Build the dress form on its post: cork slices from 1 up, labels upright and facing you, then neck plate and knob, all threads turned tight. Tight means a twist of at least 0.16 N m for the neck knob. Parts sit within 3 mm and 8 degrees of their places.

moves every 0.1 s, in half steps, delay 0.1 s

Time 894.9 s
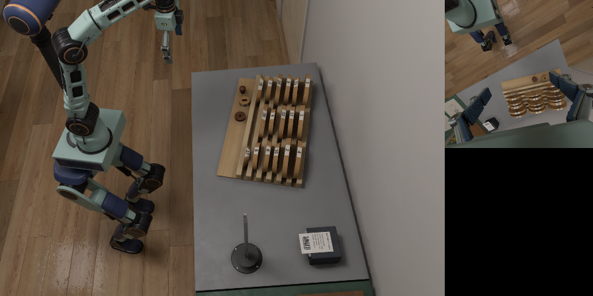C556 R438766539500600500516500599138e364724502

hold
R500494500
R500480500e500482500
R500468500e498464501
R500466500e497460499
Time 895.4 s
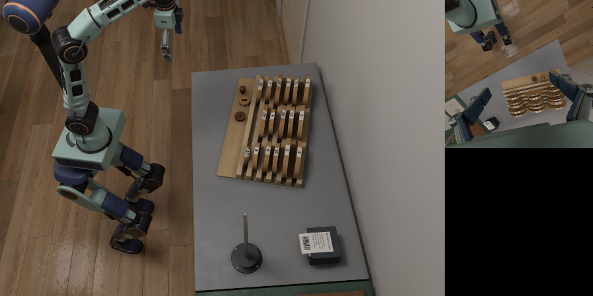C556 R438762539500600500516500599138e364723502

R500474500e499470498
hold
hold
hold
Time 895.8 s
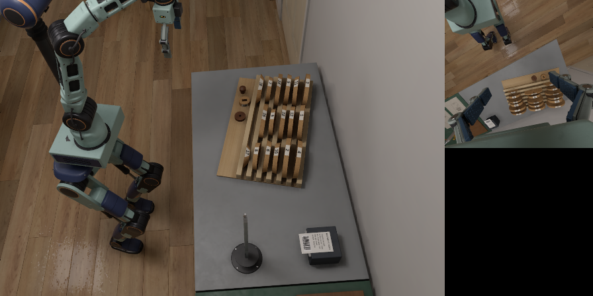C556 R438758539500600500516500599138e364716501

hold
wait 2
B504504504
B511511512
B517519519
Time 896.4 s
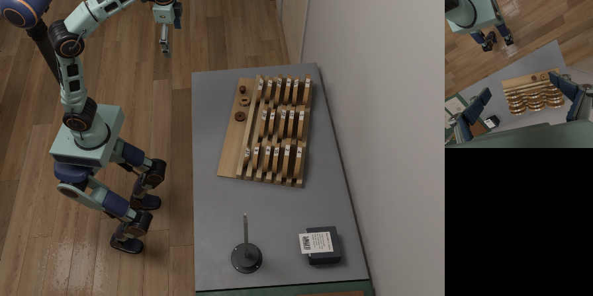C556 R438758540500600501516499599138e364717502

B523525525
B527529529
B529532533
B530534534
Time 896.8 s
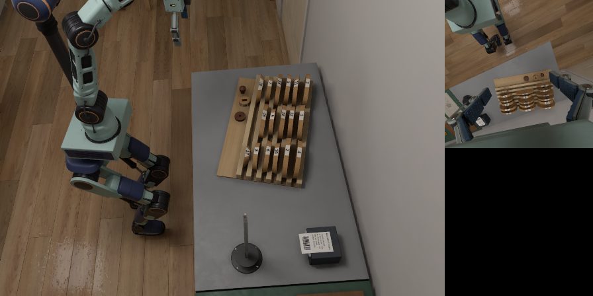C556 R446758556500600501509499600138e375717513

B530534534
B529531532
B525527528
B520521522
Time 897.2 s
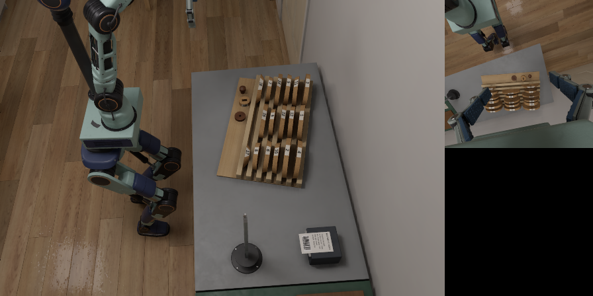C556 R455758580500600500498500600138e389717529

B513515515
B507508508
hold
hold
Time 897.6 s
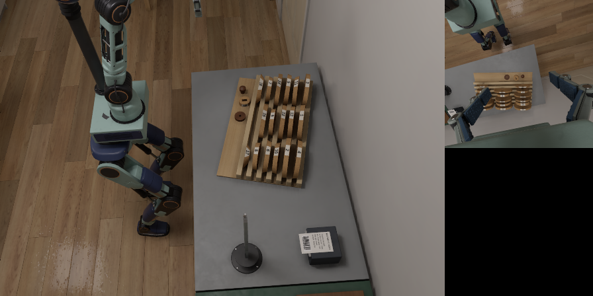C556 R458758592500600500493500600138e395717538

hold
hold
hold
R518514491501510502460
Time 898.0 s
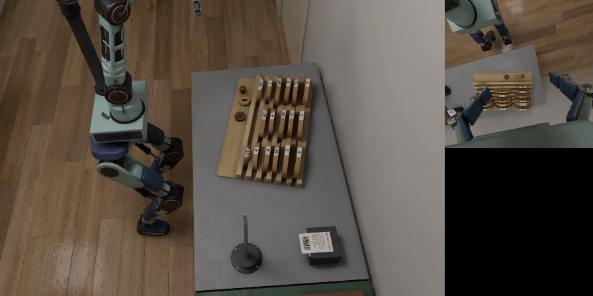C556 R458758591500600500493500600138e395717537

R539528479502520503460
R557542470503528505460
R567550463503534505460
R572556460503538505460
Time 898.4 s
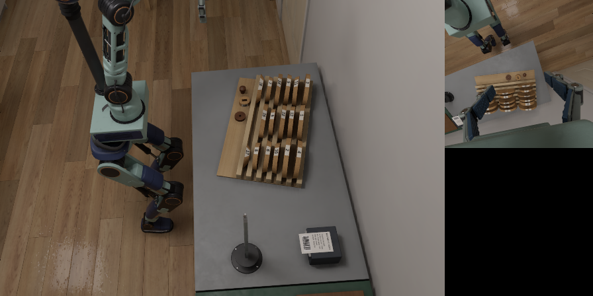C556 R466764587498600502507498600115e398717537

R575558458503538505460
R576558455502536503460
R577560454501536502460
R577562454503538501471
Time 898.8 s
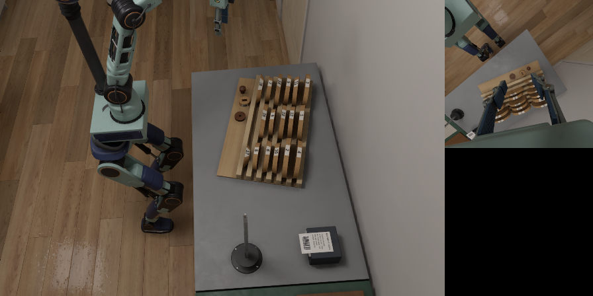C556 R482776578494600505535497594057e409720535

R576562455503538501500
R576562455503536501500
R577562457502536499500
R577564454499538498500
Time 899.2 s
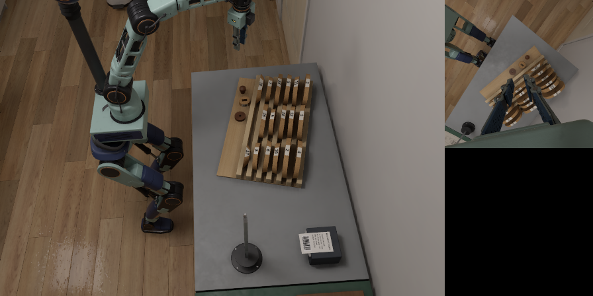C556 R499790568494599509560496580028e420726533

R575562453499538498500
R573564454499536498500
R571564456499536496500
R571564456499538496500
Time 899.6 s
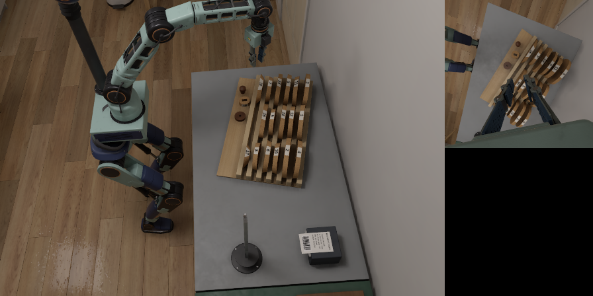C556 R516804558497599510580497559028e433734532

R571562456497538495500
R571564456497536495500
R568564458497536495500
R565564457496538493500
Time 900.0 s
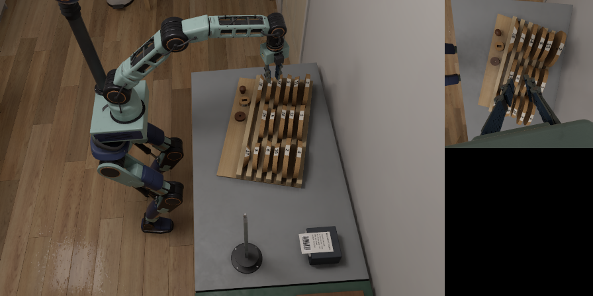C556 R532819548501600509594496534028e444744530

R562564459496538493500
R560562463496536493500
R560562463493536493500
R555564467493536493500
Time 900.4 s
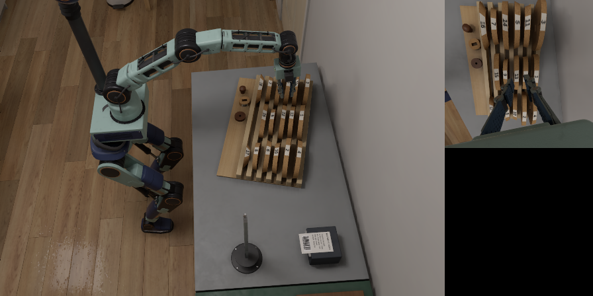C556 R547835537507600504600493503028e456761531

R548564471495534492500
R539560479497522495500
R527550490498510497500
R517534496
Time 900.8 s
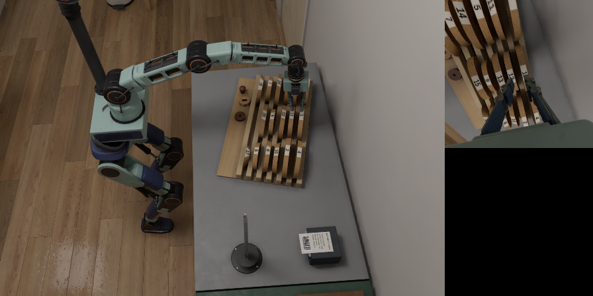C556 R556847532510599499598490483028e461772531

R507512500499502498500
R503504501
hold
hold
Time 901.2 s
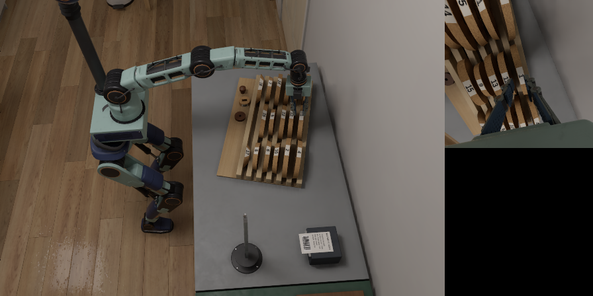C556 R558852531511599498598489481028e463776531

hold
hold
hold
R509506503500498500500
R517512508
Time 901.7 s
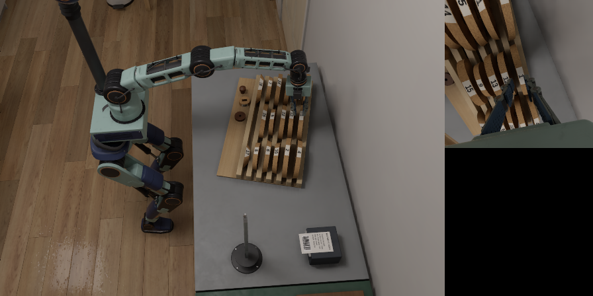C556 R558852531511599498598489481028e463778531

R512524507500498500500
R507530503
R504530499
R504530499
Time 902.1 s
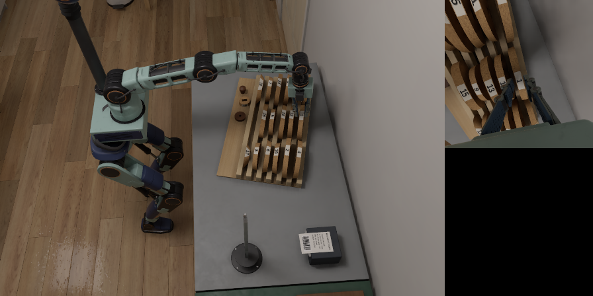C556 R560856532511599498598489482028e465784532

R502518499
R500506500
hold
R500500500500500500482
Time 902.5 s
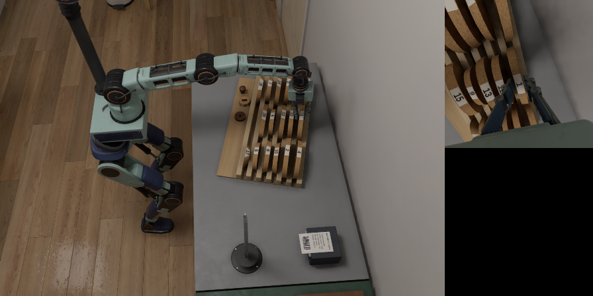C556 R561860532511599498598489482028e465786532

hold
hold
hold
hold
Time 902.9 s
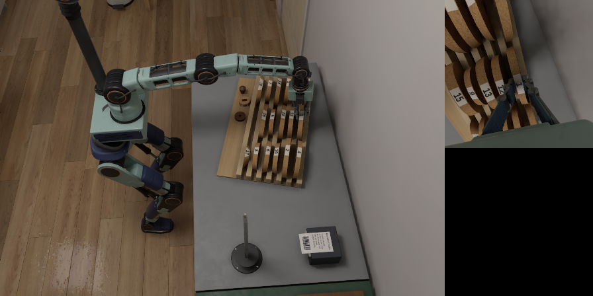C556 R561860532511599498598489482019e466786532

hold
hold
hold
R500478500
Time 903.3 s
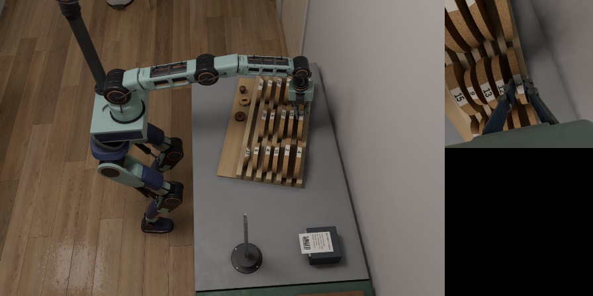C556 R561860532510599498598489482019e466787532

R500452500
R496416501499500491500
R492396503497500485500
R488398500496500483500e450370497
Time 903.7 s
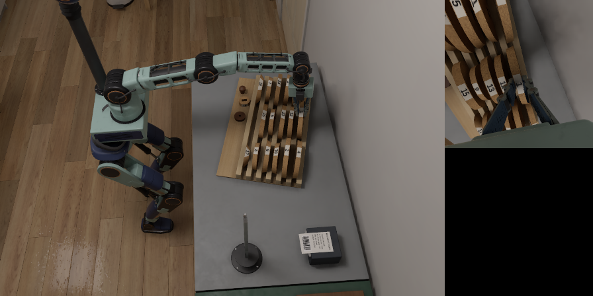C556 R560849532514599498597486482018e462773532

R480398499497498485500e443384494
R470398484500498486500
R462408468501498487500
R454422449503496486500
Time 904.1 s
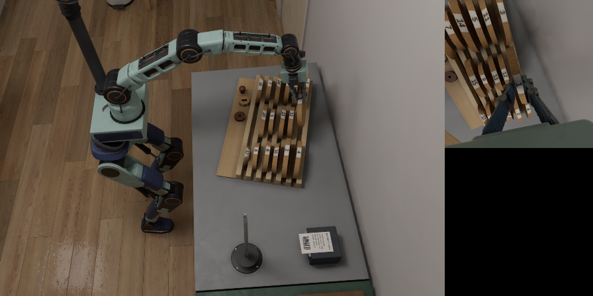C556 R555827530525597496595474483018e448749530

R448432439504494488500
R443438432503496491500
R444442429503496491500
R442446430504496488500
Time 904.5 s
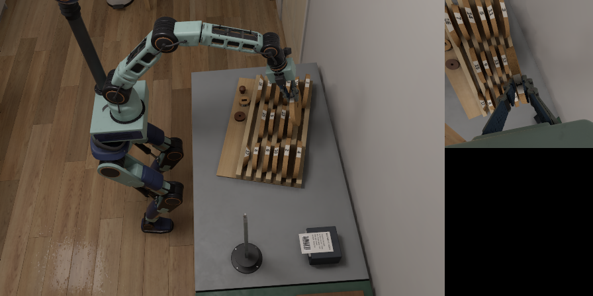C556 R545814518534594499593466485018e434735524

R443448427503496486500
R443450425503498486500
R443452425503498486500
R445454424502498484500
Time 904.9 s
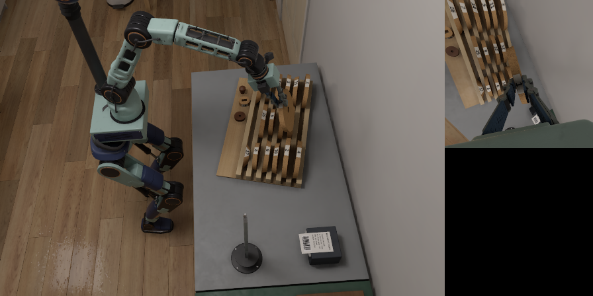C556 R532802502544590503589456487018e417725518

R446456421501498483500
R448458417502498482500
R448460414502500482500
R452464412501500480500
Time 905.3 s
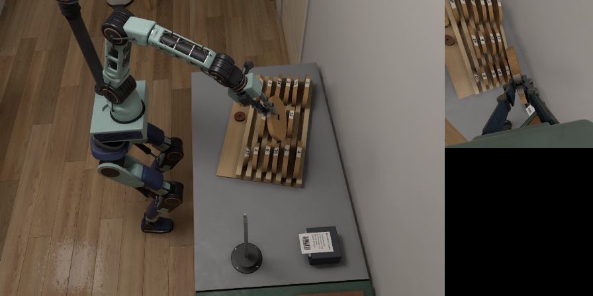C556 R520792485556583505582445488018e402719516

R455468413500498478500
R459472408501498476500
R461476404501498476500
R462480403500498474500
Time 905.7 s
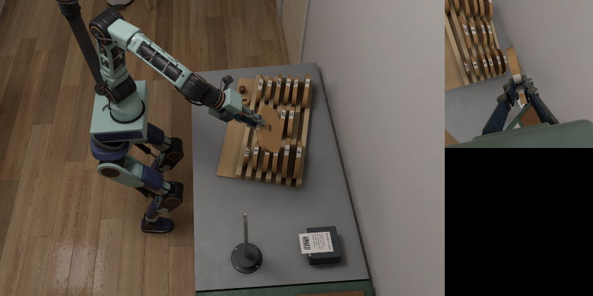C556 R510785465569572506572431488018e394718514

R466482400499498472500
R470484400499500472500
R472488399497500471500
R474492398496498469500
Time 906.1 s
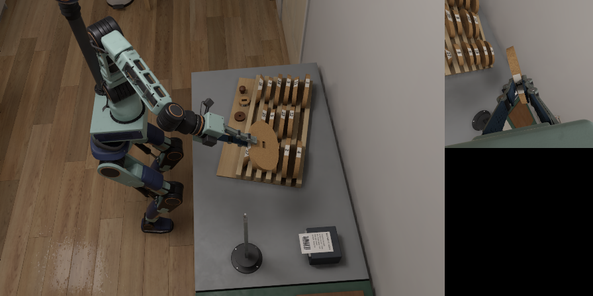C556 R502781443582556507557418489018e393719506

R474494395495498467500e497532418
R475496397496498464500
R475498399495498463500
R477502403493500464500
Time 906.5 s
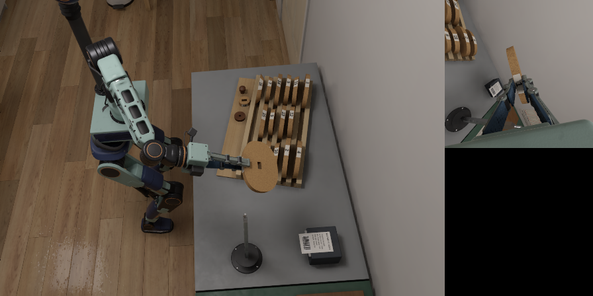C556 R496779420594535507535407492018e393726489

R476504406491500465500
R474504409492500467500
R472504413494500468500
R473506427496500479500
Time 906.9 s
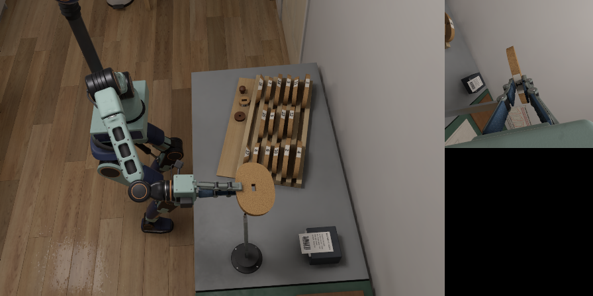C556 R491780399599510507510401498018e392740469

R477508446
R486504471499502498500
R493502486
hold
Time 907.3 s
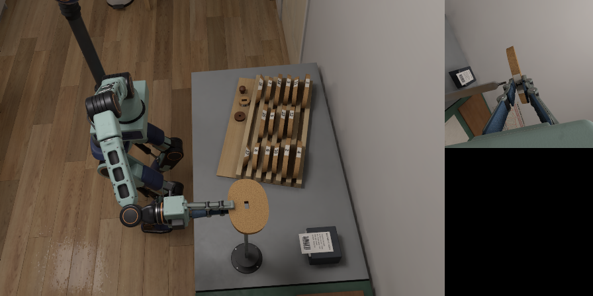C556 R486781386600500507500400500018e390751459

hold
R500500500
hold
hold
R497522499
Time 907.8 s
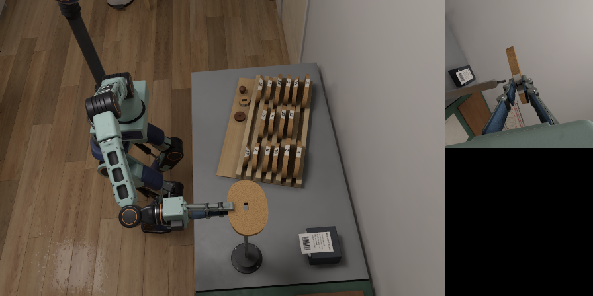C556 R485781386600500507500400500018e390751459

R494544499502502499500
R493556497
R497556499
R501558502
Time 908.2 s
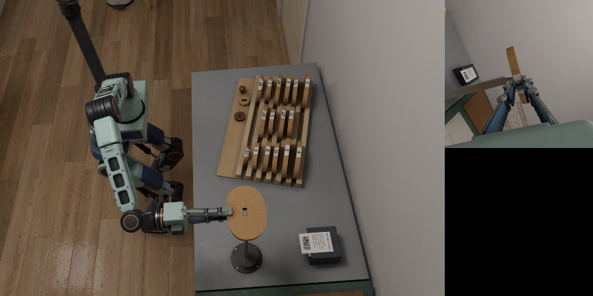C556 R484791385600500506500400500018e390753457

R501560502
R500570500
R500586500
R500598500
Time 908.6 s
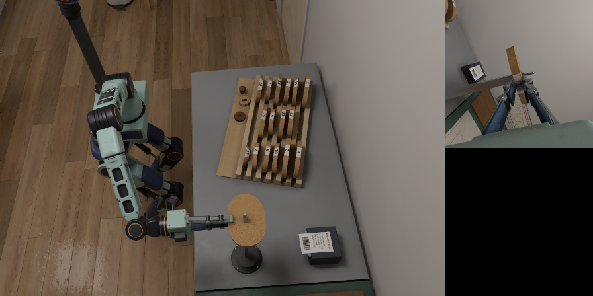C556 R485806385600500506500400500018e390759453

R500604500
R500608500
R498608501
R499608503
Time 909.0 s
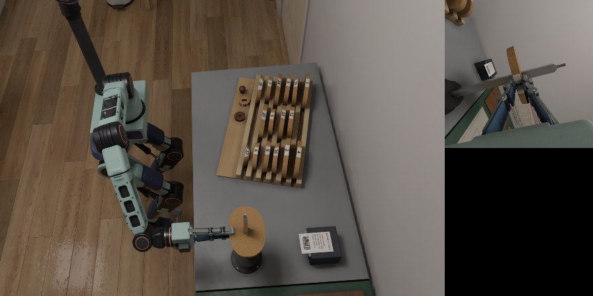C556 R485832385600500506500400500018e391777445

R501608502
R501608502
R500610500
R498608501
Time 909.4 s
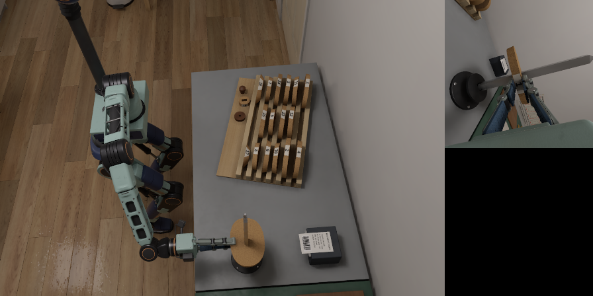C556 R485853385600500506500400500018e392791442

R499604503498502501510
R501582502498500501507
R500554500
R499528498
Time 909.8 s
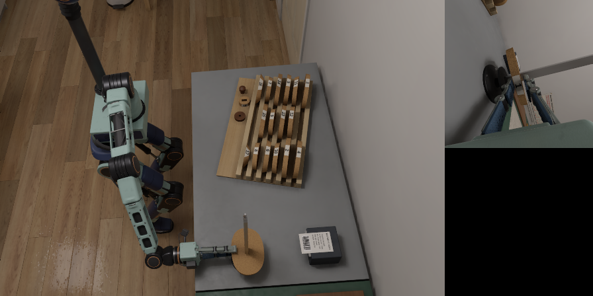C556 R485873385600500506500400500025e394812441

R500508500
hold
hold
hold
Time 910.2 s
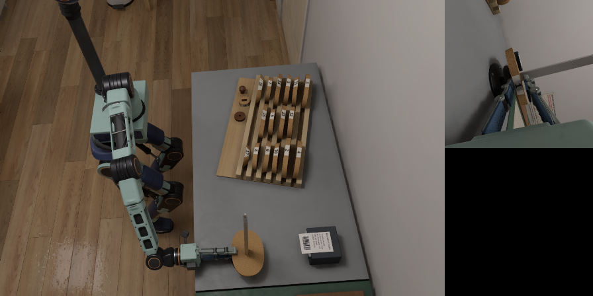C556 R485876386600500506500400500025e394816442

hold
R479498497
R461498499
R458490509505502504500e486458493
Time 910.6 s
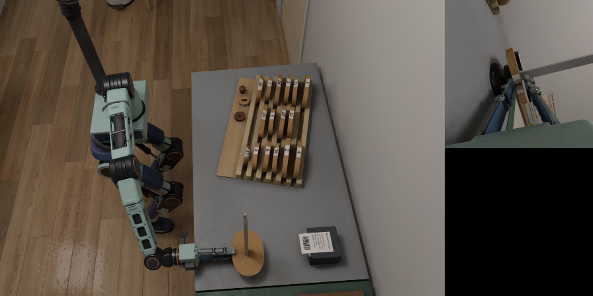C556 R482875385600500506500400500026e393815442

R472480523512502511500
R494464542519502518500
R514454558524502522500
R524442570524500525500
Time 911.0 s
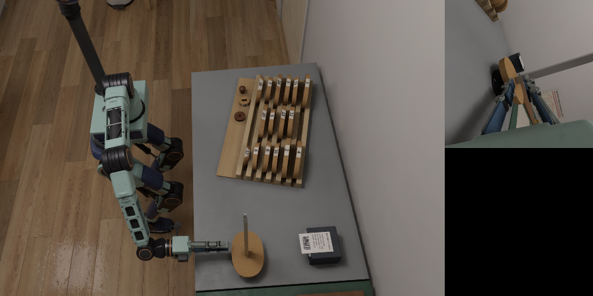C556 R478870392599509504510401489025e391799441

R528438575523500528500
R529434577522500526500
R528434580520498527500
R527438578519496528500
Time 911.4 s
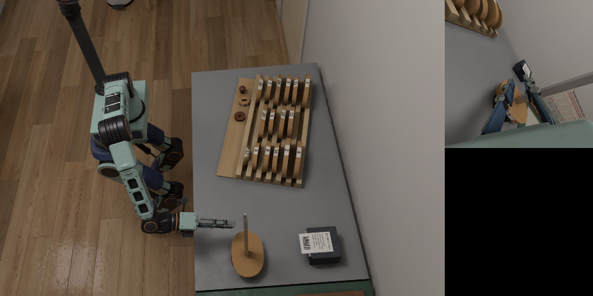C556 R484856408596527506528408472025e396768450

R527438578516494528500
R528438580514494529500
R528440582513494530500
R529444584511492531500
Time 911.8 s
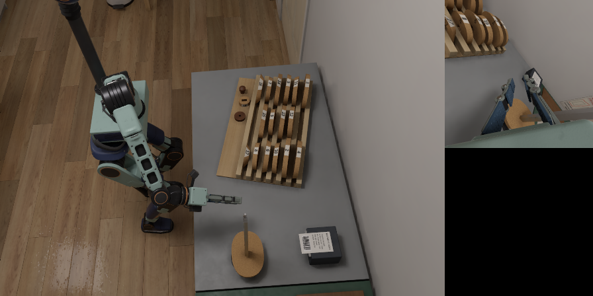C556 R489842426588546512548420463025e402746466

R532448585509492532500
R535454582508492533500
R538462580506492534500
R543470580503490537500
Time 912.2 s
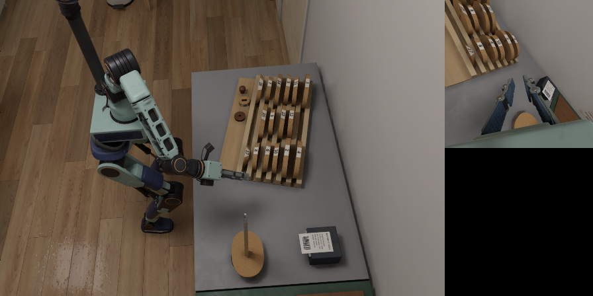C556 R496831444573565520567437462025e406732485

R545478576500490536500
R551486570497492535500
R556496566494492535500
R560506566491492534500
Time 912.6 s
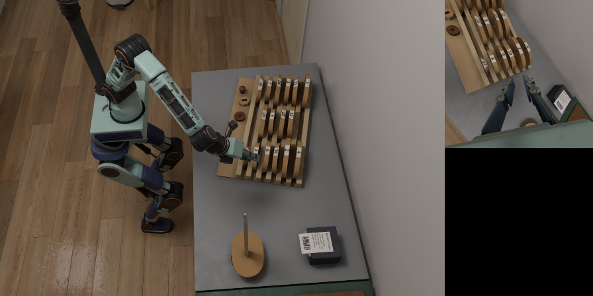C556 R507827460551583524584457468025e414729498

R565516563490492533500
R570524559488492532500
R573532557485494532500
R572540555483494528500
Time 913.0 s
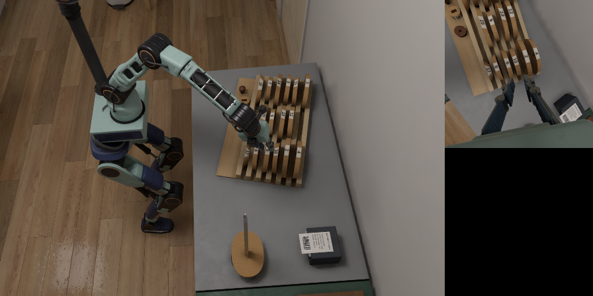C556 R522831474527594519595478476025e430736505

R573546553482494526500
R572554548479496526500
R566560543479498523500
R548558529485498514500
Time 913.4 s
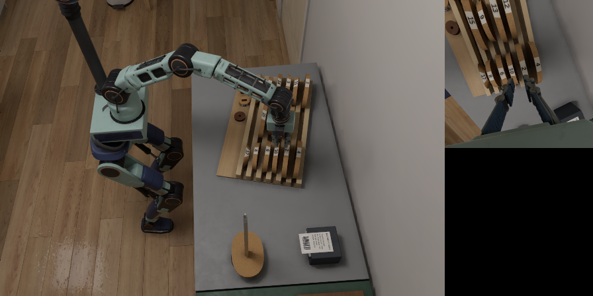C556 R537842485505600505598496482025e451755513

R527550511493500504500
R513528501
R506512498500500500500
hold
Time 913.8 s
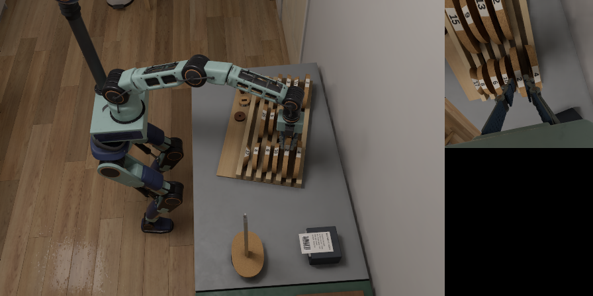C556 R543851488500600500598500482025e460772515

R500502500
hold
hold
hold
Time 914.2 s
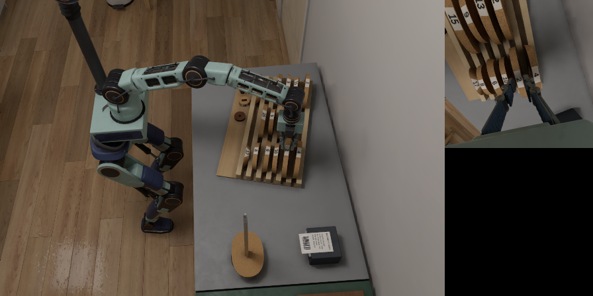C556 R543851488500600500598500482025e460772515

R500506500
R500512500
R500522500
R500528500
R500532500
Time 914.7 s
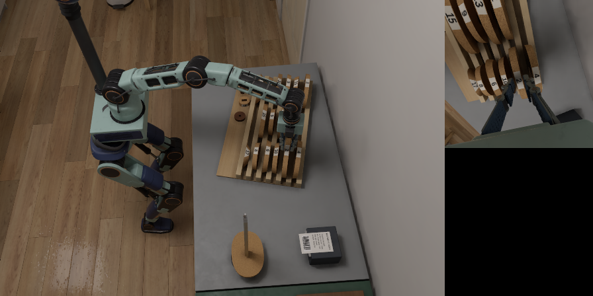C556 R543854488500600500598500482025e460772515

R500530500
R500518500
hold
hold
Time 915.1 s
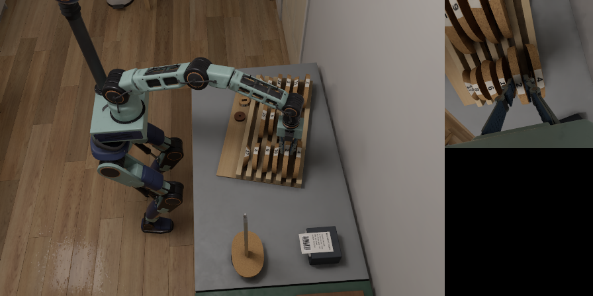C556 R543860488499600500598501482025e461774515

R500500500499500498484
hold
hold
hold
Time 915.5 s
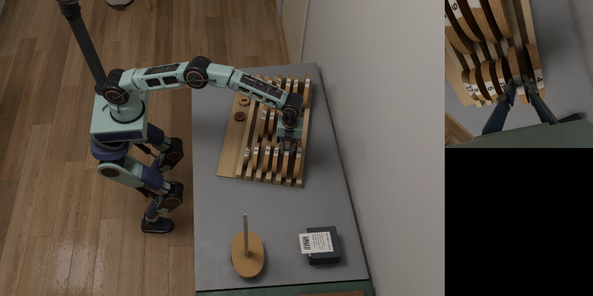C556 R543860488500600500598500482019e460773515

hold
hold
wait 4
R499500498
hold
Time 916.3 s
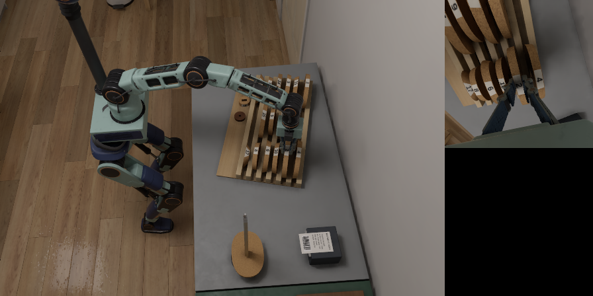C556 R543860488500600500598499482018e460773515

hold
hold
R497478499
R497452499
R498428501499500496500
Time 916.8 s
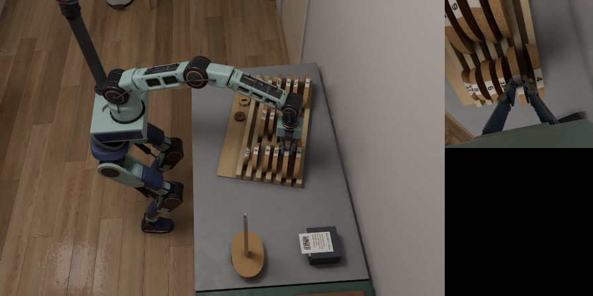C556 R543858488500600500598499482018e460772515

R500414500499500491500
R500402500498500487500
R499398496499498484500
R491402482501496480500
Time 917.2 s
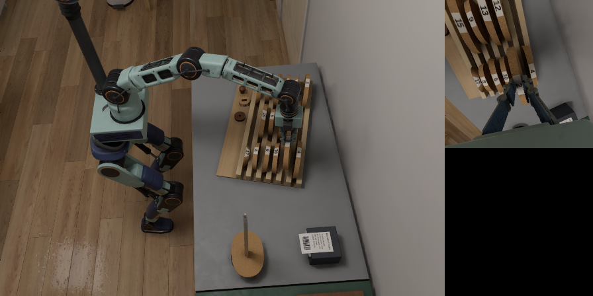C556 R542840488507600499598493482018e455761517

R478408467505496478500
R466420448508494476500
R458432436510492475500
R453440433510494475500
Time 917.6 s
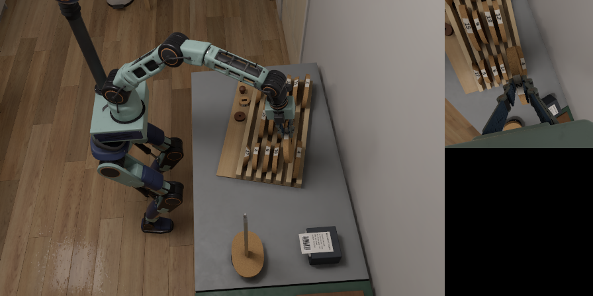C556 R538820481524597502596477485018e441743515

R452442431507494474500
R450444428506494472500
R449446426506496472500
R449448426503498472500
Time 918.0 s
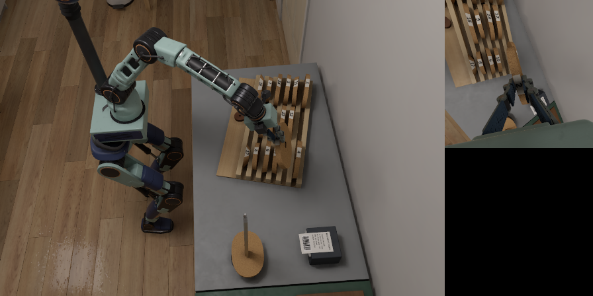C556 R528807465544590509590458488018e425732507

R451450425502498470500
R451452422501496468500
R452456419500496467500
R453460418499498465500
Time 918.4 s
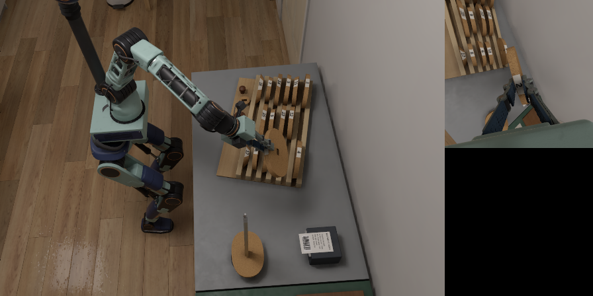C556 R516796448563577512578438489018e411726501

R455462417499500465500
R459466419497500466500
R461470418496498464500
R462476420495498463500
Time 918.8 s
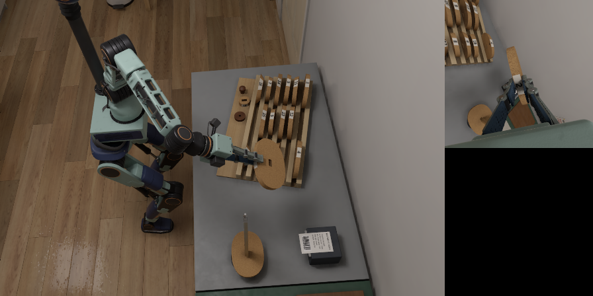C556 R507788430581558511559420490018e403726494

R463480422495500463500
R468484425494502466500
R468490425494502466500
R467496428493500464500
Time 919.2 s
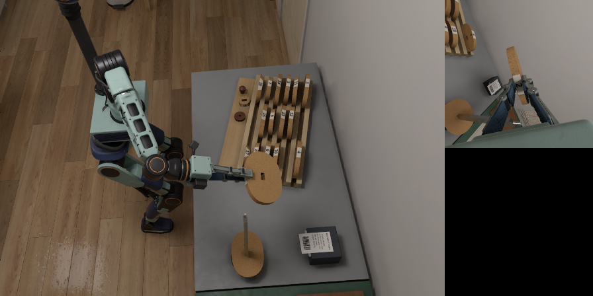C556 R498783413593534510535406494018e398732482

R465504425493502464500
R464512428495502467500
R464518428496502469500
R467516435497502481500
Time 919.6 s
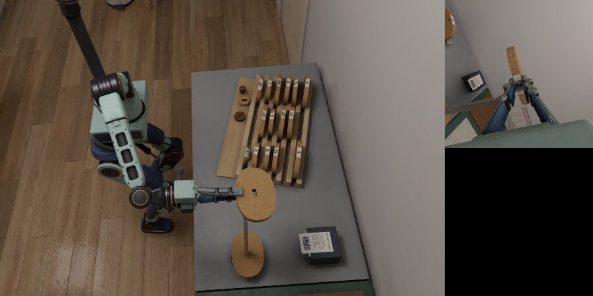C556 R491783397599510508510400499018e394742467

R473512451499502491500
R484504475
R492502488
hold
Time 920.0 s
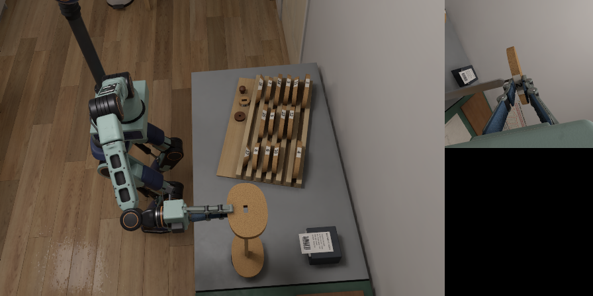C556 R485786386600500507500400500018e392752458

R499500498
hold
hold
hold
R499516503
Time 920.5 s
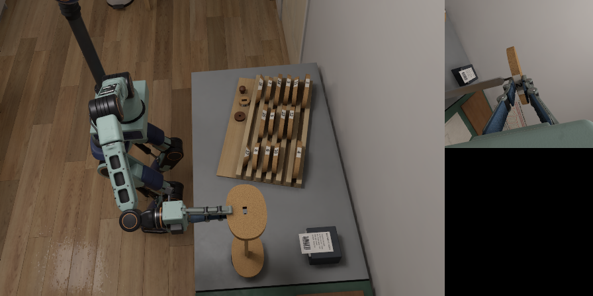C556 R484786385600500507500400500018e392752458

R501536504500502500500
R501550502
R501556502
R500562500
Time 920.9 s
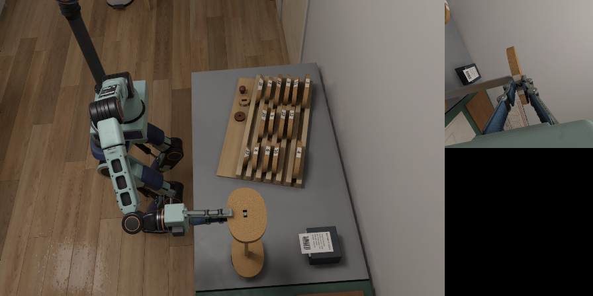C556 R484794386600500506500400500018e392754457

R500568500
R500586500
R500600500
R500608500
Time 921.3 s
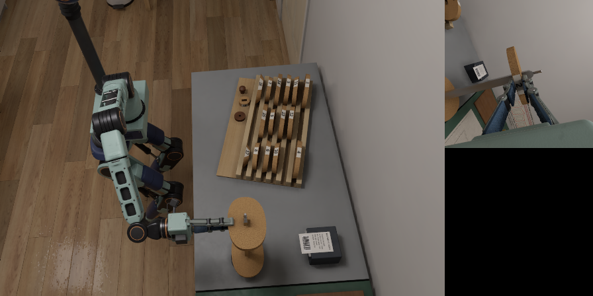C556 R484812385600500506500400500018e393762452

R500608500
R499608503e512570475
R499608503
R500610500
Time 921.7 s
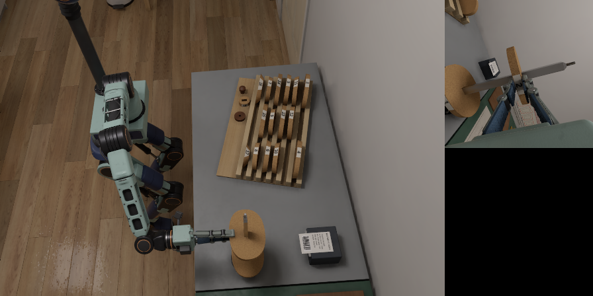C556 R485836386600500506500400500018e394777446

R500608500
R500608500
R500602500500502500516
R500582500
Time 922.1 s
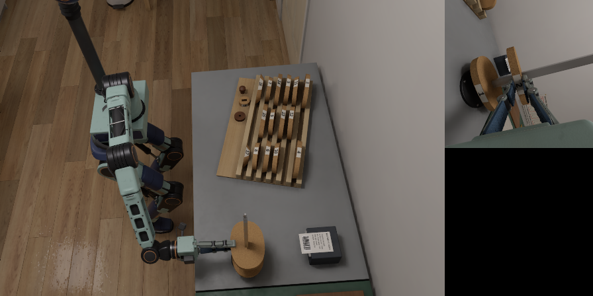C556 R485860385600500506500400500018e396797442

R498556501
R500526500500500500500
R500508500
hold
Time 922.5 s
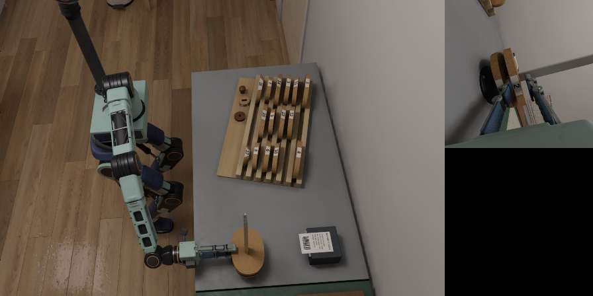C556 R484870386600499507499400500034e396809442

hold
hold
hold
R479502497
R460500500501500502500
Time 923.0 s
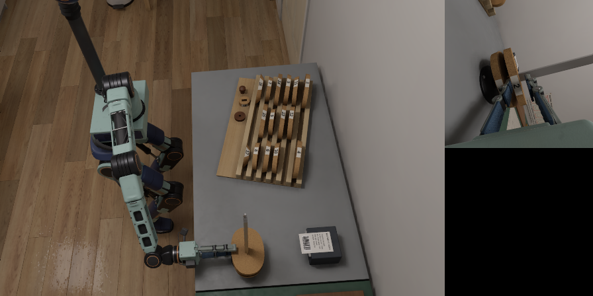C556 R484870386600500506500400500034e396809442

R458490516504500507500
R475474538507498514500
R496462563512496526500e519376514
R511452582515494531500e535354535
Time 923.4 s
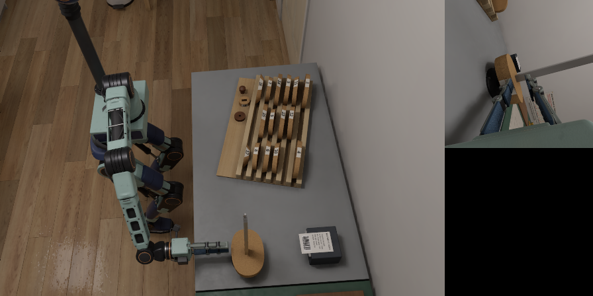C556 R477868389600505506506400497034e392798441

R520444592516494532500
R520442592515494531500
R522440591511494528500
R523440590511494528500
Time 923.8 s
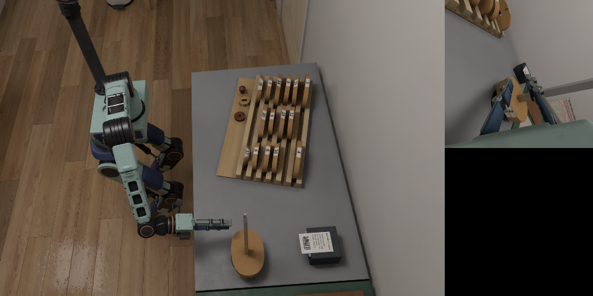C556 R480856408596527511528405486034e399767451

R523442593510494527500
R524442594508494526500
R523442593508494526500
R523442593508496526500
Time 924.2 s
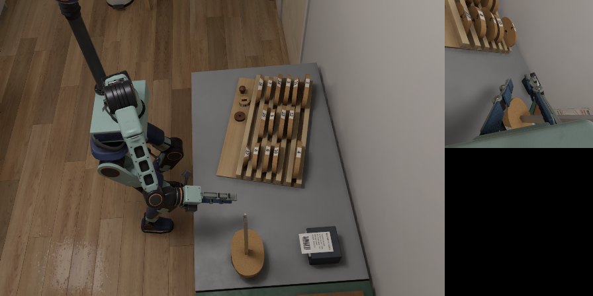C556 R484844429588544516547414480034e404744469

R521448594505496526500
R522450596504496524500
R522450596504496524500
R522452596501498523500
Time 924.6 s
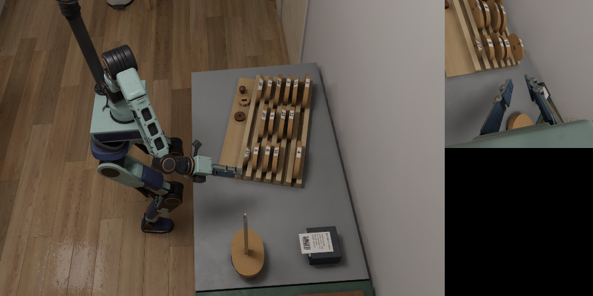C556 R489832450578560520563425478034e404728490

R525456596500498522500
R527460599500498522500
R529466598500498522500
R531468599499498520500
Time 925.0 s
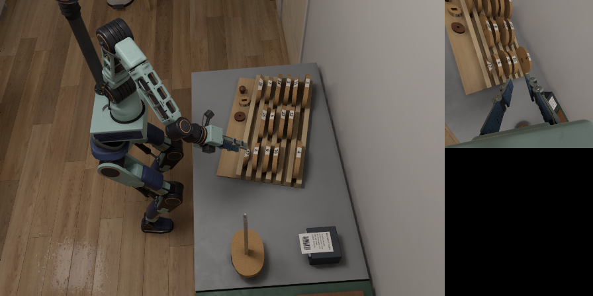C556 R495821474565573520576439479034e399719512

R534472600496498519500
R536478598495498518500
R540484601497500517500
R544490600495500515500
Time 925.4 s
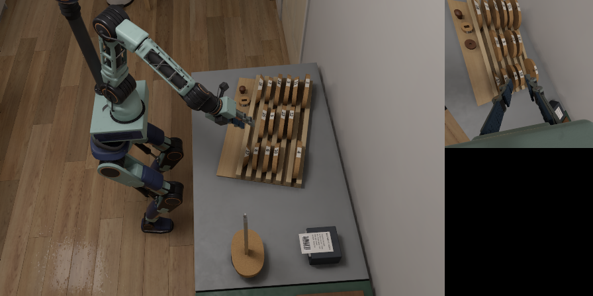C556 R503816496553583519585450482034e397717520

R548496598494500513500
R551502596494500513500
R555508595493502512500
R556514592492502510500
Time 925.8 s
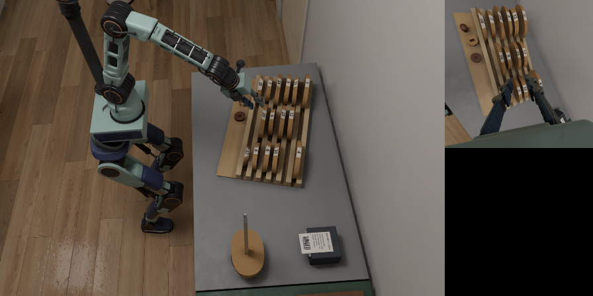C556 R512815515545588515589457484034e403718524

R559518590493502507500
R560522588494502506500
R562528586493502504500
R562530584492502503500
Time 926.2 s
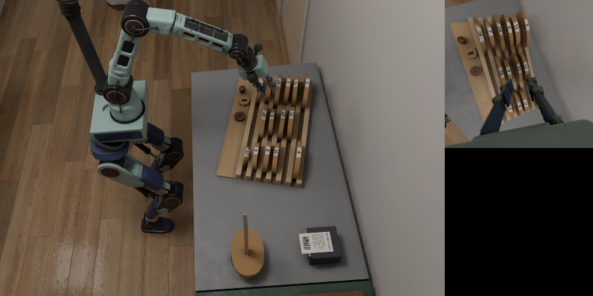C556 R525819535538592509592463485034e416723530

R564534583494502502500
R563538581494502502500
R563540578494504499500
R565542577493504497500
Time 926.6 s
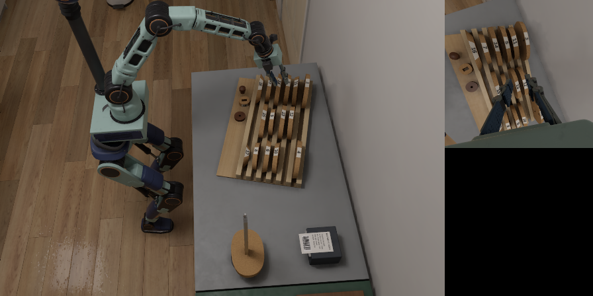C556 R539826553535594503593466485034e432734541

R565546574492504496500
R564550573494504494500
R562554569493504493500
R562556562493504493500
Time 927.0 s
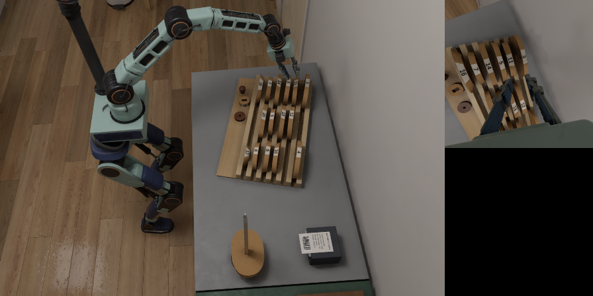C556 R553837570536593497592464484034e445750553

R554554539
R540548514
R523528499501500497500
R511510498
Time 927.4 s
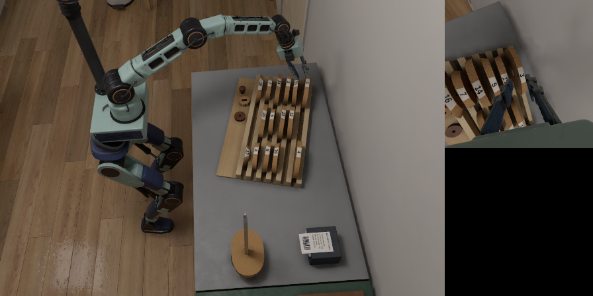C556 R565848579538592493591461484034e454769560

R504502499
hold
hold
hold
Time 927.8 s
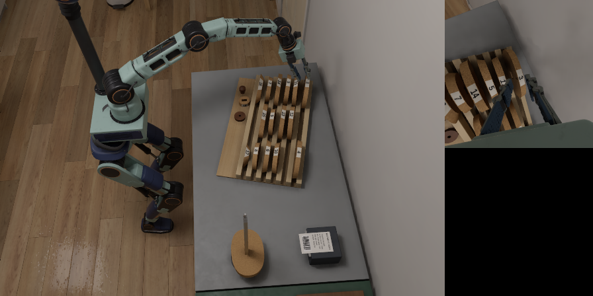C556 R566850579539592493590460484034e455771560

R502504499
R505512497
R508520497
R511526498
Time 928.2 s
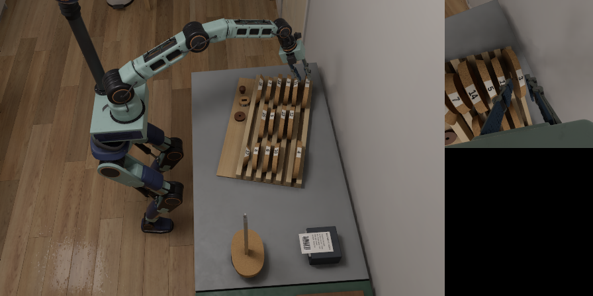C556 R567852579539592493590460484034e456772560

R511530498
R513526498
R512526500499500498500
R509526499499500498475
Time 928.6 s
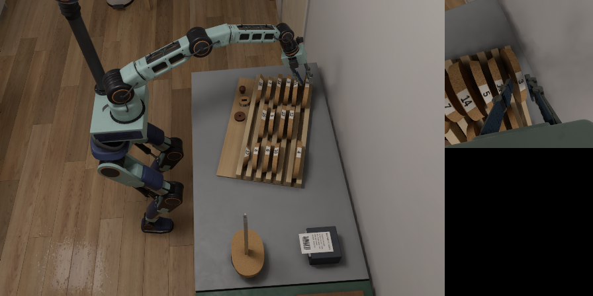C556 R569857578539592493590460484034e458778560

R501516502
R493508500
R491502501
hold
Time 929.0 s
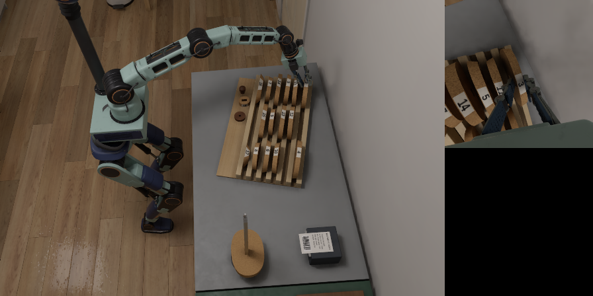C556 R569860578540592493590460484025e459780560

hold
R498480501
R496456501499500498500
R486426504499500491500
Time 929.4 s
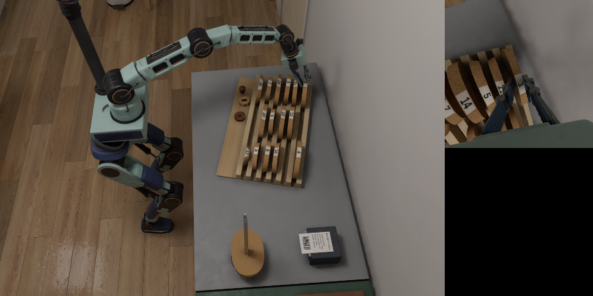C556 R568858578538592493591461483023e459780560

R474412505497500485500
R464402504496500483500e436386508
R453402502498500487500
R453406483501496490500
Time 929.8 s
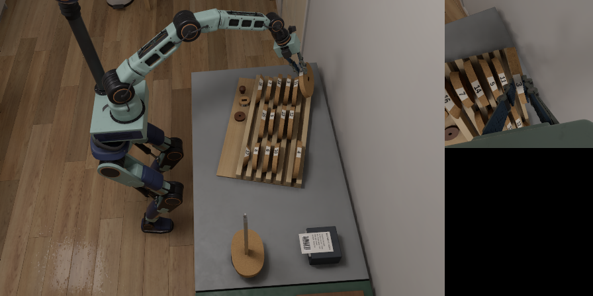C556 R562839580547588492586452484018e449760562

R454416459501494494500
R459430434504494499500
R463444419507492503500
R465452410507492503500
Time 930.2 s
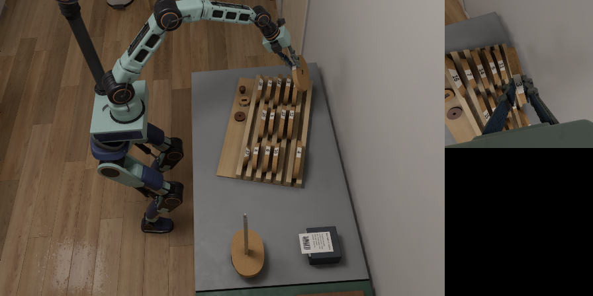C556 R552822569551586496585449487018e435740555

R466454408506492501500
R467456407504494499500
R468458408504494499500
R467462407503494498500
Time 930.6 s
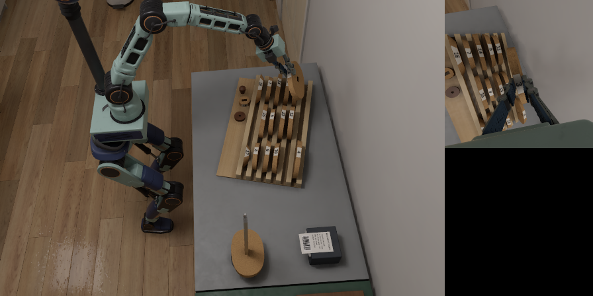C556 R544811546552585504585449490018e423728537

R466464405505496497500
R466464405504496495500
R468464404503496493500
R467466402503498493500
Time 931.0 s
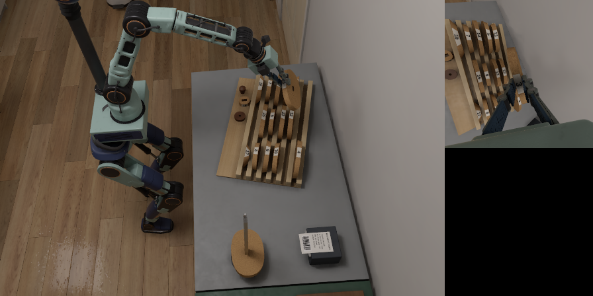C556 R537804528555583508584446491018e416723529

R466468405503498493500
R467470402502498492500
R467472402501498490500
R466472400500498488500
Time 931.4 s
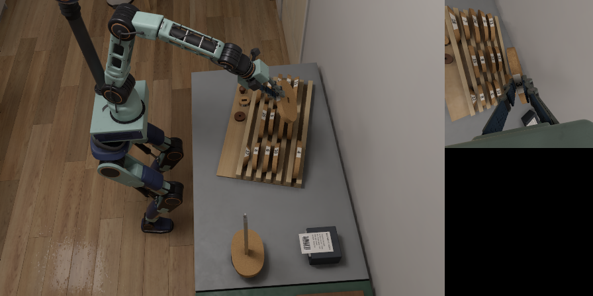C556 R530797506560579510580441491018e407720522

R467474402501498487500
R466474400500498486500
R466476400500498486500
R466478400500500486500
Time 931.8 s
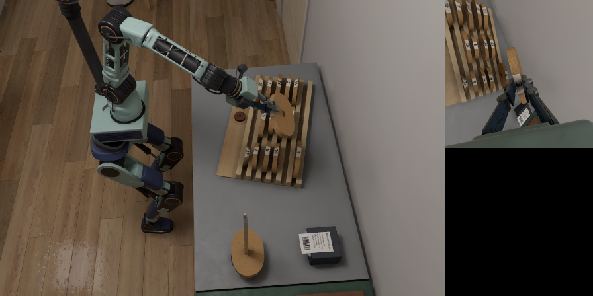C556 R522791484568573512574433493018e401719517

R467480399499500484500
R466482400500500481500
R465482399498498479500
R465484399498498479500
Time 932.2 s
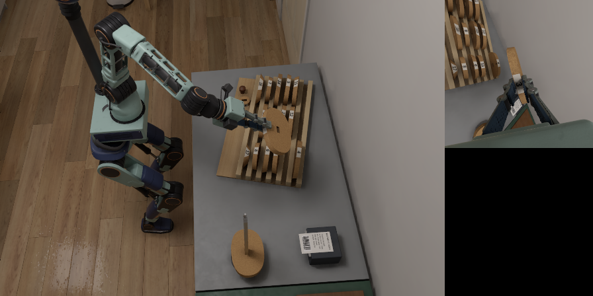C556 R515786462577563512564424493018e398719512

R466486400499500477500
R464486402498502475500
R461488401498502475500
R461492401497500473500e494524437
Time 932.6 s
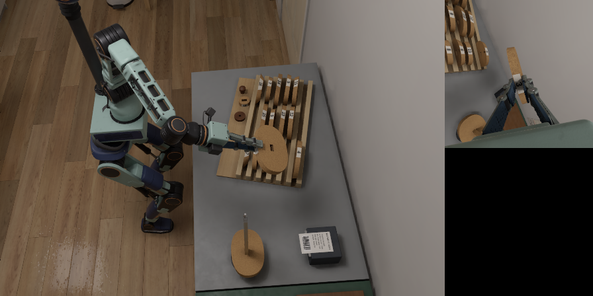C556 R507783440586549512550413494018e398722502

R462494398496500472500e492528429
R461496401496502472500e492534429
R461498404495502470500
R458504403495504467500
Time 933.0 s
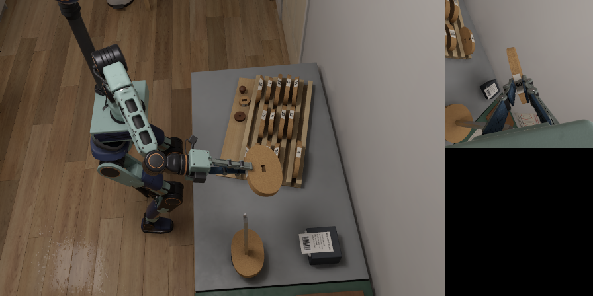C556 R498782418595530511531405497018e397728487

R455510403497504466500
R455514403497504466500
R459518408497504471500
R467516424497502481500
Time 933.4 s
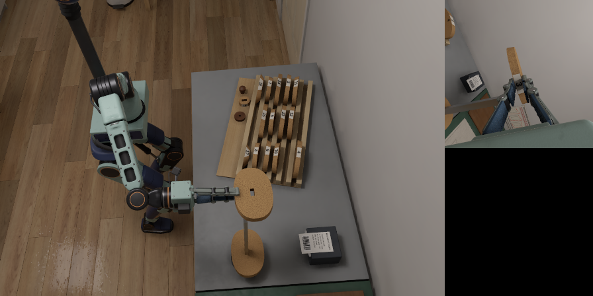C556 R488784396599506508506400499018e394741469

R477510443499502491500
R488504467
R496502486
hold
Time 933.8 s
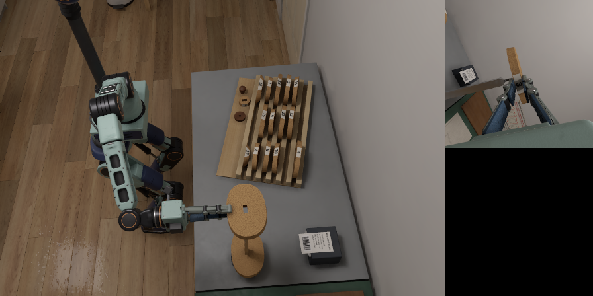C556 R484786385600500507500400500018e392752459

R499498498
hold
R500500500
hold
hold
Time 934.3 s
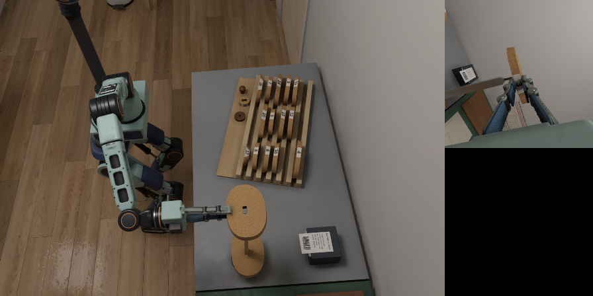C556 R484786385600500507500400500018e392752459

R499516503
R499534503
R501548502
R500554500
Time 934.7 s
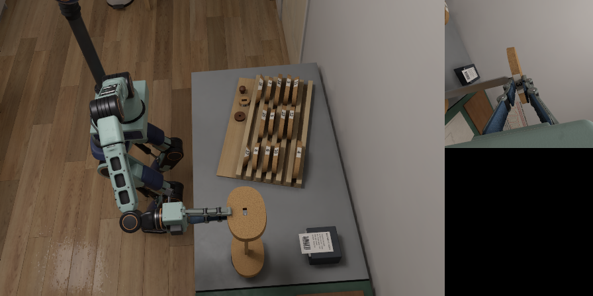C556 R484791386600500507500400500018e392753458

R500558500
R500564500
R499580503
R499594503
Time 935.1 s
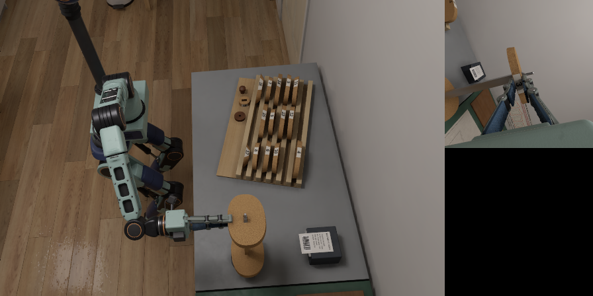C556 R484805385600500506500400500018e393759454

R501602502
R500606500
R500604500
R500604500
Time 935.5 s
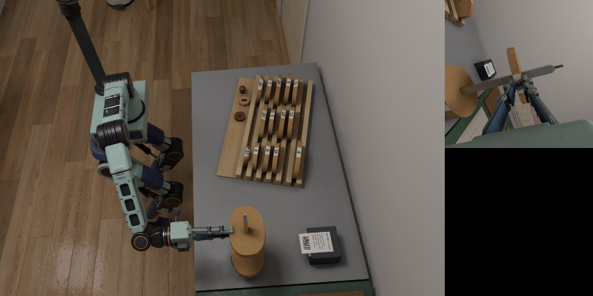C556 R484828385600500507500400500018e394772448

R501604502
R501604502e514582481
R499604503
R501598502500500500510
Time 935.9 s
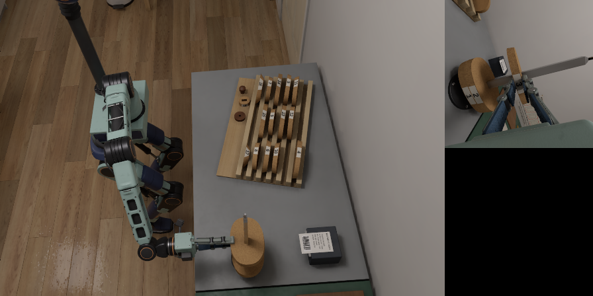C556 R484851385600500507500400500018e396789443

R501578502
R501554502
R501524502
hold
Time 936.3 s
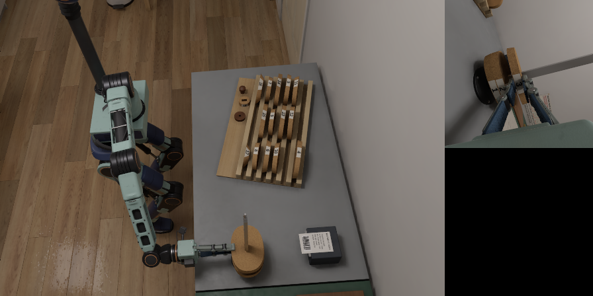C556 R484866385600500507500400500018e396805442

hold
hold
hold
hold
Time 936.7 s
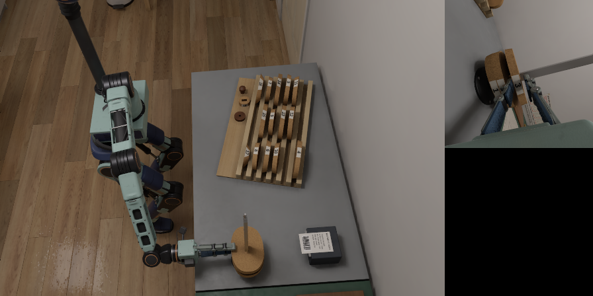C556 R484866386600500507500400500028e396805442

R479502497
R460500497
R461490509505502504500
R477474527514504510500
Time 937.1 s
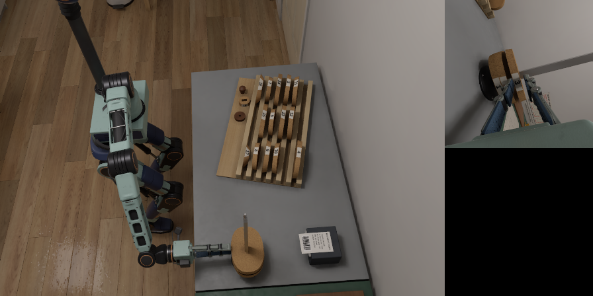C556 R478866385600500506500400499028e394805441

R500460550521508517500
R517450566524508522500
R528442575524506525500
R530438578524504525500
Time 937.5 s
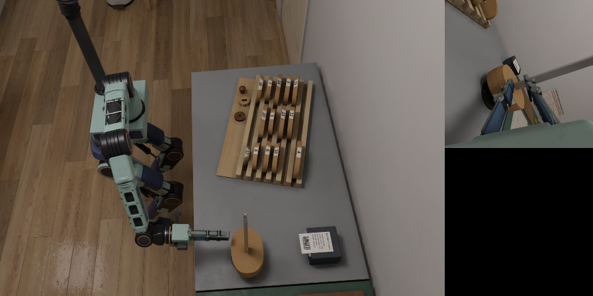C556 R479857397599513501513402483028e394780445

R529434581521502525500
R528436580519500526500
R529436581519500526500
R528436582518498527500
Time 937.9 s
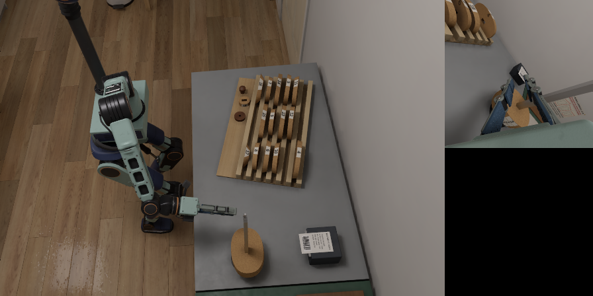C556 R485843415595532502530410468028e399753460

R528438582514496529500
R529442584513496530500
R531448587511494531500
R534450588510492534500
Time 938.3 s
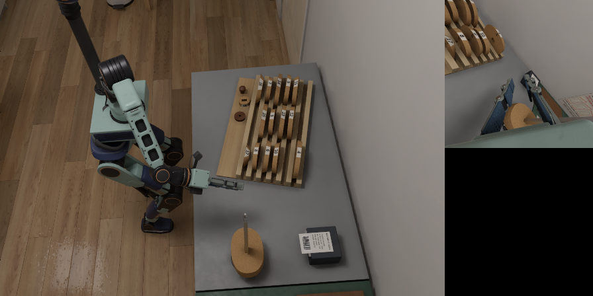C556 R491830434586551507549423459028e402733480

R538458587509492535500
R544468581504492536500
R552480579501490535500
R557490575497490535500
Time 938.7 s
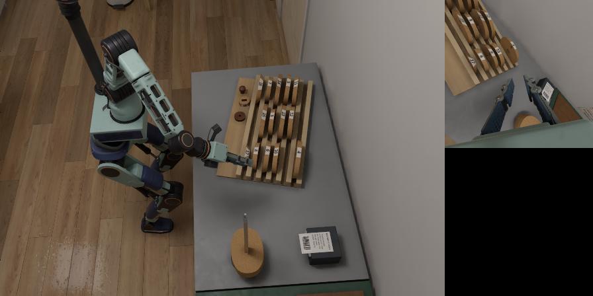C556 R501821453569571515570441460028e404725498

R564502568494490535500
R573514567494490535500
R579528558490492533500
R583534553488492529500
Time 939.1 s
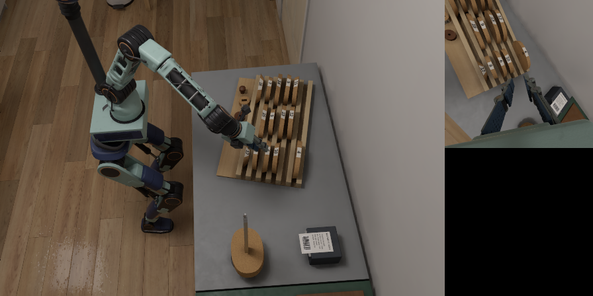C556 R515823468546587516586461468028e416727505

R583540551487492528500
R583548543487494523500
R583554539485494522500
R582558537484494520500
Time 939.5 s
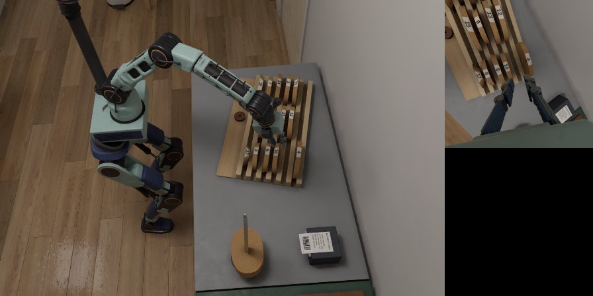C556 R534832478526596509594477476028e437740510

R581562536484496515500
R573564531484496513500
R554560520490498507500
R535552506495500503500
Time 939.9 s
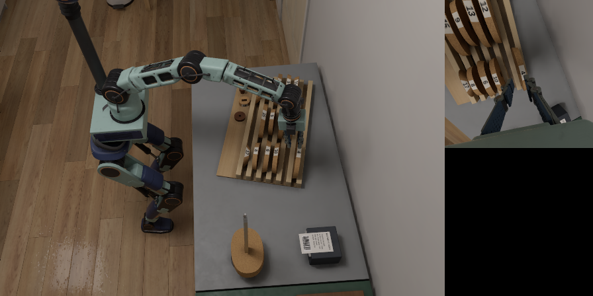C556 R550846486512599499598488482028e457765514

R518528498
R509512499
hold
R502500499
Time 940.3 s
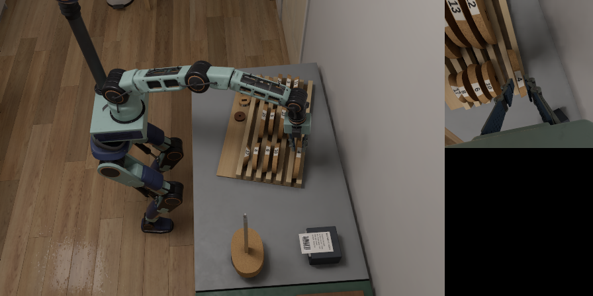C556 R553852486511599498598488482028e461777513

hold
hold
hold
R500504500
R501512497500498500500
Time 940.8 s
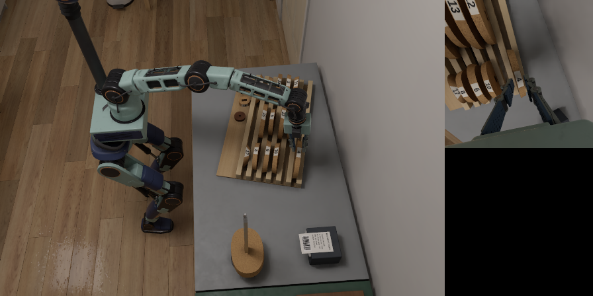C556 R553852486512599498598488482028e461776513

R501524497
R503530498
R504534499
R503532501499500498481
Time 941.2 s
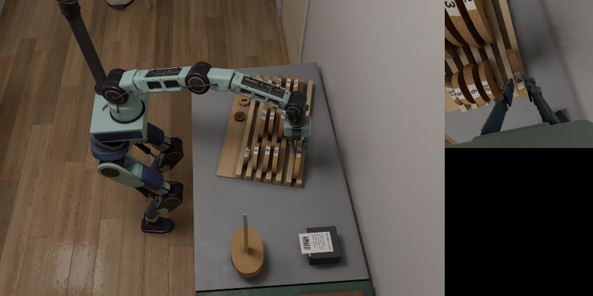C556 R554857486512599498598488483028e462780513

R497518499
R491504501500500500500
hold
hold
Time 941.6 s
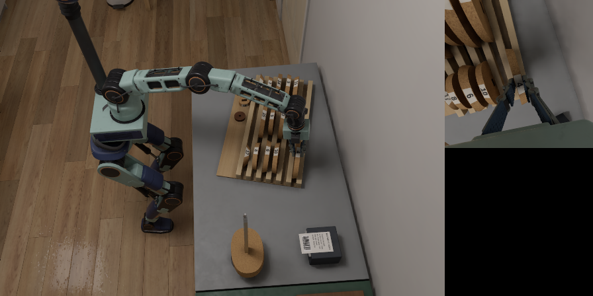C556 R553861486512599498598488482020e462778513

hold
hold
hold
R504500499
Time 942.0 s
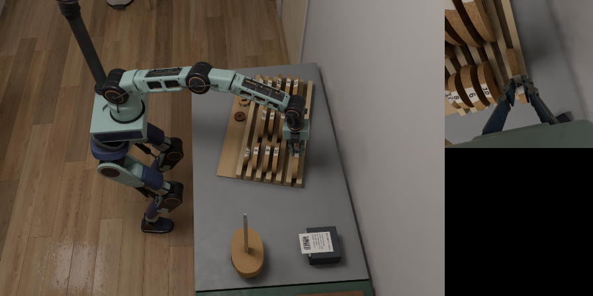C556 R552861486511599498598489482019e462778513

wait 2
R504478499
R503454501499500496500
R500428500498500489500
R494414502496500483500
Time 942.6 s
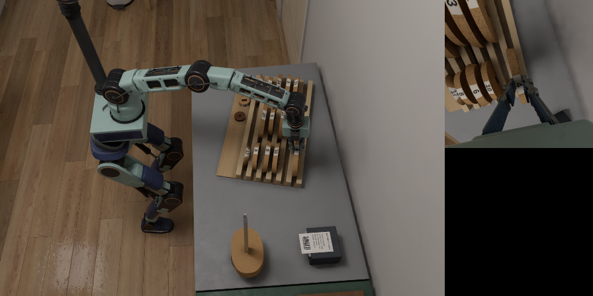C556 R552855486511599498598489482018e461776513

R484400501497498481500
R475398495498498482500
R465404480502498482500
R457418464507496481500
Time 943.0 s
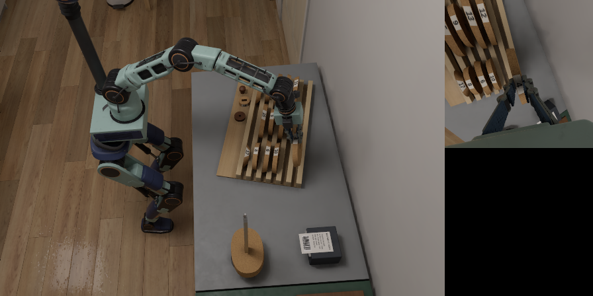C556 R548834485526596496595474483018e450753518

R451426451508494483500
R447432444508494483500
R445436442507496481500
R444438441506496480500
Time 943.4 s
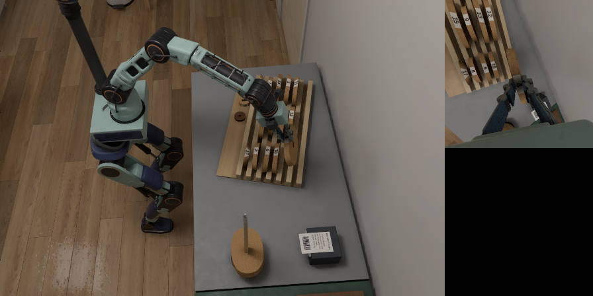C556 R537818474540592503591461485018e434737512

R444440436506496480500
R446442435505496478500
R446444432503496476500
R445446431502498475500
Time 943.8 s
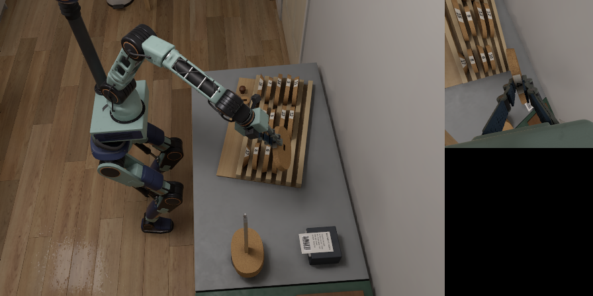C556 R525805460555583507583446486018e419728507

R448450429501498473500
R449452426500498471500
R451456422499498469500
R453458418498498468500
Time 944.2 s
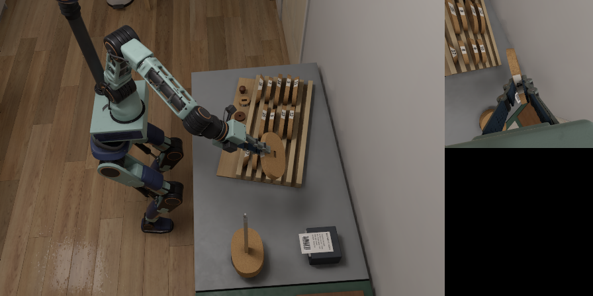C556 R513793444572569508569429487018e406724502

R457464416497498466500
R460468417496498464500
R461474415496498464500
R465480418494498466500
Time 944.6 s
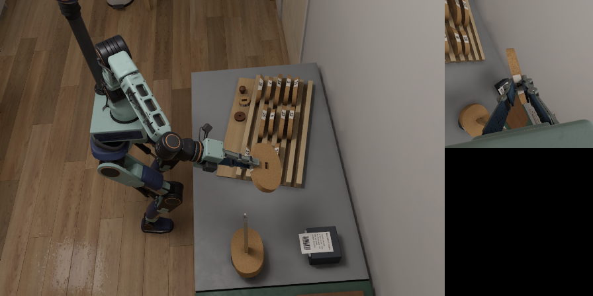C556 R503785425587548508549413490018e400725493

R468486418493498464500
R467490421493498464500
R468498423493500464500
R468504425494500466500
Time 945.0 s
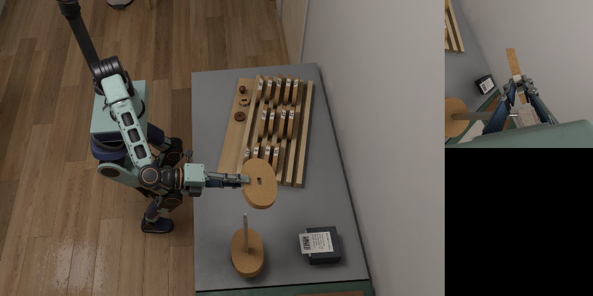C556 R496782407597524508524403496018e397733479

R465512425495500467500
R462518424495500470500
R466518437497502481500
R474512453499502491500
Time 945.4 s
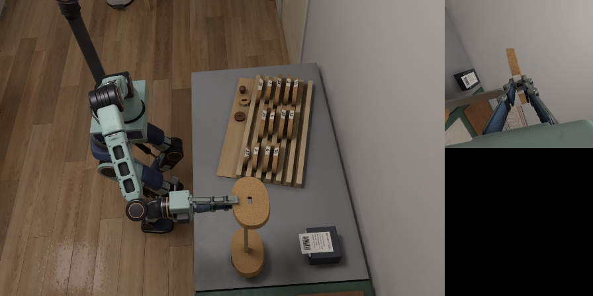C556 R488785391600502508502400500018e393746463

R484504475
R492502488
R498500497
hold
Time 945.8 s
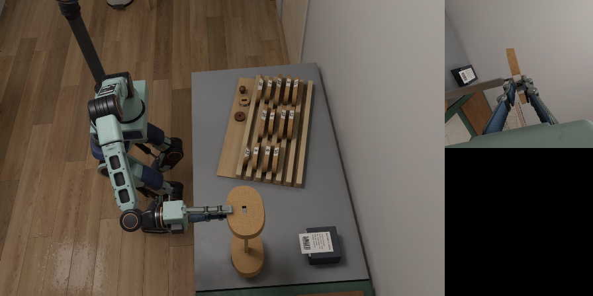C556 R485786385600500507500400500018e392752458

hold
hold
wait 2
R503516501
R503534501500502500500
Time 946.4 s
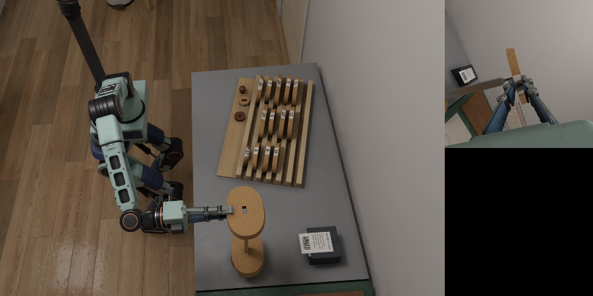C556 R485787385600500507500400500018e392752458

R503546501
R500550500
R500554500
R500560500
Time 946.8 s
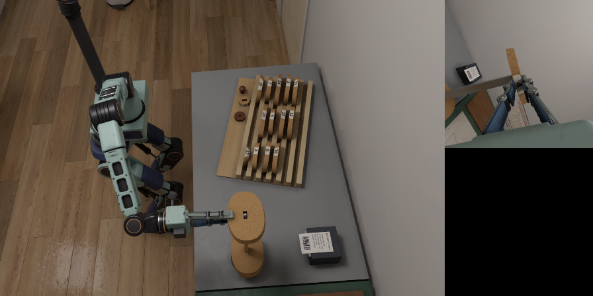C556 R485797385600500506500400500018e392756456

R500574500
R500588500
R500596500
R500598500e514562474
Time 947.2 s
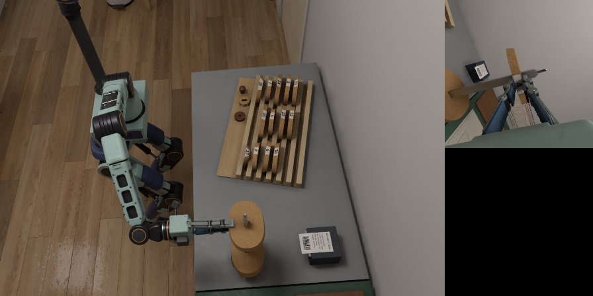C556 R485815385600499506499400500018e393764451

R500598500
R501598502
R500600500
R500598500
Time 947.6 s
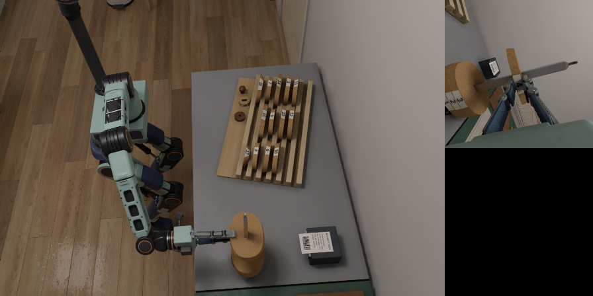C556 R485836385600499506499400500018e395778446

R500596500
R500588500500500500510
R500570500500500500506
R501548502
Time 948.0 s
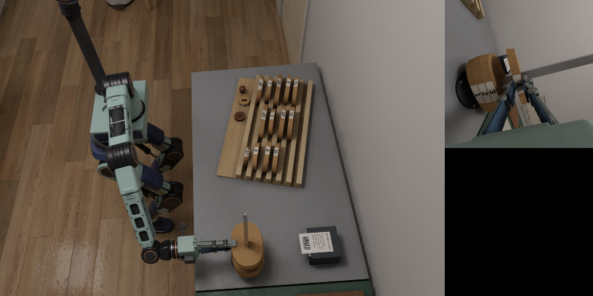C556 R485858385600499507499400500024e396799442

R500522500
R500506500
hold
hold
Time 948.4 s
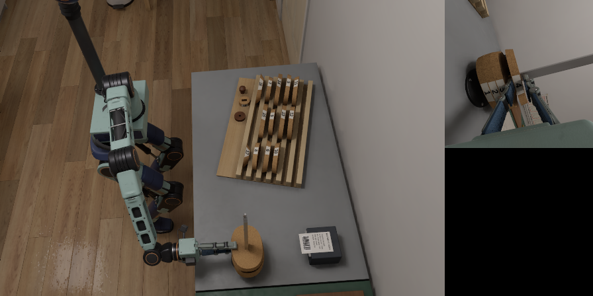C556 R485861385600499507499400500024e396802442

hold
hold
R477502498
R457500500501500502500
R458490516504498507500
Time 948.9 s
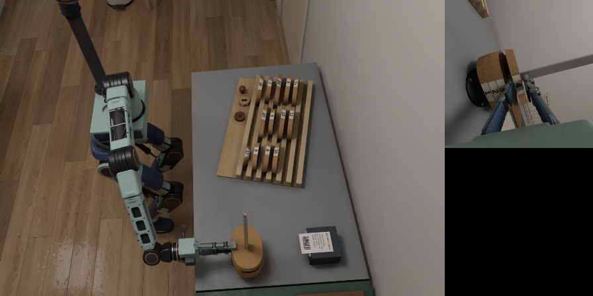C556 R484861385600500506500400500024e395801442

R475478538508496516500
R491466563512496526500
R505458585515494531500e529364541
R517452594516494532500
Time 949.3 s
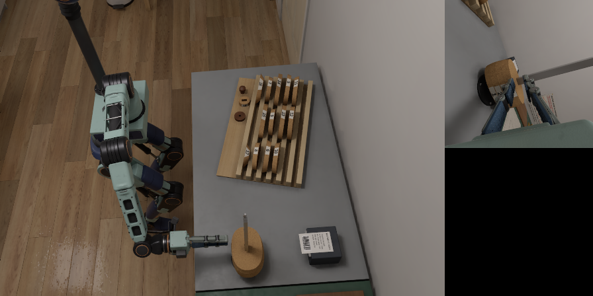C556 R477856395599513508514401493024e395776446

R520450597516494532500
R521450598514492532500
R523452597511492531500
R526454598510494529500
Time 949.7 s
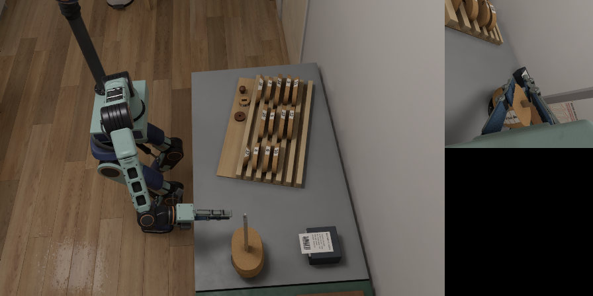C556 R481847414594532513534407484024e400756457

R524454599509494528500
R525454601509494528500
R525458601506494527500
R525460601506494527500
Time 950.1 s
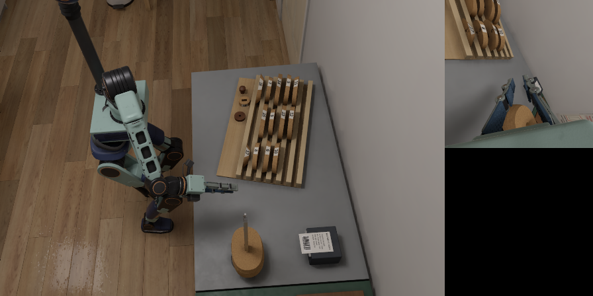C556 R486837435584550519553418479024e404737477

R524462599506496527500
R525466601503496527500
R526468602502494525500
R527472599501494523500
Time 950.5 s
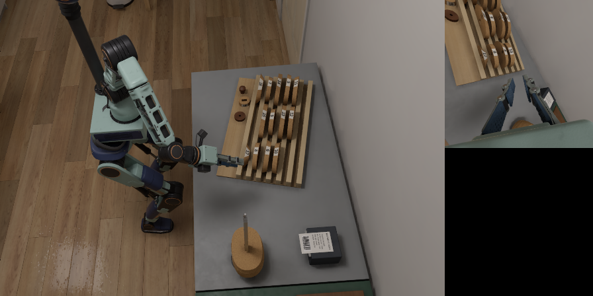C556 R493828461570567524571433479024e403724501

R528474601501496523500
R531478602501498523500
R534482602498498523500
R535488601497496521500
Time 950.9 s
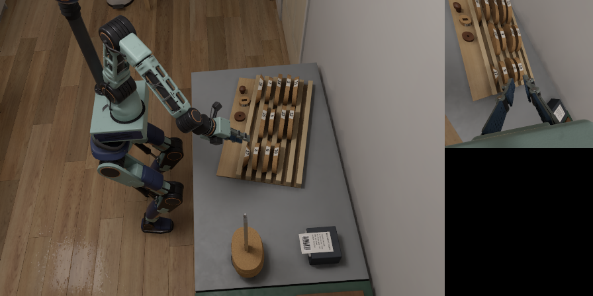C556 R498823481558577525581445480024e402720511

R536492603497496521500
R539496603497498521500
R543502601496500519500
R544506600495500518500
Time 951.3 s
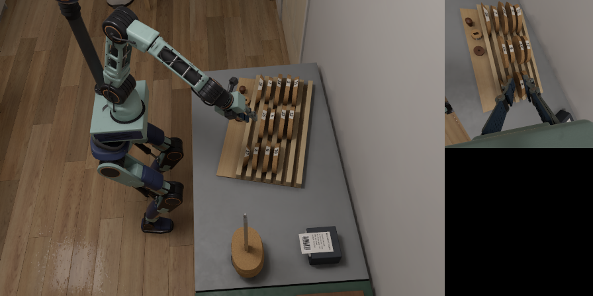C556 R506821503544586524590459484024e405720519

R545510597495500518500
R546514596494500516500
R549518597491500515500
R548522595493500514500
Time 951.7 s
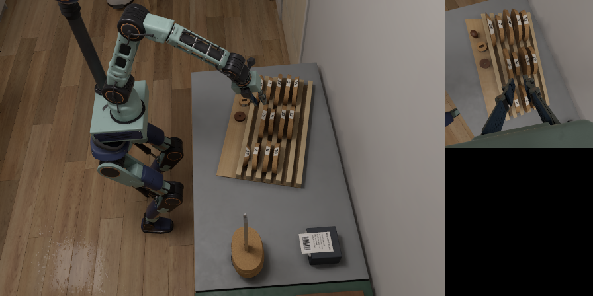C556 R516823525532593520595471486024e415723525

R550524594492502513500
R550528591490502511500
R550532591492502510500
R550536591492502510500
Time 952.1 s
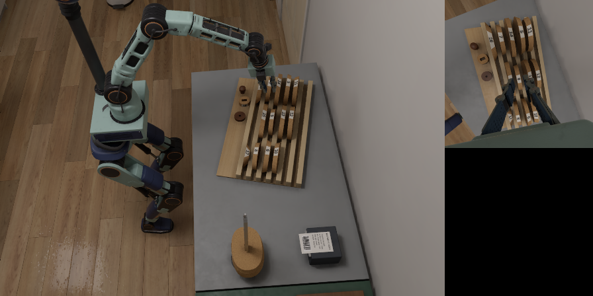C556 R527828546521597513597481487024e430732535

R551538589491504508500
R548542588492504505500
R547548586491504504500
R547552582491506504500
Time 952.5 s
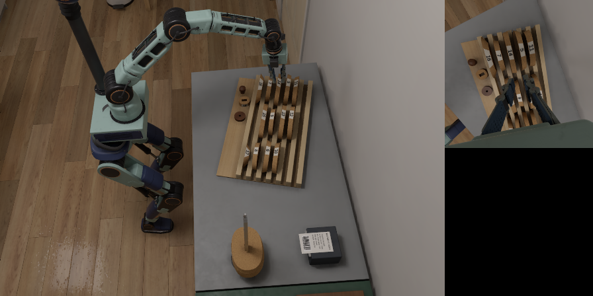C556 R539838568513599505598488485024e448752551

R546558577491506504500
R536558551494504502500
R526550521
R518528505501500497500
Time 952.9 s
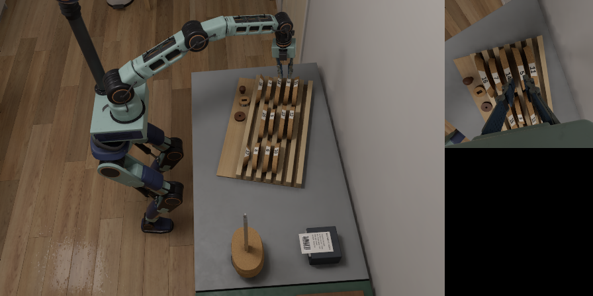C556 R547849581509600498598490483024e456772559

R508512502
R503504501
hold
hold
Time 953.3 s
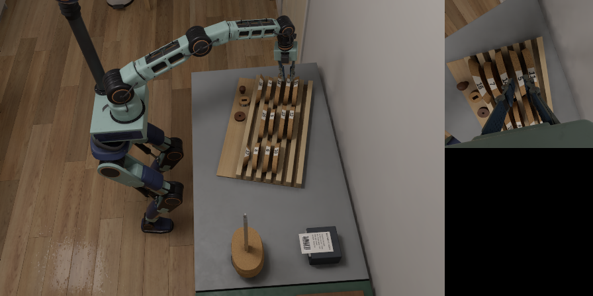C556 R549854582510599498598490483024e458777559

hold
R503506501
R506512498
R506522498
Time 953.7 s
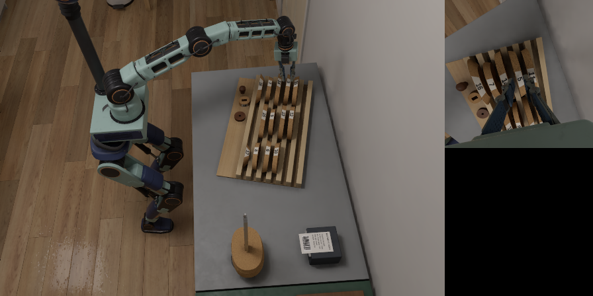C556 R550855582511599498598489483024e458777559

R504526499
R503530501
R502526499
R502518499
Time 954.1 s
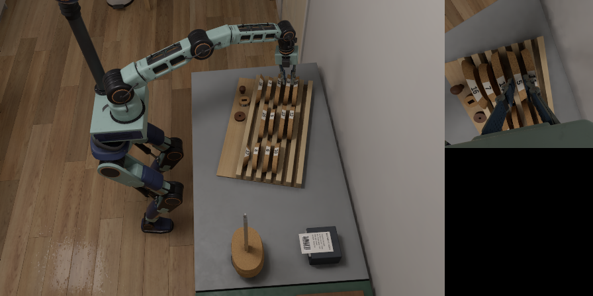C556 R551860582510599498598489482024e459781559

hold
hold
hold
R496500501500500500485
R489500502
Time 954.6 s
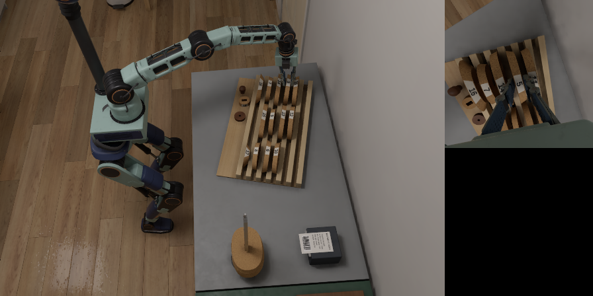C556 R551862582511599498598489482024e460782559

hold
hold
hold
hold
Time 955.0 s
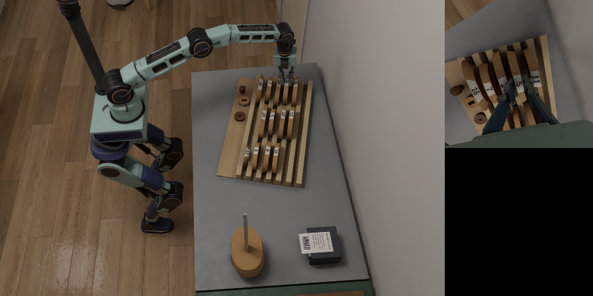C556 R549862582510599498598490482019e459779559

hold
R502478499
R500452500
R496426501497500492500
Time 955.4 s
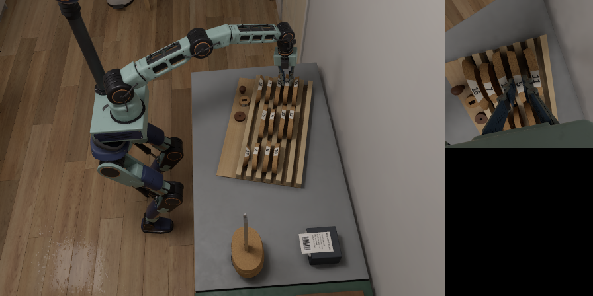C556 R549860582510600498598490482018e459779559

R491414501497500488500
R484400501497500485500
R483398492499498484500
R481408472503496486500
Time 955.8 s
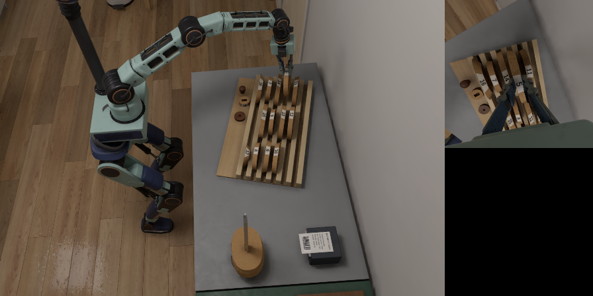C556 R547842582518598497597482482018e451763560

R481420446505494489500
R483436423507490493500
R482448411508490495500
R483456406508490495500
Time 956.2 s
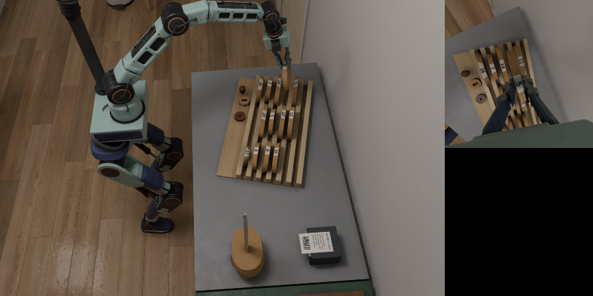C556 R543824571527596502595473486018e439743552

R482458407509492492500
R481462405507492493500
R479462402506492491500
R479464402505494489500
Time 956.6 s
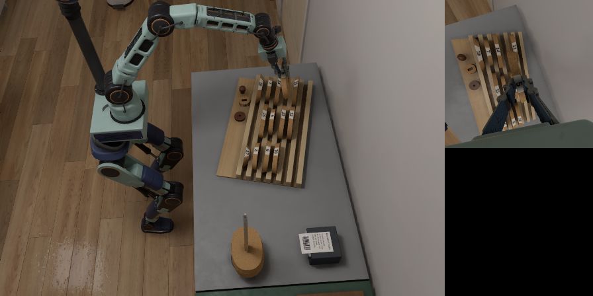C556 R539814548534594511594467492018e428730536

R478466404505496489500
R478468404505496489500
R477470400504496488500
R475470399503496486500
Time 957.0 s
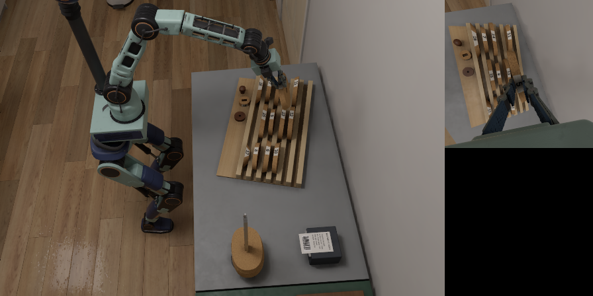C556 R535807529540590515591460493018e421726528

R475470404503496486500
R474470402502498484500
R473472401502498484500
R471472402502498484500
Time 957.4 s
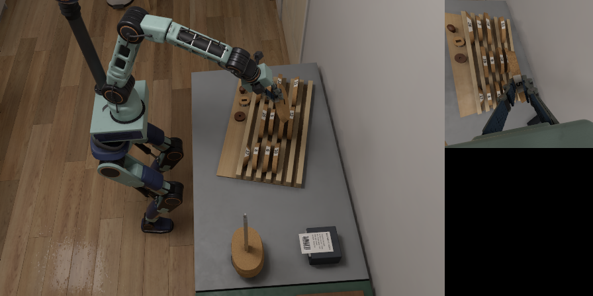C556 R529801507550585518586450495018e413722521

R471474402501498483500
R471474402500500481500
R471474402500500481500
R470474403500500481500
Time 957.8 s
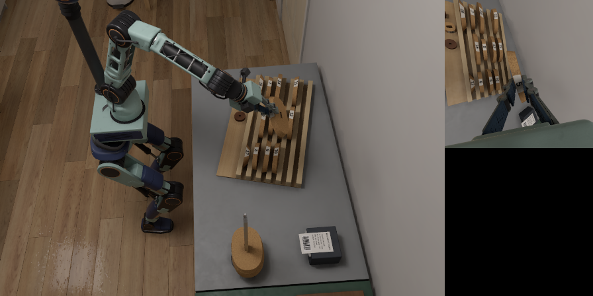C556 R523795485561577520579439495018e406721515

R469476401498500479500
R467478402499500477500
R465480403499500477500
R465480403499502477500e486510457
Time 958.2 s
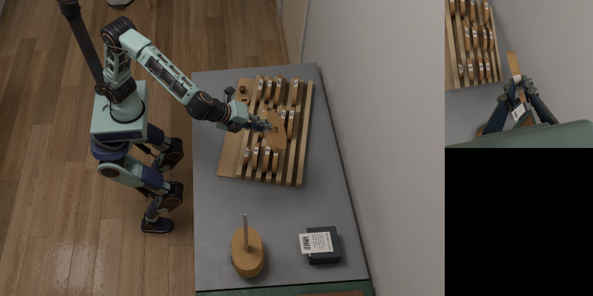C556 R516789463572566520568427496018e403721508

R465480403498502475500
R464482402497502473500
R462484403497502473500
R462486403496504472500
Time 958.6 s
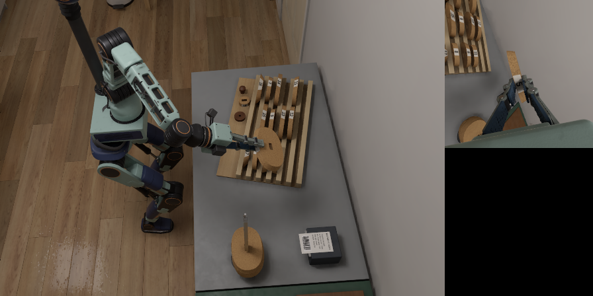C556 R508785442584552518553415496018e401724498

R460488402496504469500
R461490404495506467500
R459494405495506467500
R457500406495506467500
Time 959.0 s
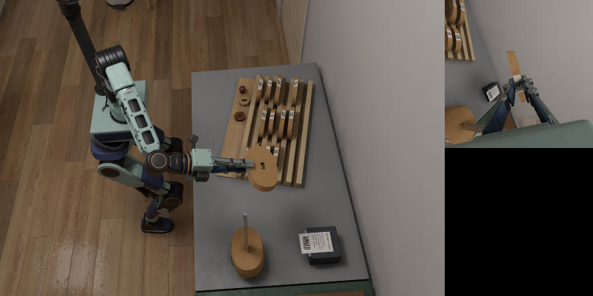C556 R499782420594532514533405498018e399730485

R458508403497508466500
R459516405498508468500
R461520408499506472500
R468516423500504481500
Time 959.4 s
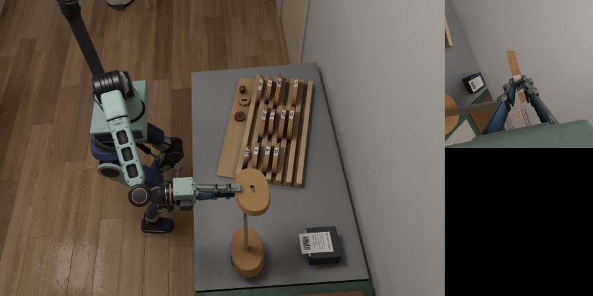C556 R490784399599509509509400500018e396741469

R480510444
R489504469
R496502486
R499500496499502498500
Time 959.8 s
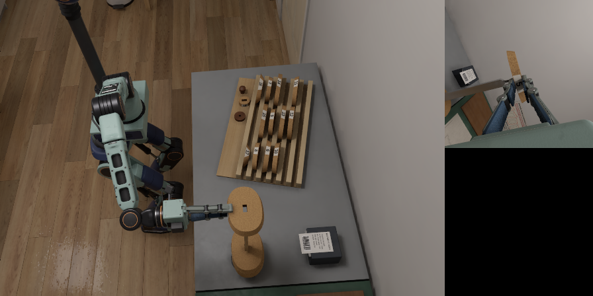C556 R484786386600501508501400500018e394752459

R499500498
R500500500
hold
hold
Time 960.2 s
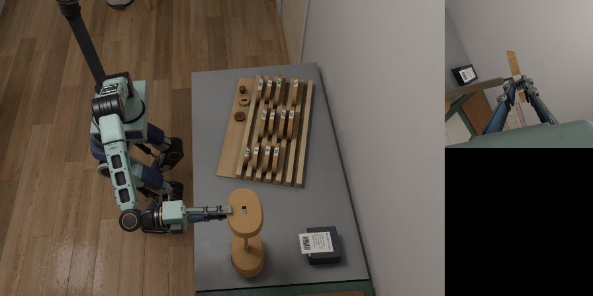C556 R484786385600500507500400501018e394752459

hold
R500518500
R503538501
R502550499502500499500
R500554500
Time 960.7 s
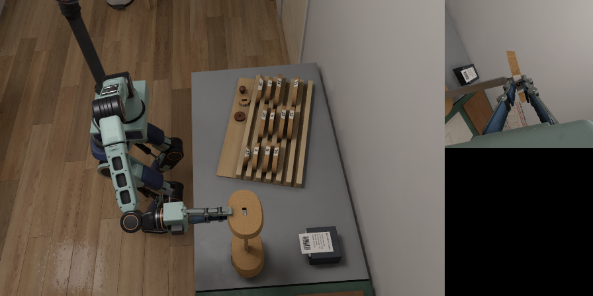C556 R485790385600500507500400501018e394754458

R500560500
R501570502
R498588501
R500598500
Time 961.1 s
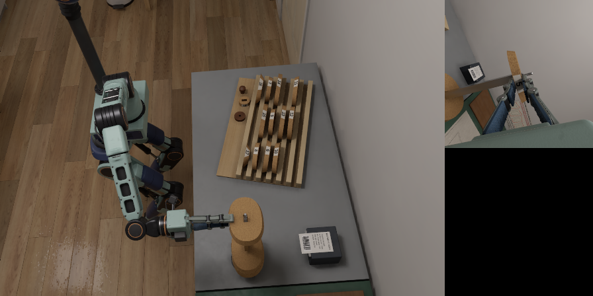C556 R485806385600499507499400500018e395763452

R500604500
R500604500
R500606500
R499606503
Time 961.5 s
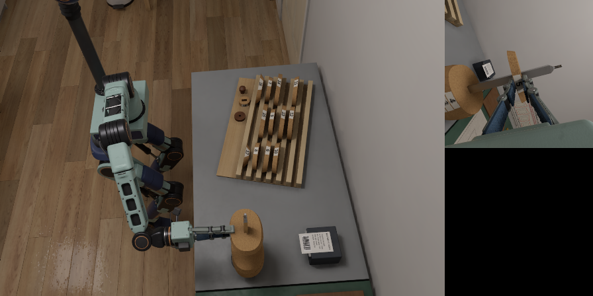C556 R485826385600499507499400500018e396774447

R501604502
R501600502500500500510
R500580500500500500505e512566492
R498554501e511542498
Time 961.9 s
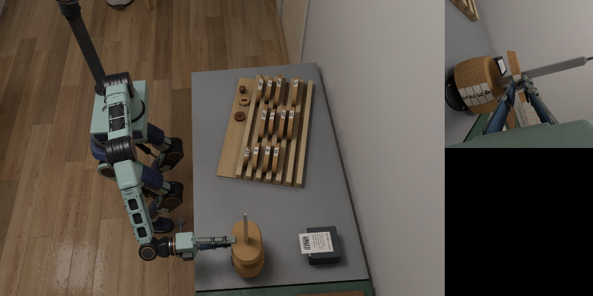C556 R485849385600499507499400500020e397791443

R501524502e503520498
R500508500
hold
hold
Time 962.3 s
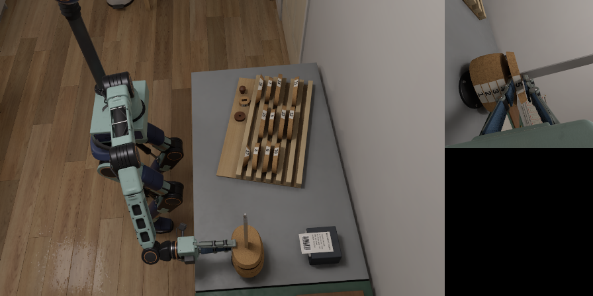C556 R485857385600499507499400500023e398797442

hold
hold
R479498497
R458498499501500502500
R457490511504502507500
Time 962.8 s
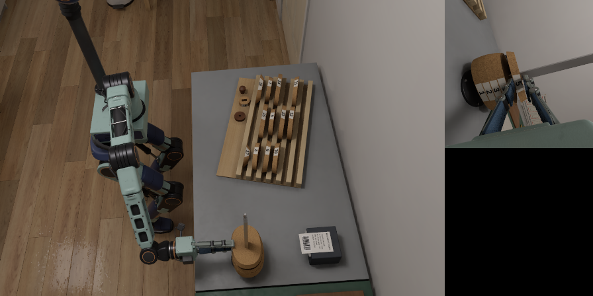C556 R482857385600500507500400500023e397797442

R471482529510502512500
R490470550516504521500
R506460568519504526500
R515452581520504527500
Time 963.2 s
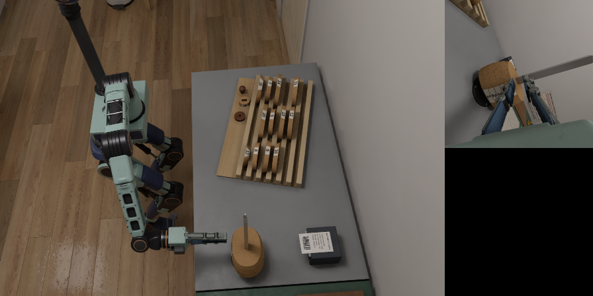C556 R477851393599511504511401490023e395781445

R517450587521502529500
R519446591519500533500
R519446591516500532500
R516450590515498531500
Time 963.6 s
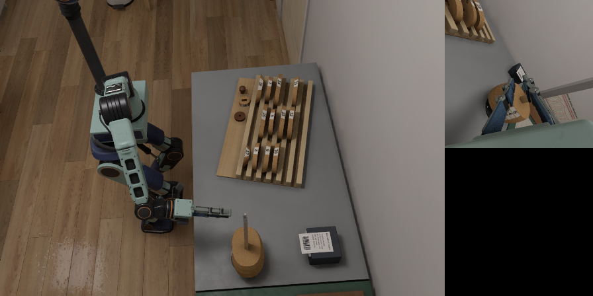C556 R481840412595532504532408476023e399753460

R517452592514498532500
R519454595513496534500
R519456595511496536500
R521464594509496535500
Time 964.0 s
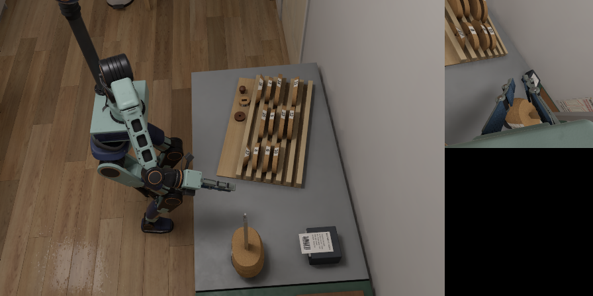C556 R484830433584553509553422467023e402733481

R523470593507494536500
R526480591503492537500
R530488586501494538500
R535498582500494536500
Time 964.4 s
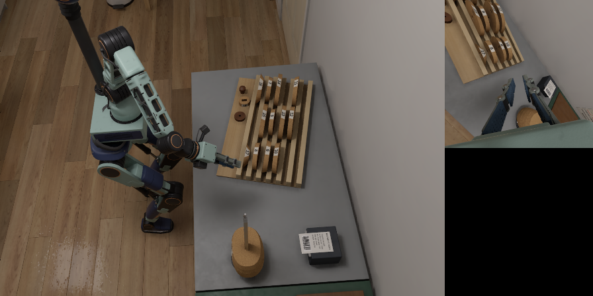C556 R489824453566573514573440467023e402723501

R542506578499494534500
R548518574497494535500
R551530570494494535500
R554540565491494534500
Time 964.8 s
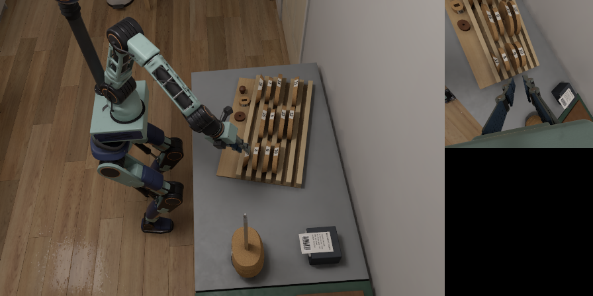C556 R499827470544589515588461472023e408723509

R561548563490494535500
R564556558489494534500
R564562554486494530500
R558568548485496529500
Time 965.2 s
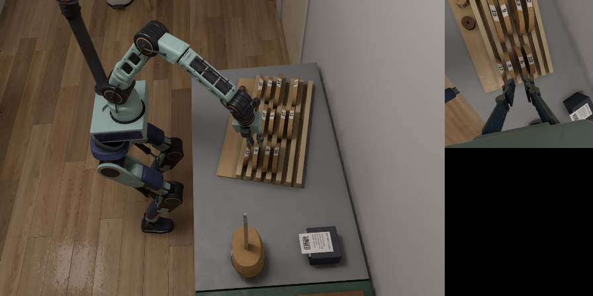C556 R514840485515599508597487480023e432735516

R555572543484496527500
R539566527490498518500
R522552512496500508500
R510530501
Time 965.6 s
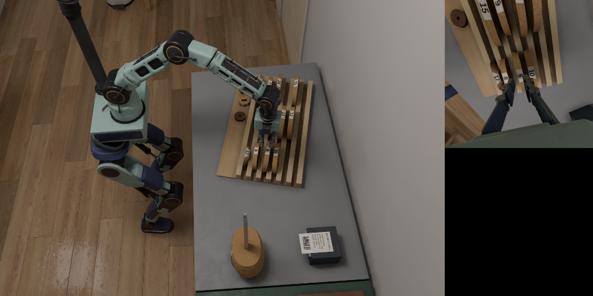C556 R522853491500600500598500482023e446747520

R506514501
hold
R500502500
hold
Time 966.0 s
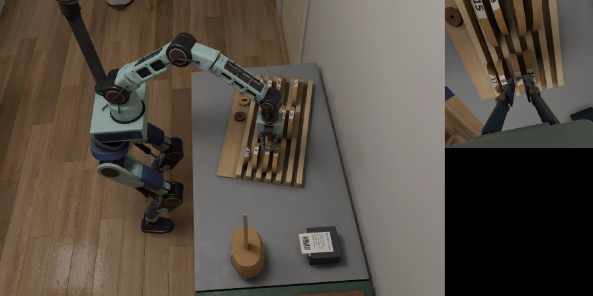C556 R523856491500600500598500482023e449751521

hold
R500506500
R498512501500498500500
R498520501
R500522500
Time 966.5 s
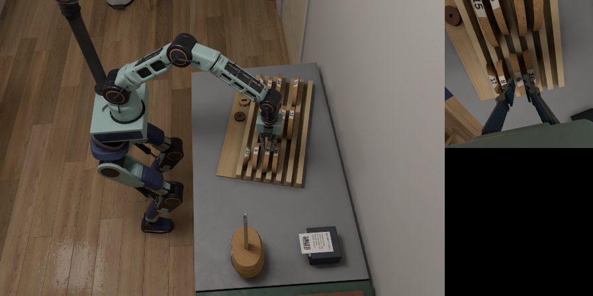C556 R523858492500600500598500482023e449751520

R500524500
R500524500
R500524500
R500522500
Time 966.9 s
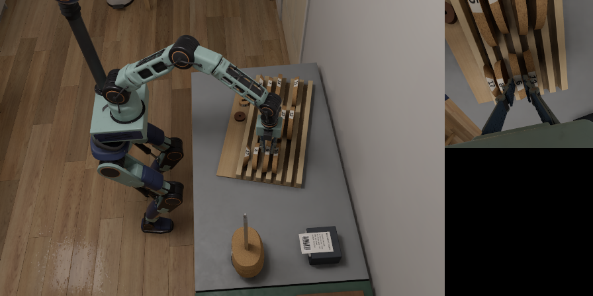C556 R523863492500600500598500482023e450753520

R500514500
hold
hold
R499498498500500500486
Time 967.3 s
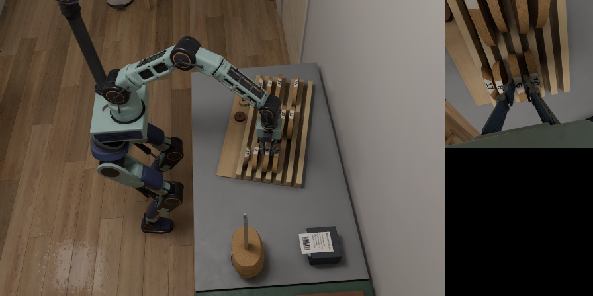C556 R523866492500600500598500482023e451754520

hold
R500500500
hold
hold
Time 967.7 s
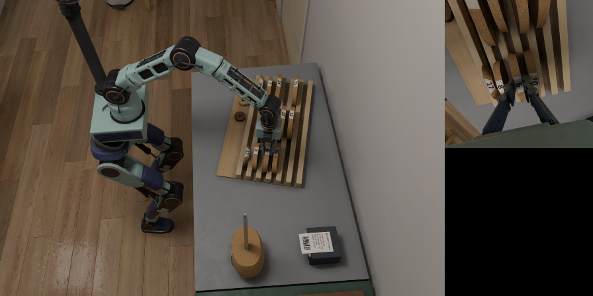C556 R523865491500600500598500482018e451754520

hold
hold
hold
R502476499
R502450499501500497500
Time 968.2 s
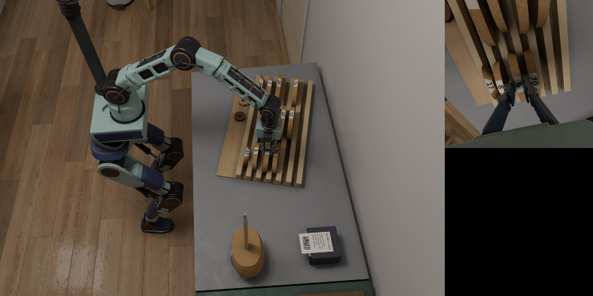C556 R523865492499600500598501482018e451755520

R502424499499500491500
R502412499497498485500
R498398497497498481500
R496394486500500478500
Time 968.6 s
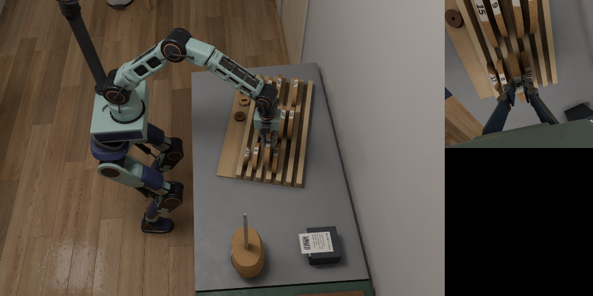C556 R523845491510599499598490483018e441742522

R488404463505498478500
R479416439508494476500
R474426428510492472500
R471428423507494471500
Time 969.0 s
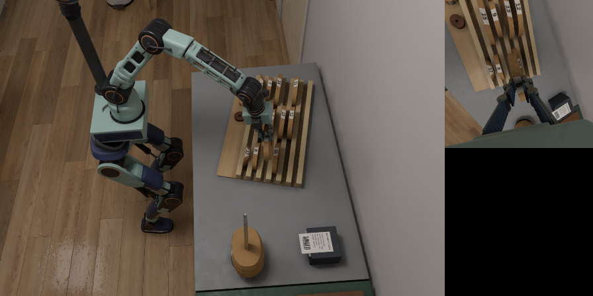C556 R520827482527596503595474485018e430732518

R472430420506496472500
R472434420506496472500
R471436419503496472500
R470436414501496468500
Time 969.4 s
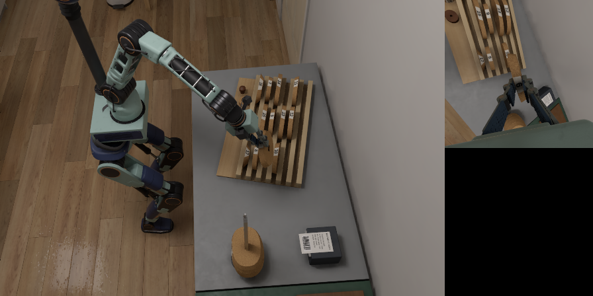C556 R514812464547588508588455487018e416726510

R470438414501496468500
R472442413500496467500
R472444410499496465500
R471448409497498463500
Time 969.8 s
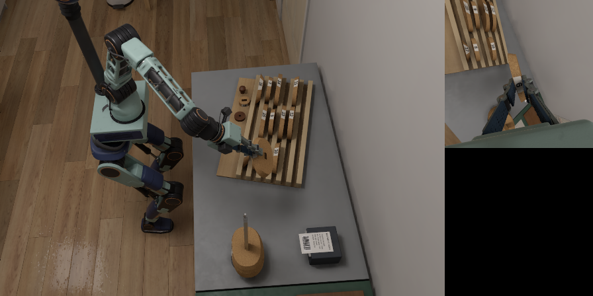C556 R507799445567574510574434489018e406724503

R473452412496498462500
R476456416496498462500
R474460417495498463500
R476468420495498463500
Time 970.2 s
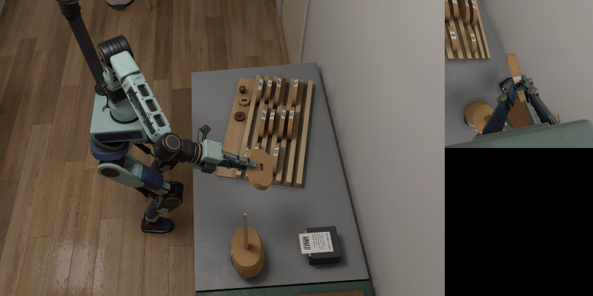C556 R501788426585553510553416492018e401726494

R477474422494500461500
R477480424494500461500
R475490425495500463500
R472500425495500463500
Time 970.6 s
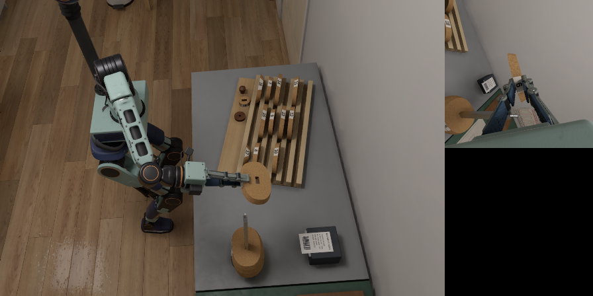C556 R496782408596527508527404497018e398732481

R471512426496502462500
R469518427497502466500
R473518434498502479500
R480514444
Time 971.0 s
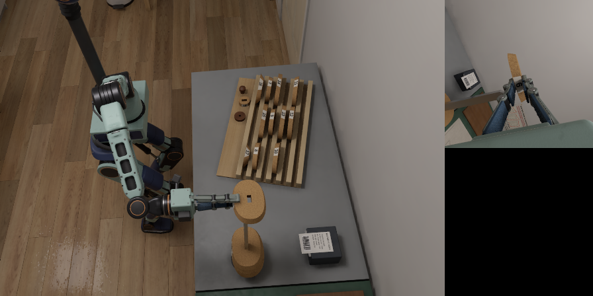C556 R489785392600502507502400500018e395745465

R488506467501500497500
R494502487
R499500496
R502502499500502500500
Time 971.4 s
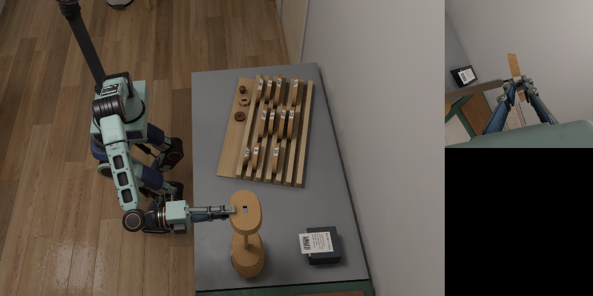C556 R487786385600500508500400500018e394753458

R500502500
hold
hold
hold
R500516500
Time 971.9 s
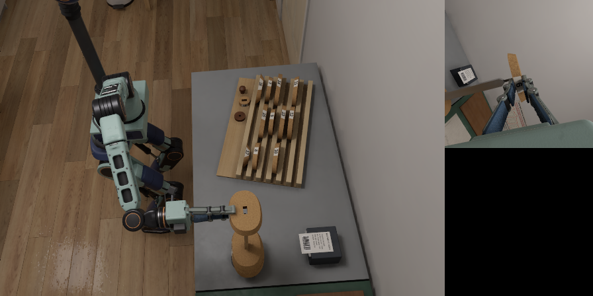C556 R487786385600500507500400500018e394753458

R498534501
R498548501
R500552500
R500556500
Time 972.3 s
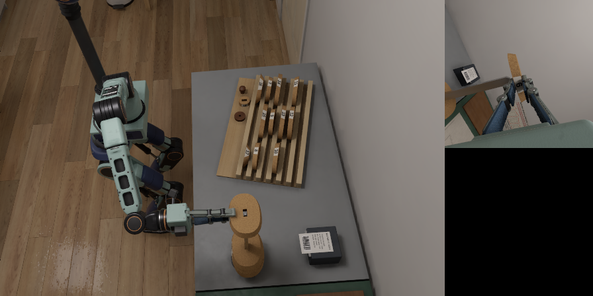C556 R486794385600500507500400500018e395756456

R500562500
R500576500
R500592500
R500598500
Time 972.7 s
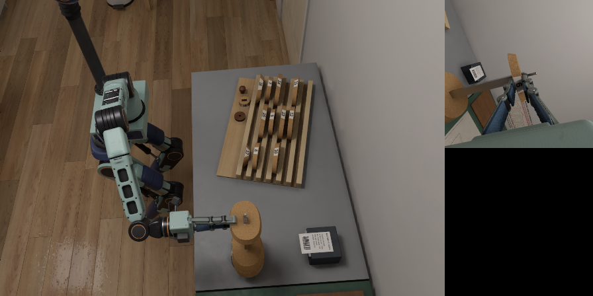C556 R487807385600500507500400500018e395762453

R500600500
R500600500
R500598500
R501598502
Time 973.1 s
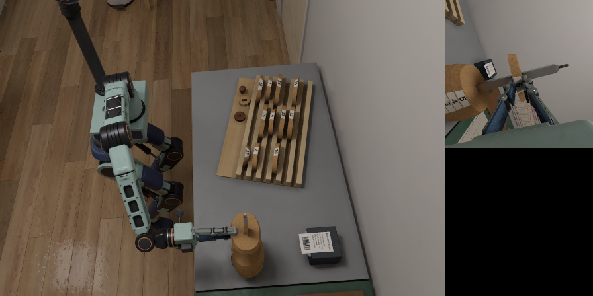C556 R487829385600500507500400500018e396776447

R501592502500502500510e510566486
R499574503500502500507e511554491
R500550500
R499524498
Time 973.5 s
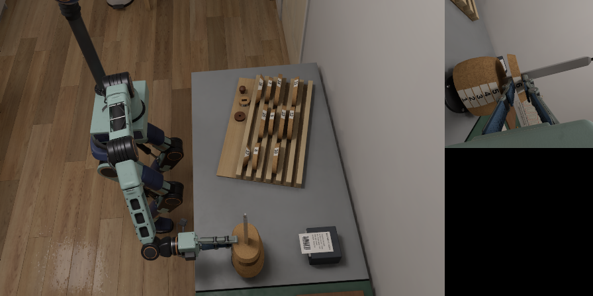C556 R487849386600500507500400500025e398790443

hold
hold
hold
hold
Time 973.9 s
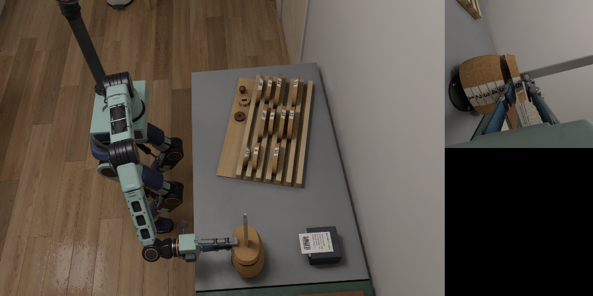C556 R487852385600500506500400500025e398793443

R478502500
R460502500501500502500
R456494512504498507500
R470484534507496514500
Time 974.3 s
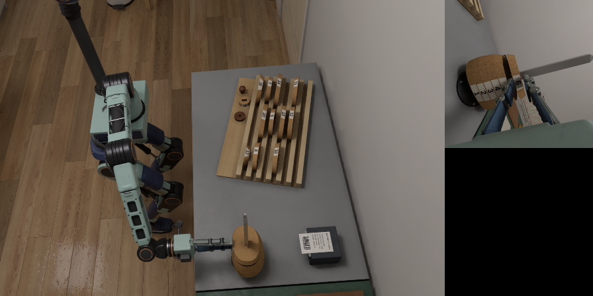C556 R481852386600501506501400499025e396791443

R486474559511496524500
R501468578513494530500
R512464591514492532500
R516462597515492533500
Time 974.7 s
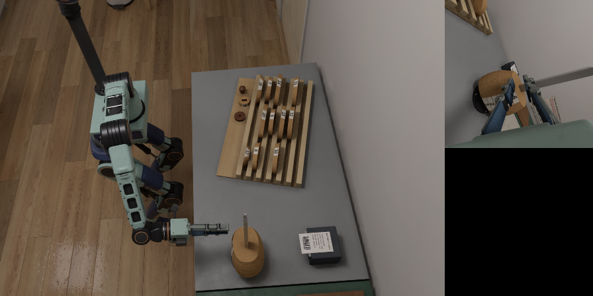C556 R479845402597521511522403490025e398765452

R518462601513492534500
R518462601512492533500
R521464601511492531500
R521468598508494531500
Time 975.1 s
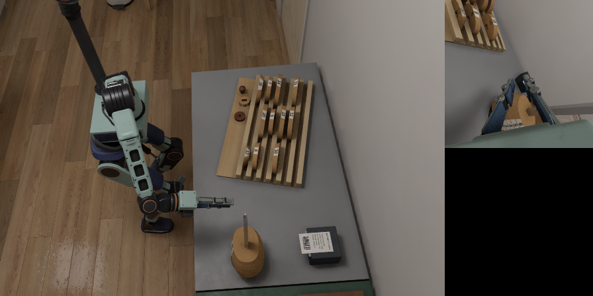C556 R482838421590540517542411483025e402748465

R521468601507494529500
R521468601507494529500
R521470601506494527500
R522474603506494527500
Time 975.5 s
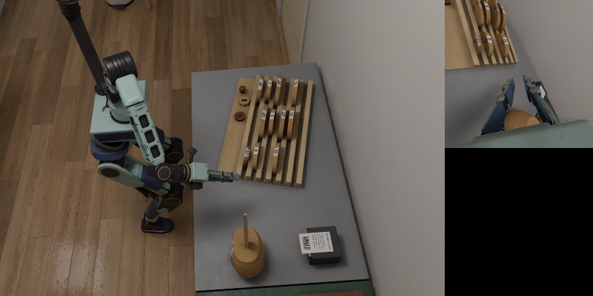C556 R487831444579557522561423480025e405732484

R522476603505496526500
R521478601502496525500
R520480604502494525500
R522484603502496525500
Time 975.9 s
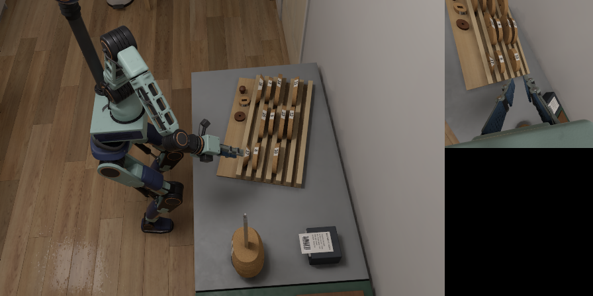C556 R491826466566571526575437481025e403724501

R524488602501496523500
R525490603499496524500
R525494603499498524500
R528496604498498523500
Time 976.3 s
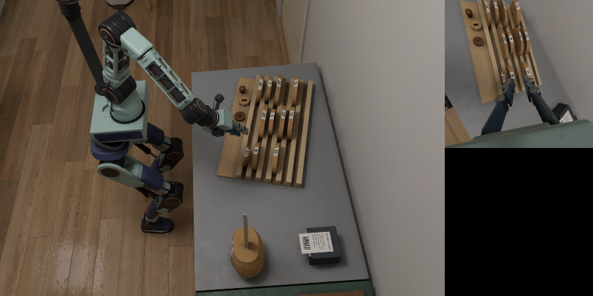C556 R497824489551582527586452483025e402720513

R528500601497498521500
R528502601498498518500
R531506602498498518500
R531510602496498519500
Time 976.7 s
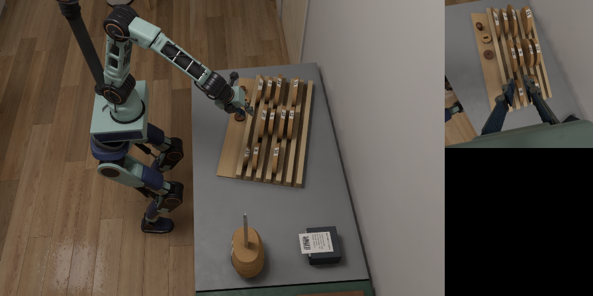C556 R503824512537589526593466485025e404719520

R533514601493500519500
R533516598494500516500
R534520600494500516500
R536524598493502514500
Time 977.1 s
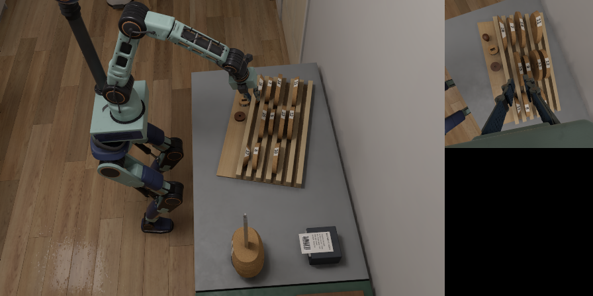C556 R510827534524595522597479487025e413722527

R533526598492502513500
R534528595492502513500
R535532594492502513500
R534536595490504511500
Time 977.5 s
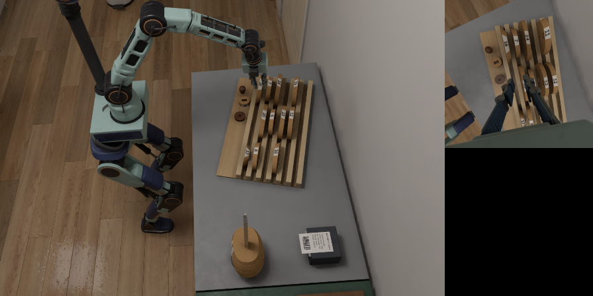C556 R518833555513598515599489487025e426729536

R533538593489504509500
R532542592489504509500
R531550587488506510500
R530554578487506509500
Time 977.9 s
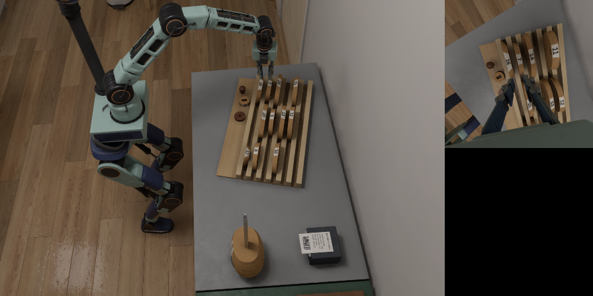C556 R525842576504600506599497484025e439743550

R522554552
R517550522498500501500
R511530505500500500500
R506514501
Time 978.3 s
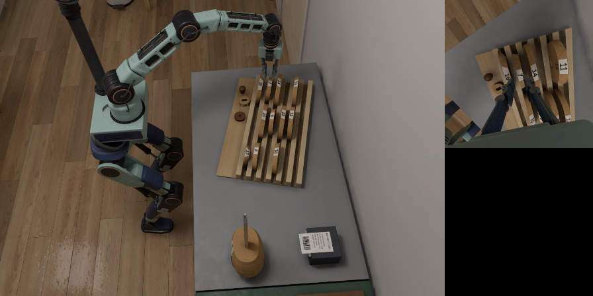C556 R529853586499600500598501482025e449759560

R503502501
hold
hold
R500500500
hold
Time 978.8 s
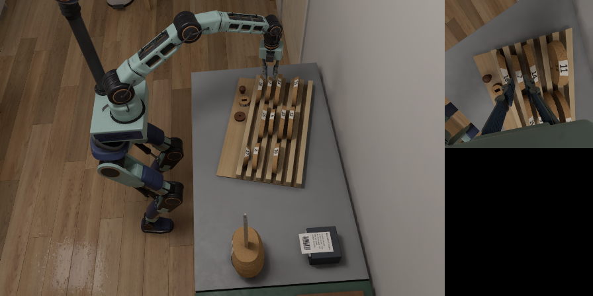C556 R530854586500600500598500482025e449760560

hold
R500508500
R503514501
R503520501
R500524500
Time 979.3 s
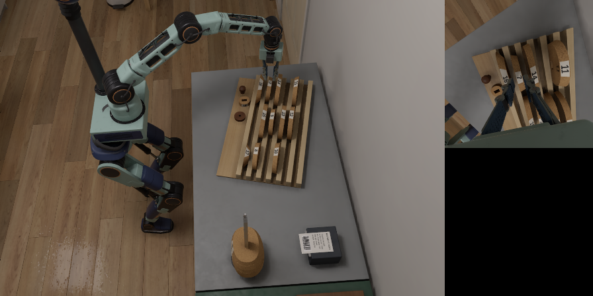C556 R530856586500600500598500482025e450761560

R500526500
R500526500
R500526500
R500526500
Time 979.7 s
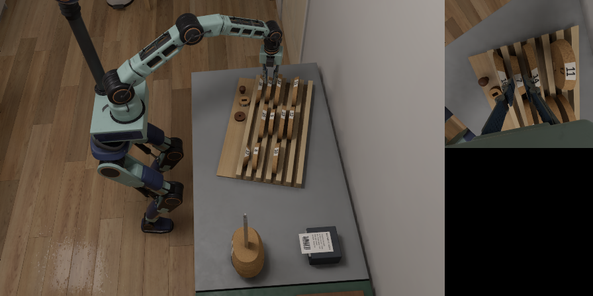C556 R530862586500600500598500482025e451763561

R500526500
R500524500
R500514500
hold
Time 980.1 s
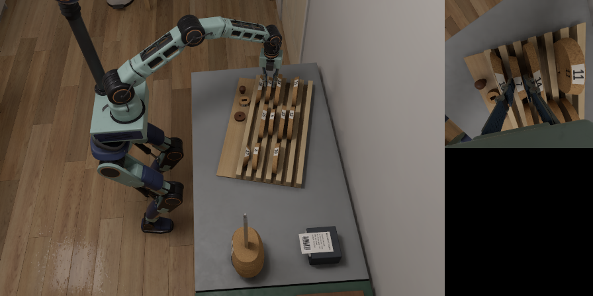C556 R530867586500600500598500482025e452765561

R500500500
R500500500500500500485
hold
hold
hold
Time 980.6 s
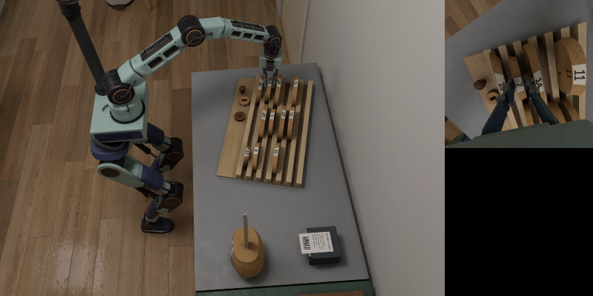C556 R530868586500600500598500482019e452766561

hold
hold
hold
hold
R502478499
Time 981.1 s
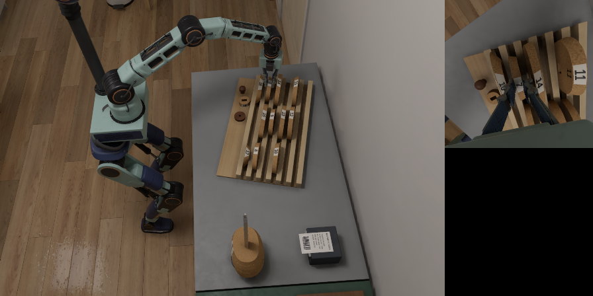C556 R530868586500600500598500482018e452766561

R502452499499500498500
R503428501497500492500
R501414502497500488500
R499402496497498485500
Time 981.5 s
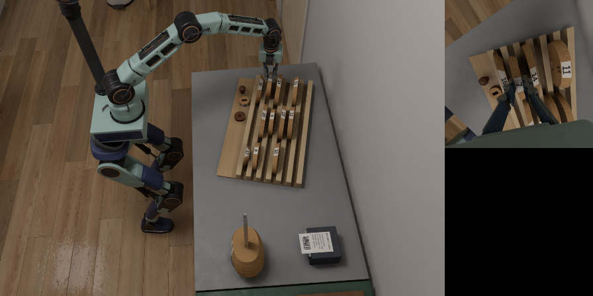C556 R531856586503600499598497482018e450761561

R500398488499498484500
R499408465503496486500
R498422442507494488500
R498436420510492489500
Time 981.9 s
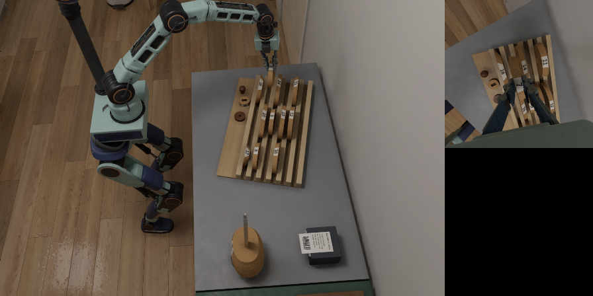C556 R530833578516599502598484485018e437742555

R494448411511490491500
R492456405509490492500
R493460402508492490500
R494462403508494490500
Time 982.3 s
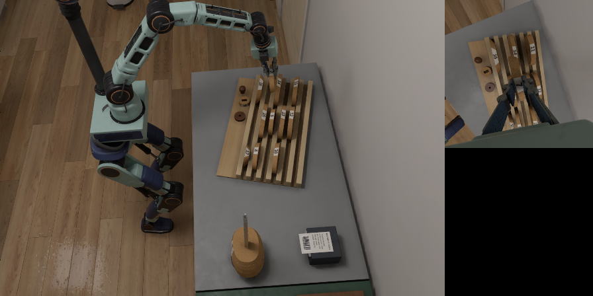C556 R529824561523597509597478490018e430734545

R493464402507494488500
R490466401504494488500
R487466401504496488500
R488466402504496488500
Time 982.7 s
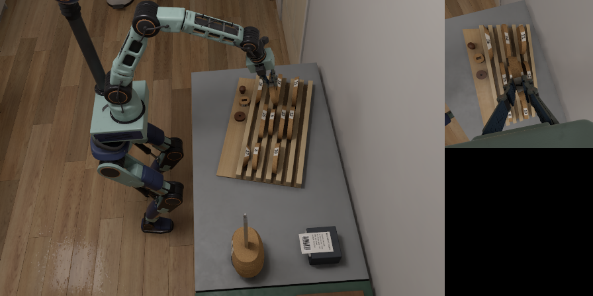C556 R527816539532594515595469493018e422727533

R487468401503496486500
R485468400503496486500
R483468401503498483500
R485468400503498483500
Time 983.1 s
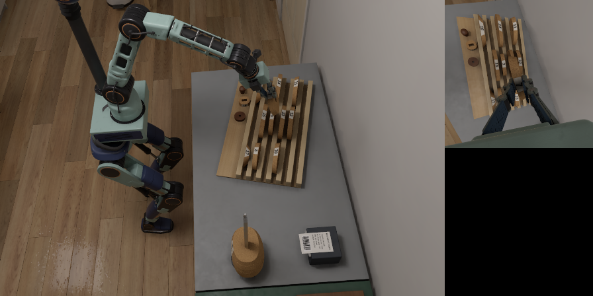C556 R524809517541589519591459495018e414723525

R483468401501498483500
R481470402501498483500
R480472401501498480500
R480470401501500480500
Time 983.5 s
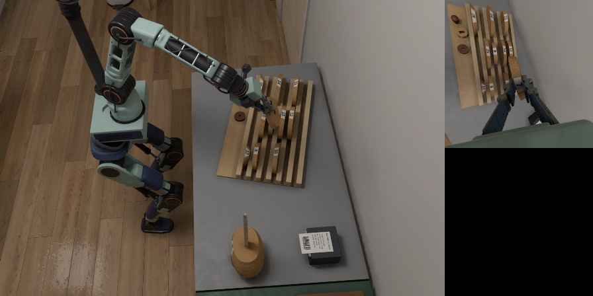C556 R520802495553582521585447495018e408721518

R479472402500500481500
R477472403498500479500
R476472401499500477500
R473472401499500477500
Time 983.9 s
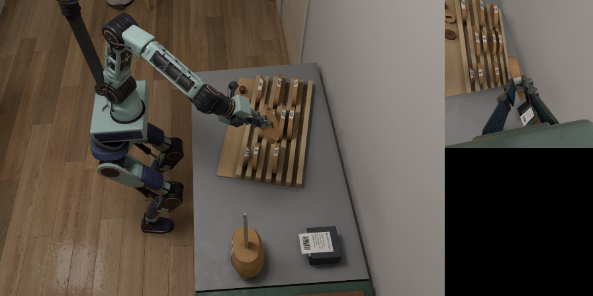C556 R515796473565573521575434496018e404721512

R473474401499502477500
R473474401498502475500
R471476402497502473500
R470476403497502473500e489514450
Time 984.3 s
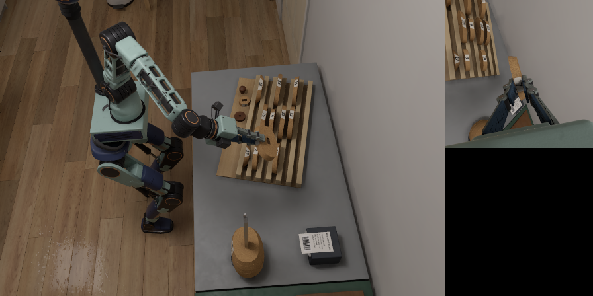C556 R509789451578560520561421496018e403722504

R470478403497504471500
R466480400496504469500
R467482402495504467500
R467484402495506467500
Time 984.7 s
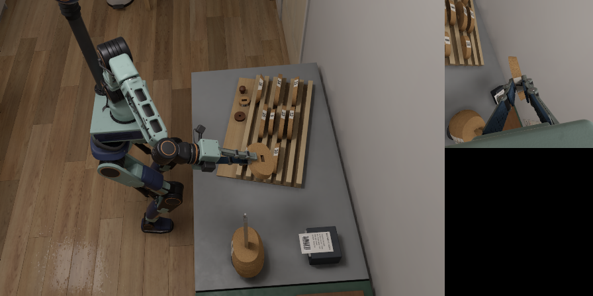C556 R502785429590541517542409497018e401726492

R465488403495506467500
R465496403496506464500
R465504403496508464500
R467512402497508466500
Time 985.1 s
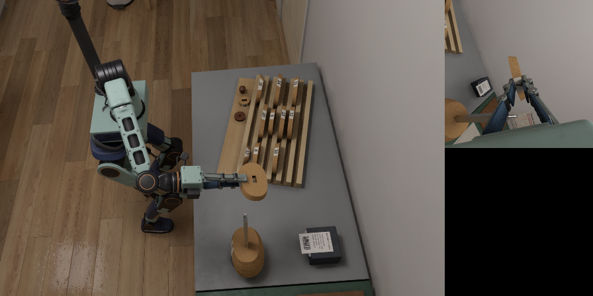C556 R493783404598515511515401500018e398738473

R470516410499508472500
R478516423500506481500
R486510442
R492504467
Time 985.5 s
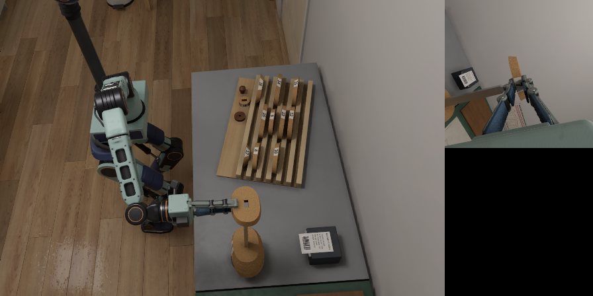C556 R488786389600501508501400500018e396749462

R496502486
hold
R499502498
hold
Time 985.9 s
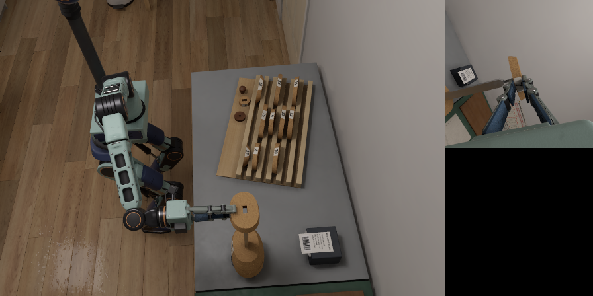C556 R487786386600501507501400500018e396752459

R500500500
R501500502501500497500
hold
hold
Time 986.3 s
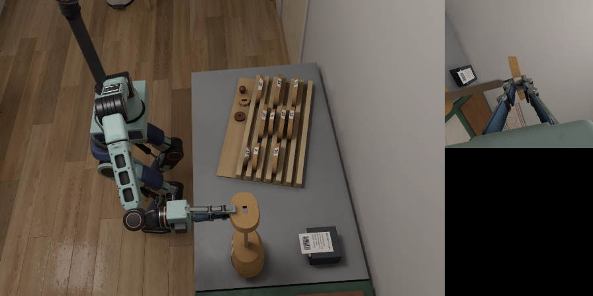C556 R487786386600500507500400500018e396753459

R500518500
R500538500
R500552500
R500556500
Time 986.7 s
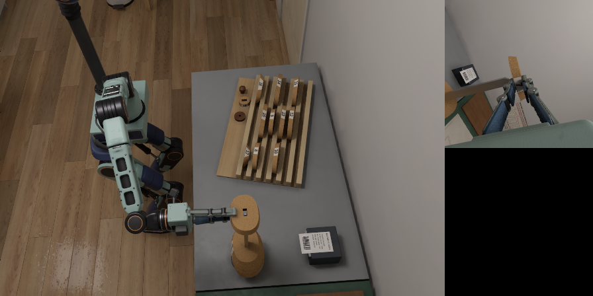C556 R487792385600499507499400500018e396754458

R500564500
R500572500
R500588500
R500602500
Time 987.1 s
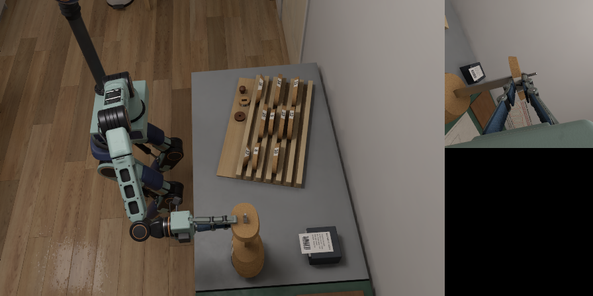C556 R487807385600499507499400500018e397761454

R500610500
R500610500
R501608502
R499602503501502502510e512566482
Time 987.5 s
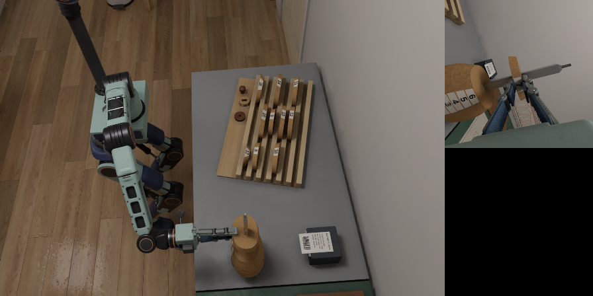C556 R487831385600499507499400500018e398775447

R498580501501502502507
R500556500
R500528500
hold
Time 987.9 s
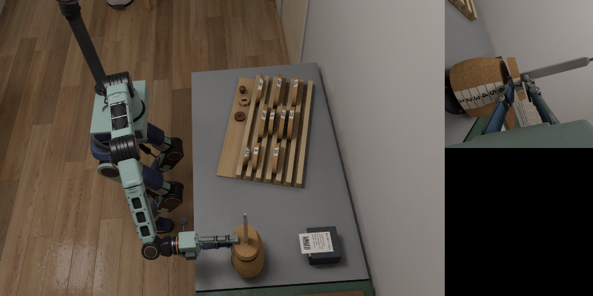C556 R487847385600499506500400500025e400788444

R500502500498500501500
R500502500
hold
hold
R479502497
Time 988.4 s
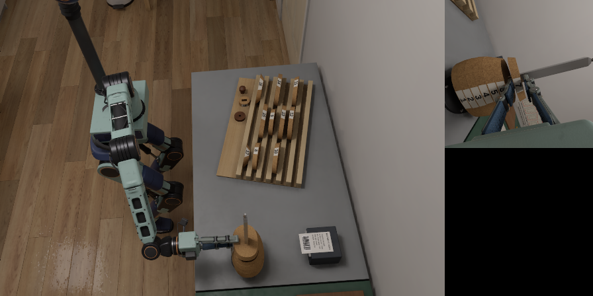C556 R487847386600500507500400500025e400789444

R460500500501500502500
R456492512505502508500
R469480533510502515500
R485472558514502522500
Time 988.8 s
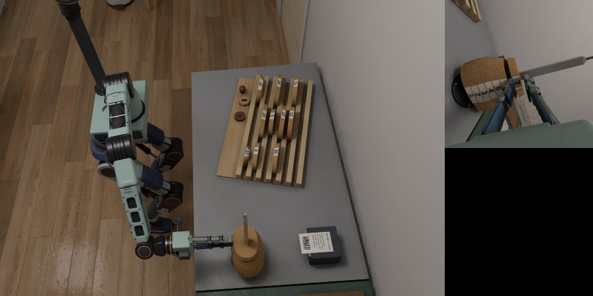C556 R481847386600502506503400498025e397784444

R501468574519504528500
R509460587519504533500
R511458593518502534500
R510456599518500534500
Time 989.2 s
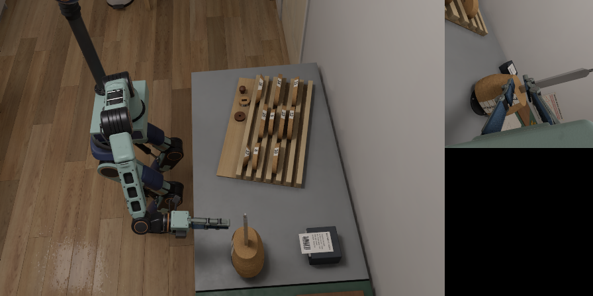C556 R479840402598522503522404485025e399759456

R511456600516500535500
R510460603514498536500
R509464602512496537500
R512468602511496538500
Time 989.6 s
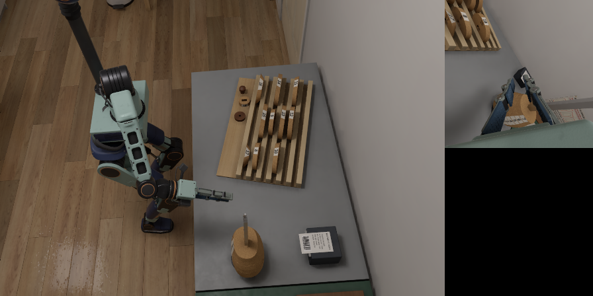C556 R481831424589545506545415474025e402736477

R514472601509496539500
R515482600506496539500
R519490598504496538500
R523498593501496538500
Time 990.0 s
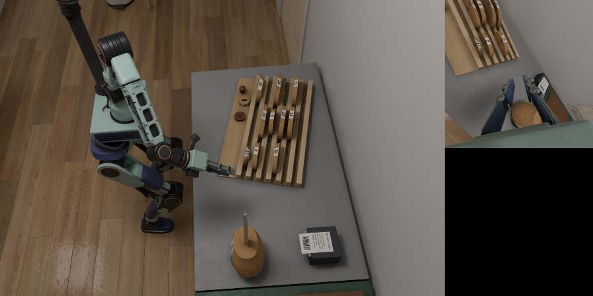C556 R484825446573568512568433470025e401724499

R528508590499494539500
R533520586497494540500
R538532580496494538500
R543544577495496537500
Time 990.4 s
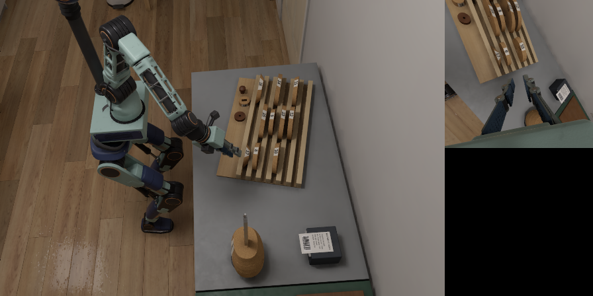C556 R490827466549586513585455473025e403721511

R547552572493496536500
R551562570490496535500
R552570564489496534500
R552576557488496532500
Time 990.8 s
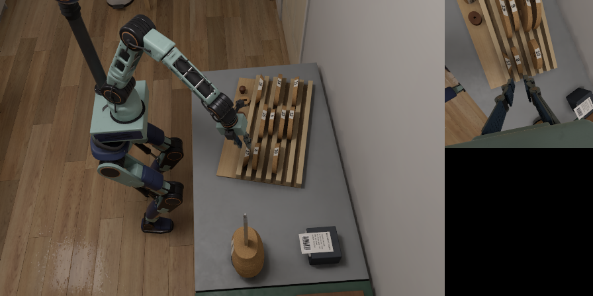C556 R500838483523597509595479478025e419726516

R547578550486496530500
R533570531489498519500
R520558513496500508500
R510534501498500501500
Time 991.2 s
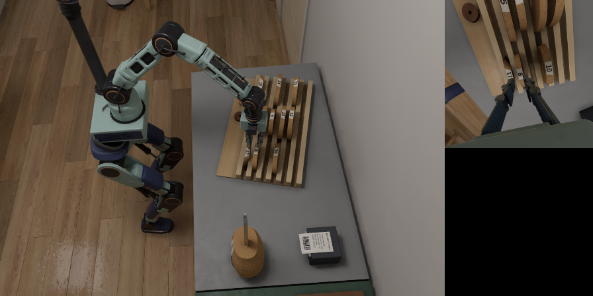C556 R510855493501600501598499482025e440740522

R506514501
R501502502
R500502500
hold
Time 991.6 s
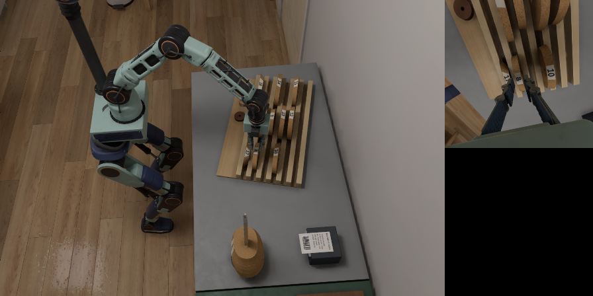C556 R511860493500600500598500482025e443743523

hold
hold
R500506500
R499512503
R499522503
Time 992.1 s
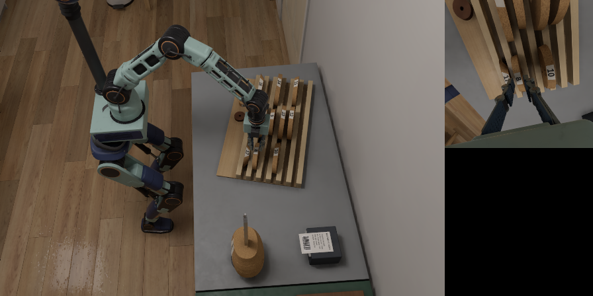C556 R512860493500600500598500482025e443744523

R501528502
R500532500
R500530500
R500518500
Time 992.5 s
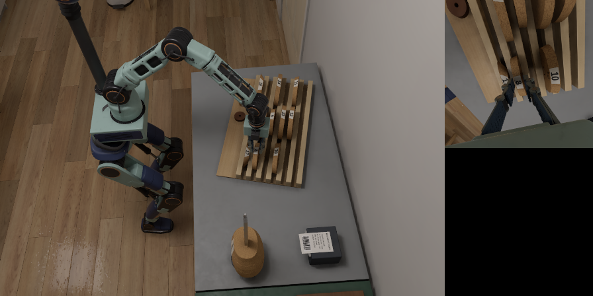C556 R512866494500600500598500482025e445746522

hold
hold
R499500498500500500485
hold
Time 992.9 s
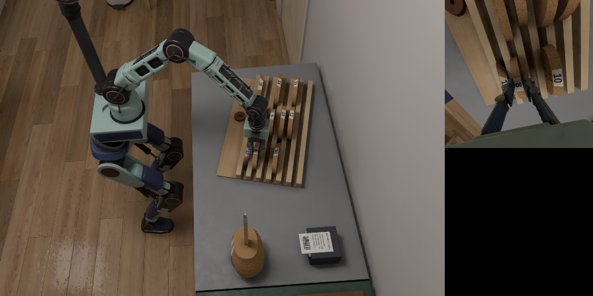C556 R512868494500600500598500482025e446747522

hold
hold
hold
hold
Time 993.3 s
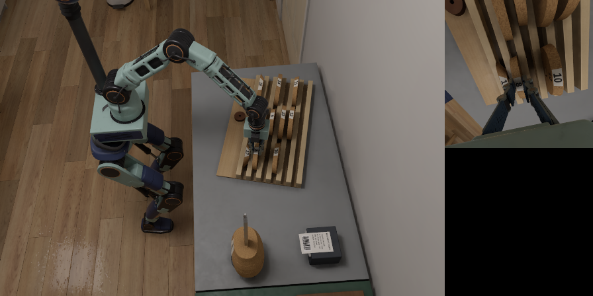C556 R512868494500600500598500482018e446747522

hold
hold
R498476501
R498450501
R500428500500500493500
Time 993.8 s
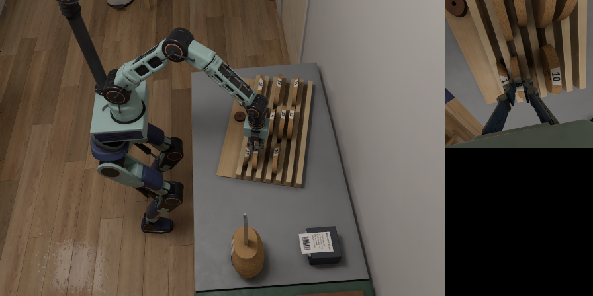C556 R512865494500600500598500482018e445746522

R502414499498500487500
R501400494498498482500
R498398487498498479500
R495406463505496475500
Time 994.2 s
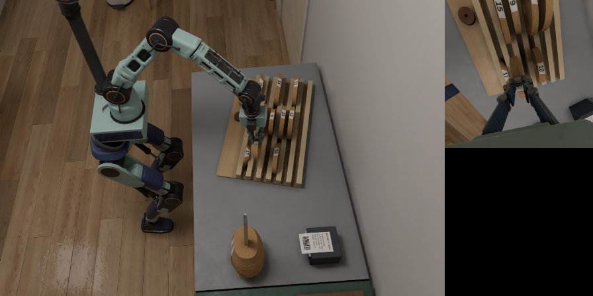C556 R512845493512599499598488483018e434735524

R491418439509492473500
R490428423510492472500
R489432418509494470500
R488434417506494470500
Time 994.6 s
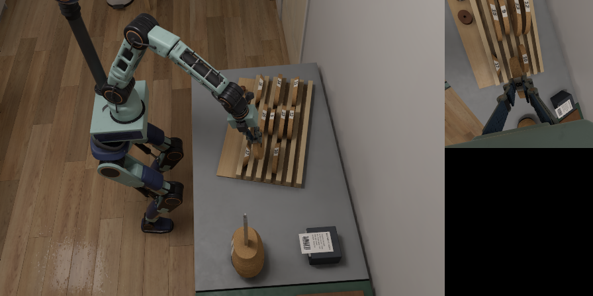C556 R510827479532595505594469486018e419726517

R485434414504494469500
R485438414502494470500
R485440414501496468500
R486438413500496467500
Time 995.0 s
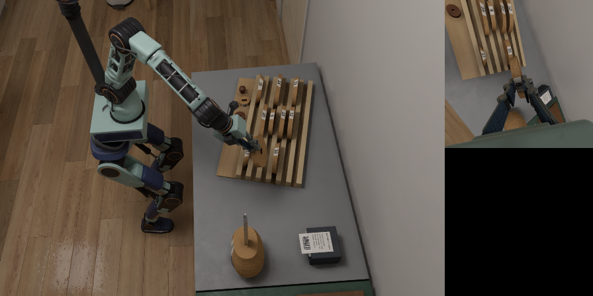C556 R507813460553584509585448489018e409723510

R483440413499496465500
R484444410499496465500
R482446411497496463500
R483446413497498463500
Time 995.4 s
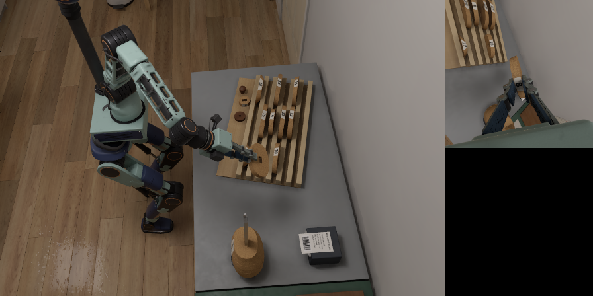C556 R503800441573568511569428492018e404723502

R484450417496498462500
R483456420495498463500
R481462419495498463500
R480466422496500462500
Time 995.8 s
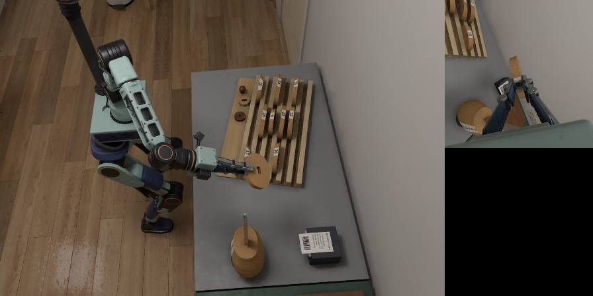C556 R499789422588546510546411496018e401727491

R481472424496500462500
R477480424495502463500
R474490424496502462500
R472504420497504463500
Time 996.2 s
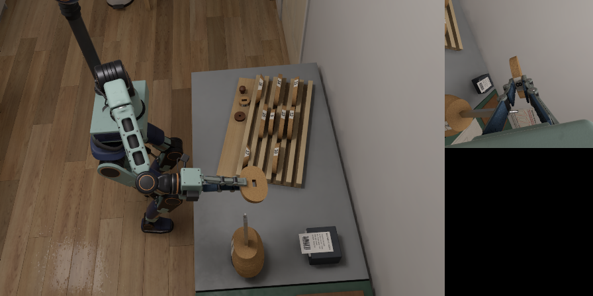C556 R494783405598519509520402499018e398735477

R472516418499504469500
R476516427500502481500
R483510444499502491500
R492504469501502497500
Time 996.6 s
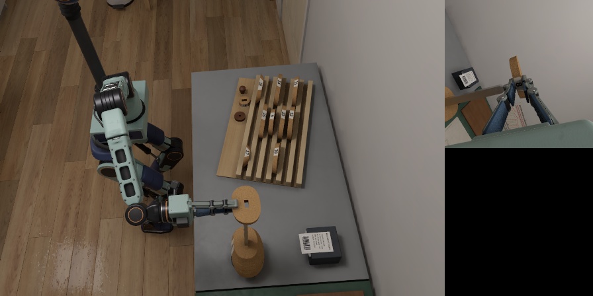C556 R488786388600501508501400500018e396749462

R498504487
R499502496
hold
R500500500
hold
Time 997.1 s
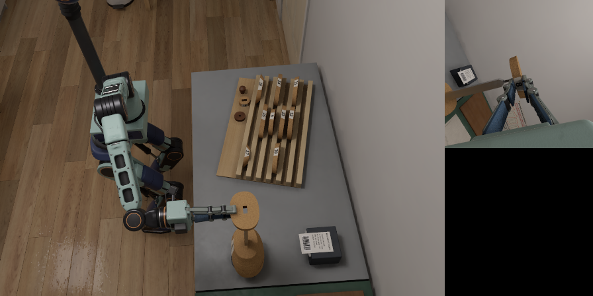C556 R487786385600500507500400500018e396753459

hold
hold
R500518500
R500536500499502498500
R499550498
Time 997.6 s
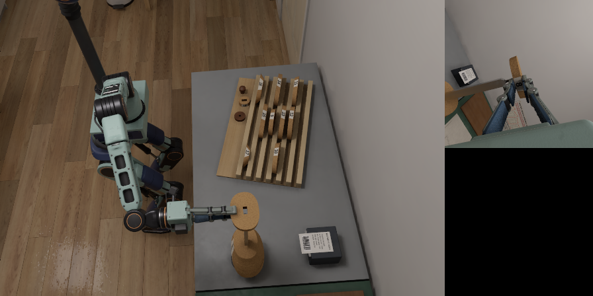C556 R487789385600500507500400500018e396753458

R498552501500500500500
R500556500
R500564500
R500580500
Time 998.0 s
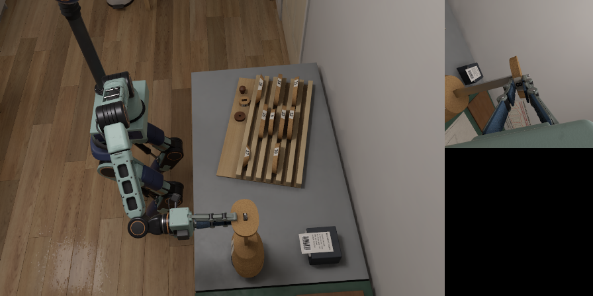C556 R487801385600500506500400500018e396758455

R500594500
R500602500
R500602500
R500602500
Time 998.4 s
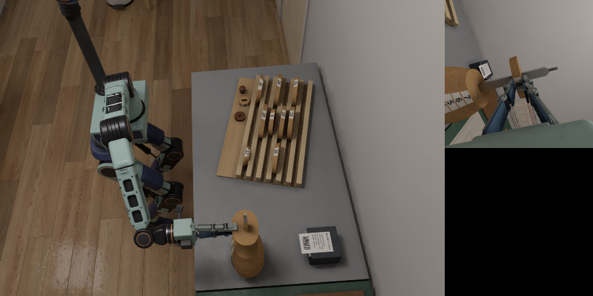C556 R487822385600500506500400500018e397769450

R500598500500500500510
R500576500500500500506e511554488
R500552500
R501524502
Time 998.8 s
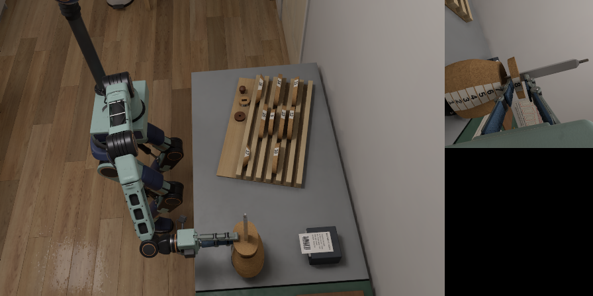C556 R487841385600499507499400500028e398783445

R500508500
hold
R500502500
hold
hold
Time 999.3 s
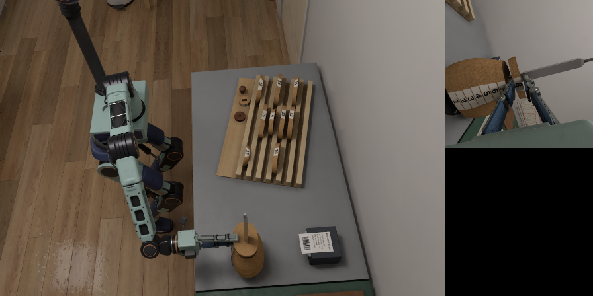C556 R487842385600500507500400500024e399786445

R478502500
R460500500501500502500
R457492514505500508500
R469482537508500516500
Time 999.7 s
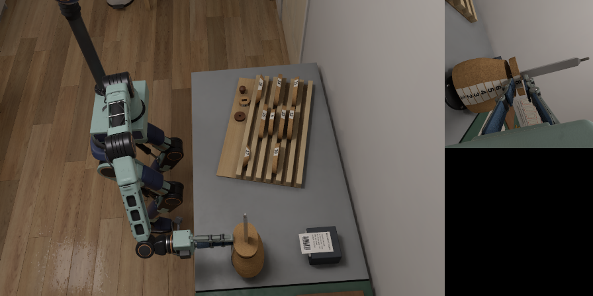C556 R482843386600501506501400499024e397784444

R487472561511498524500
R502468580515498531500
R513464592516496532500
R515460600515496533500
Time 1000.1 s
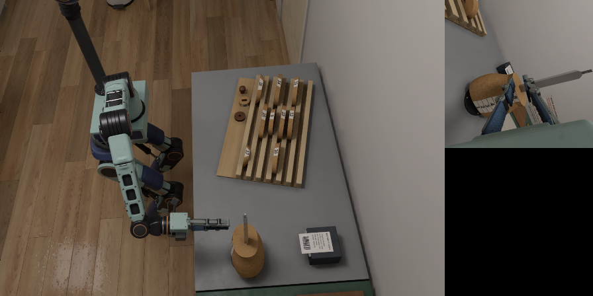C556 R480837400598519507520403489024e398763453

R518462601513496534500
R519462602512496533500
R519464602512496533500
R520466604509496532500
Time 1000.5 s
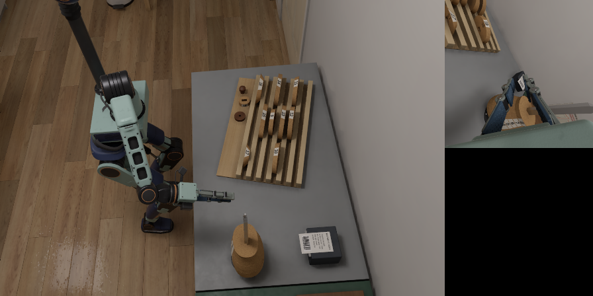C556 R484828425589544512546413480024e402736477

R522470603506496532500
R522474603506496532500
R520476604506496532500
R523480604505496533500
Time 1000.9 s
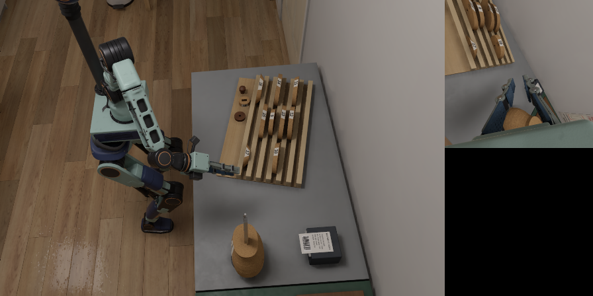C556 R488822445578561516563426477024e402727493

R526484605504496531500
R529490606503496529500
R530496605500496529500
R534500602500496529500
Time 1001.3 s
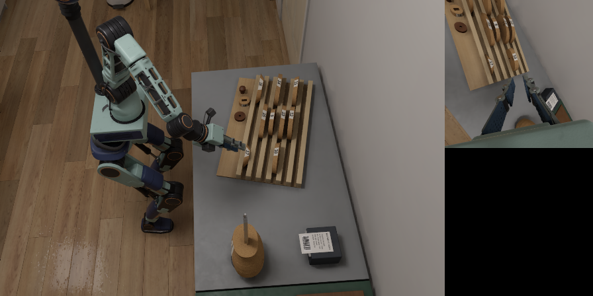C556 R494820469561577519579443478024e400720509

R538506602500496529500
R540512598497498528500
R542520597496498527500
R544524596495498525500
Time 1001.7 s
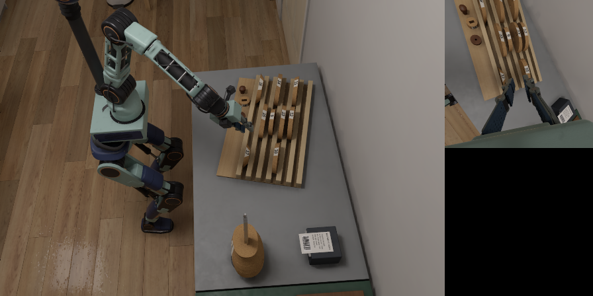C556 R502821491543588518590461481024e403720517

R549530592494500523500
R549534590494500523500
R551540589492500524500
R552544586491502523500
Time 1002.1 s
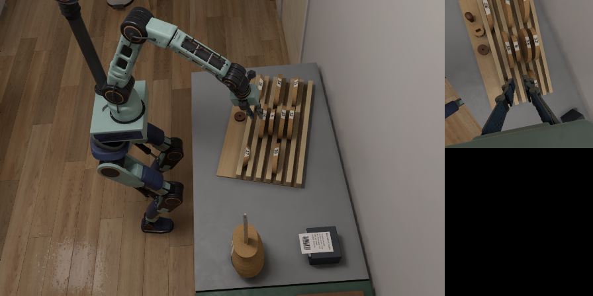C556 R513828511525596514596478483024e416724522

R549548582490502521500
R547550579489502519500
R548558576488502518500
R545562569488502518500
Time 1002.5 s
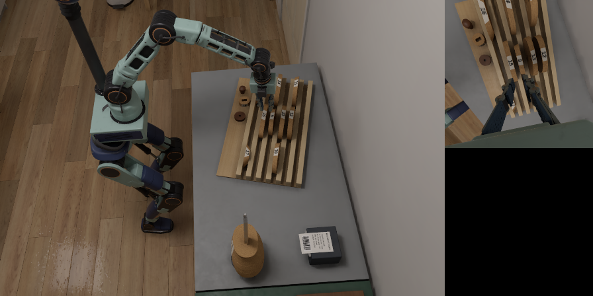C556 R524839529508600506598493483024e434735532

R534560545492502513500
R520552520
R509532503500500500500
R504514502
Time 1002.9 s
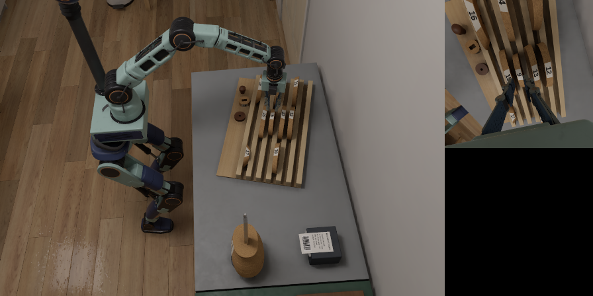C556 R530852538500600500598500482024e448750539

R503504501
hold
hold
hold
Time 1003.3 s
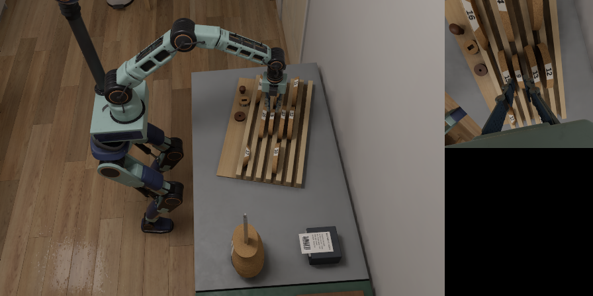C556 R531852538500600500598500482024e449751539

R500506500
R501512502
R501522502
R500528500
R500530500
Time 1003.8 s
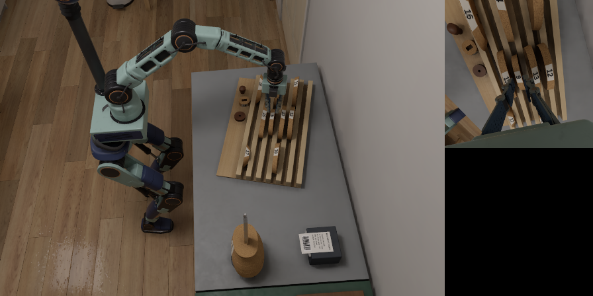C556 R531855538500600500598500482024e450752539

R500530500
R500532500
R500530500
R500530500
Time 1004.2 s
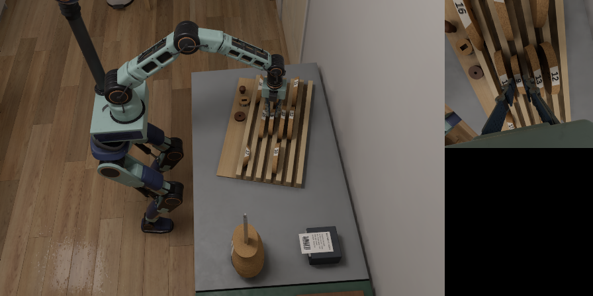C556 R531862538500600500598500482024e451755540

R500528500
R500518500
hold
hold
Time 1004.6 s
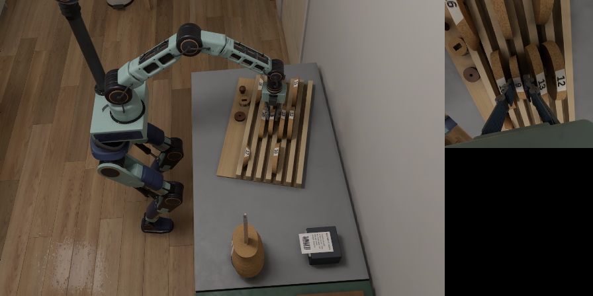C556 R531868538500600500598500482024e453757540

R500498500499500498486
hold
R500500500500500500500
hold
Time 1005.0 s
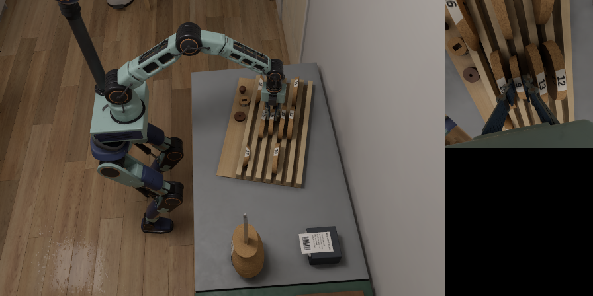C556 R531867538501600500598499482019e453756540

hold
hold
hold
hold
R500478500
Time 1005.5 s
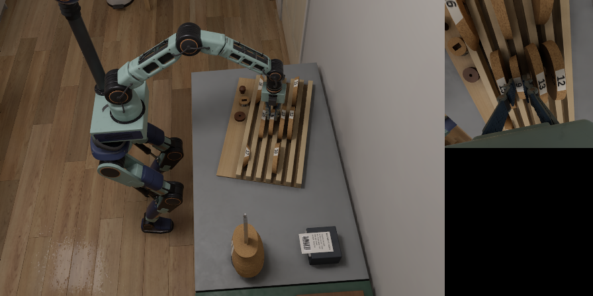C556 R531868538501600500598499482018e453757540

R500452500
R500426500498500494500
R500410500498500489500
R501398497497500485500
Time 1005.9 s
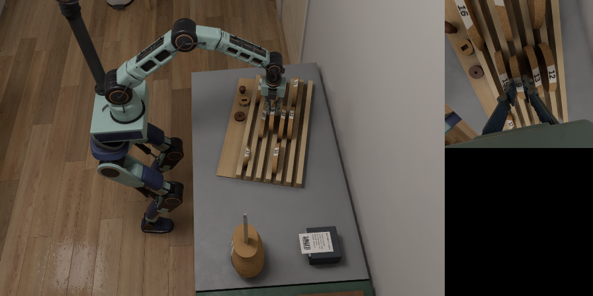C556 R531853538505600499598495482018e447748540

R501396490499498484500
R495402470503496483500
R489414447506494484500
R485428426510492482500
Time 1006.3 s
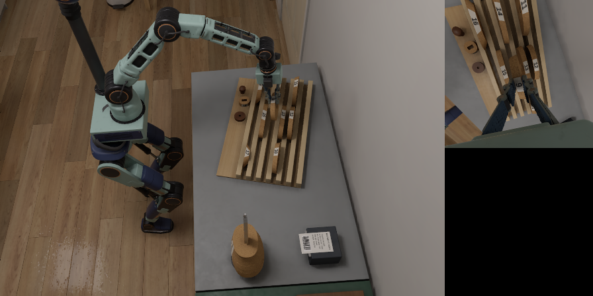C556 R530834533517599500597484484018e437738539

R482440414511492481500
R480448408510492482500
R479450406507494481500
R478452404504496481500
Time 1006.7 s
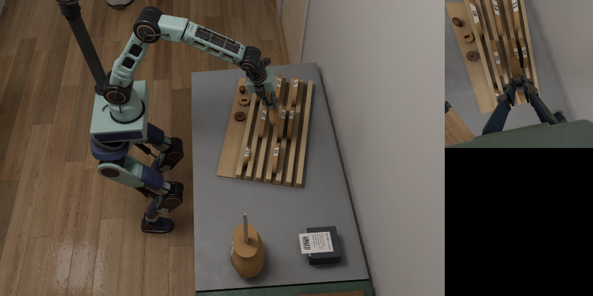C556 R526821514531595509595471488018e424728527

R478454404504496481500
R476456406504494481500
R475458404503496479500
R475458404502498477500
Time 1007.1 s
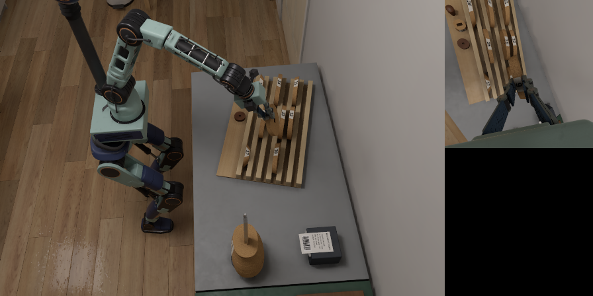C556 R521810493545588513589456490018e414723519

R475458404502498477500
R474460402501498476500
R472462403501498476500
R472462403500498474500
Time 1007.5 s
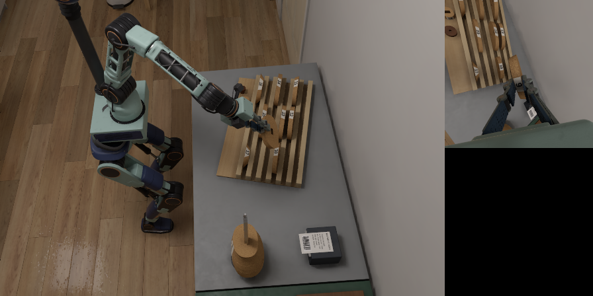C556 R515801472560579515580441491018e406721513

R472462403497498473500
R471466402497500473500
R470466400497500471500
R471468402498500468500
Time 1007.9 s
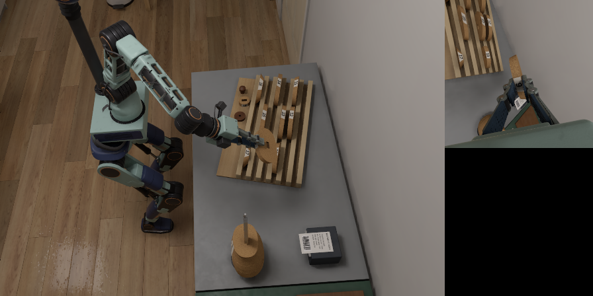C556 R509793450574565515566426493018e403722505

R469468401497500466500
R467470399495500467500
R469474401494502466500
R470478403495502463500
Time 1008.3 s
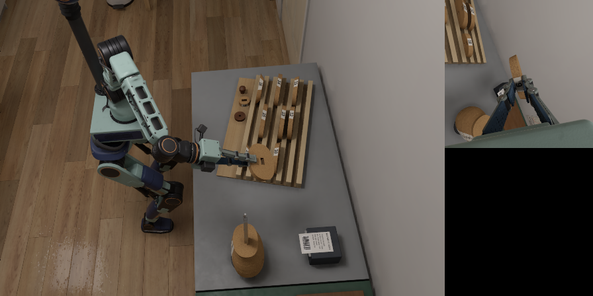C556 R502786428588545513546411495018e401726494

R468482404495504463500
R466492405495504463500
R468500411495504463500
R470510410496504464500
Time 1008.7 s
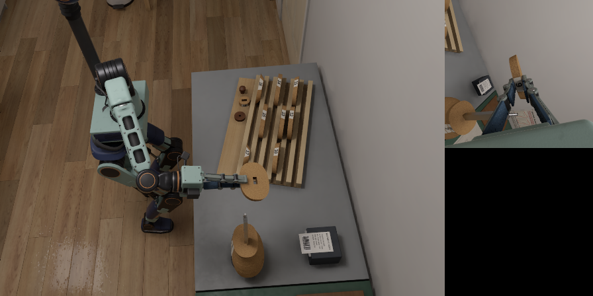C556 R494783407598520510520402499018e399734478

R471516412498506468500
R474516424498504479500
R482512443499502491500
R491506468
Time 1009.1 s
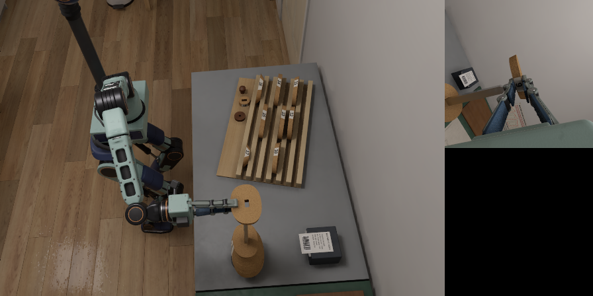C556 R488786389600501508501400501018e397749462

R497502485
hold
hold
R500502500
hold
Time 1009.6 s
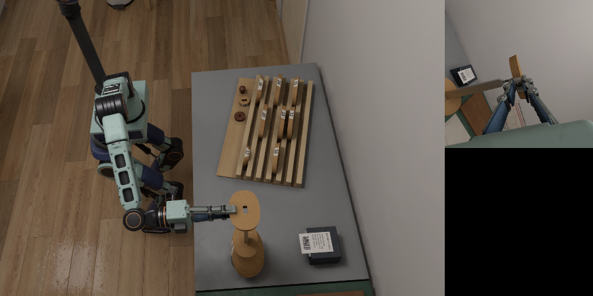C556 R487786385600500507500400501018e396753459

R500500500502500499500
hold
R500502500
R498516501
R497532499
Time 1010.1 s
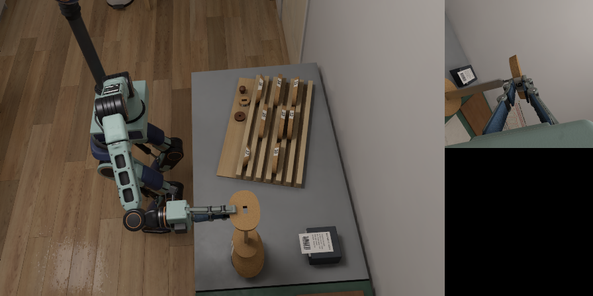C556 R487786385600500507500400500018e396753459

R499544498500502500500
R500550500
R501552502
R500556500
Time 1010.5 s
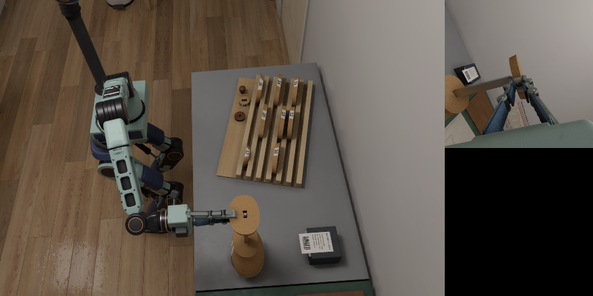C556 R487795385600500506500400500018e396756457

R500570500
R500584500
R500594500
R500594500
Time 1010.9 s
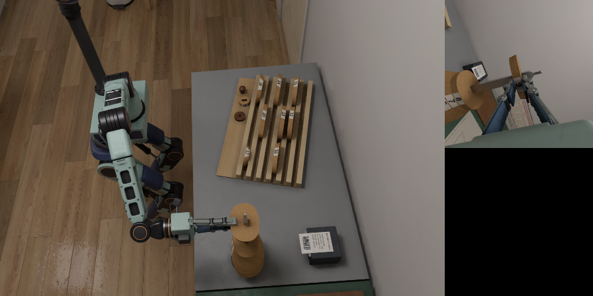C556 R487813385600500506500400500018e397767451

R501594502
R501590502500500500510
R500570500500500500507
R500548500
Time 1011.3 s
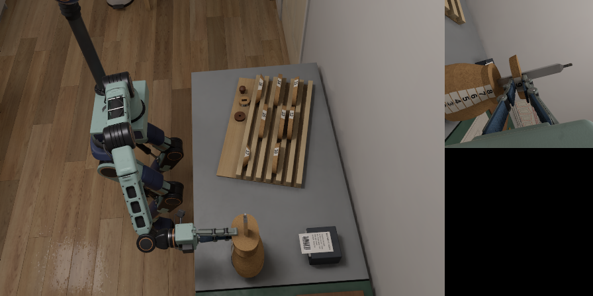C556 R487831385600499506499400500019e398777447

R500522500
hold
R500502500
hold
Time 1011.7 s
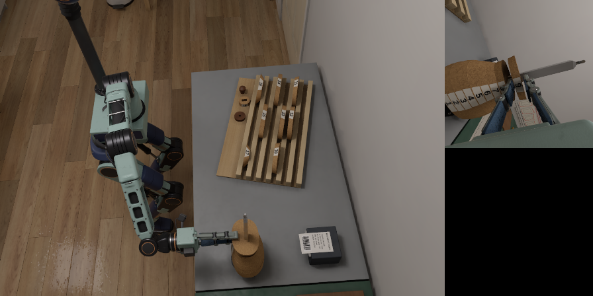C556 R487837385600499506499400500025e398781445

hold
hold
R478502500
R460500500501500502500
R457492511504500507500
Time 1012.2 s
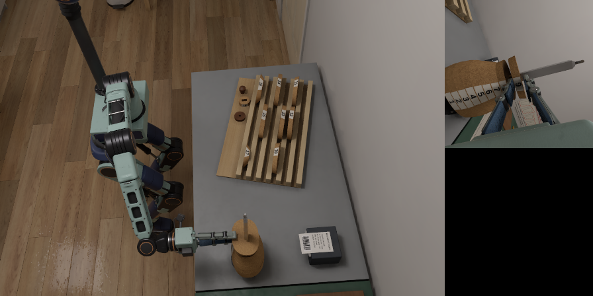C556 R484838386600500506500400500025e398781445

R469482530509502513500
R489472555514504522500
R503464574519504528500
R509458587518502531500
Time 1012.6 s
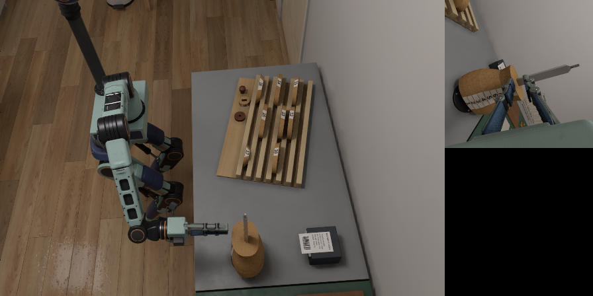C556 R479834394599512504512401491025e395767450

R512456591516502532500
R514456594518502534500
R516456597516500535500
R514458598513498534500
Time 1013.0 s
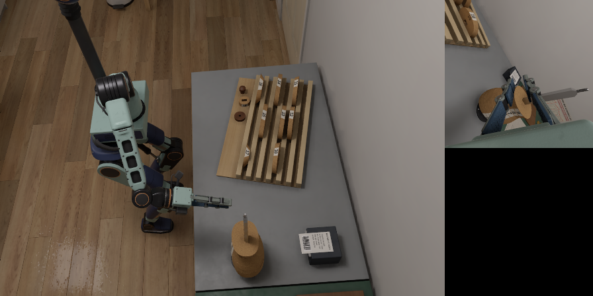C556 R482823417592538505538411477025e399736475

R516462597511498536500
R519470598508498538500
R521474598506498539500
R527480595505496537500
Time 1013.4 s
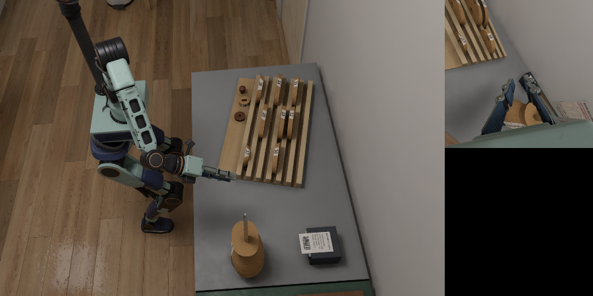C556 R485817436581558508558424472025e399726493

R530490590504496536500
R535502587501496538500
R540510583499496539500
R550520577498496537500
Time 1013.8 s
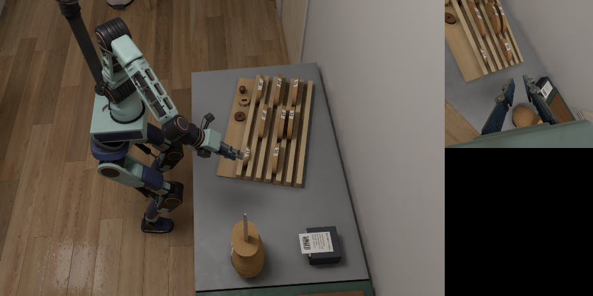C556 R492815456561578511578443472025e399720508

R557532573497496535500
R562544569497496535500
R568550563494496535500
R571558557492496532500
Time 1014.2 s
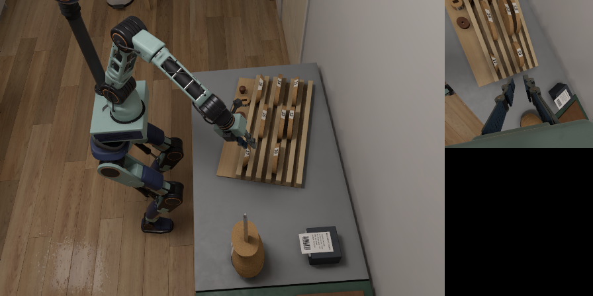C556 R505823472537592510591466476025e411723511

R567562552493498529500
R567566547493498526500
R567570544492498524500
R563574542491498523500
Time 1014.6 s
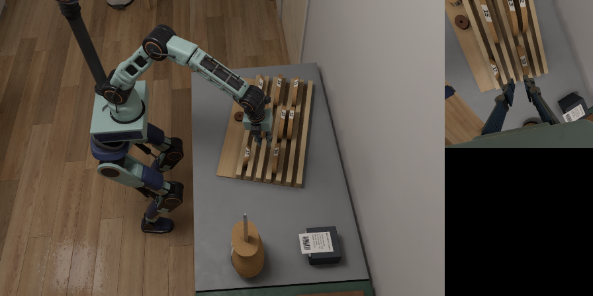C556 R520837483515599505597487480025e433736514

R559576538491496523500
R541568523493498514500
R525556510
R510530501499500498500
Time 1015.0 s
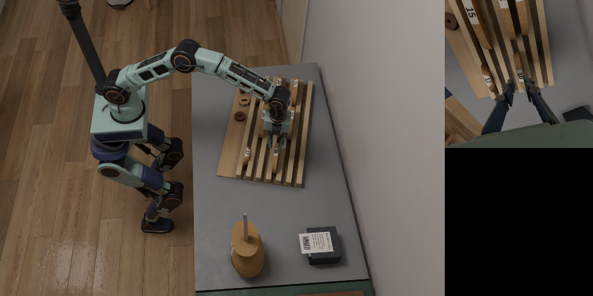C556 R531853490500600500598500482025e451755518

R504512499
hold
R500502500
hold
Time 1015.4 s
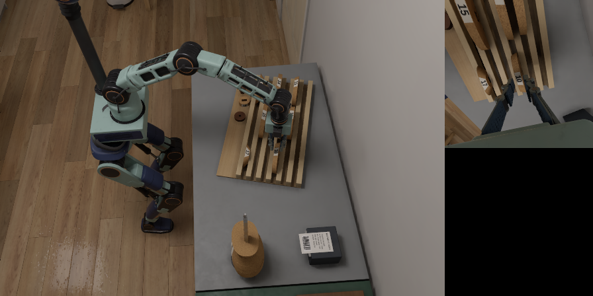C556 R532856490500600500598500482025e453758518

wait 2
R500506500
R500512500501500502500
R500520500
R500524500
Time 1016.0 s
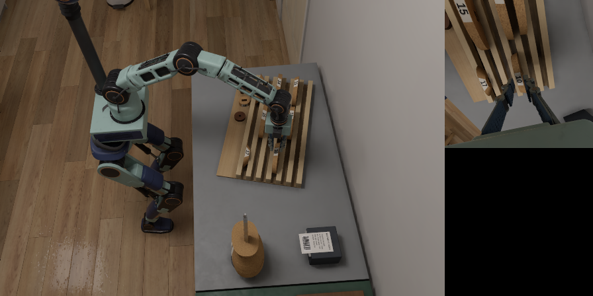C556 R532857490500600500598500482025e454759518

R500524500
R500524500
R499526498
R500524500
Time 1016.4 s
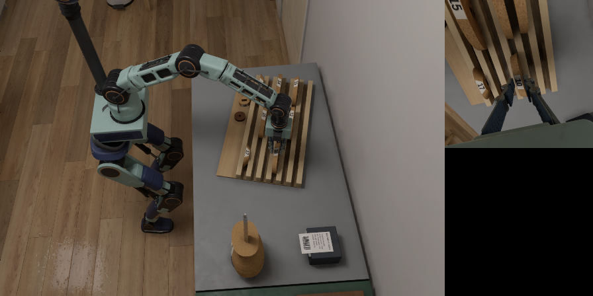C556 R532862490500600500598500482025e455761517

R500514500
R500504500
hold
R500500500500500500485
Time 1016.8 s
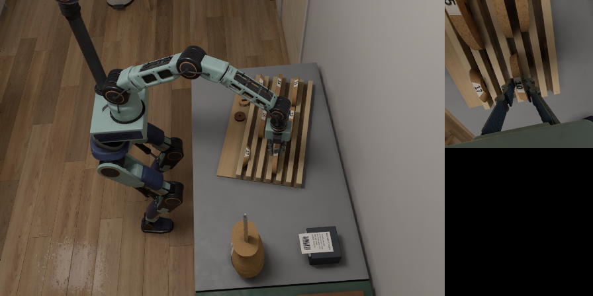C556 R532866490500600500598500482025e456762517

hold
hold
hold
hold
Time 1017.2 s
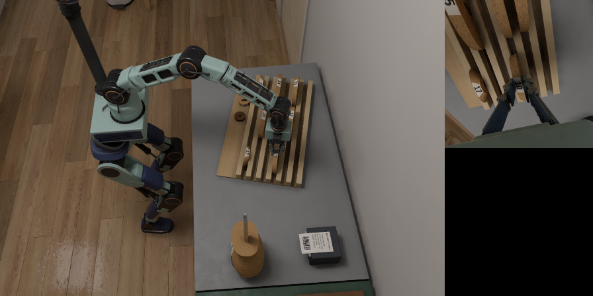C556 R532866490500600500598500482018e456762517

hold
R500476500
R499450498499498498500
R499426498498498487500
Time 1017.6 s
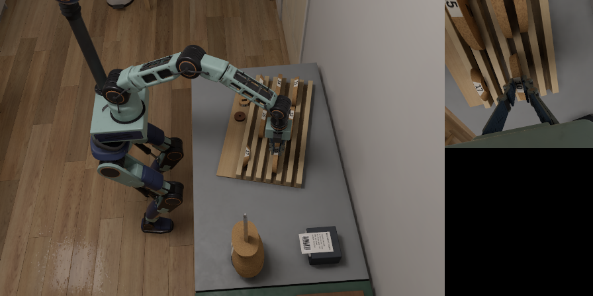C556 R532863490500600500598500482018e455762517

R497412495497500478500
R487404480500500474500
R476408463504496473500
R467412450508496476500
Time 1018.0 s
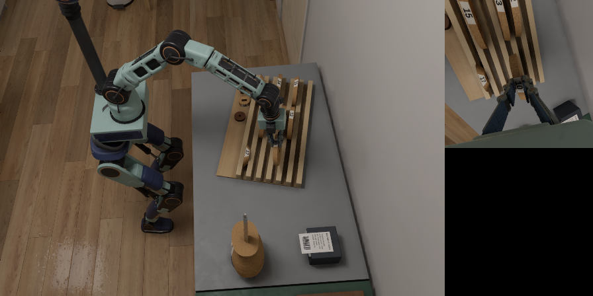C556 R530844487517598499597483483018e444746518

R462418441507496478500
R459422438506496477500
R459424438506496477500
R457424438503496476500
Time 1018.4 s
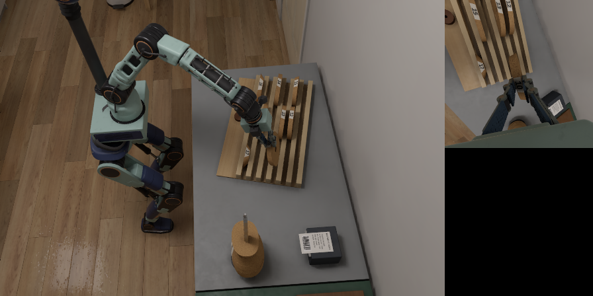C556 R522825474535593505593466485018e427732512

R457426435502498475500
R459430431503498472500
R460432428502496470500
R462434424502498470500
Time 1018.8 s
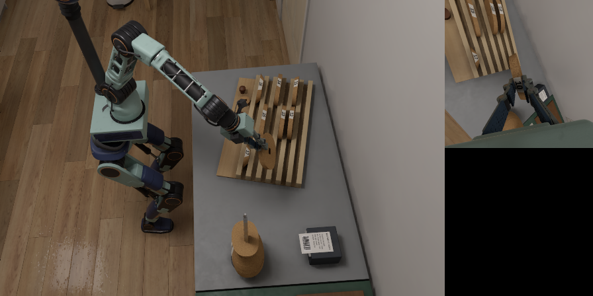C556 R512809459554584507584447486018e411725507

R463436422501498468500
R466442419497498466500
R468446418496498464500
R470450414496498462500
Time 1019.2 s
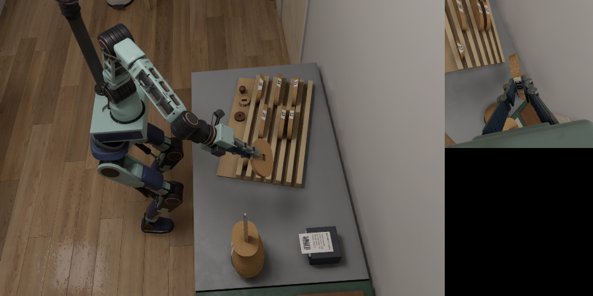C556 R504795442573568508568428488018e402723503

R473456415496498462500
R476462416495498463500
R478468419493498464500
R478474416493498464500
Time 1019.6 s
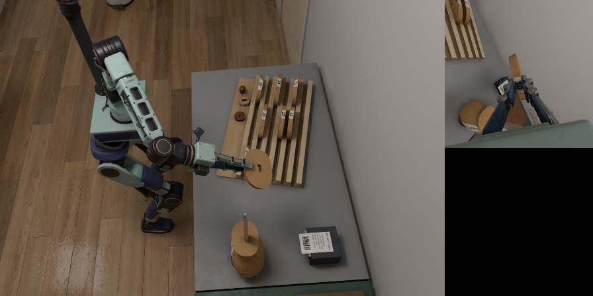C556 R498785421590542507543410492018e397727490

R480480418495498463500
R479492421494498461500
R479502421494500461500
R476512420496500464500
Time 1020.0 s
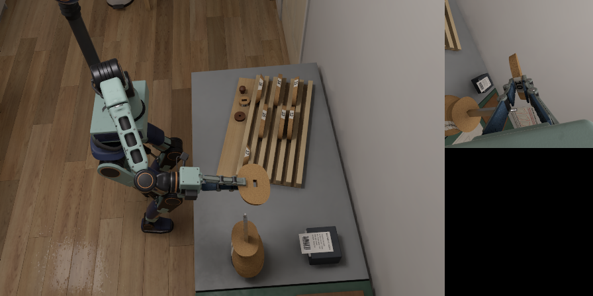C556 R493782405598519507520402497018e396734478

R472520420496500469500
R473520429497500481500
R477514446499500491500
R486506468
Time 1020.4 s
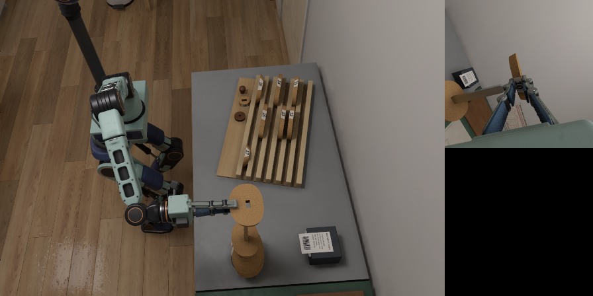C556 R488786388600501508501400500018e394749461

R494502487
R498500497500502500500
hold
hold
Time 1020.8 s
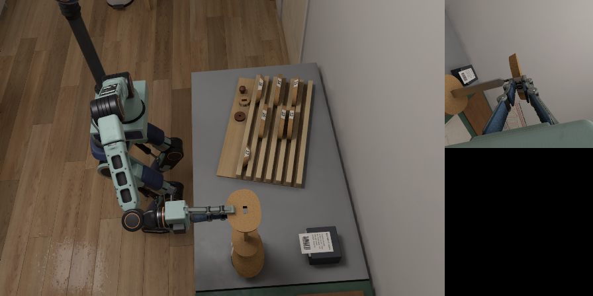C556 R486786385600500507500400500018e393753458

hold
R500518500
R500536500499502498500
R500550500
R498554501
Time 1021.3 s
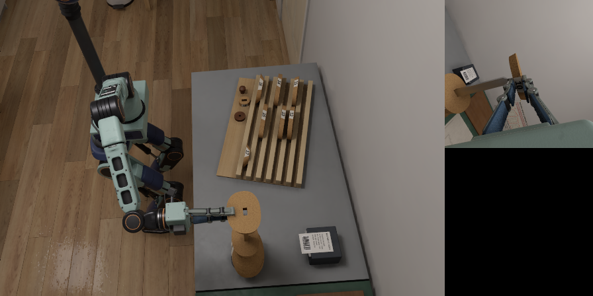C556 R486790385600500506500400500018e393754457

R498560501
R500566500
R500582500
R500596500
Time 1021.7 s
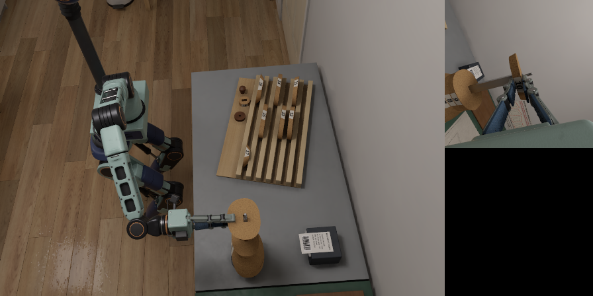C556 R486803385600500506500400500018e393760454

R500602500
R501596502501500502514
R501578502
R500552500
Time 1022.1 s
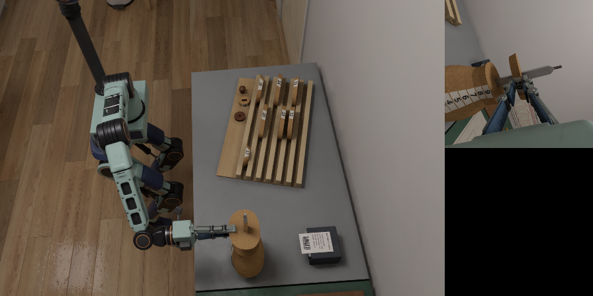C556 R486825385600500506500400500019e394772448

R500526500
hold
R500502500
R500502500500500500500
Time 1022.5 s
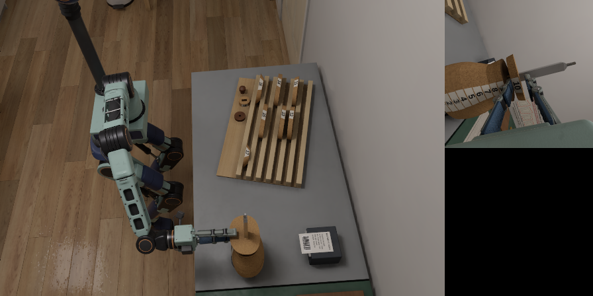C556 R486832385600500506500400500032e395777446

hold
hold
R480502499
R460500500501500502500
R456494517503500508500
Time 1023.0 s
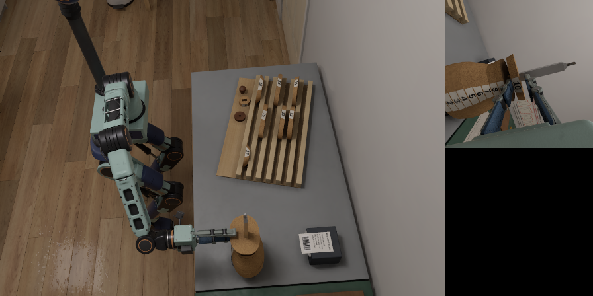C556 R485832385600500506500400500032e394777446

R470482539505498516500
R488474563509496525500
R506470582512494533500
R518468596511494536500
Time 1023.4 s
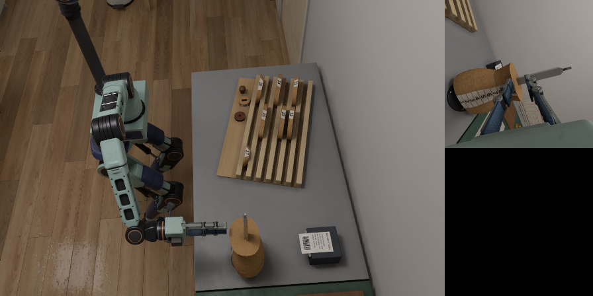C556 R478829393599511507511401495032e392763451

R523468600511494536500
R524468602509494535500
R526468602508494533500
R528472601506496532500
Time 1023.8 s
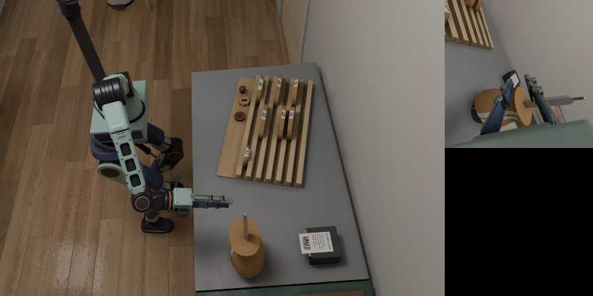C556 R482822415593535512536408488032e396741470

R529474603506496532500
R530476605505496530500
R529478603504496528500
R531482602503496527500
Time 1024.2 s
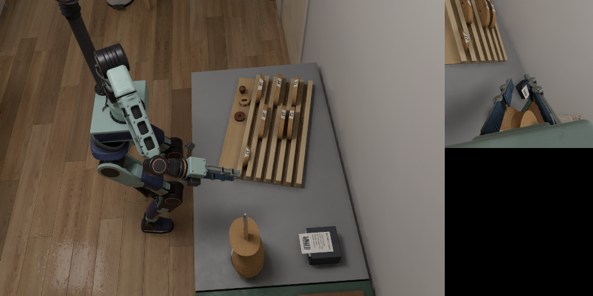C556 R488817438582555516557419485032e399727490

R533484601502498525500
R532488603502498525500
R532490603500498526500
R535494601499498524500
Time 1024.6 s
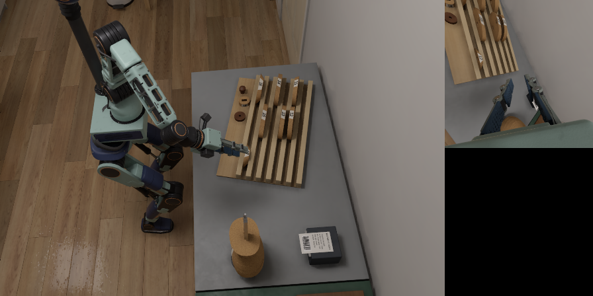C556 R495813460569570518572432485032e398721506

R537496600500498522500
R538500602499498520500
R540502601498498518500
R541506600498500518500
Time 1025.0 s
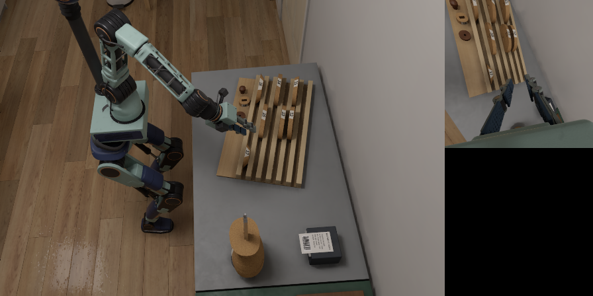C556 R504813486555582518584447487032e399719517

R544510600498500518500
R546514599497500517500
R545516597495500515500
R545520597497502514500
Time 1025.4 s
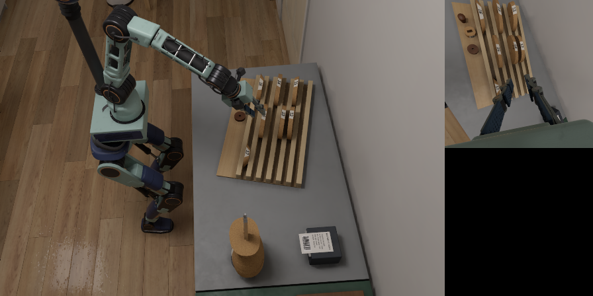C556 R513815505544588516590457488032e405720520

R547524594496502512500
R549526592495502511500
R549528592495502511500
R549530592495502511500
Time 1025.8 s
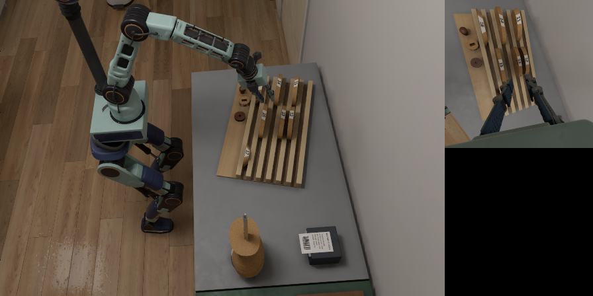C556 R523820526535593512593466489032e417724526

R549532590496502508500
R549536590494504506500
R549538590494504506500
R551542589494504506500
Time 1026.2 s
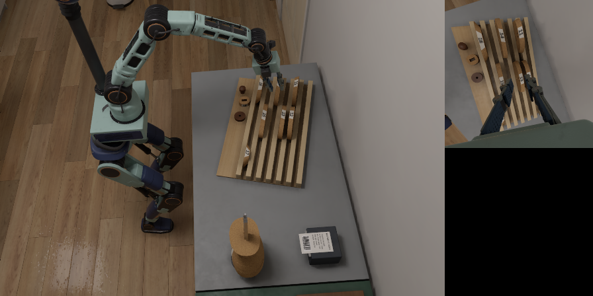C556 R534827546528596507596473488032e431733535

R550544587493504504500
R549546585494504502500
R548550584494506502500
R545556580494506502500
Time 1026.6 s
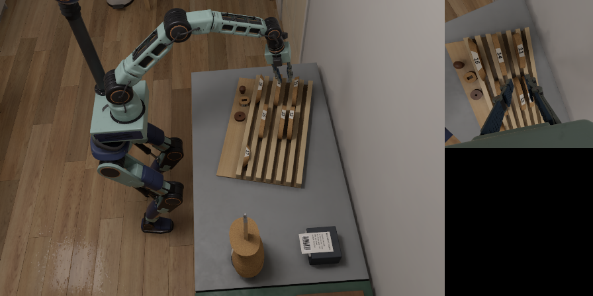C556 R545836565523597502596477486032e445748548

R546560573493506500500
R538556547
R530550521499502498500
R521530503
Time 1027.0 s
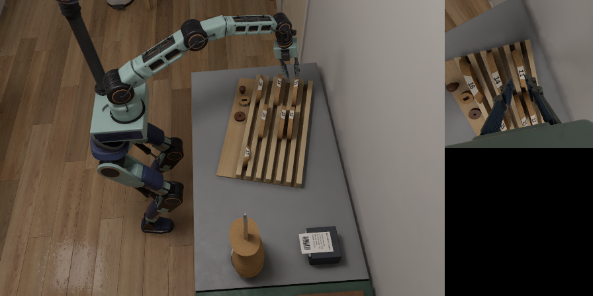C556 R555851581521598496596478483032e457774559

R510514501
hold
R502500499
hold
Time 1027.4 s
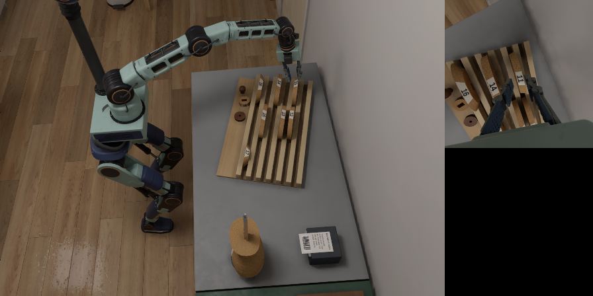C556 R557853581522597496596478483032e458776559

hold
hold
R502504499
R502512499
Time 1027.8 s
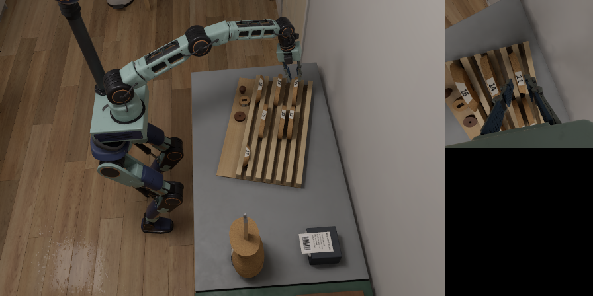C556 R557854581522597496596478483032e458776559

R504518499
R506522498
R506524498
R504524499
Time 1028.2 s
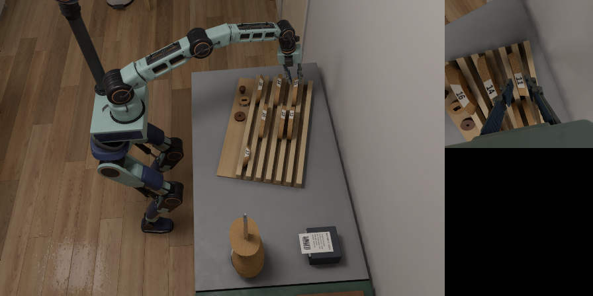C556 R558858580522597496596478483032e459779559

R506524501
R506522498
R504514499
hold
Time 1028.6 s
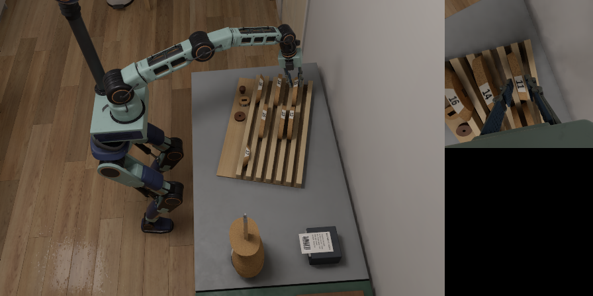C556 R559863580522597496596478483032e460783559

R500500500
R500502500500500500478
hold
hold
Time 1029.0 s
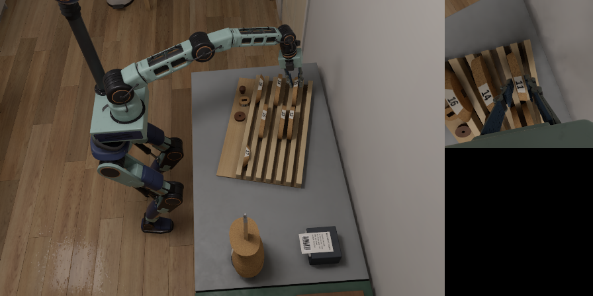C556 R559863580522597496596478483026e460783559

hold
hold
R500500500499500498500
hold
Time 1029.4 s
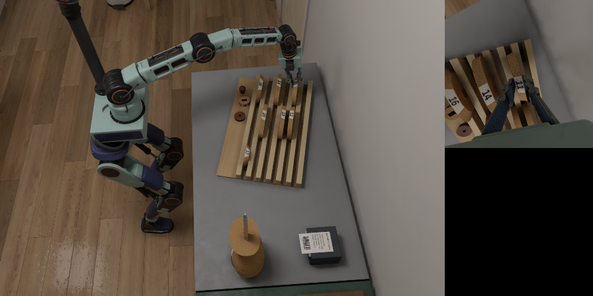C556 R559863580521598496596479482021e460784558

hold
R502478499
R500452500
R494416502497500488500
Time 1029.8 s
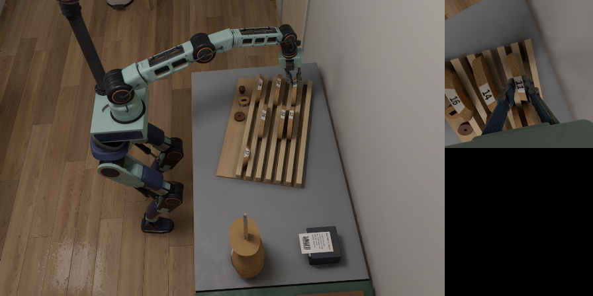C556 R558863580519598497596481482021e461785558

R485390503496500479500
R475396502496498479500
R466406496497498485500e435384492
R467410469502496489500e441398469
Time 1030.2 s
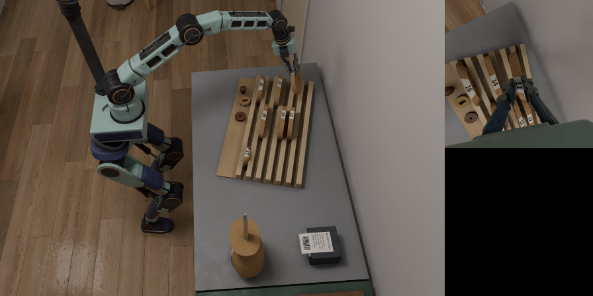C556 R554841581531595495593468483018e451763560

R465422444506492494500
R469438424507492496500
R470446414508492497500
R471450409508492497500
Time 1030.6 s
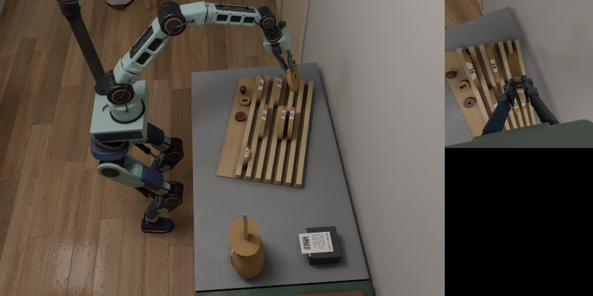C556 R547825568538593500592463487018e439742551

R473454408507492496500
R471458409507494496500
R470458407506494494500
R469460405504494492500
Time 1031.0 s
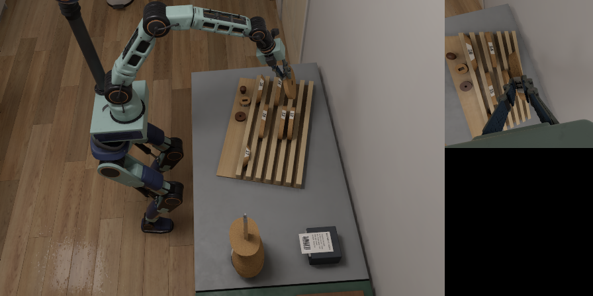C556 R541815547541591508591459490018e428731537

R469462405504496492500
R469464405504496492500
R471464404503496491500
R471466404502496489500
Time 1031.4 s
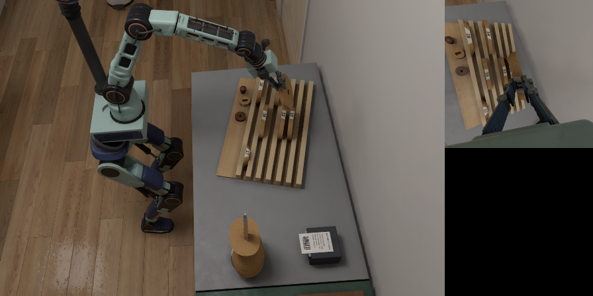C556 R534807526547587512588453492018e417724527

R469466405502498489500
R468468404501498487500
R468470404501498487500
R470470403501498487500
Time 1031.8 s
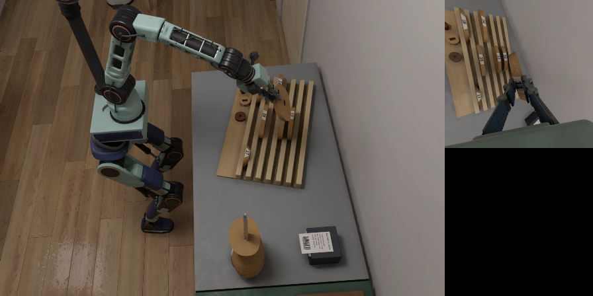C556 R527799505555582515583445493018e408721520

R469470401500498486500
R467472402501498483500
R466474405501500483500
R468476404500500481500
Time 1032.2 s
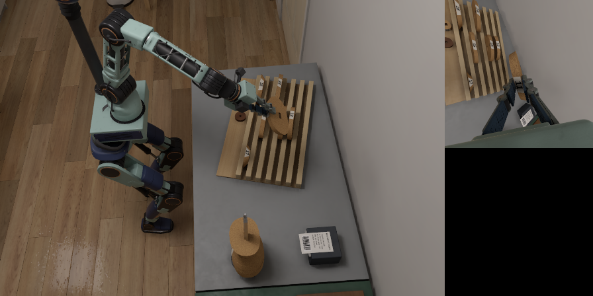C556 R520793483565574516576435493018e402719516

R467476402500500481500
R466478400498500479500
R467480402498500479500
R467482402499500477500
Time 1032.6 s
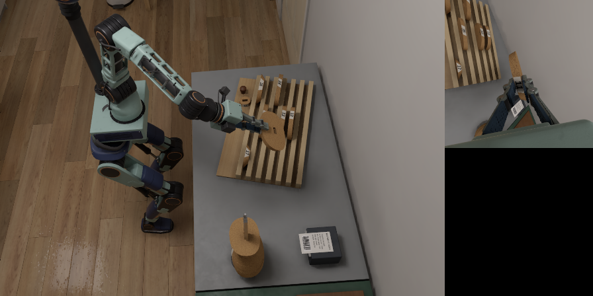C556 R512788462575564516565425494018e399720510

R466482400498500475500
R463484400497502473500
R462486403497502473500
R462486403497502473500
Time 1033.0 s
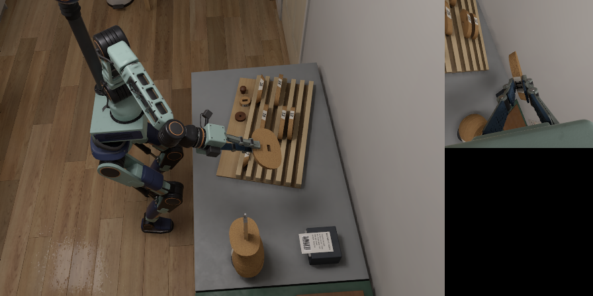C556 R505784440586549515550413495018e398722500

R464490402496502472500e489528433
R462494403496504469500
R461498401495504467500
R460504402495504467500
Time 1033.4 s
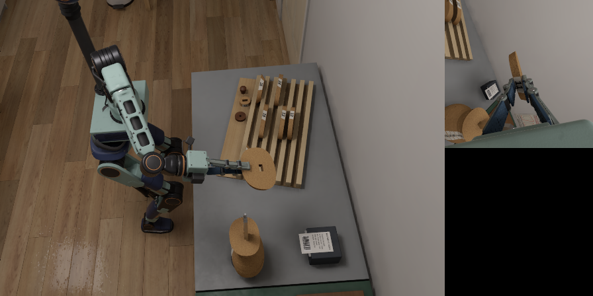C556 R496782418595529512530405497018e396728486

R460510402497506466500
R460516402497506466500
R464518409497506471500
R470516422498504482500
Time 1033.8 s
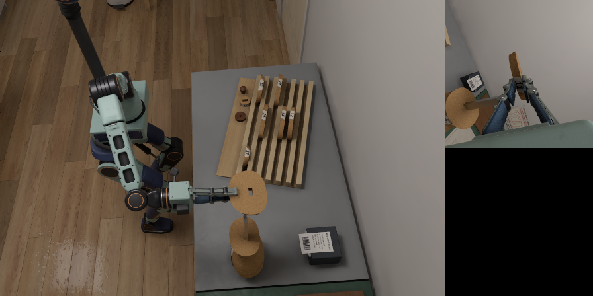C556 R487784396599506509506400500018e394741468

R480510444500502493500
R490504471
R496502486
hold
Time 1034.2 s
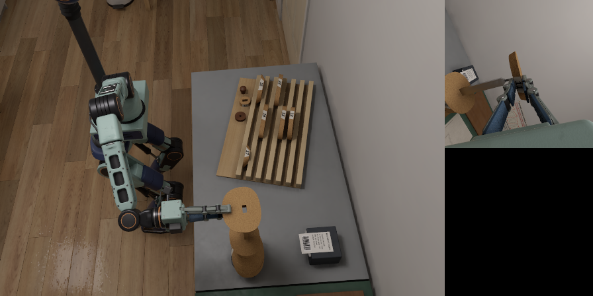C556 R483786386600500508500400500018e392752458

R499500498
hold
hold
R503516501499502498500
R504534499
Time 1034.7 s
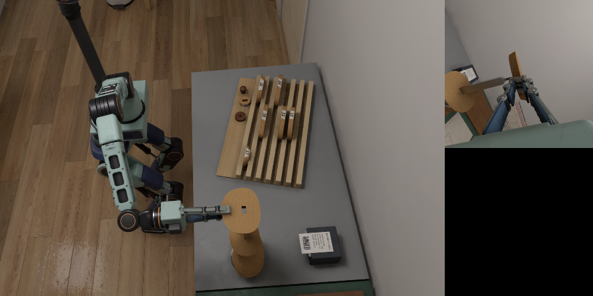C556 R483787385600500507500400500018e392752458

R503546501500502500500
R500550500
R500552500
R500560500
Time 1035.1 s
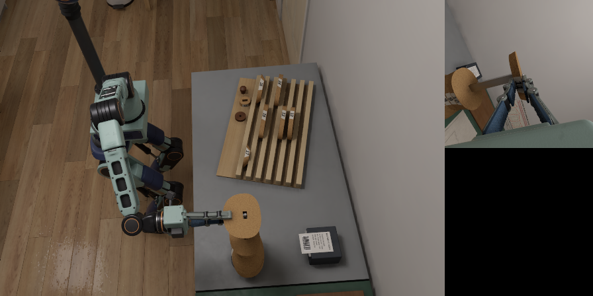C556 R484797385600500506500400500018e392755456

R500574500
R500588500
R500594500
R500592500500500500510
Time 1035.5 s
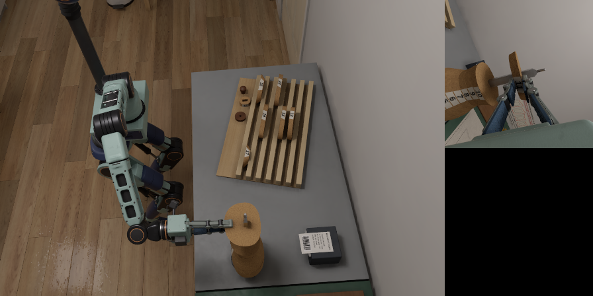C556 R484814385600500506500400500018e393763451

R500572500500500500506
R500548500
R500524500
R500508500
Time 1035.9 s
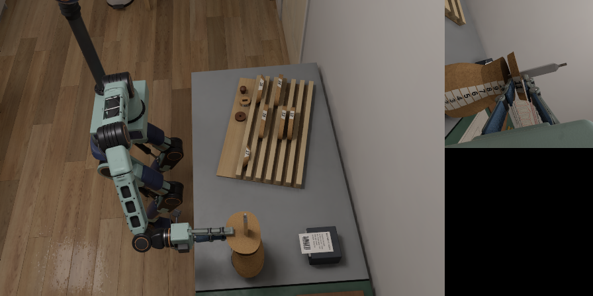C556 R484828385600499506499400500024e394774447

hold
hold
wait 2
R480500499
R460500500501500502500
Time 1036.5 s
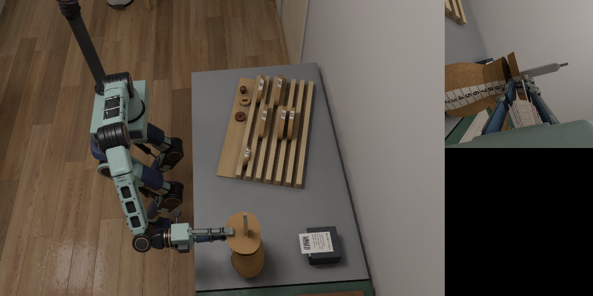C556 R484828385600500506500400500024e394774447

R457494514503500508500
R471486536507498514500
R491476559511498524500
R506472575514498532500
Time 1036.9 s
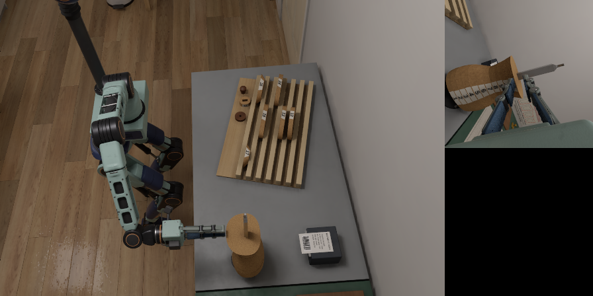C556 R476827390600507506508400496024e391761452

R518468589513496534500
R521470594513496534500
R525468596511496536500
R527468599511496536500
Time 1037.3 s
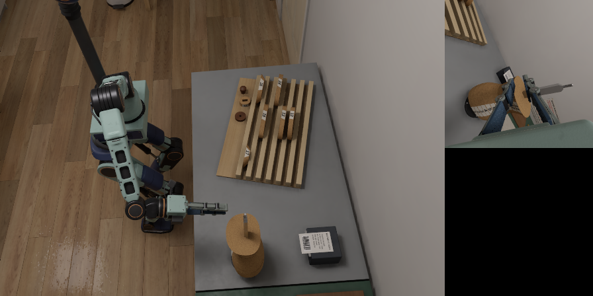C556 R479821407596528508529405488024e395744466

R528470601509496535500
R529474598508496533500
R531476599506496532500
R533480601505496533500
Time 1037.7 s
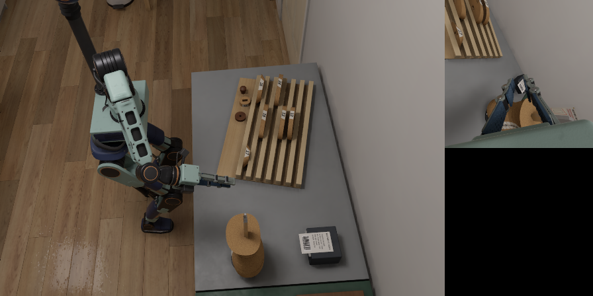C556 R485814429585551513553417482024e398728487

R534484600503496534500
R537488600502496532500
R540494598501498531500
R544500596501498531500
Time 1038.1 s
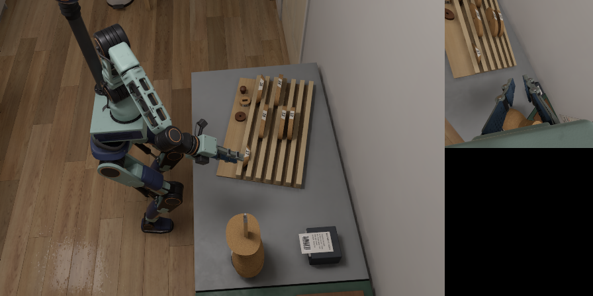C556 R492811452570570516572433482024e398721503

R548504595500498529500
R551510593499498527500
R552514590499498527500
R554520586498500525500
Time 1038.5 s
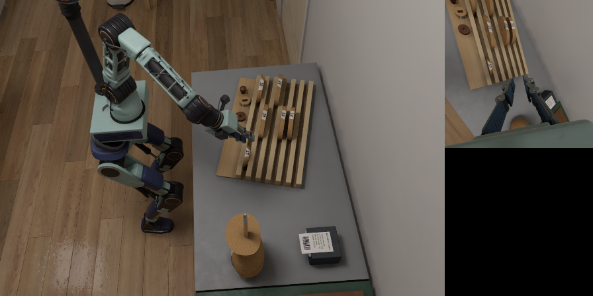C556 R503812473552584517585450483024e403720512

R559526586495500525500
R560528585495500525500
R562532579495500522500
R562536576494500520500
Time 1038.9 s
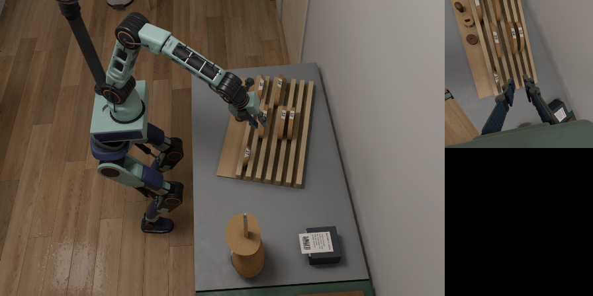C556 R515817492534593514594468485024e415724516

R562540576494500520500
R562544576495502518500
R563548574494502516500
R560548573494502516500
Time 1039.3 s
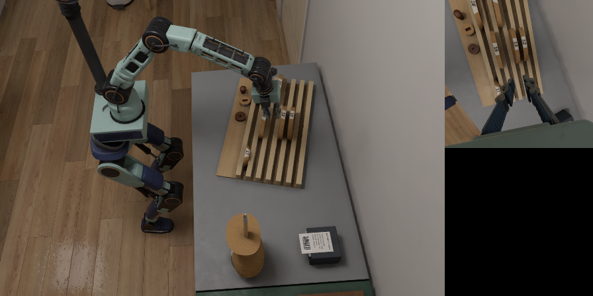C556 R529826509519598510597483486024e434735522

R560552573493502514500
R559556571492504513500
R556562566492504513500
R551566562493504512500
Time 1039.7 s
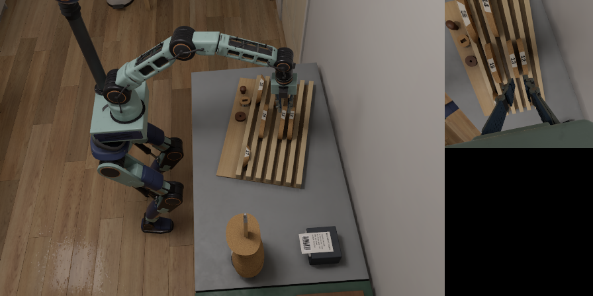C556 R544839527505600503599496484024e456761532

R536564541
R523552516498502501500
R512528504
R508514502
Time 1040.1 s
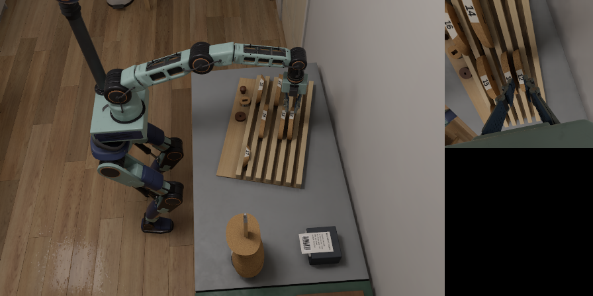C556 R550850534500600500598500482024e463776534

R503502501
hold
R502500499
R502500499
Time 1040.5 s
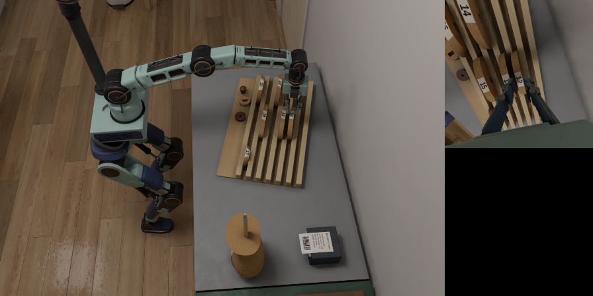C556 R551852534500600500598500482024e463778534

hold
hold
R502506499
R502512496
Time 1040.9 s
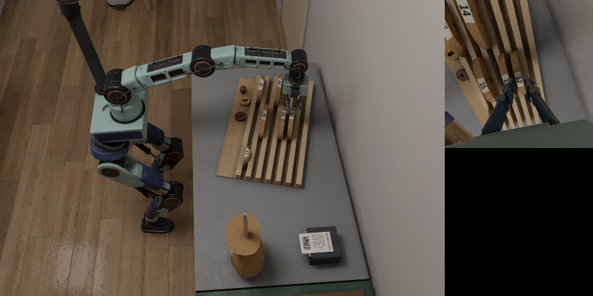C556 R551852534500600500598500482024e463778534

R502522496
R499530498
R500534500
R501530502
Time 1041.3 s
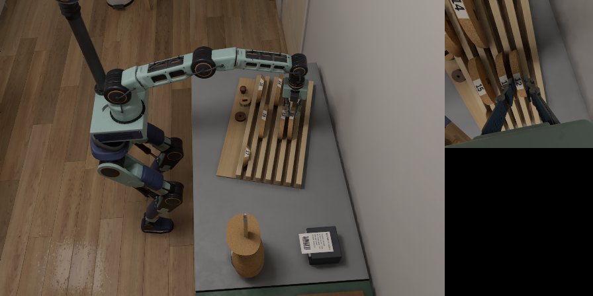C556 R551858533500600500598500482024e464780534

R500518500
R500506500
hold
R500500500500500500485
hold
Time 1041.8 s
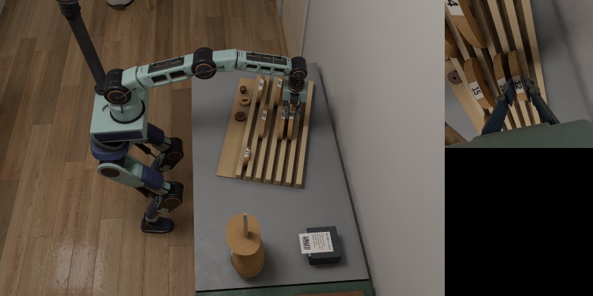C556 R551861533500600500598500482024e464781534

R500500500
hold
hold
hold
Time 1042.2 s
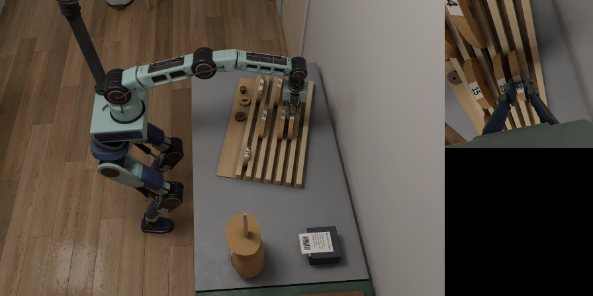C556 R552861533500600500598500482018e464781534

hold
hold
R498476501
R500450500500498500500
R500422500498498494500
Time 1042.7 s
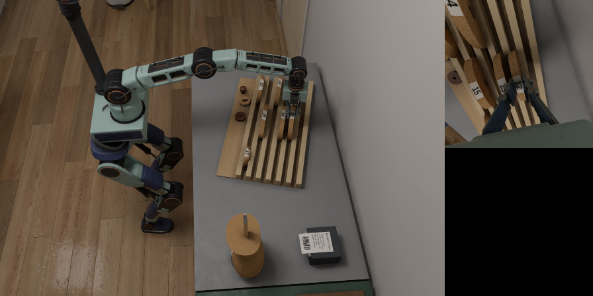C556 R552860533500600500598500481018e464780534

R499408498497500488500
R498396497497500485500
R495392489499498484500
R486402468503496483500
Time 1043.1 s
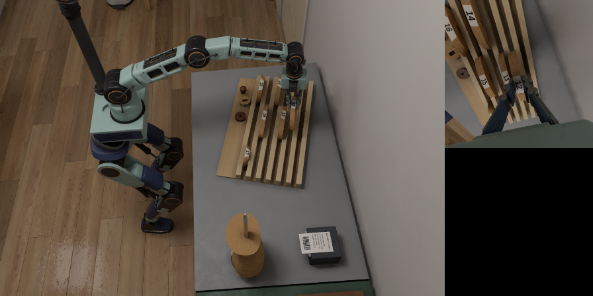C556 R551840533508600498598492482018e458765535

R475414447505494482500
R464428428508494483500
R459438419509494485500
R457444416509494485500
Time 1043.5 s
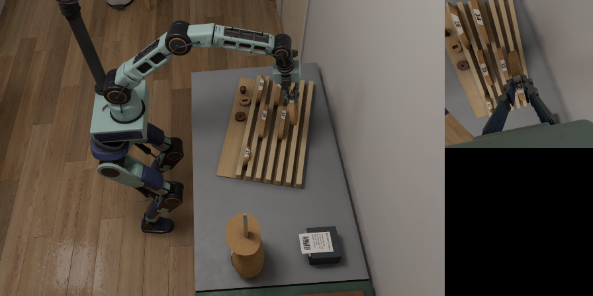C556 R546821522522598502597479486018e444744530

R456446414506494484500
R453450414505494482500
R453452414505494482500
R453454414504496481500
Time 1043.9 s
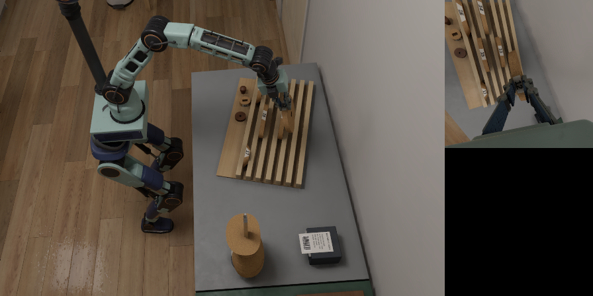C556 R535808501536593510593465489018e425729518

R453456411504498481500
R453458411503498479500
R452460409502498477500
R452464409502498477500
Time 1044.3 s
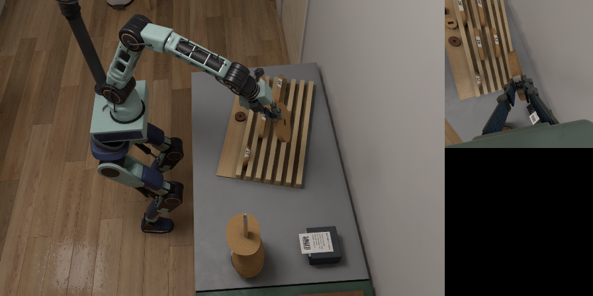C556 R526799484549586513587452490018e414724514

R454464408501498476500
R455466405500498474500
R456468404500500474500
R458472403499500472500
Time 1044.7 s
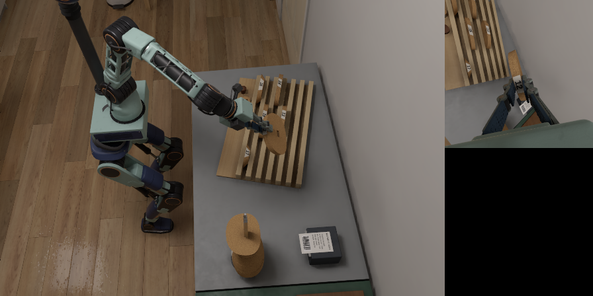C556 R516791463564575514576436491018e404722509

R458476403497500471500
R457476399498500468500
R459478400498500468500
R460484399495502467500
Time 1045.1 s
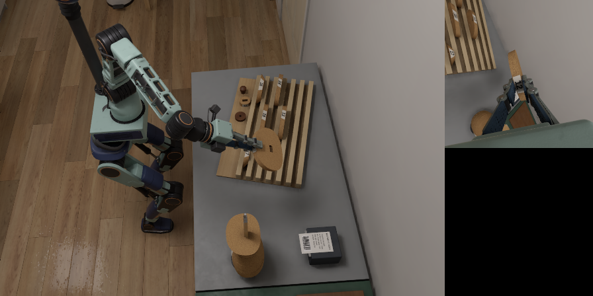C556 R506785442580559513560420491018e400723501

R460486399493502464500
R460488399493502464500
R460494399495502463500
R461502404494502461500
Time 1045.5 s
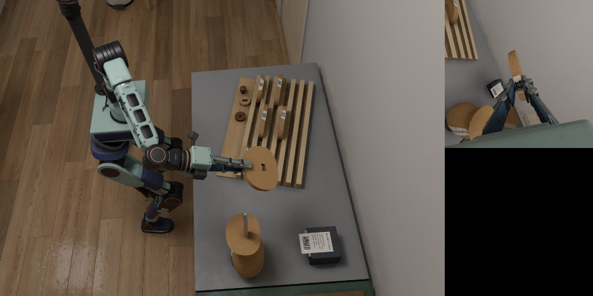C556 R497782419592537511538407495018e397728487

R462508405494504461500
R462514410493504464500
R463520414495504467500
R466520427498502479500
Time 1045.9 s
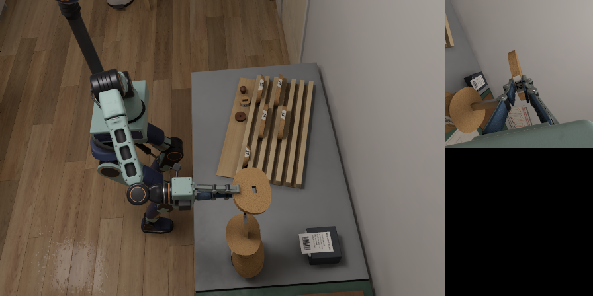C556 R489783398599510508510401499018e394740469

R474512445499500491500
R484504468
R493502486
hold
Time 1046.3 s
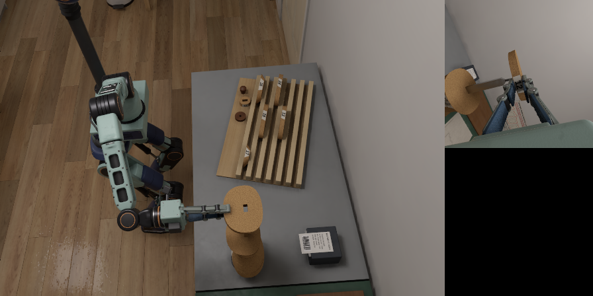C556 R483786386600500508500400501018e392752458

R500500500
hold
hold
R500518500502502499500
R499538498
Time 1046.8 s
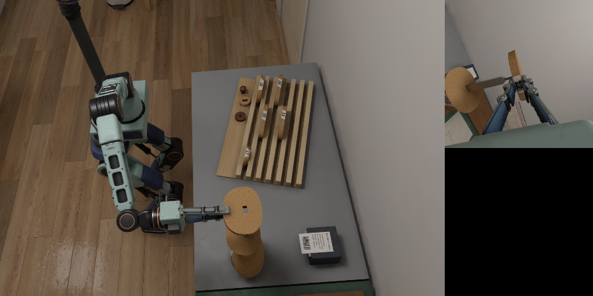C556 R482786385600501507501400500018e392752458

R499552498499502498500
R500558500
R500564500
R500574500
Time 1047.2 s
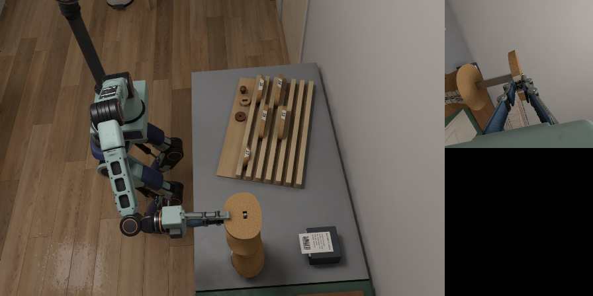C556 R482797385600500506500400501018e392756456

R500588500
R500598500500500500510
R500584500500500500507
R500556500
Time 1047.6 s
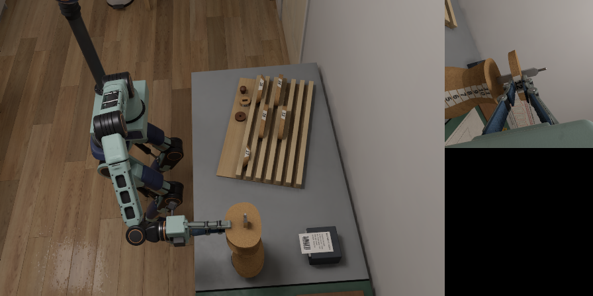C556 R482816385600500506500400501019e393766450

R501528502
R501508502501500502500
hold
hold
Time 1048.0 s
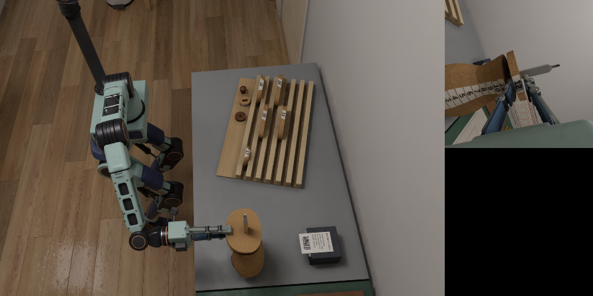C556 R482823385600500506500400501025e393770448

hold
hold
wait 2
R480500499
R461500499
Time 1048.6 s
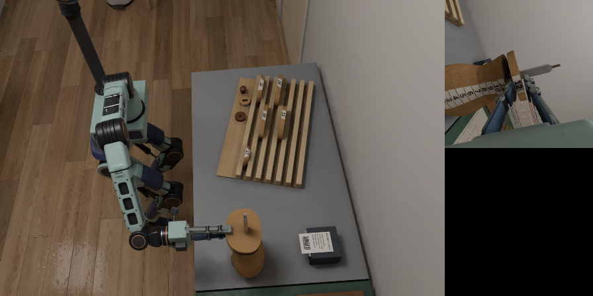C556 R482823385600500506500400500025e394770448

R457496511504500507500
R470490531507500514500
R491484556508498523500
R509482573511496531500
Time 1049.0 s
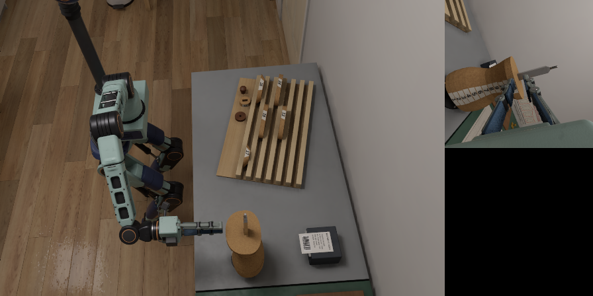C556 R474822390600507506507400496025e390763451

R518478586513496534500
R522476591511496536500
R524478594511496536500
R526478598510496534500
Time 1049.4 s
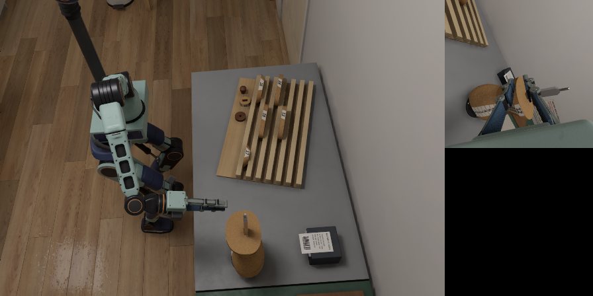C556 R478817409594531509532406488025e395743466

R527478599509498535500
R530480600508496533500
R529484598506496532500
R530488597506498532500
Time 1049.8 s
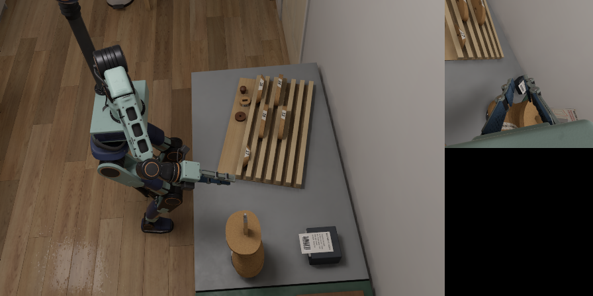C556 R485813431584553514555418483025e398728487

R531490599504498531500
R534492600502496532500
R536496598503496529500
R539502596501498528500
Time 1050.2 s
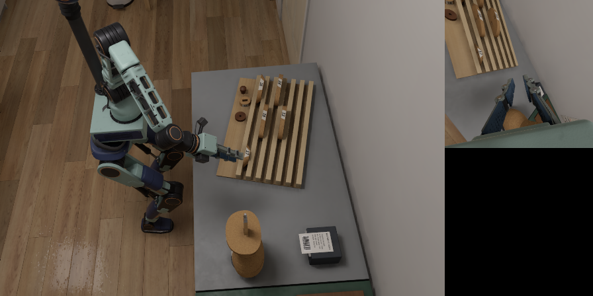C556 R492811453568571516573434482025e398721503

R541508595500498529500
R543510594500498529500
R546514592499500527500
R548520591498500525500
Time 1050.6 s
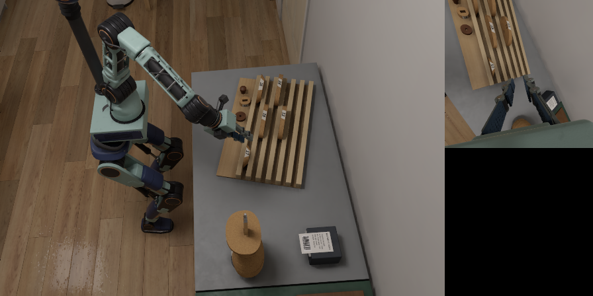C556 R501813474551584517586451483025e401720512

R551526589497500524500
R553528587497500524500
R553532585497500521500
R555536584497500521500
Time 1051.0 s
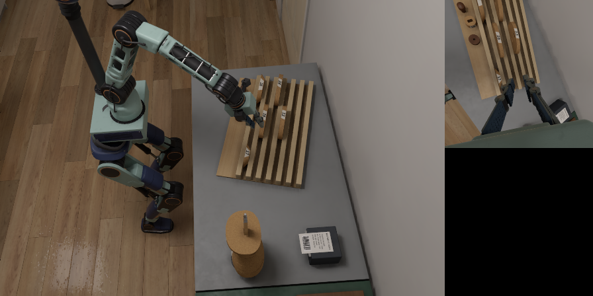C556 R512819494535593514593467485025e411722516

R553538580494502520500
R554540579493502519500
R554544579495502518500
R554548575494502516500
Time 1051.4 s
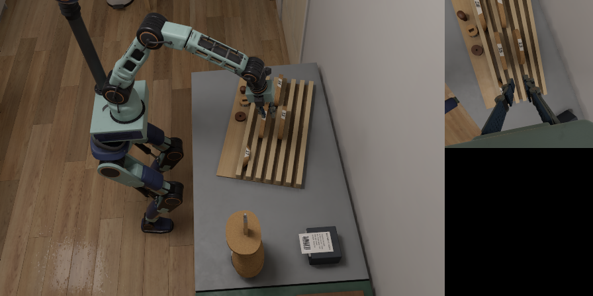C556 R524827512519598510597482485025e427730522

R553552573491502515500
R551554574491502515500
R549560571491504515500
R546564563492504513500
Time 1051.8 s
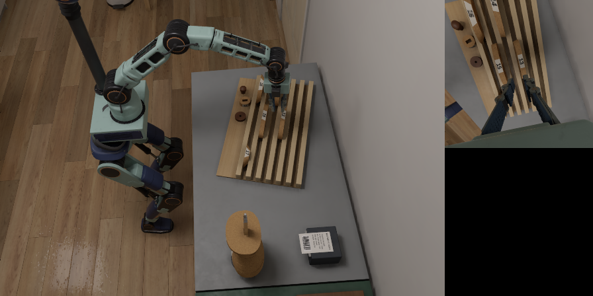C556 R536839528506600504598495484025e445745531

R535560542494502509500
R521550517
R511530502
R504512499
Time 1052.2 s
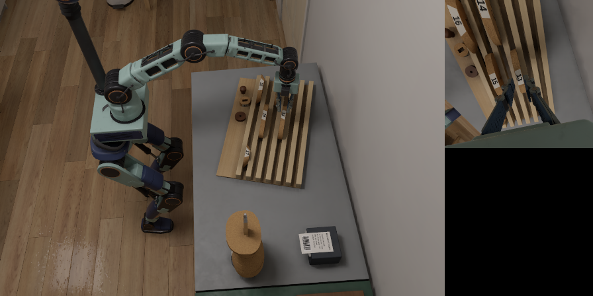C556 R542851535500600500598500482025e456762537

R501504502
R500502500500500500500
R500500500
hold
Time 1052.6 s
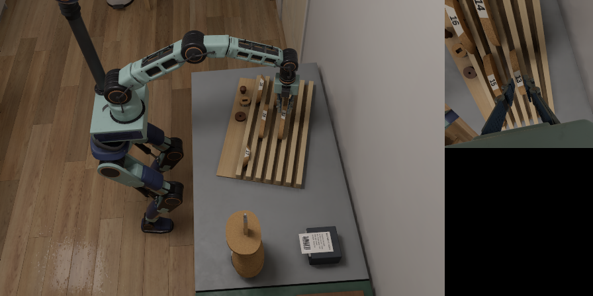C556 R543852535500600500598500482025e457763537

hold
R500506500
R499514498
R499520498
R500522500
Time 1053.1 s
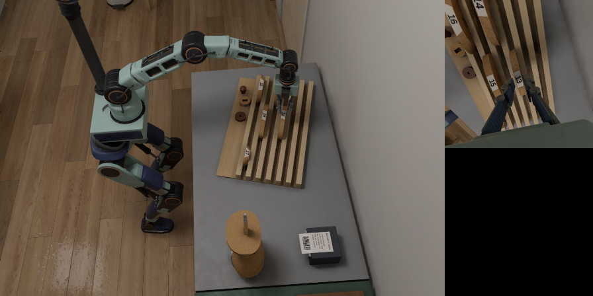C556 R542854535500600500598500482025e457763537

R500524500
R500524500
R500522500
R500522500
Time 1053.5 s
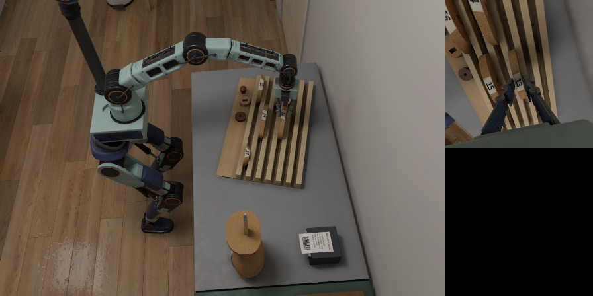C556 R542859535500600500598500482025e458765537

R500514500
hold
hold
R500500500500500500485
hold
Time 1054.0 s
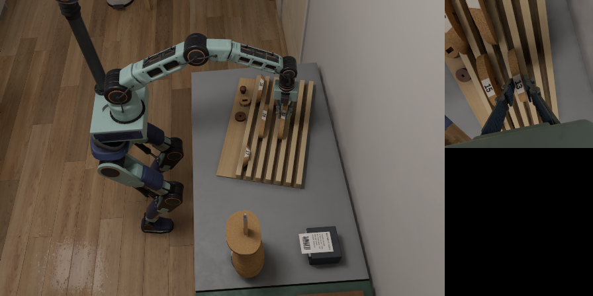C556 R542862535500600500598500482025e458766537

hold
hold
hold
hold
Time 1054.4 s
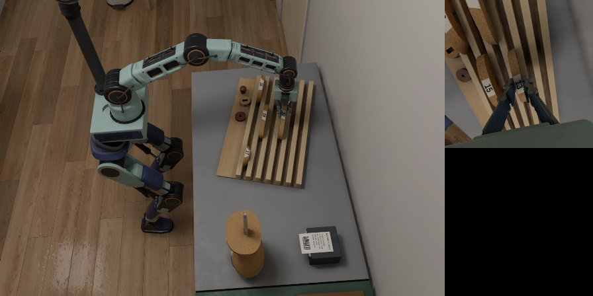C556 R542862535500600500598500482018e458766537

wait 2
R501476502
R501450502501500497500
R502426499499500491500
R501414497497498485500
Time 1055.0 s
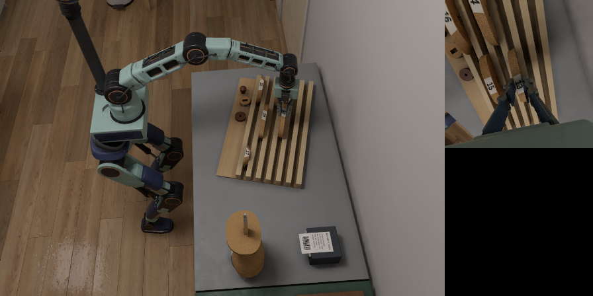C556 R542857535500600500598500482018e457764537

R498402489497498481500
R490400478500498478500
R482412454504496481500
R472426432509494485500
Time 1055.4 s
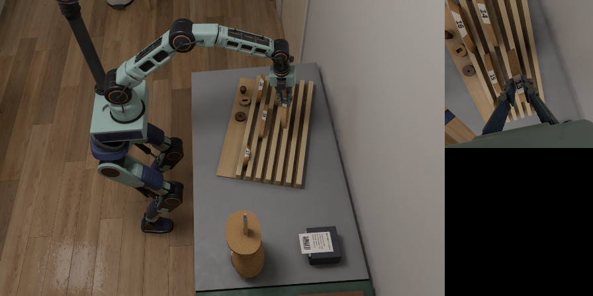C556 R542836533515599499597485483018e446747536

R469440420509492485500
R467444417508492483500
R463444419506494484500
R463446414506496484500
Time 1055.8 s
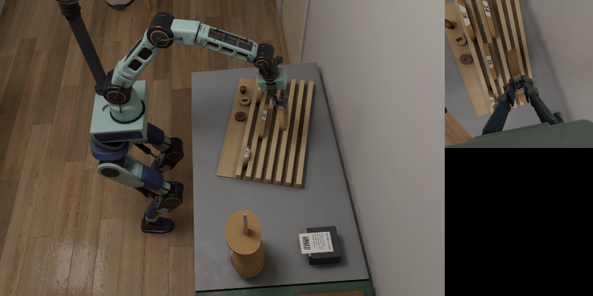C556 R535822516528596506595473487018e432733526

R463450414505496482500
R462452413504496481500
R461452411504496481500
R463454412504496481500
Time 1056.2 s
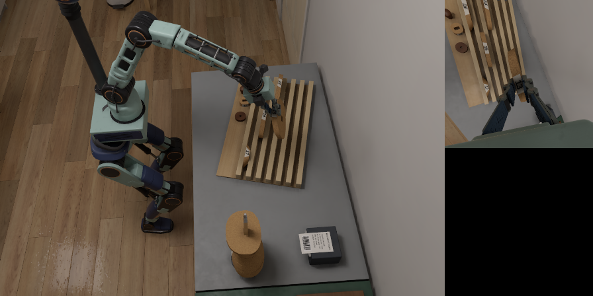C556 R527810497541590511591460489018e418725518

R462458410501498480500
R462458410500498478500
R461458408501498476500
R463462407501498476500
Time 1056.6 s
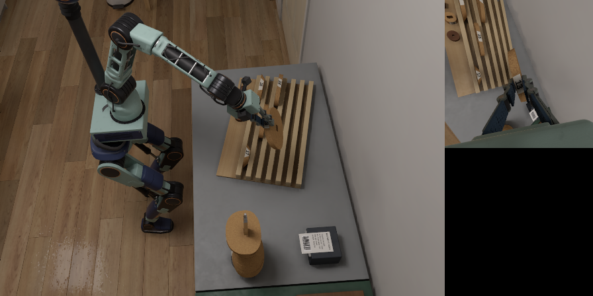C556 R519801478555582513583446490018e408722513

R465464406500500474500
R465464406497500473500
R465466406496500472500
R465470403497500471500
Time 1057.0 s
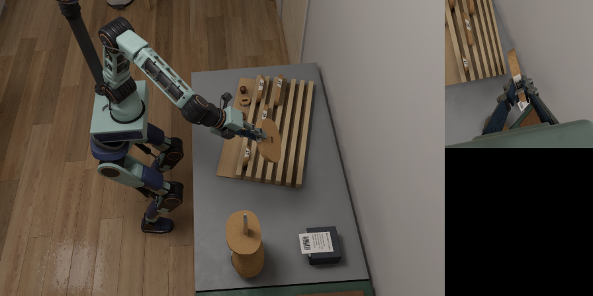C556 R510792457570570514571430491018e401721507

R467474402497500471500e485514448
R467476402496500469500e484518443
R464476402494500466500e489520443
R464480402494500466500
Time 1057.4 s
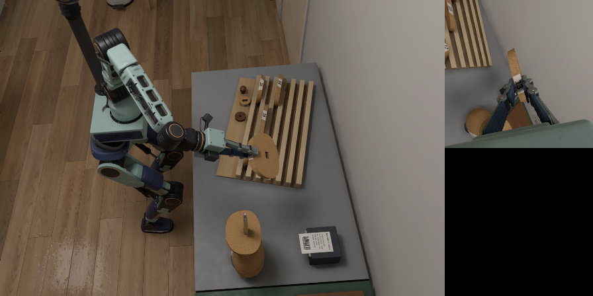C556 R503786435584553512554416493018e398724497

R464486402496502464500
R465490403495502463500
R465498406495504463500
R464506409495504463500
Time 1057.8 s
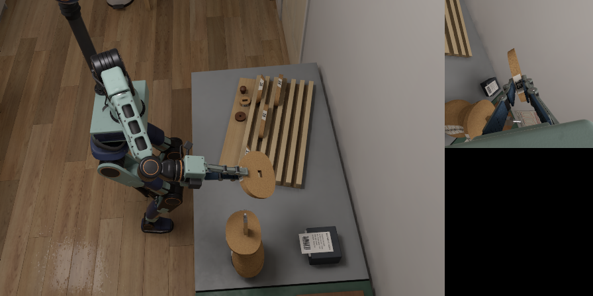C556 R494782411596525510526403497018e395734477

R463514412494504466500
R463520414496504469500
R469518427498502479500
R478512445
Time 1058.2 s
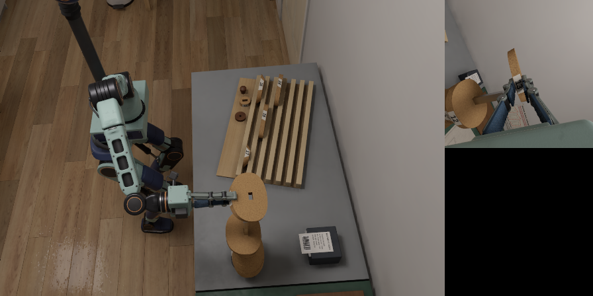C556 R486785393600504507504400500018e393745464

R487504470
R494502487
hold
R501500497
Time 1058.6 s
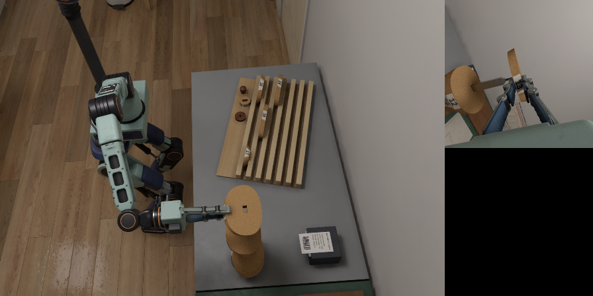C556 R483786385600501507501400500018e392752458

hold
R500500500501500497500
hold
hold
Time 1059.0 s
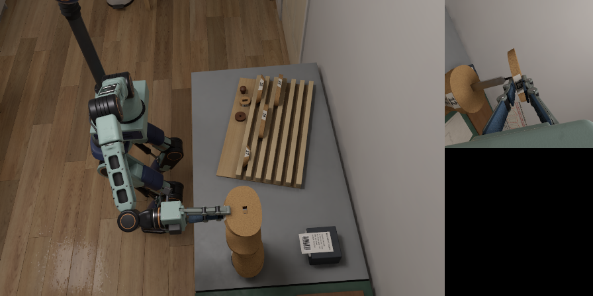C556 R483787385600500507500400500018e392752458

R500516500500502500500
R500534500
R500548500500502500500
R498552501
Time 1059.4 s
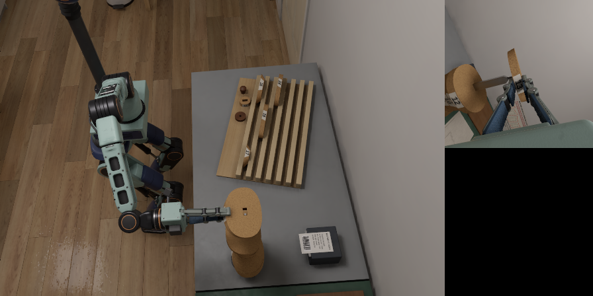C556 R483790385600500506500400500018e392753457

R499554503
R501562502
R499576498
R500584500500500500510
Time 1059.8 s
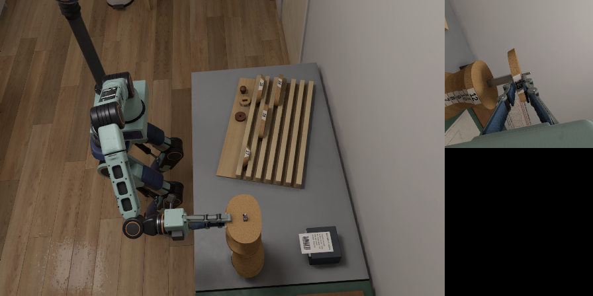C556 R483803385600500506500400500018e392758454

R500570500500500500507
R498548501
R498524501
hold
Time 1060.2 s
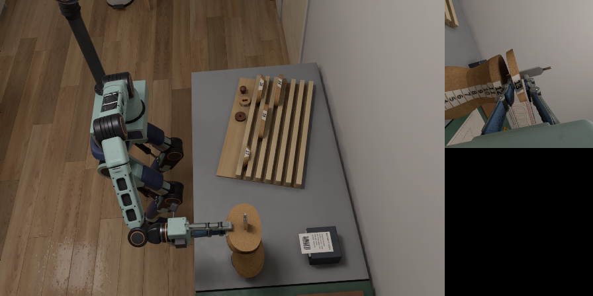C556 R483818385600499506499400500025e393767450

hold
hold
hold
R480502499
R460500500501500502500
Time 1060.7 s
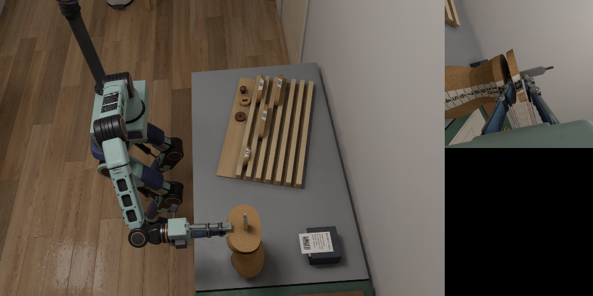C556 R483818385600500506500400500025e393767449

R457496514503498508500
R471490536505496516500
R493488559508496526500
R508486578509494532500
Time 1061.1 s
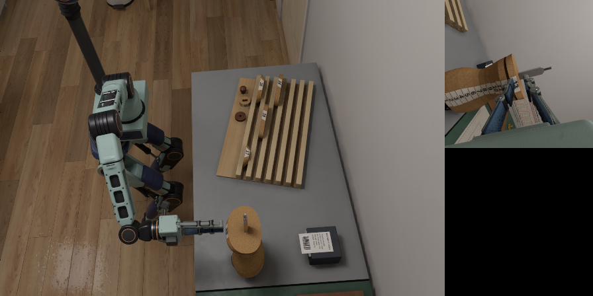C556 R475818389600506507506400498025e390761452

R518486589510492534500
R523488593511492536500
R526486598510494537500
R529486603509494535500
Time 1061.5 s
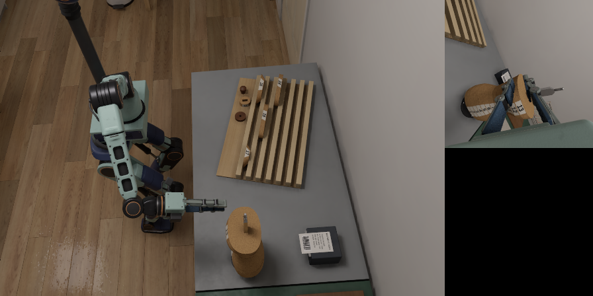C556 R478815407595529512530405491025e394742467

R530488605508494533500
R531492602506494534500
R531492602505494533500
R533494601505494530500
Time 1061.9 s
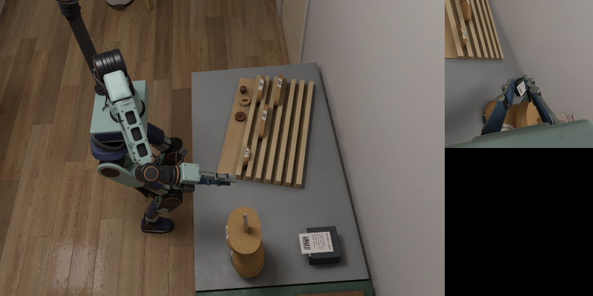C556 R485813430584552517554417487025e398729486

R534496602504496528500
R535498601501496528500
R533500601501496528500
R534502602503496527500
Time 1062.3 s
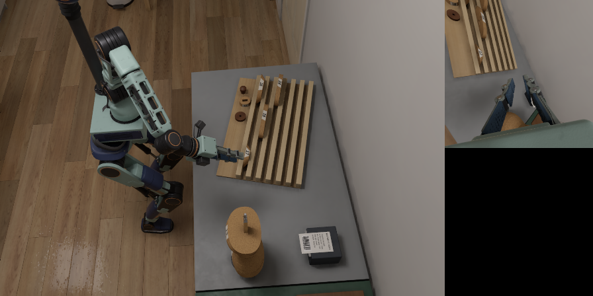C556 R492812453570568521571431487025e399722501

R535504601502498525500
R535506601499498524500
R535508601498498523500
R537510600500498522500
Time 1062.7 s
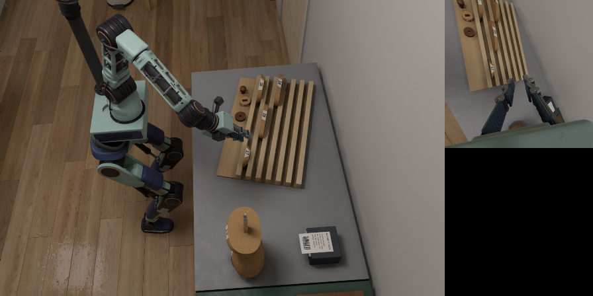C556 R500813475555580523583446488025e401720511

R536512598500498522500
R536516598499498520500
R536518598498500518500
R539520599496500519500
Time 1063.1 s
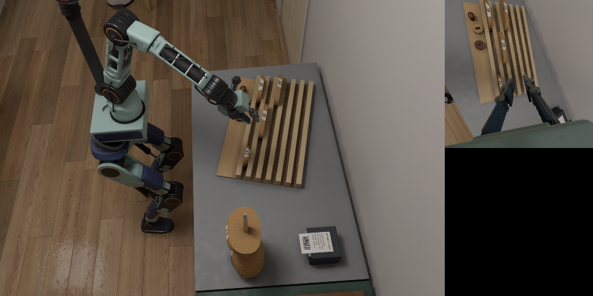C556 R509816500539589522592462490025e408721518

R540522598496500519500
R538524597497502517500
R536524596495502515500
R536526596495502515500
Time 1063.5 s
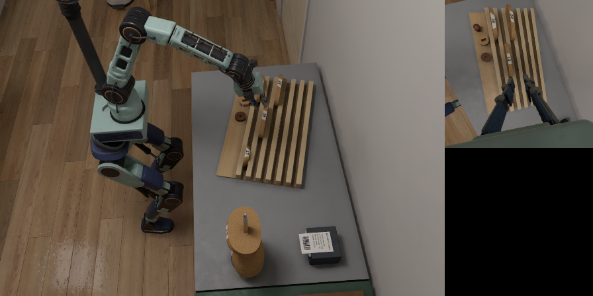C556 R516820519527594519596474491025e416724522

R539530596494502513500
R536532596494502513500
R535532594494504513500
R535536594493504512500
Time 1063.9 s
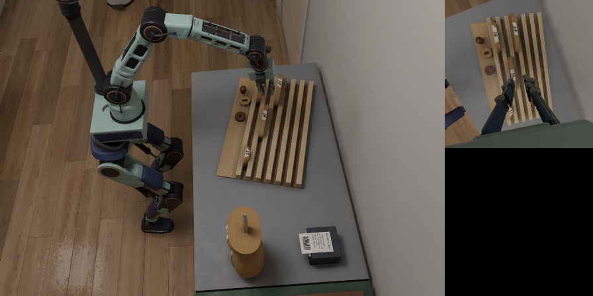C556 R524827540516598515598485490025e429731531

R535538594492504510500
R534540592492504510500
R533544591492504510500
R532550592491506508500
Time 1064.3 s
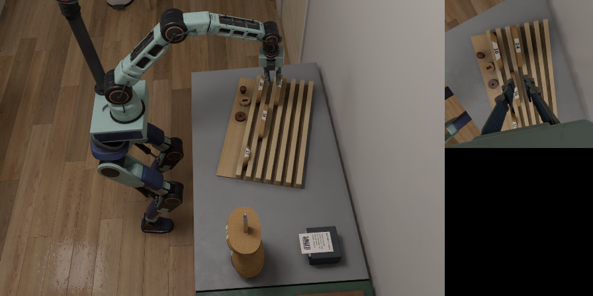C556 R532835561507599508599494488025e443744543

R529554588492508505500
R527556581492506505500
R522558552495504503500
R517552522498502501500
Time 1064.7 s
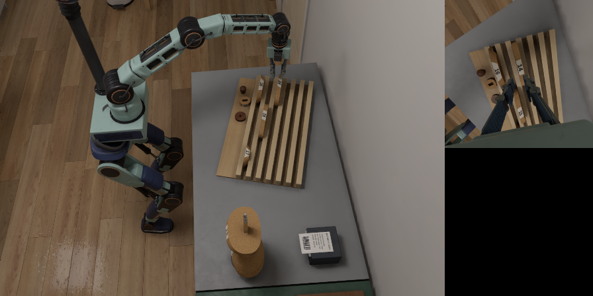C556 R538846580501600501599500483025e454765556

R511530505
R506512501
R503502501
R503500501
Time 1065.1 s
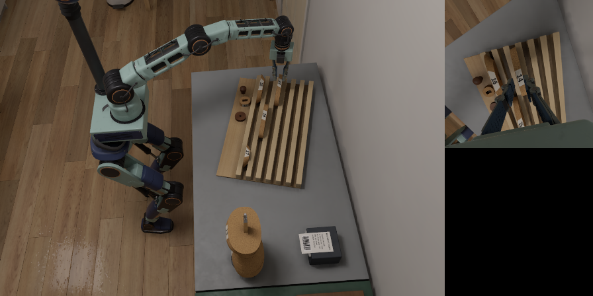C556 R541854583500600500598500482025e457774558

hold
hold
hold
R502506499
R504514499
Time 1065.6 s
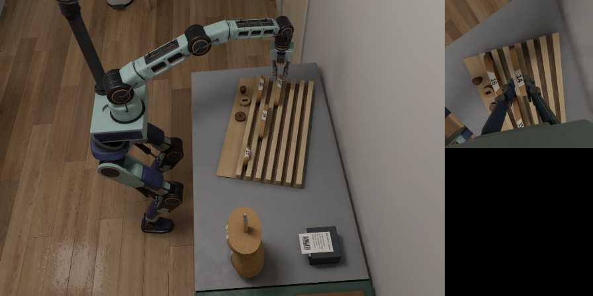C556 R541854583500600500598500482025e457775558

R504520499
R502522499
R500524500
R500526500
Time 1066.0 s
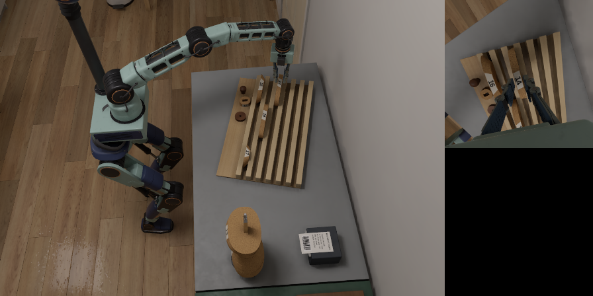C556 R542858583500600500598500482025e458777558

R500526500
R500522500
R498514501
hold
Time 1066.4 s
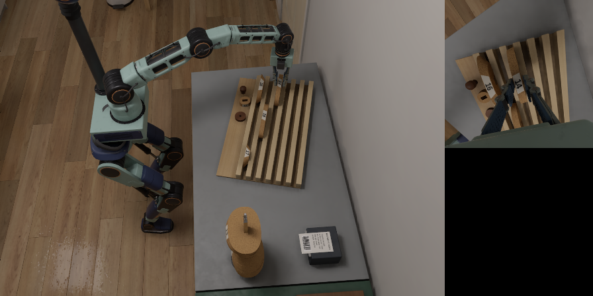C556 R542863583500600500598500482025e459778558

hold
R502498499500500500484
R502500499
hold
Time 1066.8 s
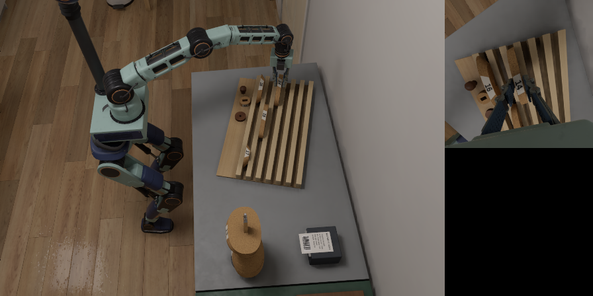C556 R542864583500600500598500482025e459778558

hold
hold
hold
hold
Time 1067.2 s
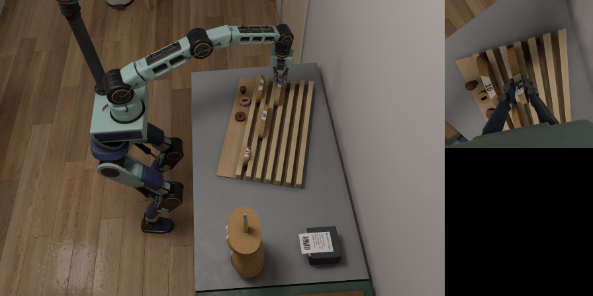C556 R541864583500600500598501482018e459779558

hold
R503478501499500498500
R503452501498500497500
R503422498498498489500
R503410493497498481500
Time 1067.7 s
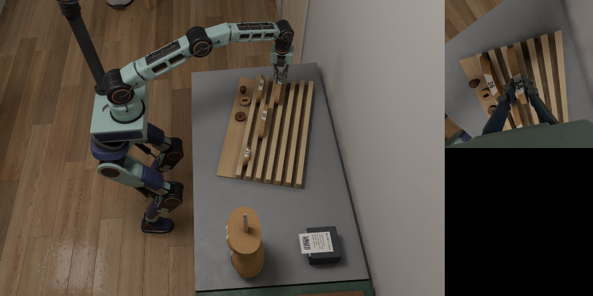C556 R541858583501600500598499481018e458777558

R501402476499496477500
R490408456502494482500
R487420432506494487500
R483434416508492490500
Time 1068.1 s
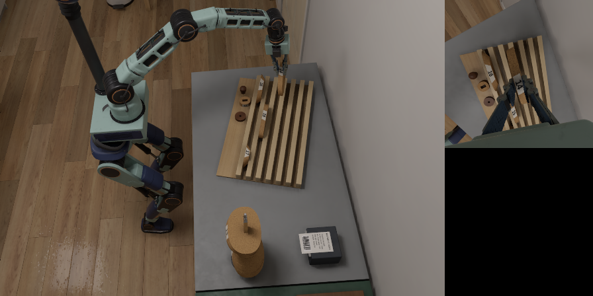C556 R541837576516599501598484485018e447754556

R483446408509492492500e458432429
R482450407509492492500
R481452405506494491500
R478452404505494489500
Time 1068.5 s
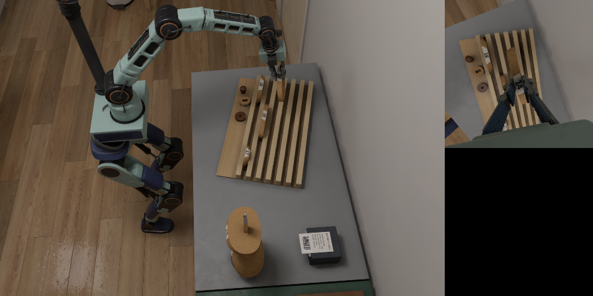C556 R537825556524597508597477489018e437738542

R476454406505494489500
R475458404505496489500
R477460403504496488500
R476460401505496485500
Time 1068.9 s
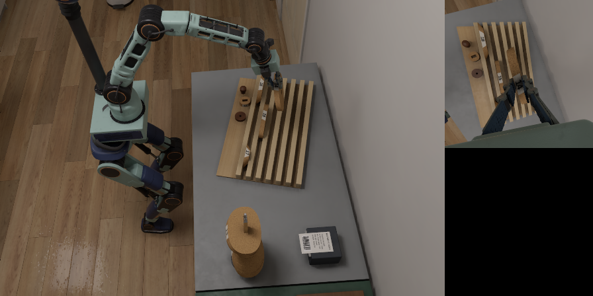C556 R531815532533593514594467492018e423727528

R474460402503496486500
R472462403503496486500
R474462402502498484500
R474464402502498484500
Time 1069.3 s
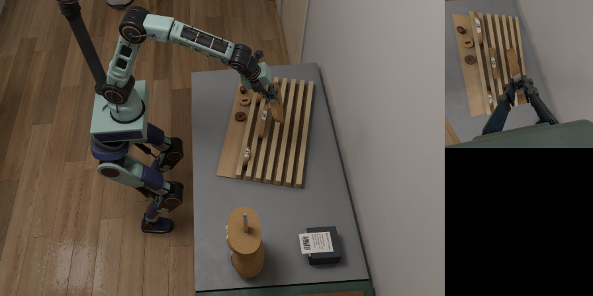C556 R526807513543589517590458494018e415723522

R472466403501498483500
R471466402501500480500
R470466400501500480500
R471468402500500481500
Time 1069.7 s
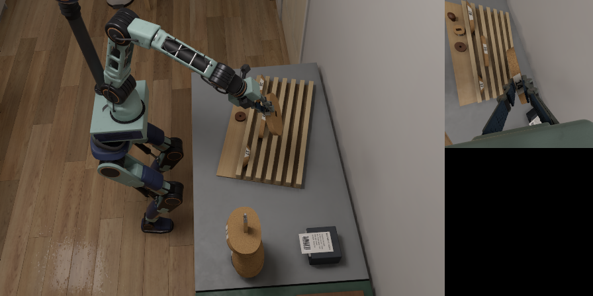C556 R520799491555581518583445494018e406720517

R473472401498500479500
R470472400500500478500
R469472398499500477500
R470472400498500475500
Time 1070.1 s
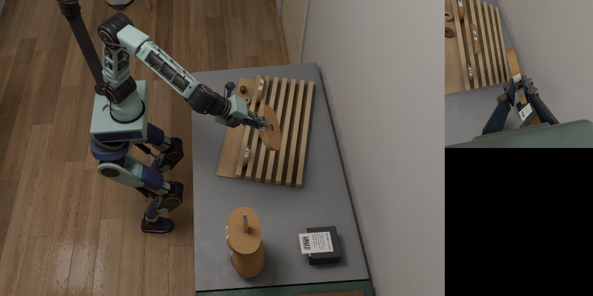C556 R513793469567572518574433494018e401720511

R470474400498502475500
R469476398497502473500
R470478400496502472500
R467480399497502471500
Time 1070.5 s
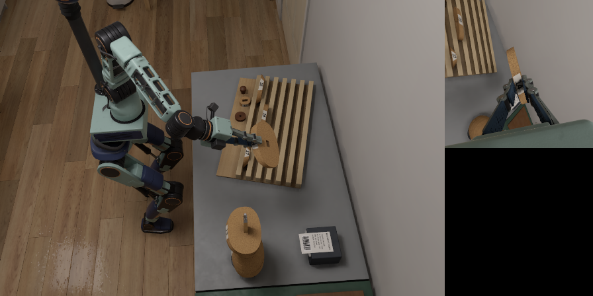C556 R506787447580557516559419495018e399721504

R467482399497504471500
R466484398496504469500
R465488399495504467500
R464492397494504466500
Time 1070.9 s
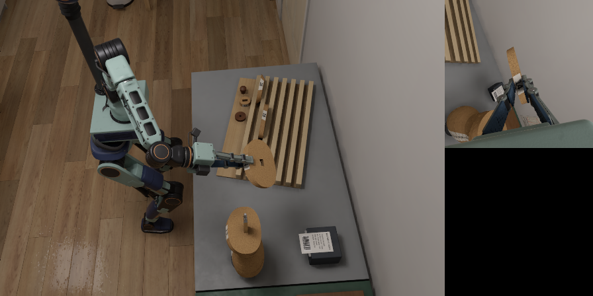C556 R499783424592538514539408497018e399726491

R465498399495506463500
R464506402495506463500
R465512403496506464500
R466516405499506469500
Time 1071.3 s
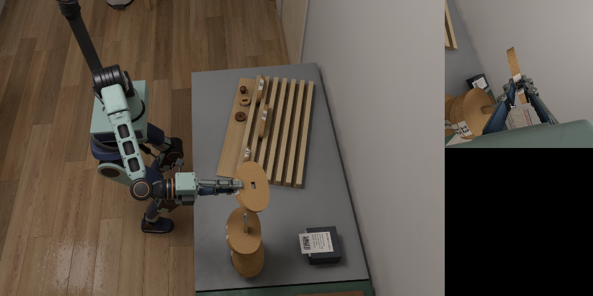C556 R491783402599513509513401500018e397737474

R473516422500504481500
R482512443499502491500
R491504468
R497502488
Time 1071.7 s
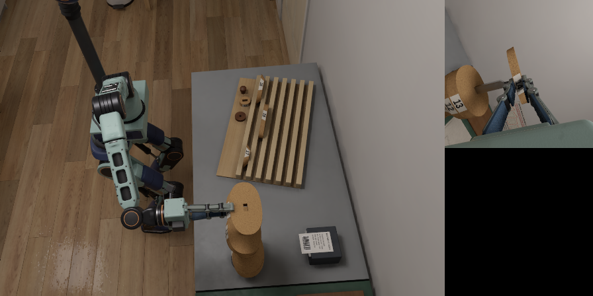C556 R485786386600500508500400500018e394751460

R499500496500502500500
hold
hold
hold
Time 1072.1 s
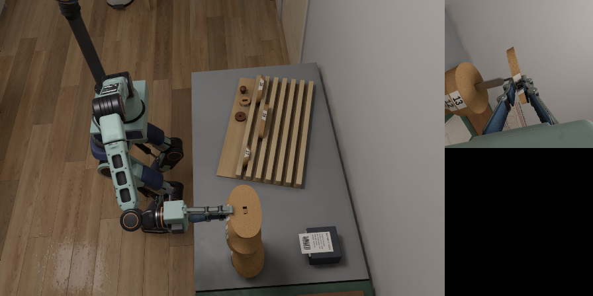C556 R485786385600500507500400500018e394752459

R498514501
R498530501500502500500
R498542501501502497500
R501548502
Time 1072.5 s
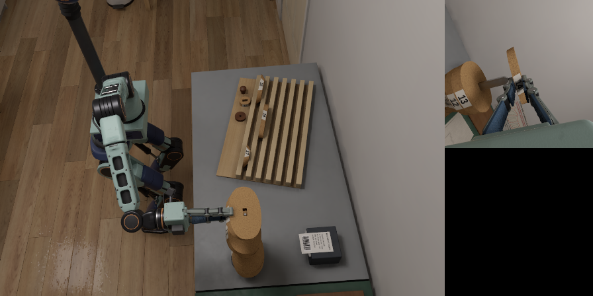C556 R485790385600500506500400500018e394753458

R500550500
R500550500
R500560500
R500570500501500502510
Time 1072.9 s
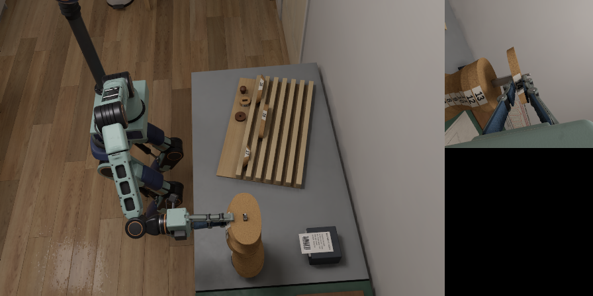C556 R485802385600499506499400500018e395758455

R500560500501500502507
R498540501
R498520501
hold
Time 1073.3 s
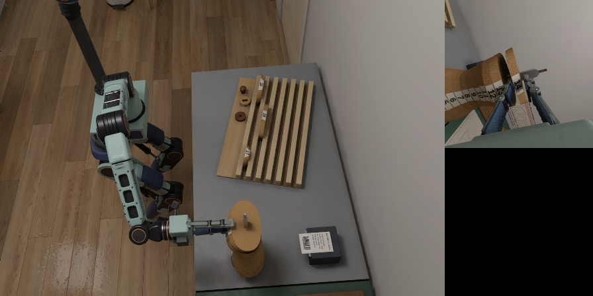C556 R485813385600500506500400500025e395764452

hold
hold
hold
R480500499
R460498500
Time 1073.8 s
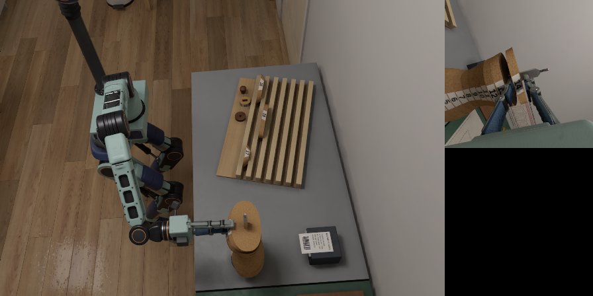C556 R484814385600500506500400500025e395764451

R455494515503500508500
R465492535507498517500
R483490559508496526500
R499490575510496534500
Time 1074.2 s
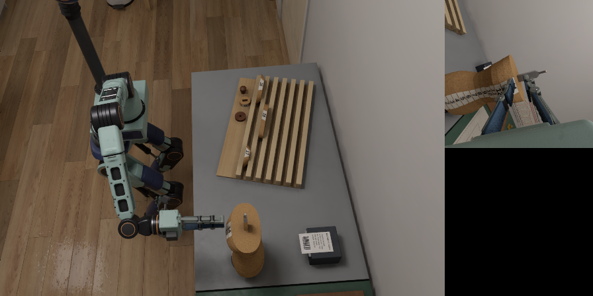C556 R476812391599508506509400497025e392757455

R508488588511498536500
R514490594510498537500
R519494598511496538500
R522496603511496538500
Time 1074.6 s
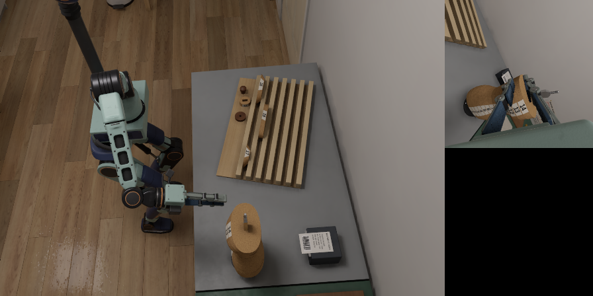C556 R479810413592537510538408488025e396735476

R523498604507496536500
R524500606507496536500
R527504607507496536500
R529508606504498536500
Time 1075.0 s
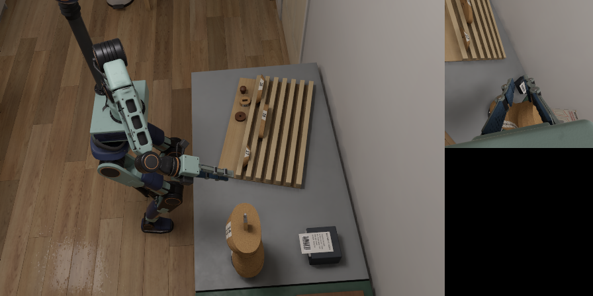C556 R483810434581557514559421484025e397726491

R529510606502498532500
R529512606504498531500
R529516603504498531500
R531520602501498531500
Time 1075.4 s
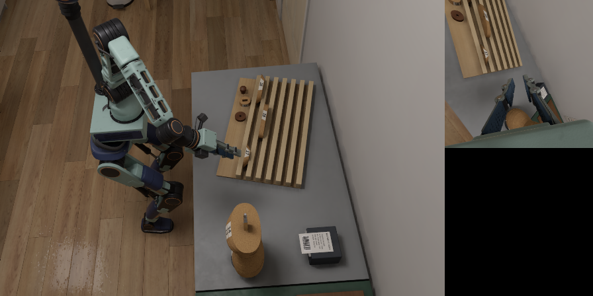C556 R490813460562577516578440483025e398719509

R533522601499498527500
R534526602500500526500
R534530600500500526500
R535532597498500525500
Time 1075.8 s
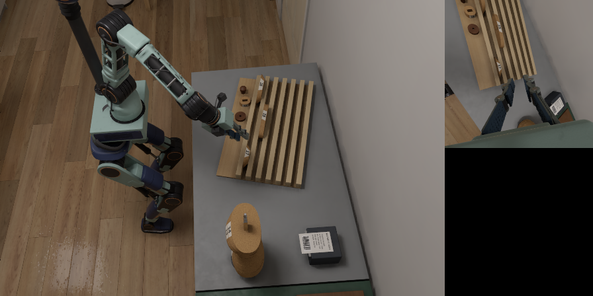C556 R498819482545588516589457484025e401719515

R538536597497500524500
R538540597498500523500
R537542593497502521500
R536544591494502520500
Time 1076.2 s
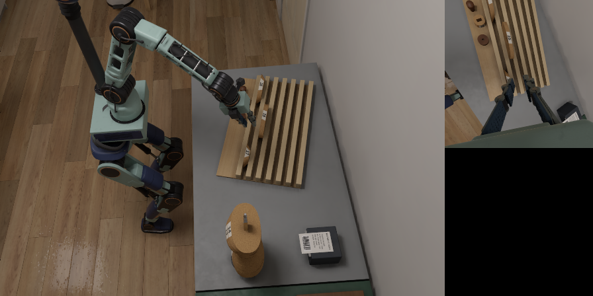C556 R505826501530594514595472485025e409721519

R537548593494502520500
R538550590494502520500
R538554587493502519500
R536556584492504517500
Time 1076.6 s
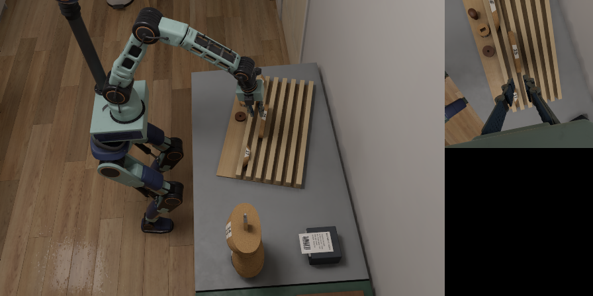C556 R513837521515599509598487485025e424728526

R534560581489504517500
R532566575489504517500
R525564548492504510500e555554529
R518554520496502505500
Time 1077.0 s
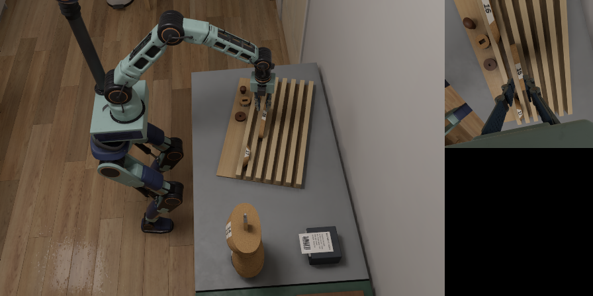C556 R521851538501600501598499482025e440740537

R509530503
R504514502
hold
hold
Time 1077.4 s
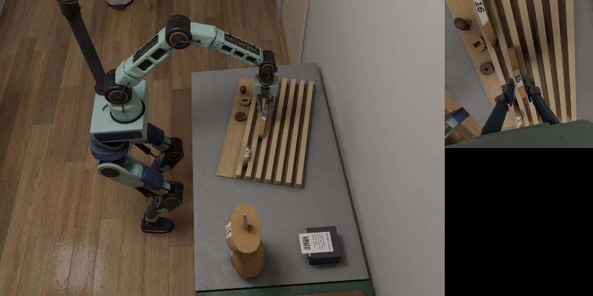C556 R522857539500600500598500482025e445746538

R502500499
hold
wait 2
R498506501
R497514499
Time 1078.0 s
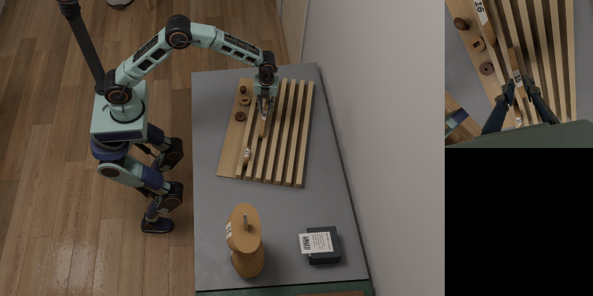C556 R522858539500600500598500482025e445746538

R497520499
R500522500
R500524500
R500524500
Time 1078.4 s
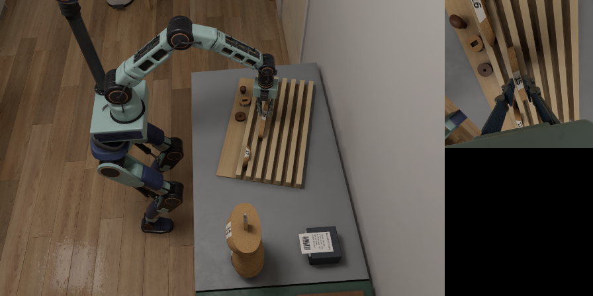C556 R522862539500600500598500482025e446747538

R498524501
R500524500
R500514500
R500504500
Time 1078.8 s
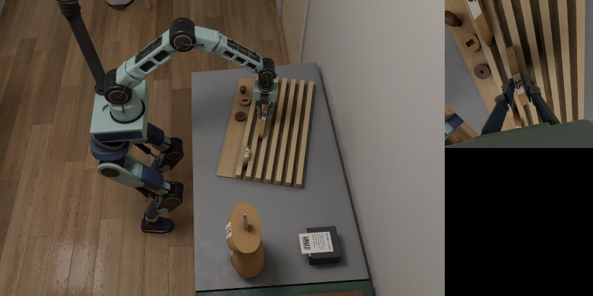C556 R522867539500600500598500482025e448750538

hold
R500500500500500500484
hold
hold
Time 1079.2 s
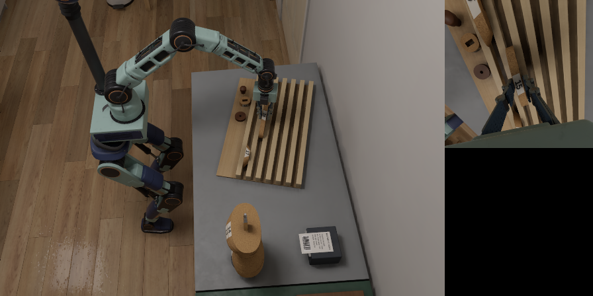C556 R522867539500600500598500482019e448750538

hold
hold
hold
R503476501
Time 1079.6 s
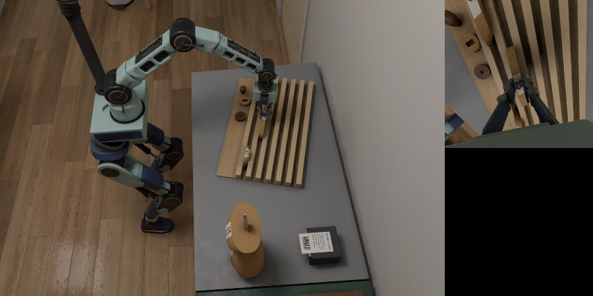C556 R522867539500600500598500481018e448750538

R502448499499498496500
R501426494497498485500
R500414486497498473500
R493410464501496473500
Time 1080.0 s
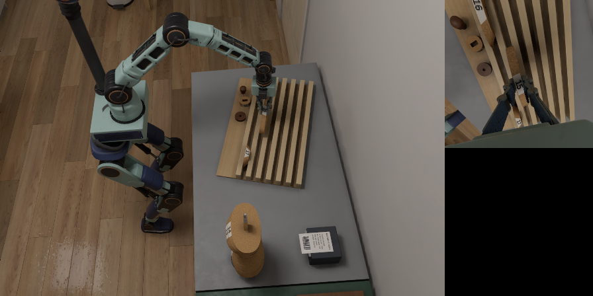C556 R522856538507600499598493482018e443744538

R487416439506494480500
R484426424508494483500
R481430419508494483500
R478434416506494484500
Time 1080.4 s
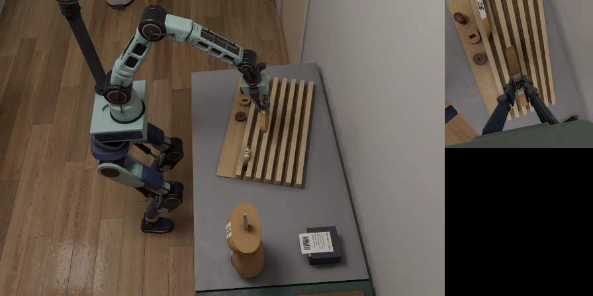C556 R519838525525597504596476485018e427729531

R479436413506496484500
R479438413503496483500
R478440412502496482500
R480442411502496482500
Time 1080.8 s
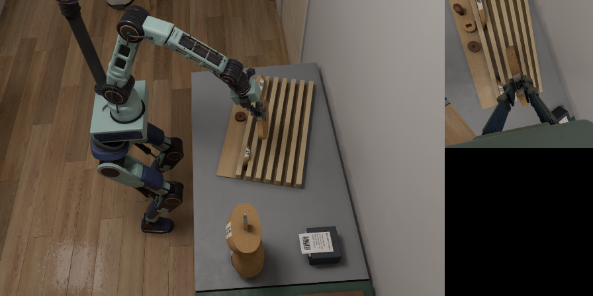C556 R514823506537592509592464488018e413722522

R480444411501496480500
R480444408502498477500
R479444406502498477500
R479448406500498478500
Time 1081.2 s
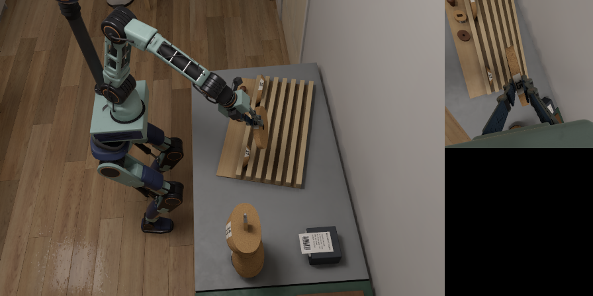C556 R509809483553584511585448489018e401719516

R481450405499498477500
R481450402499498472500
R481452402499498472500
R481456402499498472500
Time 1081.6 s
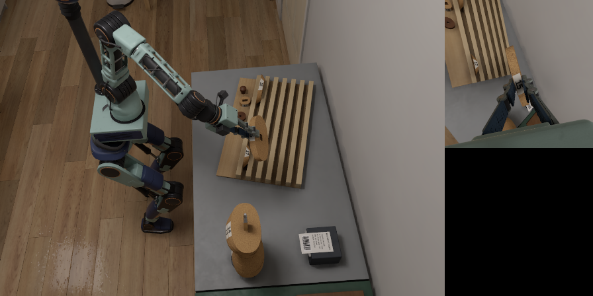C556 R505799464567573512574434491018e398719513

R481458402497498471500
R480460401496500469500
R479462399495500467500
R478466397496500464500
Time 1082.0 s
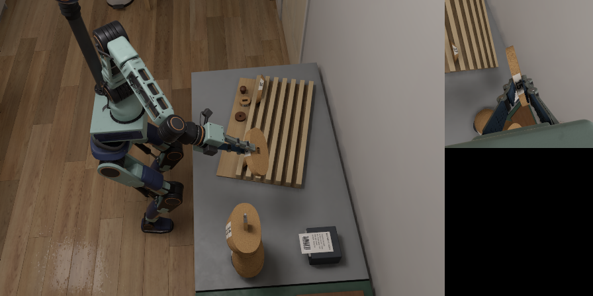C556 R501790442581557511558419493018e398721504

R480470396495500463500
R480474396495500463500
R478480397495502463500e491542417
R477490400494502461500e489550414
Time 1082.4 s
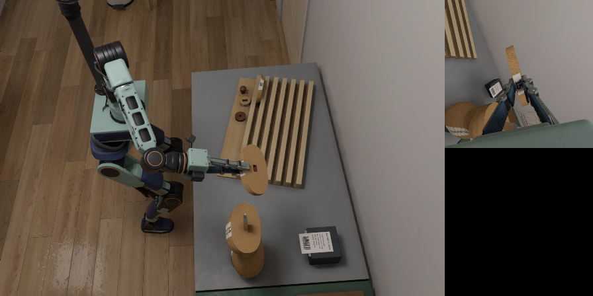C556 R496784419594534510534406497018e398727489

R476498401495502460500
R476510406497504463500
R476516406498504468500
R481516419498504479500
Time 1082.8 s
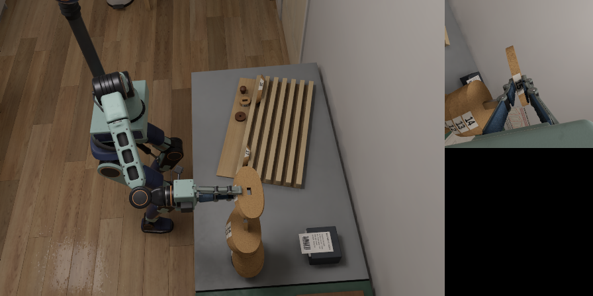C556 R491784397599507508507400500018e396740470

R487514439499502491500
R492504467
R496502486
R501500497
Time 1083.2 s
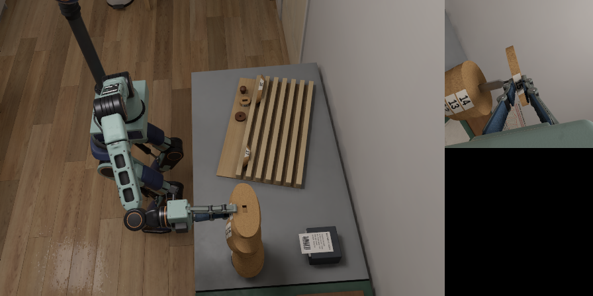C556 R488786386600500507500400501018e395752459

hold
R500500500
hold
hold
hold
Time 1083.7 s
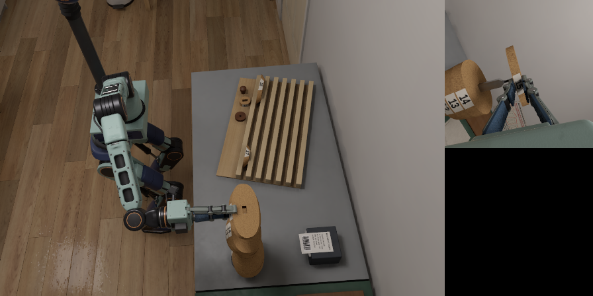C556 R488786385600500507500400500018e395752459

R503518501
R503536501502502499500
R502550499
R500552500
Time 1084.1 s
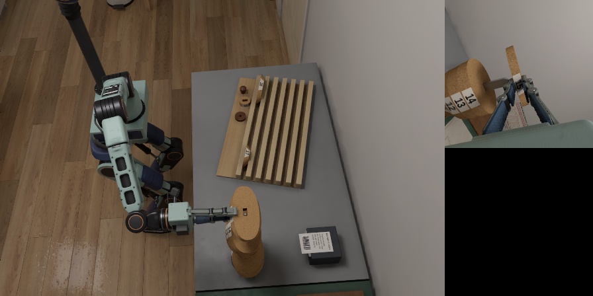C556 R488791385600500506500400500018e395754458

R500558500
R501562502500500500510
R498558501500500500507
R498546501
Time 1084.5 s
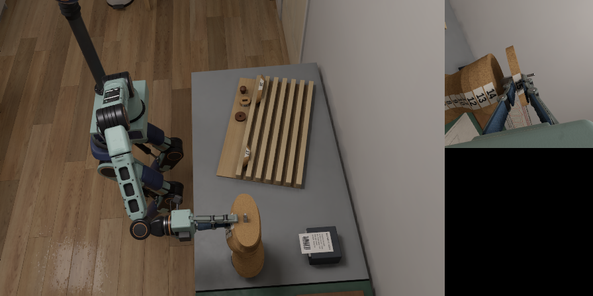C556 R488804386600500506500400500020e396759454

R500526500
hold
hold
hold
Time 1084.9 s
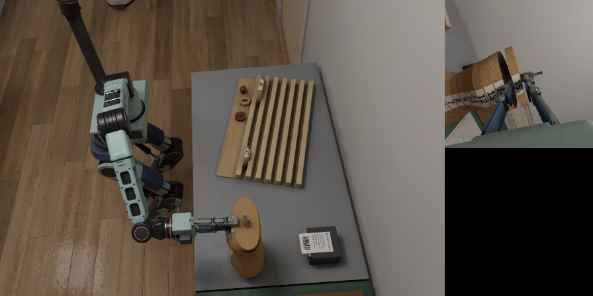C556 R488809386600499506500400500025e396763452

hold
R480502499
R460502500
R453498512503498508500
R464492533504496517500
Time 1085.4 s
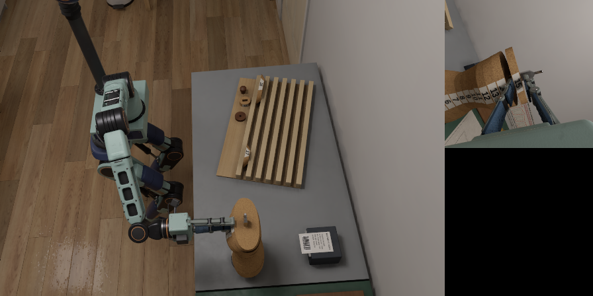C556 R484809386600500506500400500025e394762453

R483488559505496526500
R497490579509494532500
R509492590510494537500
R512494595510494537500
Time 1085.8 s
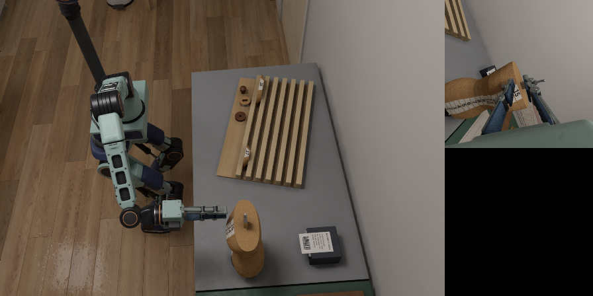C556 R479807397598517509517402495025e394747462

R517498599509494535500
R521502601507494536500
R525504603507494536500
R524506606508494533500
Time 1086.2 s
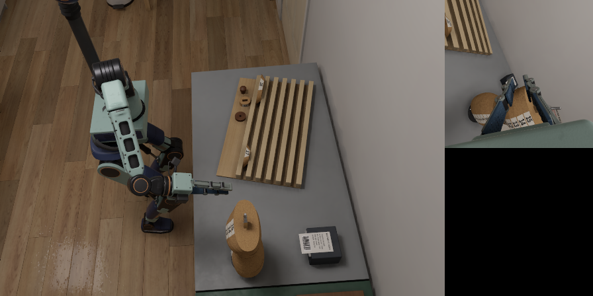C556 R482807419590541514543410490025e397732480

R525508603506496532500
R525510601504496531500
R525512603503496529500
R525512603504496528500
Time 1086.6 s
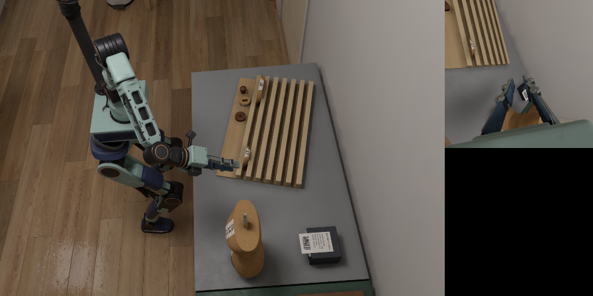C556 R488809442577561519563424488025e398724497

R525514603503496527500
R525516601502498525500
R526516602502498525500
R524518602501498523500
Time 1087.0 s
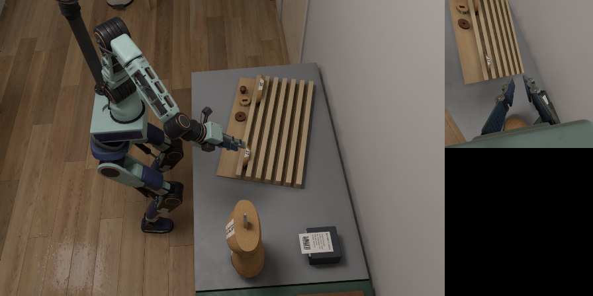C556 R494812465563575521578438487025e398720509

R524522602501498523500
R524522602500498522500
R524522602499498520500
R524524602499500520500
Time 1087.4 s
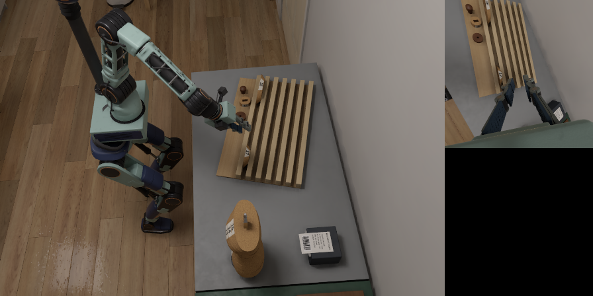C556 R499817487548585522587453489025e400719516

R523526600499500520500
R524528602498500518500
R523526600497500517500
R521528601497500517500
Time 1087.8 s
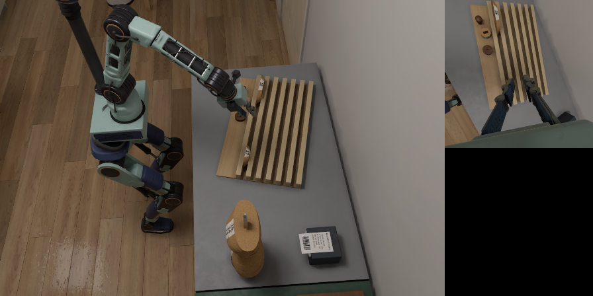C556 R504822510535591521594466489025e405719521

R521530598498502516500
R521532598498502516500
R521534598495502515500
R520536599494502513500
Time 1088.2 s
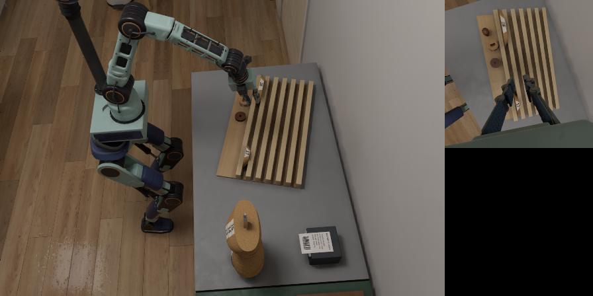C556 R509829532523596518597478489025e415723527

R519536598493502512500
R519536595493504512500
R519540598495504511500
R519542598495504511500
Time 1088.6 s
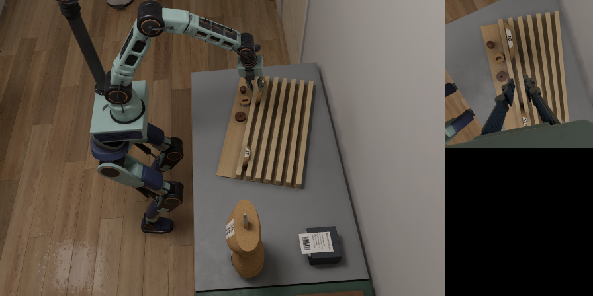C556 R513837554513598512599488488025e426729536

R517546594492504510500
R515550593489506509500
R515554588489506509500
R514558584491506508500
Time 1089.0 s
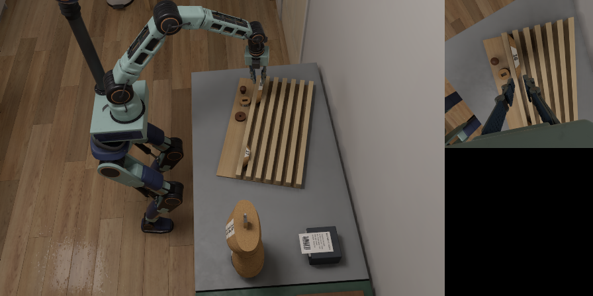C556 R517847575505600506599496485025e437740550

R515558552493504504500
R513552523497502502500
R509530506
R504512502
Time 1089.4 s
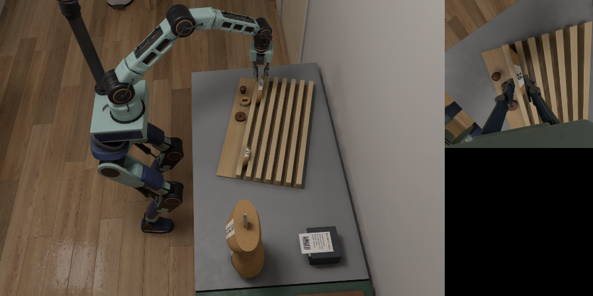C556 R520860587500600500598500482025e445753560

R501502502
R500502500
hold
hold
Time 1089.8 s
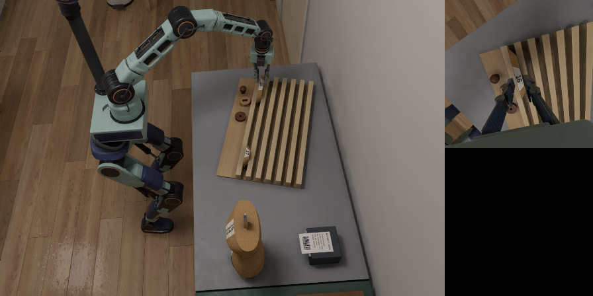C556 R520861587500600500598500482025e446754560

R500506500
R503512501
R501520502
R500522500
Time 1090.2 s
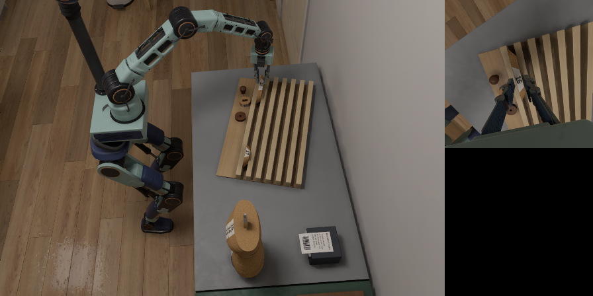C556 R521863588500600500598500482025e446755561

R500524500
R500522500
R500522500
R500522500
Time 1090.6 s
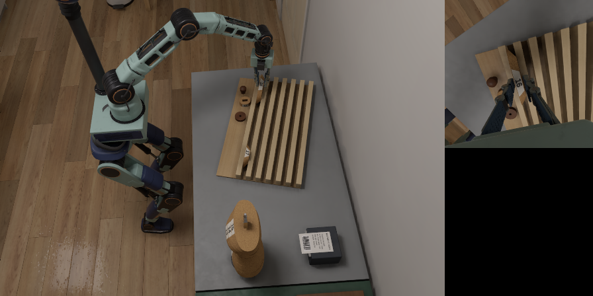C556 R521868588500600500598500482025e447757561

R500514500
hold
hold
R500500500500500500484
hold
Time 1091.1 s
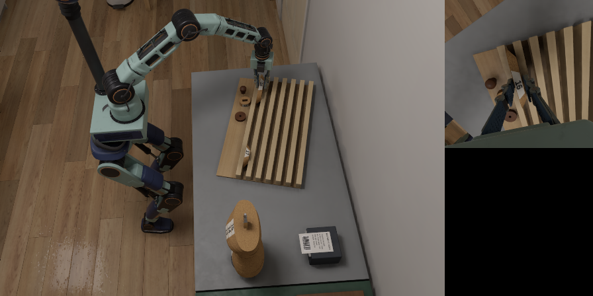C556 R521871588500600500598500482025e448759562

hold
R503500501499500498500
hold
hold
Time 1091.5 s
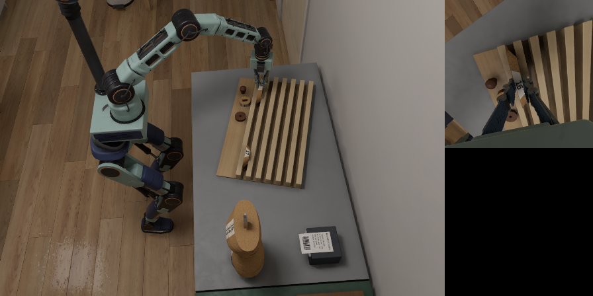C556 R520871588500600500598500482018e448759562

hold
hold
R502476499
R503450498499498496500e485472488
R503428493498498487500
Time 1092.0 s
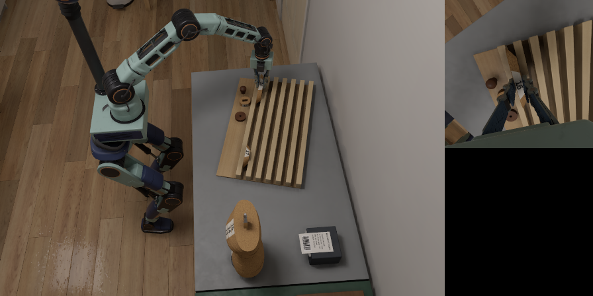C556 R520869588500600500598500481018e447758562

R505416485499498477500
R499416462502496477500
R496426436505494485500
R497436416508492490500
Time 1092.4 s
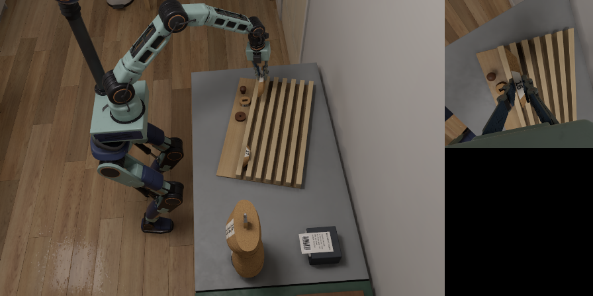C556 R521852584514599500598486484018e437743557

R496440410509492492500
R495446408508494490500
R496450407506494491500
R493452406506494491500
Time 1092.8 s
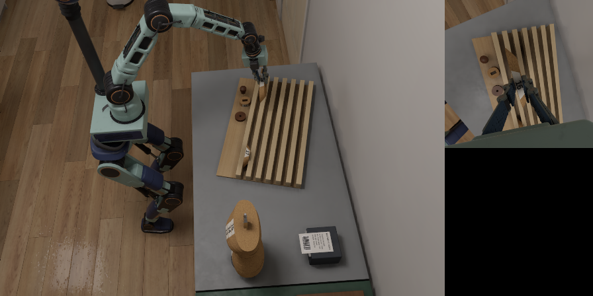C556 R520838562523597508597478488018e425729540

R492452405505496489500
R491452403504496488500
R492454405504496488500
R491458403504496488500
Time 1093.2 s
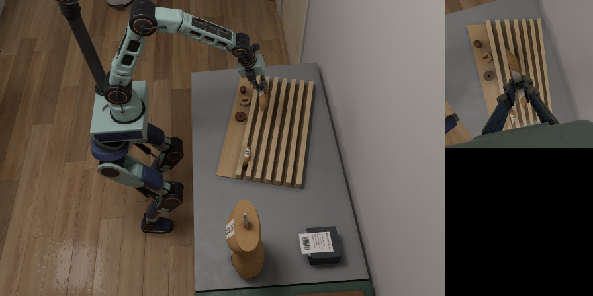C556 R518828543530594513595471491018e418725532

R491458403503498486500
R491458403503498486500
R488458402500498486500
R488460402500498486500
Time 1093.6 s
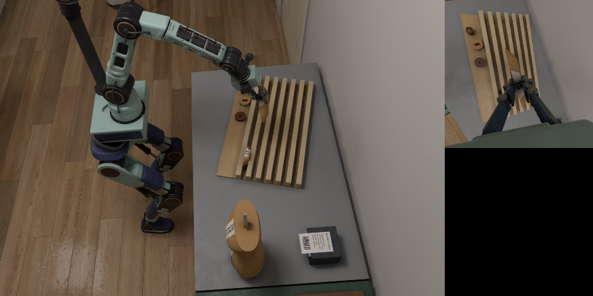C556 R516819522540590516592461492018e409721524

R488460402501498483500
R488460402501498483500
R487462401500500481500
R487462401500500481500
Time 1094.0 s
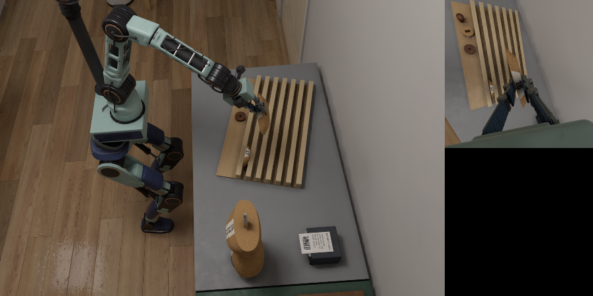C556 R514810500551584517586450493018e403719519

R486462402500500481500
R486464402498500479500
R485466400497500478500
R483466401499500477500
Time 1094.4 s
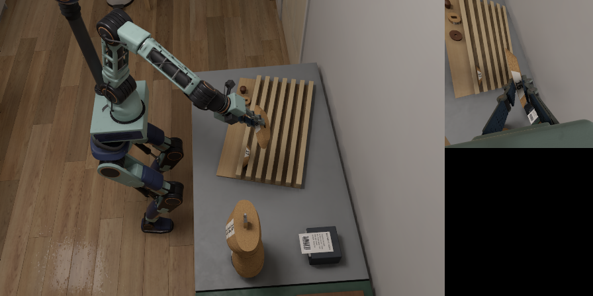C556 R510800475564575517576436494018e399719513

R482464399498500475500
R482468399497500473500
R482470399497502473500
R482470399497502473500
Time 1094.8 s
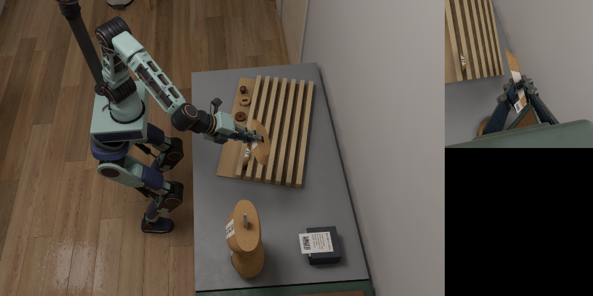C556 R507794456576563516564424495018e399721507

R480470401496502472500e496518443
R478474397496502469500
R476476398495504467500
R476480398494504466500
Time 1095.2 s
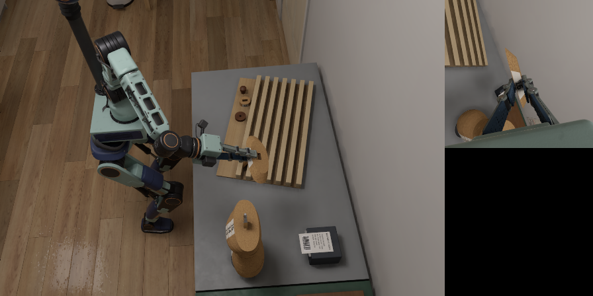C556 R502787433588546514547412496018e399725494

R475482399494504466500
R473490401496504464500
R472498403497504463500
R472506403499506465500
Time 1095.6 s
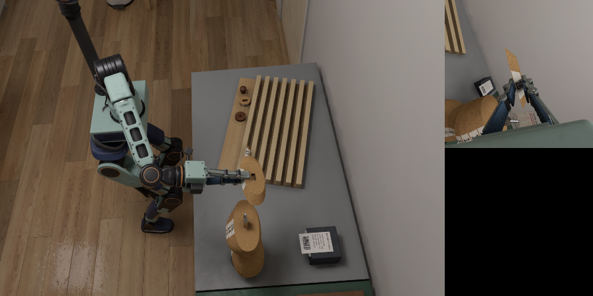C556 R496783411597522510523403499018e398734478

R475512407499506469500
R482514421498504479500
R487512439
R495504467501502497500
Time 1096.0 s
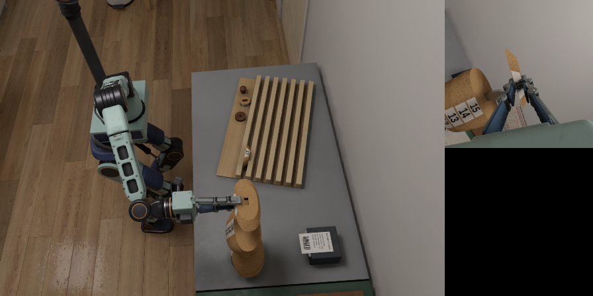C556 R491785390600501508501400500018e396749462

R498502487
hold
R499500498
hold
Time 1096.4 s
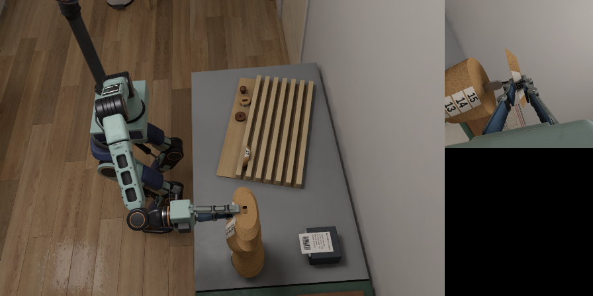C556 R490786386600500507500400500018e396753459

hold
hold
R501516502
R501530504
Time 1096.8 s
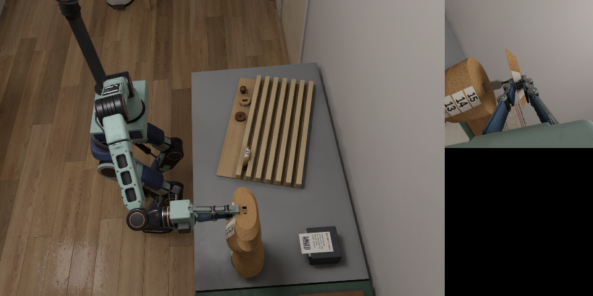C556 R490786386600500507500400500018e396753459

R502542503
R500546500
R500548500
R500548500500500500510
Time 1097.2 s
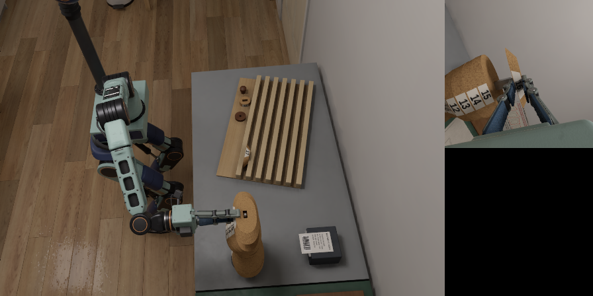C556 R490796386600500507500400500018e397756457

R500542500500500500507
R498536501
R500520500
R500506500
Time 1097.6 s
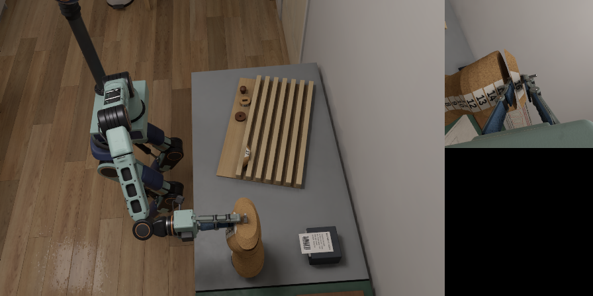C556 R490804386600500507500400500025e397760454

hold
hold
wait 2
R480502499
R460502500
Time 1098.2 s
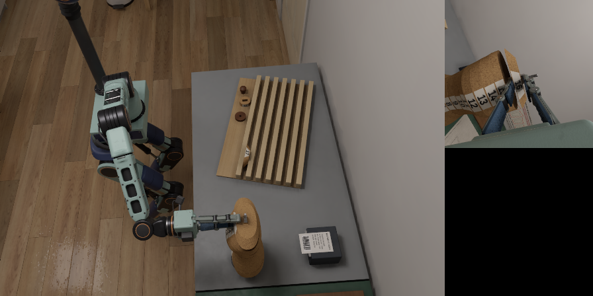C556 R490804386600500507500400500025e397761454

R452498510503500508500
R462494525505500516500
R477492549508500523500
R490496564509502532500
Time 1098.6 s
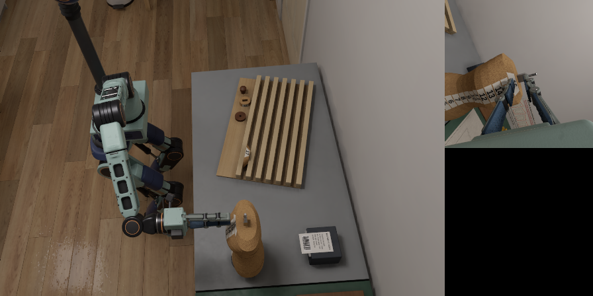C556 R481804389600505506505400498025e393754457

R497496576509502535500
R497498583510500537500
R499504582510500537500
R503506584509502535500
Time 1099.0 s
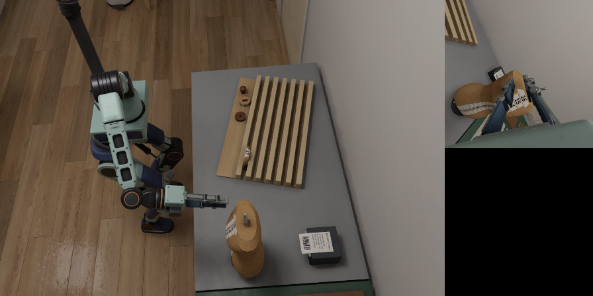C556 R479804405595529506530405490025e395737473

R505512588507500536500
R506514589508500538500
R508520588506500539500
R510524592505500537500
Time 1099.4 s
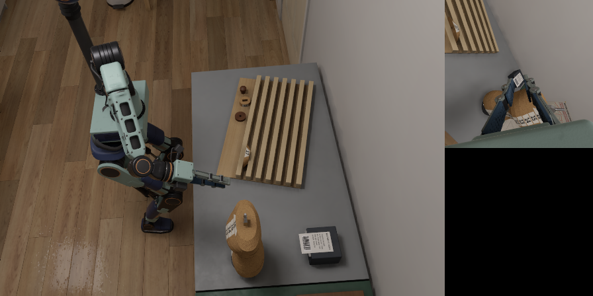C556 R480806424584553507554417484025e396726491

R514528594504500536500
R514532591503500537500
R517540592501500538500
R520546592501500538500
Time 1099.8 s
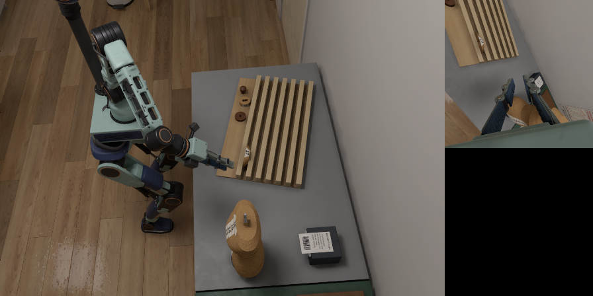C556 R483812444567574508574436481025e396720505

R524552587501500535500
R524558584500500533500
R527562581498500533500
R529566577498500533500
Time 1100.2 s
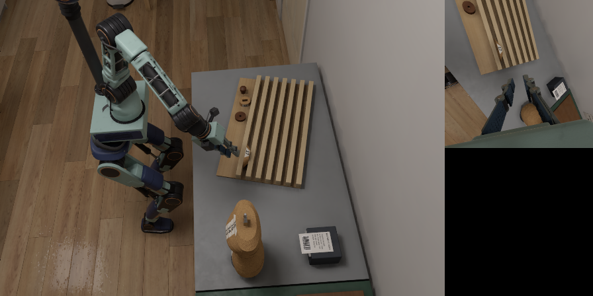C556 R488824464544589508589458481025e401720512

R531570573498500530500
R533572569497500528500
R531574566496500527500
R530578564495502525500
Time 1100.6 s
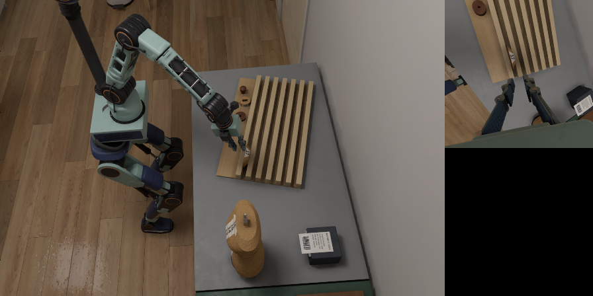C556 R495839480522597506596479482025e415725514

R528582558494502523500
R527582552493500522500
R521572532493500514500
R515556512497500507500
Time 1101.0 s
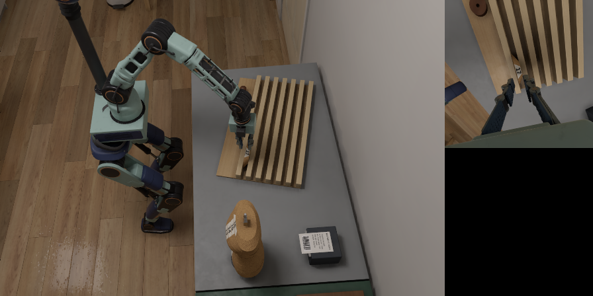C556 R502859494502600501598499482025e437738521

R508532502
R504512499
R501504502
hold
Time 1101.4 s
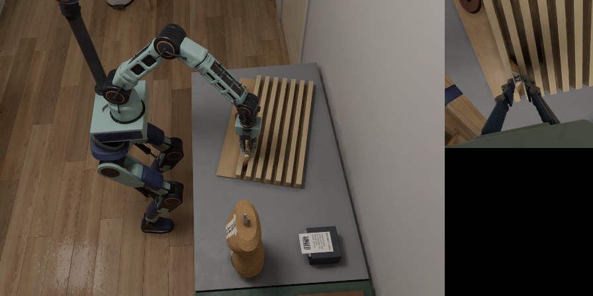C556 R503865495500600500598500482025e440741521

hold
hold
R497504502
R493510504
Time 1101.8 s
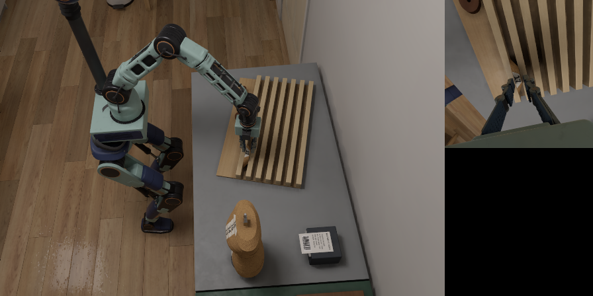C556 R503866495500600500598500482025e440741520

R495518503
R498526501
R500528500
R500526500
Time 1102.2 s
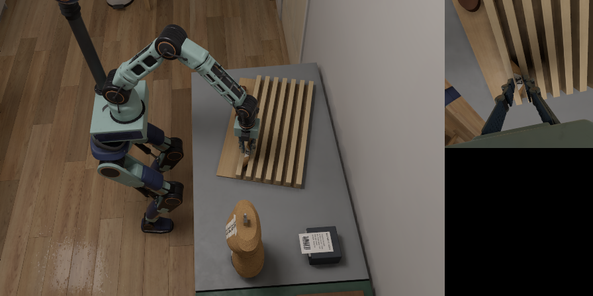C556 R502869496500600500598500482025e441742520

R499516498
hold
R500500500
R500500500500500500485
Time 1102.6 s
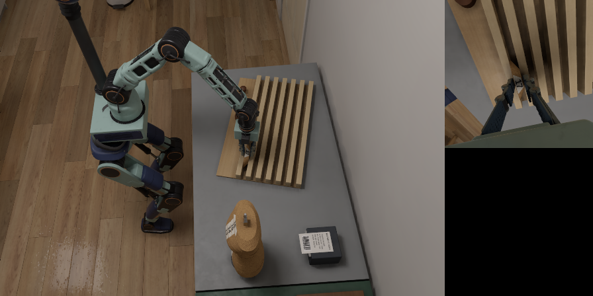C556 R502873495500600500598500482025e443744520

hold
R500500500
hold
hold
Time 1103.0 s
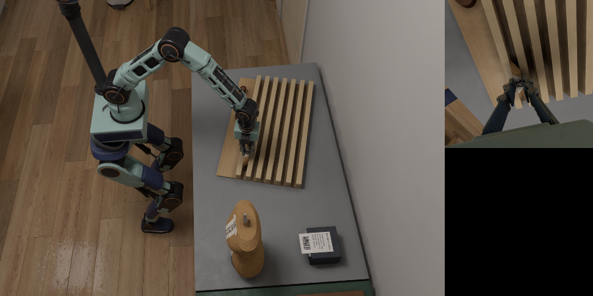C556 R502873495500600500598500482019e443744520

hold
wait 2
R503476501
R502452499498500497500
R501430497497500485500
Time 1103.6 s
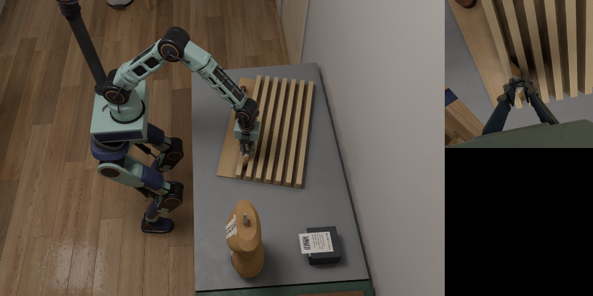C556 R502871496500600500598500482018e442743520

R499418491498500475500
R491410475501498473500
R486410457505496475500
R483412442506496477500
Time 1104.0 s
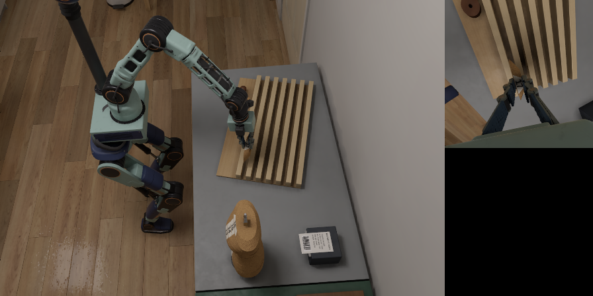C556 R502854493516599499597484483018e427731520

R484416436505496478500
R487420432505498478500
R487422429503498476500
R489422428502496475500
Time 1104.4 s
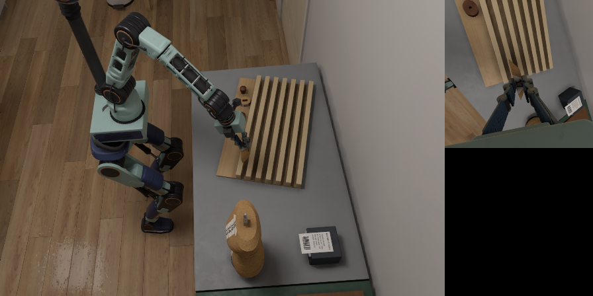C556 R498835479533594503593468484018e411723515

R491424427501496473500
R491426424500498471500
R493428423500498471500
R495428420499496469500
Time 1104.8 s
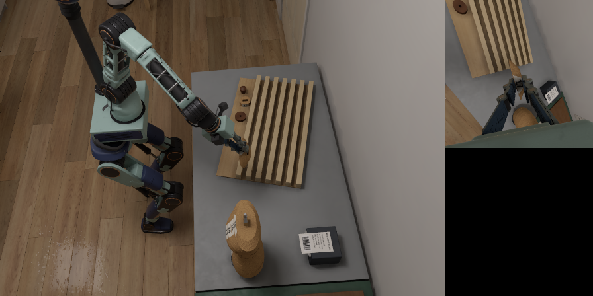C556 R496818463552585505585449486018e401720512

R496432417498496468500
R497436416499496465500
R499438415497496463500
R498444413496498462500
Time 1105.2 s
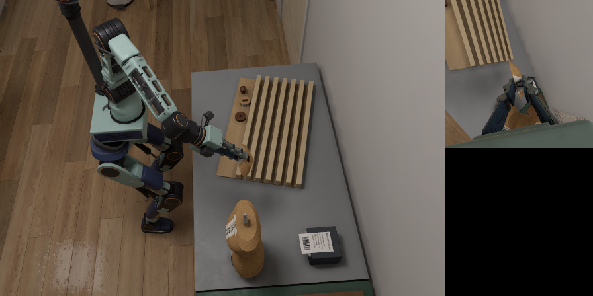C556 R495803445571571506571430489018e397720506

R498448413495498463500
R498452417495498463500
R499458419495496463500
R498466420495496463500
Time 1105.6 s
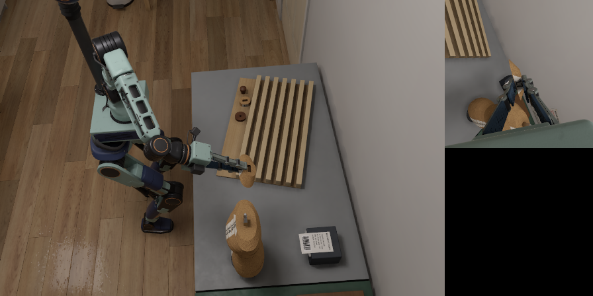C556 R494790426587549506549413493018e397724494

R496472421495498463500
R496480424494500461500
R493488423495500463500
R489504418497500463500
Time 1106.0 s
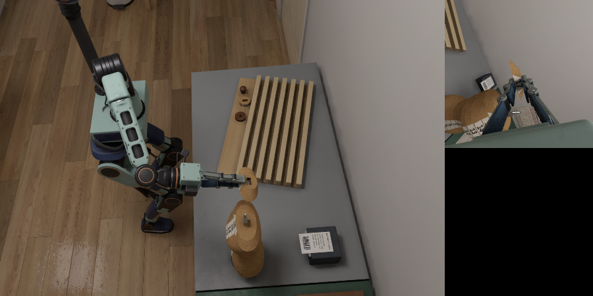C556 R493783406598520507520402499018e397736475

R486516416498500468500
R488518427498500479500
R492512443499500491500
R498506468
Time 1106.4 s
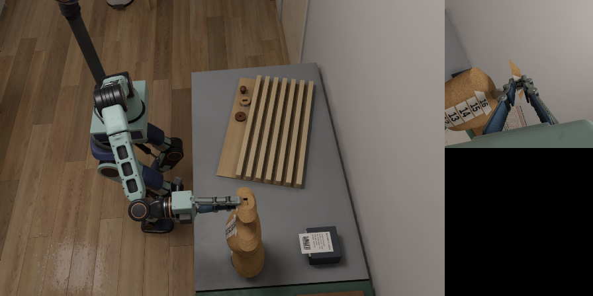C556 R490785390600501507501400500018e396749462

R500504486502502499500
hold
R500500500
hold
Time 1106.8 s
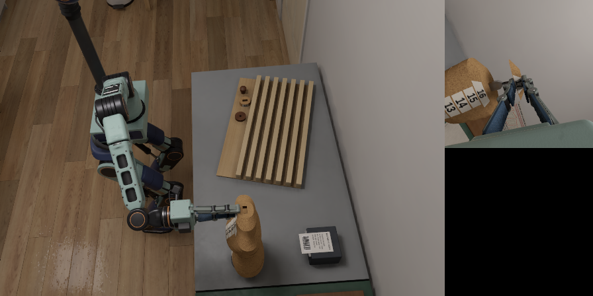C556 R490786386600500507500400500018e396753459

hold
R500516500
R500534500500502500500
R500546500
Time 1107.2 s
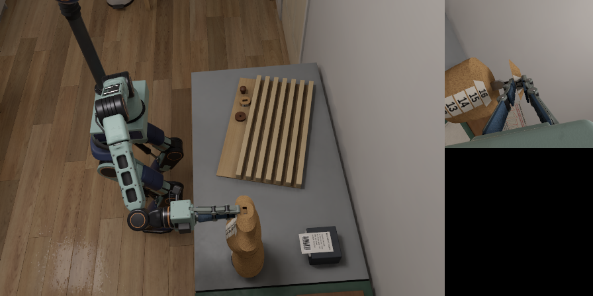C556 R490788386600500507500400500018e396753458

R499548503500500500510
R500544500500500500506
R500538500
R500520500
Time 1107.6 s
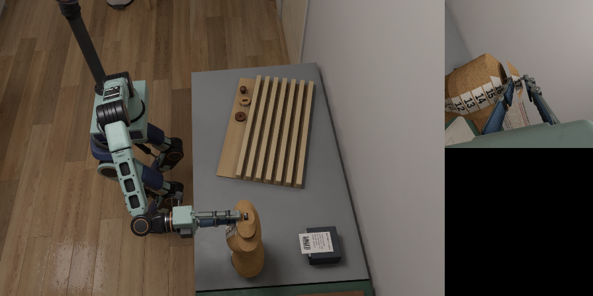C556 R490798386600500506500400500026e397757456

hold
R500500500
hold
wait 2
R480500499
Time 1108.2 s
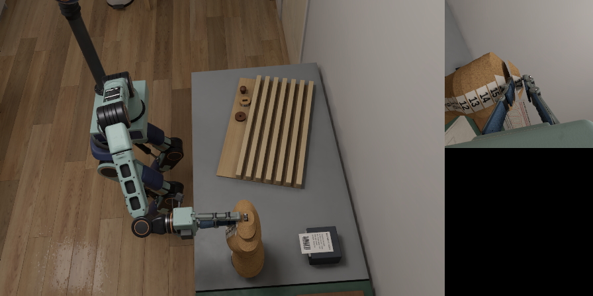C556 R490800386600500506500400500024e397758455

R460500500498498501540
R453498516497496507540
R460498538497492514540
R475498567495488522500
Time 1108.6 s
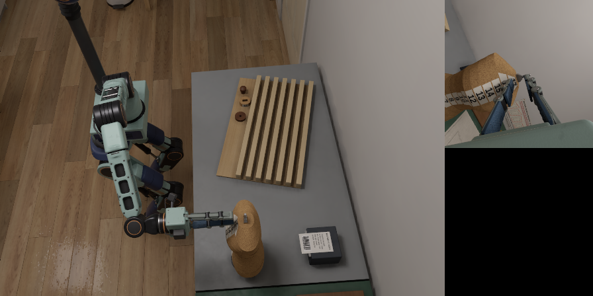C556 R483800387600502507502400501036e394756456

R487502585493484529500
R498506599492482532500
R503512603491482534500
R508518603491482534500
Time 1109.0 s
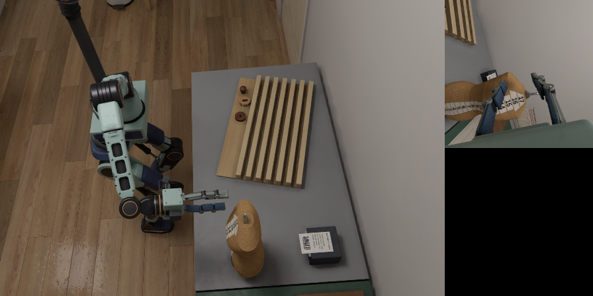C556 R479800405596521516521402507066e394742468

R513522607492480532500
R517526606492480532500
R518530603492482532500
R518532601493482529500
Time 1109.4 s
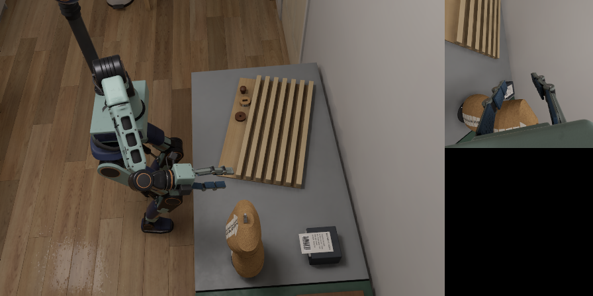C556 R482805428586545526542411517066e397731482

R520534599491482527500
R520534599491484527500
R519532602490484525500
R518534601490484525500
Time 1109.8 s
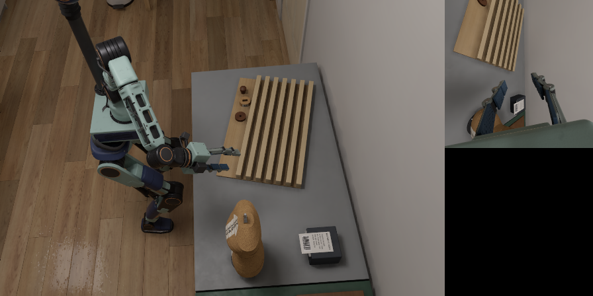C556 R486813450571563532556422528066e400725494

R519536598490484525500
R517538599491484523500
R515538600490484521500
R514538598490484521500
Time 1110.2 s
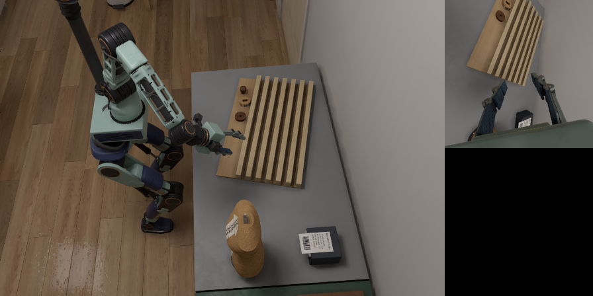C556 R490821472554577534565436541066e402722504

R514538598490486521500
R513538597489486519500
R513538599489484517500
R512540598489486517500
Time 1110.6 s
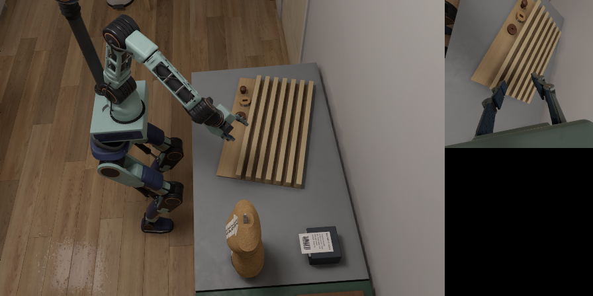C556 R493829494537587533569450553066e405721512

R510542599488486515500
R510540599489486512500
R509540597489486512500
R508542595489486512500
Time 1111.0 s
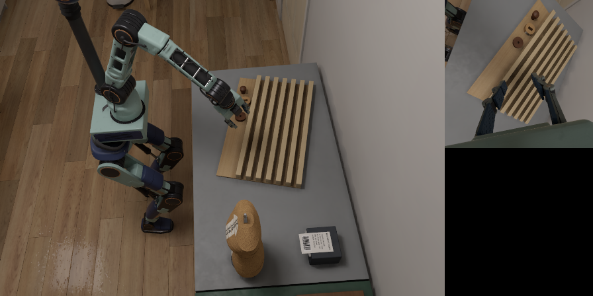C556 R496838516524593528567463564066e411722518

R508544595489486512500
R506544597488486510500
R505544595489486509500
R506546597488488508500
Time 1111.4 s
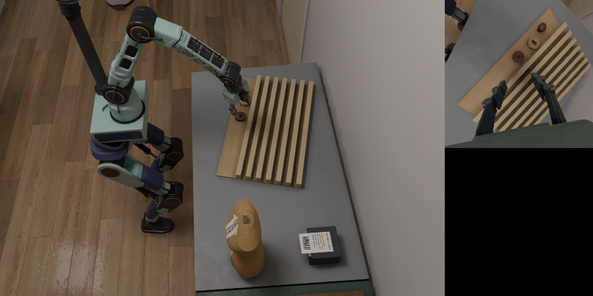C556 R497848537512597521563476574066e420726526

R505550595486488507500
R504552593486486507500
R506554589486486504500
R507558587483486504500
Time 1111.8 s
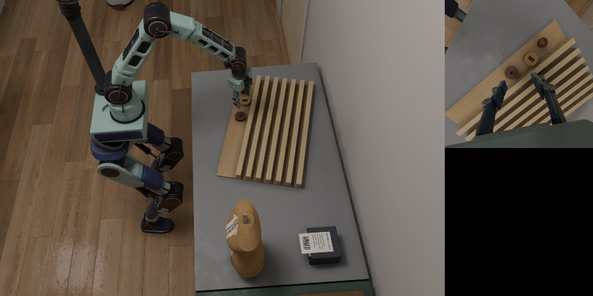C556 R498861561503599511555490583066e433735542

R508560578483488504500
R508560552489492502500
R510552522494496499500
R508530504
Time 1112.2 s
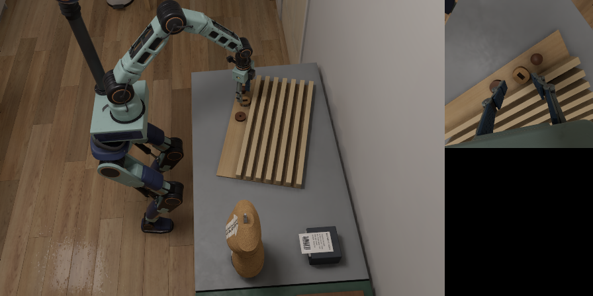C556 R500872575499600501549500587066e439743554

R504514502
hold
hold
hold
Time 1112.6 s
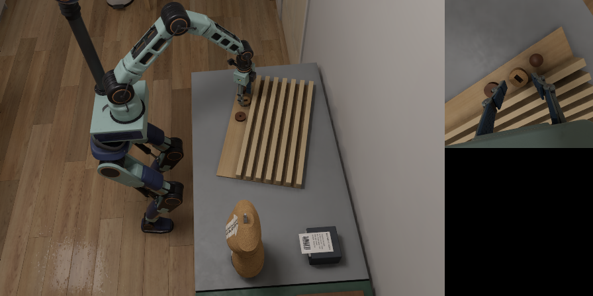C556 R501877575500600500548500588066e441746555

R500518500
R500534500
R500536500
R500526500
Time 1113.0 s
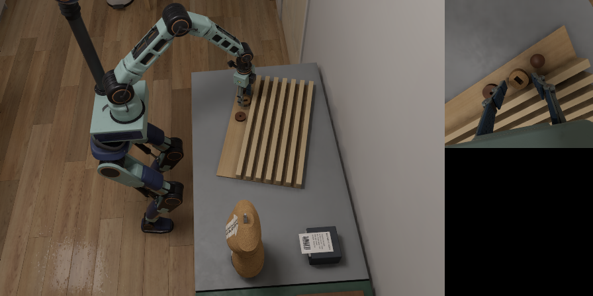C556 R501882575500600500548500588066e443749556

R500516500
hold
hold
R500500500500500500478
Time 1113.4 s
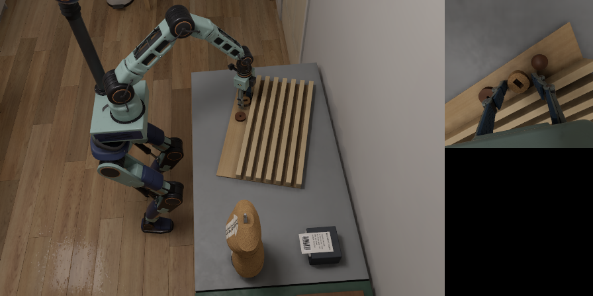C556 R501884575500600500548500588066e444750556

hold
hold
hold
hold
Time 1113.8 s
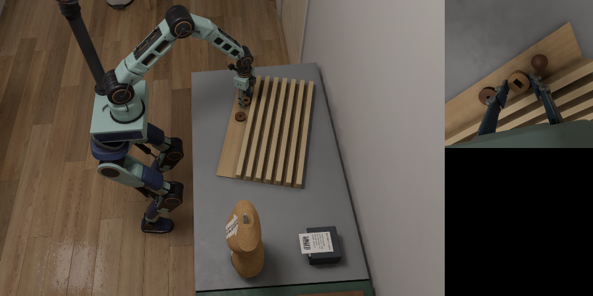C556 R501884575500600500548500588053e444750556

hold
hold
hold
R500466500
R500432500
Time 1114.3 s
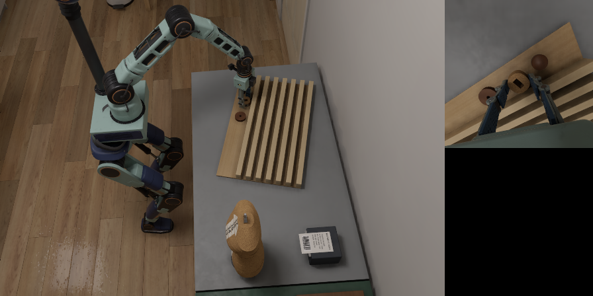C556 R501884575500600500548500588052e444750556

R499418498
R499428498
R500456500
hold
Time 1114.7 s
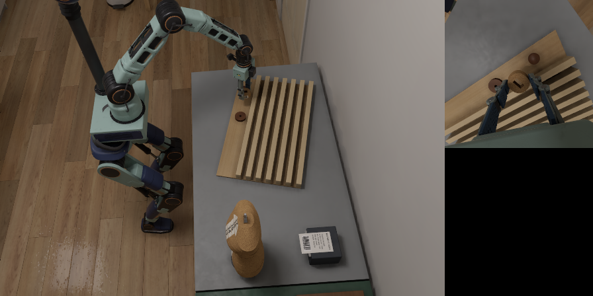C556 R501867575501600500548500588052e437742554

R501500502
hold
R500500500
hold
hold
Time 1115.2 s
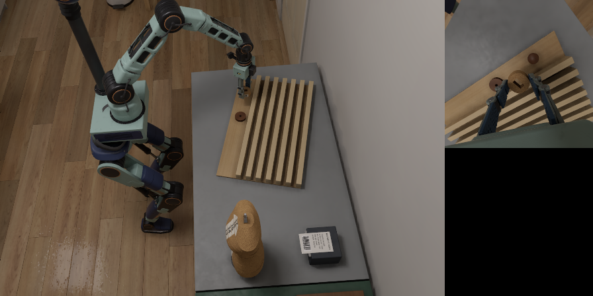C556 R501867575500600500548500588052e436741554

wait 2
B500499500
B500496500
R502500499 B500491500
R502500499 B500486500
B500482500
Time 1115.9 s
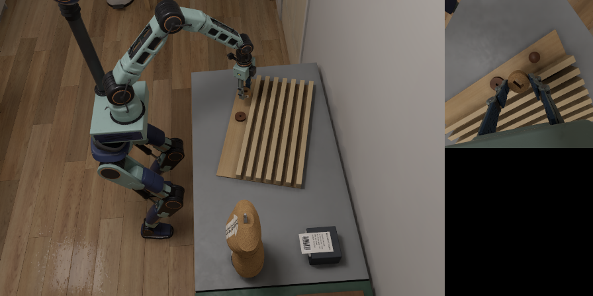C556 R501867573500600500548500588052e437741550

B500478500
B500474500
B500471500
B500469500
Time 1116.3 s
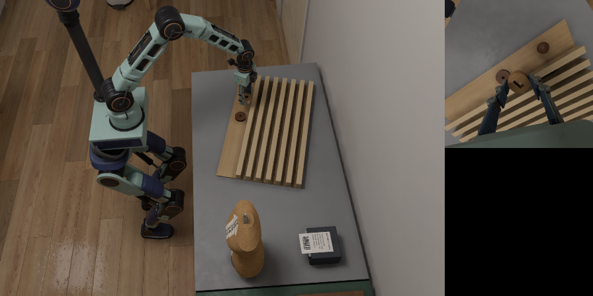C556 R502867562500600500548500588052e438741539

B499467500
B499465500
B500464500
B501463500
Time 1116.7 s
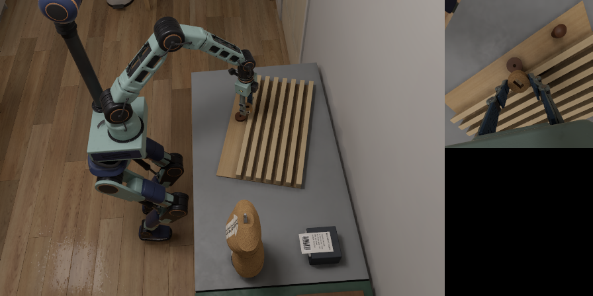C556 R502867549500600500548500588052e438741528

B500463500
B500464500
B500466500
B500467500
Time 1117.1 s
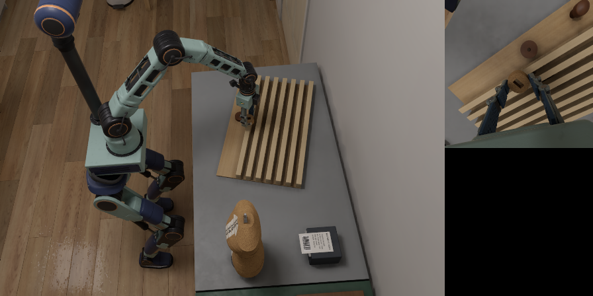C556 R504867533500600500548500588052e439741512

B500469500
B500472500
B500476500
B500480500
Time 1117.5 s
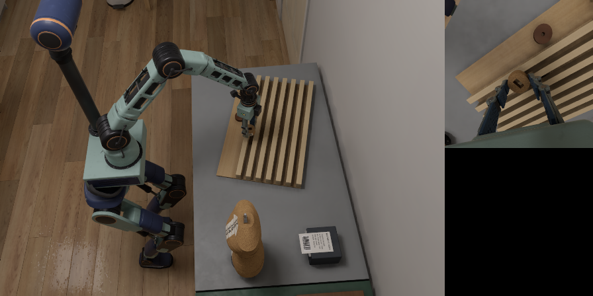C556 R505867519500600500548500588052e440741498

B500484500
B500487500
B500492500
hold
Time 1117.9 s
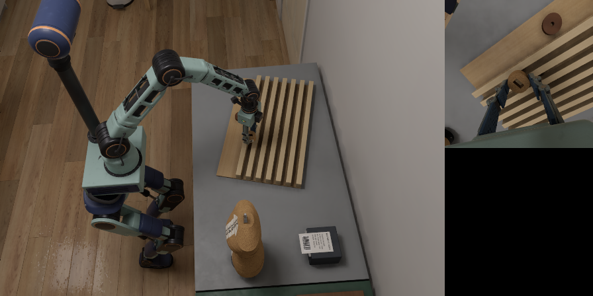C556 R505867512500600500548500588052e440741490

hold
hold
hold
R501480487506506501500
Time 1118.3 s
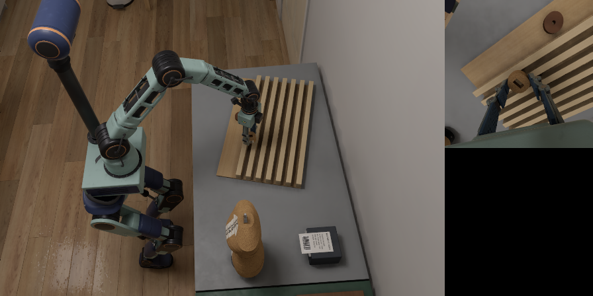C556 R505867511500600500548500588052e440741490

R505458471512512504500
R505446449518520505500
R506444436523526506500
R506440425523528506500
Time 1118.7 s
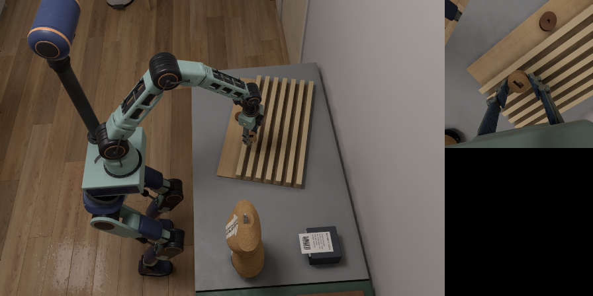C556 R506859505499600508556494583052e438737482

R504436418519528507500
R500436416514528507500
R497436418511526505500
R497434418509526503500
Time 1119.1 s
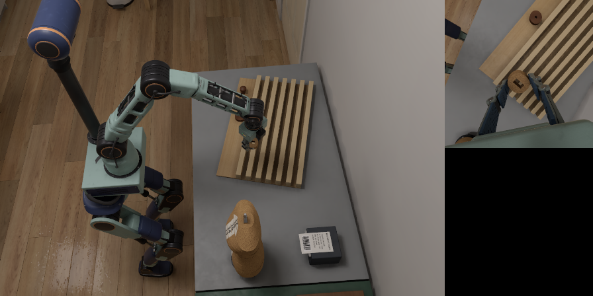C556 R507846488498597523572486567052e433731469

R494434418508526504500
R493434416504526507500
R492434419502526506500
R489434418499528506500
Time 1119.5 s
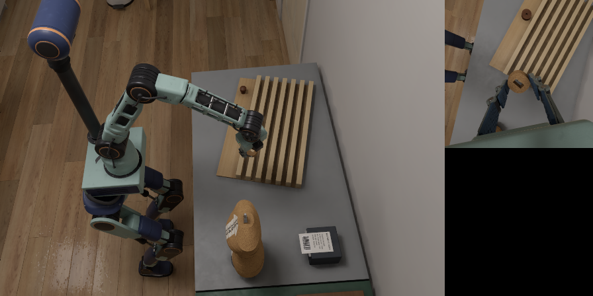C556 R505829467501596529586485548052e425726461

R488434419496528505500
R488434419496528505500
R488434419493528504500
R487436418492528505500
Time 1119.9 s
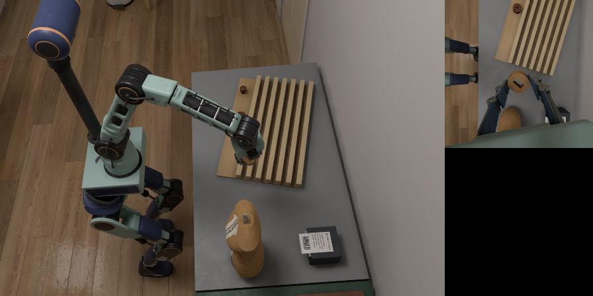C556 R503816452503596527594488531052e420724459

R485438419492530505500
R486438416490530507500
R486438413490530507500
R486442413489532505500
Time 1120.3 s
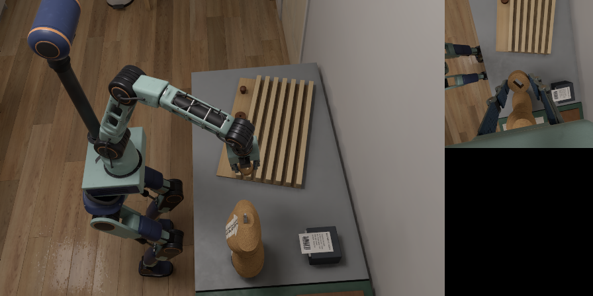C556 R499801433505598520599493510052e417723456

R485446412487532506500
R486446409487532506500
R487452408487534506500
R487462408489534505500
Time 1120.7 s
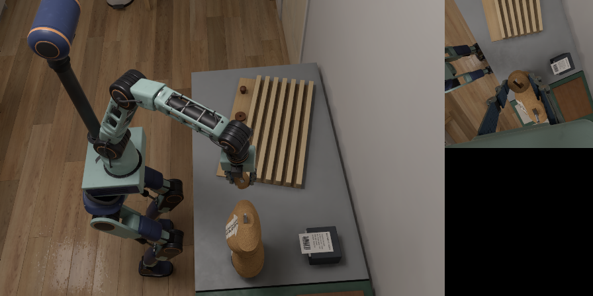C556 R496789413504599510599497485052e419724453

R487470408490534507500
R489484407490532507500
R492496407492528505500
R493504421495516503500
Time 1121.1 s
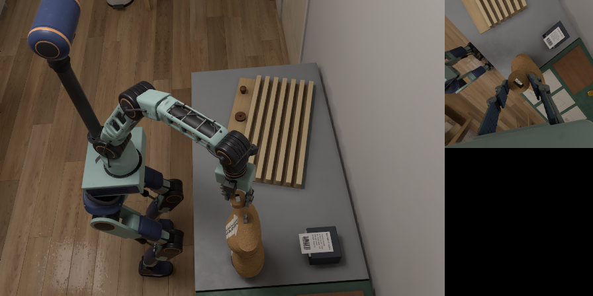C556 R493782393501600502592500461052e426729446

R495510441498506501500
R497508466
R497504485
R499502496
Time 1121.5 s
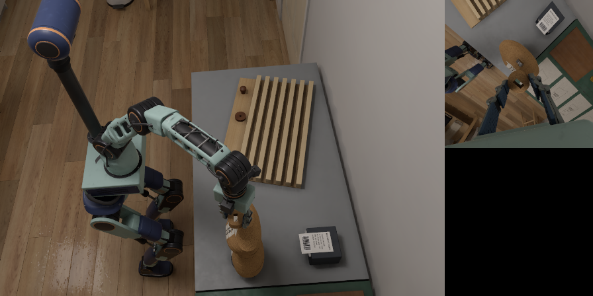C556 R492783379500600501588501453052e431735438

R501500497
hold
hold
hold
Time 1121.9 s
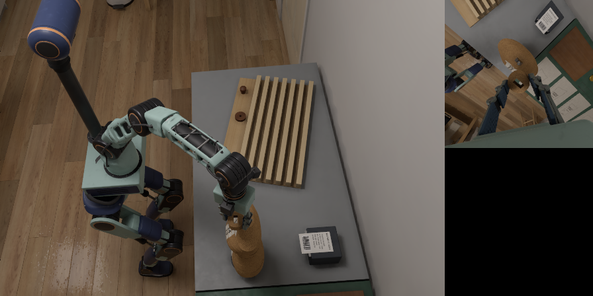C556 R492783379500600500589500454052e431735437

hold
hold
hold
R498500501
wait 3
R515502516
R531504532
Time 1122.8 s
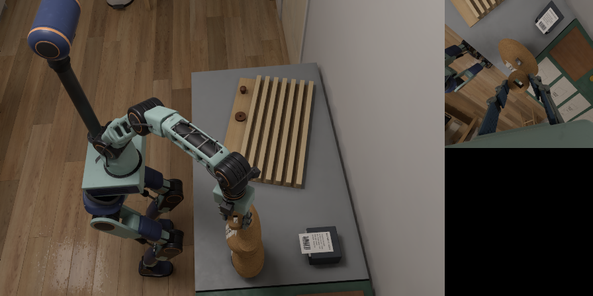C556 R492783379500600500589500454052e431735437

R534506537
R527510530
R515516516
R504522507
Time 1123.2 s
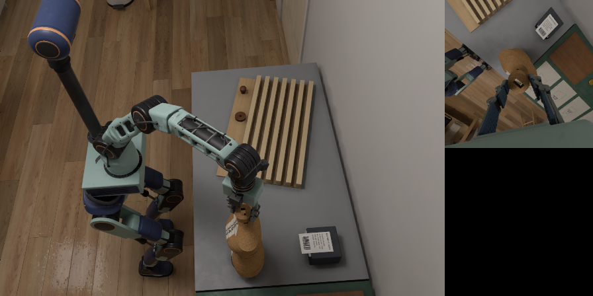C556 R498784386500600500589500454052e433736440

R500528500
R500530500
R500534500
R500534500
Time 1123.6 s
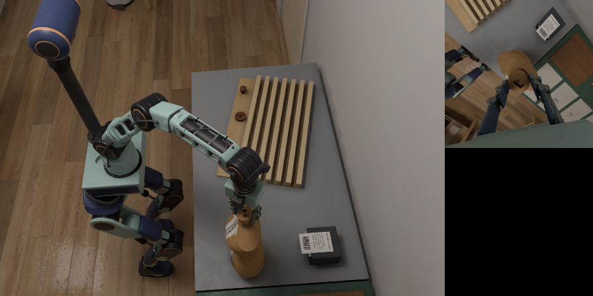C556 R499791386500600500589500453052e433735442

R500530500
R500526500
R501518502
hold
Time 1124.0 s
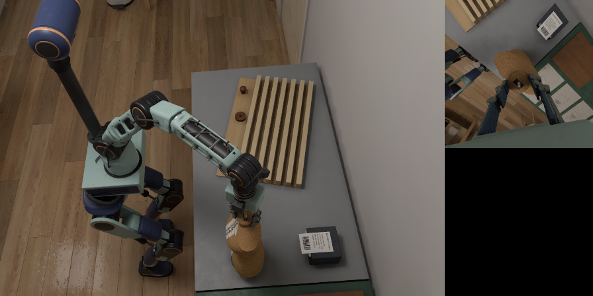C556 R499797386500600500588500453052e432734443

hold
R500504500
R500500500500500500514
hold
hold
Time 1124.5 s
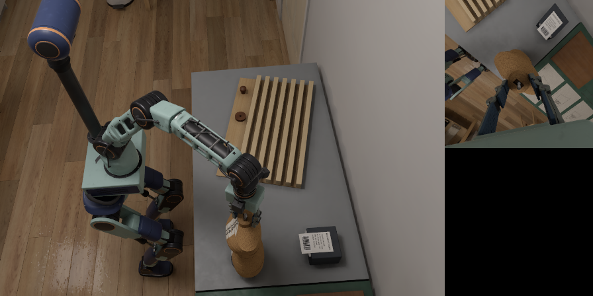C556 R499797386500600500588500453057e432734443

hold
R501496502
R501476502
R499452503
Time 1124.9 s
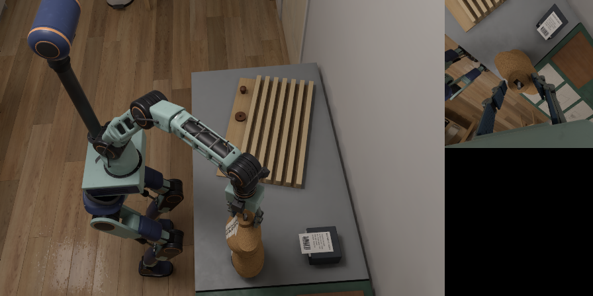C556 R499796386500600500588500453066e432734443

R500440512500496500500
R503440529501490502497
R505466562504478502500
R507498587505468504500
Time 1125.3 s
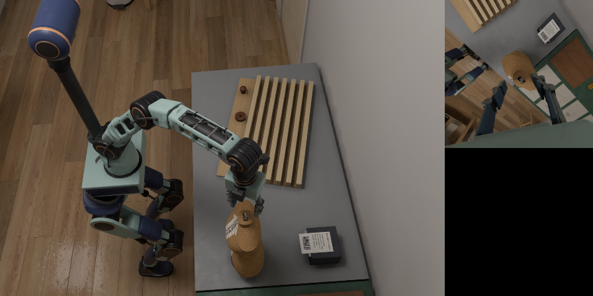C556 R499784391500600500591501459064e432734443

R507518598506464506500
R506528601506464506500
R506536601506466506500
R505540599506468506500
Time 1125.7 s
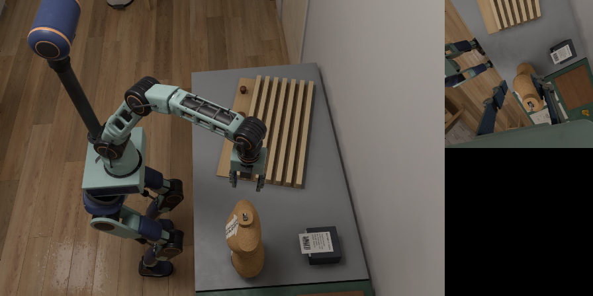C556 R501788413496600504599505485063e428729452

R506544597508468504500
R506546597507468503500
R504546593507468503500
R503548596507468503500
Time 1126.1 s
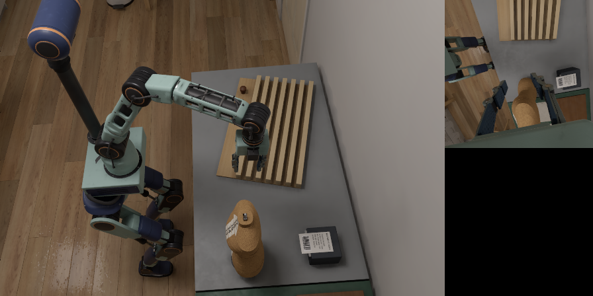C556 R502798435491599506599508510063e426727459

R501550593506470501500
R499552594506470501500
R498552595506470501500
R498552595506470501500
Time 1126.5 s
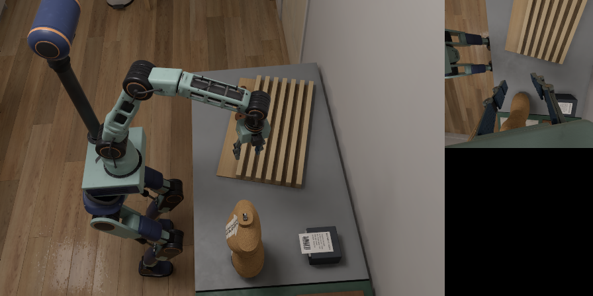C556 R502809455488599507594509533063e425726464

R495552594506470501500
R494552593506472501500
R495552591504472499500
R494552593503470498500
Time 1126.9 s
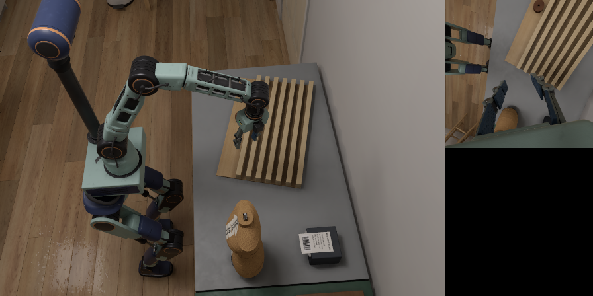C556 R501821476485599508584508554063e427727470

R491554592503470498500
R491554592503472498500
R490554590505472497500
R490554590505470497500
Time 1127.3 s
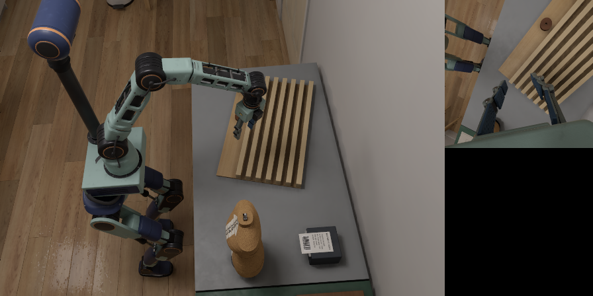C556 R499833497485599506570506571063e430730476

R489554589502470496500
R488556591501472494500
R488554591503472493500
R488554587503470493500
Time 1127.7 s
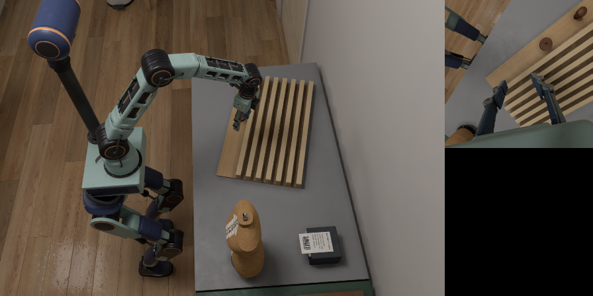C556 R496845517487599504552503585063e434734484

R489558589503470493500
R489558589500470493500
R490560588501468490500
R492562586500466488500
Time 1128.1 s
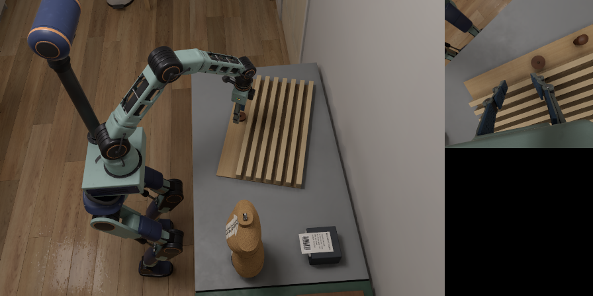C556 R494858536490600502531501595063e438740493

R497566579500466488500
R503566570500470488500
R508560545501480490500
R510552519501490494500
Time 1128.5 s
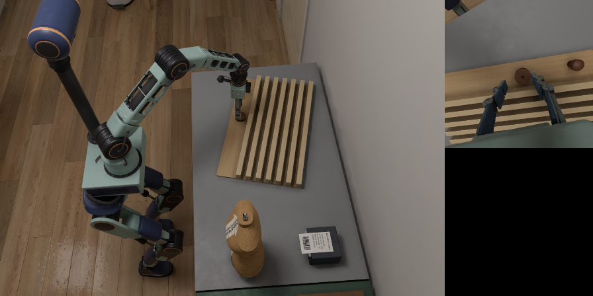C556 R494873553498600499507501600063e441750505

R509532503
R504514499
R503502501
R500502500
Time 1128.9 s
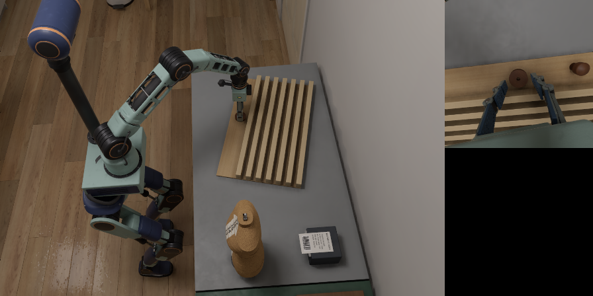C556 R495879554500600500505500600063e443755508

R500502500
hold
hold
R499512498
R496522498
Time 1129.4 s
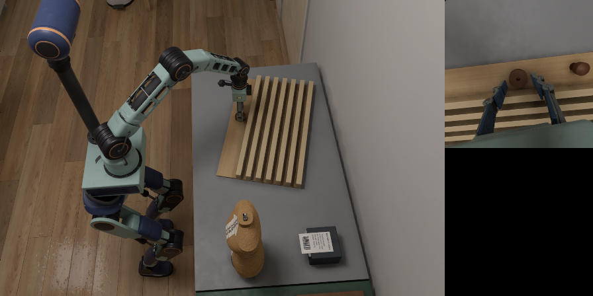C556 R495879554500600500505500600063e443755508

R497526499
R500520500
R502510499
hold
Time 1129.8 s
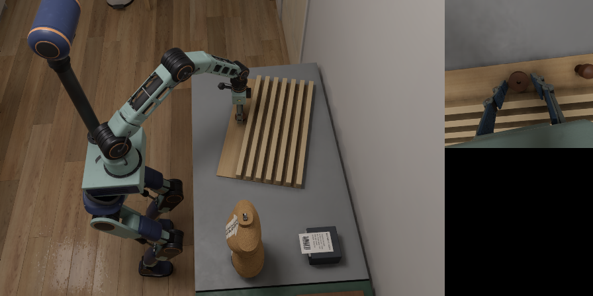C556 R495884554500600500505500600063e444757509

R500500500500498500479
hold
hold
hold
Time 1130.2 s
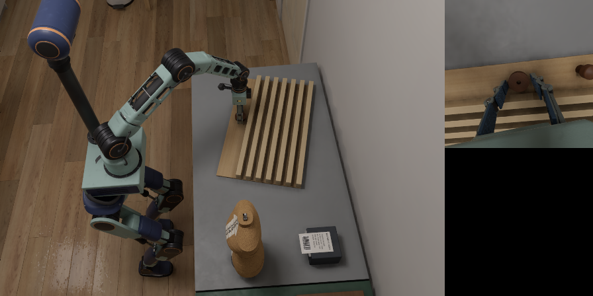C556 R495884554500600500504500600051e445758509

hold
hold
hold
hold
R500474500
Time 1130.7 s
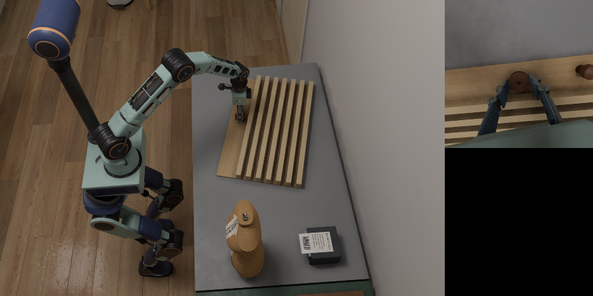C556 R495884554500600500504500600050e444758509

R499444498
R500416493
R501404483
R504408459498496504500
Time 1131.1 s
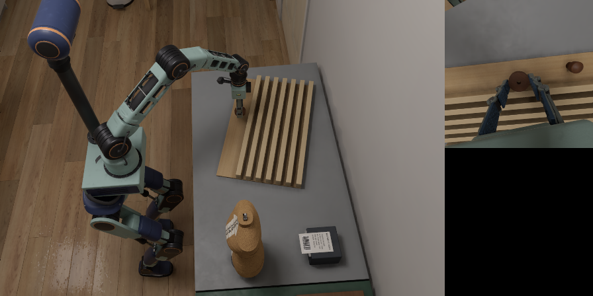C556 R495870553500600500504500600050e441751507

R505420435497492507500
R508430421498492508500
R511436414498492508500
R512442413497492507500
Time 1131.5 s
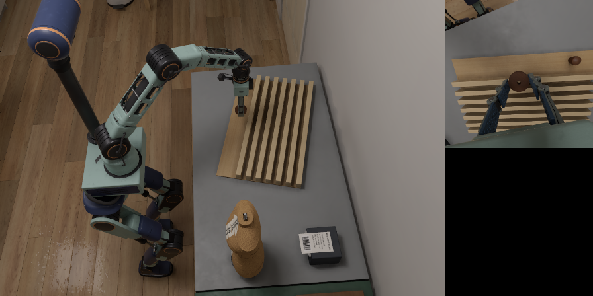C556 R496853538496600499499501600050e437740496

R515442409496494505500
R513444407498494504500
R515446406499494506500
R515448406499494506500
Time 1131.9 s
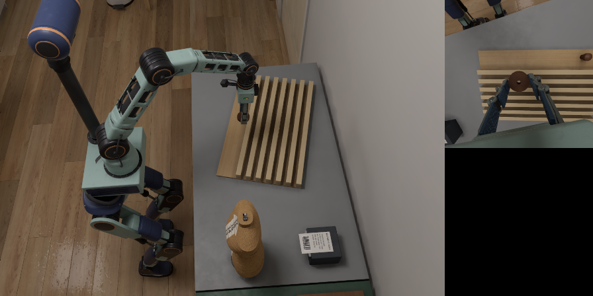C556 R499840518493600498493501600050e433734485

R513448407498494504500
R513448407498494501500
R512448406499494503500
R512450406499494503500
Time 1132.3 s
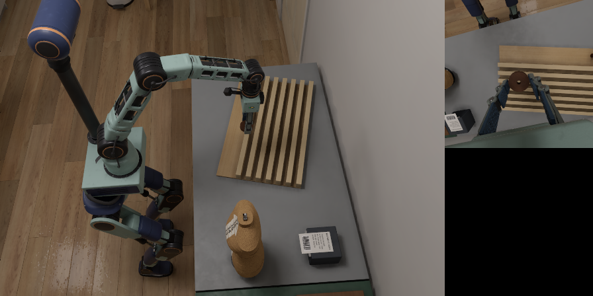C556 R502828497491600498489501599050e429729476

R512452406501494502500
R510450405500494500500
R510450405500496500500
R510450405500496500500
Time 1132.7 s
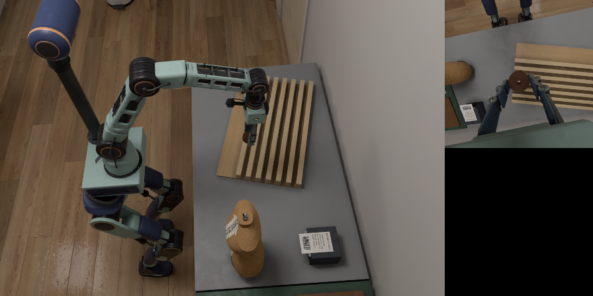C556 R504817476491600498484500599050e427727468

R508452404500494500500
R507454405500494500500
R507454405500494500500
R507454405500494500500
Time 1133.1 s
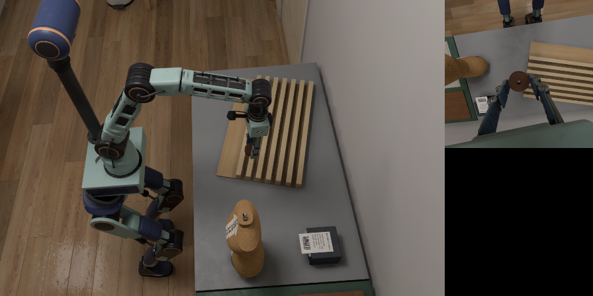C556 R506806455491600499480499598050e425726462

R504454404502494499500
R504456404501494497500
R504456404499494496500
R503456402499492496500
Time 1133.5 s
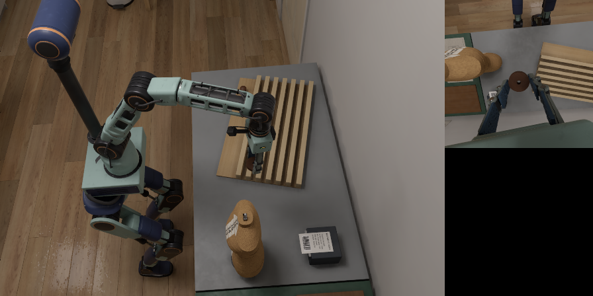C556 R507796434493600500475499597050e427728455

R500458402499492496500
R500460402501492494500
R500462402501492494500
R500470397499494496500
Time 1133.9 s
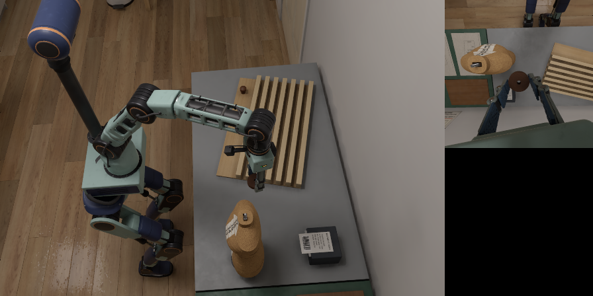C556 R507787412497600500469499595050e429731446

R502480401499494496500
R504494418499496496500
R503504438499498498500
R504506466
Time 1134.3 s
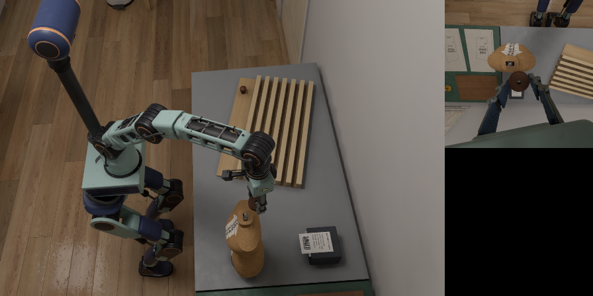C556 R508783392500600501465499594050e435740435

R505504485
hold
R499500498
hold
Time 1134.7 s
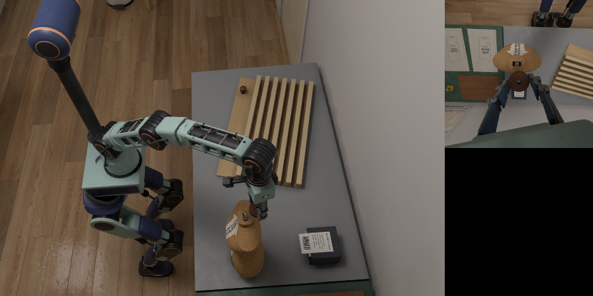C556 R508784389500600500465500594050e438744431

hold
hold
R478500493
R456504488
R453506490
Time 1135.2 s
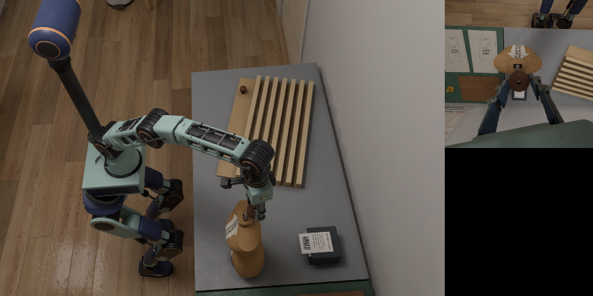C556 R503784387500600500465500594050e433739433

R467510493
R483520497
R493526497
R500530500
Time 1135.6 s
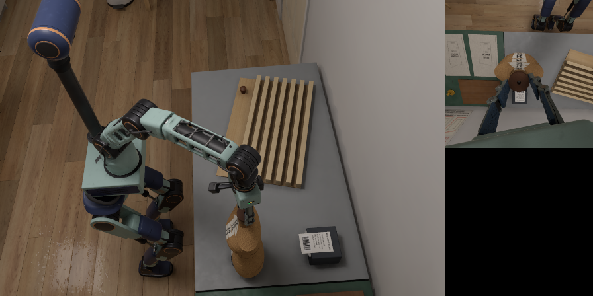C556 R499788386500600500465500594050e428734434

R500528500
R500516500
hold
hold
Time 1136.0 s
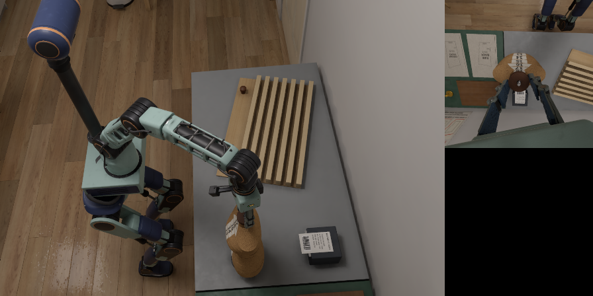C556 R499792386500600500465500594050e427734435

R502502499
R502500499500500500513
hold
R500498500
hold
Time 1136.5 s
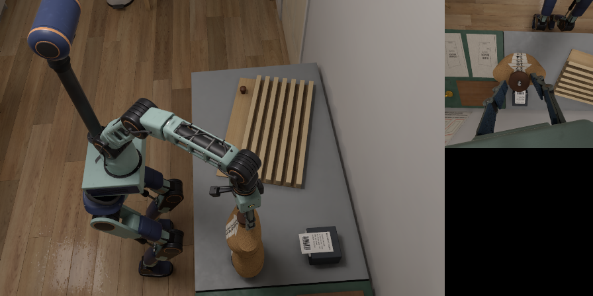C556 R499792386500600500465500594064e427734435

R500494500
R500476500
R502458506500498500482
R512460533504490499500
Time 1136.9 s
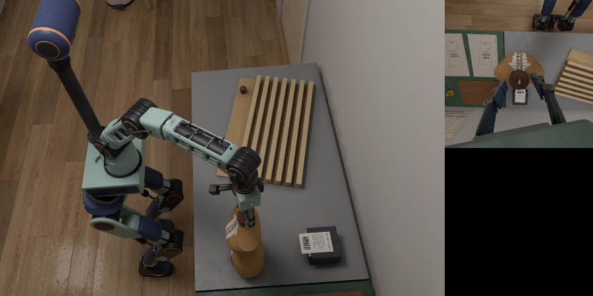C556 R499788386500600500465500594064e427734435

R523472564508482502500
R532492585511478502500
R534508595511474502500
R535518597511474502500
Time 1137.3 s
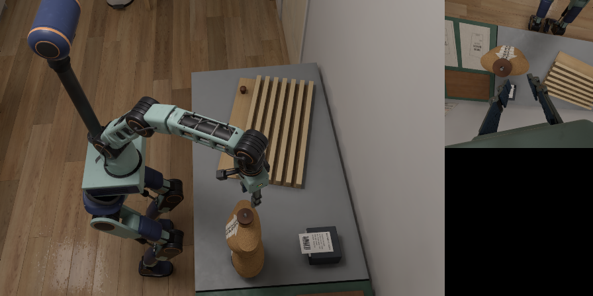C556 R504783401499600506452494588046e430735437

R536522598513474501500
R535528597514476503500
R532528596512476504500
R530530597511476502500
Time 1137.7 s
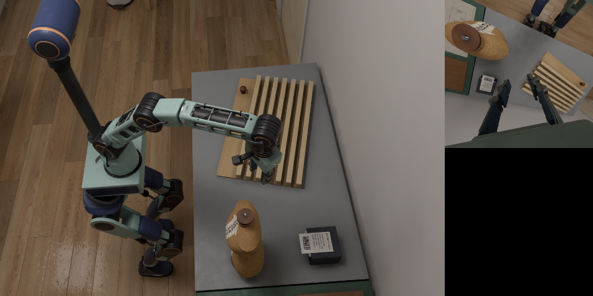C556 R512789422495599514436486576046e434736442

R530532597511478502500
R528532597511478502500
R528532597509478503500
R525532596509478503500
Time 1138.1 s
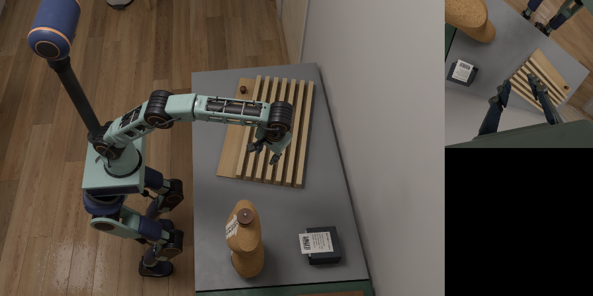C556 R519797447489597521423478560046e441740448

R523534597509478503500
R519536598509480503500
R517536599507480503500
R514536598506478501500
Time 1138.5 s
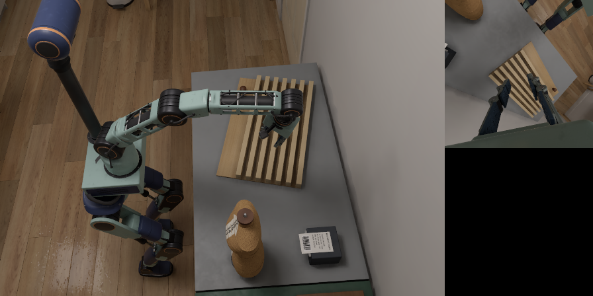C556 R523803466483596524416473547046e447745453

R513536597506478501500
R510536596506478501500
R507538598506478501500
R503538599506478501500
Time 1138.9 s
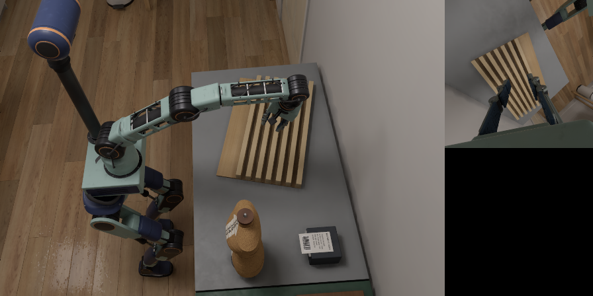C556 R525811487477594524410470531046e453751461

R502538597503478501500
R497540598502478499500
R494540600502478499500
R492538596502478496500
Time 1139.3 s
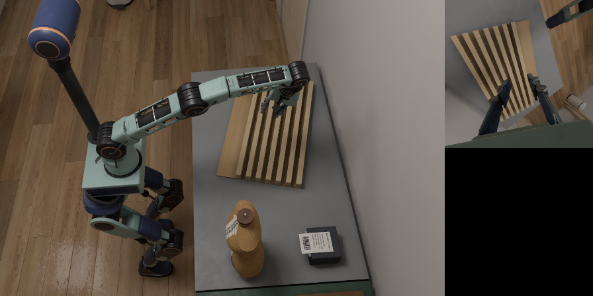C556 R525820509473594521406469515046e459759472

R489540596502478496500
R485540594499478496500
R482542596498478494500
R478542594500478493500
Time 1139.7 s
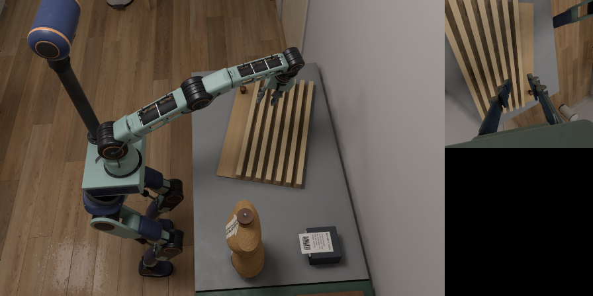C556 R522829530472595516404472498046e460766485

R475542593500476493500
R476544590499476491500
R473544590499478491500
R467544589498478489500
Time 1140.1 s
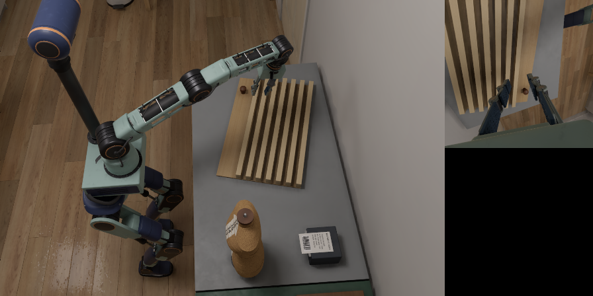C556 R516839551475596510405477481046e459771498

R466546587498476487500
R463548586498474487500
R462548585498474487500
R463550582499476484500
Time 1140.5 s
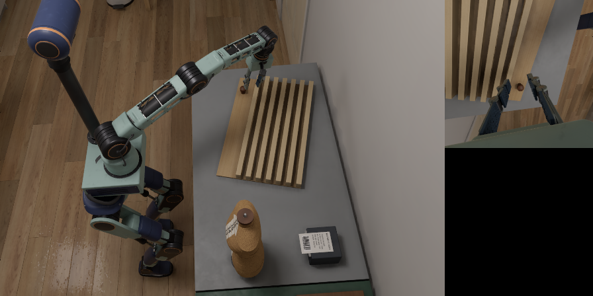C556 R508849570482598504408485463046e454775510

R461554578500474481500
R461558576498472479500
R467562567498474482500
R483560543498482487500
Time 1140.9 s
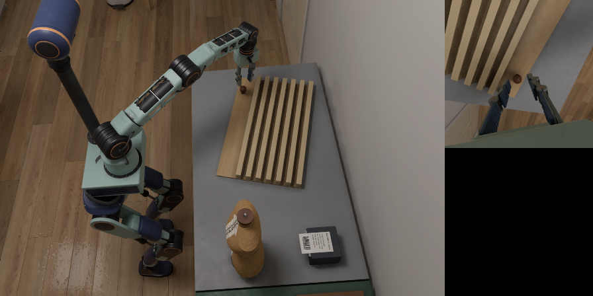C556 R500862587495600500416496445046e447777521

R496552519500490493500
R503532505
R504514502
R501502502502500499500
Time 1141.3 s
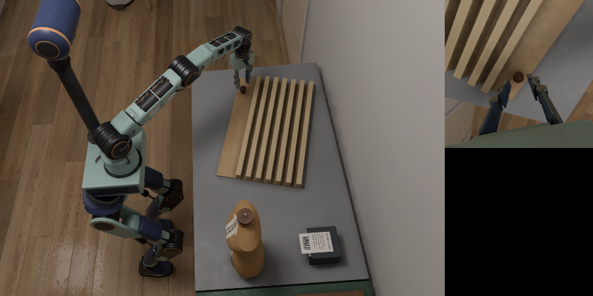C556 R499871591500600499420499440046e445782525

R500500500
hold
hold
hold
R501522502
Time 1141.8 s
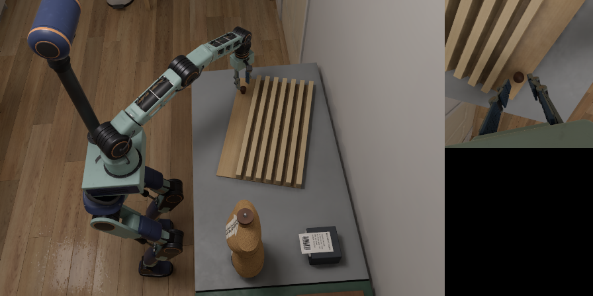C556 R499871591500600500420500440046e445781525

R501542502
R501548502
R500538500
R500524500
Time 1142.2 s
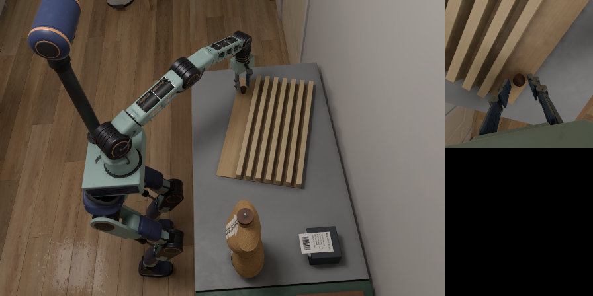C556 R499879592500600500420500440046e445785526

hold
hold
R499498498500500500478
hold
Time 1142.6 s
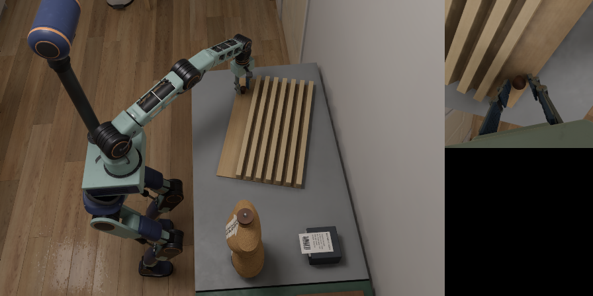C556 R499882592500600500420500440046e446787526

hold
hold
hold
hold
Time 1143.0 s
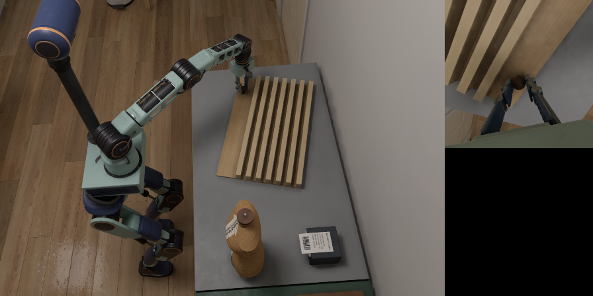C556 R499881592500600500420500440030e446787526

hold
R500500500500500500490
hold
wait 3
R500472500
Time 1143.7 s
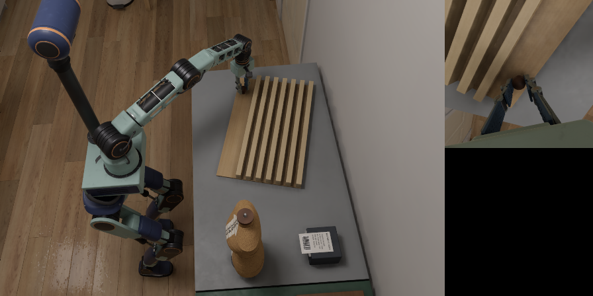C556 R499881592500600500420500440030e446787526

R501442497
R503418486
R504408469497498502500
R503410443496498505500
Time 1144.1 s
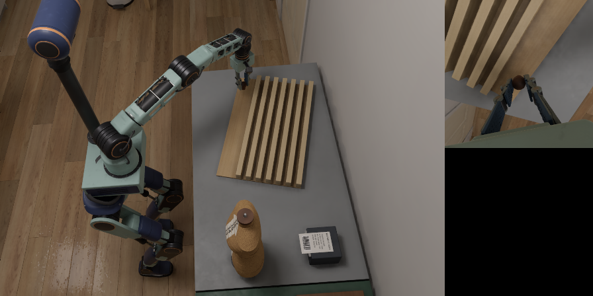C556 R499871590501600500420500440030e445779524

R504426423494498506500
R507436412494498506500
R506440407493498507500
R505442406492498505500
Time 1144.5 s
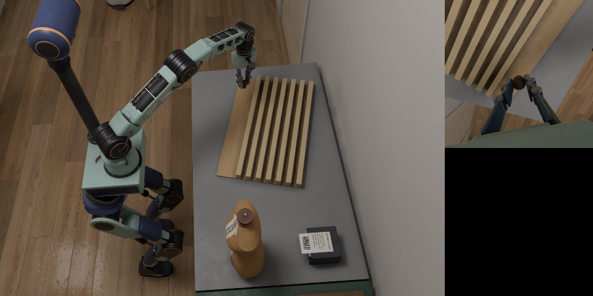C556 R500853575498600497421496438030e445763514

R507446405493498504500
R506448403495500503500
R505448401496500505500
R505448401496500505500
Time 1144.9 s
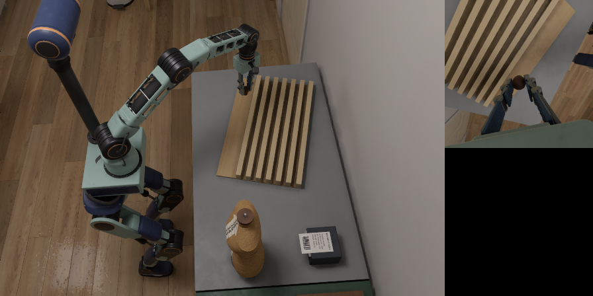C556 R502841554495600493422492438030e443749501

R505450401495500503500
R502452401495500503500
R502452401
R503452402498500504500
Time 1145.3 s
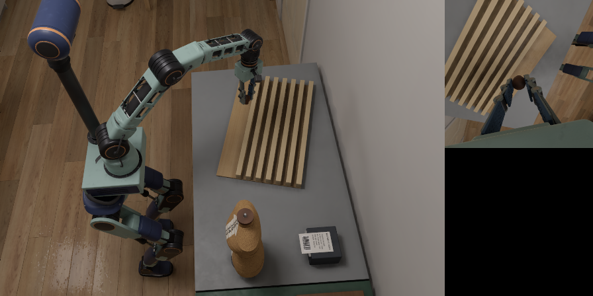C556 R502830532493599491422489438030e438739488

R502452401
R499454400
R498454398
R499456400499500503500
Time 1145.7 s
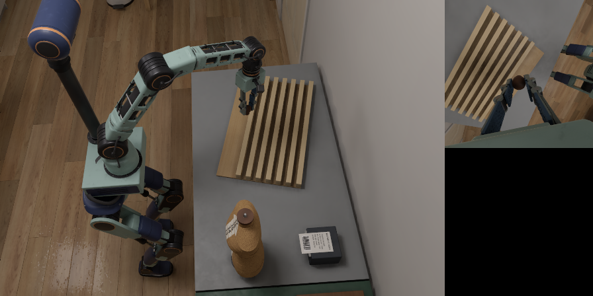C556 R503820510492599490423487438030e432731477

R499456400
R497456401501500502500
R496456400
R496458400502502499500
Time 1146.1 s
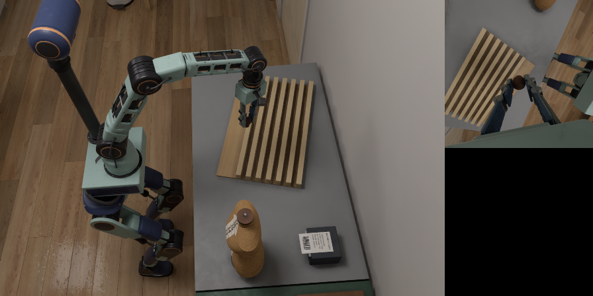C556 R502808485491599492423488438030e424726467

R495458398
R494458399502500499500
R495460401
R494462399502500499500
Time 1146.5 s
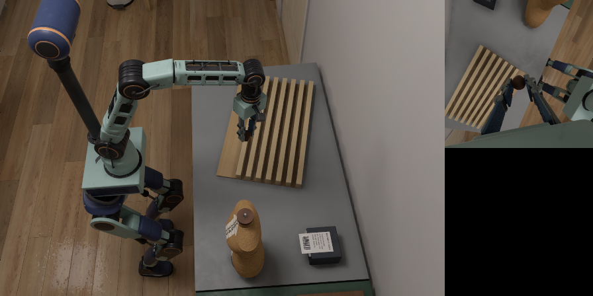C556 R501800465492599493422489438030e420723462

R492462397502500499500
R490462397503500498500
R491464398502500496500
R492464397502500496500
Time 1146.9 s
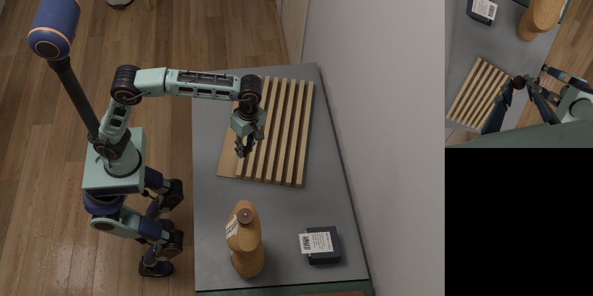C556 R499792443493600496422492438030e417723456

R491466396502500496500
R490468394502500496500
R490470397502500496500
R491478396501500494500
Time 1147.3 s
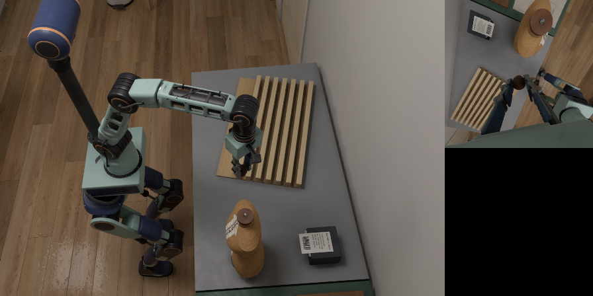C556 R497784420496600498422496437030e417724449

R492484397501498494500
R493496413502498496500
R497506437
R500506464
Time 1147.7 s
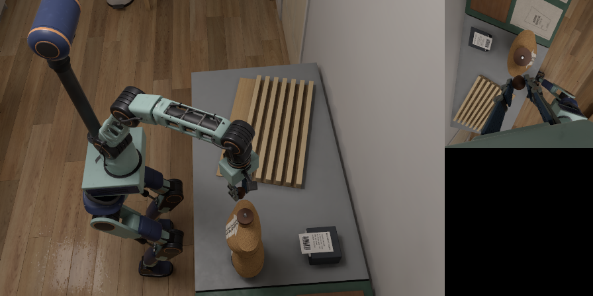C556 R495780398500600501423500437030e420728440

R500502486
R499500496
hold
hold
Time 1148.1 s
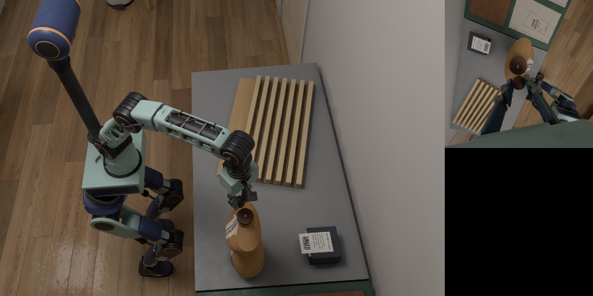C556 R495781393500600500423500437030e422730437

hold
hold
R511502481
R521504462
R519514464
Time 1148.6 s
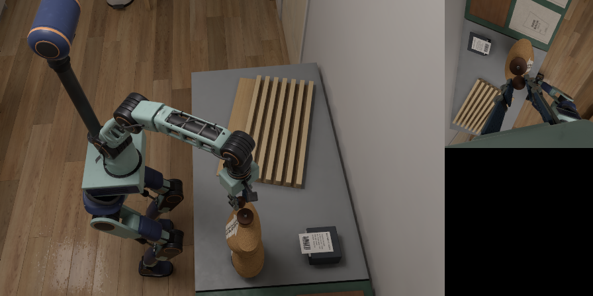C556 R496781391500600500423500436030e423731436

R511518481
R503518493
R499516498
R500508500
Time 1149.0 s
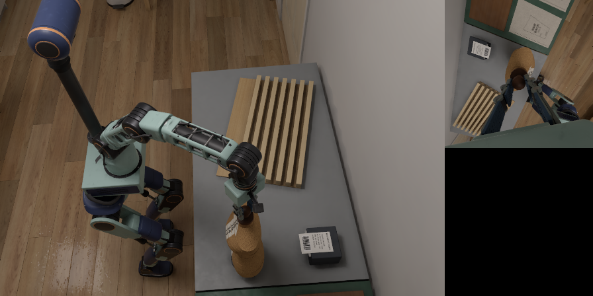C556 R499785386500600500423500437030e427735432

hold
hold
R500504500500516500500
R500502500500536500500
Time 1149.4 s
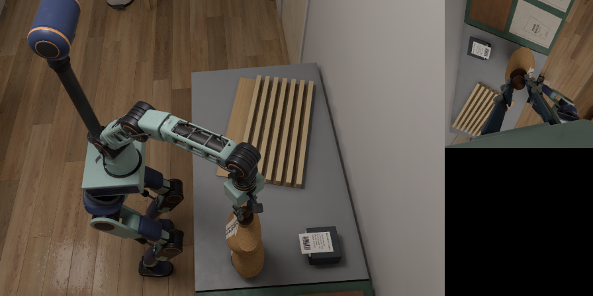C556 R499785386500600500422500438030e427735432

R501502502500564500500
R501502502500590500500
R500502500500602500500
R500502500500604500500
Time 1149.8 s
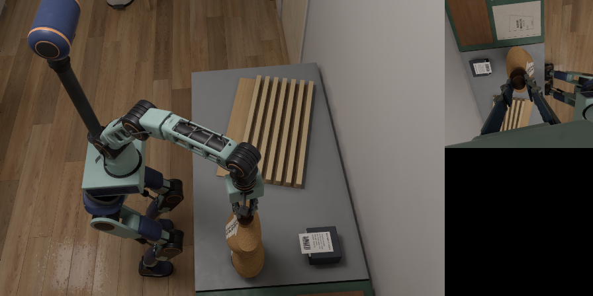C556 R499785386500600500400500498030e428735434

R500502500500602500500
R501502502500602500500
R499502503500602500500
R499502503500602500500
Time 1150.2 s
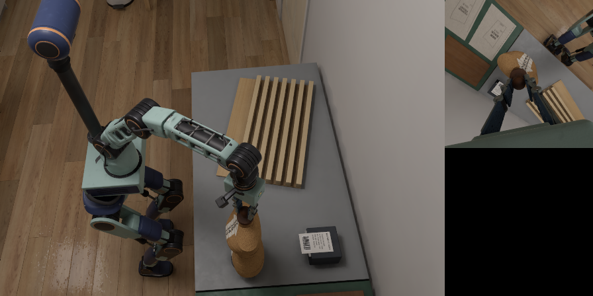C556 R499785386500600500421500561030e429735436

R498502501500602500500
R498502501499602498500
R499502503499602498500
R501502502500602500500
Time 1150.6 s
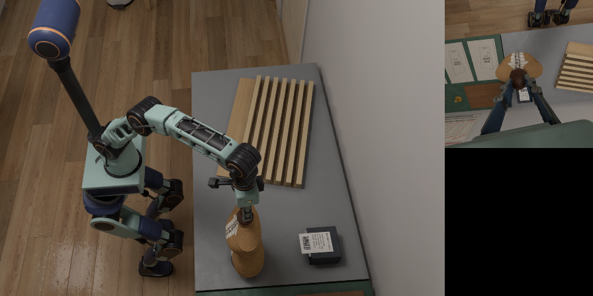C556 R499785386501600500487500599030e430735438

R501502502498602501500
R499502503500602500500
R499502503500604500500
R499502503500602500500
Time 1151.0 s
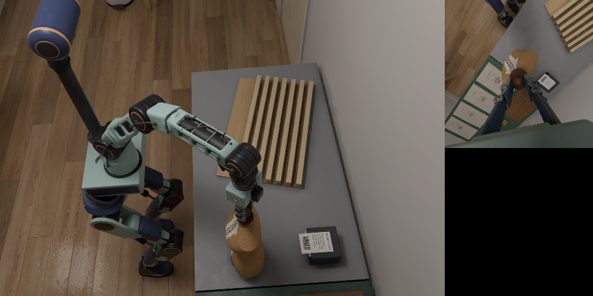C556 R499785386501600500561500579030e432735440

R499502503500602500500
R499502503500602500500
R499502503500602500500
R499502503500602500500
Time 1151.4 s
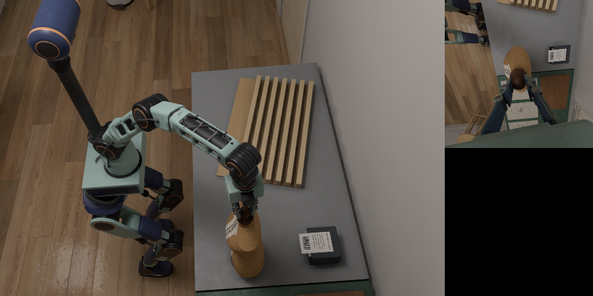C556 R499785386500600500599500513030e433736442

R499502503500602500500
R499502503500602500500
R499502503500602500500
R499502503499604498500
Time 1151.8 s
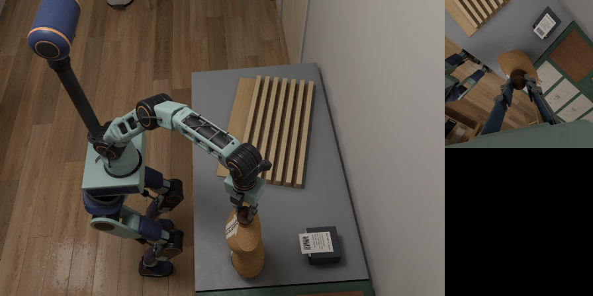C556 R499785386500600500580500440030e436737443

R499502503499602498500
R499502503500602500500
R499502503500602500500
R499502503500602500500
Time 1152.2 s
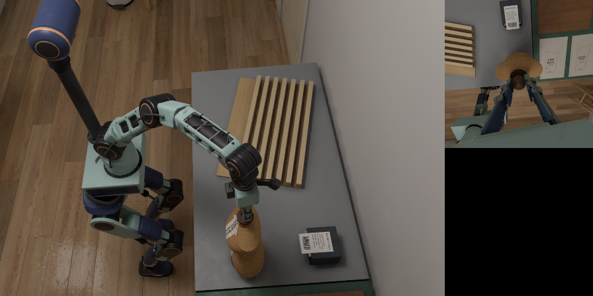C556 R499785386500600500513500401030e438738445

R499500503500602500500
R499500503500594500510
R499500503500558500509
R499500503500520500500
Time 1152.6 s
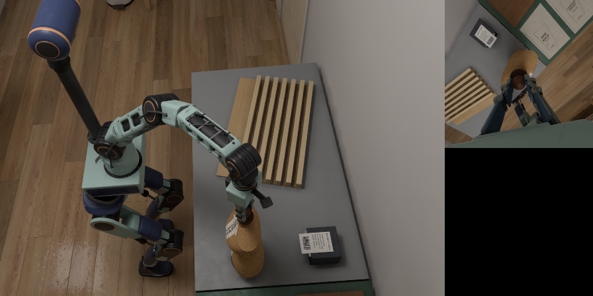C556 R499785387501600500443501418036e440739447

R500500500
R499500498498492501500
R499500498500454500500
R500500500501414502500
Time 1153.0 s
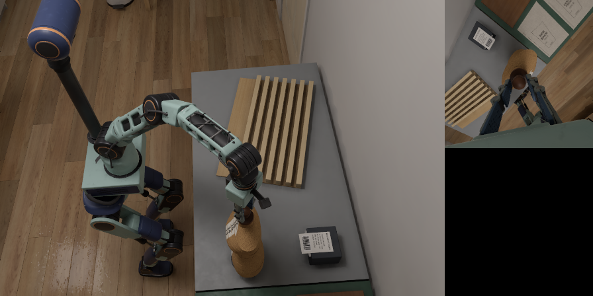C556 R499785386500600500448500414039e440739447

R500500500501398502500e497498495
R501500502500394500500
R501500502500394500500
R499500498500394500500
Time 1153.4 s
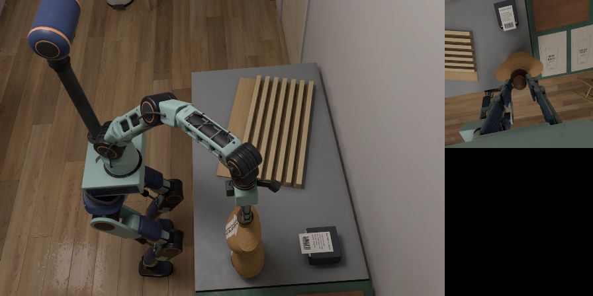C556 R499785387500600500523500403039e438738446

R501500497500394500500
R500500500500392500500
R500500500501394502500
R500500500501394502500
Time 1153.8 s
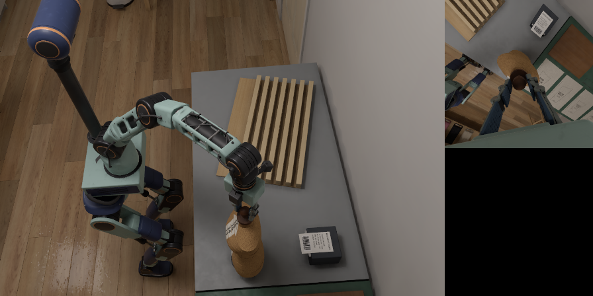C556 R499785387500600500591500459039e435736443

R499500498500394500500
R500500500500394500500
R500500500501396502500
R502500499501394502500
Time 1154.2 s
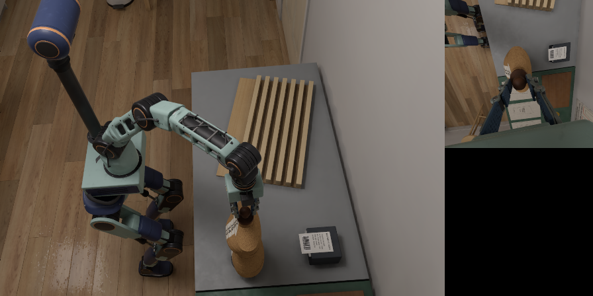C556 R499785386500600500596500528039e433735442

R500500500500394500500
R500500500500392500500
R500500500501394502500
R500500500501394502500
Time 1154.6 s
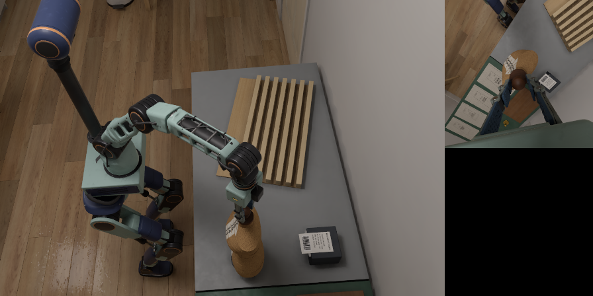C556 R499785386500600500545500589039e432735440

R500500500502394499500
R498500501500394500500
R500500500500392500500
R500500500500392500500
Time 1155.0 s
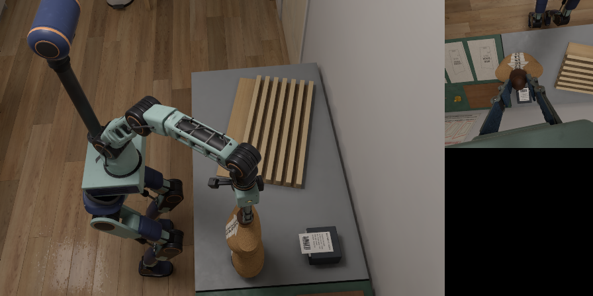C556 R499785386500600500467500594039e430734437

R499500498501394502500
R500500500501396502500
R502502499500394500500
R501500502500394500500
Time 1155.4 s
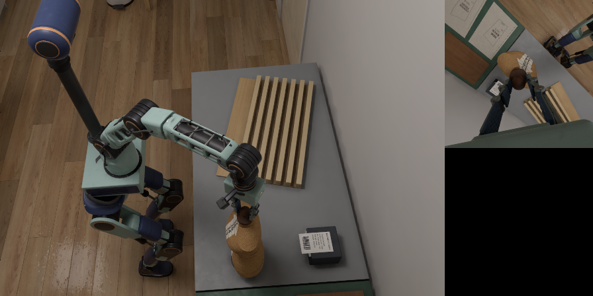C556 R499785386500600500409500541039e428735435

R498500501500394500500
R500500500500392500500
R500500500500394500500
R500500500500402500500
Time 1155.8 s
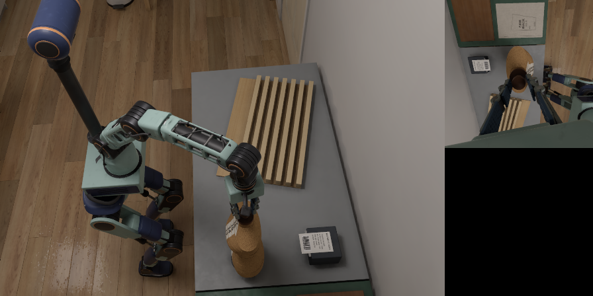C556 R499785386500600500408500461039e426734433

R500500500500440500500
R500500500500478500500
hold
hold
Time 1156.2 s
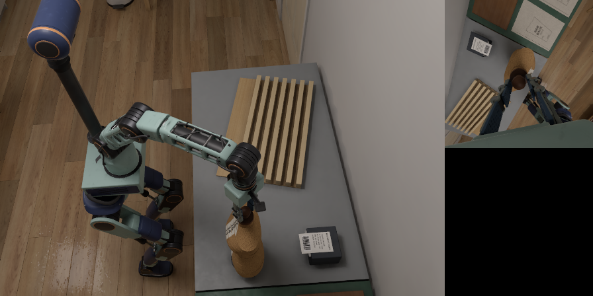C556 R499785386500600500429500430039e426734431

R500500500500502500482
hold
hold
hold
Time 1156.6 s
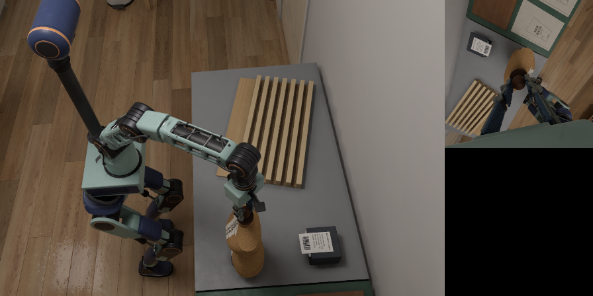C556 R499785386500600500428500430031e426734431

hold
hold
R500500500500506500500
R500500500500544500500
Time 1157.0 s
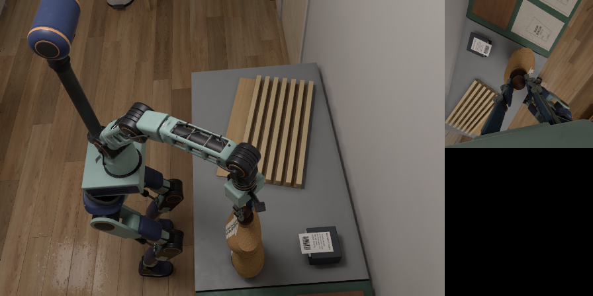C556 R499785386500600500428500431030e426734431

R500500500500586500500
R500500500500604500500
R500500500500606500500e511502517
R500500500500606500500
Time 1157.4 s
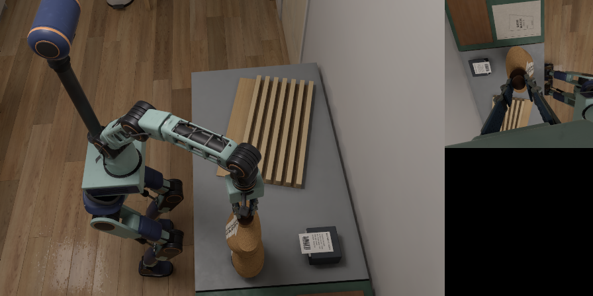C556 R499785386500600500401500487030e427734433

R500500500499606498500
R500500500499606498500
R500500500500606500500
R498500501500606500500
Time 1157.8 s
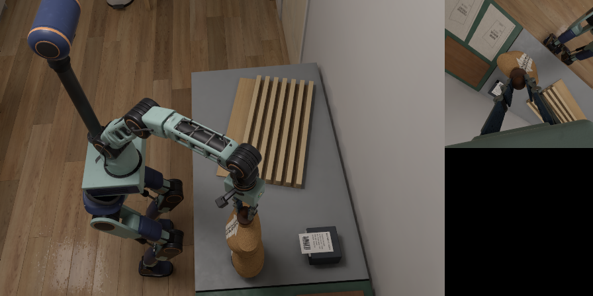C556 R499785386500600500422500563030e429735436

R498500501497606499500
R498500501498606501500
R498500501500606500500
R498500501500606500500
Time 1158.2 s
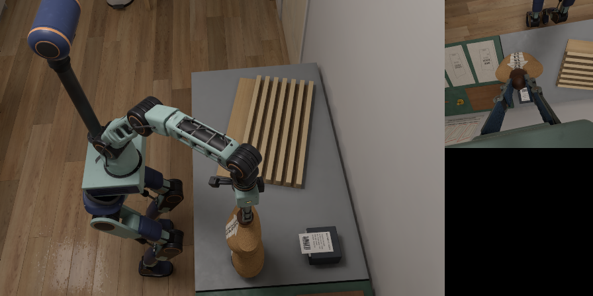C556 R499786386500600500492500600030e430735438

R498500501498606501500
R498500501500606500500
R499500503500606500500
R499500503498606501500
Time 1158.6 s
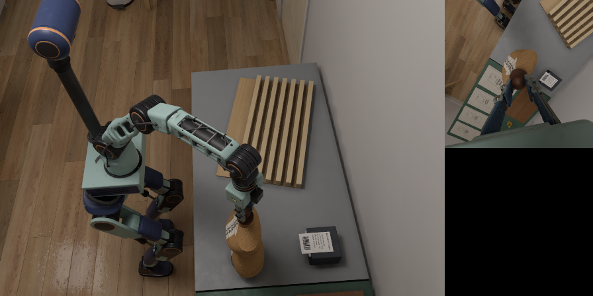C556 R499786386500600500575500567030e432735440

R499500503500606500500
R499500503500606500500
R499500503498606501500
R499500503500606500500
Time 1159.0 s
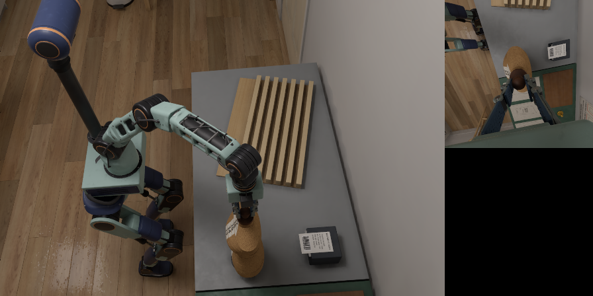C556 R499786386500600500600500502030e434736442

R499500503500606500500
R499500503500606500500
R499500503500606500500
R499500503500606500500
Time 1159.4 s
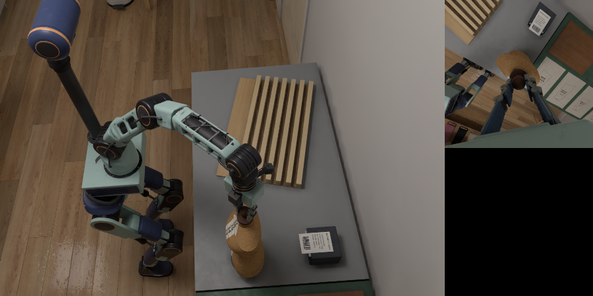C556 R499786386500600500570500429030e436737444

R499500503500606500500
R501500502500606500500
R501500502498606501500e516510513
R501500502498606501500
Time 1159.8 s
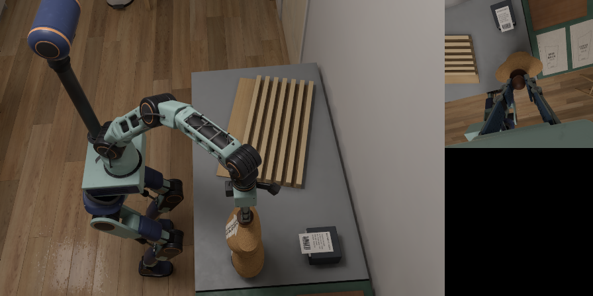C556 R499786386500600500496500400030e438738445

R501500502500598500510
R501500502497562499509
hold
R498498501500502500500
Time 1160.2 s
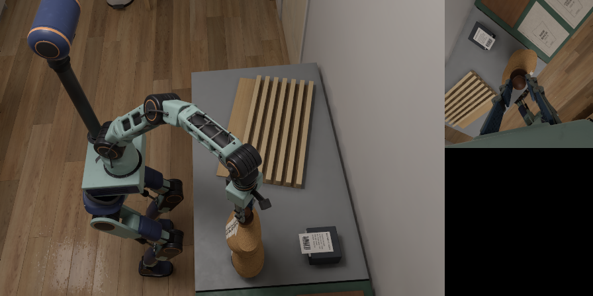C556 R499786387500600500442500418039e440739448

R499500498500492500500
R500500500500454500500
R501500502501414502500
R499500498501398502500
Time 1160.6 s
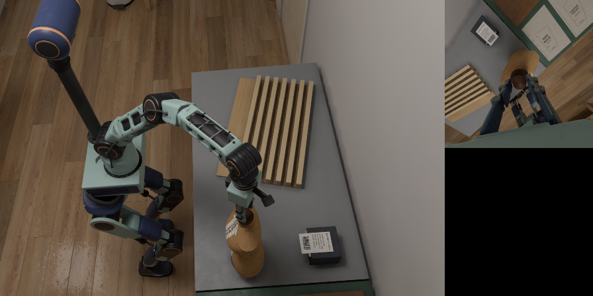C556 R499786387500600500463500407039e440739448

R499500498500394500500
R500500500500392500500
R500500500500394500500
R502500499500394500500
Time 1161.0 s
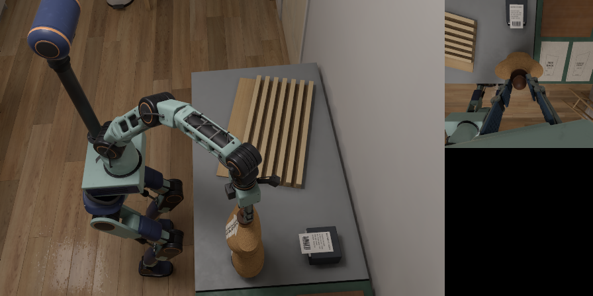C556 R499786386500600500542500409039e437737445

R499500498500396500500
R500500500501394502500
R500500500501394502500
R500500500500394500500
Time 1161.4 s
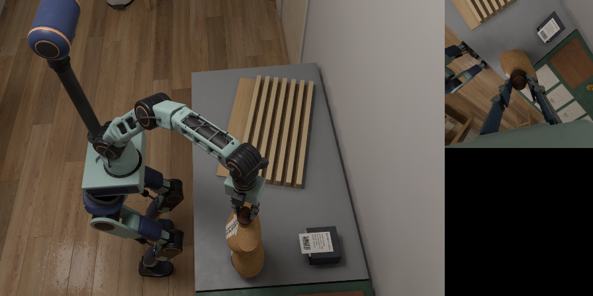C556 R499786386500600500595500469039e435736443

R500500500500394500500
R500500500501394502500
R500500500501394502500
R500500500500394500500
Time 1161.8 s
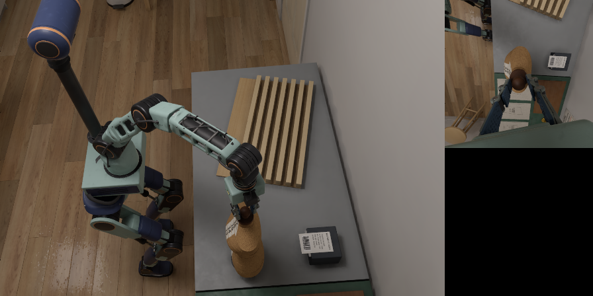C556 R499786386500600500588500547039e433735441

R500500500500396500500
R500500500501394502500e497502495
R499500498501394502500
R501500502502394499500
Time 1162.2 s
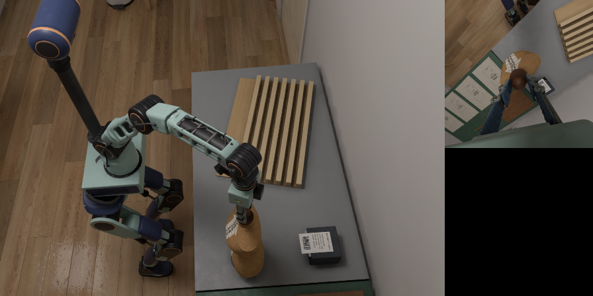C556 R499786386500600500526500596039e431735439

R500500500500394500500
R499500498500394500500
R500500500501394502500
R500500500500394500500
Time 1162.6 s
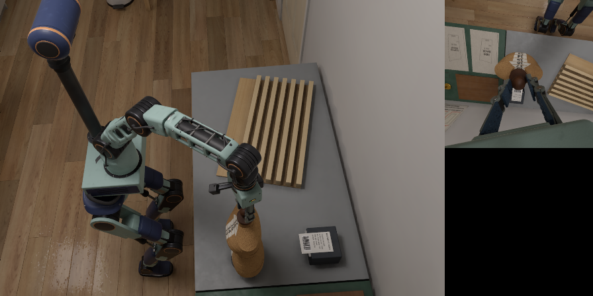C556 R499786386500600500448500585039e429734437

R500500500500394500500
R500500500500394500500
R500502500500396500500
R500500500500394500500
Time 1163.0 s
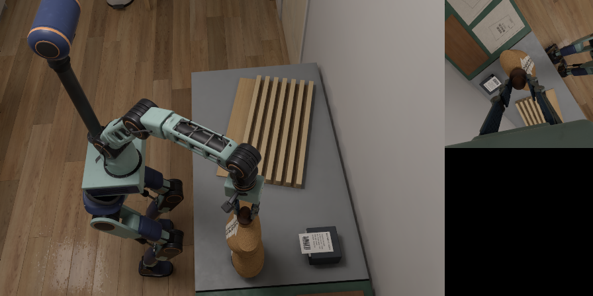C556 R499786386500600500402500521039e428734435

R500498500500394500500
R500500500500394500500
R500502500500400500500
R500500500500438500500
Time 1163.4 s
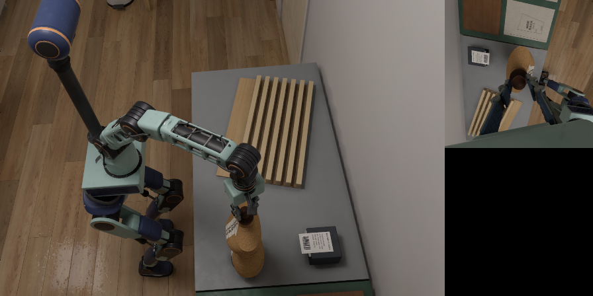C556 R499786386500600500417500444039e426734432

hold
hold
hold
R500500500500500500482
hold
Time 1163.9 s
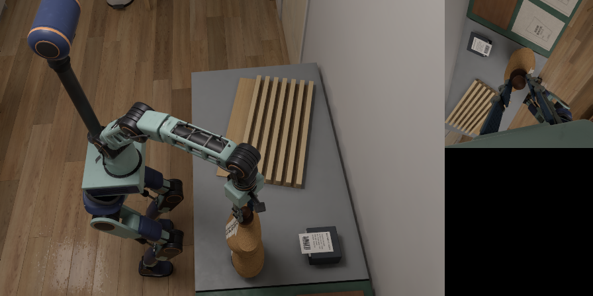C556 R499786386500600500428500430039e426734432

hold
hold
hold
hold
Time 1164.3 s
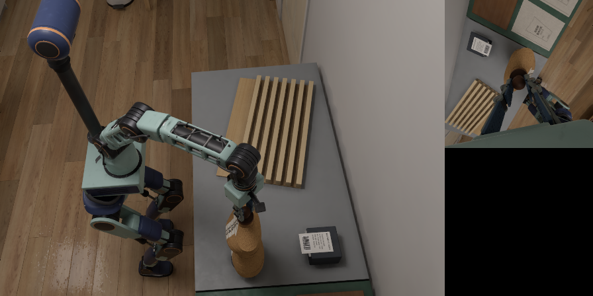C556 R499786386500600500429500430030e426734432

R500500500500524500500
R500500500500568500500
R500500500500596500500
R500500500500606500500
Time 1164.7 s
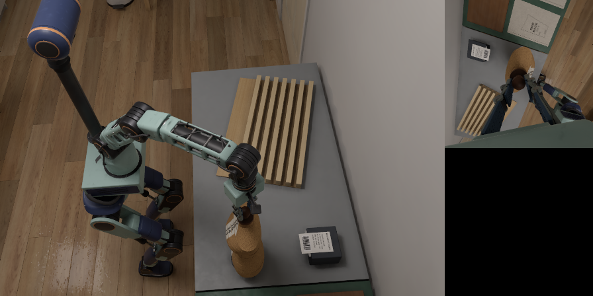C556 R499786386500600500414500449030e426734432

R500500500500608500500
R500500500500606500500
R500500500500606500500
R500500500500608500500
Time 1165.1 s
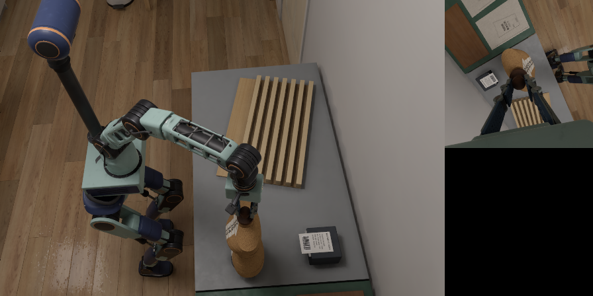C556 R499786386500600500407500537030e428734435

R498500501500606500500
R498500501500606500500
R498500501498606501500
R498500501498606501500
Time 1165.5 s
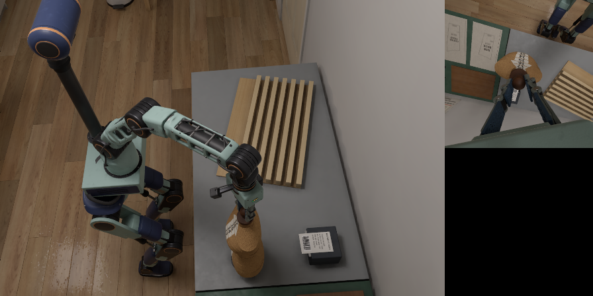C556 R499786386500600500453500588030e429735436

R498500501500606500500
R498500501499606498500
R499500503497606499500
R499500503498606501500
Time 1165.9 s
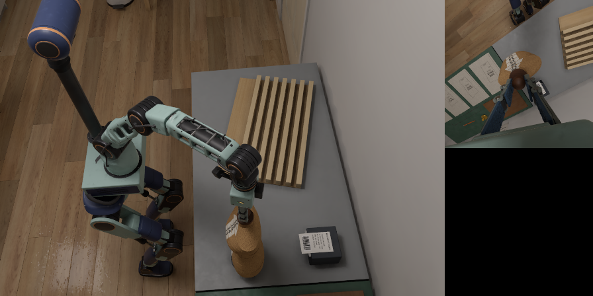C556 R499786386500600500532500595030e431735439

R499500503500606500500
R499500503500606500500
R499500503500606500500e516508513
R499500503500606500500
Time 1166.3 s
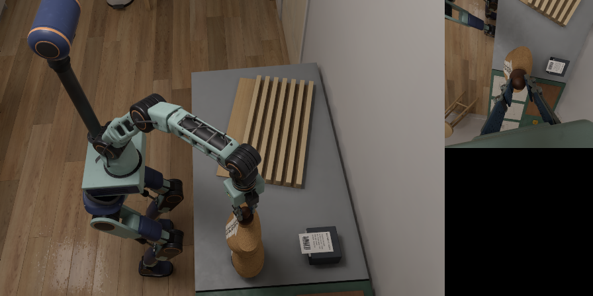C556 R499786386501600500591500542030e432735441

R499500503500606500500
R499500503500606500500
R499500503500606500500
R499500503500606500500
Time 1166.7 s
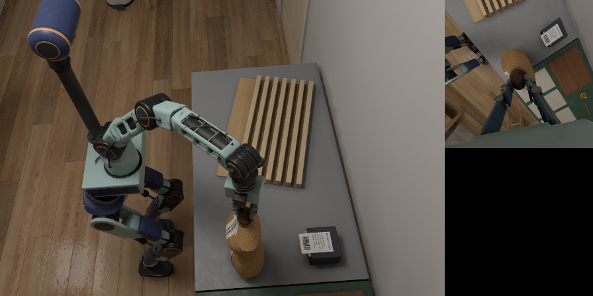C556 R499786386500600500593500463030e435737443

R499500503500606500500
R499500503500606500500
R499500503500606500500
R499500503500606500500
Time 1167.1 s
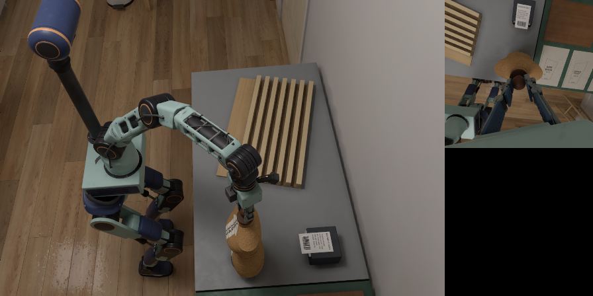C556 R499786386500600500536500407030e437738445

R499500503500606500500
R501500502498606501500
R501500502498582501510
R499500503499538498509
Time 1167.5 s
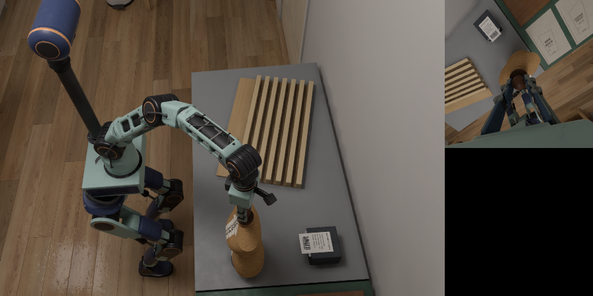C556 R499786386500600500457500410030e440739446

hold
R499498498498500501500
R502500499499476503500
R500502500501432502500
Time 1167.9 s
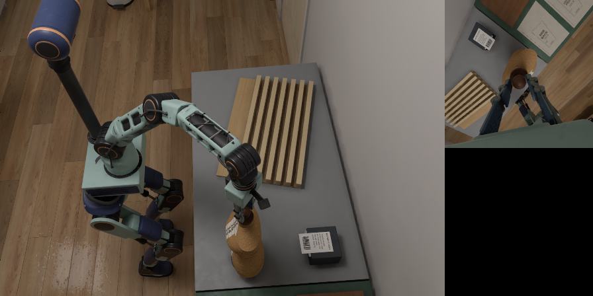C556 R499786387500600500442500418039e440739448

R499500498500402500500
R499498498500394500500
R500500500500394500500
R502500499500394500500
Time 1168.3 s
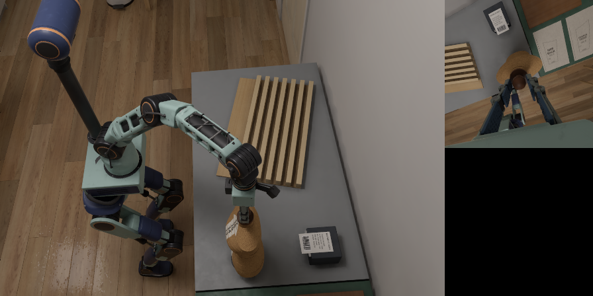C556 R499786386500600500503500400039e438738446

R500500500500394500500
R500500500501394502500
R500500500501394502500
R500500500500394500500e496494498
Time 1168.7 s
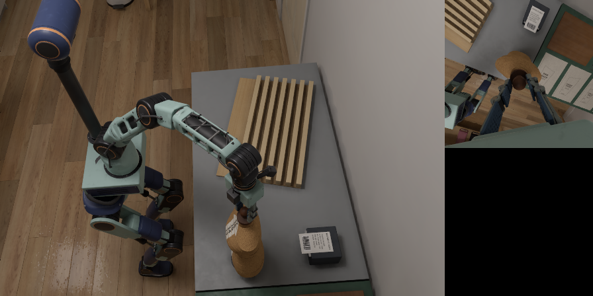C556 R499786386500600500581500441039e435737443

R498500501500394500500
R501500502500394500500
R502500499501394502500
R499500498501394502500
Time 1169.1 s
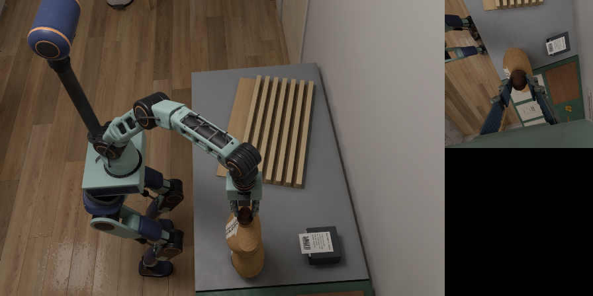C556 R499786387500600499600500509039e434736443

R500502500501394502500
R500500500500396500500
R500500500500394500500
R498500501500394500500
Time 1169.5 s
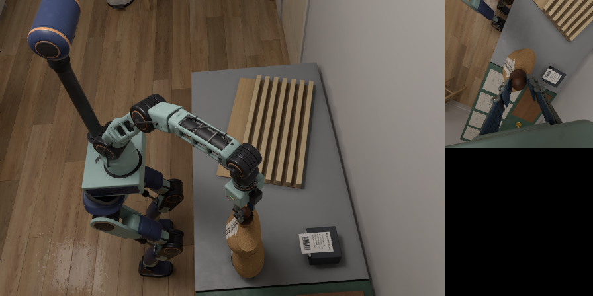C556 R499786386500600500562500578039e432735440

R500500500501394502500
R500500500501394502500
R500500500500394500500
R500498500500394500500
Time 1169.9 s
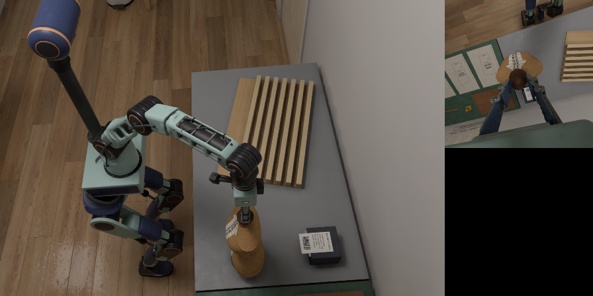C556 R499786386500600500486500599039e430735438

R500500500500394500500
R502502499501394502500
R500500500501394502500
R500500500500394500500
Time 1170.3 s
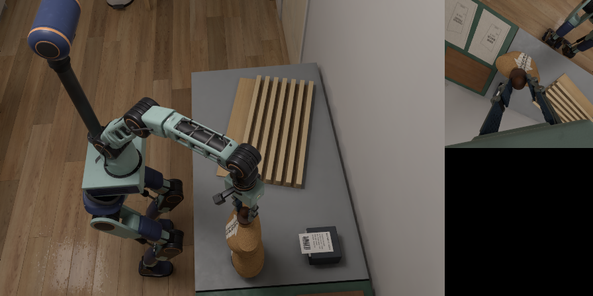C556 R499786387500600500418500558039e429735436

R500500500500394500500
R500500500500394500500
R500502500500394500500
R499500498500394500500
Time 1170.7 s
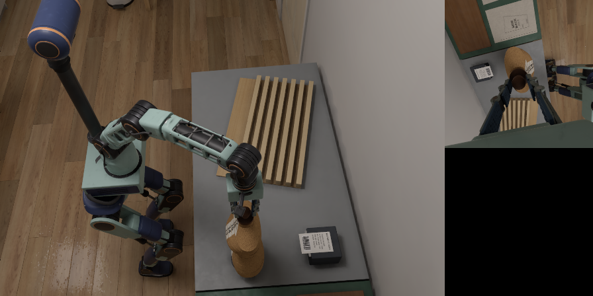C556 R499786387500600500402500481039e427735433

R500498500500418500500
R500500500500462500500
hold
hold
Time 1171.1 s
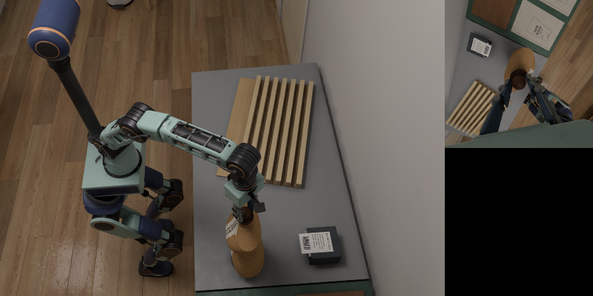C556 R499786386500600500428500430039e426734432

R500500500500500500482
hold
hold
hold
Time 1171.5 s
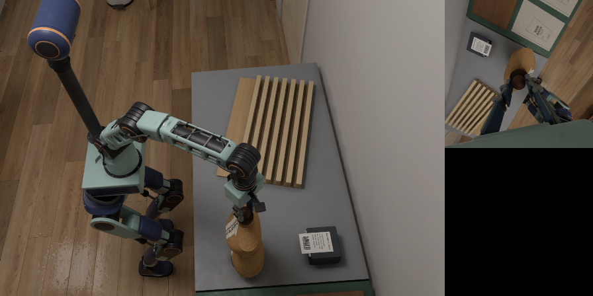C556 R499786386500600500429500430031e426734432

hold
hold
R500500500500508500500
R500500500500546500500
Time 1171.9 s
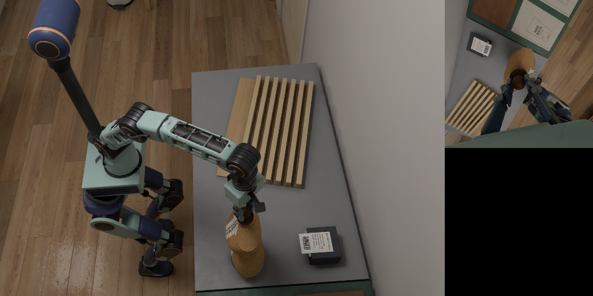C556 R499786386500600500429500430030e426734432

R500500500500586500500
R500500500500602500500
R500500500500606500500
R500500500500606500500
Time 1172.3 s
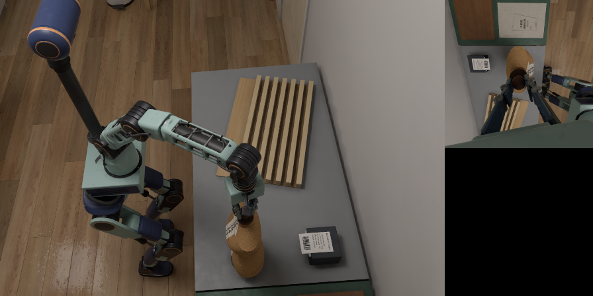C556 R499786386500600500403500477030e427734433

R500500500500606500500
R500500500499606498500
R500500500499606498500
R498500501500606500500
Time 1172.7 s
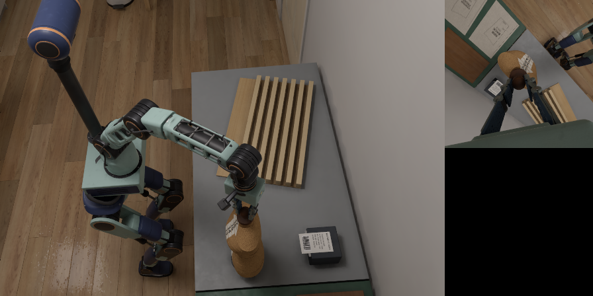C556 R499786386500600500416500555030e428735435

R498500501500608500500
R498500501497606499500
R498500501498606501500
R498500501500606500500
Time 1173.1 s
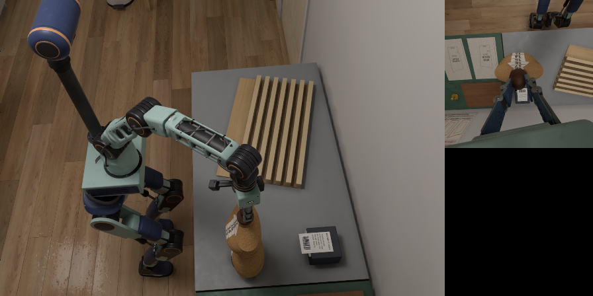C556 R499786386500600500482500598030e430735437

R498500501500606500500
R498500501498608501500
R499500503498606501500
R499500503500606500500
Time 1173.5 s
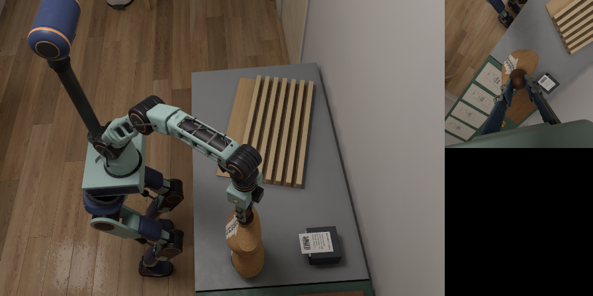C556 R499786386500600500560500580030e432735439

R499500503500606500500e512502518
R499500503498606501500
R499500503498606501500
R499500503500606500500
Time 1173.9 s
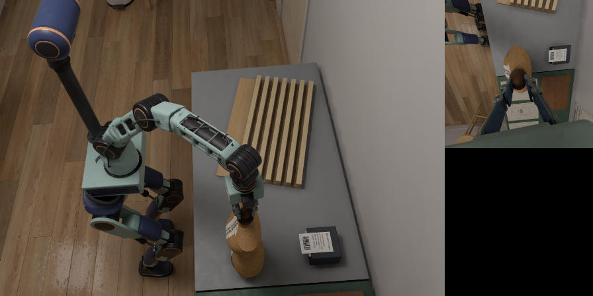C556 R499786386500600500599500512030e434736442

R499500503500606500500
R499500503500606500500
R499500503500608500500
R501500504500606500500
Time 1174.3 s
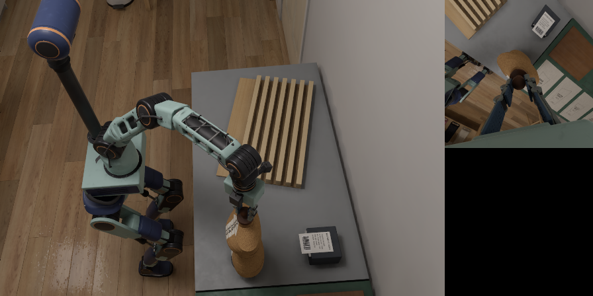C556 R499786386500600500577500436030e436737444

R499500503500606500500
R501500502500604500500
R501500502498606501500
R501500502498608501500
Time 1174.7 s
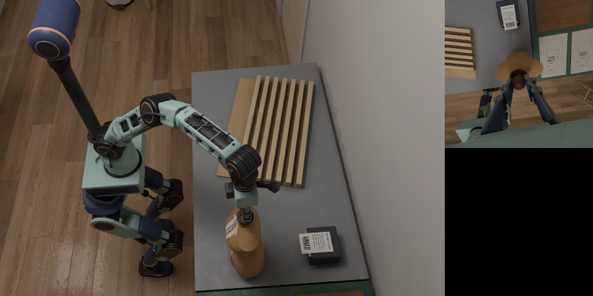C556 R499786386500600501507501400030e438738446

R501500502499598498510
R501500502497560499509
R498500501498520501500
R500500500
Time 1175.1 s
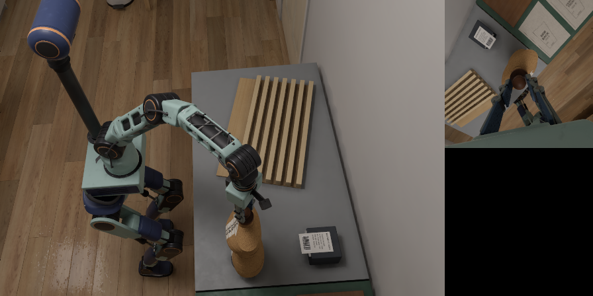C556 R499786387500600500443500418039e440739448

R500500500500492500500
R500500500500456500500
R500500500500420500500
R499498498500402500500
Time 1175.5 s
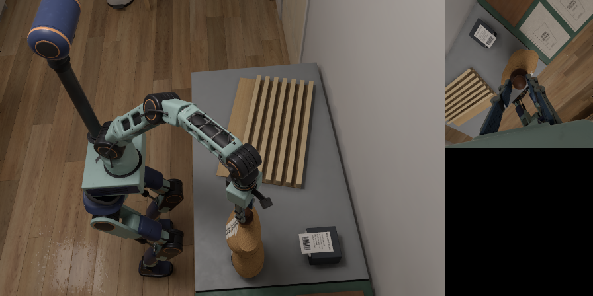C556 R499786387500600500455500411039e440739448

R499500498500398500500
R500500500500398500500
R500500500501398502500
R500500500501398502500
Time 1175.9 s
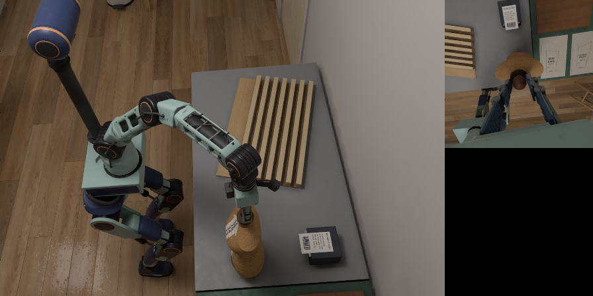C556 R499786387500600500529500404039e437737446

R502500499500400500500
R500500500500398500500
R500500500500398500500
R500500500500398500500e495500496
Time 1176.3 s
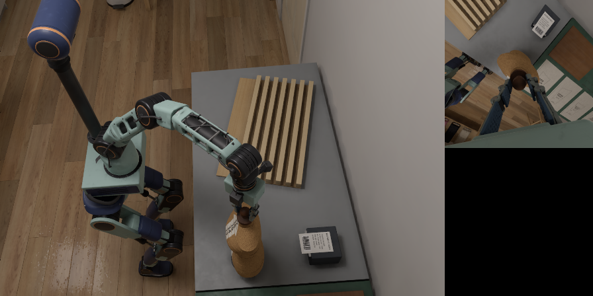C556 R499786386500600500592500461039e434736443

R500500500500398500500
R500500500501398502500
R499500498501400502500
R500502500500398500500
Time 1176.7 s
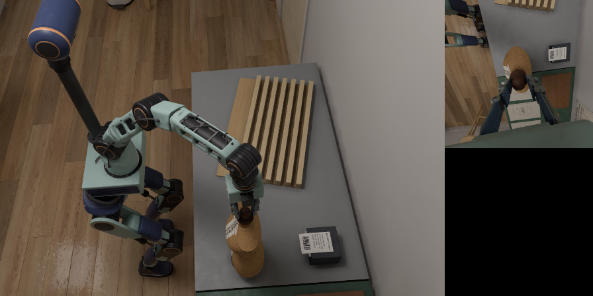C556 R499786386500600500596500528039e434736442

R500500500500404500500
R498498501500442500500
R500500500500482500500
hold
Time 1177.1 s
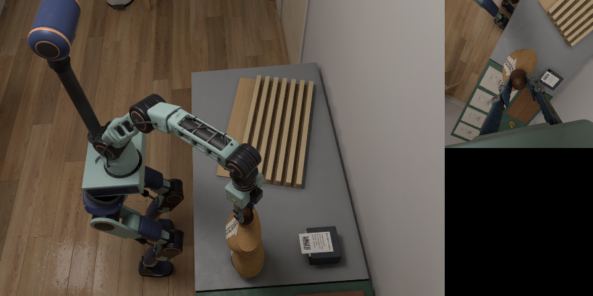C556 R499786386500600500560500580039e432735440

hold
R500500500500500500482
hold
hold
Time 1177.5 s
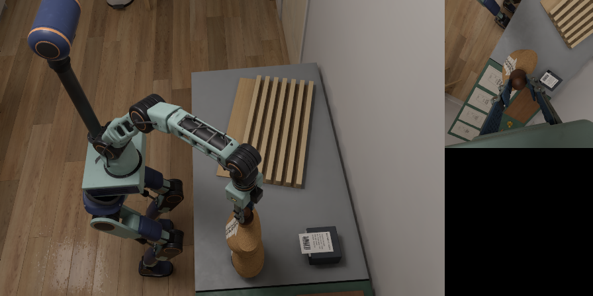C556 R499786386500600500559500580038e432735440

hold
hold
hold
R501500502500506500500
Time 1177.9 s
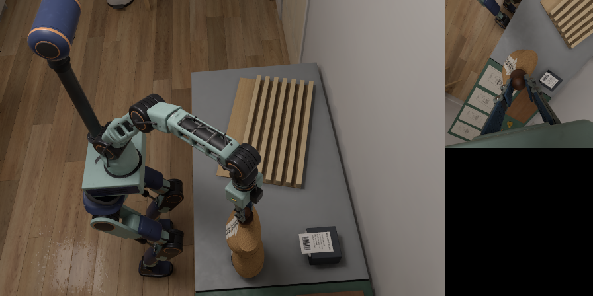C556 R499786386500600500559500581030e432735440

R501500502500536500500
R501500502500566500500
R500500500500580500500
R500500500500582500500
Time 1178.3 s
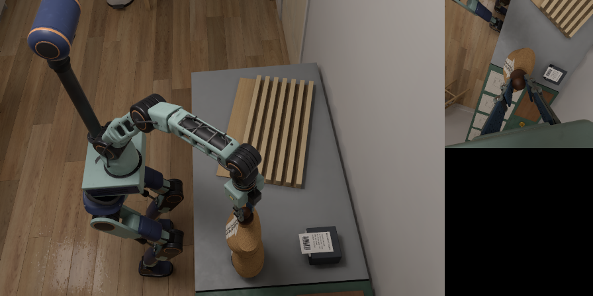C556 R499786386500600500578500562030e432735441

R500500500500582500500
R500500500500582500500
R500500500500584500500
R500500500499582498500
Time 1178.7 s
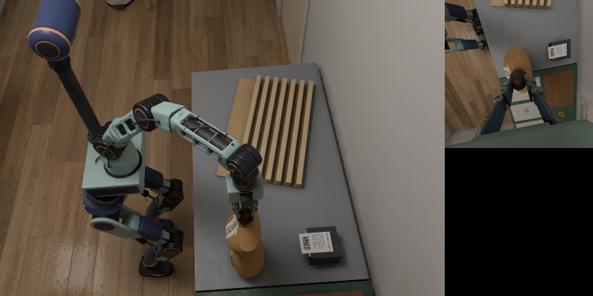C556 R499786386500600500600500504030e434736442

R500500500499578498500
R500500500500572500500
R499500498500568500500
R497500499500566500500
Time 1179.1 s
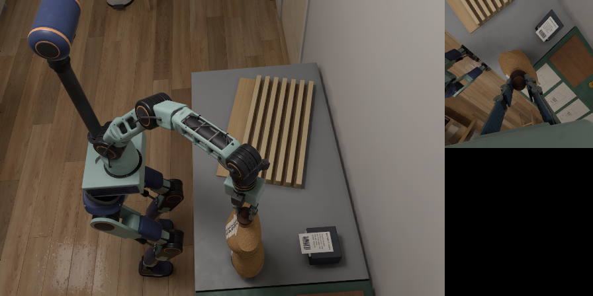C556 R499786387500600500586500449030e435737443

R498498501500562500500
R498498501498562501500
R498498501500558500500
R498498501500554500500
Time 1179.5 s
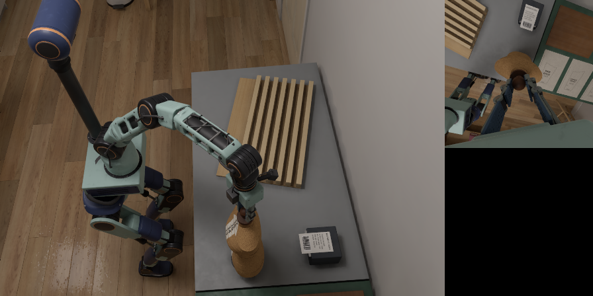C556 R499786386500600500553500415030e437737445

R497500499500546500500
R499500503500538500500
R499498503500522500500
hold
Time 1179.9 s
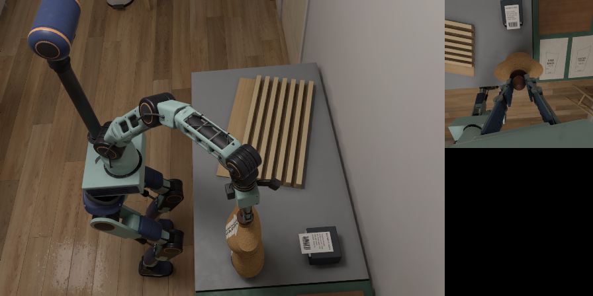C556 R499786386500600500522500402030e437738446

hold
R498498501500502500520
hold
hold
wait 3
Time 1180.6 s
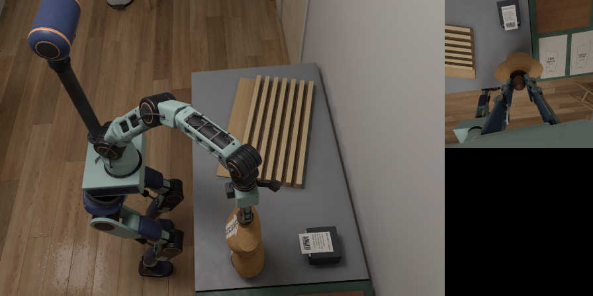C556 R499786386500600500519500402031e437738446

hold
hold
R500498500
R497480502
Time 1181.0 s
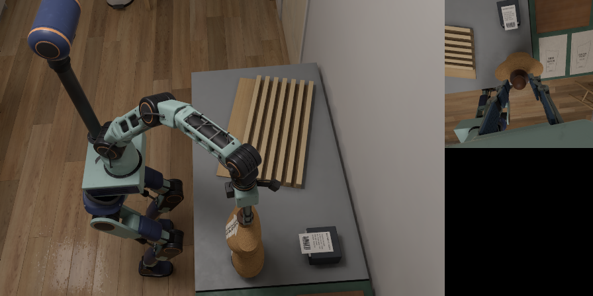C556 R499786386500600500519500402050e437738446

R493460504500500500540
R477450515
R458454530
R438466543
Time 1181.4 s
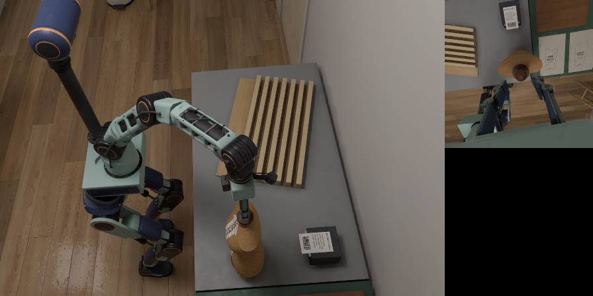C556 R494777390500600500519500402074e433734448

R426482548
R421492552
R420492553
R423492553
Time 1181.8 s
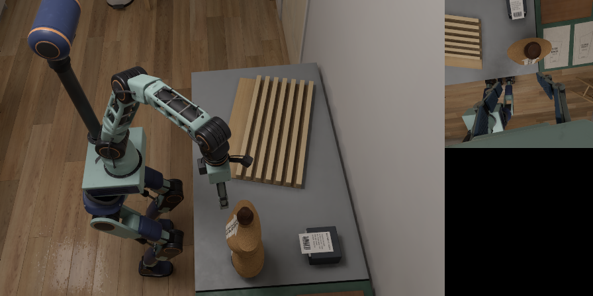C556 R479774400501600500519499402090e419724458

R428492547
R445494536
R462496525
R482498512
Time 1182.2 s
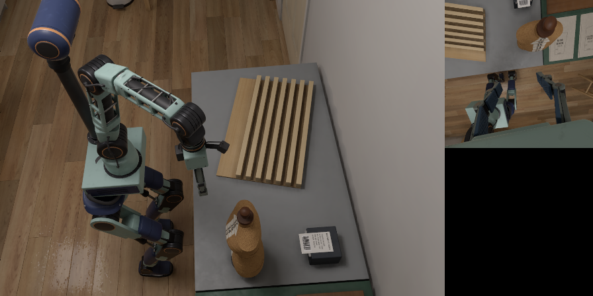C556 R465773409501600499519499402090e397716462

hold
hold
hold
hold
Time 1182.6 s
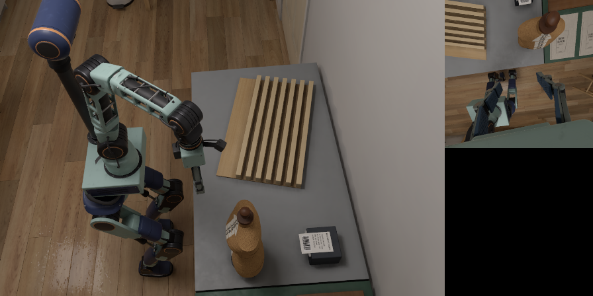C556 R464773410500600500519500402090e393716462

hold
hold
hold
hold
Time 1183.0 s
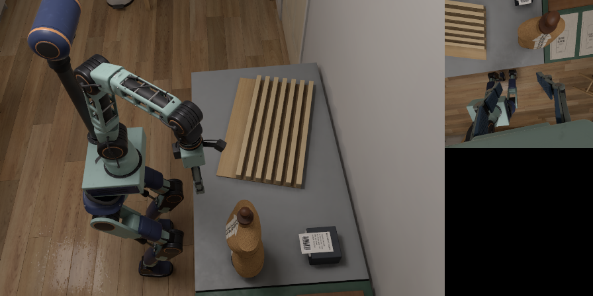C556 R464773410500600500519500402090e394716462

hold
hold
hold
hold
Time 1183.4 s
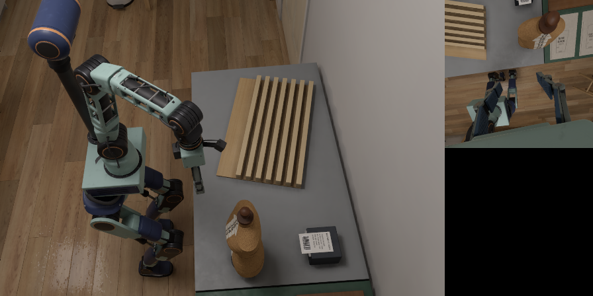C556 R464773410500600500519500402090e394716462

done
